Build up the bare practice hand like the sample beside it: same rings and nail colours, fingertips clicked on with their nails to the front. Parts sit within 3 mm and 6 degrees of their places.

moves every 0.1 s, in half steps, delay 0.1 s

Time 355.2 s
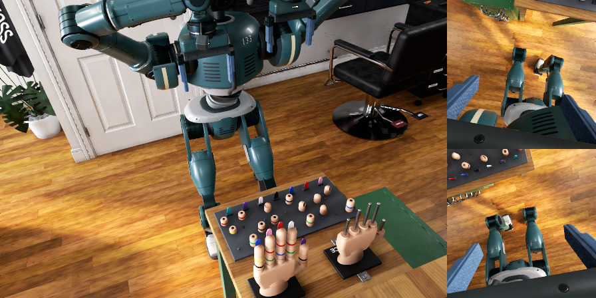C538 R482593441500600500404500472110e408553445 L539588479500600500404500471110e601548520

hold
R500496500 L500496500
R500484500e500482500 L500482500e500482500
R500466500e500464500 L500466500e500464500
R500454500e500456500 L500454500e500454500
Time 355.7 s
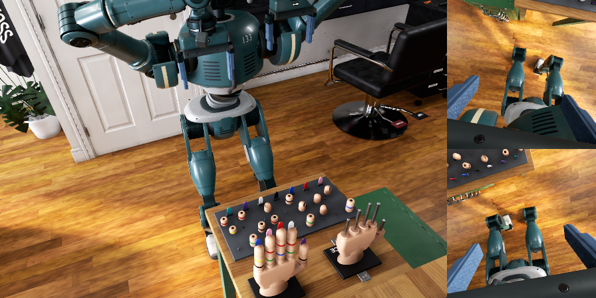C538 R482589441500600500404500472110e408549446 L539584479500600500404500471110e601544520

R500446500e502454501 L500446500e498454499
R500448500e502454501 L500448500e498454499
R500456500e500456500 L500456500e500456500
R500458500e500458500 L500460500e500458500
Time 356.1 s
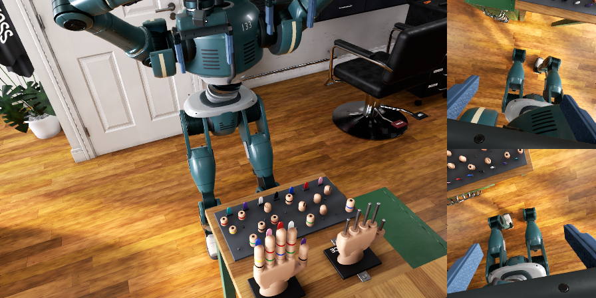C538 R482578441500600500404500472110e409539446 L539574479500600500404500471110e601534520

R500458500e500458500 L500460500e500458500
R500464500e500460500 L500464500e502460501
R500476500e499466497 L500474500e503464499
hold
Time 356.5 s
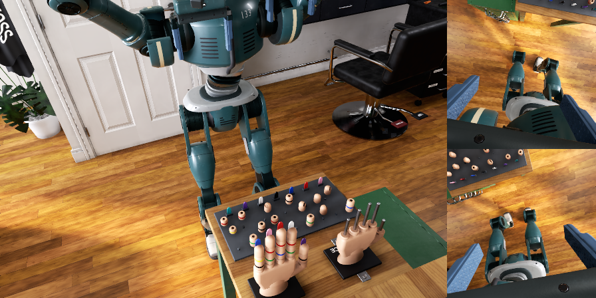C538 R482571441500600500404500472110e408531445 L539566479500600500404500471110e601526520

hold
R500500500
hold
hold
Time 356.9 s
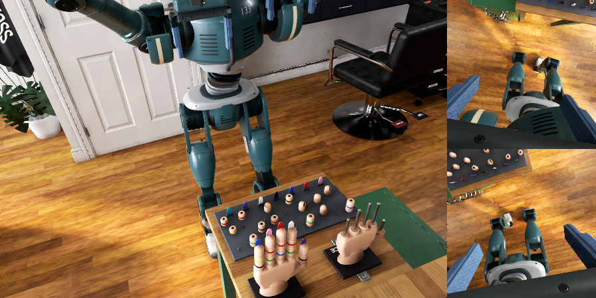C538 R482571441500600500404500472110e408530445 L539566479500600500404500471110e601525520

B500500498
B502497491
B505493478
B508488463
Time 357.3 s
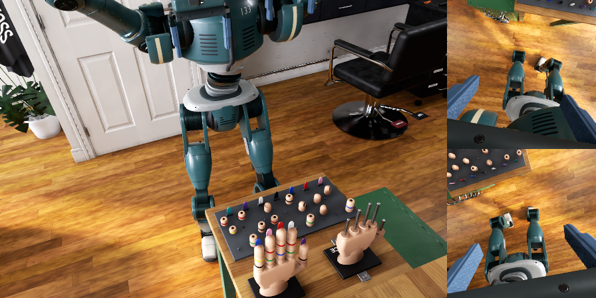C538 R479570440500600499403500475110e405530446 L537566477500600500403500474110e600525515

B510485450
B512481439
B513479431
B514477427
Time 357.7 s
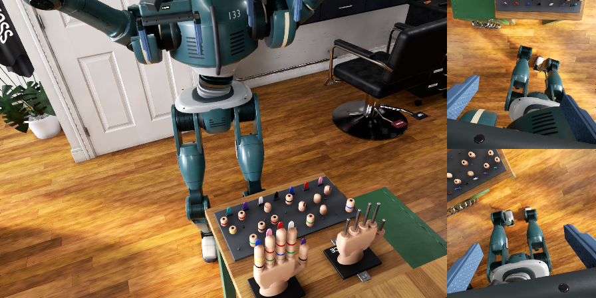C538 R457571436500600500400500492110e386530455 L521566462500600500400500491110e590525489

B515477426
B515477426
B513479431
B512481438
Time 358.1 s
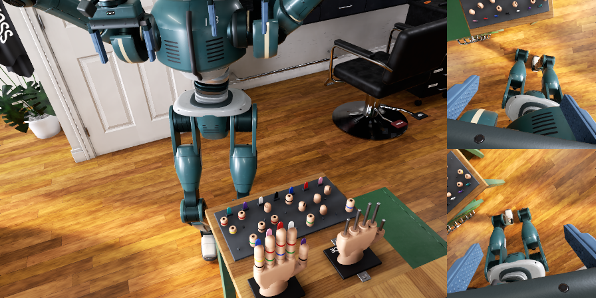C538 R429571436500600500401500514110e364530471 L498566448500600500401500513110e571525460

B510484448
B508488459
L502500501 B505492473
B503496487
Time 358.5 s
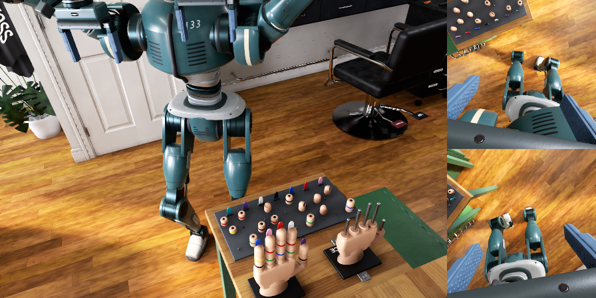C538 R414571439500600500403500526110e355530480 L483566443501600500403501525110e559525447

hold
hold
hold
hold
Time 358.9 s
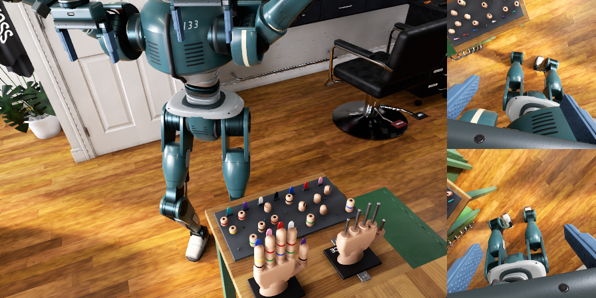C538 R413571439500600500404500527110e353530482 L482566442500600500403500526110e556525444

hold
L514508491500500500460
L533522483500498500460
L549546474500496500460
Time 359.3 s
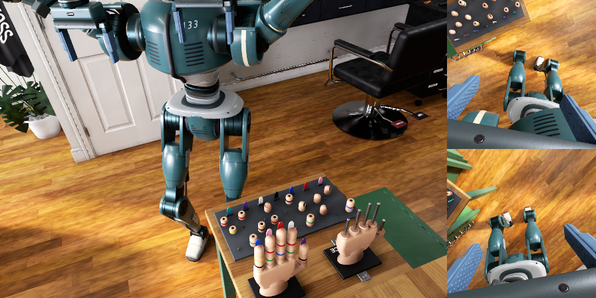C538 R413571439500600500404500527110e353530482 L485568440500600500403500526100e559528444

L557566469500494500460e556556500
L561578466500492500460e558564505
L561582466500490500460e555570507
L558584467500490500460e550572509
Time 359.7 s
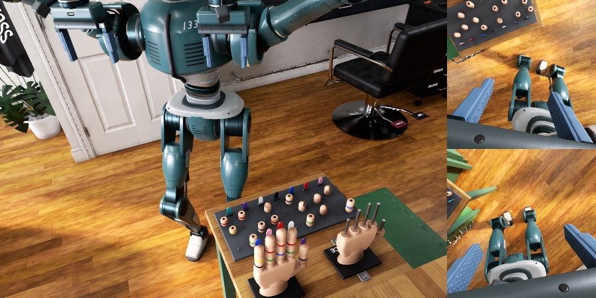C538 R413571439500600500404500527110e353530482 L498584433500600500402500520064e572542444

L557586469501490498466
L557588470499488497500
L555588470498488499500
L552590471498488499500
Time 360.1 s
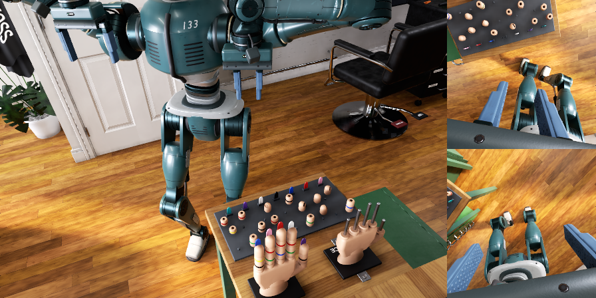C538 R413571439500600500404500527110e353530482 L510603426500600500401500513030e581559447

L551592473500488500500
L551592473501488498500
L549592474499488497500
L546596475498490499500
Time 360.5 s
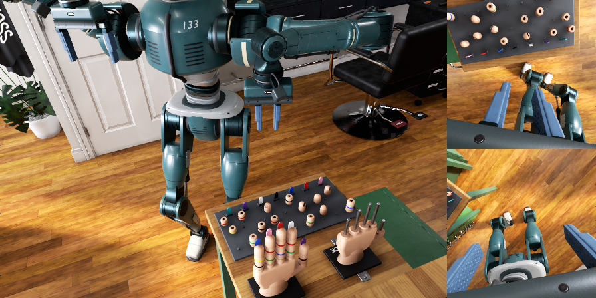C538 R413571439500600500404500527110e353530482 L520623420500600500400500504030e587573454

L544596476498490499500
L543598478500488500500
L538600478500490500500
L533602481498490499500
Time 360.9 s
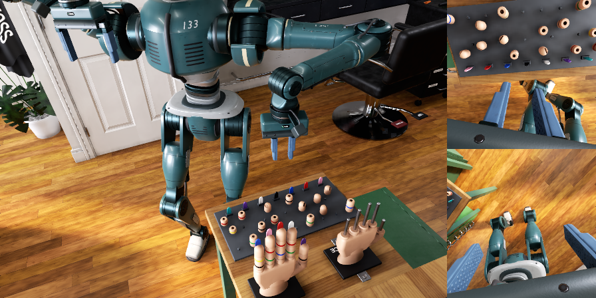C538 R413571439500600500404500527110e353530482 L529644415500600501400500496030e589579460

L527598485498492499500
L521590489498494499500
L514576492498494499500e491504479
L508558495e490506481
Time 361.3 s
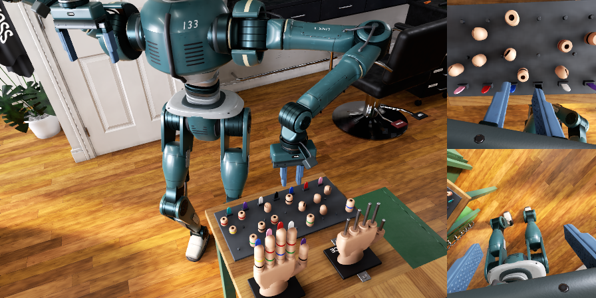C538 R413571439500600500404500527110e353530482 L533663413500600500400500491030e588579456

Re500502500 L503538497e495508485
L500518500
hold
hold
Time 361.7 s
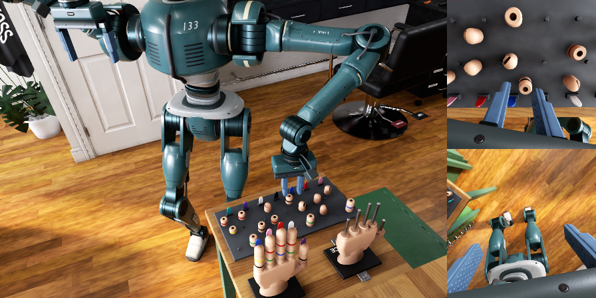C538 R413571439500600500404500527110e353531482 L534669413500600500400500490030e587580454

L500500500
L500502500
L496510500
L489520502
L491524501
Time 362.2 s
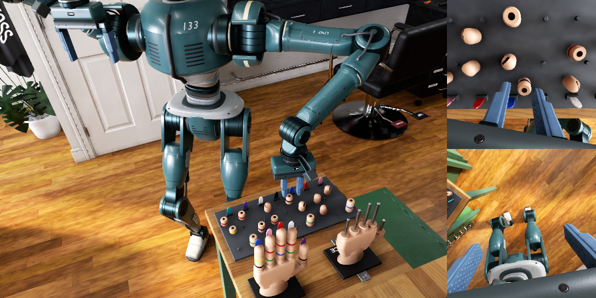C538 R413571439500600500404500527110e353531482 L533671413500600500400500490030e586580452

Re498500499 L498522499e494508489
L500520500e495508492
L500518500e496506494
L500510500
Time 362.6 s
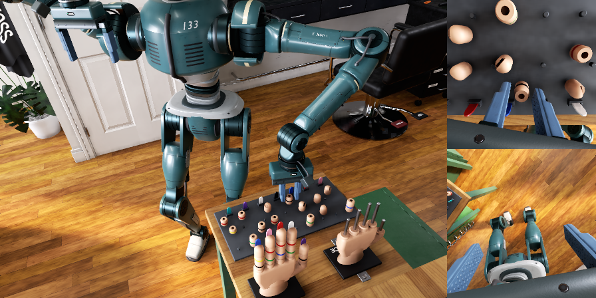C538 R413570439500600500404500527110e353531482 L532675413500600500400500490030e585581450

L500504500
hold
L500500500500500500470
hold
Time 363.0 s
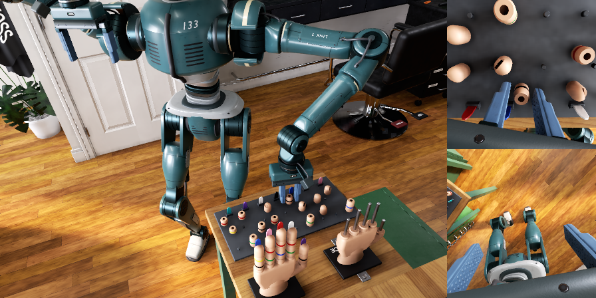C538 R413571439500600500404500527110e353531482 L532676413500600500400500490030e585581450

hold
hold
hold
hold
L500480500
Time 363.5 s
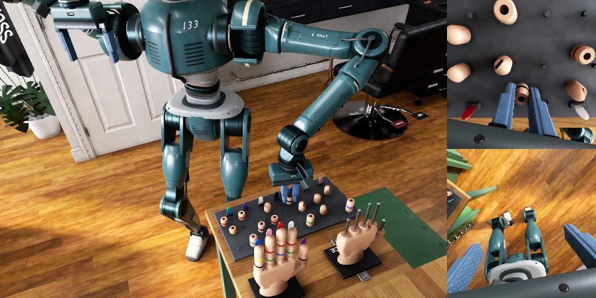C538 R413571439500600500404500527110e353531482 L532676413500600500400500490018e585581450

L501460498500498500500
L509442493500488500500
L518434486500476500500
L539428472500454500500
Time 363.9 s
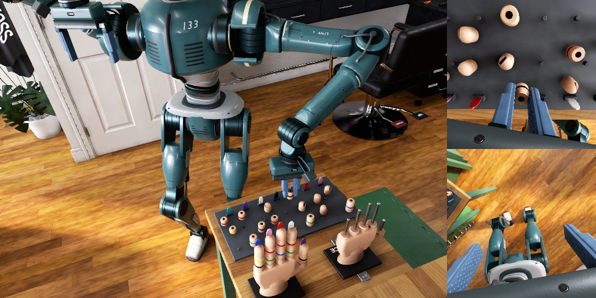C538 R413571439500600500404500527110e353531482 L533666412500600499401500484018e588580456

L558428460500434500500
L573434455500422500500
L582442455500416500500
L584452455500412500500
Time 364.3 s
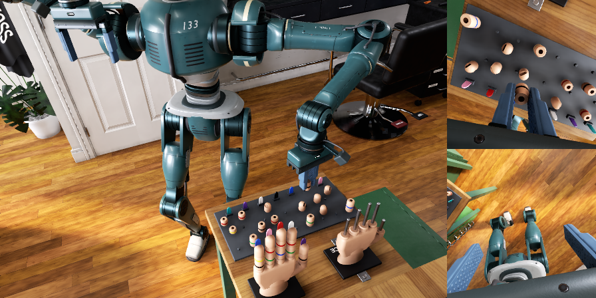C538 R413571439500600500404500527110e353531482 L546652403500600500420500439018e590579463

L586456454500410500500
L586462454501412498500
L584466449501412498500
L581470439500416500500
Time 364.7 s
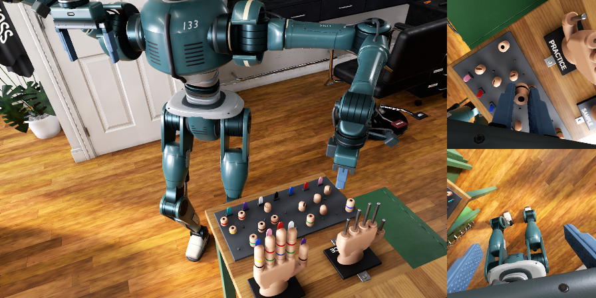C538 R413571439500600500404500527110e353531482 L565643392500600500475500403018e590579462

L574478432498424499500
L552488426499438497500
Re500500500 L530498428499454497500e472486433
L513508445499472497500
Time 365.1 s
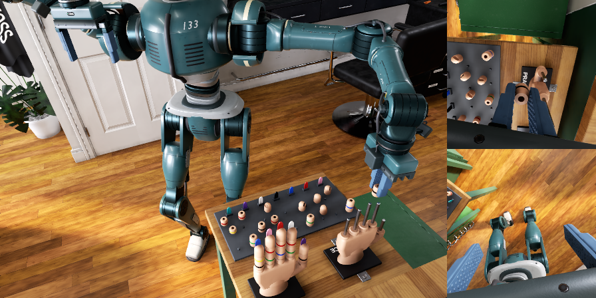C538 R413570439500600500404500527110e353531482 L578639377499600500527501404018e585577450

L503512465
L499512485
L500504494500500500500
hold
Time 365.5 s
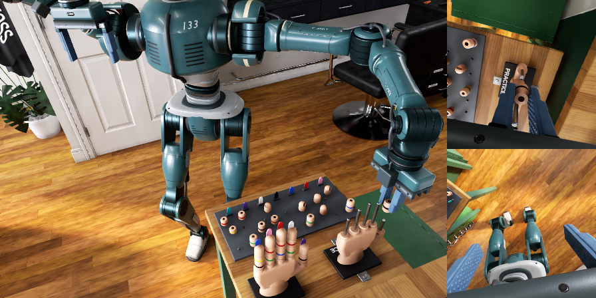C538 R413571439500600500404500527110e353531482 L579640371500600500535500406018e583576446

hold
L503528503500502500506
L504552506
L503548503
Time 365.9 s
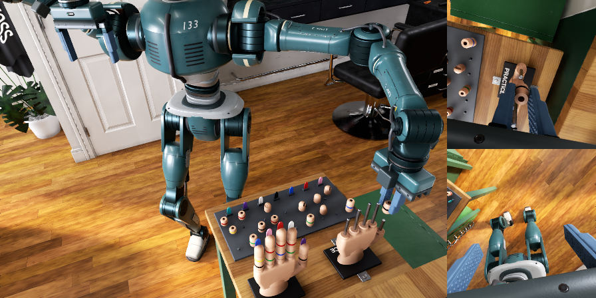C538 R413571439500600500404500527110e353531482 L580644371500600500535500406018e583577445

L500534500
L500542500
L500552500
L500544500
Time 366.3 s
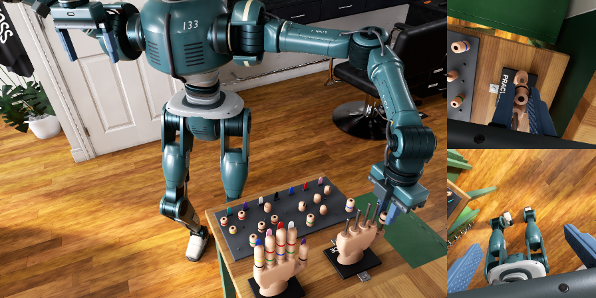C538 R413571439500600500404500527110e353531482 L580654371500600500535500406018e582579444

L500522500
hold
L500500500
L500500500
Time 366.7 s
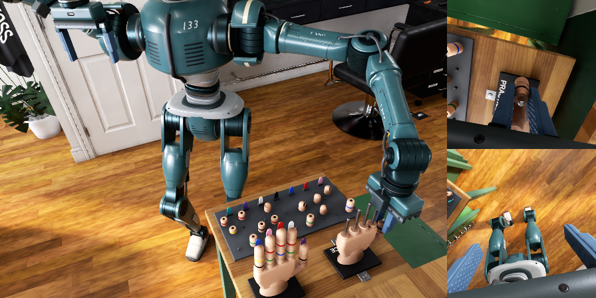C538 R413571439500600500404500527110e353531482 L580658371500600500535500406018e581580443

hold
L500500500500500500512
hold
hold
hold
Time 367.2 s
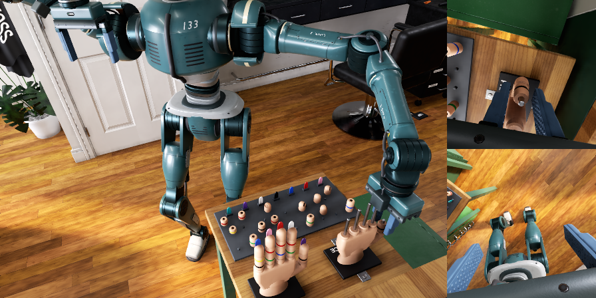C538 R413571439500600500404500527110e353531482 L580659371500600500535500406030e581580443

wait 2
L500470500
L499442504
L497428525
L488432547
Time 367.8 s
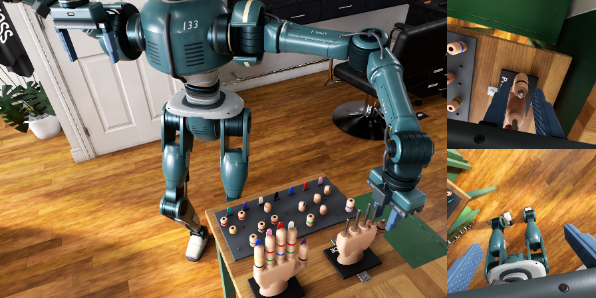C538 R413571439500600500404500527110e353531482 L579650372500600500535500406030e584578447

L461458562
L429490562
L407522545
L399544529500502500500
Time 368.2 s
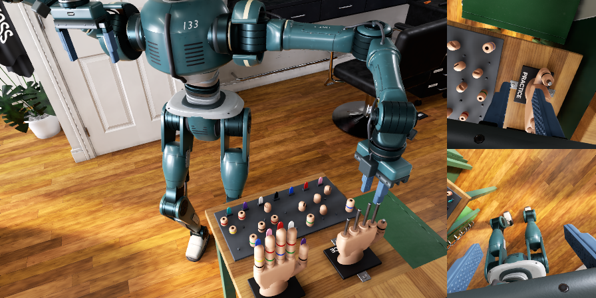C538 R413570439500600500404500527110e353531482 L572643383500600500535500406030e588578457

L400560519
L410566516
L427570517
L446566518e485502466
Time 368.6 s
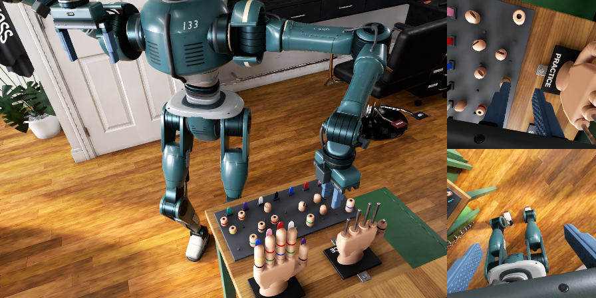C538 R413571439500600500404500527110e353531482 L549657390500600500534500406030e586580451

L470556512500502500500
L487540506
L497522503500500500500
hold
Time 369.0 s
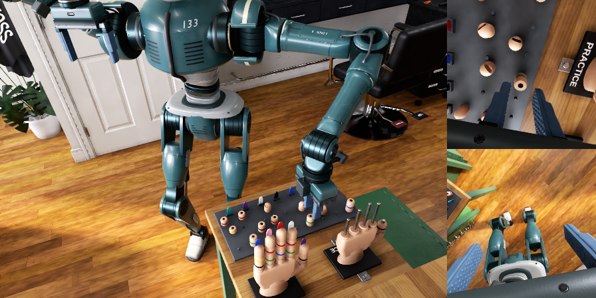C538 R413571439500600500404500527110e353530482 L543667392500600500533500406030e584580447

hold
hold
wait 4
L502508501
L502518501
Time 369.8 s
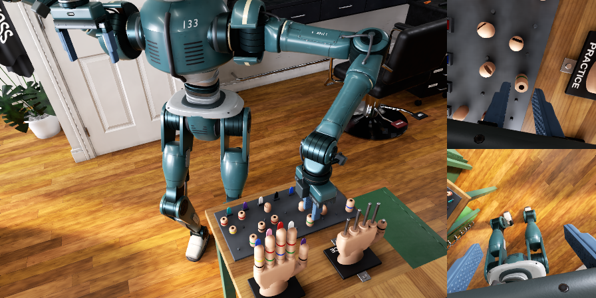C538 R413571439500600500404500527110e353530482 L543667392500600500533500406030e584580447

L502524501
L500524500
L500522500
L500518500
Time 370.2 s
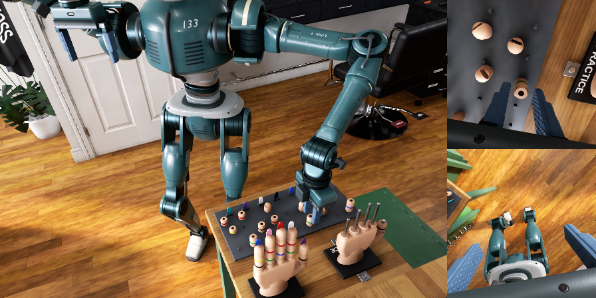C538 R413571439500600500404500527110e353530482 L543672392500600500533500406030e583581446

L500512500
hold
L500500500
L500498500500500500470
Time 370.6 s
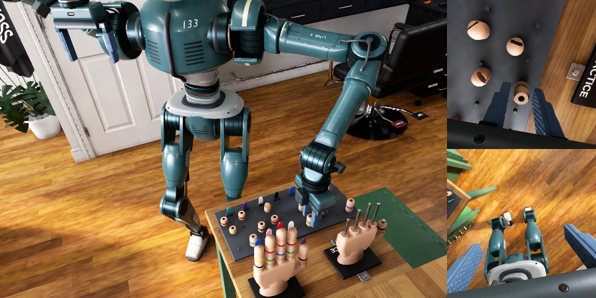C538 R413571439500600500404500527110e353530482 L543675392500600500533500406030e582582445

hold
hold
hold
hold
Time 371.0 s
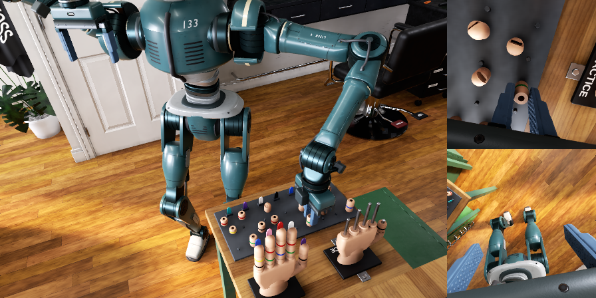C538 R413571439500600500404500527110e353530482 L543674392500600500533500406018e582582445

hold
L500482500
L500460500
L503442497
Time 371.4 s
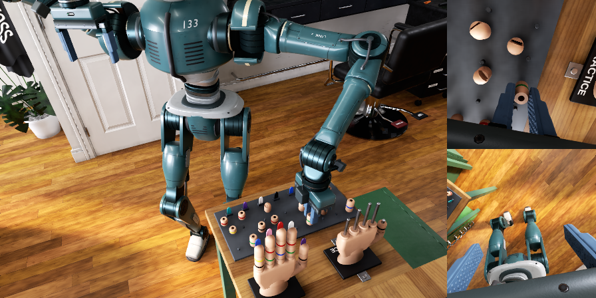C538 R413571439500600500404500527110e353530482 L543670392500600500533500406018e583581446

L507430494
L516416487
L525406480
L537406471
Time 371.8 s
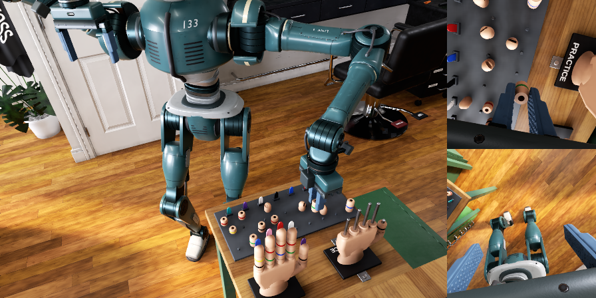C538 R413571439500600500404500527110e353530482 L547653389500600500533500406018e586578451

L543410465
L549414461
L553418458502500501500
L556424455
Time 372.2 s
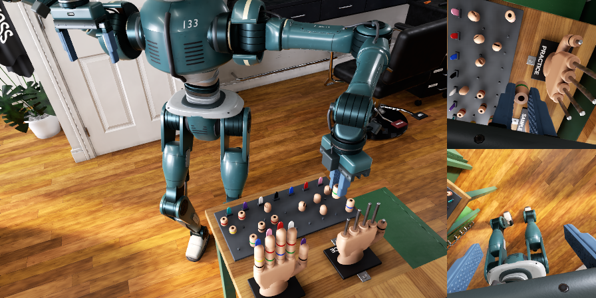C538 R413571439500600500404500527110e353530482 L557634381500600500533500406018e586576451

Re502500501 L557432452500500500500e486480475
L554448455
L550462459
L537488471
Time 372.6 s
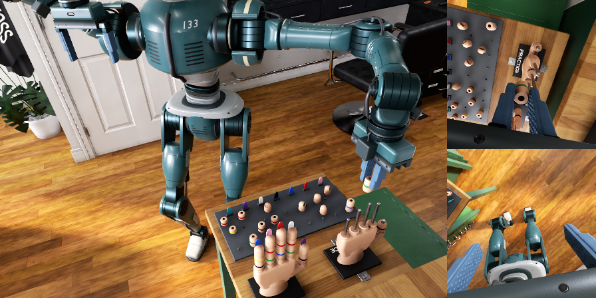C538 R413571439500600500404500527110e353530482 L569622371500600500533500406018e583573445

L522504481
L510508491
hold
hold
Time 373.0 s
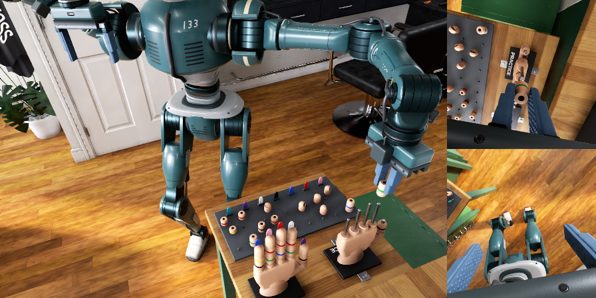C538 R413571439500600500404500527110e353530482 L572622368501600500533500406018e581572443

hold
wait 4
L500520500500500500506
L502540501
L502540501
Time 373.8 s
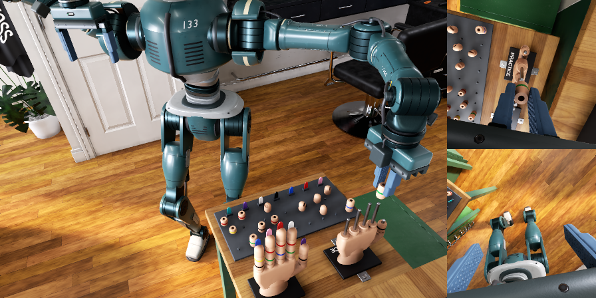C538 R413571439500600500404500527110e353530482 L572627368501600500533500406019e582573443

L500530500
L500540500
L500558500
L501566498
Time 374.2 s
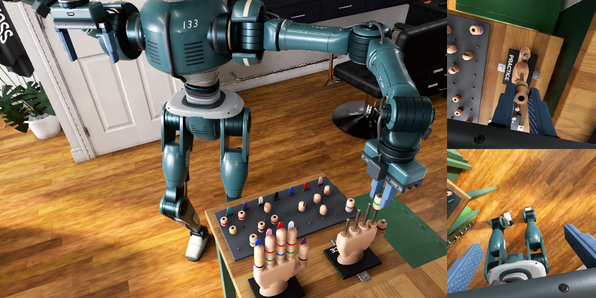C538 R413571439500600500404500527110e353530482 L572636368500600500533500406019e582575443

L500562500
L500542500
L500520500
L500508500
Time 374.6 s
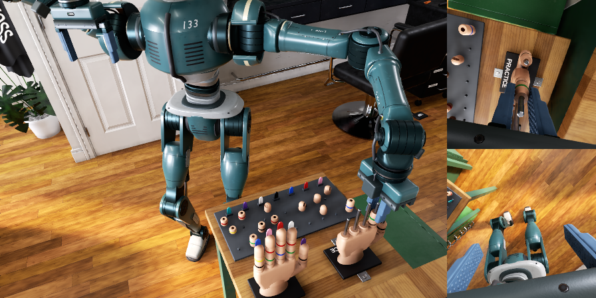C538 R413571439500600500404500527110e353530482 L572646368500600500533500406019e581577442

hold
hold
L500500500500500500511
hold
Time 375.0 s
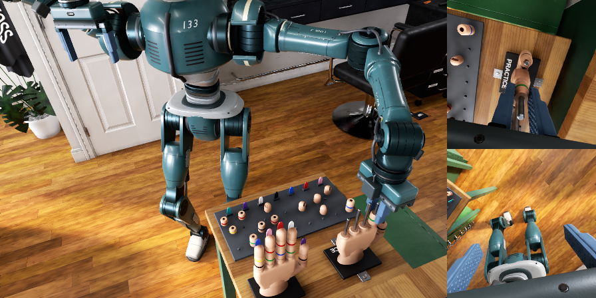C538 R413571439500600500404500527110e353530482 L572646368500600500533500406023e581577442

hold
hold
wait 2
L500474500
L500450500
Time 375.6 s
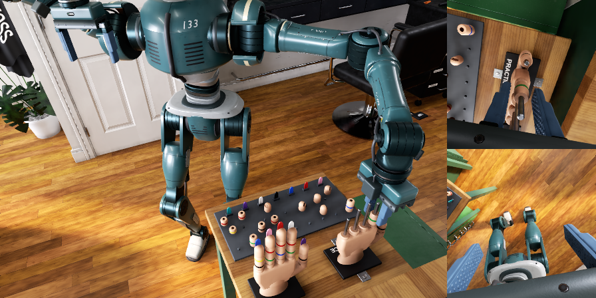C538 R413571439500600500404500527110e353530482 L572644368500600500533500406030e581577443

L500438500
L499440504
L493440523
L482446547
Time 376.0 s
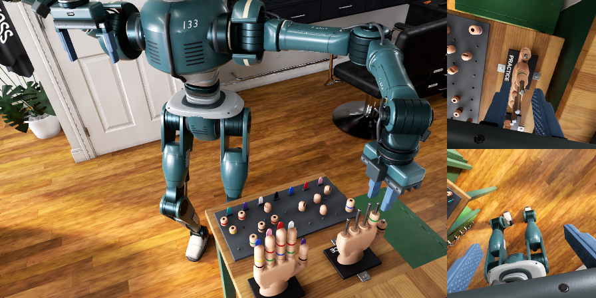C538 R413571439500600500404500527110e353530482 L571631370500600500533500406030e583575445

L456470562
L430502565
L413530552
L406546538
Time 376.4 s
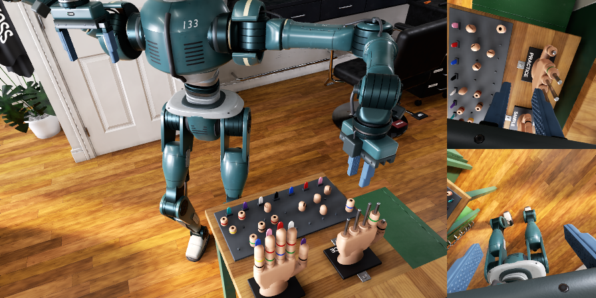C538 R413571439500600500404500527110e353530482 L558629383500600499533499406030e587576453

L404556527
L403562522
Re502500501 L408568520500500500500e482496463
L416570519
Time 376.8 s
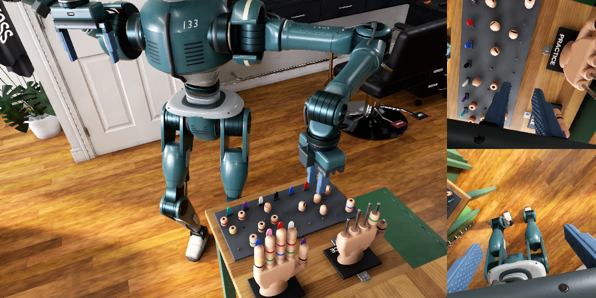C538 R413571439500600500404500527110e353530482 L538643389500600500533500406030e584577448

L419576520
L427584523
L443580519
L457572516
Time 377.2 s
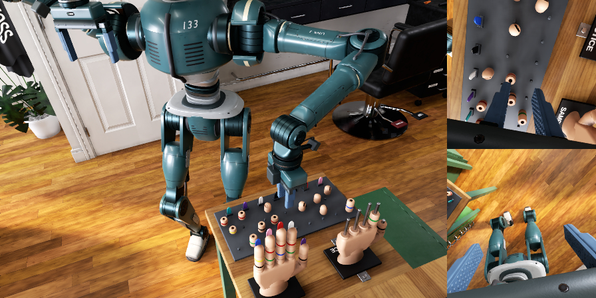C538 R413570439500600500404500527110e353530482 L524657394500600500533500406030e580578441

L477556510
L490540505
L497520501
hold
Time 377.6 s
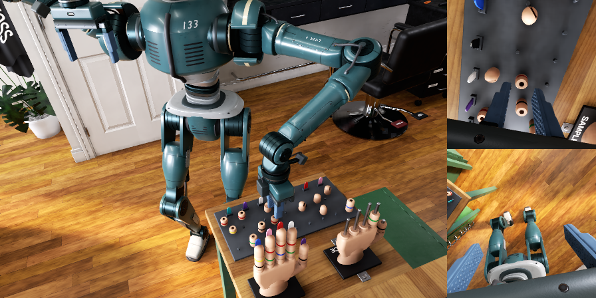C538 R413571439500600500404500527110e353530482 L520668396500600500533500406030e576581435

hold
hold
L501518498
L503536499e493504491
L502540501
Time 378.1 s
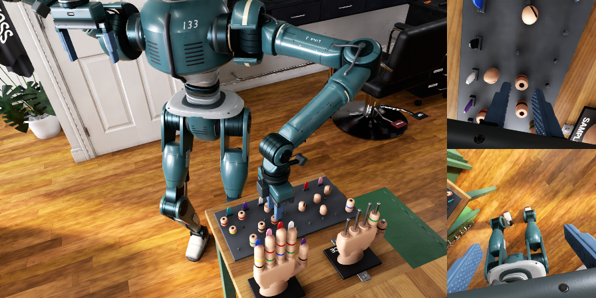C538 R413571439500600500404500527110e353530482 L520671396500600500534500406030e575582434

L500532500498500499500
L500518500
L500506500
hold
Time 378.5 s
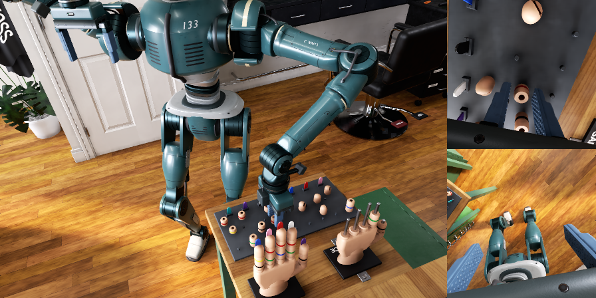C538 R413571439500600500404500527110e353530482 L520677396500600500534500406030e573583433

L500500500500500500470
hold
hold
hold
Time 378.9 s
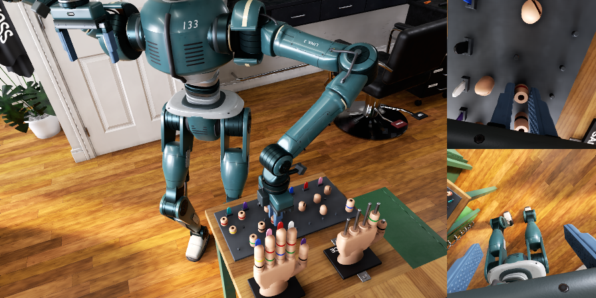C538 R413571439500600500404500527110e353530482 L520677396500600500534500406018e573583433

hold
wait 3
L500480500
L500460500
L505440498
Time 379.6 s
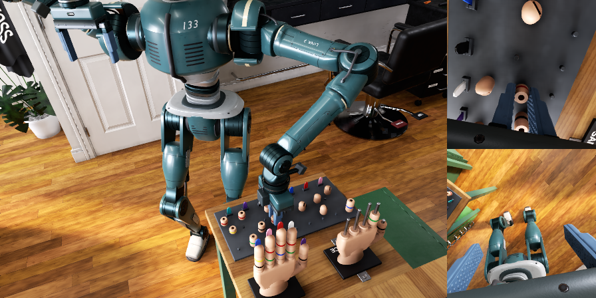C538 R413571439500600500404500527110e353530482 L520674395500600500534500406018e575582434

L516428493
L529416486
L545410477
L560412472502500501500
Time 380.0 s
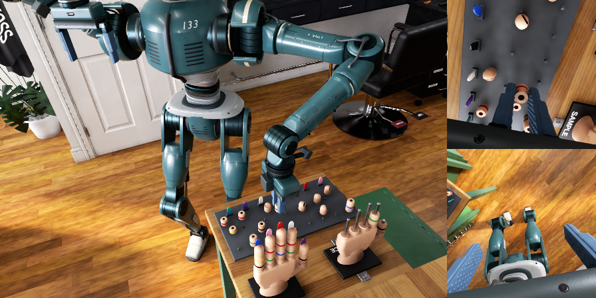C538 R413571439500600500404500527110e353530482 L524658393500600499533499406018e580578441

L569418467
L575424463
L579430462
L584436460500500500500
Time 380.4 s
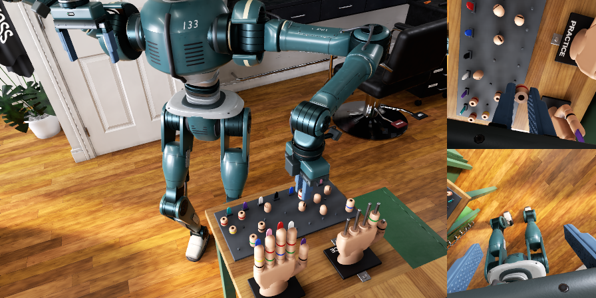C538 R413571439500600500404500527110e353530482 L539640385500600500533500406018e584576447

L585442458
L588446457
L585454458e493486491
L580464460e491484486
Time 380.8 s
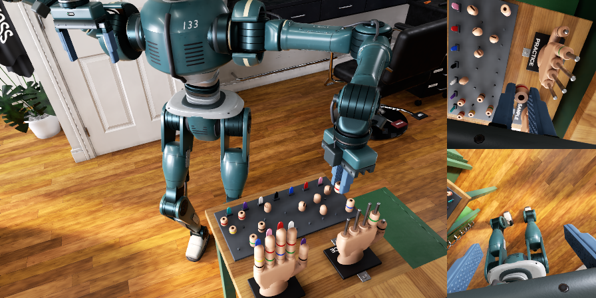C538 R413571439500600500404500527110e353530482 L558628376499600500533500406018e584574447

L569476465
L551496475500500500500
L532508484
L514508492
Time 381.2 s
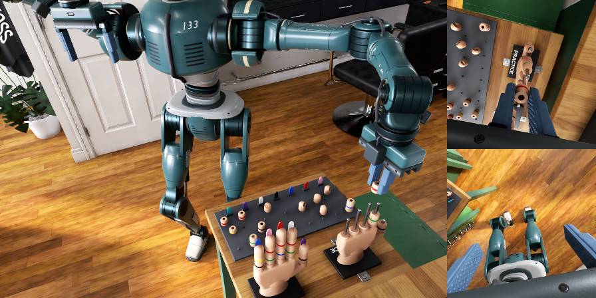C538 R413571439500600500404500527110e353530482 L571624369499600500534500406018e582573444

L503504497
hold
hold
L499520502501500498506
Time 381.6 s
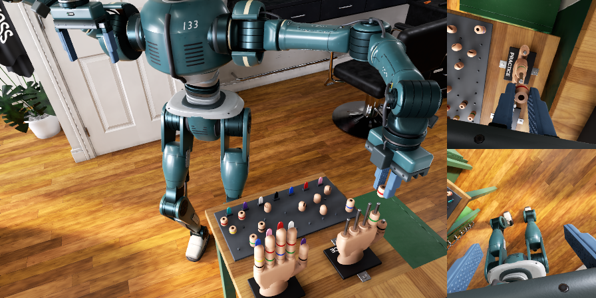C538 R413571439500600500404500527110e353530482 L572625368500600500533500406018e581573443

L499538502500500496500
L499540502
L500530500
L500534500
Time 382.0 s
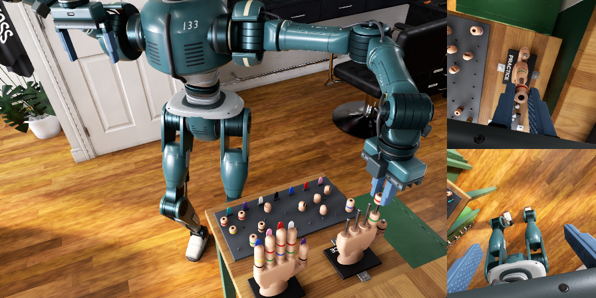C538 R413571439500600500404500527110e353530482 L572632368502600500533499406018e582574443

L500544500
L500536500
L501520498
hold
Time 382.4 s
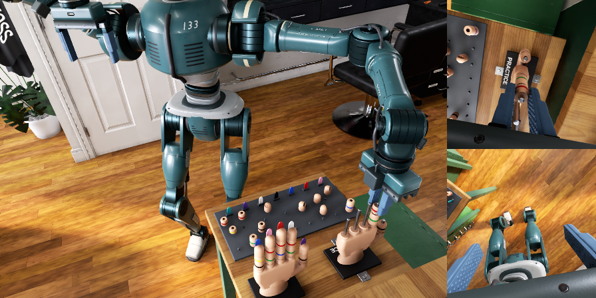C538 R413571439500600500404500527110e353530482 L572640368502600500533499406018e581576443

hold
hold
L500500500500500500512
hold
hold
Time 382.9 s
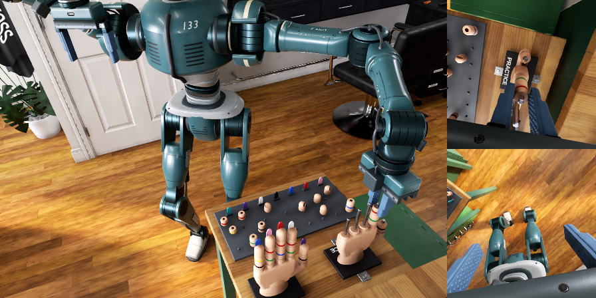C538 R413571439500600500404500527110e353530482 L572640368502600500533499406029e581576443

hold
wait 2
L500474500
L499446504
L499438523
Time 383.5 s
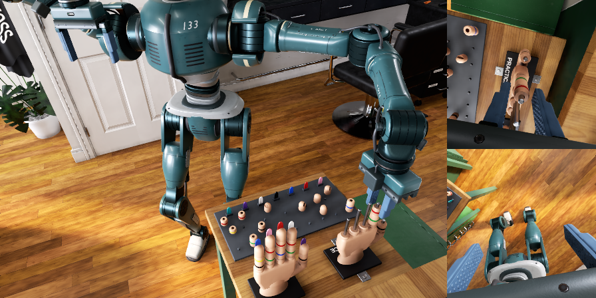C538 R413571439500600500404500527110e353530482 L572636368501600500533499406030e582575444

L502448546
L503492570
L503540585
L505574586
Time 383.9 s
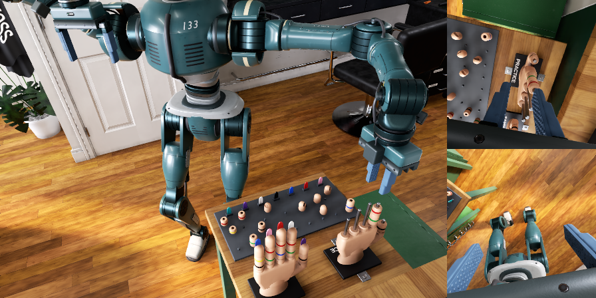C538 R413571439500600500404500527110e353530482 L572630380502600499533499406030e588577456

L504586579
L503592570
L502594561501500503500e509512544
L501592548e504512529
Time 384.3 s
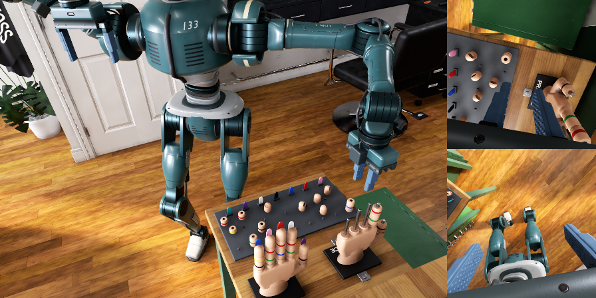C538 R413571439500600500404500527110e353530482 L573646394501600500533499406030e591580467

L501582535
L501560520
L501540509
L499520502
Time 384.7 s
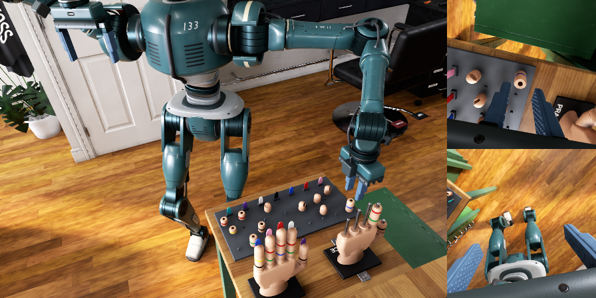C538 R413570439500600500404500527110e353531482 L573664402500600500533500406030e592581470

hold
L500500500
hold
L501502498
L499510497
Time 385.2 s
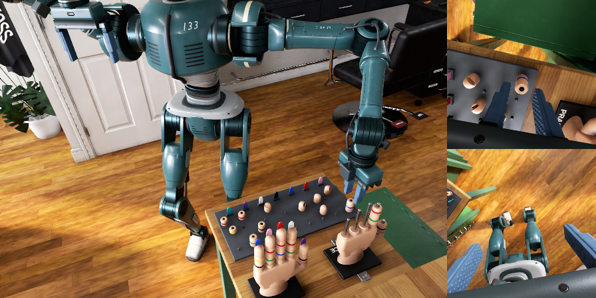C538 R413571439500600500404500527110e353531482 L573666403500600500533500406030e592581469

L498518499
L498522499
L500522500
L500520500
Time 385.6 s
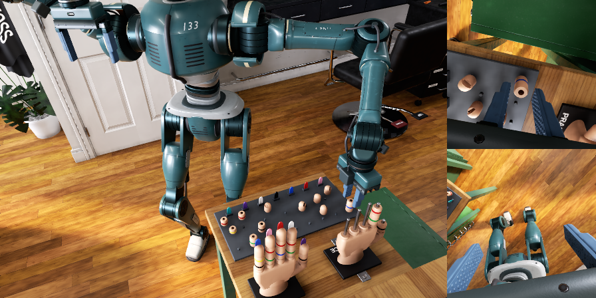C538 R413571439500600500404500527110e353531482 L573671403500600500533500406030e591581467

L500518500
hold
L500504500
hold
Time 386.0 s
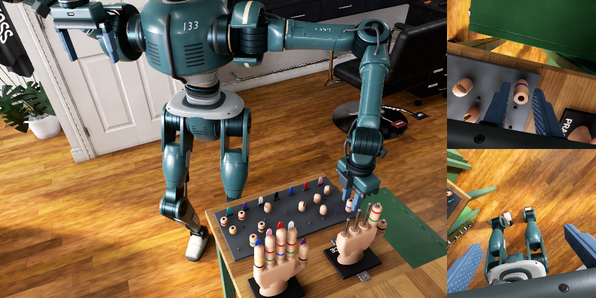C538 R413571439500600500404500527110e353531482 L573673402500600500533500406030e591581466

L500500500500500500470
hold
hold
hold
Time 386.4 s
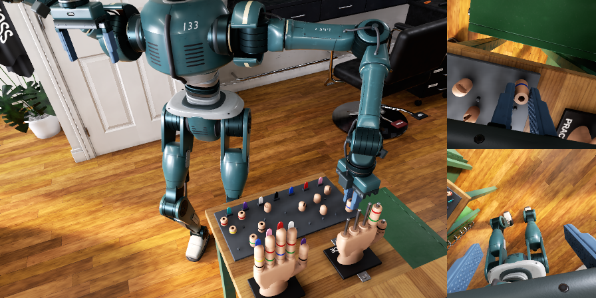C538 R413571439500600500404500527110e353531482 L573673402500600500533500406018e591581466

hold
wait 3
L500480500
L500460500
L500442496
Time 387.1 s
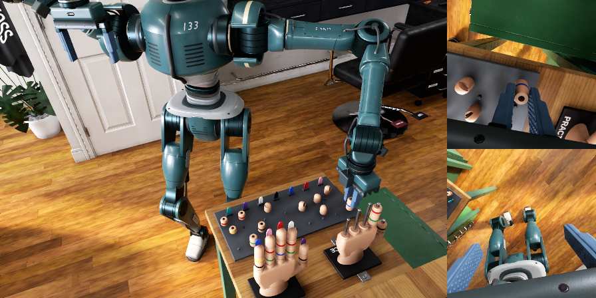C538 R413571439500600500404500527110e353531482 L573669402500600500533500406018e592581468

L497428490
L495414479
L493404467
L492402454
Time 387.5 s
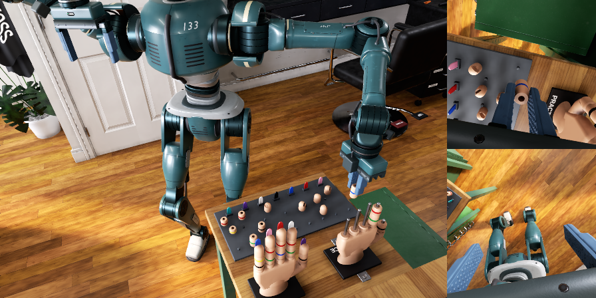C538 R413571439500600500404500527110e353531482 L572654399500600500533500406018e592581470

L489406446
L488412437
L487414433
L487422428500500500500e474474430
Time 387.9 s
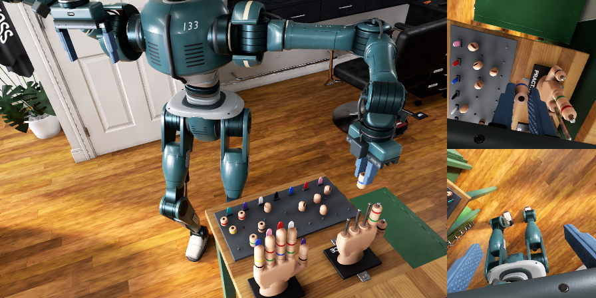C538 R413571439500600500404500527110e353531482 L570631385500600500533500406018e589578459

Re500494500 L486428426e470466428
L487442428
L489458435500500500500
L491484451
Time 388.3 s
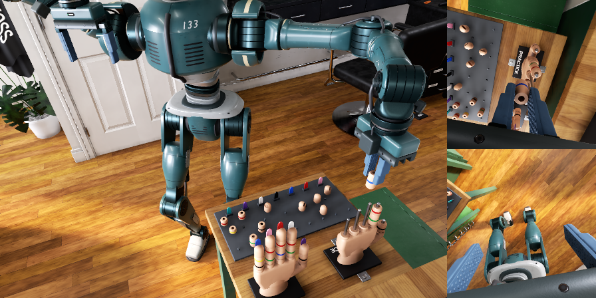C538 R413571439500600500404500527110e353530482 L567618370500600500533500406018e582572444

L495502470
L499506487
hold
hold
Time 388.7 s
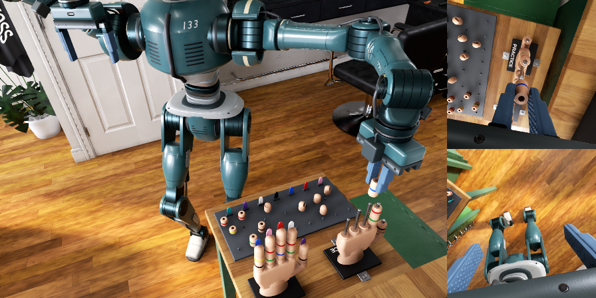C538 R413571439500600500404500527110e353530482 L566619366500600500533500406018e579571440

hold
L500522500498500499506
L500540500496500499500
L502540501497500497500
L502528501
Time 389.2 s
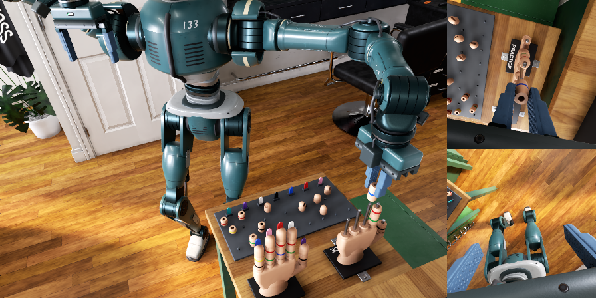C538 R413571439500600500404500527110e353530482 L566624366501600499533499406019e580573441

L500532500
L500546500
L500550500
L500548500
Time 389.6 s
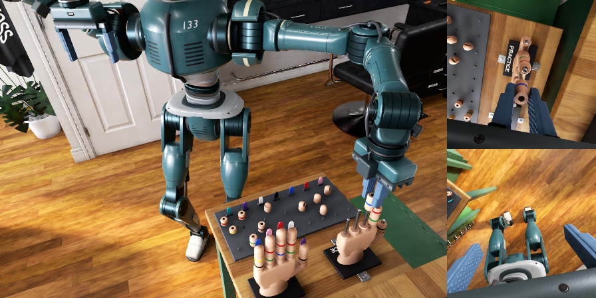C538 R413571439500600500404500527110e353530482 L566632366502600499533498406019e580575441

L500546500
L500546500
L500534500
L500518500
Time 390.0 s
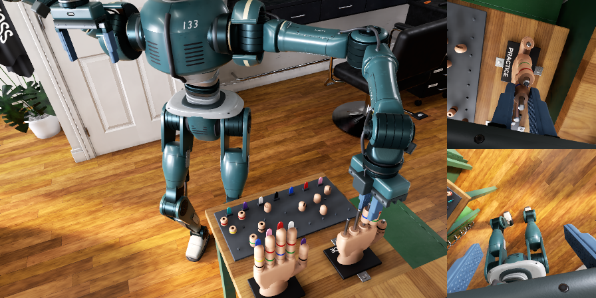C538 R413571439500600500404500527110e353530482 L566642366501600499533498406019e580577441

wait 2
L500500500
hold
L500500500500500500511
hold
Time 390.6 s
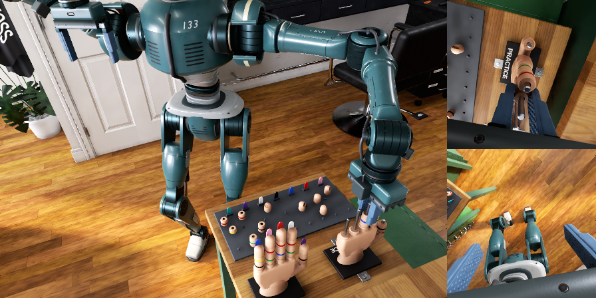C538 R413571439500600500404500527110e353530482 L566643366501600498533498406019e580577440

hold
hold
hold
hold
L500476500
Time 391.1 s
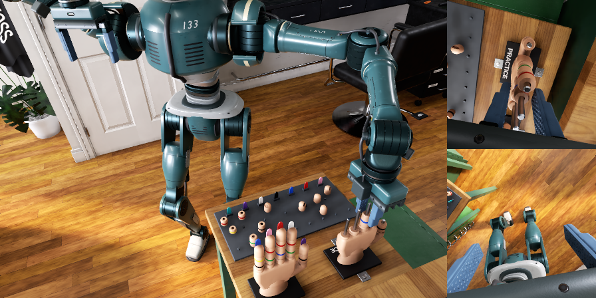C538 R413571439500600500404500527110e353530482 L566643366501600498533498406030e580577440

L500450500
L500436500e500480504
L497438503
L477440510
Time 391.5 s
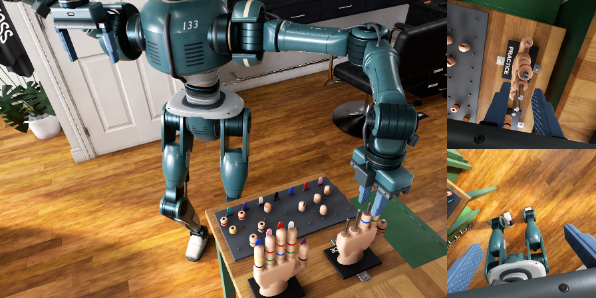C538 R413571439500600500404500527110e353530482 L566631366502600498533498406030e580574441

L455448521500498500500
L427472534500496500500
L407500541502494501500
L400524547502494501500
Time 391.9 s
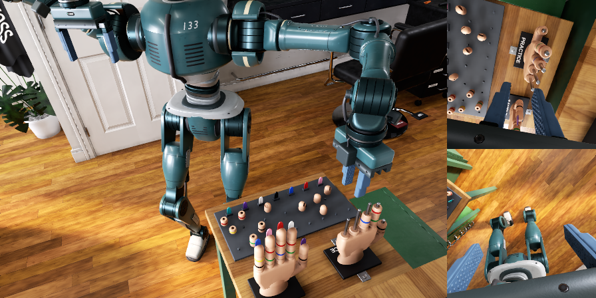C538 R413570439500600500404500527110e353530482 L552625373502600498536498407030e581573443

L401536545502494501500
L403544546500492500500
L403550544499492502500e486502480
L406554543501492503500e482498474
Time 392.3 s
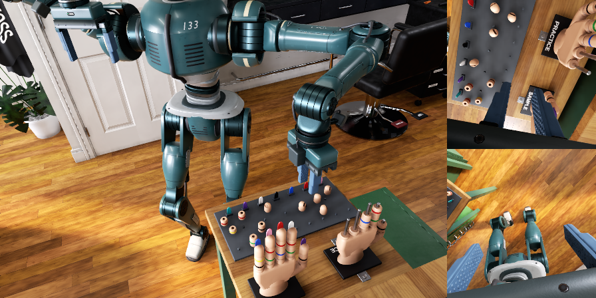C538 R413570439500600500404500527110e353530482 L531634384501600499541498409030e580574441

L409558542501492503500
L411564541502492501500
L414568539500494500500
L417572536499494502500
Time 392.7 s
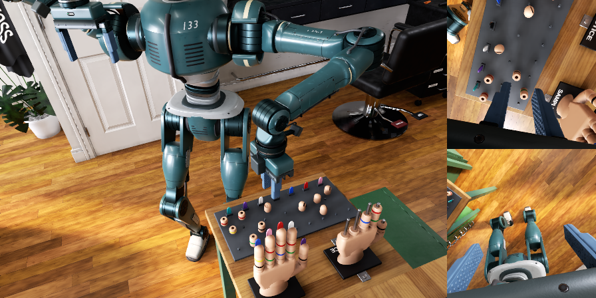C538 R413571439500600500404500527110e353530482 L512647393501600500546499411030e574575433

L422576534499494502500
L437576529499494502500
L455570523e461524468
L473556513e474518479
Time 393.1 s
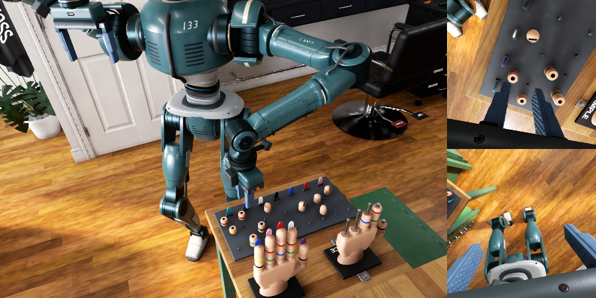C538 R413570439500600500404500527110e353530482 L498663400500600500549500413030e565581424

L487540506e484512487
L497522501500498500500e493510495
hold
hold
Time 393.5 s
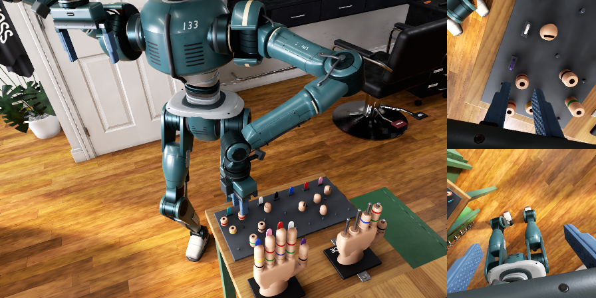C538 R413570439500600500404500527110e353530482 L497669401500600500550500413030e562583422

hold
L502518501
L504534501
L505538504
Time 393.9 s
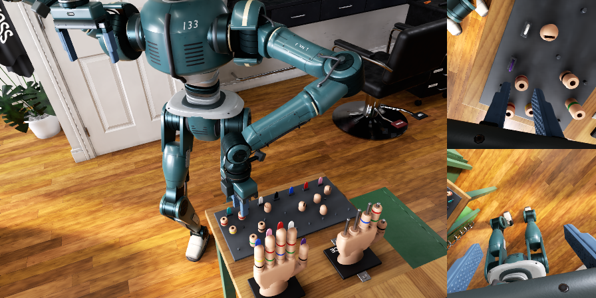C538 R413571439500600500404500527110e353530482 L497672401500600500550500413030e562585422

L502532501
L500518500
L500506500
hold
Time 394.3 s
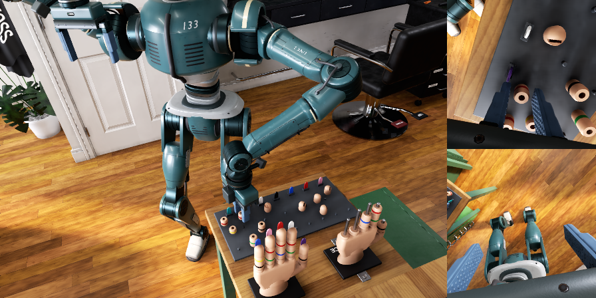C538 R413571439500600500404500527110e353530482 L498677401500600500550500413030e561586422

L500500500500500500470
hold
hold
hold
hold
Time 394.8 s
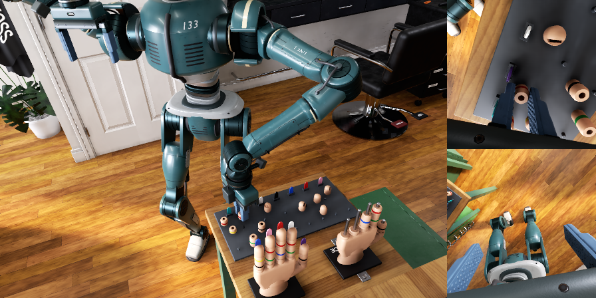C538 R413571439500600500404500527110e353530482 L497677401500600500550500413018e561587422

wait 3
L500480500
L501458498
L508438497500502500500
L520428493
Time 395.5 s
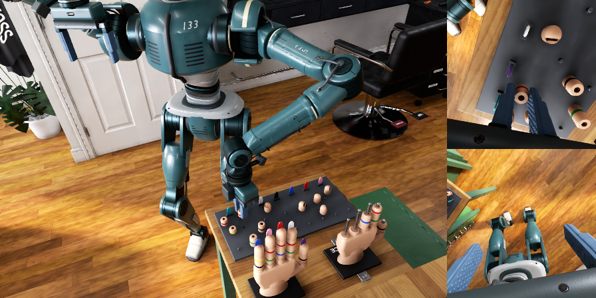C538 R413571439500600500404500527110e353530482 L498671401500600499549500413018e563583423

L537416482502504501500
Re500500500 L556412472502506501500e542462540
L571416467502506501500e543468545
L581422463501506498500e540478546
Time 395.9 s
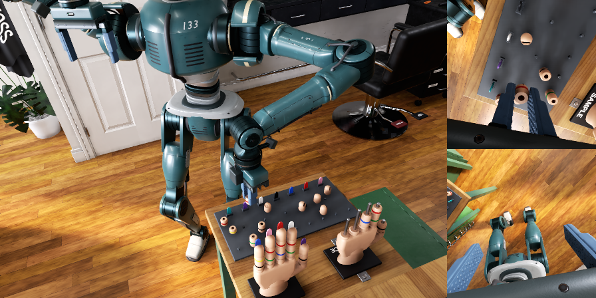C538 R413571439500600500404500527110e353530482 L507653396499600500546500411018e573576432

L584432462501506498500e536488544
L587436459500508500500e528490539
L589442458502508501500e525490535
L592444456500508500500
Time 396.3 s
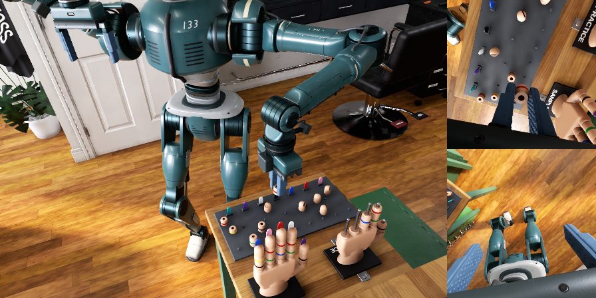C538 R413571439500600500404500527110e353530482 L523640388500600500542500409018e578574439

L595448455500506500500
L597452456501506498500
L597456454501508498500
L597462454500508500500
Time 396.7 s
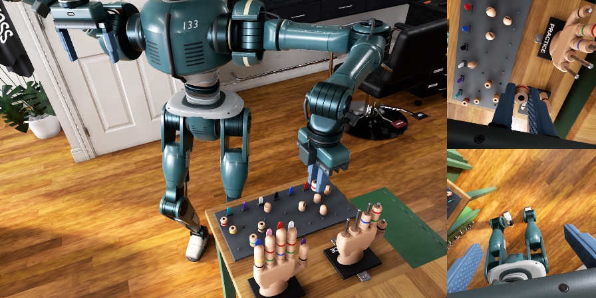C538 R413571439500600500404500527110e353530482 L543628378499600500538500407018e581573443

L589472458
L577484463498504499500
L554498472
L533508483
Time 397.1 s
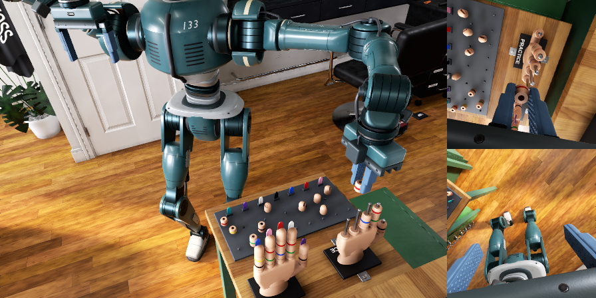C538 R413571439500600500404500527110e353530482 L563622368499600500534500406018e580572441

L516508493501500498500
L505504498
hold
hold
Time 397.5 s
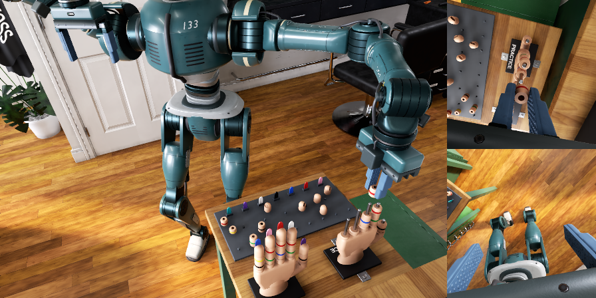C538 R413571439500600500404500527110e353530482 L566623366500600500533500406018e580572440

L498518499500500500506
L497536501
L499538502
L502530501
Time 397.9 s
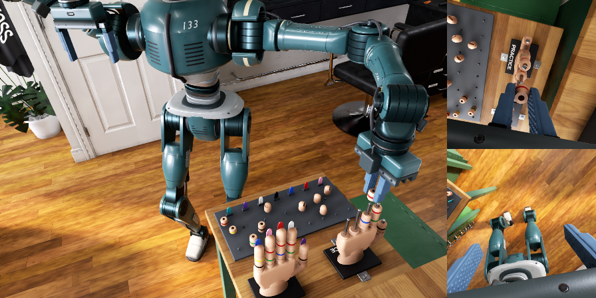C538 R413571439500600500404500527110e353530482 L566628366500600500533500406018e580574441

L500536500
L500544500e498502499
L500536500
L500518500
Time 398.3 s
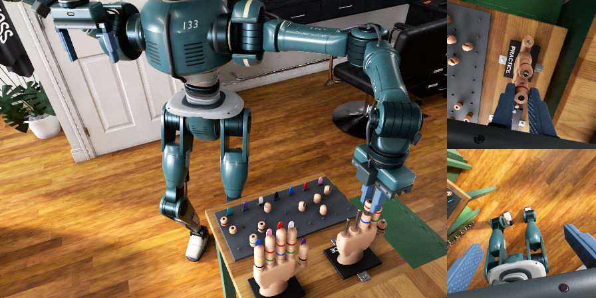C538 R413571439500600500404500527110e353530482 L566636366500600500533500406018e580574440

hold
hold
hold
L500500500500500500512
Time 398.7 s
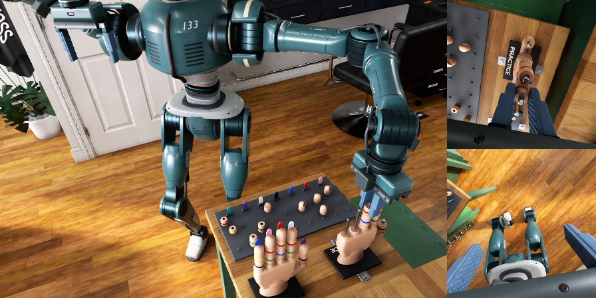C538 R413571439500600500404500527110e353530482 L566637366500600500533500406018e580575440

hold
hold
hold
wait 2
L500474500
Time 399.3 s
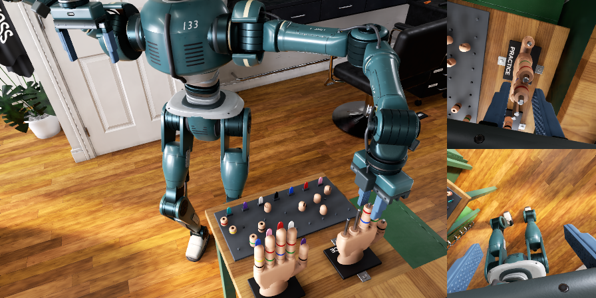C538 R413571439500600500404500527110e353530482 L566637366500600500533500406030e580575440

L494448500
L471444504
L441458509
L413484513
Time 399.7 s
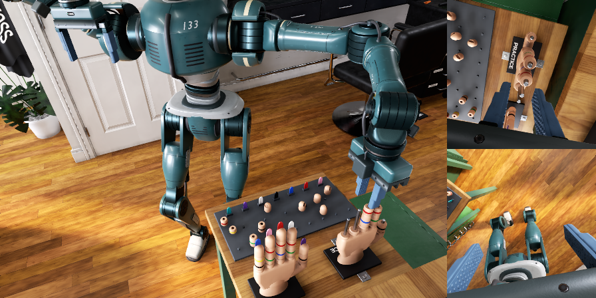C538 R413571439500600500404500527110e353530482 L560627367500600500533500406030e580573441

L399510517
L394530519500500500500
L394540519e482498476
L397548516500500500500
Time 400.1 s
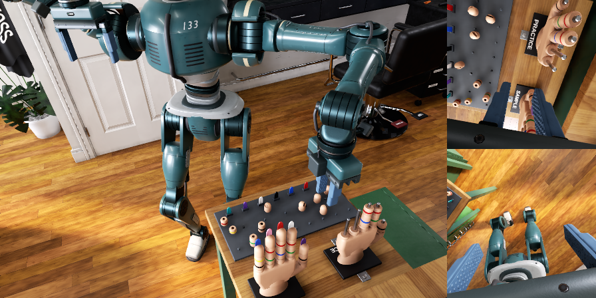C538 R413571439500600500404500527110e353530482 L541631371500600500533500406030e578573438

L402554515
L405564517
L411568515
L418576513
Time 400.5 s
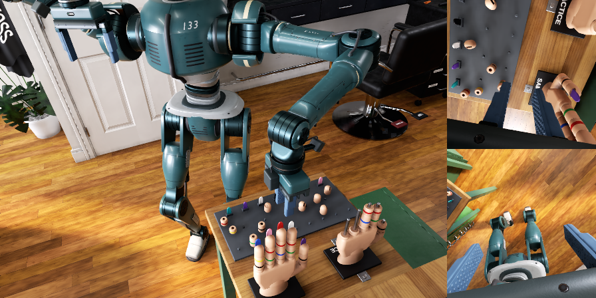C538 R413571439500600500404500527110e353530482 L518645376500600500534500406030e569575428

L427582512
L445582509e463520468
L464576505
L480558503
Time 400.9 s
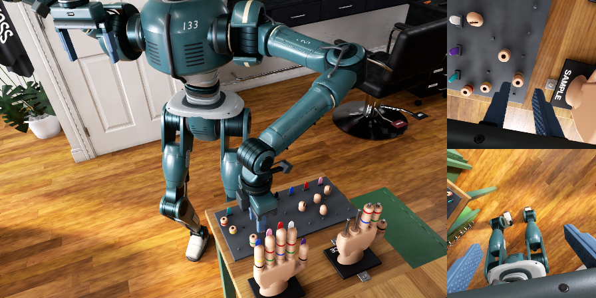C538 R413570439500600500404500527110e353530482 L505662378500600500533500406030e561580421

L490542503
L498520499
hold
L500500500
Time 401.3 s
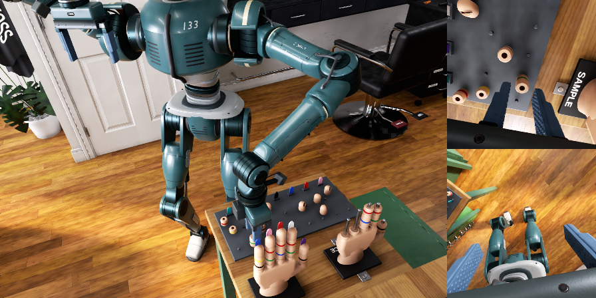C538 R413571439500600500404500527110e353530482 L504668378500600500533500406030e559582420

hold
L502502501
L502508501
L500518500
L500522500
L500522500
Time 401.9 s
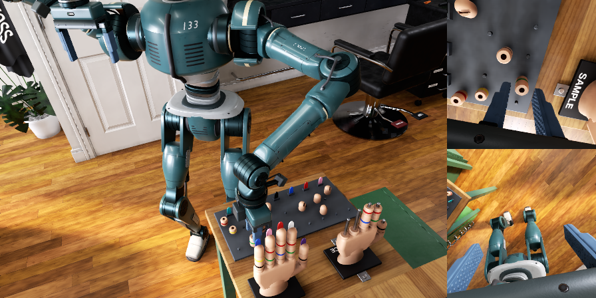C538 R413571439500600500404500527110e353530482 L504670378500600500533500406030e559584420

L500522500
L500520500
hold
L500502500498500499500
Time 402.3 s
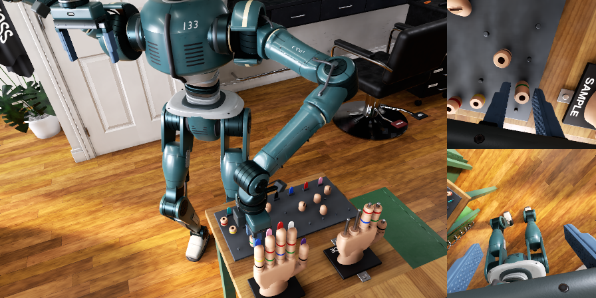C538 R413571439500600500404500527110e353530482 L504674378500600500533501406030e558585419

L500500500498500499470
hold
hold
hold
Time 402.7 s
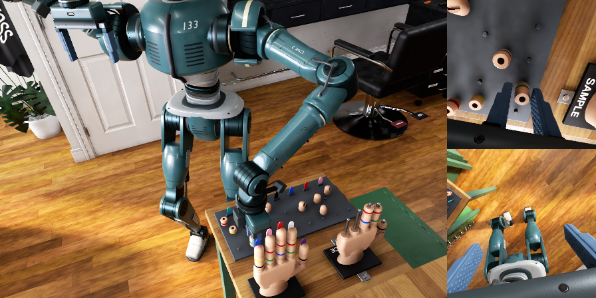C538 R413571439500600500404500527110e353530482 L504674378500600500533500406019e558585420

hold
hold
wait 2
L500480500
L500460500
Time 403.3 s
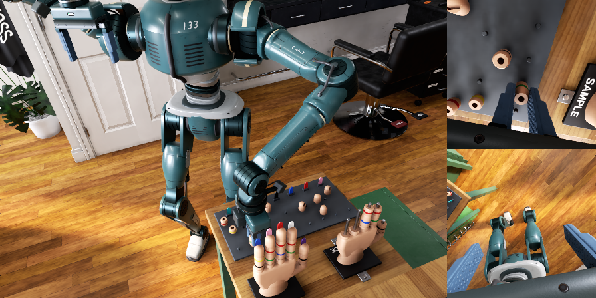C538 R413571439500600500404500527110e353530482 L504673378500600500533500406018e558585420

L507440498
L516428498
L533414492
L549410489
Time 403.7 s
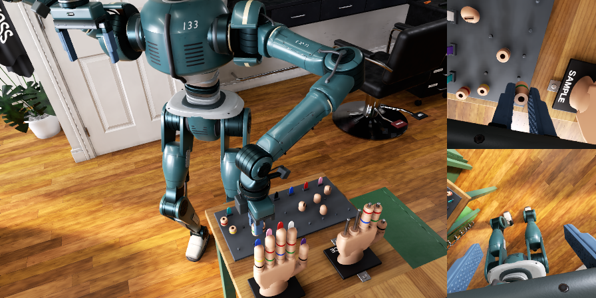C538 R413571439500600500404500527110e353530482 L508658377500600499533499406018e564579423

L563414486502500501500
L573418483e536470535
L580424482
L584428481
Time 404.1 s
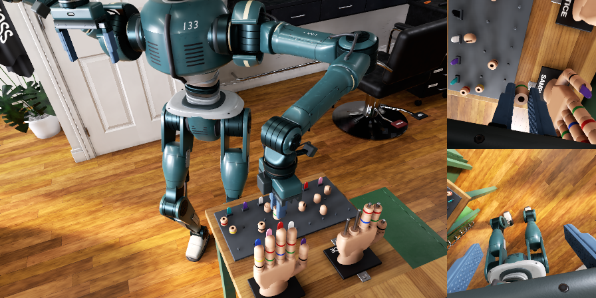C538 R413571439500600500404500527110e353530482 L523640373500600500533500406018e572573431

L589436481
L593440481
L594448479
L594452479500500500500
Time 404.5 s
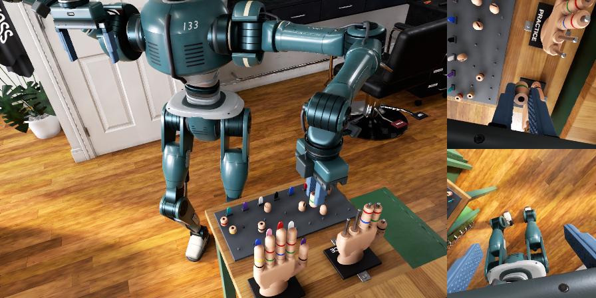C538 R413571439500600500404500527110e353530482 L543627369500600500533500406018e577572437

L589464481
L575478484
L554494487
L533506492
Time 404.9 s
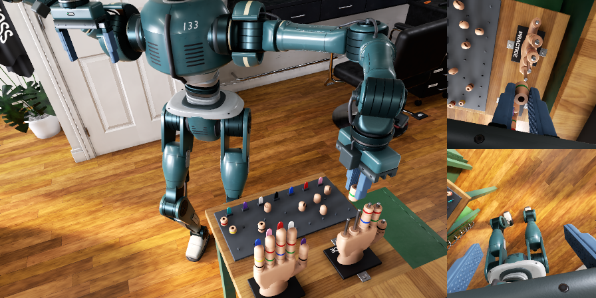C538 R413571439500600500404500527110e353530482 L559621365500600500533500406018e578571438

L517508496
L504504500
hold
hold
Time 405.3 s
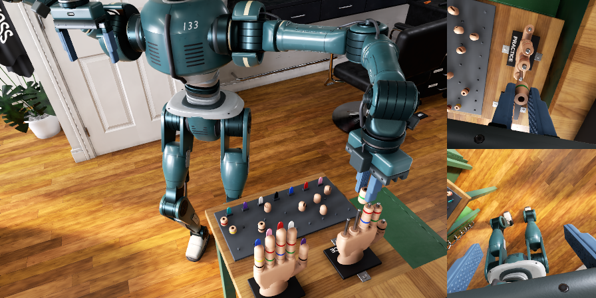C538 R413571439500600500404500527110e353530482 L561622364500600500533500406018e578572438

L500522500500500500506e501498503
L500540500
L500538500
L500530500
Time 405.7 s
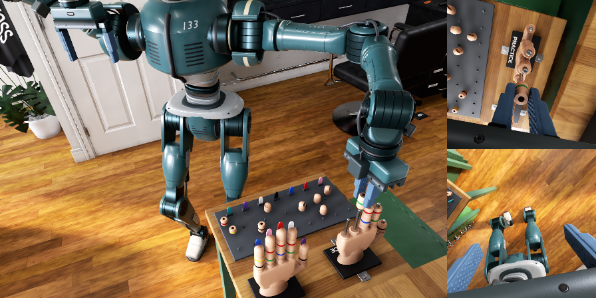C538 R413571439500600500404500527110e353530482 L561629364500600500533500406019e578572438

L498540499
L500556500
L500564500
L500562500
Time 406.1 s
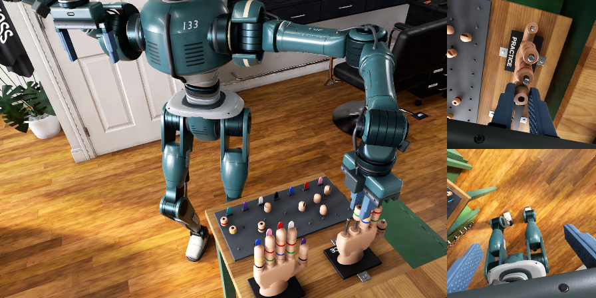C538 R413571439500600500404500527110e353530482 L561640364500600500533500406019e578575438

L500544500
L500520500
L500506500
hold
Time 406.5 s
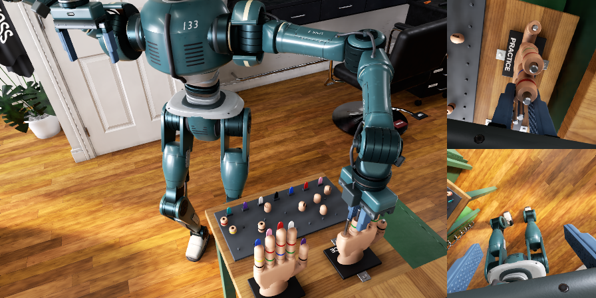C538 R413571439500600500404500527110e353530482 L561646364500600500533500406019e577577437

hold
L500500500500500500511
hold
hold
hold
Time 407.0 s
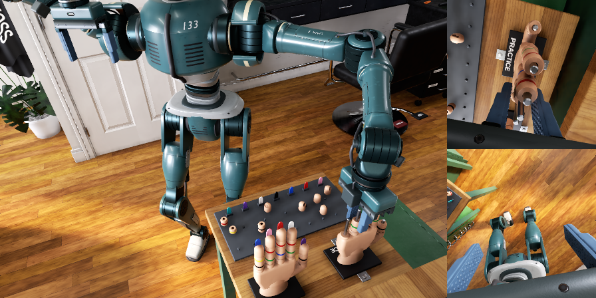C538 R413571439500600500404500527110e353530482 L561646364500600500533500406030e577577437

hold
hold
L500474500
L500450500
L500438500
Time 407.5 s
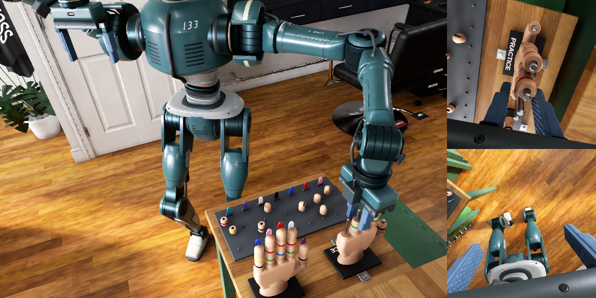C538 R413571439500600500404500527110e353530482 L561641364500600500533500406030e578576438

L497440501
L482438508
L461444517
L435472528e503486508
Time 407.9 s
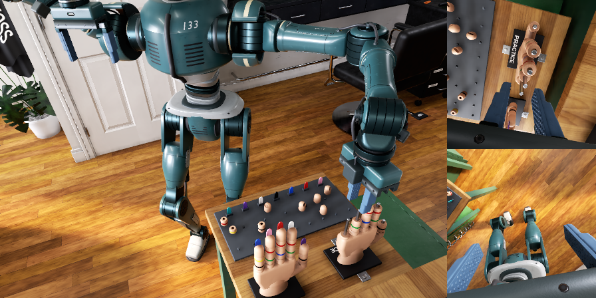C538 R413571439500600500404500527110e353530482 L557628366500600499533499406030e579573439

L418508539
L411534541
L411548541
L416556538
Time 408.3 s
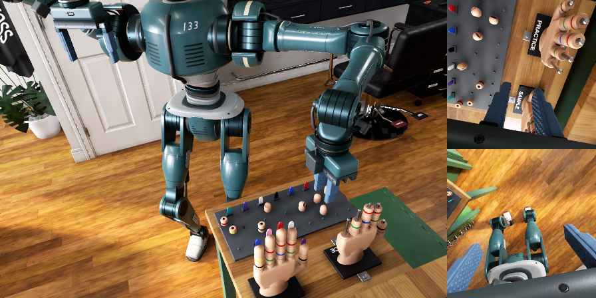C538 R413570439500600500404500527110e353530482 L539633375500600500533499406030e579573439

L419562537500500500500
L425568533
L428572532
L434576532
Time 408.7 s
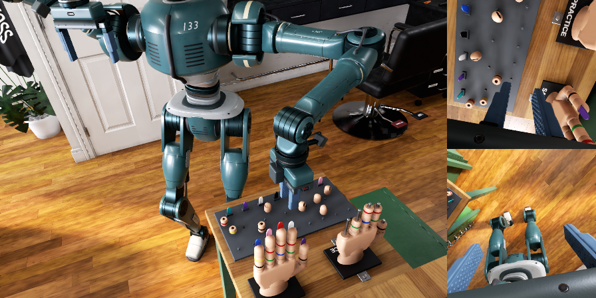C538 R413571439500600500404500527110e353530482 L522647383500600500533500406030e575576434

L440578528
L453576522e471518469
L466568515e475516475
L482552508e481512482
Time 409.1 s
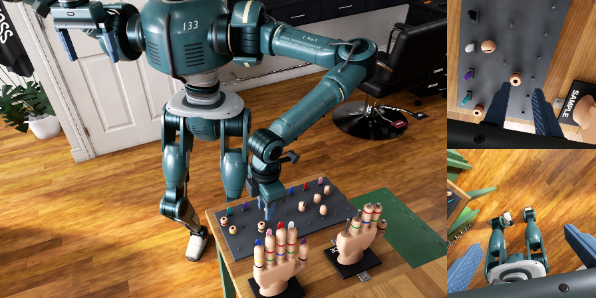C538 R413570439500600500404500527110e353530482 L511663389500600500533500406030e569580428

L492538503e487510489
L497518501e495508496
hold
hold
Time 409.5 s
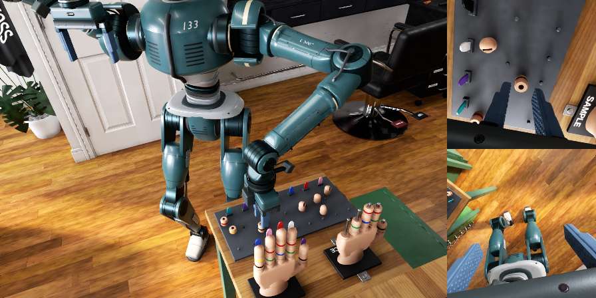C538 R413571439500600500404500527110e353530482 L510668389500600500533500406030e568581427

hold
hold
hold
L500512500
L500524500
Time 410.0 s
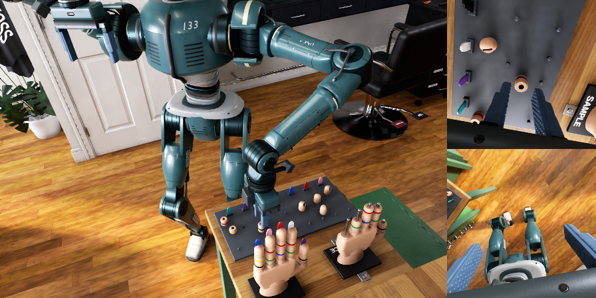C538 R413570439500600500404500527110e353530482 L510669389500600500533500406030e568582427

L500528500
L500524500
L500522500
L500518500
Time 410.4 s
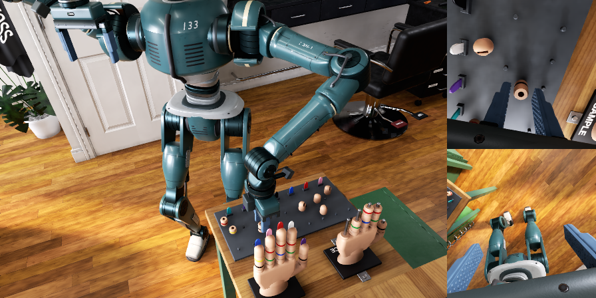C538 R413571439500600500404500527110e353530482 L510674389500600500533500406030e566584426

L500512500
hold
L500500500
L500498500500500500470
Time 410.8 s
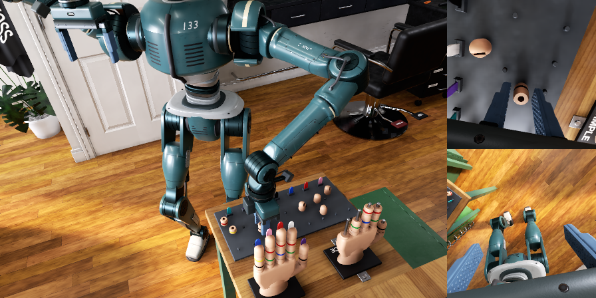C538 R413571439500600500404500527110e353530482 L510676389500600500533500406030e566585425

hold
hold
hold
hold
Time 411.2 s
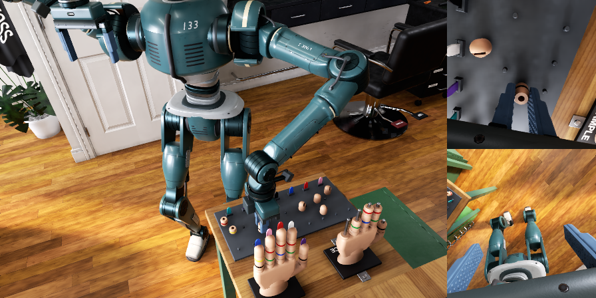C538 R413571439500600500404500527110e353530482 L510676389500600500533500406018e566584425

hold
L500482500
L500460500
L506438496
L516424491
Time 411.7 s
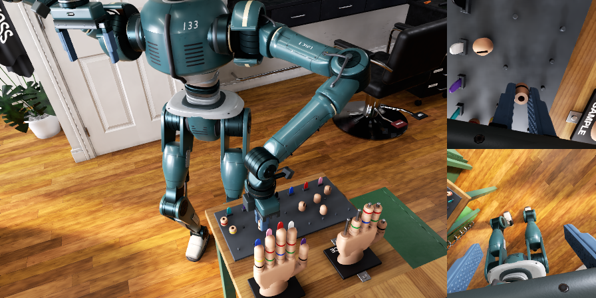C538 R413571439500600500404500527110e353530482 L510670389500600500533500406017e568582427

L533412483
L549406472
L563410464
L572418459e520476525
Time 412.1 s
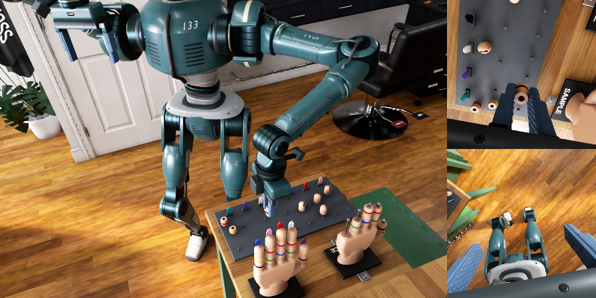C538 R413571439500600500404500527110e353530482 L519651384500600500533500406017e574577433

L578424455e515476521
L583430453
L587440452
L588446450
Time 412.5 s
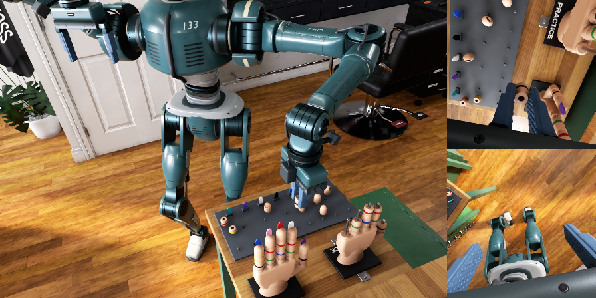C538 R413571439500600500404500527110e353530482 L536635374500600500533500406017e577573437

L583458453500500500500
L572472459
L550494470
L531508480
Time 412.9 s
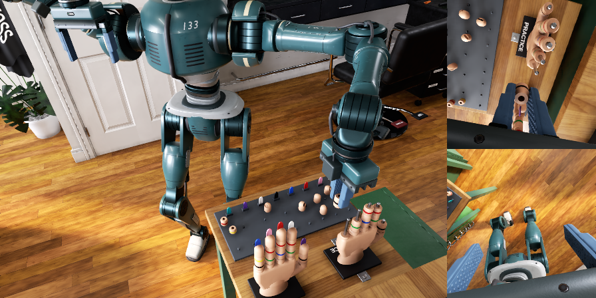C538 R413571439500600500404500527110e353530482 L552627364499600500533500406017e576572436

L514510491
hold
hold
L500500500
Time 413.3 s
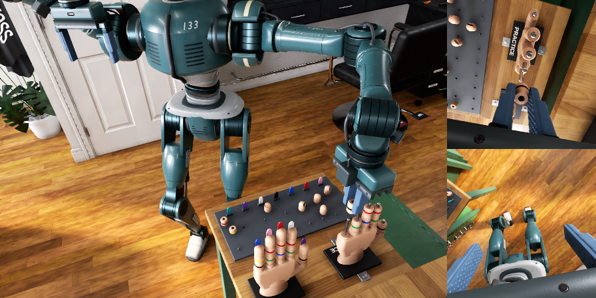C538 R413571439500600500404500527110e353530482 L555629362500600500533500406017e575572435

L500504500500500500506
L500520500
L501536503
L501536503
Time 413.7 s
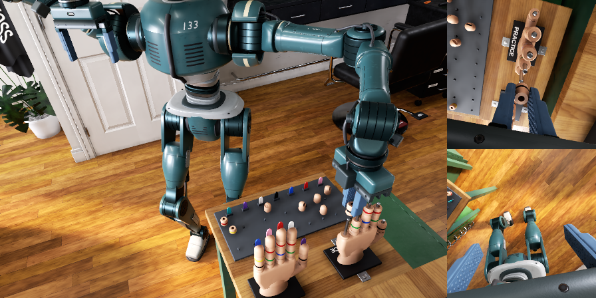C538 R413571439500600500404500527110e353530482 L555633362500600500533500406018e576573435

L500530500
L500534500
L500546500
L501552498
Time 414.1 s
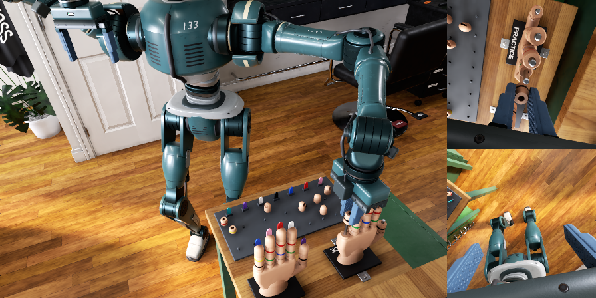C538 R413571439500600500404500527110e353530482 L555641362500600500533500406018e575576435

L500550500e494506493
L500534500
L500516500
L500508500
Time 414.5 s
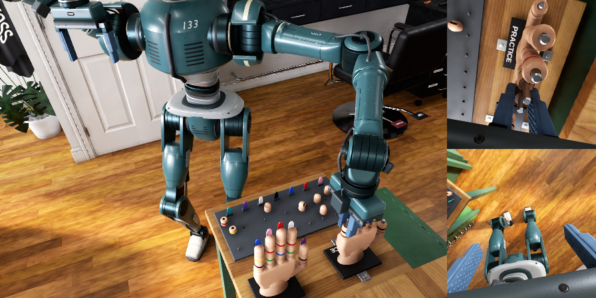C538 R413571439500600500404500527110e353530482 L555649362500600500533500406018e574577434

hold
L500500500
hold
L500500500500500500512
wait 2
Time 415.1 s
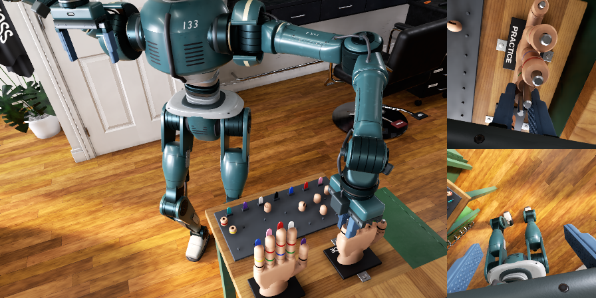C538 R413571439500600500404500527110e353530482 L555649362500600500533500406023e574577434

hold
hold
hold
L500478500
L500454500
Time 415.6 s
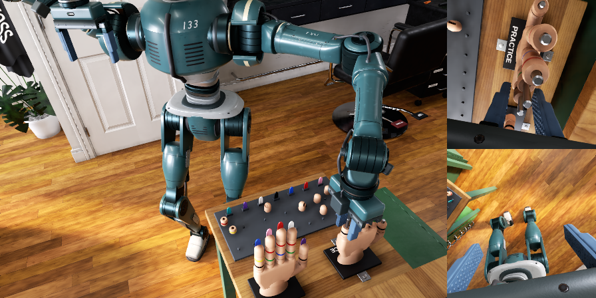C538 R413571439500600500404500527110e353530482 L555649362500600500533500406030e574577434

L500444500
L495446502
L474450511
L449456521500504500500
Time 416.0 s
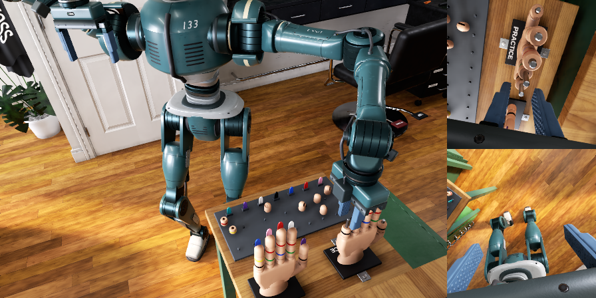C538 R413571439500600500404500527110e353530482 L554637363500600499533500406030e576574435

L419476531500510500500
L400498536500512500500
L392518542503514499500
L392528542502516501500e481498478
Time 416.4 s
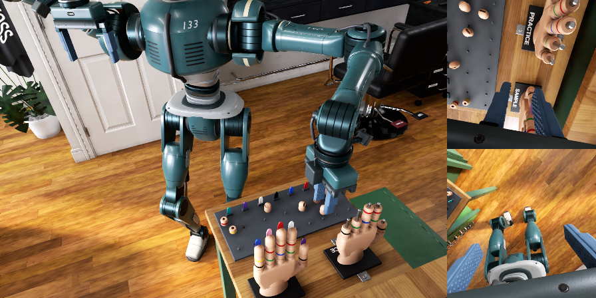C538 R413571439500600500404500527110e353530482 L536634370500600499526499404030e575573434

L394536540500516500500e476494473
L399542540500516500500
L401550539500518500500
L406558537499518502500
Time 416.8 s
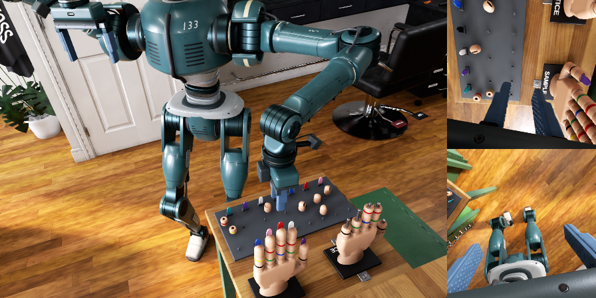C538 R413571439500600500404500527110e353530482 L514642380501600500514500401030e568573428

L410566534501516503500
L419572531502514501500
L434576526500512500500
L452574518500510500500
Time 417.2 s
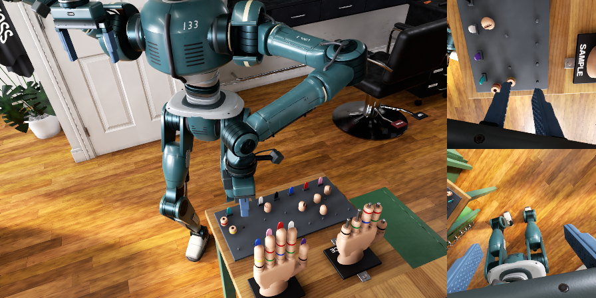C538 R413571439500600500404500527110e353530482 L496656387500600500503500400030e558579419

L475560510499506502500
L490542505
L497522501
hold
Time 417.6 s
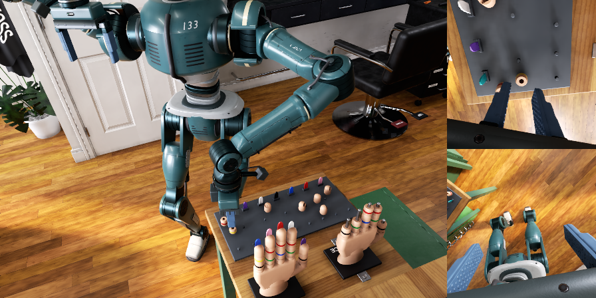C538 R413571439500600500404500527110e353530482 L491667389500600500499500400030e555583417

hold
hold
hold
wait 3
L503526499e490502494
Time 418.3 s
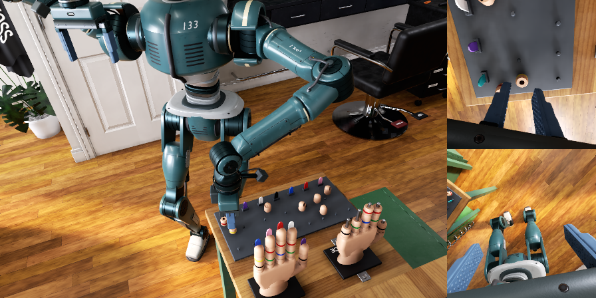C538 R413571439500600500404500527110e353530482 L491668389500600500499500400030e554584417

L503550499e484512492
L503550499e485522494
L502534501e494522500
L499518502e494510498
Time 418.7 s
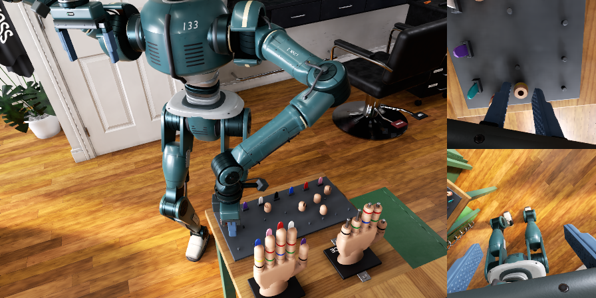C538 R413570439500600500404500527110e353530482 L491677389500600500499500400030e552587416

Le498504499
hold
L502500501500500500470
hold
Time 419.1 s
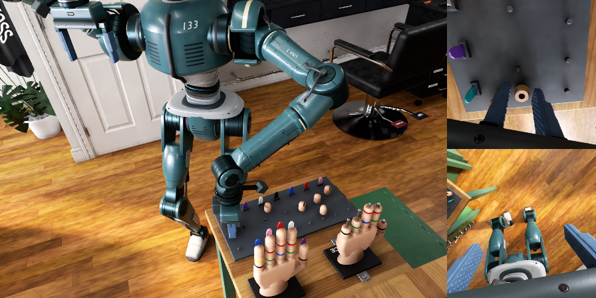C538 R413570439500600500404500527110e353530482 L491678389500600500499500400025e552587416

hold
hold
hold
hold
L501480498
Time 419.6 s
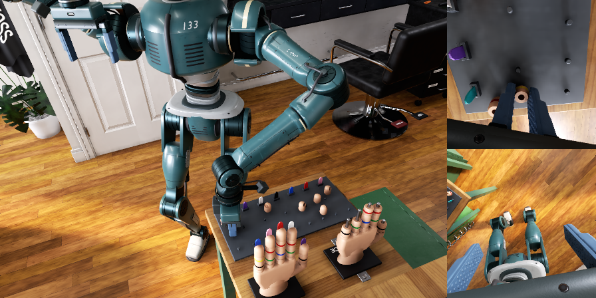C538 R413571439500600500404500527110e353530482 L491678389500600500499500400018e552587416

L501458498
L505442498500498500500
L515434495500496500500
L536424486500492500500
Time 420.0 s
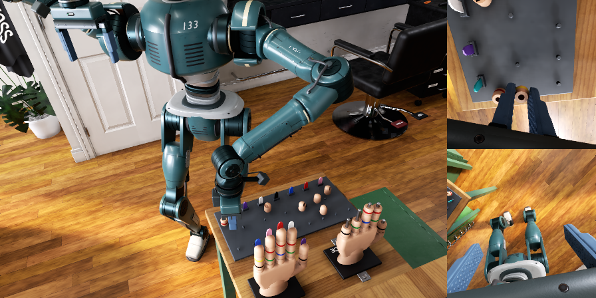C538 R413571439500600500404500527110e353530482 L493667388500600500501500400018e556582418

L553422480501490498500
L568424473501488498500
L575430471502486501500
L579438468502486501500e543476538
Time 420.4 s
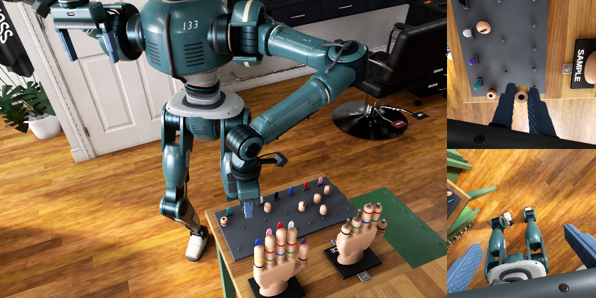C538 R413571439500600500404500527110e353530482 L504652384500600500508500400018e563577423

L583444468500486500500e533476532
L586448467501486498500e529482531
L588452468501484498500
L589454464500484500500
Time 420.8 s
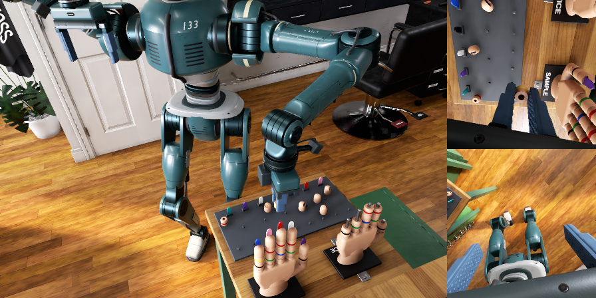C538 R413571439500600500404500527110e353530482 L524639375500600500520500402018e573573432

L589458464500486500500
L591464465500488500500
L588470466500488500500
L581478469501490498500
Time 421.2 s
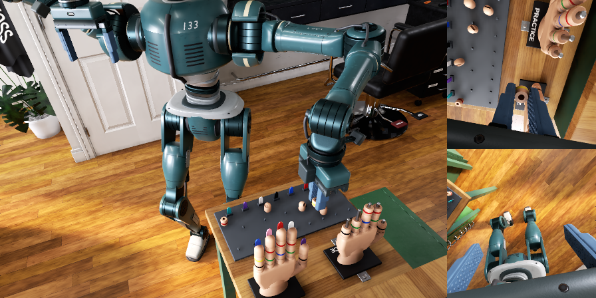C538 R413571439500600500404500527110e353530482 L543631367499600500530501405018e576572435

L568488473501492498500
L548502482
L530512488
L513510494498500499500
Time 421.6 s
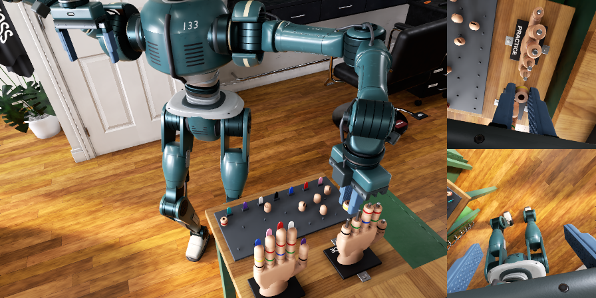C538 R413571439500600500404500527110e353530482 L554630363500600501533501406018e575572435

hold
L500500500
hold
L500504500500500500506
L498520499
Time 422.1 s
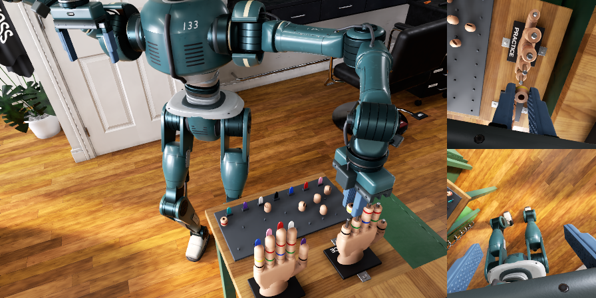C538 R413571439500600500404500527110e353530482 L555631362500600500533500406018e575573435

L500536500
L500538500
L500530500
L500528500
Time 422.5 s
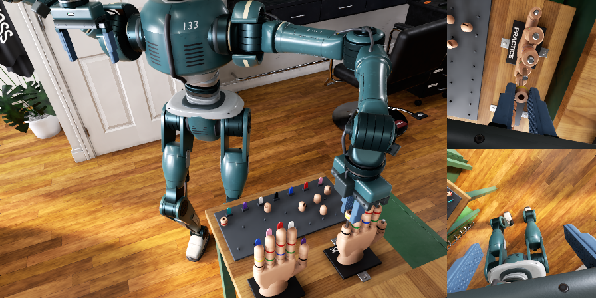C538 R413571439500600500404500527110e353530482 L555638362500600500533500406018e575575435

L500532500
L500528500e497500497
L500518500
hold
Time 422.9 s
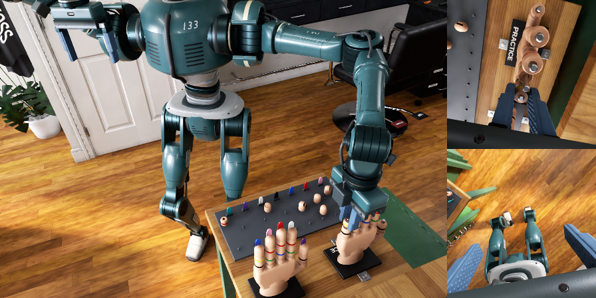C538 R413570439500600500404500527110e353530482 L555643362500600500533500406018e575575434

hold
hold
L500500500500500500512
hold
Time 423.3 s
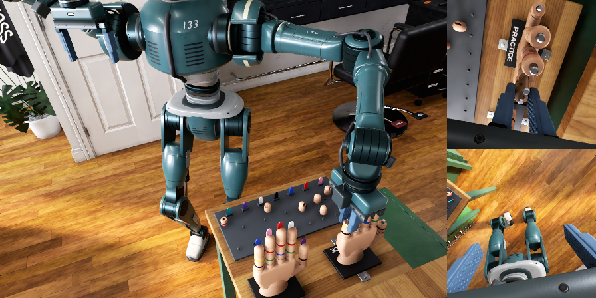C538 R413571439500600500404500527110e353530482 L555644362500600500533500406019e575575434

hold
hold
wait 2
L500474500
L495450502
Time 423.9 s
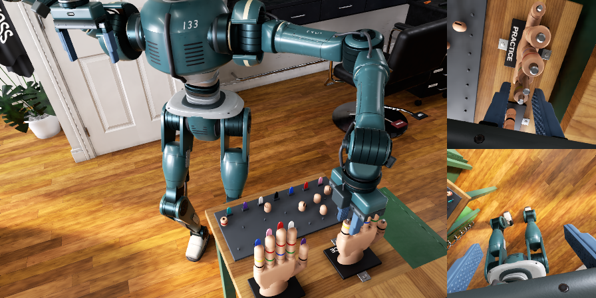C538 R413571439500600500404500527110e353530482 L555644362500600500533500406030e575575434

L474442511
L448454523
L422474534
L407496541
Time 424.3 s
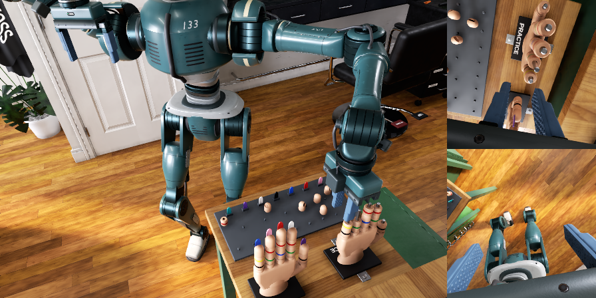C538 R413571439500600500404500527110e353530482 L547633366500600500533500406030e576573436

L401512545
L401520545e487496484
L403526544500500500500e484496481
L403530544e478502474
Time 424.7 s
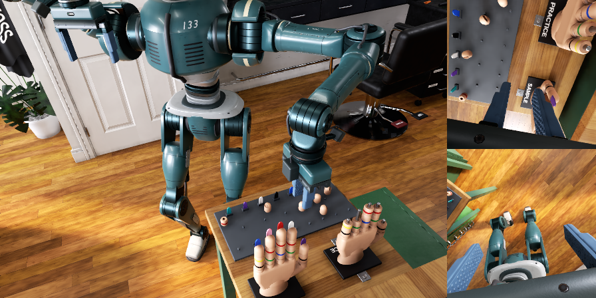C538 R413570439500600500404500527110e353530482 L527635376500600500533500406030e574572433

L403540544e473504470
L407542541
L409548540
L411554541
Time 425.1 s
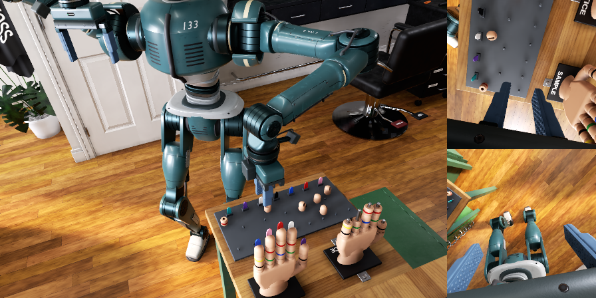C538 R413571439500600500404500527110e353530482 L506644386500600500533500406030e567574426

L416562538
L422568534
L440570526
L459568518e460524476
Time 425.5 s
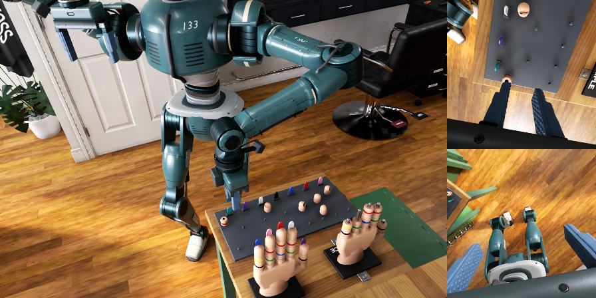C538 R413571439500600500404500527110e353530482 L489658394500600501533500406030e555580418

L479554509
L492538505
L499520502498500499500
hold
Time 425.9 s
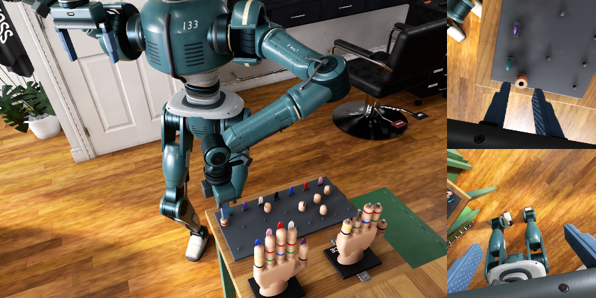C538 R413571439500600500404500527110e353530482 L485668396500600500533500406030e551583416

hold
L500518500
L500536500
L500542500
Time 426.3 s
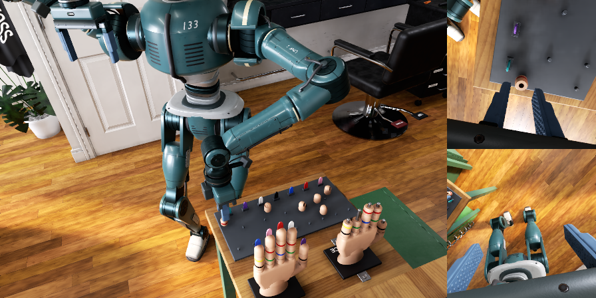C538 R413571439500600500404500527110e353530482 L485671396500600500533500406030e551585415

L500534500
L500518500
L500506500
hold
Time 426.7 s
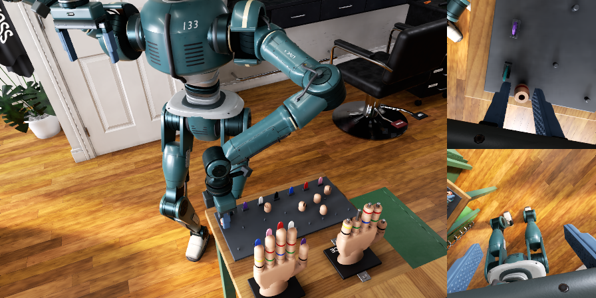C538 R413571439500600500404500527110e353530482 L485677396500600500533500406030e549587415

L500500500500500500470
hold
hold
hold
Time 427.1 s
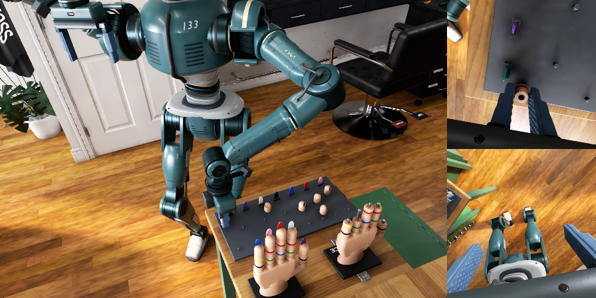C538 R413571439500600500404500527110e353530482 L485677396500600500533500406018e549587415

hold
hold
L500480500
L500460500
L508442497
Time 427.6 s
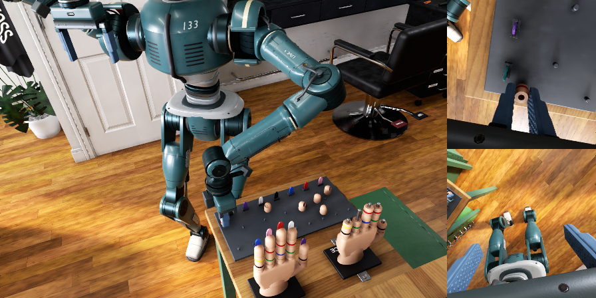C538 R413571439500600500404500527110e353530482 L485675396500600500533500406018e550587415

L518432492
L536424486
L556420479
L568422473502500501500e554464538
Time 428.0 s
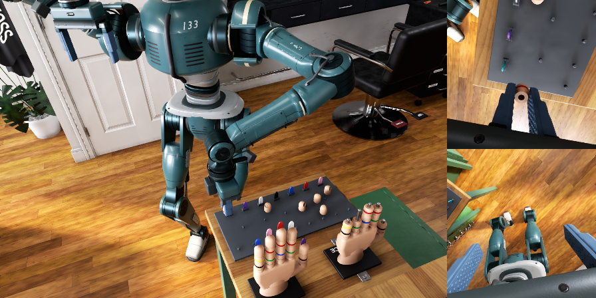C538 R413571439500600500404500527110e353530482 L491659394500600499533499406018e559578420

L575432471e552468542
L581436467e550478543
L586442467e545484543
L588446466
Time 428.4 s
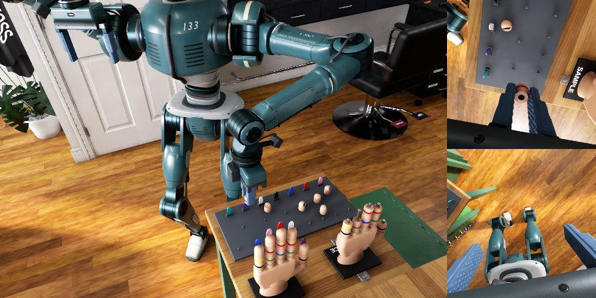C538 R413570439500600500404500527110e353530482 L507644387500600500533500406018e570573429

L588452466
L589452464
L592456463
L592460463
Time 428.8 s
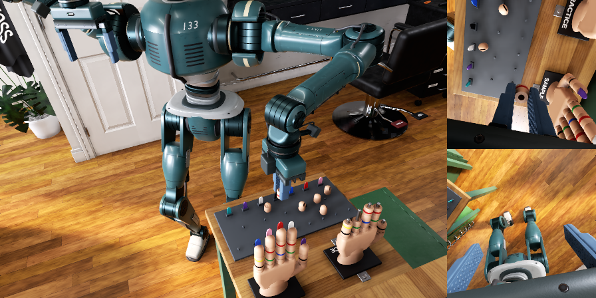C538 R413571439500600500404500527110e353530482 L526633379500600500533500406018e576572436

L594462462
L594466463500500500500
L591472465
L583480468e498488499
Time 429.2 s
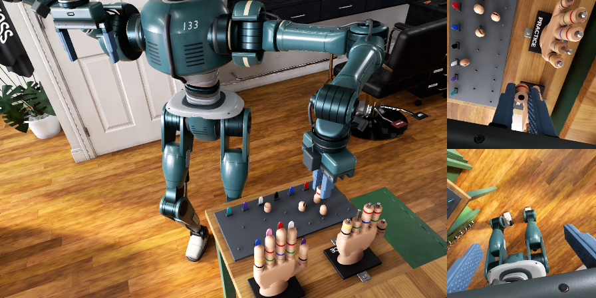C538 R413571439500600500404500527110e353530482 L546626370499600500533500406018e578572439

L569490471e496492494
L549500478e496498494
L532510489
L515508495
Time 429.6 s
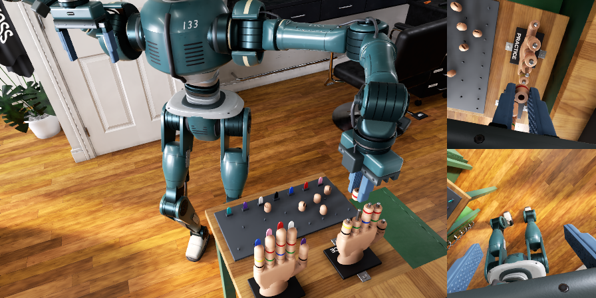C538 R413570439500600500404500527110e353530482 L559624365500600500533500406018e578571438

hold
hold
hold
hold
L500522500500500500506
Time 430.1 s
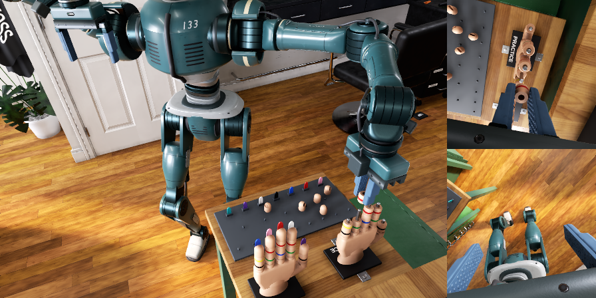C538 R413571439500600500404500527110e353530482 L560625364500600500533500406018e578571438

L500540500
L499540502
L500530500
L502534501
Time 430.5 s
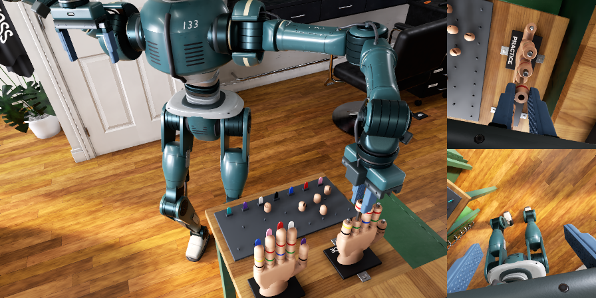C538 R413571439500600500404500527110e353530482 L560632364500600500533500406018e578573438

L500542500
L500536500
L500520500
hold
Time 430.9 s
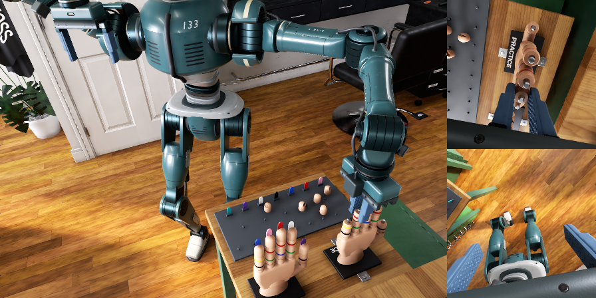C538 R413571439500600500404500527110e353530482 L560639364500600500533500406018e577575437

hold
L500500500
hold
L500500500500500500512
hold
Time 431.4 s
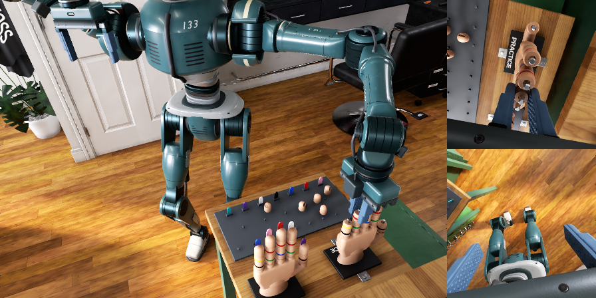C538 R413571439500600500404500527110e353530482 L560640364500600500533500406022e578575437

hold
hold
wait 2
L500474500
L499446504
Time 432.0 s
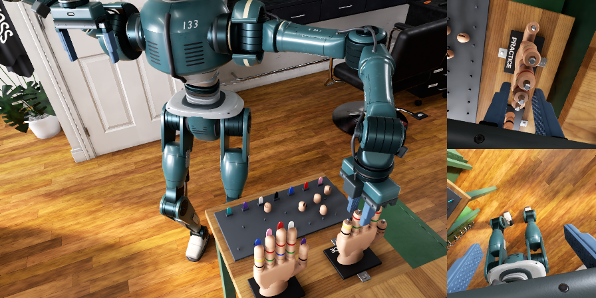C538 R413571439500600500404500527110e353530482 L560639364500600500533500406030e578574438

L496434522500506500500
L493444546500514500500
L490480575500524500500
L486522596502532501500
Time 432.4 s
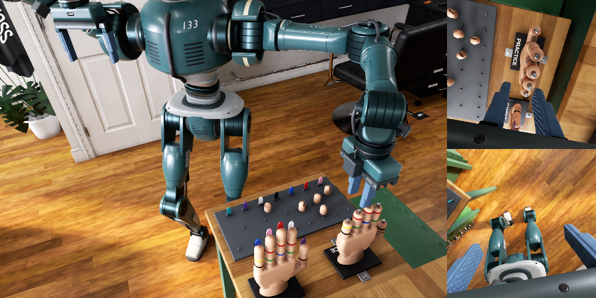C538 R413571439500600500404500527110e353530482 L559627371500600499526499404030e583574446

L485550599502538501500
L485564595500542500500
L487574589500544500500
L488580586502544501500
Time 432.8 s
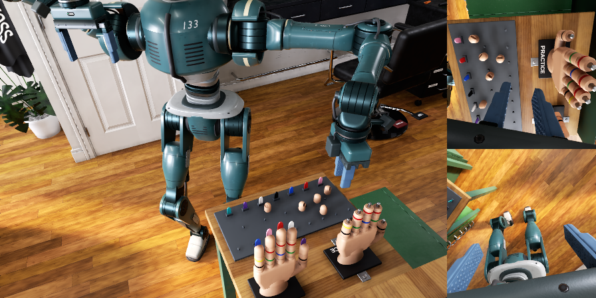C538 R413571439500600500404500527110e353530482 L556638392500600499498499400030e590579462

L489586579503542499500e510516551
L490588569502538501500e506512539
L492584555500532500500e503508525
L495578541500524500500
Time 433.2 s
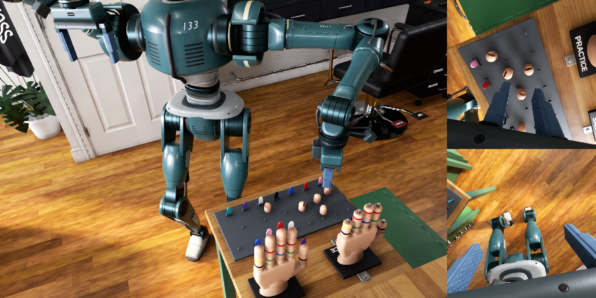C538 R413570439500600500404500527110e353530482 L554656408500600500468500405030e592581471

L497562525500514500500
L498544510
L499522502
L500506500500500500500
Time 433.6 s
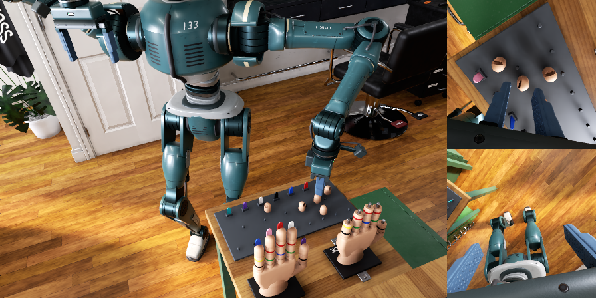C538 R413571439500600500404500527110e353530482 L553668413500600500460500408030e592581469

hold
hold
L496510499
L493522495
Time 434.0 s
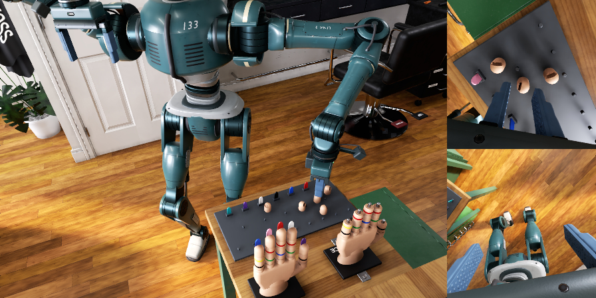C538 R413571439500600500404500527110e353530482 L553669413500600500460500408030e592581469

L497528497
L498526499
L500524500
L500522500
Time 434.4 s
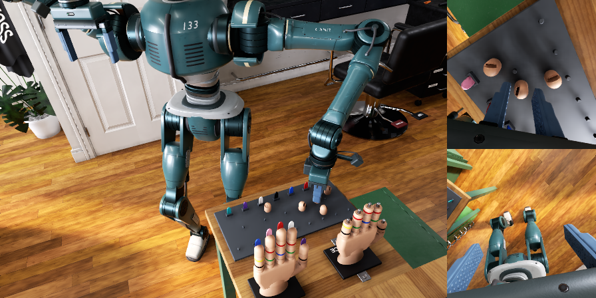C538 R413571439500600500404500527110e353530482 L553675412500600500460500408030e591581465

hold
L500504500
hold
L502500501500500500470
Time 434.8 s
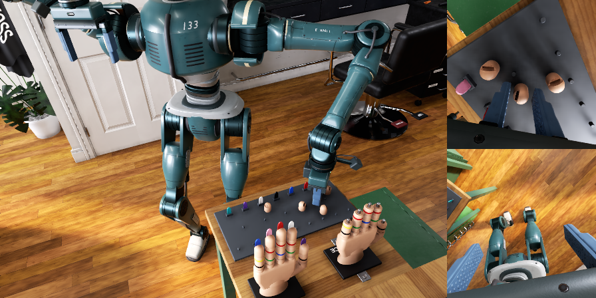C538 R413571439500600500404500527110e353530482 L553677412500600500460500408030e590581463

hold
hold
hold
hold
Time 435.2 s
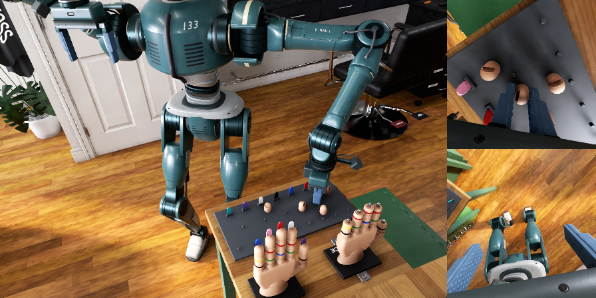C538 R413571439500600500404500527110e353530482 L553677412500600500460500408018e590581464

hold
L500480500
L500460500
L505442493500494500500
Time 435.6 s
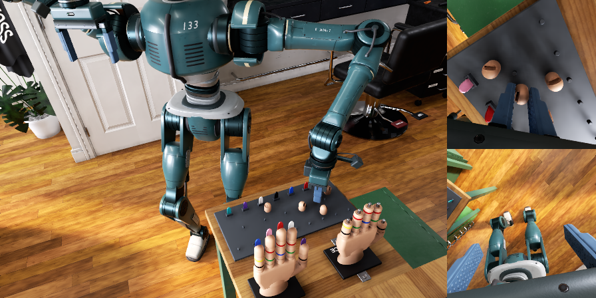C538 R413571439500600500404500527110e353530482 L553672412500600500460500408018e591581466

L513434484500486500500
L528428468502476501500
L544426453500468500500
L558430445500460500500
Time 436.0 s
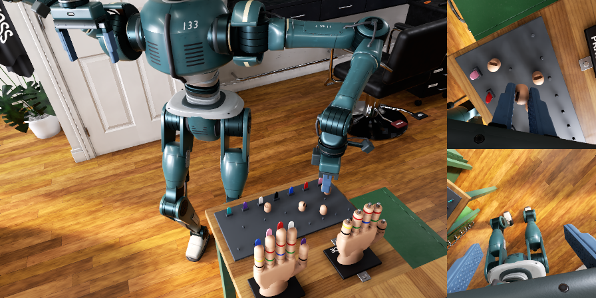C538 R413571439500600500404500527110e353530482 L558657406500600500475500403018e592580470

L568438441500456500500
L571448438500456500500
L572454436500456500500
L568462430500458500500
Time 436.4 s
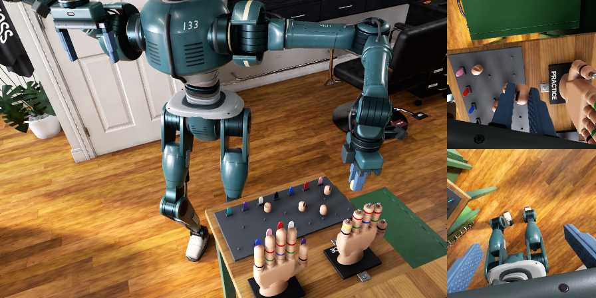C538 R413571439500600500404500527110e353530482 L573645392499600500508501400008e591579465

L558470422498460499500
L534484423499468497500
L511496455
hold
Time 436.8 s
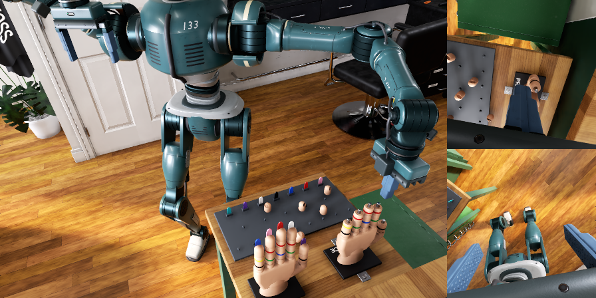C538 R413571439500600500404500527110e353530482 L581641378500600500530500404000e587578453

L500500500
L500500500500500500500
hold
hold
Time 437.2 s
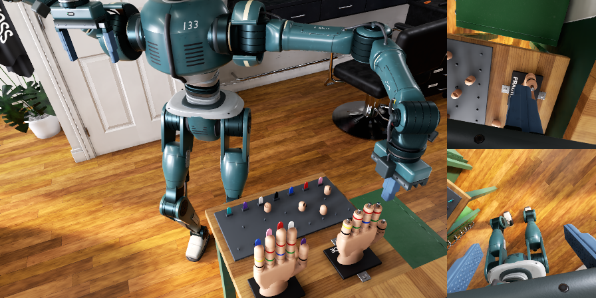C538 R413571439500600500404500527110e353530482 L581641378500600500530500405000e587578453

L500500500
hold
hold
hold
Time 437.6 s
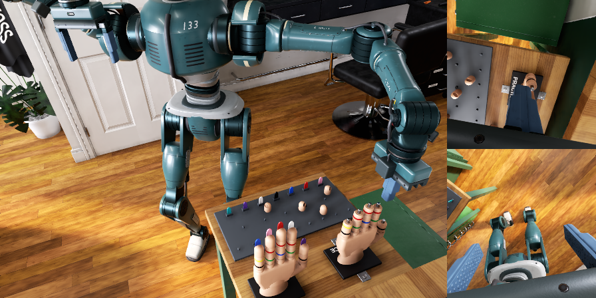C538 R413571439500600500404500527110e353530482 L581641378500600500530500404000e587578452

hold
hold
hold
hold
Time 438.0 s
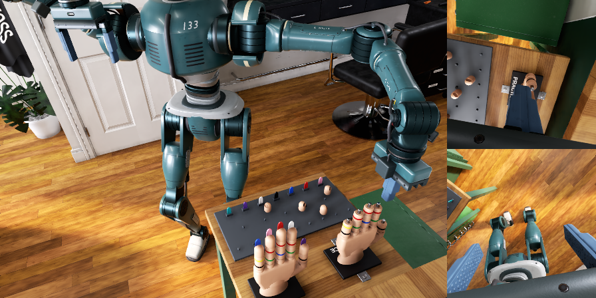C538 R413571439500600500404500527110e353530482 L581641378500600500530500404000e587578452

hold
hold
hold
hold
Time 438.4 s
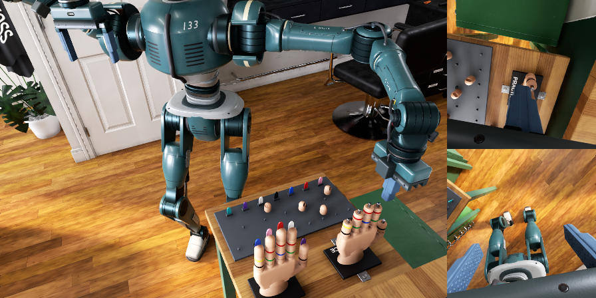C538 R413571439500600500404500527110e353530482 L581641378500600500530500404000e587578452

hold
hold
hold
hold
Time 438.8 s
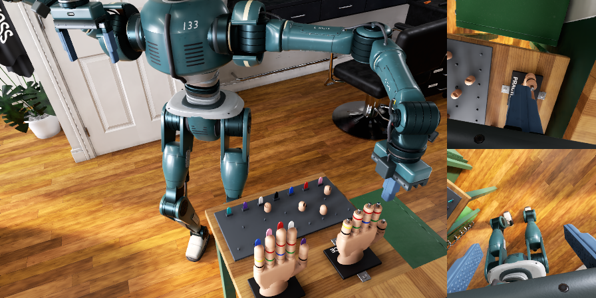C538 R413571439500600500404500527110e353530482 L581641378500600500530500404000e587578452

L486494514500504500532
L466490526500512500500
L438498527501534498500
L414512518501558498500
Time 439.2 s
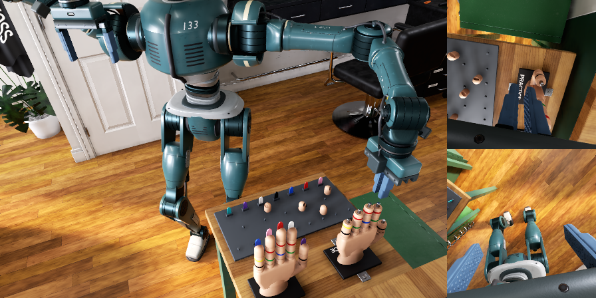C538 R413570439500600500404500527110e353530482 L574640382501600500518500402018e588578456

L401524500501574498500
L401532483499584497500
L406538472499588497500
L412540468499588497500
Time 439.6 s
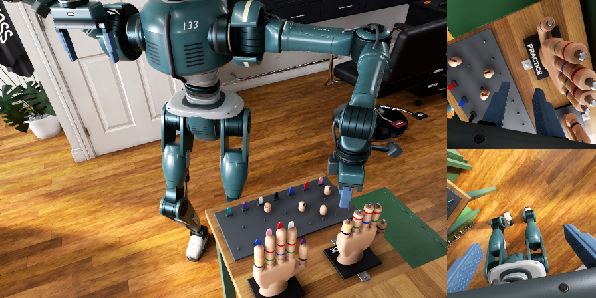C538 R413571439500600500404500527110e353530482 L556646381503600499467500406032e586578451

L414544467499588497500e464502437
L416548467498588499500e461500440
L416554467498586499500e456510442
L418562473498582499500e455520446
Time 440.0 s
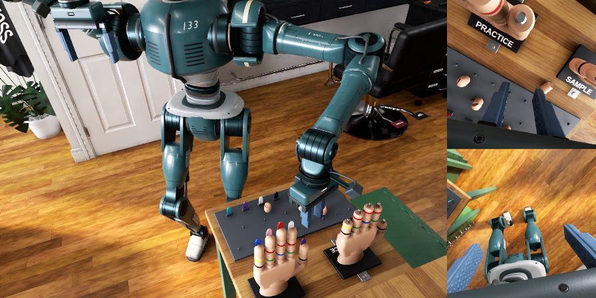C538 R413571439500600500404500527110e353530482 L535657374503600496412500453032e575580435

L433566480498568499500
L451562487497552501500
L470550495497530501500
L486538499
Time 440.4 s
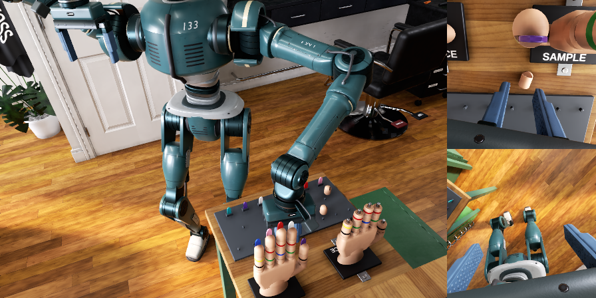C538 R413571439500600500404500527110e353530482 L523670371501600493400500491032e568585427

L496520499500502500500
hold
hold
hold
L502512501498506499500
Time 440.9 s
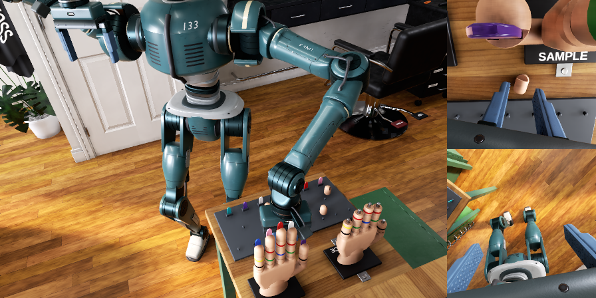C538 R413571439500600500404500527110e353530482 L523673371501600493400500492032e567586426

L502524501498514499500
L500528500500510500500
L500524500
L500520500
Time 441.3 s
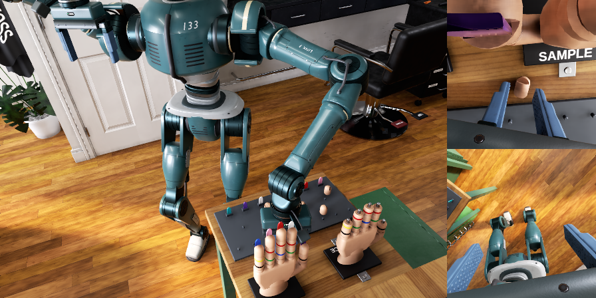C538 R413571439500600500404500527110e353530482 L523677371500600493400500498032e566588426

L500516500
L500510500
hold
hold
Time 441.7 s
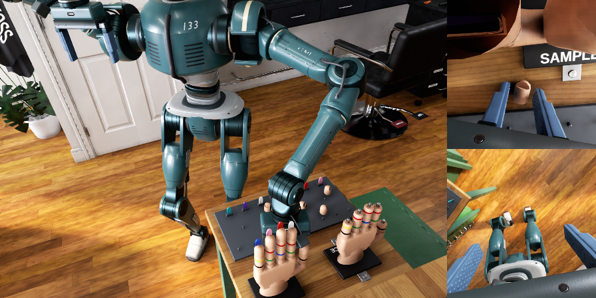C538 R413571439500600500404500527110e353530482 L523680371500600493400500498032e565589425

L500498500500500500468
hold
hold
hold
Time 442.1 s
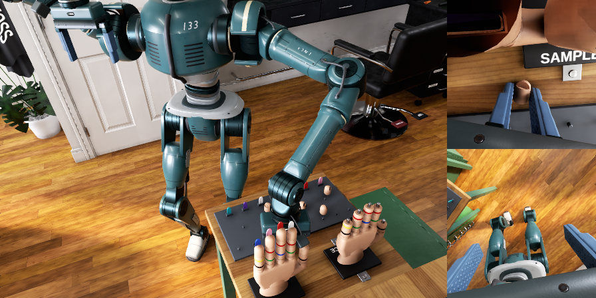C538 R413571439500600500404500527110e353530482 L523680371500600493400500498019e565589426

hold
hold
L500486500
L499472502500498500500
L489466511500486500500
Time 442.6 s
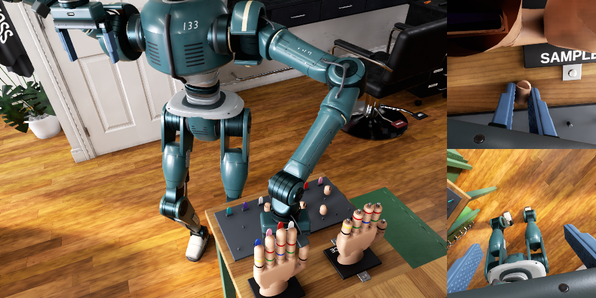C538 R413571439500600500404500527110e353530482 L523678371500600493400500498018e566588426

L476470523500470500500
L470478527500444500500
L471486530500422500500e497494497
L474494528500410500500e492496493
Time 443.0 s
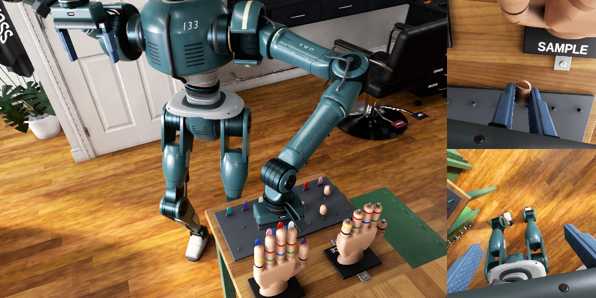C538 R413571439500600500404500527110e353530482 L518672376502600493405500467018e567586426

L475498527500408500500e492498493
L475500527500408500500
L474500528498406499500
L473504530498406499500
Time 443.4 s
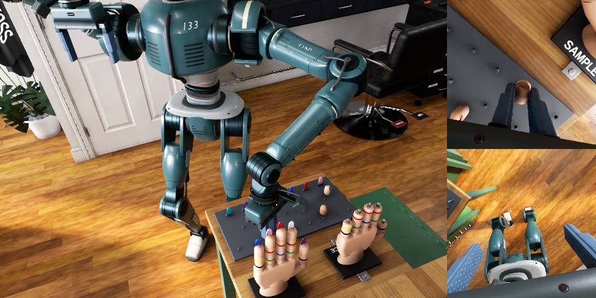C538 R413571439500600500404500527110e353530482 L513672382506600497446500416018e565586425

L471508530500412500500
L477514525500440500500
L482520519500470500500
L489522511499490502500
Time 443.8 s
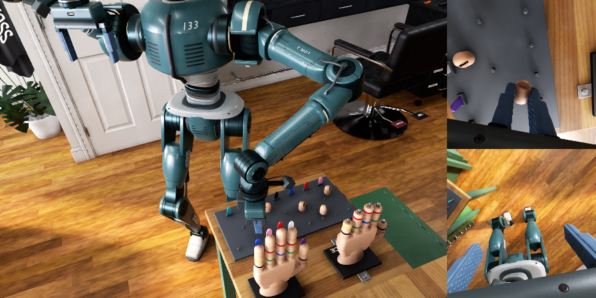C538 R413571439500600500404500527110e353530482 L508673387507600500494500400018e563588424

L497520503
L502516501500500500500
L500512500500500500512
hold
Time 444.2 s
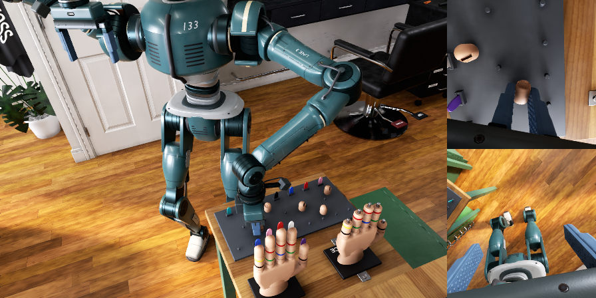C538 R413571439500600500404500527110e353530482 L507678389507600500499500400018e562591423

hold
L501502498
hold
hold
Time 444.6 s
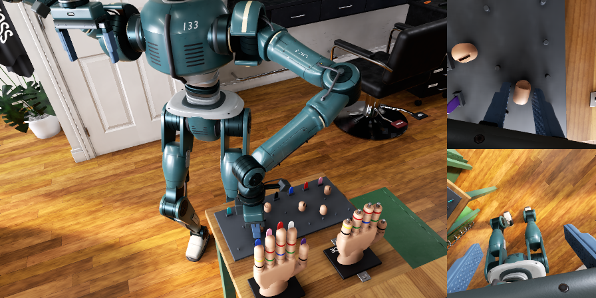C538 R413571439500600500404500527110e353530482 L507678388507600500499500400030e562591423

hold
L502494501499502523500
L501492503501504548500
L502492505502502567500
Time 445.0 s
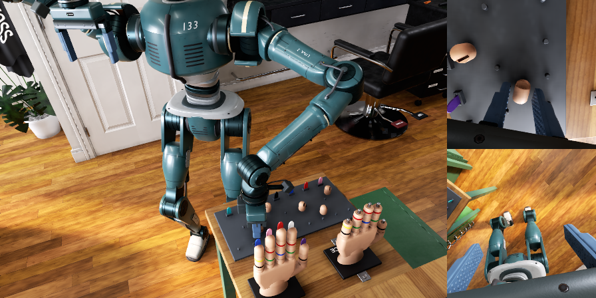C538 R413571439500600500404500527110e353530482 L507677389490599501497500400030e568590428

L499494504501502575500
L500494500499500575500
L501494498498500566500
L501496498499500551500
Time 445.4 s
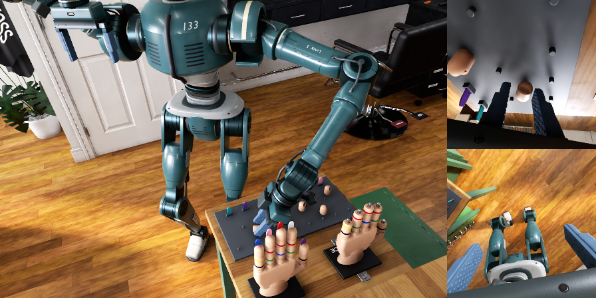C538 R413571439500600500404500527110e353530482 L507676389442581502497500400030e578593440

L498496499499500536500
L498498499499500519500
hold
L497500501
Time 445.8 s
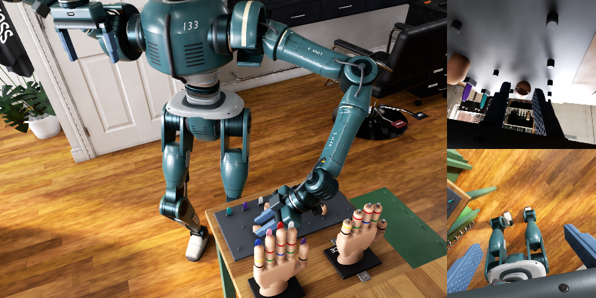C538 R413571439500600500404500527110e353530482 L507676389429571501498500400030e579596442

hold
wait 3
L499500502
hold
hold
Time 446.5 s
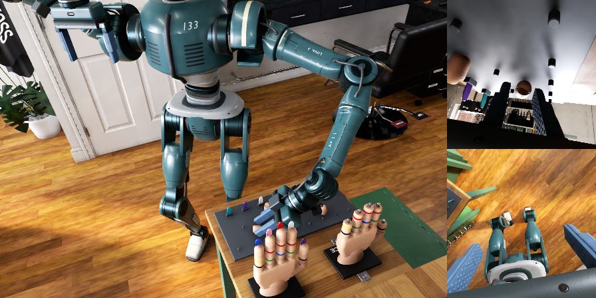C538 R413571439500600500404500527110e353530482 L507676389429571502497500400030e579596442

hold
L499504497500498500500
L499508497500498500470
L499506497500498500500
hold
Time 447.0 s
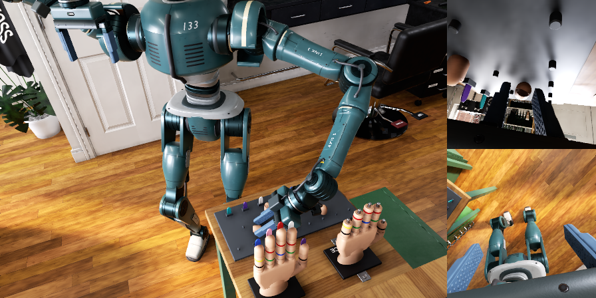C538 R413571439500600500404500527110e353530482 L506677389429571501498500400027e578596442

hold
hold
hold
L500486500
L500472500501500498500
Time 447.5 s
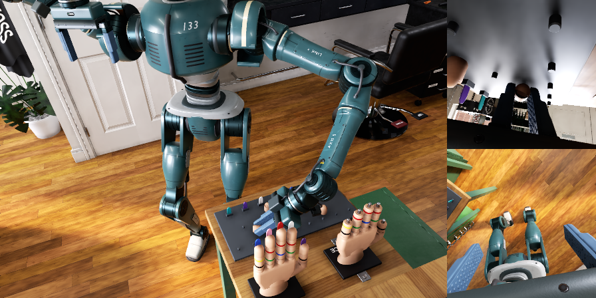C538 R413571439500600500404500527110e353530482 L506677389429571501499500400018e579596442

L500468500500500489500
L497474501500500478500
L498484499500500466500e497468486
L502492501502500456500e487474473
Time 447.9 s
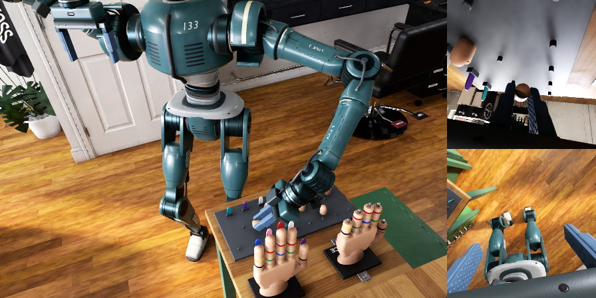C538 R413571439500600500404500527110e353530482 L506671389435576501499500400019e580592442

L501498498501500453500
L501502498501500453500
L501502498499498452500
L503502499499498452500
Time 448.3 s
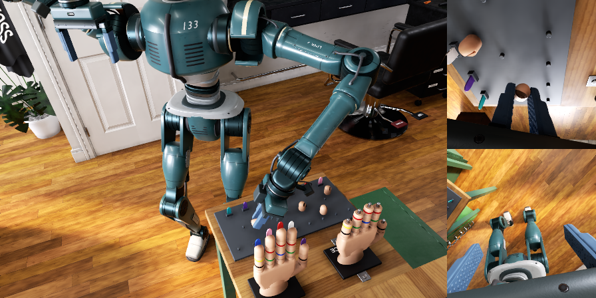C538 R413571439500600500404500527110e353530482 L506670389467594501498500400018e574588434

L503502499499500452500
L502504501501500453500
L500502500501498453500
L503502499501498453500
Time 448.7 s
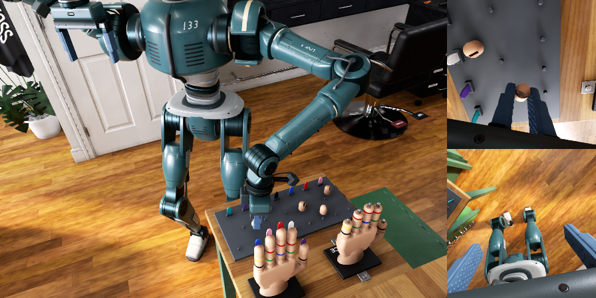C538 R413571439500600500404500527110e353530482 L507671389501600500498500400018e564588424

L501500498501500453500e430496449
L501502503501500453500
L500500500499500452500
L499502502501500453500
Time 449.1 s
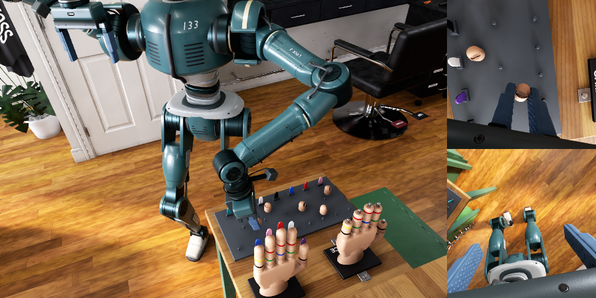C538 R413571439500600500404500527110e353530482 L507671389536593500499500400018e548588415

L499502502501500453500
L499502502500500455500
L495506502501500464500
L493512502501500477500
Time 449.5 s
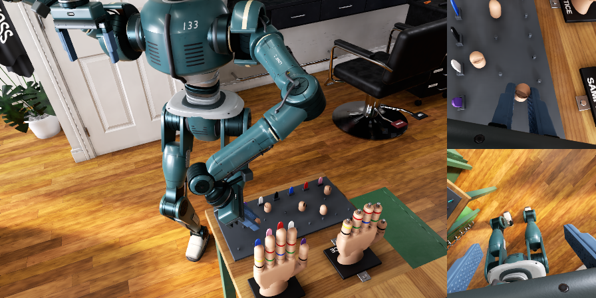C538 R413571439500600500404500527110e353530482 L507672388565576499499500400018e532592410

L496510500500500489500
hold
hold
L500506500
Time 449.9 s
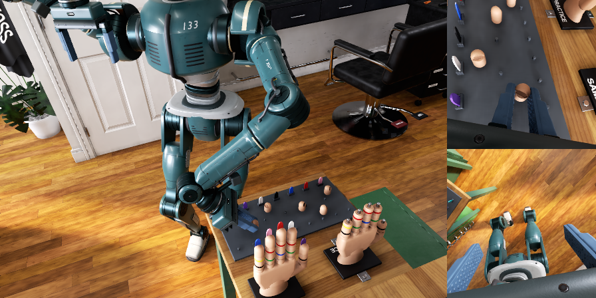C538 R413571439500600500404500527110e353530482 L507673389571571499499500400018e528594409

L502514501
L502518501
L500516500
L500510500
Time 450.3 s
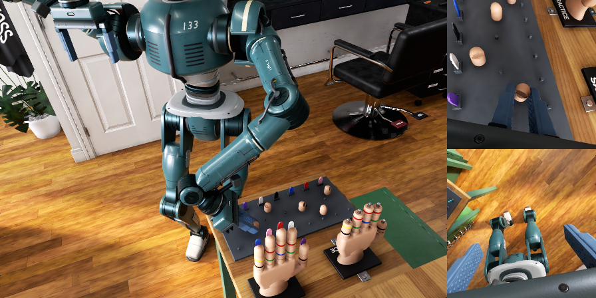C538 R413571439500600500404500527110e353530482 L507676389570571499499500400018e528596410

L500506500501500498512
hold
hold
hold
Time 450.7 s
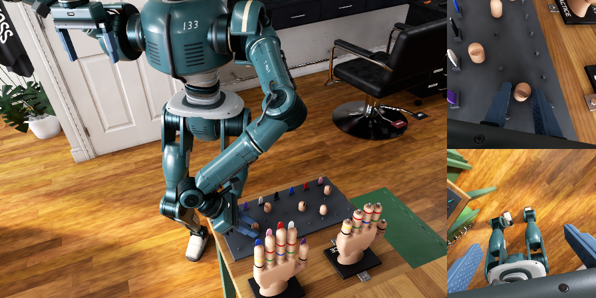C538 R413571439500600500404500527110e353530482 L507677389571570499499500400030e527596410

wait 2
L500470500
L500446500501498503500
L506450502500486511500
L511472504498472516500
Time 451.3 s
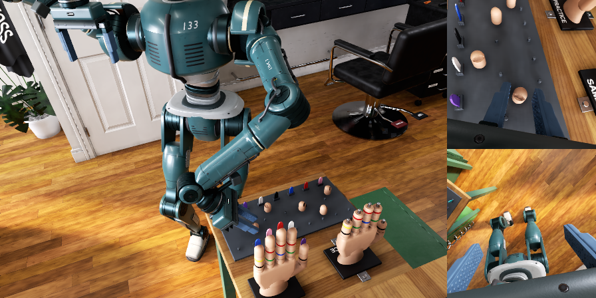C538 R413571439500600500404500527110e353530482 L507670389570572501501500400030e531591409

L507490505495458524500
L500500506493450529500
L495504507490446532500
L494502504486444531500
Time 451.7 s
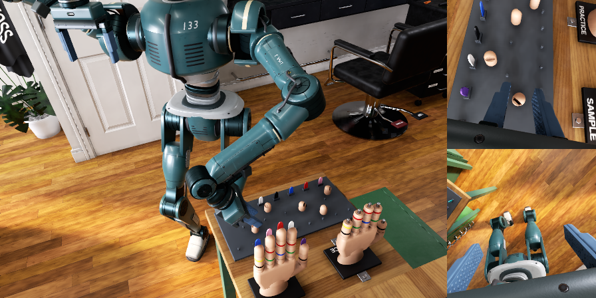C538 R413571439500600500404500527110e353530482 L508668390555582515527500404030e539590411

L495502502483446528500
L496502500481446527500
L494502498477446525500
L496500494474446522500
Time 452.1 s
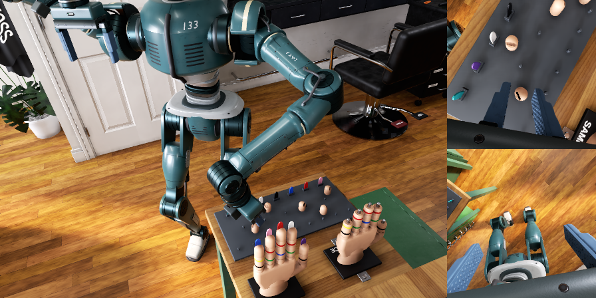C538 R413571439500600500404500527110e353530482 L506668390527594522564500423030e551590416

L498500493471444519500
L500500494472446517500
L502500494473452513500
L506502496477462508500
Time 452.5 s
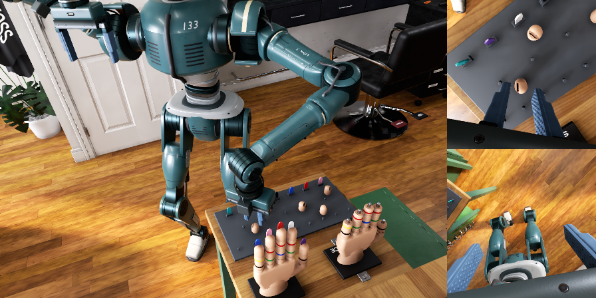C538 R413571439500600500404500527110e353530482 L506668389503600507591500459030e565590425

L503502497488478504500
hold
hold
L500500500
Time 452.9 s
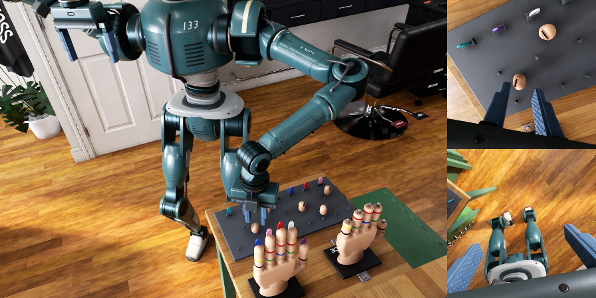C538 R413571439500600500404500527110e353530482 L506668389500600500596500472030e567590427

L500502500
L497512501500502500500e497498497
L494524504500504500500e495502496
L497528503
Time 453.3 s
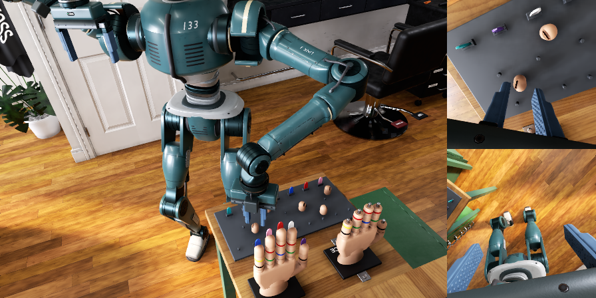C538 R413570439500600500404500527110e353530482 L506671389500600500595500470030e566590427

L499528502
L502526501
L500522500
L500512500
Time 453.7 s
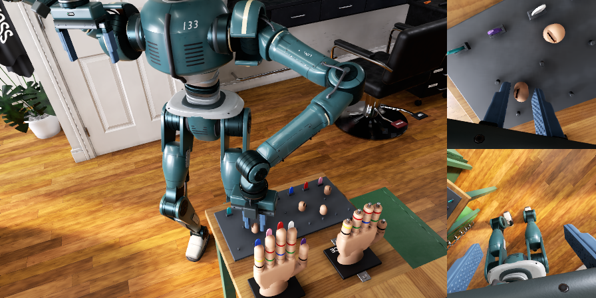C538 R413571439500600500404500527110e353530482 L506676389500600500595500470030e565592426

hold
hold
L500500500500500500470
hold
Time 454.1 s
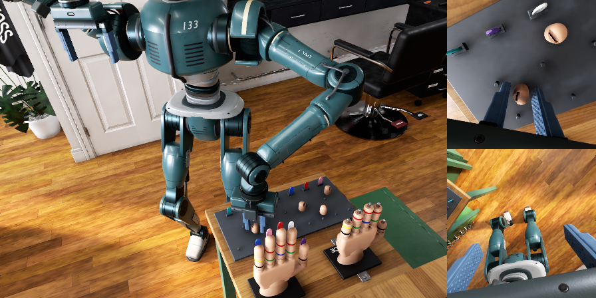C538 R413571439500600500404500527110e353530482 L506677389500600500595500470028e565592426

hold
hold
hold
hold
L499480502
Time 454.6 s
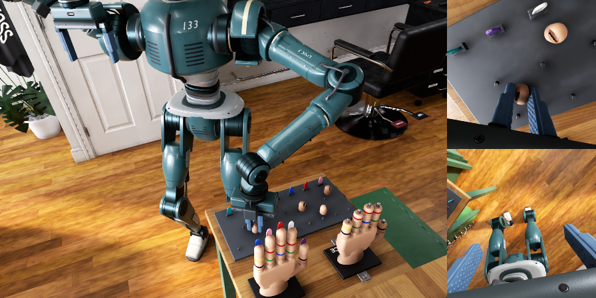C538 R413571439500600500404500527110e353530482 L506677389500600500595500470018e565592426

L502460501
L514442497500506500500
L532434495500512500500
L558430495500520500500
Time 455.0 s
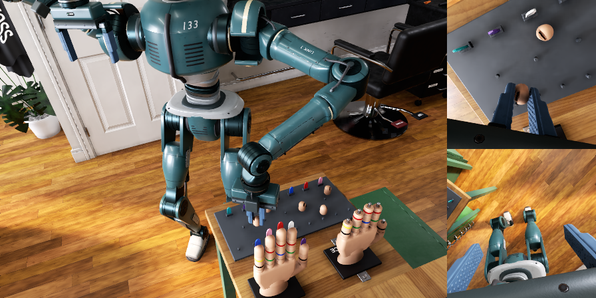C538 R413571439500600500404500527110e353530482 L509666389500600500594500466018e569588429

L582434498500526500500
L598440502502532501500
L604450508503534499500
L606456513501538498500
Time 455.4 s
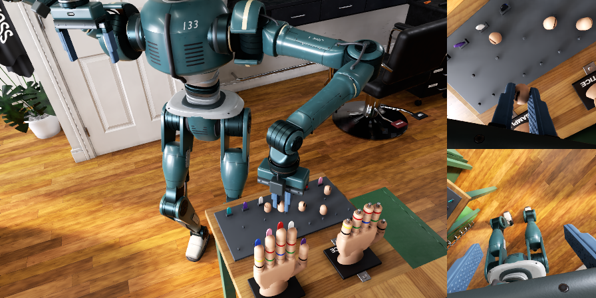C538 R413571439500600500404500527110e353530482 L529653389500600500584500446018e580582442

L606462515500540500500
L610466515502540501500
L612468511502540501500
L612472505500538500500
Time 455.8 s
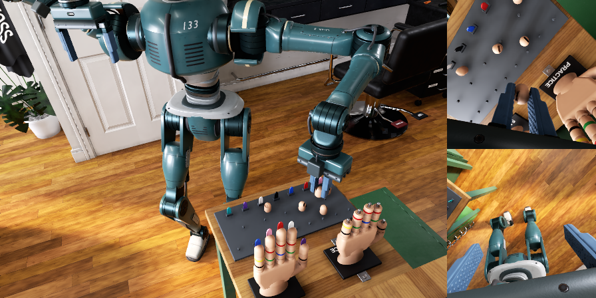C538 R413571439500600500404500527110e353530482 L552645391499600500565500424018e588579457

L609476491500538500500
L600482468501536498500
L590488445501532498500
L565498431500528500500
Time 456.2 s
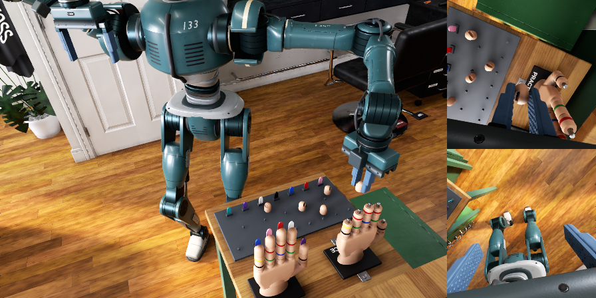C538 R413570439500600500404500527110e353530482 L574641384500600500544500410018e589578458

L543506429500522500500
L521512441501512498500
Re499500502 L509514461499506497500e481498460
L502510479
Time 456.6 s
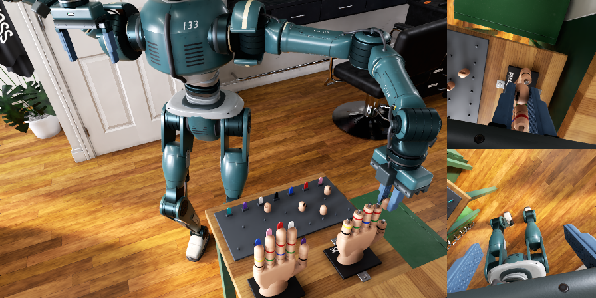C538 R413571439500600500404500527110e353530482 L580643372500600501534501406018e584580447

hold
hold
hold
L498520499
L496540500
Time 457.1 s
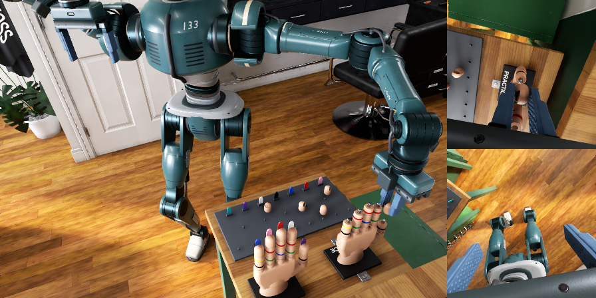C538 R413571439500600500404500527110e353530482 L580643371500600500534499406018e583580446

L496540500
L498526499
L500520500
L500524500
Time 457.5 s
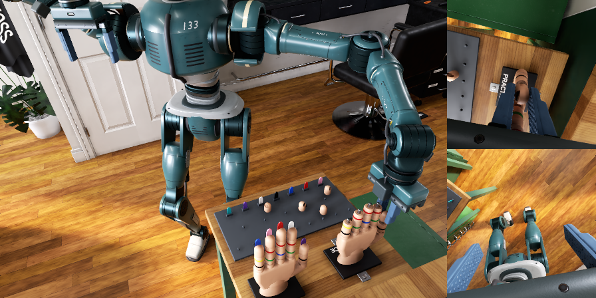C538 R413570439500600500404500527110e353530482 L579651371500600500534500406018e583581445

L500528500
L500530500
L500530500
L500526500
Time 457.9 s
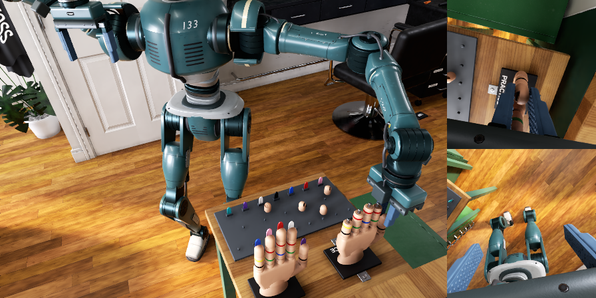C538 R413570440500600499404500527110e353530482 L579653371500600499534499406018e582581445

L500528500
hold
hold
L500512500
L500498500
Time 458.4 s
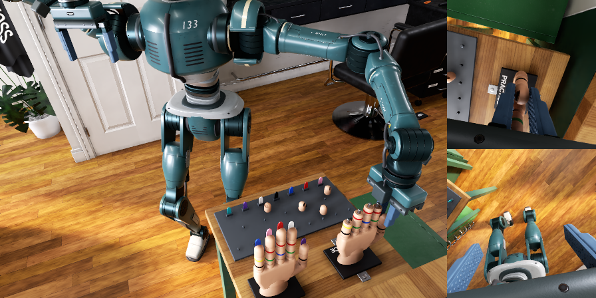C538 R413571440500600499404500527110e353530482 L579653371500600499534499406018e583581445

L500496500
hold
hold
hold
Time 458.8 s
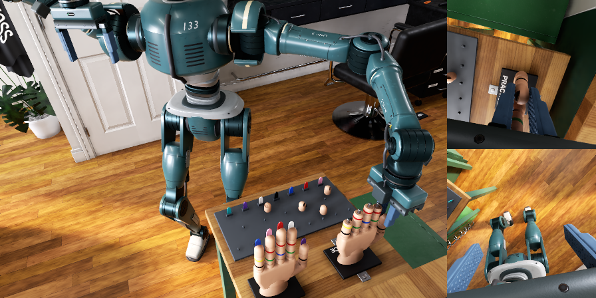C538 R413570439500600500404500527110e353530482 L579653371500600500534500406018e583581445

L500496500500500500512
hold
hold
hold
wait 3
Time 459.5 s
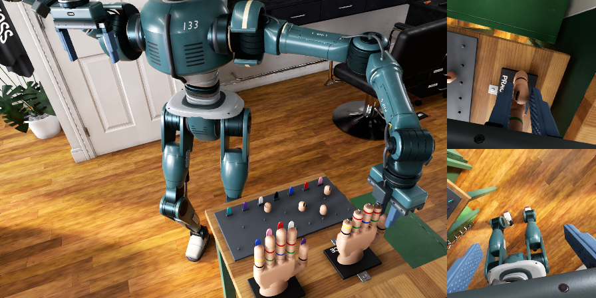C538 R413570439500600500404500527110e353530482 L579652371500600500534500406030e583581445

hold
hold
hold
L498474499
L496448505500498500500
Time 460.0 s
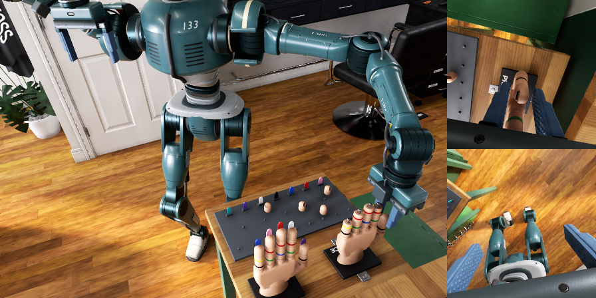C538 R413571439500600500404500527110e353530482 L579650371500600500534500406030e583581445

L486442531500486500500
L471454557500472500500
L447476570500452500500
L423496571500434500500
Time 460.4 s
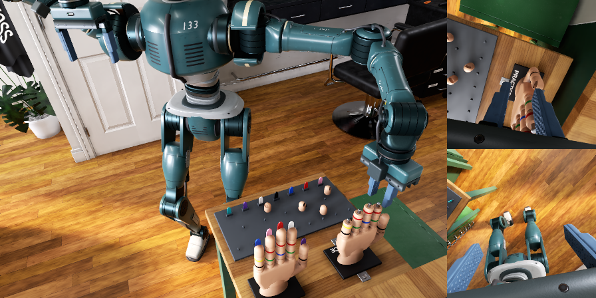C538 R413570439500600500404500527110e353530482 L573640381500600499552499415030e588579455

L406514560500422500500
L396524547500414500500
L392532540500408500500
L393534533500408500500
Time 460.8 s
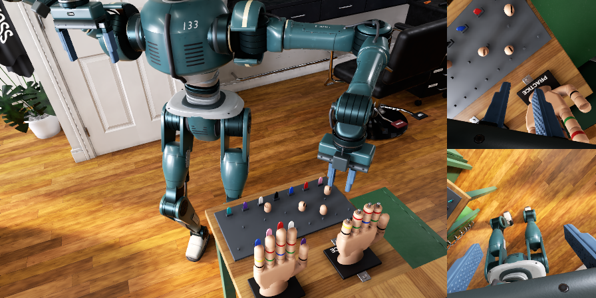C538 R413571439500600500404500527110e353530482 L552645393501600499592499460030e589579458

L393540531500408500500
L396544530499408502500
L400550532499412502500e477510448
L406556532500420500500
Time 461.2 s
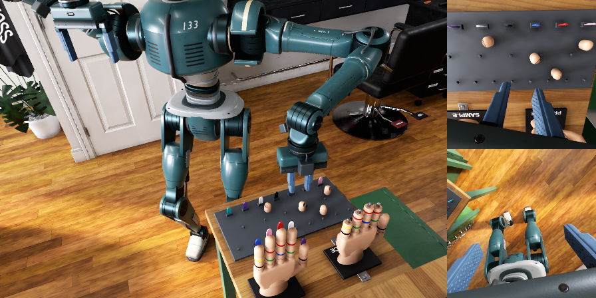C538 R413571439500600500404500527110e353530482 L532652399500600500599500517030e586581452

L420558529498432499500
L438558527497448501500
L463548518499470502500
L484536509500486500500
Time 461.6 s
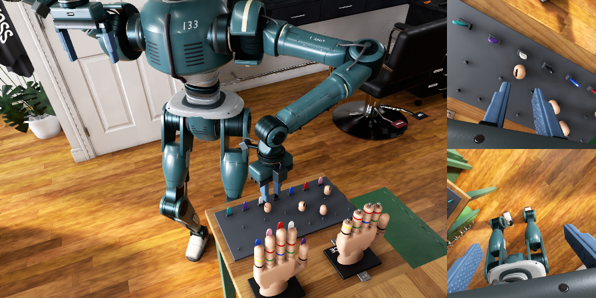C538 R413571439500600500404500527110e353530482 L516666406500600500581500559030e579585440

L495520502
hold
hold
L500500500
L500502500
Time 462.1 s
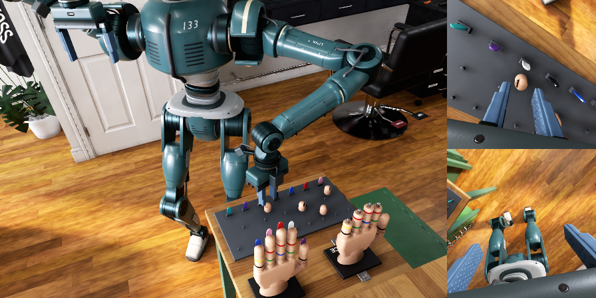C538 R413571439500600500404500527110e353530482 L516668407500600500580500561030e578586439

L500514500
L498526499
L498530499
L500528500
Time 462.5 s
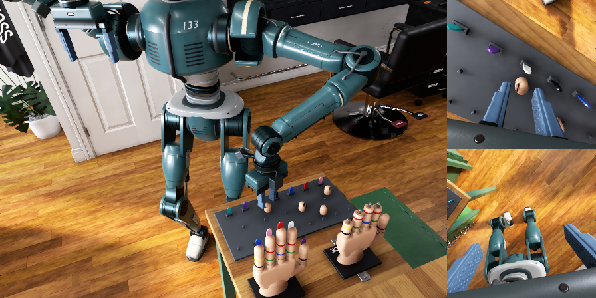C538 R413571439500600500404500527110e353530482 L515673407500600500580500561030e577588438

L501526503
L500520500
L500512500
hold
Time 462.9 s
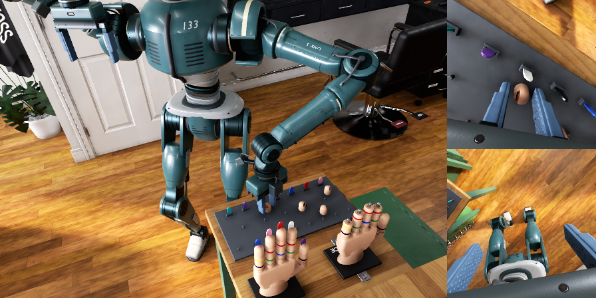C538 R413571439500600500404500527110e353530482 L515677407500600500580500561030e577590438

hold
L500500500500500500470
hold
hold
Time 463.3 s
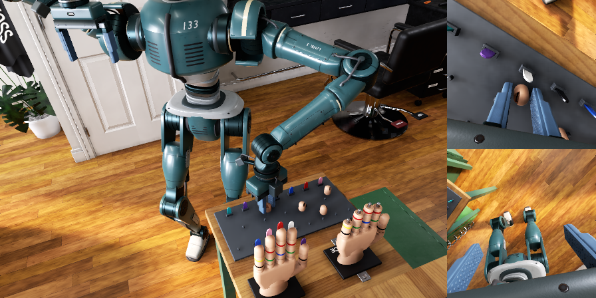C538 R413571439500600500404500527110e353530482 L516677407500600500580500561019e577590438

hold
hold
hold
L500480500
L501458498500502500500
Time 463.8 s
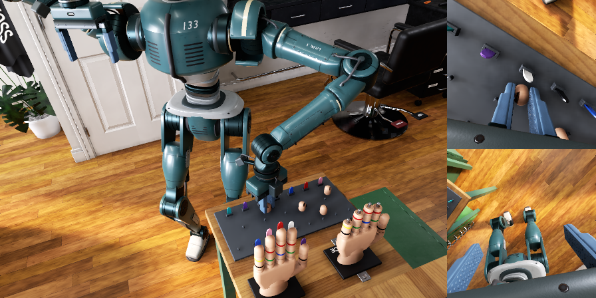C538 R413571439500600500404500527110e353530482 L516676407500600500580500561018e577589438

L505440493500512500500
L511430487502526501500
L525420473502548501500
L537414459502568501500
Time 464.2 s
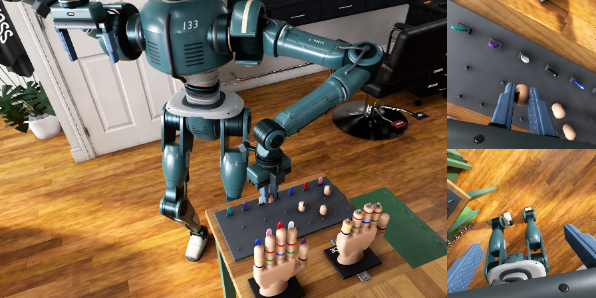C538 R413571439500600500404500527110e353530482 L518661404500600500590500543018e580584442

L548418448502580501500
L552426443502586501500
L555434440500590500500e505480504
L558440439500592500500e501482498
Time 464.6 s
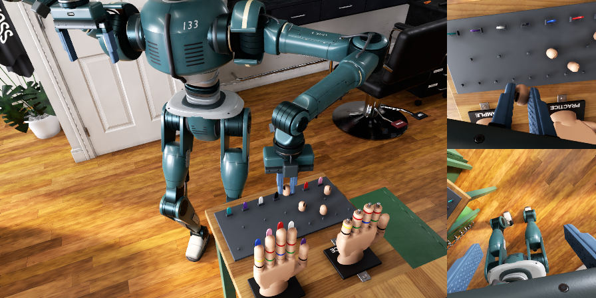C538 R413570439500600500404500527110e353530482 L529644391500600500599500483018e582580444

L561444436500592500500e497488492
L563450432500590500500e491492486
L565452427500588500500e486492480
L564458428500582500500e481492471
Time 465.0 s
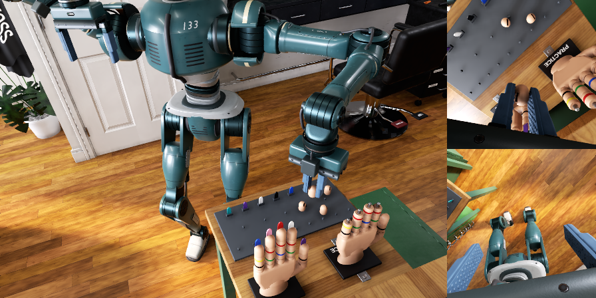C538 R413571439500600500404500527110e353530482 L542633376500600500568500426018e581578442

L560470435500568500500e479492470
L552482443500552500500
L539498460500530500500
L523510475498514499500
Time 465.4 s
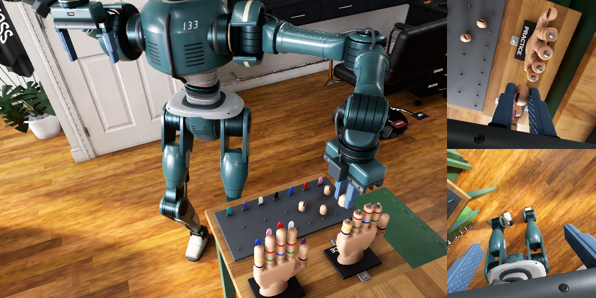C538 R413571439500600500404500527110e353530482 L553629364499600501535501406018e576576436

L511510487
hold
hold
hold
L499522502
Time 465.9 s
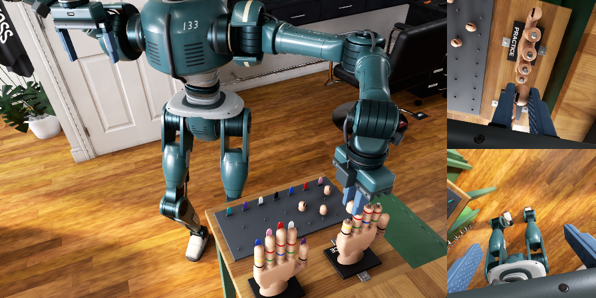C538 R413571439500600500404500527110e353530482 L555630362500600500533500406018e576577435

L499540502500498500500
L500538500
L500526500
L500524500
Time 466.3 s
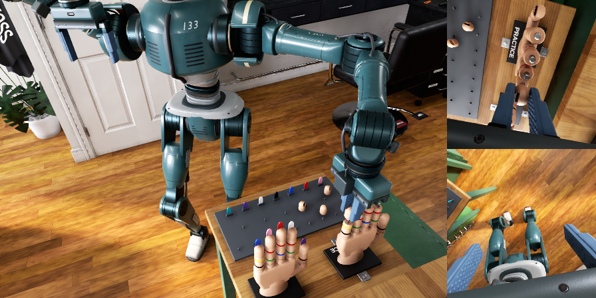C538 R413571439500600500404500527110e353530482 L555636362500600500534500406018e576579435

L499524502
L499530502
L499534502
L499534502
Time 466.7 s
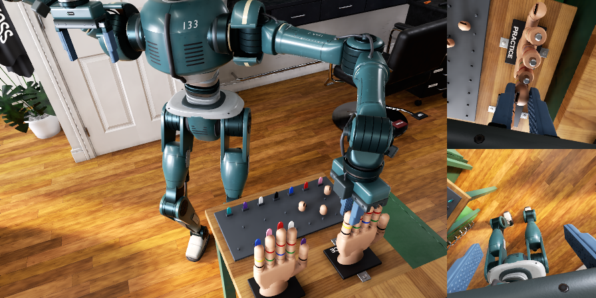C538 R413570440500600499404500527110e353530482 L555638362500600498534498406018e576579435

L500534500
hold
hold
hold
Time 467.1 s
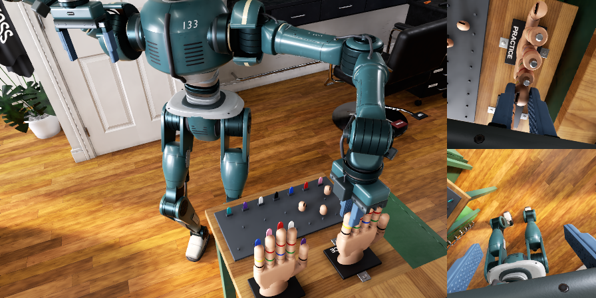C538 R413571440500600499404500527110e353530482 L555639362500600498534499406018e576579435

L499512502
L499500502
L499496502
hold
hold
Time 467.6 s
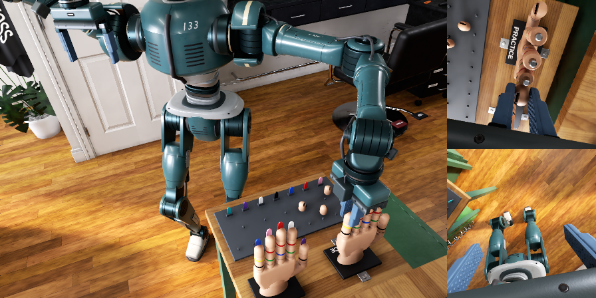C538 R413571439500600500404500527110e353530482 L555639362500600500534500406018e576579435

hold
L499496502500500500512
hold
L500498500
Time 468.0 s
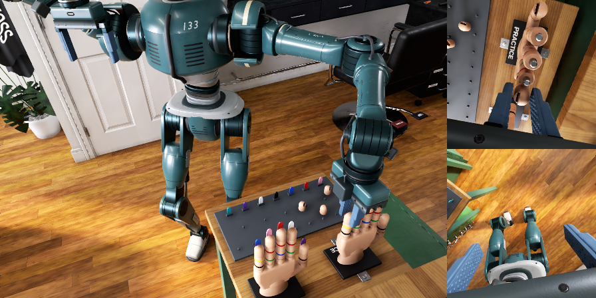C538 R413570439500600500404500527110e353530482 L555639363500600499534500406030e576579435

hold
hold
hold
L500472500
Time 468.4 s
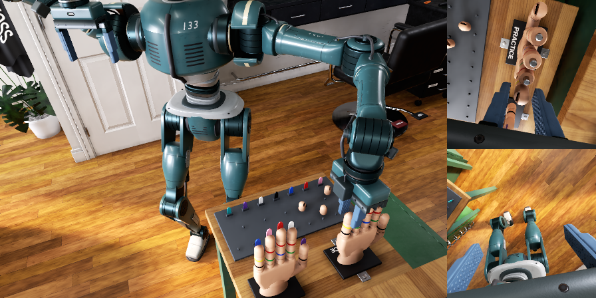C538 R413571439500600500404500527110e353530482 L555639363500600500534500406030e576579435

L499448504502502501500
L499448525500512500500
L499470551500528500500
L500504573500552500500
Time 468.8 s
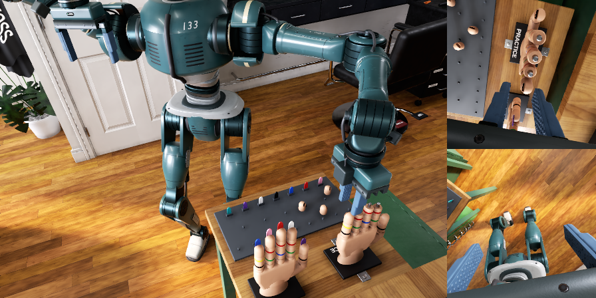C538 R413571439500600500404500527110e353530482 L555630368500600500525500403030e579577440

L498536583500570500500
L499556581502580501500
L500562573502584501500
L500568566502586501500
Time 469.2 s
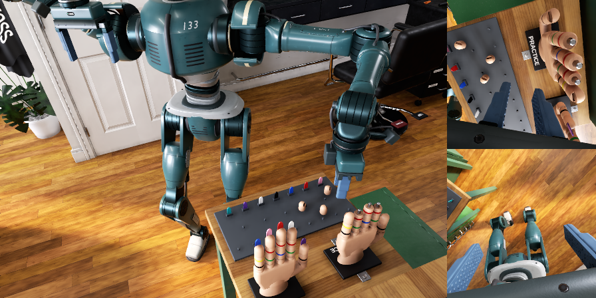C538 R413570439500600500404500527110e353530482 L554638383500600500477500403030e585578450

L499570564500586500500
L499574558500584500500
L501582554502580501500
L500578539502566501500
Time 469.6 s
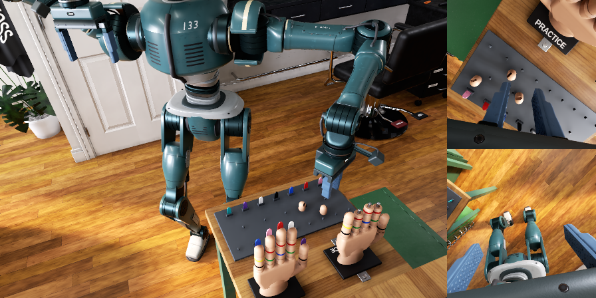C538 R413570439500600500404500527110e353530482 L554656398500600500419500441030e590579461

L500568528500550500500
L499552514500528500500
L500536506500510500500
L501518503
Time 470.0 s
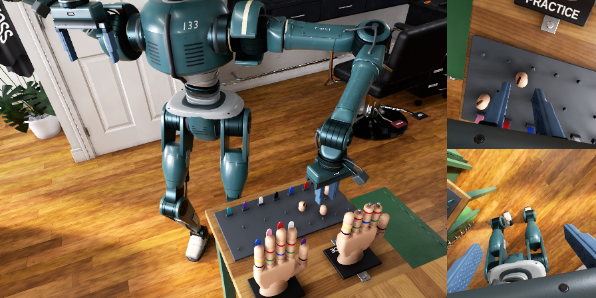C538 R413571439500600500404500527110e353530482 L554668402500600500407500462030e590580460

L500506500500500500500
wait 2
L500498500
hold
L501506498500498500500
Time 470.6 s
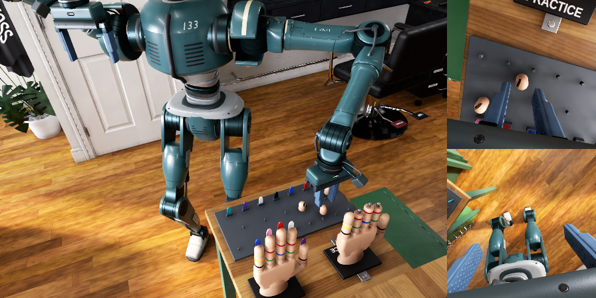C538 R413571439500600500404500527110e353530482 L554668402500600500407500462030e589580460

L501520498500496500500
L501528498500496500500
L501528498
L500526500
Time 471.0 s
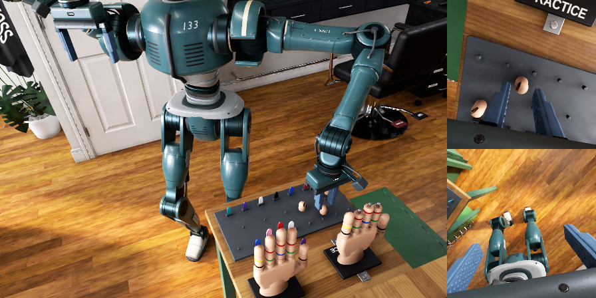C538 R413571439500600500404500527110e353530482 L554672401500600500408500460030e589581459

L500524500
L500516500
L500508500
hold
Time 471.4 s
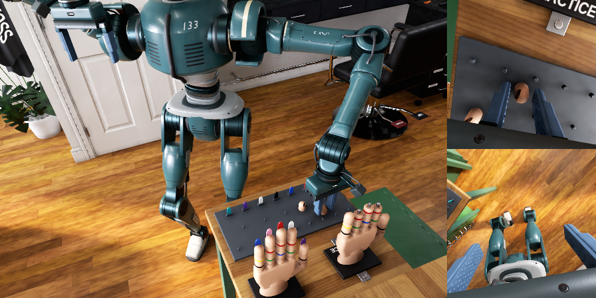C538 R413571439500600500404500527110e353530482 L554677401500600500408500460030e588582456

hold
L500500500500500500470
hold
hold
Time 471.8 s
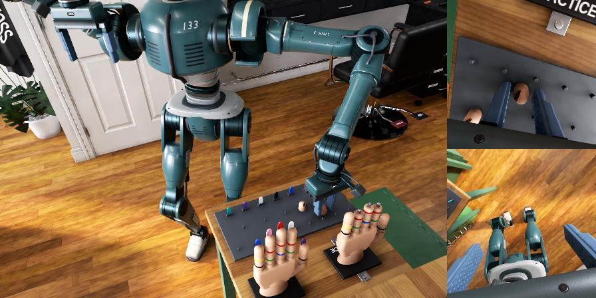C538 R413571439500600500404500527110e353530482 L554677401500600500408500460022e588582456

hold
hold
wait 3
L500480500
L501458498500498500500
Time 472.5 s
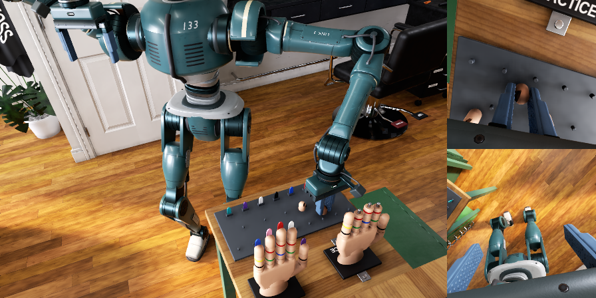C538 R413571439500600500404500527110e353530482 L554677401500600500408500460018e588582457

L501438496500486500500
L504428491500470500500
L511414478500444500500
L517404468500422500500
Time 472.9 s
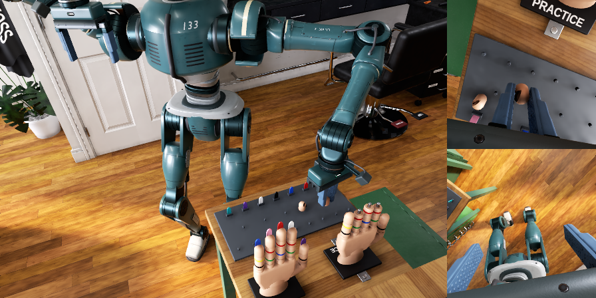C538 R413571439500600500404500527110e353530482 L555663400500600500416500446018e590579461

L522408461500412500500
L524416456500410500500
L526422450500410500500
L530426445500410500500
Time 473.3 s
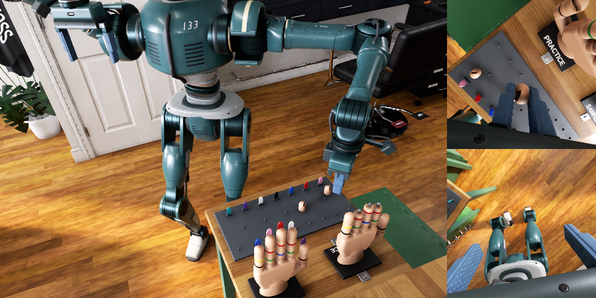C538 R413571439500600500404500527110e353530482 L560643391500600500466500406018e589578459

L534430440500410500500
L536434435501412498500
L534444434501426498500
Re500500500 L532458440500442500500e475492449
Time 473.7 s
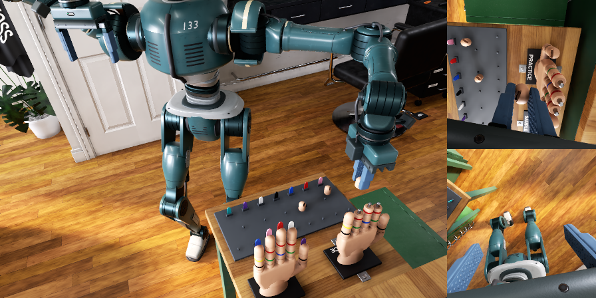C538 R413571439500600500404500527110e353530482 L566630379499600500523501403018e586579452

L524484456498466499500
L515502472
L509510488499498497500
hold
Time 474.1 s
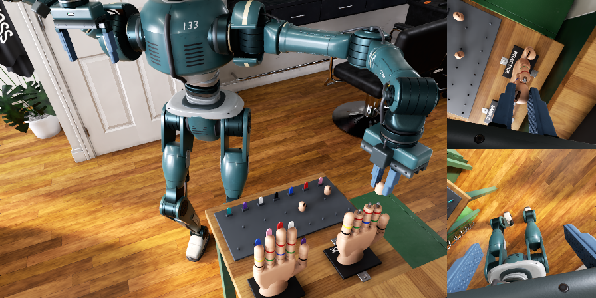C538 R413571439500600500404500527110e353530482 L571625368500600500549500413018e581578443

hold
hold
L498520499
L499536497500502500500
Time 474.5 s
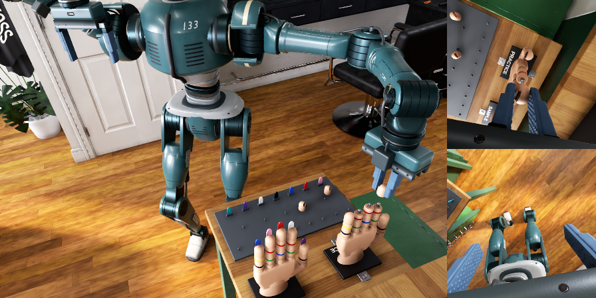C538 R413571439500600500404500527110e353530482 L572626368500600500550500413018e582578443

L501536498
L500526500
L499522502
L500524500
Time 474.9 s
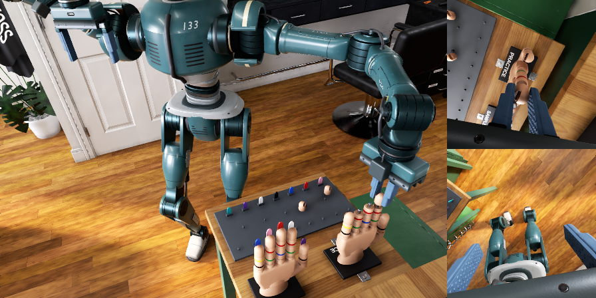C538 R413571439500600500404500527110e353530482 L572632368500600500549500413018e582579443

L500528500
L500530500
L500526500
L500528500
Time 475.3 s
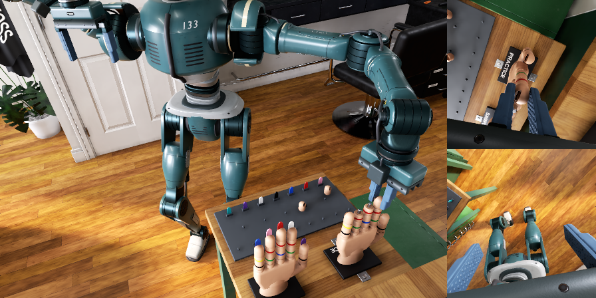C538 R413570440500600499404500527110e353530482 L571634368500600499549499413018e582580444

hold
hold
L500512500
L500498500
L500496500
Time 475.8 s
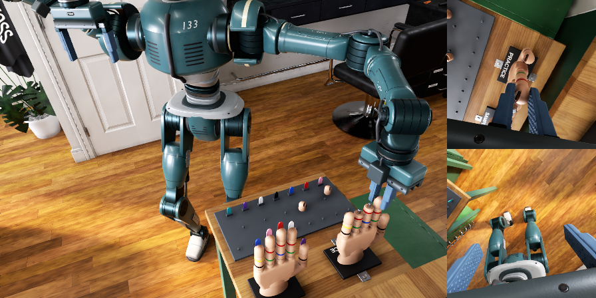C538 R413571439500600500404500527110e353530482 L571634368500600499549499413018e582580443

hold
hold
hold
L500496500500500500512
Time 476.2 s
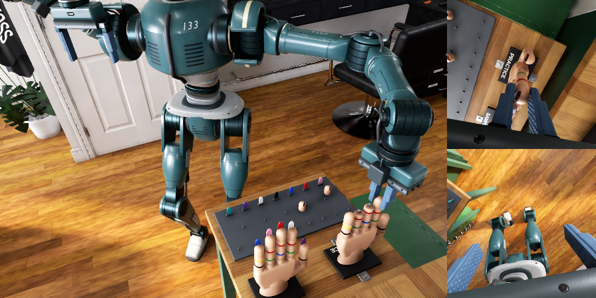C538 R413570439500600500404500527110e353530482 L571634368500600500549500413018e582580443

hold
hold
hold
L500500500
hold
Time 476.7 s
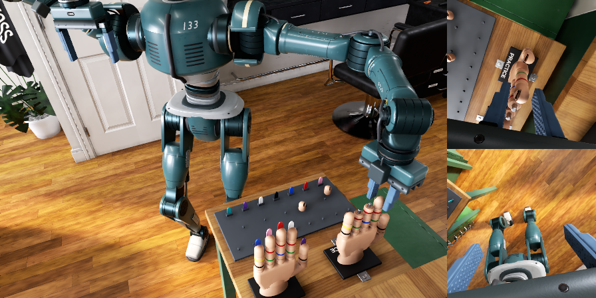C538 R413571439500600500404500527110e353530482 L572634368500600500549500413030e582580443

hold
L500474500
L499450504
L494448526500494500500
L490468554500488500500
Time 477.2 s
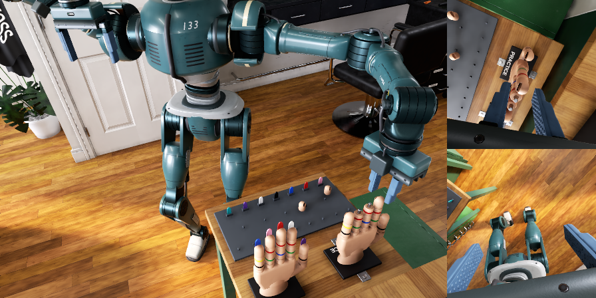C538 R413571439500600500404500527110e353530482 L571626370500600500550500414030e583578445

L486498576500480500500
L483528588500472500500
L483546588500468500500
L482556585500464500500
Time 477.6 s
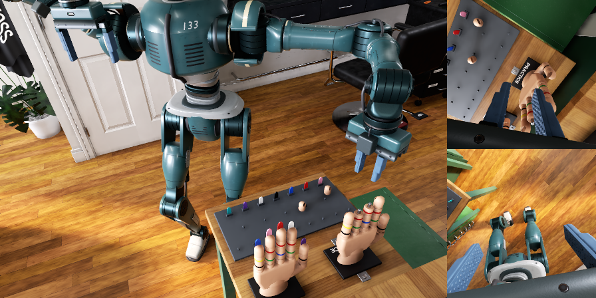C538 R413571439500600500404500527110e353530482 L568630388500600499565499424030e590578461

L483562582502462501500
L484564580502462501500e515496562
L486570576500460500500
L486572570500462500500
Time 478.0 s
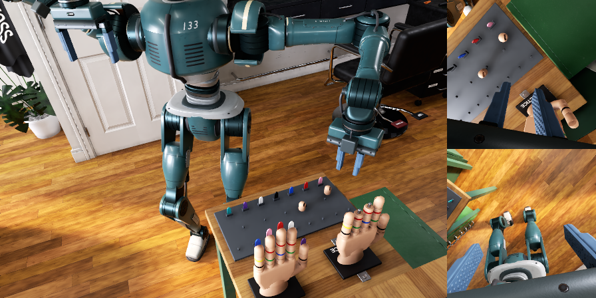C538 R413571439500600500404500527110e353530482 L564644405500600500584500446030e593576475

L487576566500464500500
L488580558500468500500
L492576544500474500500
L495566530500480500500
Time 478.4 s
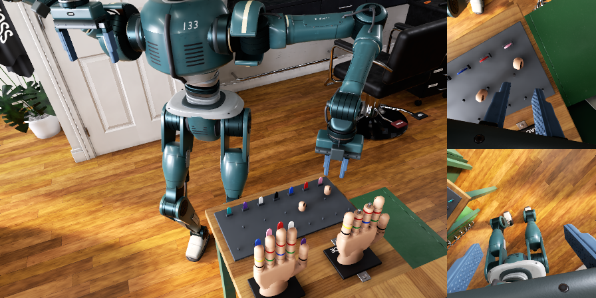C538 R413570439500600500404500527110e353530482 L562658417500600500594500466030e593574479

L498550516
L500534506
L499518502
L500506500
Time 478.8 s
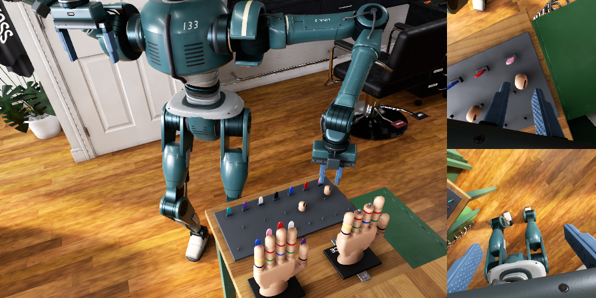C538 R413571439500600500404500527110e353530482 L562668420500600500596500472030e593574477

hold
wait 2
L500512500
L497526501
L497530501
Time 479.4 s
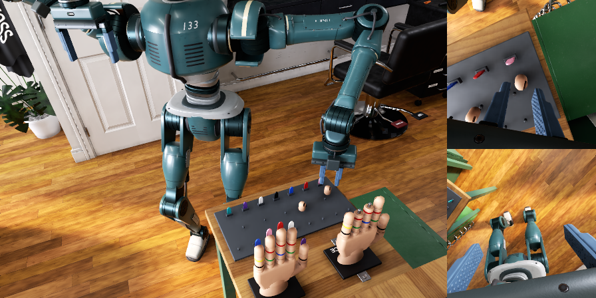C538 R413571439500600500404500527110e353530482 L562670420500600500596501472030e593575476

L500528500
L502524501
L500520500
L500512500
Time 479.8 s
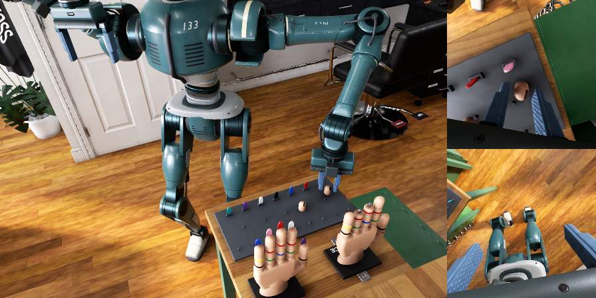C538 R413571439500600500404500527110e353530482 L561676420499600500596501472030e592576472

hold
L500500500
L500500500500500500470
hold
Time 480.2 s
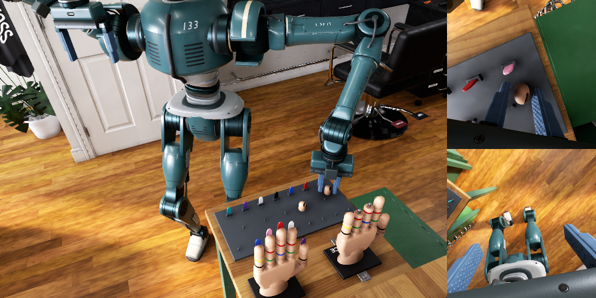C538 R413571439500600500404500527110e353530482 L561677420499600500596501472029e592576472

hold
hold
hold
hold
L500480500
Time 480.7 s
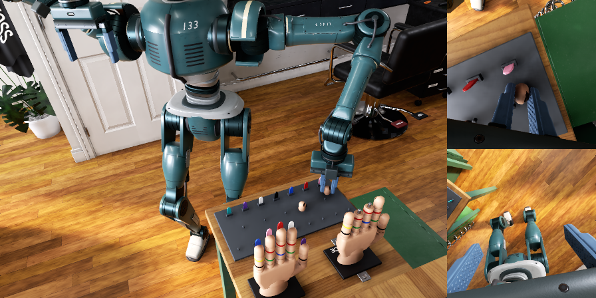C538 R413571439500600500404500527110e353530482 L561677420499600500596501472018e592576472

L501460498500496500500e504498527
L500442494500486500500
L499432487500472500500
L498422471500450500500
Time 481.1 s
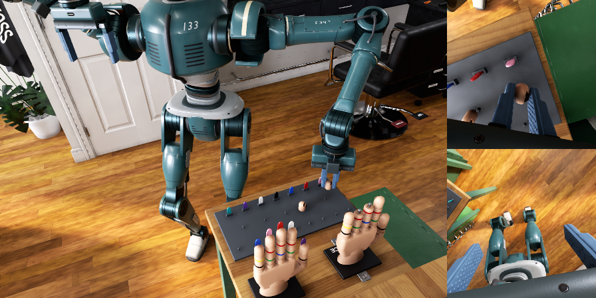C538 R413571439500600500404500527110e353530482 L562668419500600500598500479018e593575478

L498414456500430500500
L498420445500418500500
L498428439500414500500
L499436437500414500500
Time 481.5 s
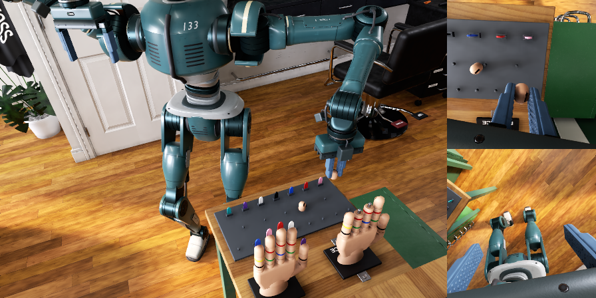C538 R413571439500600500404500527110e353530482 L561652411499600500597501523018e593575477

L499440435498414499500
L499446435499414497500
L499448431501414498500
L499452426500414500500
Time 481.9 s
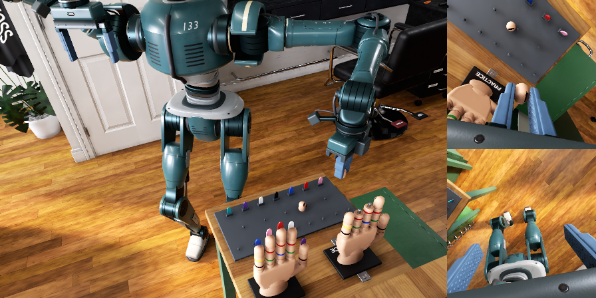C538 R413571439500600500404500527110e353530482 L561638396500600500558500581018e590578463

L497454424498414499500
Re498500499 L500454418498414499500e472496429
L498458416500420500500
L500466418500432500500
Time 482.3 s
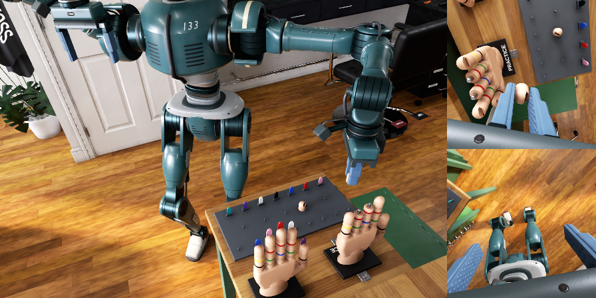C538 R413570439500600500404500527110e353530482 L561627378500600500499500600018e584577448

L499482431501448498500
L500498451499470497500
L501508470498490499500
L501508487
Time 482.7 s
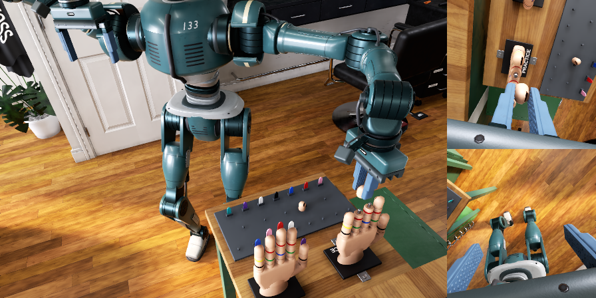C538 R413571439500600500404500527110e353530482 L560624365500600500467500594018e578577438

hold
hold
L500502500
L500504500
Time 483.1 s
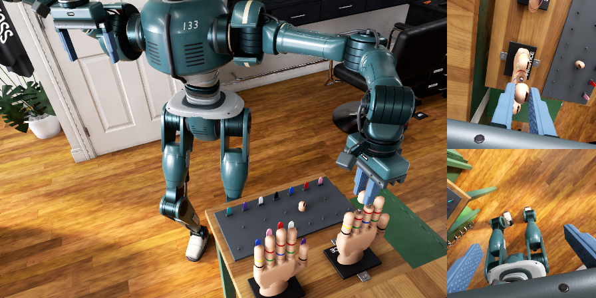C538 R413571439500600500404500527110e353530482 L560625364500600500467500595018e578577438

L500520500
L500536500
L501538498
L501528498
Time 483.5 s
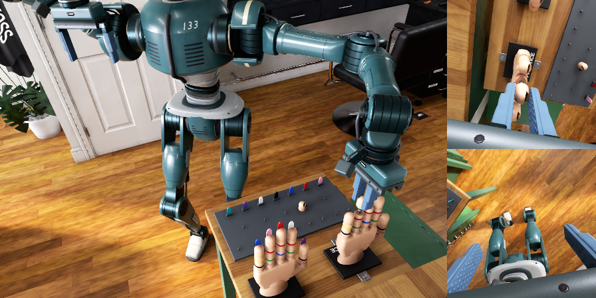C538 R413571439500600500404500527110e353530482 L560631364500600500468500595018e578579438

L500522500
L500524500
L500528500
L500532500
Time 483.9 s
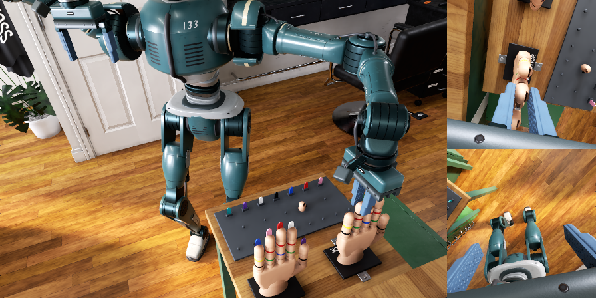C538 R413570440500600499404500527110e353530482 L560633364500600499467501595018e578579438

L500534500
L500528500
hold
hold
L500514500
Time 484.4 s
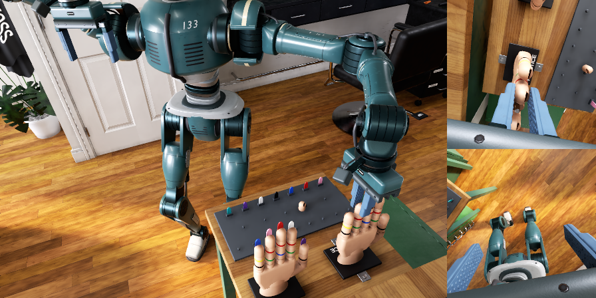C538 R413571440500600499404500527110e353530482 L560634364500600499467501595018e578580438

L500500500
L500498500
hold
hold
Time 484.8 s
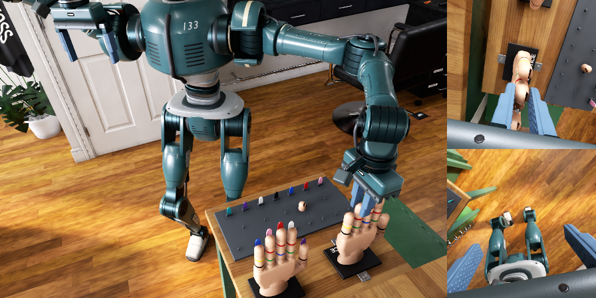C538 R413571439500600500404500527110e353530482 L560634364500600500468500595018e578580438

hold
L500496500500500500512
hold
L500498500
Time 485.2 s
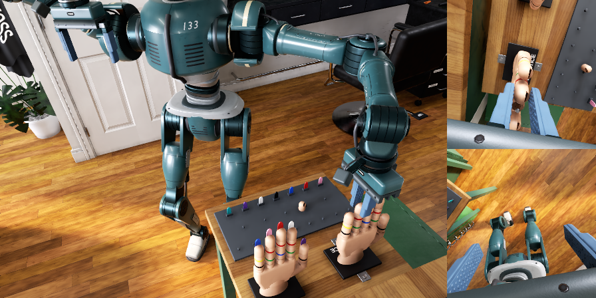C538 R413570439500600500404500527110e353530482 L560633364500600500468500595030e578580438

hold
hold
hold
L500474500
L499448504500502500500
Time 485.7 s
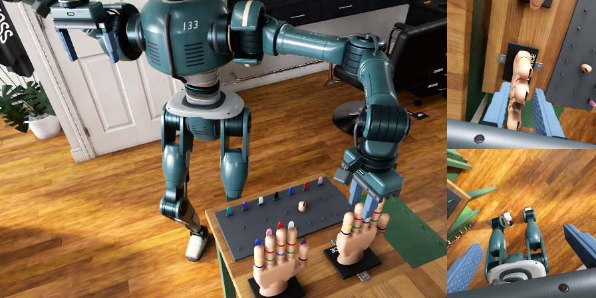C538 R413571439500600500404500527110e353530482 L560632364500600500468500595030e578579438

L486450525500518500500
L475470548500540500500
L469502563500564500500
L468528567500582500500
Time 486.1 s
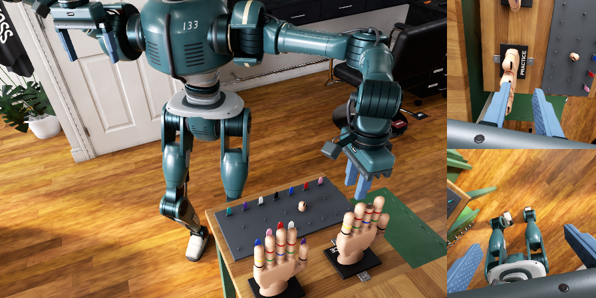C538 R413571439500600500404500527110e353530482 L556625373500600500495500600030e582578444

L470542561502590501500
L473544554502590501500
L474544550500590500500
L475546548500590500500
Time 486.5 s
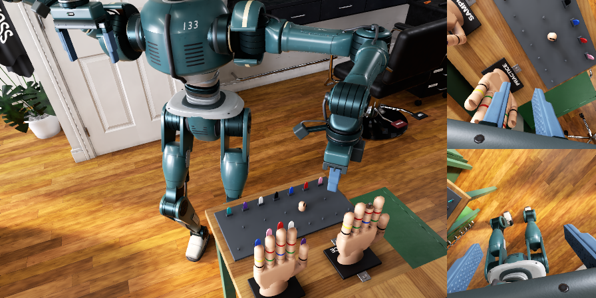C538 R413571439500600500404500527110e353530482 L550635386500600500558500582030e586579452

L476548544502592501500
L479550543502592501500
L480552541502590501500
L480556541502590501500
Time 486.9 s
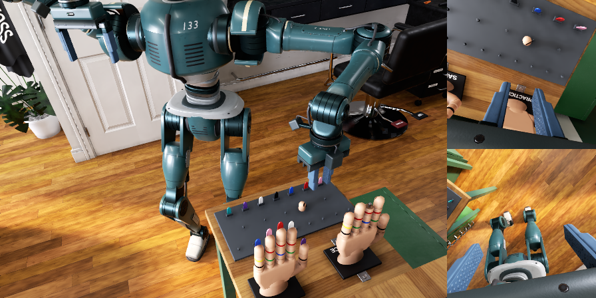C538 R413571439500600500404500527110e353530482 L545645395500600500596500527030e588579456

L480560540502590501500
L481564538500590500500
L483570532500584500500
L486570525502572501500
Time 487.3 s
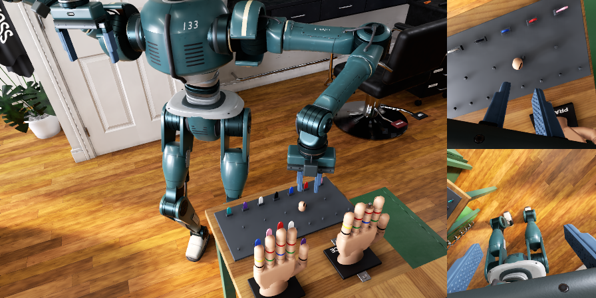C538 R413571439500600500404500527110e353530482 L541659404500600500593499463030e588581457

L492558516502544501500
L497540507500518500500
L499520502
hold
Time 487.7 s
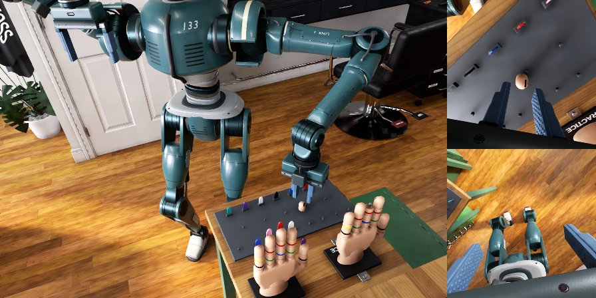C538 R413571439500600500404500527110e353530482 L540668406500600500583500445030e588582455

hold
hold
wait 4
L502512501
L504524501
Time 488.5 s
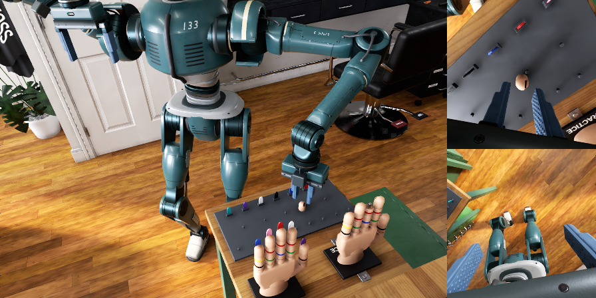C538 R413571439500600500404500527110e353530482 L540669406500600500584500445030e587583455

L502530501
L502528501
L500524500
L500520500
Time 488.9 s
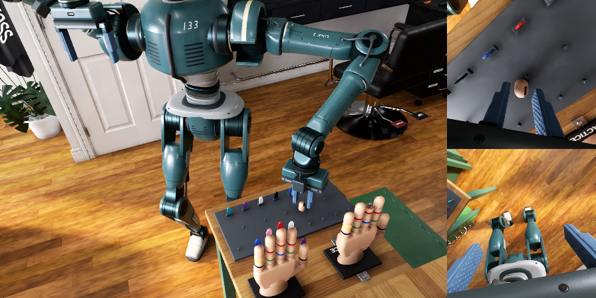C538 R413571439500600500404500527110e353530482 L540675406500600500584500445030e587584453

L500514500
hold
hold
L500498500500500500470
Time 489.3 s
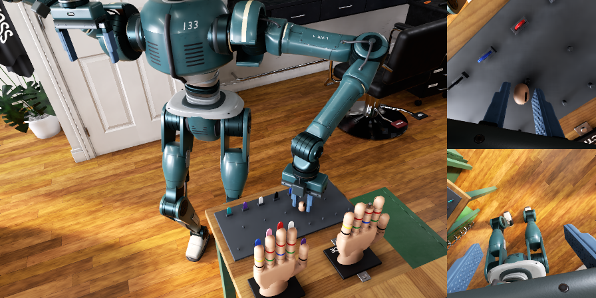C538 R413571439500600500404500527110e353530482 L540677406500600500584500445030e586585453

hold
hold
hold
hold
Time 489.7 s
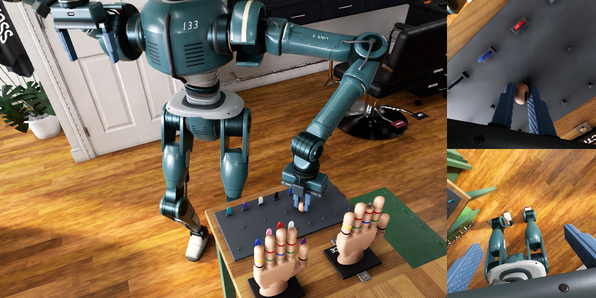C538 R413571439500600500404500527110e353530482 L540677406500600500584500445018e586585453

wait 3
L500482500
L500460500500498500500
L501440496499486502500
L505430491499468502500
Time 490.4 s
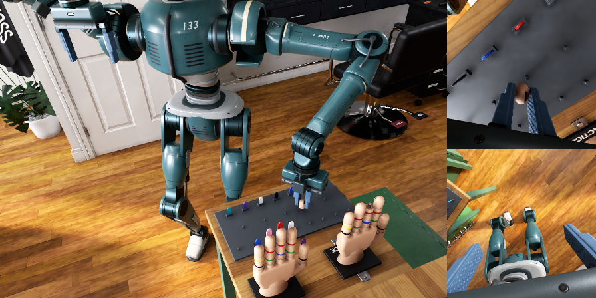C538 R413571439500600500404500527110e353530482 L540673406500600500584500446018e587584454

L514420480500442500500
L519416473500422500500
L522422466500414500500
L525428463500412500500
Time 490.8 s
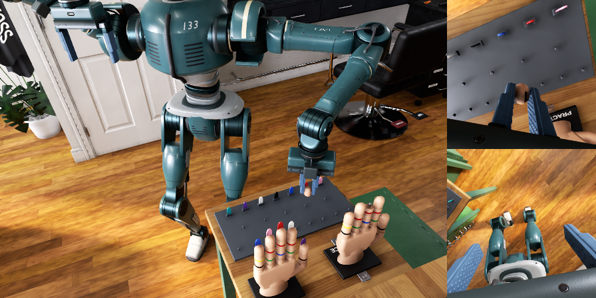C538 R413571439500600500404500527110e353530482 L543654401499600500599501490018e589579459

L527436459500412500500
L527442459500412500500
L527444457500412500500
L531446454501412498500
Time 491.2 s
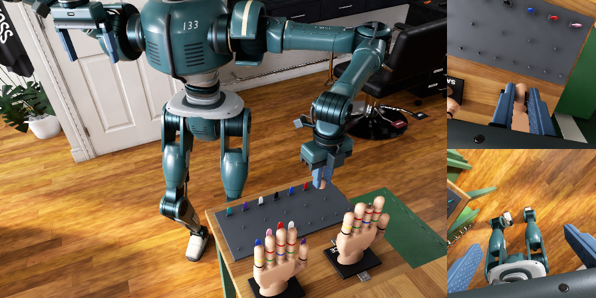C538 R413571439500600500404500527110e353530482 L549640392499600500585501552018e588579456

L532448450501412498500
L533450448498412499500
L539452444498412499500e486496464
L540454441501414498500e481494456
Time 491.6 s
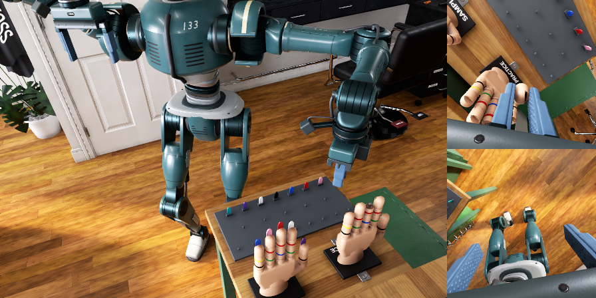C538 R413571439500600500404500527110e353530482 L556629381499600500535500594018e585580450

L540460441501426498500
L536472445500442500500
L529490458500464500500
L518506475498486499500
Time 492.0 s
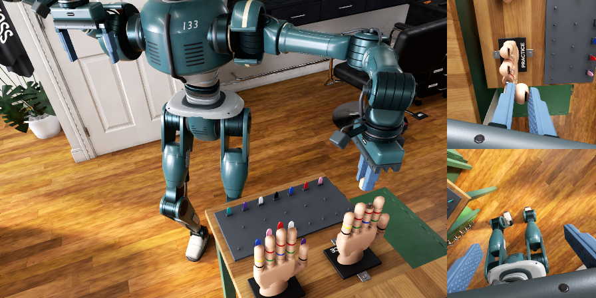C538 R413571439500600500404500527110e353530482 L564621369499600501485499599018e580579441

L509508488
hold
hold
hold
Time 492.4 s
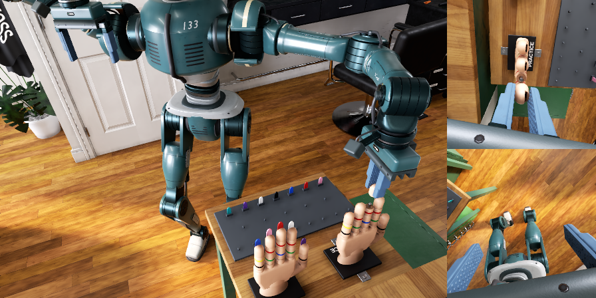C538 R413571439500600500404500527110e353530482 L566622366500600500483500599018e579579440

hold
L498520499
L498538499500502500500
L500538500
L500526500
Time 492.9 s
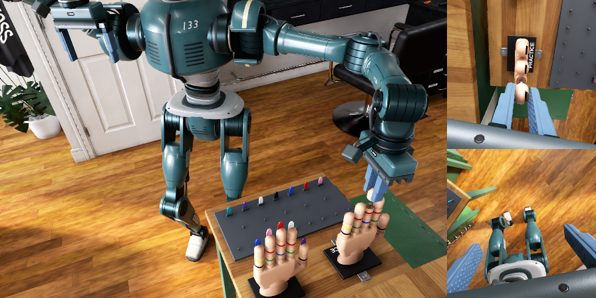C538 R413571439500600500404500527110e353530482 L566628366500600500484500599018e580581440

L500522500
L500524500
L500528500
L501532498
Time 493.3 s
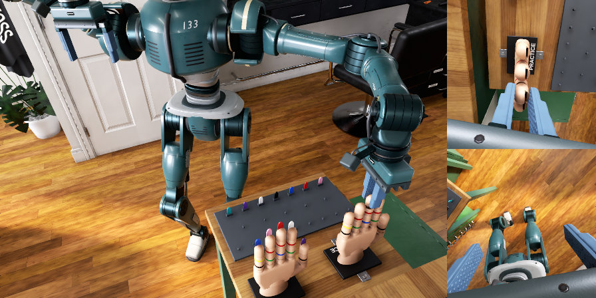C538 R413570440500600499404500527110e353530482 L566630366500600499484501599018e580581441

L501534498
L501534498
hold
hold
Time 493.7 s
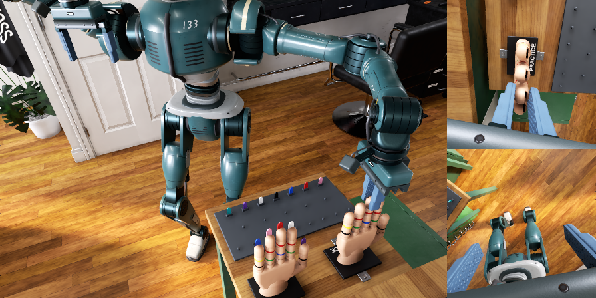C538 R413571440500600499404500527110e353530482 L566632366499600499484501599018e580581441

L500512500
L500498500
L500496500
hold
hold
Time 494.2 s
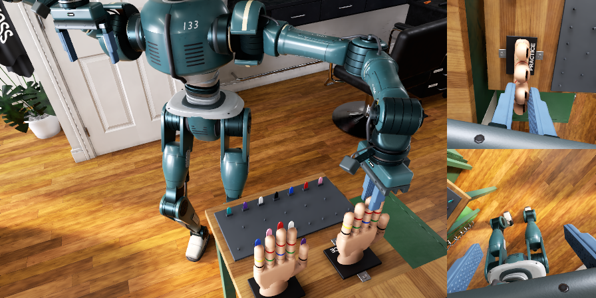C538 R413571439500600500404500527110e353530482 L566632366499600500484500599018e580581441

hold
L500496500500500500512
hold
hold
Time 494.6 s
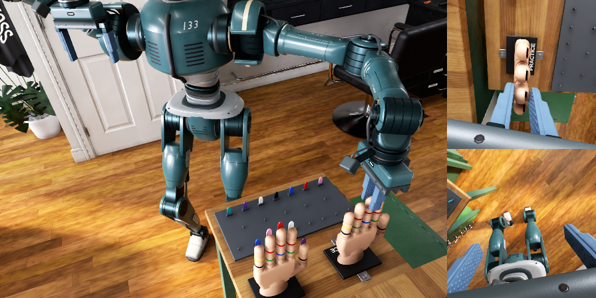C538 R413570439500600500404500527110e353530482 L566631366499600500484500599030e580581441

hold
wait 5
L498502499
hold
hold
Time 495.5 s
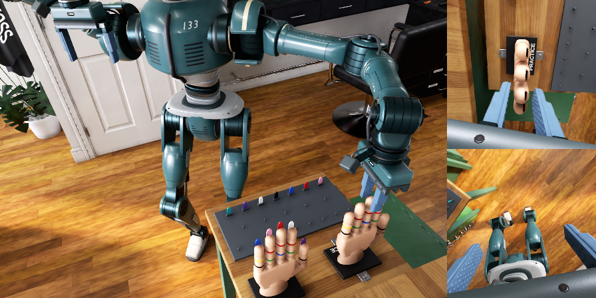C538 R413571439500600500404500527110e353530482 L565631366499600500484500599030e580581440

hold
L500472500
L497448503500504500500
L475448516500516500500
L449466532500532500485
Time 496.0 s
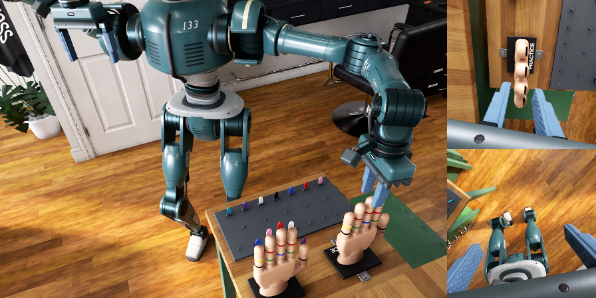C538 R413571439500600500404500527110e353530482 L565624367499600500486500599030e580580441

L429492543500556500500
L419514548500576500500
L419526548502586501500
L425530544502588501500
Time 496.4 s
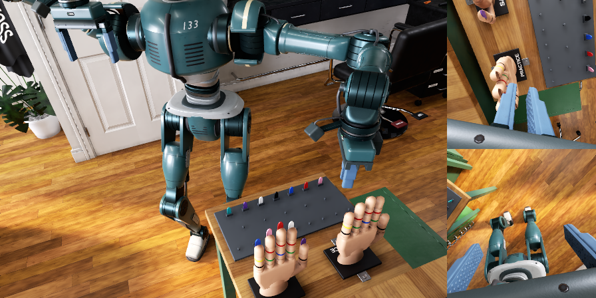C538 R413571439500600500404500527110e353530482 L549624376500600500531500595015e582580444

L430534542502588501500
L434536539500588500500
L436536537500588500500e500498496
L439536536501588503500e496502494
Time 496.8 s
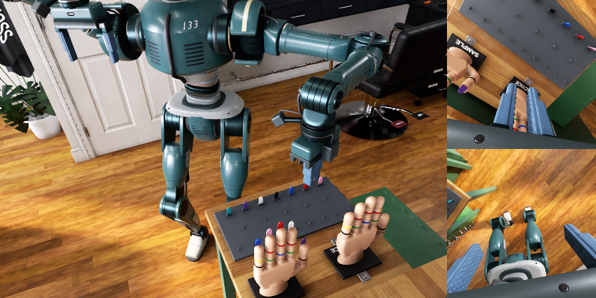C538 R413571439500600500404500527110e353530482 L535631386501600500583500556015e582581444

L439536534501586503500e492510488
L441542535502588501500e491512486
L441544535500588500500
L441544535500588500500
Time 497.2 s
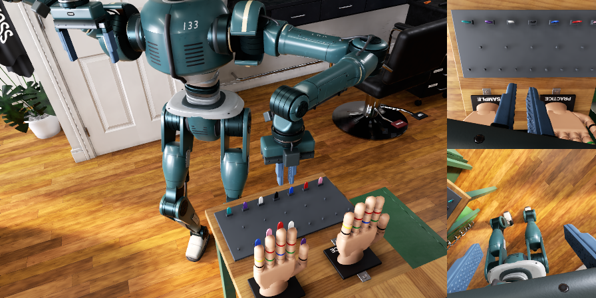C538 R413570439500600500404500527110e353530482 L522640394500600500600500494015e580583441

L441548535502588501500
L439554534502588501500
L439562534500586500500
L443568536500584500500
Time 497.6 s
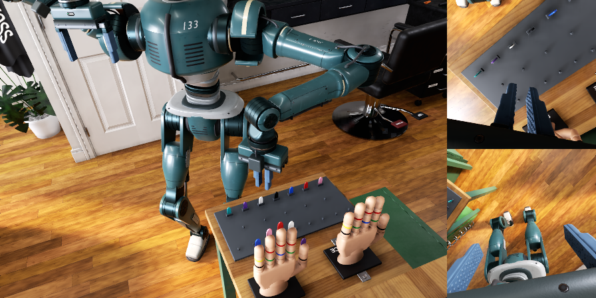C538 R413571439500600500404500527110e353530482 L509650402500600500576500435015e575589435

L452568531502572501500e472522472
L463564522502556501500e476520478
L479550511499532502500
L492536505499512502500
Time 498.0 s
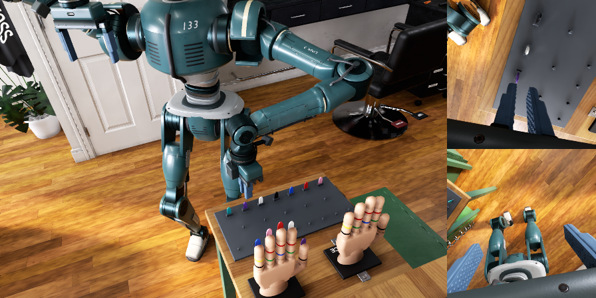C538 R413570439500600500404500527110e353530482 L500664408500600501536500407015e570594431

L499518502
L500506500500500500500
hold
hold
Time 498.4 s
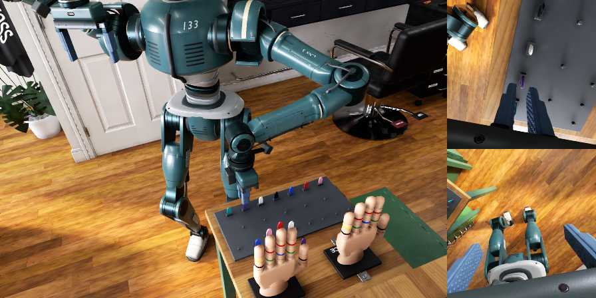C538 R413571439500600500404500527110e353530482 L499668408500600500534500406015e569595431

L502510501
L506522502
L506530502
L502528501
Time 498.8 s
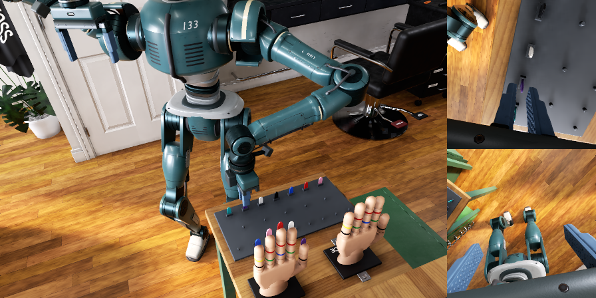C538 R413571439500600500404500527110e353530482 L500672409500600500534500406015e569596431

L500518500
hold
hold
L500500500500500500485
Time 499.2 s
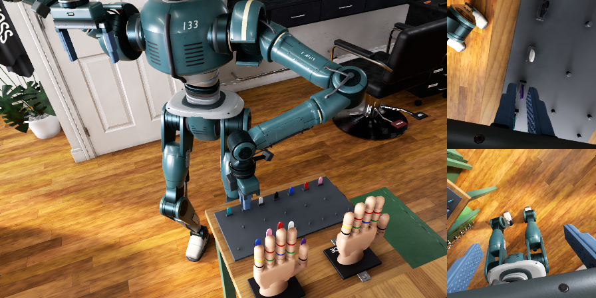C538 R413571439500600500404500527110e353530482 L500674409500600500534500406015e569597431

hold
hold
hold
hold
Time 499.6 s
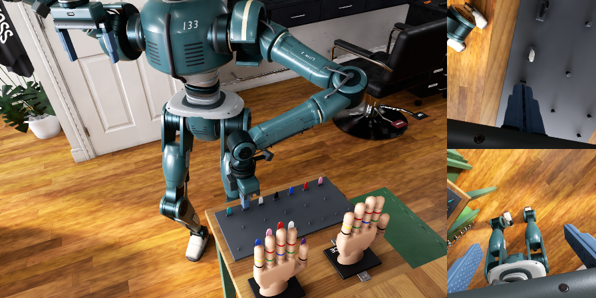C538 R413571439500600500404500527110e353530482 L500674409500600500534500406001e569597431

hold
L500480500
L501458498
L513442494
L530436488
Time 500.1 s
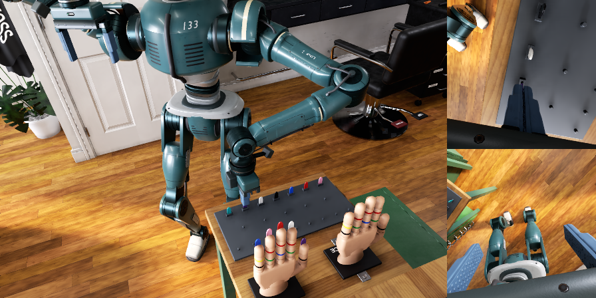C538 R413571439500600500404500527110e353530482 L500670409500600500534500406001e570595431

L556434483
L579438479
L592442480
L599452483
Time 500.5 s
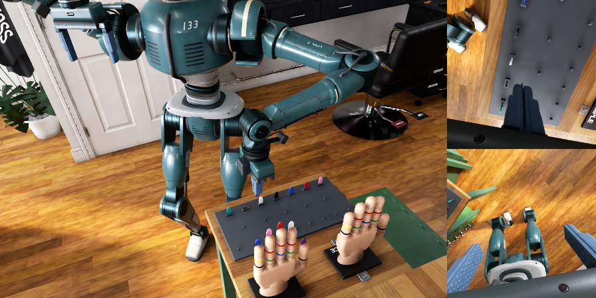C538 R413571439500600500404500527110e353530482 L514655404500600500534500406001e580586442

L604458487
L605462489
L607466490
L607468490
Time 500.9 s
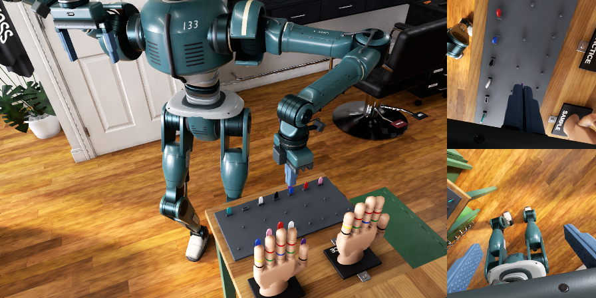C538 R413571439500600500404500527110e353530482 L536646401500600500534500406001e588579457

L609470489
L607474484502500501500
L603478473
L600480459
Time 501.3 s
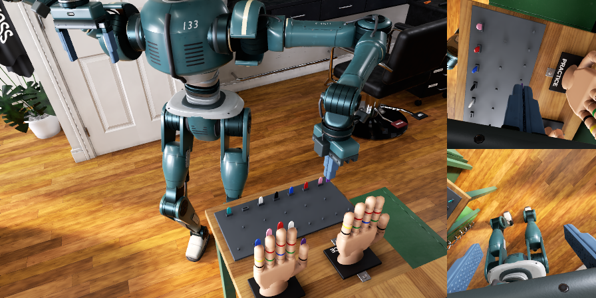C538 R413571439500600500404500527110e353530482 L556641398499600500534500406001e591577465

L587486442
L572492425
L548500420
L527506425
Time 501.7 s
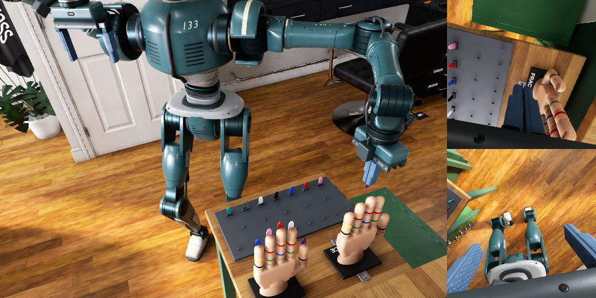C538 R413571439500600500404500527110e353530482 L576637383499600500534501406001e588579456

L512510442
L503512460e483504461
L499508480
hold
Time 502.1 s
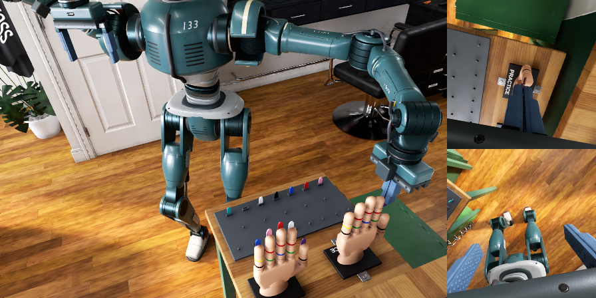C538 R413570439500600500404500527110e353530482 L579639372500600500534500406001e584581447

hold
hold
L502512501500498500500
L501520503
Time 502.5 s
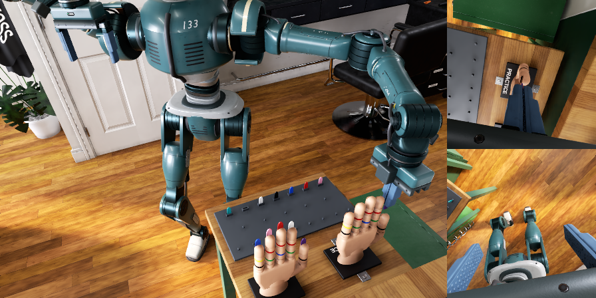C538 R413571439500600500404500527110e353530482 L579640372500600500534500406001e584581447

L501520503500498500500
L500516500
L500512500
L501510498
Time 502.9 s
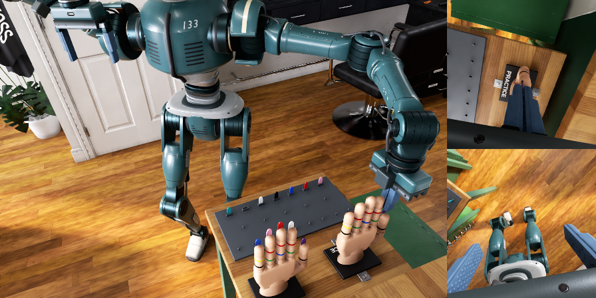C538 R413571439500600500404500527110e353530482 L579644372500600500535500406001e584582447

L501510498
L501512498
L500508500
L500504500
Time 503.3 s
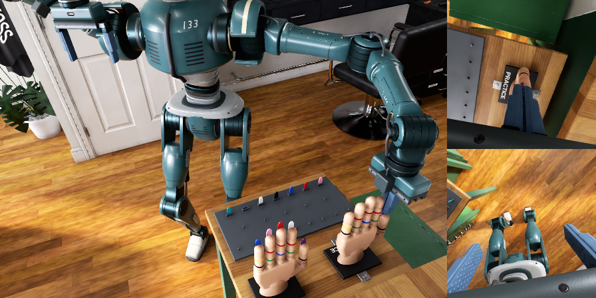C538 R413571439500600500404500527110e353530482 L579646372500600500535500406001e584582447

hold
hold
L500506500
L500510500500500500514
hold
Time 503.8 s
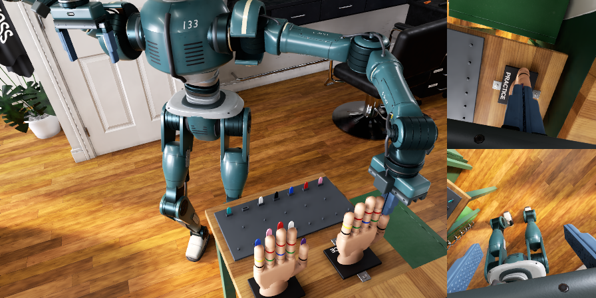C538 R413571439500600500404500527110e353530482 L579646372500600500535500406001e584582447

hold
hold
hold
hold
L500480500
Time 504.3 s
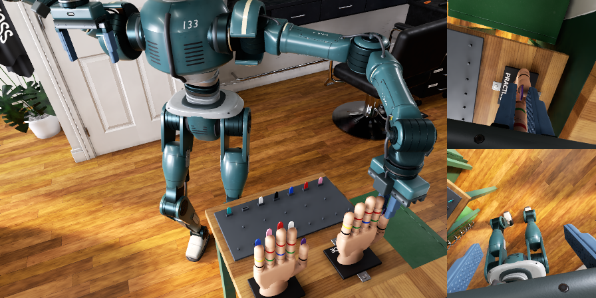C538 R413571439500600500404500527110e353530482 L579647372500600500535500406015e584582447

L500458506
L500452528
L497460552
L478478573
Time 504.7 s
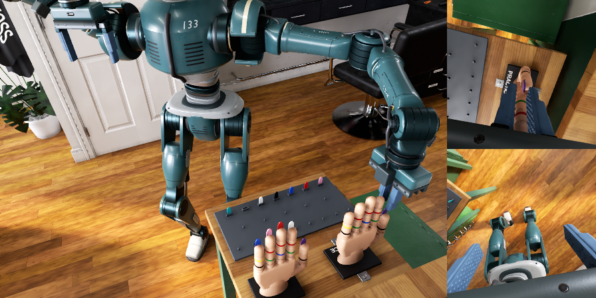C538 R413571439500600500404500527110e353530482 L579639376500600500535500406015e587579453

L456498586
L438516583500502500500e520488564
L423526575e512494546
L416534566e508498529
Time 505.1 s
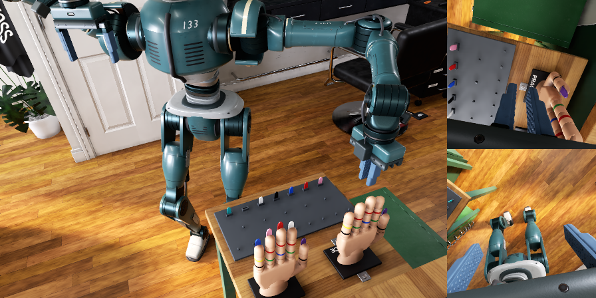C538 R413571439500600500404500527110e353531482 L569640394500600499534499406015e591576467

L417540560
L416546557
L418550556500502500500
L421558555
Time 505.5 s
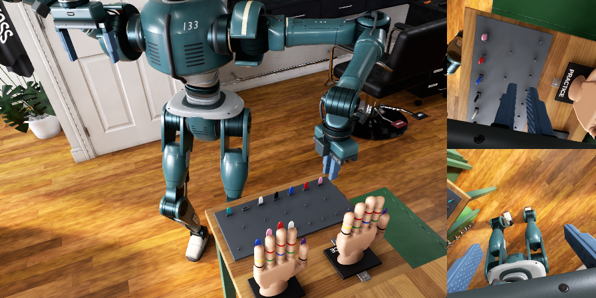C538 R413570439500600500404500527110e353530482 L551649407500600500534500406015e592576469

L430562554
L443562547
L458560537
L476550523
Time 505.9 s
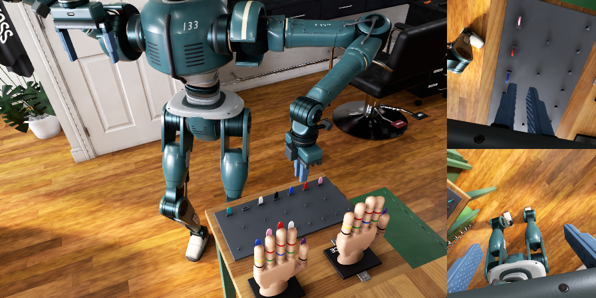C538 R413571439500600500404500527110e353530482 L538660418500600500534500406015e591578465

L489536511
L497520503
hold
hold
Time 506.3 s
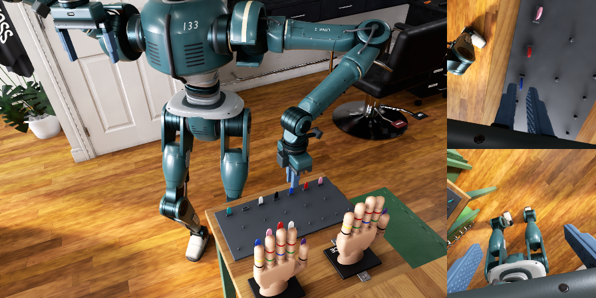C538 R413571439500600500404500527110e353530482 L535668421499600500534500406015e590580462

hold
hold
hold
L501498498
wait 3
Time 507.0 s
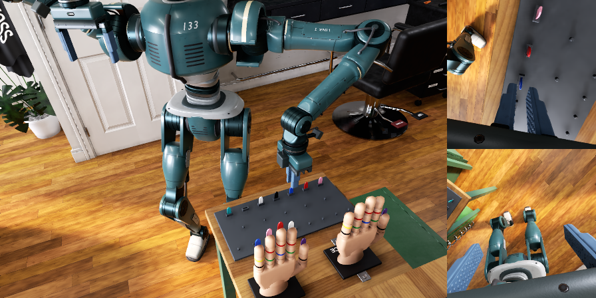C538 R413571439500600500404500527110e353530482 L535668421499600500534500406015e590580462

L500512500501502498500
L499526502
L499532502500502500500
L501528503
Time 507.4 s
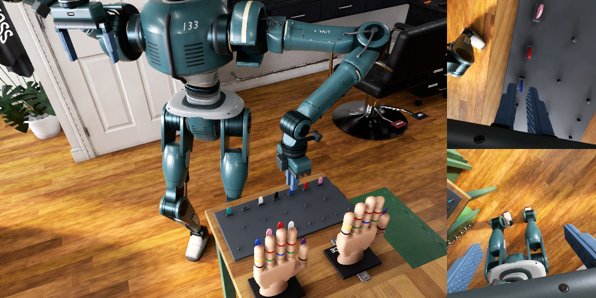C538 R413571439500600500404500527110e353530482 L535672421500600500533500405015e589581460

L499518502
L500506500
hold
L500500500500500500485
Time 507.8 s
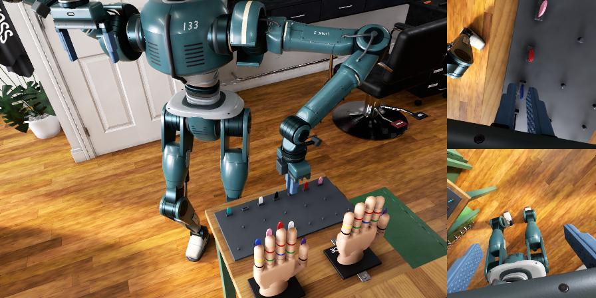C538 R413571439500600500404500527110e353530482 L535674421500600500532500405015e589582459

L500500500
hold
hold
hold
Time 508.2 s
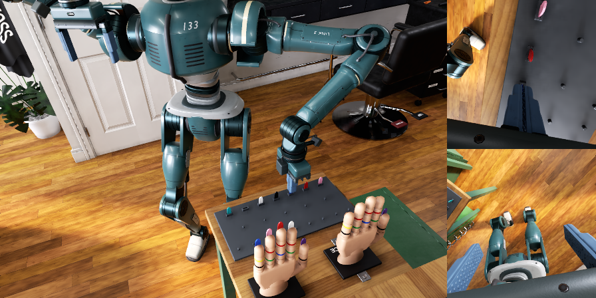C538 R413571439500600500404500527110e353530482 L535674421500600500532500405001e589582459

hold
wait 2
L500480500
L501458498
L503440493
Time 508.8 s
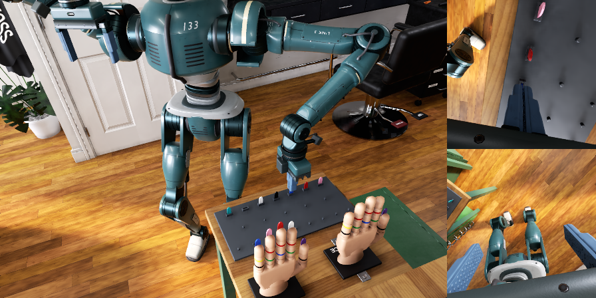C538 R413571439500600500404500527110e353530482 L535670421500600500532500405001e590580461

L504430484
L511420466
L518412447
L522414431
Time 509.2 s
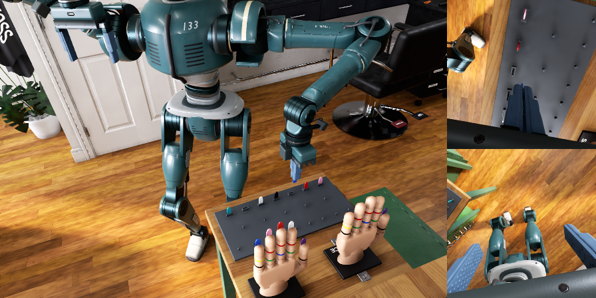C538 R413571439500600500404500527110e353530482 L537653414500600500532500405001e591578464

L525422424
L527430418502500501500
L529436415
L530440411
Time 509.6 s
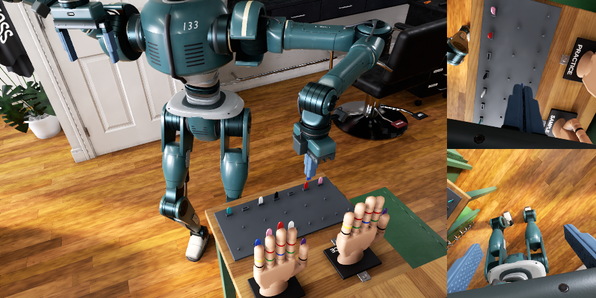C538 R413571439500600500404500527110e353530482 L543638396500600501532501405001e588579457

Re500498500 L531446409500498500500e477500444
L532452407
L533456405498500499500
L529472415
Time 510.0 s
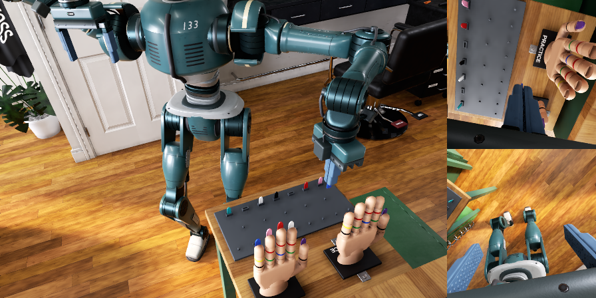C538 R413571439500600500404500527110e353530482 L550626376500600501533501405001e582579444

L526484427500500500500
L519498445
L513510466
L506510485
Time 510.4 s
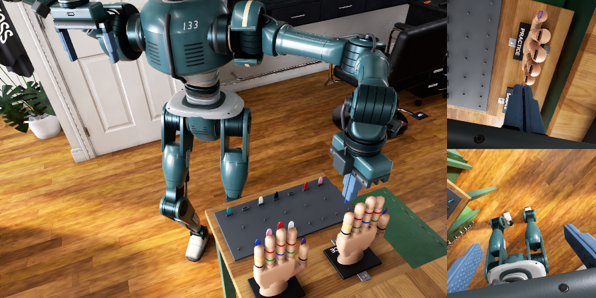C538 R413571439500600500404500527110e353530482 L554625364500600501532501405001e576580435

hold
L500502500498500499500
hold
hold
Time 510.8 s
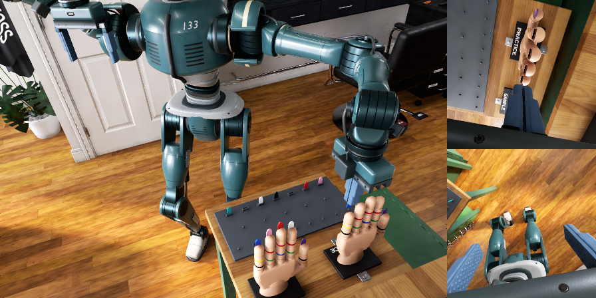C538 R413571439500600500404500527110e353530482 L554626363500600500532500405001e576580435

L503508499500498500500
L502516501
L502518501500498500500
L502516501
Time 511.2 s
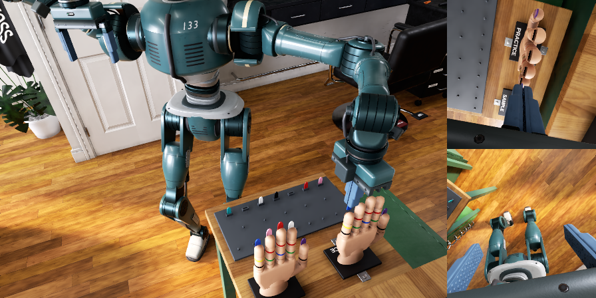C538 R413571439500600500404500527110e353530482 L554628363500600500534500406001e576581435

L501512498
L501510498
L501512498
L500514500
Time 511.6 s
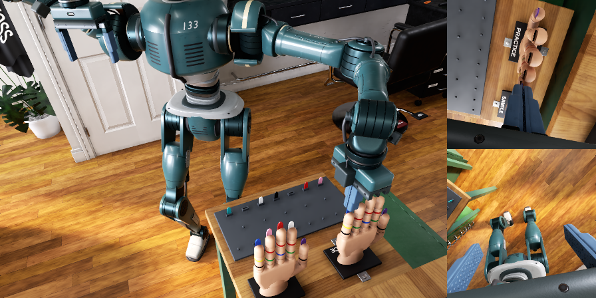C538 R413571439500600500404500527110e353530482 L554631363500600500534500406001e576581435

hold
L501504498
hold
hold
L501506498
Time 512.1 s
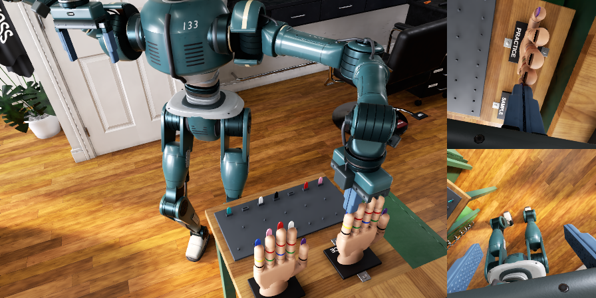C538 R413571439500600500404500527110e353530482 L554632363500600500534500406001e576582435

L500510500500500500514
L500510500
hold
hold
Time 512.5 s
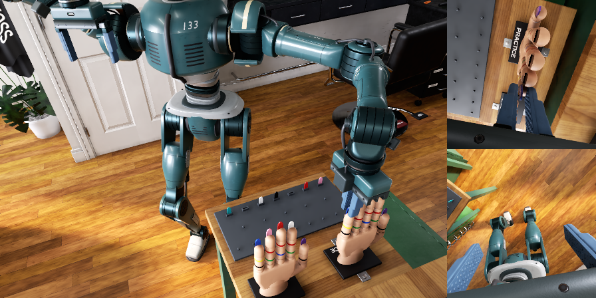C538 R413571439500600500404500527110e353530482 L554633363500600501534501406015e576582435

hold
hold
L500478500
L497458503
L481454521
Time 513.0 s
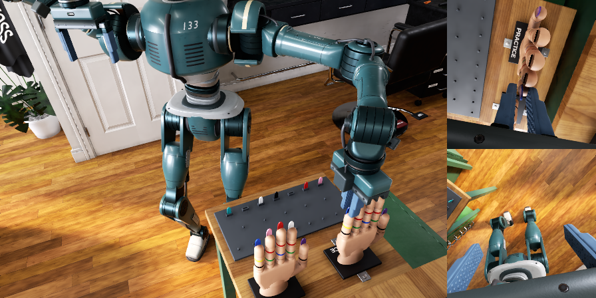C538 R413571439500600500404500527110e353530482 L554630363500600500534500406015e576581435

L463468541
L444494562
L432520575500500500500
L429538578
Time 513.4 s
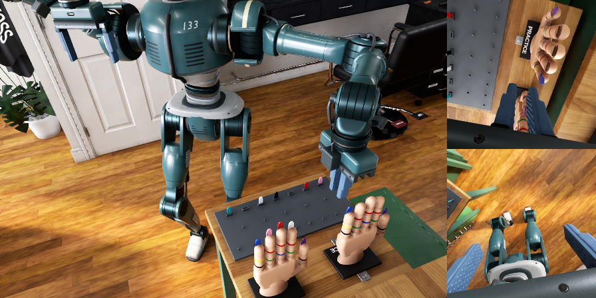C538 R413571439500600500404500527110e353530482 L545626374500600500534500406015e580580441

L429548578500500500500
L431556574
L431562574500500500500
L436564572
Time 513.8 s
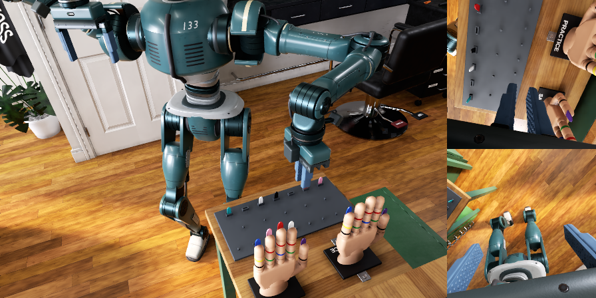C538 R413571439500600500404500527110e353530482 L532635389500600500534500406015e583582445

L439570569
L440576565e489514485
L445580560
L456578547
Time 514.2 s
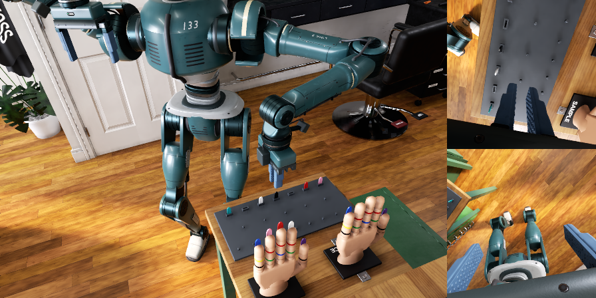C538 R413571439500600500404500527110e353530482 L519650404500600500534500406015e582585444

L469572535500500500500
L481558522
L490542509
L497522501
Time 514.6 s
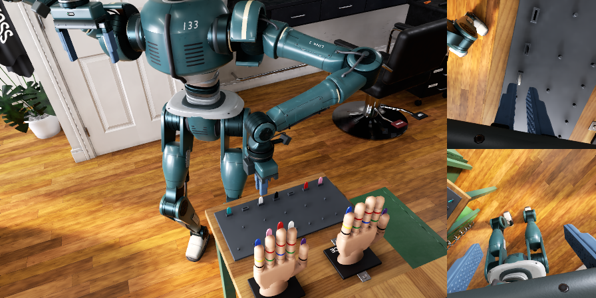C538 R413571439500600500404500527110e353530482 L511666413500600500534500406015e578591440

hold
hold
hold
L504512501500502500500
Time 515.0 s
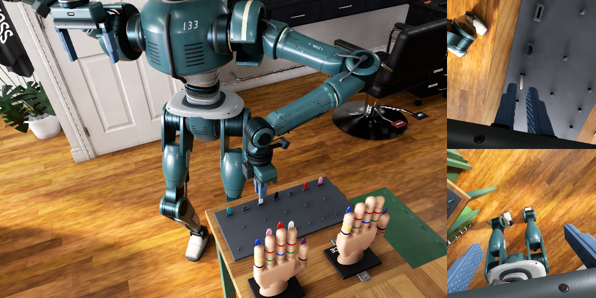C538 R413571439500600500404500527110e353530482 L511668413500600500534500406015e578591440

L505522504500504500500
L503530503
L500528500
L500518500
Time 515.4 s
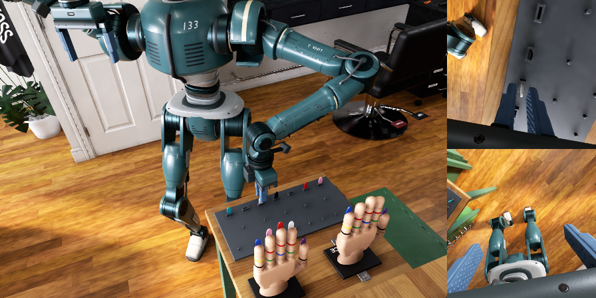C538 R413571439500600500404500527110e353530482 L512674413500600500532500405015e578593440

hold
hold
L500500500500500500485
hold
hold
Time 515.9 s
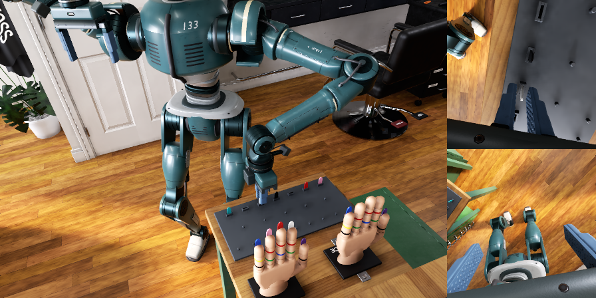C538 R413571439500600500404500527110e353530482 L512674413500600500532500405012e578593440

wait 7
L499500502
hold
hold
L499480502
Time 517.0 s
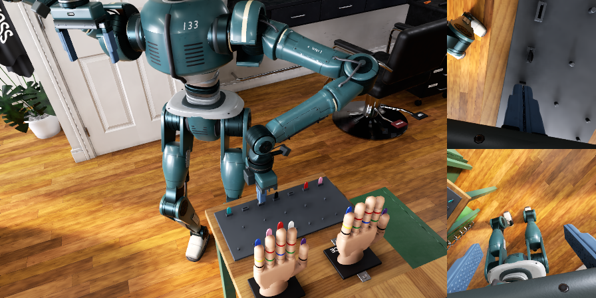C538 R413571439500600500404500527110e353530482 L512674413500600500532500405001e578593440

L499460502
L506440496
L515428489
L530418477
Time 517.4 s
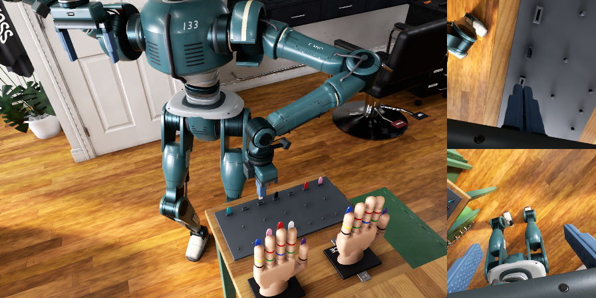C538 R413571439500600500404500527110e353530482 L513665413500600500532500405001e580589442

L547412467
L562416457
L570422452500498500500
L573430449
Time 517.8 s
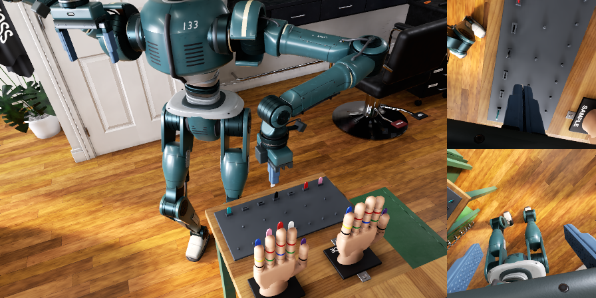C538 R413571439500600500404500527110e353530482 L523647405500600500532500405001e585582450

L576434448
L579440447502500501500
L579446445
L581450441
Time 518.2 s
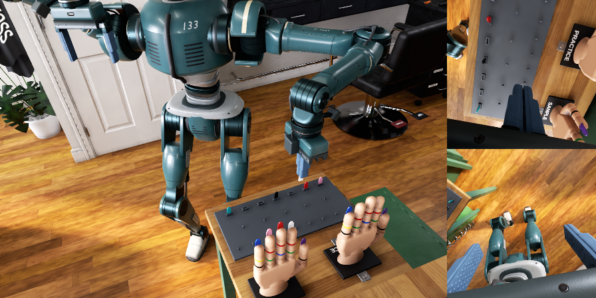C538 R413571439500600500404500527110e353530482 L540633393499600500533501406001e586580452

L583452440
L585456441
L583464442500498500500e489494474
L575474445e486492471
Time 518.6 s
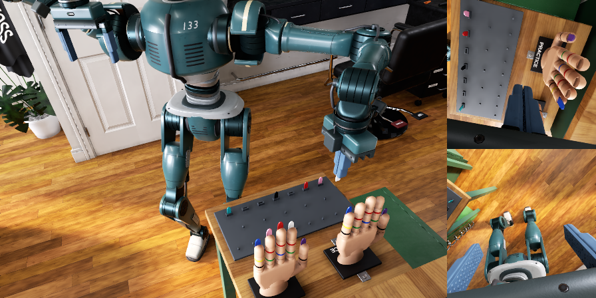C538 R413571439500600500404500527110e353530482 L558623380499600500533501406001e585579448

L568484453
L549498468
L530510479
L513510488
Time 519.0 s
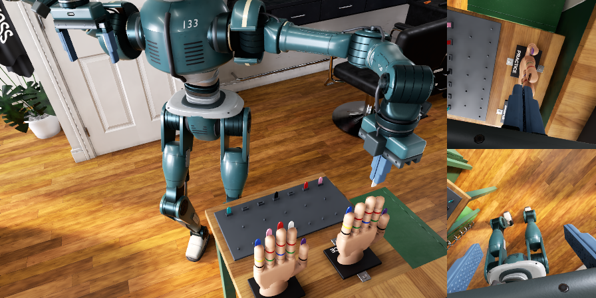C538 R413571439500600500404500527110e353529482 L570620371499600500534501406001e582578444

hold
hold
hold
L502508501
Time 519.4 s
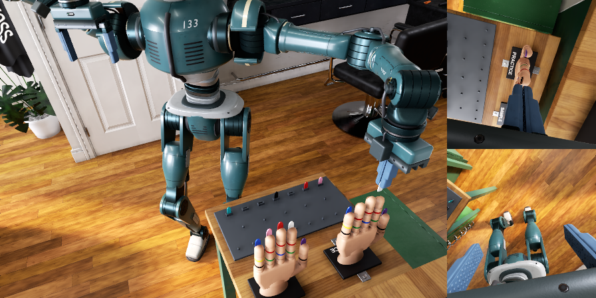C538 R413571439500600500404500527110e353530482 L571621369500600500534500406001e582579443

L502516501
L500518500500502500500
L500514500
L500510500
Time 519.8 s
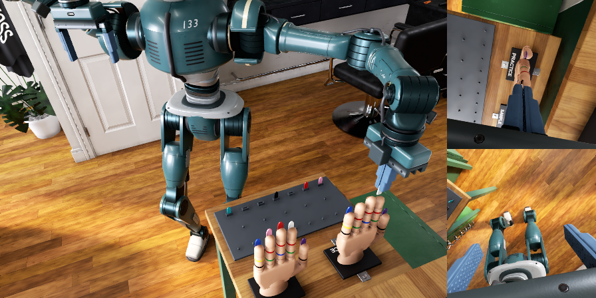C538 R413571439500600500404500527110e353530482 L571624370500600500533500406001e582579444

L501510498
L501512498
L501514498
L500510500
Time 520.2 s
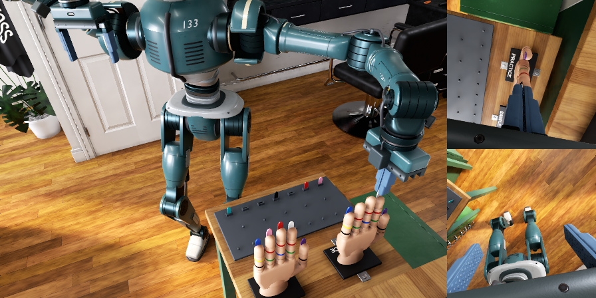C538 R413571439500600500404500527110e353529482 L571627369500600500533500406001e582580444

hold
hold
hold
L500504500
L500510500500500500514
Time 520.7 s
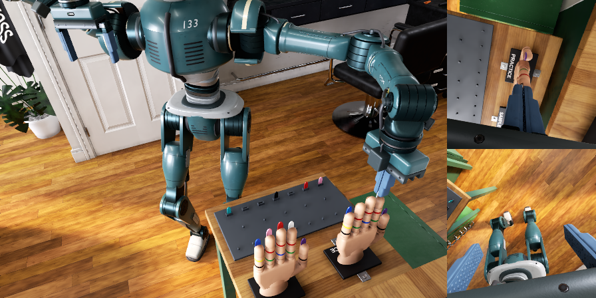C538 R413571439500600500404500527110e353529482 L571628369500600500533500406001e582580444

hold
hold
hold
hold
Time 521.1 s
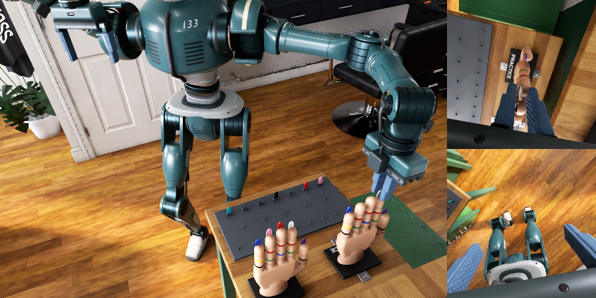C538 R413571439500600500404500527110e353529482 L571629369500600500533500406015e582580444

hold
L500480500
L498460506
L494456528
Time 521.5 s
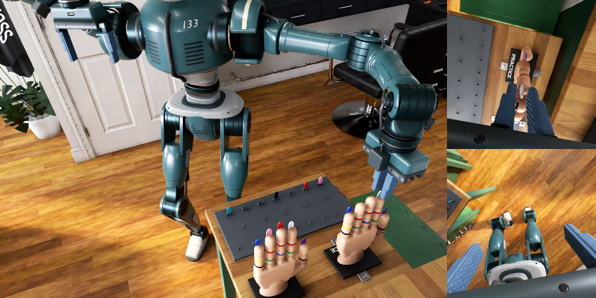C538 R413571439500600500404500527110e353529482 L571625370500600500533500406015e582579444

L488470553
L483498582
L478528596500500500500
L478546601e533492592
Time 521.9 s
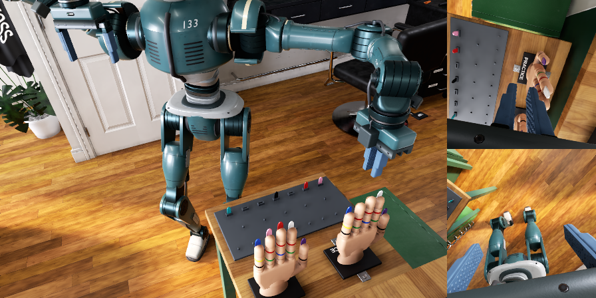C538 R413571439500600500404500527110e353530482 L568624385500600500533500406015e589577458

L479556599e526494587
L478564596e518494582
L479566593500500500500
L481572587
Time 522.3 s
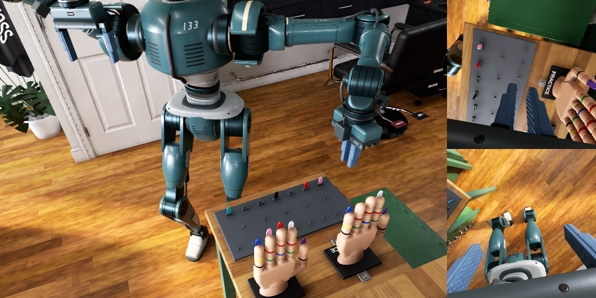C538 R413570439500600500404500527110e353530482 L564637406500600500533500406015e593575476

L483576583
L482582579
L485584571
L488582558501500498500
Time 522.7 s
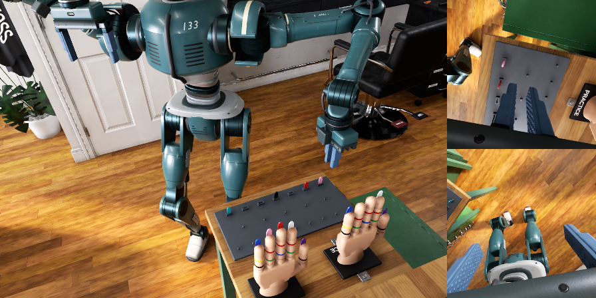C538 R413571439500600500404500527110e353530482 L560654423500600500533500406015e593571485

L492576542e500502494
L495560524e501510487
L498542510
L499522504
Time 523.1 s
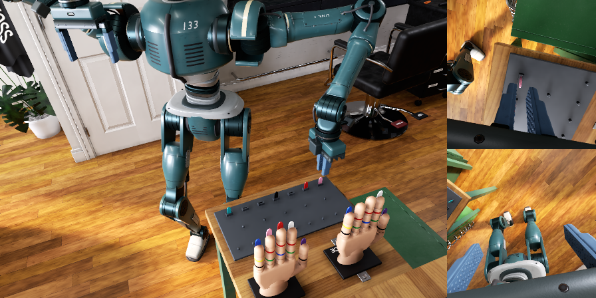C538 R413571439500600500404500527110e353530482 L559667430500600500533500406015e593572483

L500506500
hold
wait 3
L501498498
hold
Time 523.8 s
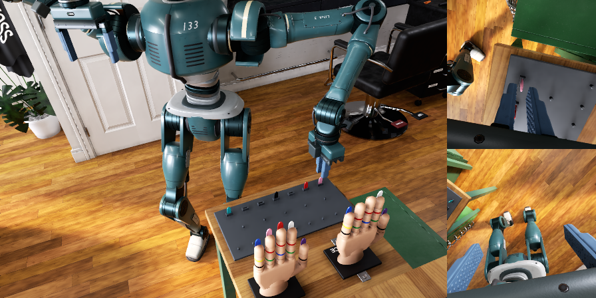C538 R413571439500600500404500527110e353530482 L559668430500600500533500406015e593572483

L501500498
hold
hold
L497512501
L497524501500502500500
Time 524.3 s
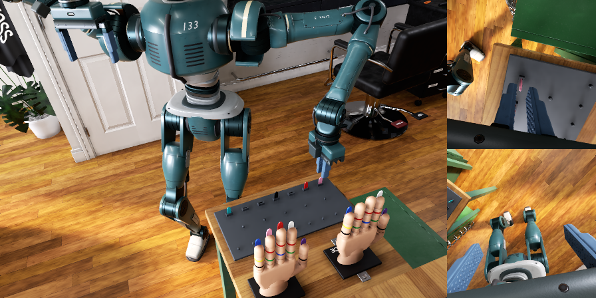C538 R413571439500600500404500527110e353530482 L559669429500600500533500406015e593572482

L498532499
L500530500
L500518500
hold
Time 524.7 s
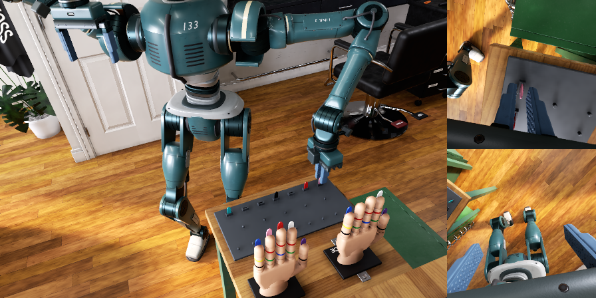C538 R413571439500600500404500527110e353530482 L558675430500600500532500405015e593573478

hold
L500500500500500500485
hold
hold
hold
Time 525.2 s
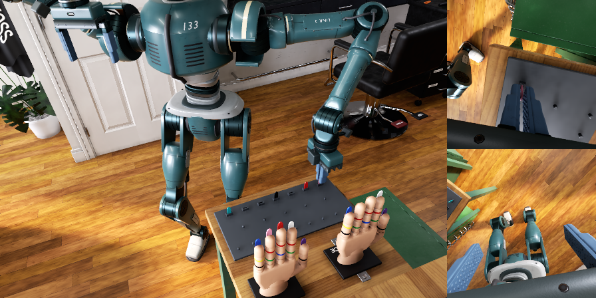C538 R413571439500600500404500527110e353530482 L559675429500600500532500405002e593573478

hold
hold
L498480499
L498458499
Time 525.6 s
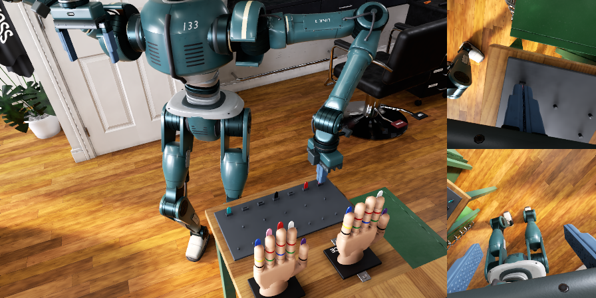C538 R413571439500600500404500527110e353530482 L558673429500600500532500405001e593573479

L500442496
L501434487
L502424468e502502522
L501416453
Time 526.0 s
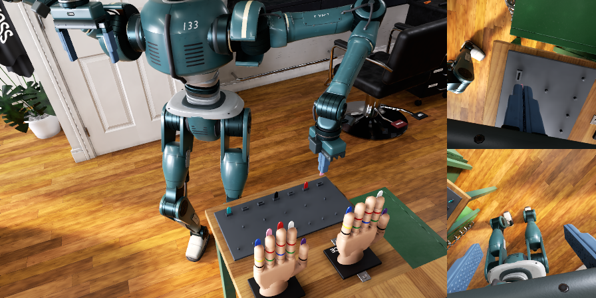C538 R413571439500600500404500527110e353530482 L558659426500600500532500405001e593571485

L501416438
L502422430501500503500
L503428422
L502434417500498500500
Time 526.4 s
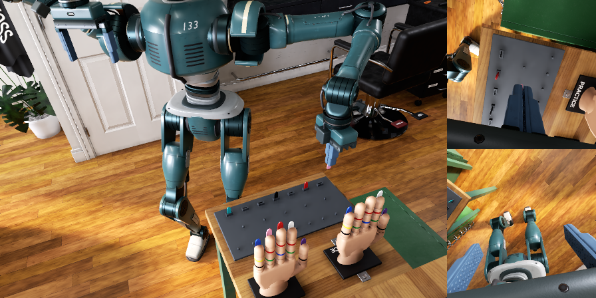C538 R413571439500600500404500527110e353530482 L559642412500600500532500405001e593574478

L502438413
L502442411
L502446411
L503452409500500500500
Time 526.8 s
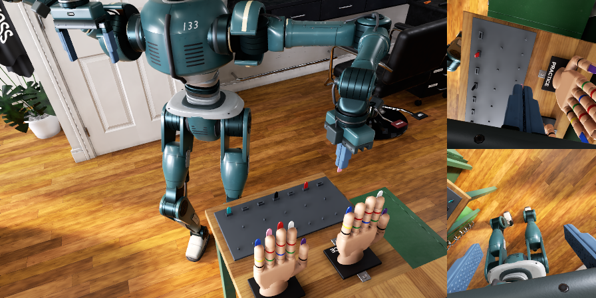C538 R413571439500600500404500527110e353530482 L559629393500600500533500406001e590577461

L504456407
L504462407e464504415
L504472418e464498426
L504484429500500500500e464498439
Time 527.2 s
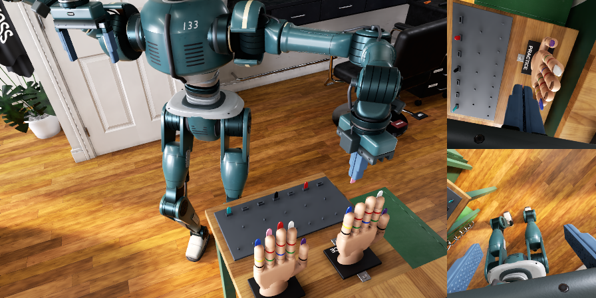C538 R413570439500600500404500527110e353530482 L560621373500600501533500406001e582579444

L502500449e475498458
L501510470
L501508486
hold
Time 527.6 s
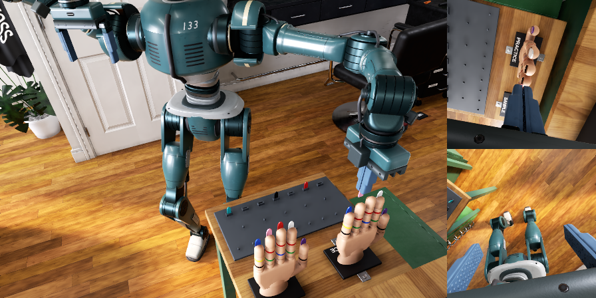C538 R413571439500600500404500527110e353530482 L560621365500600501533501406001e578578437

hold
hold
hold
L501508503498498499500
L501516503
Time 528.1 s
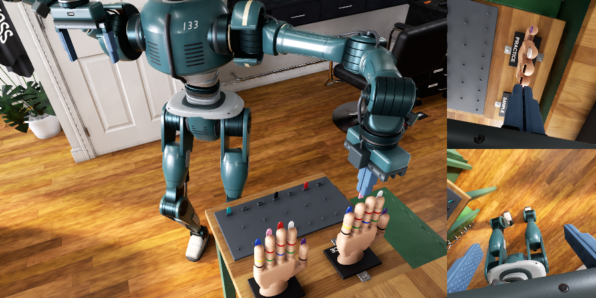C538 R413571439500600500404500527110e353530482 L560622365500600500533500406001e578579438

L502518501
L500514500
L500512500
L501510498
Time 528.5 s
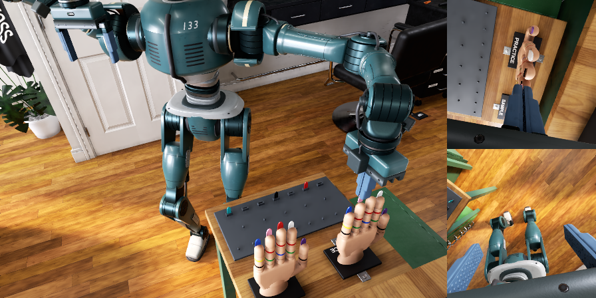C538 R413571439500600500404500527110e353530482 L560625366501600500534500406001e578579439

L501512498
L501514498
hold
hold
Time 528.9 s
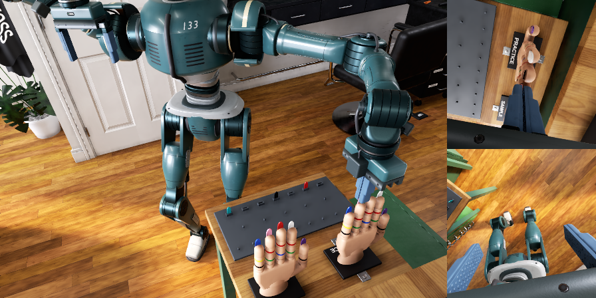C538 R413571439500600500404500527110e353530482 L560627365500600500534500406001e578580438

hold
L500506500
L500510500500500500514
L500510500
hold
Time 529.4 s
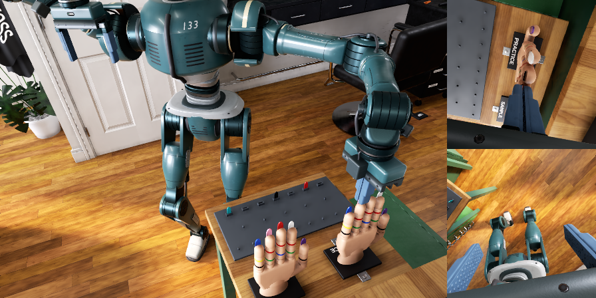C538 R413571439500600500404500527110e353530482 L560629365500600500534500406008e578580439

hold
hold
hold
L500478500
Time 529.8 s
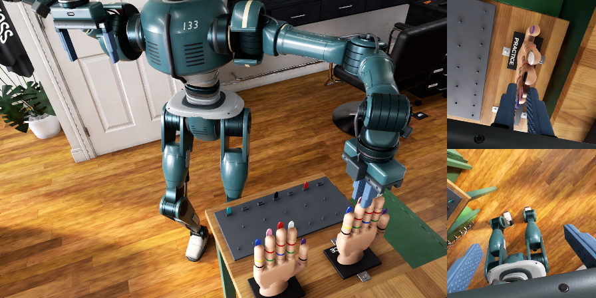C538 R413571439500600500404500527110e353530482 L560629365500600500534500406015e578580439

L498458506
L492456527
L488470553
L482500579
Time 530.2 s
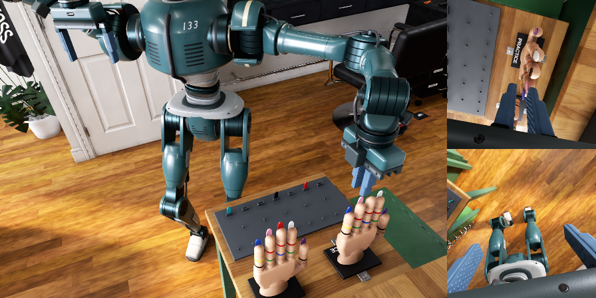C538 R413571439500600500404500527110e353530482 L559621371500600500534500406015e581579443

L478528595
L476548600
L475556598500500500500
L476564594
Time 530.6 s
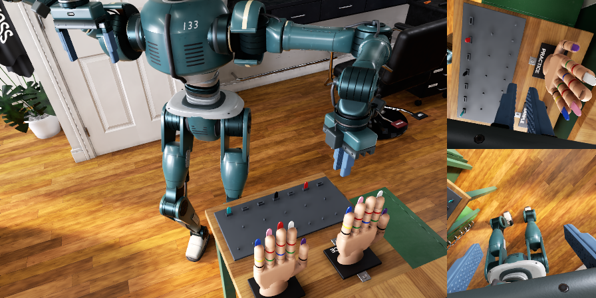C538 R413571439500600500404500527110e353530482 L554630392501600500534499406015e589578459

L478568590
L479572586
L480576585500502500500
L480582578
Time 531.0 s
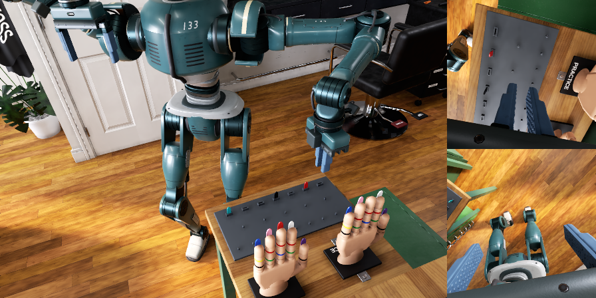C538 R413571439500600500404500527110e353530482 L550645411500600500533500406015e592575472

L483584571e502498522
L487582555
L491576539500500500500
L493560523
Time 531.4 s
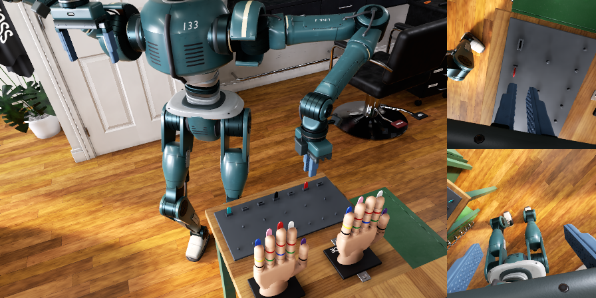C538 R413571439500600500404500527110e353530482 L547663424500600500533500406015e593574474

L498542510
L499522502
hold
hold
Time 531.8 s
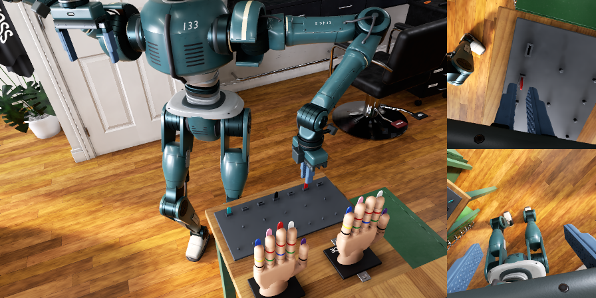C538 R413571439500600500404500527110e353530482 L546668425500600500533500406015e592575472

hold
L502508501
L504520501500502500500
L504528501
L500528500
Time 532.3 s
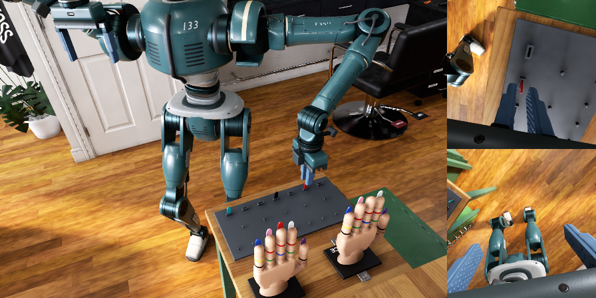C538 R413571439500600500404500527110e353530482 L547672425500600500532500405015e592576470

L500518500
hold
hold
L500498500500500500485
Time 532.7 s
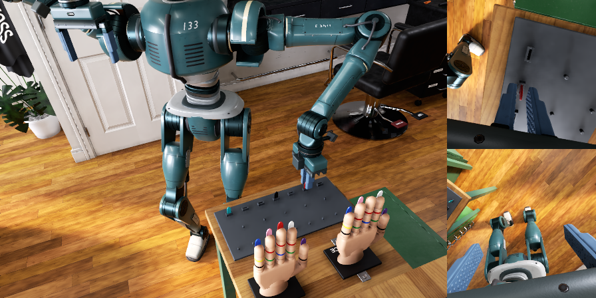C538 R413571439500600500404500527110e353530482 L547674425500600500532500405015e592577469

hold
L500500500
hold
hold
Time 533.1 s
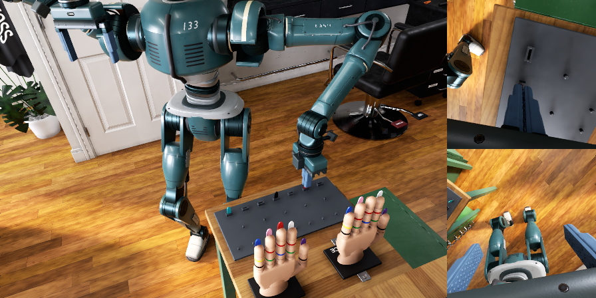C538 R413571439500600500404500527110e353530482 L547674425500600500532500405001e592576469

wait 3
L499502502
hold
hold
L499482502
L499462502
L500442496
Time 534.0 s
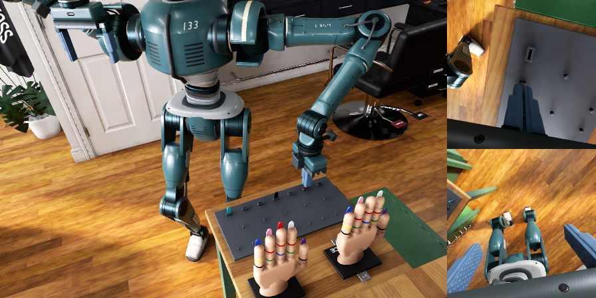C538 R413571439500600500404500527110e353530482 L547672426500600500532500405001e592575471

L502432488
L508422473
L514416458
L518414447e499510497
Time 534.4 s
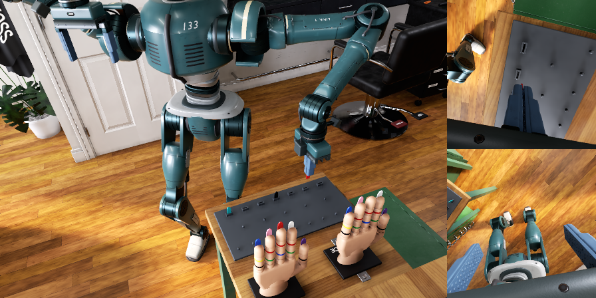C538 R413571439500600500404500527110e353530482 L547659423500600500532500405001e593573475

L521418440502498501500
L522424431
L525430426
L526434422
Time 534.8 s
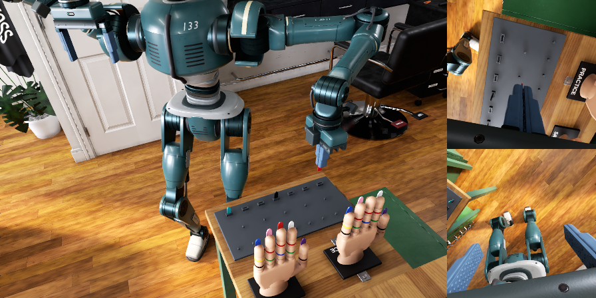C538 R413571439500600500404500527110e353530482 L552641410500600500533500406001e592575473

L527438420
L527444418
L528446417500498500500
L529452415
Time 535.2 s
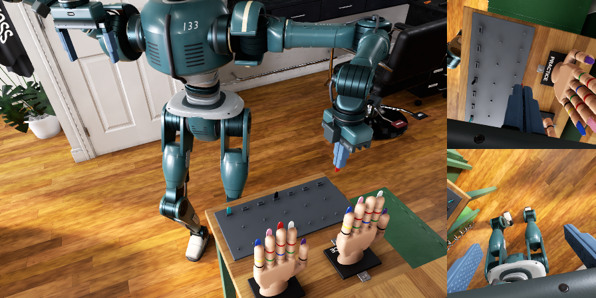C538 R413571439500600500404500527110e353530482 L558626390500600500533500406001e588578457

L529458415e470502428
L528470423e470498435
L523482434498500499500e472496446
L517498455e481500465
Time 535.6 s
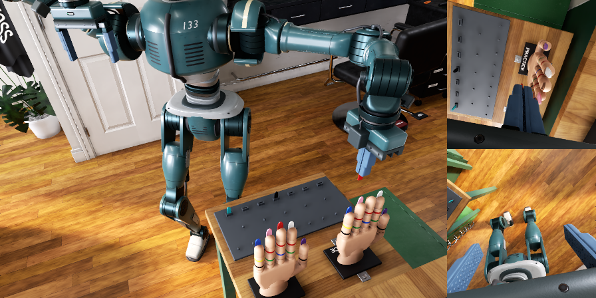C538 R413571439500600500404500527110e353530482 L564618373500600501534501406001e582578443

L511508472e486502480
L505508487e497500490
L501502496500500500500
L500500500
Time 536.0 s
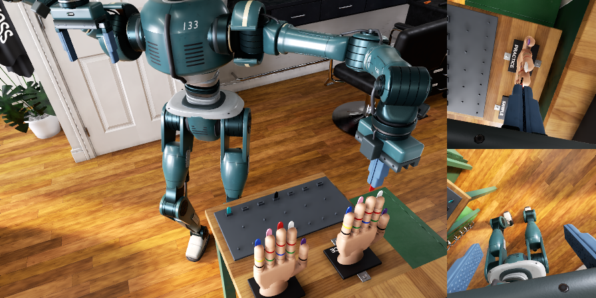C538 R413571439500600500404500527110e353530482 L566618367500600500534500406001e580578440

hold
L500504500
L500510500
L500518500500498500500
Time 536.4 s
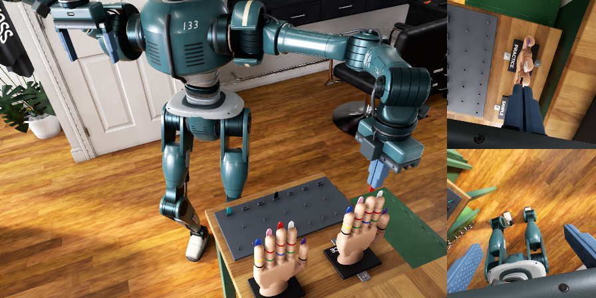C538 R413571439500600500404500527110e353530482 L566619367500600500534500406001e580578440

L500518500
L500514500
L501512498
L501510498
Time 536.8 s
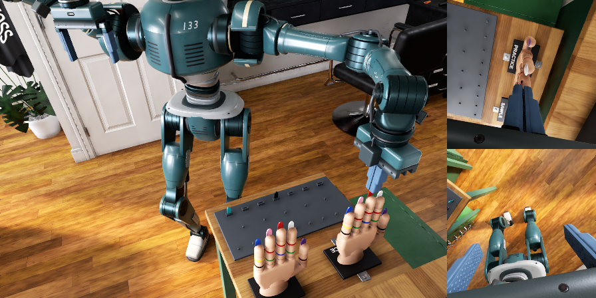C538 R413571439500600500404500527110e353530482 L566623367500600500534500406001e580579441

L501512498
L500512500
L503510499
hold
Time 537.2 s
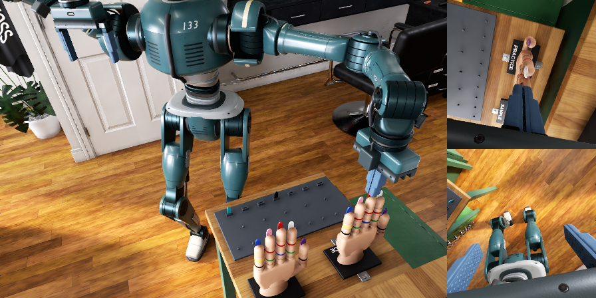C538 R413571439500600500404500527110e353530482 L566625367500600500534500406001e580580441

L501500498
hold
L501500498
L500506500
L500510500498500499514
L500508500
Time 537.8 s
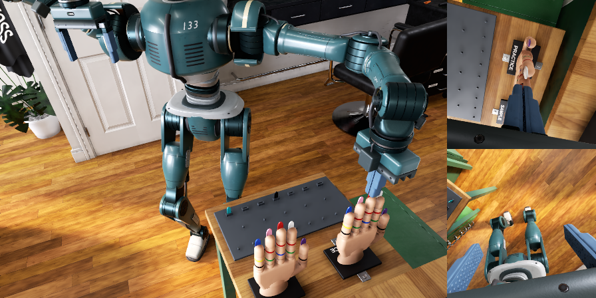C538 R413571439500600500404500527110e353530482 L566626367500600500534500406002e580580441

hold
hold
hold
hold
L500478500500500500535
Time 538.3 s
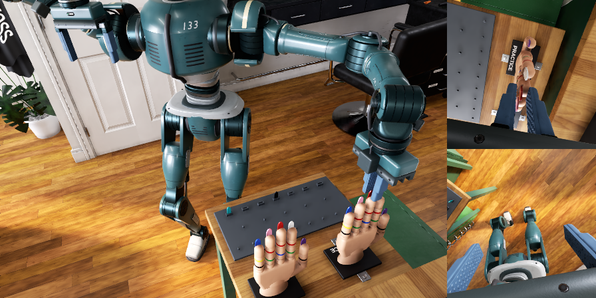C538 R413571439500600500404500527110e353530482 L566626367500600500534500406015e580580441

L499458504
L490450526
L479454554
L471466581
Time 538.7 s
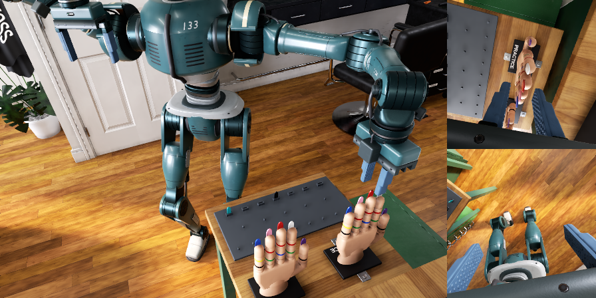C538 R413571439500600500404500527110e353530482 L564618371500600500534500406040e583578445

L464480598
L462496603
L466510592
L474522567
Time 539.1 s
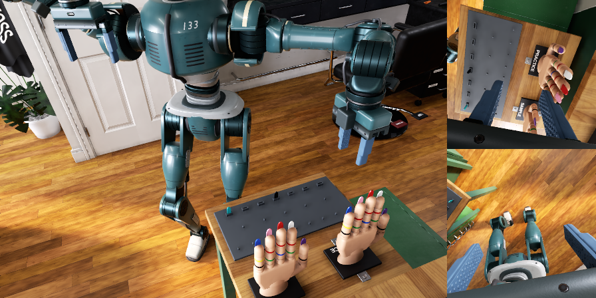C538 R413571439500600500404500527110e353530482 L557615392500600499534499406050e589577460

L484528541
L491522518
L498508506
L500502500500500500500
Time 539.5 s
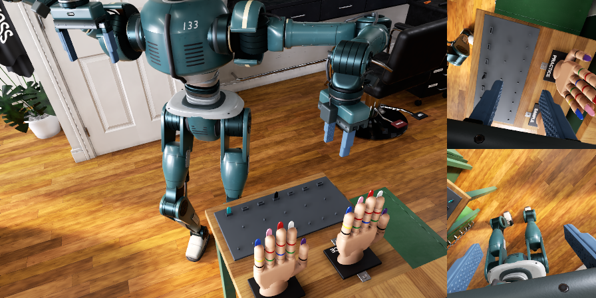C538 R413571439500600500404500527110e353530482 L554619399500600500534500406050e591576465

L500500500
hold
hold
hold
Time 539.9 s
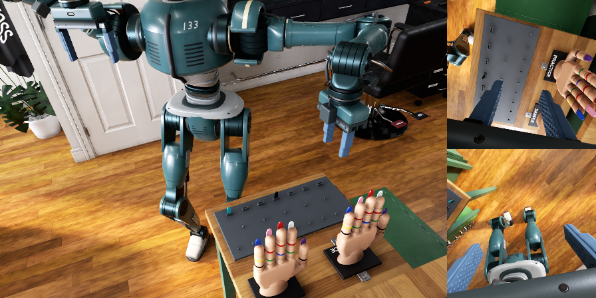C538 R413571439500600500404500527110e353530482 L554619399500600500534500406050e591576465

hold
hold
hold
hold
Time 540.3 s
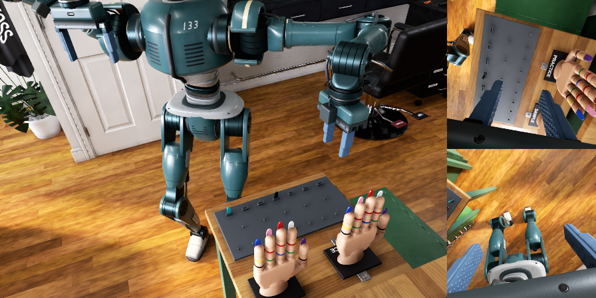C538 R413571439500600500404500527110e353530482 L554619399500600500534500406050e591576465

done
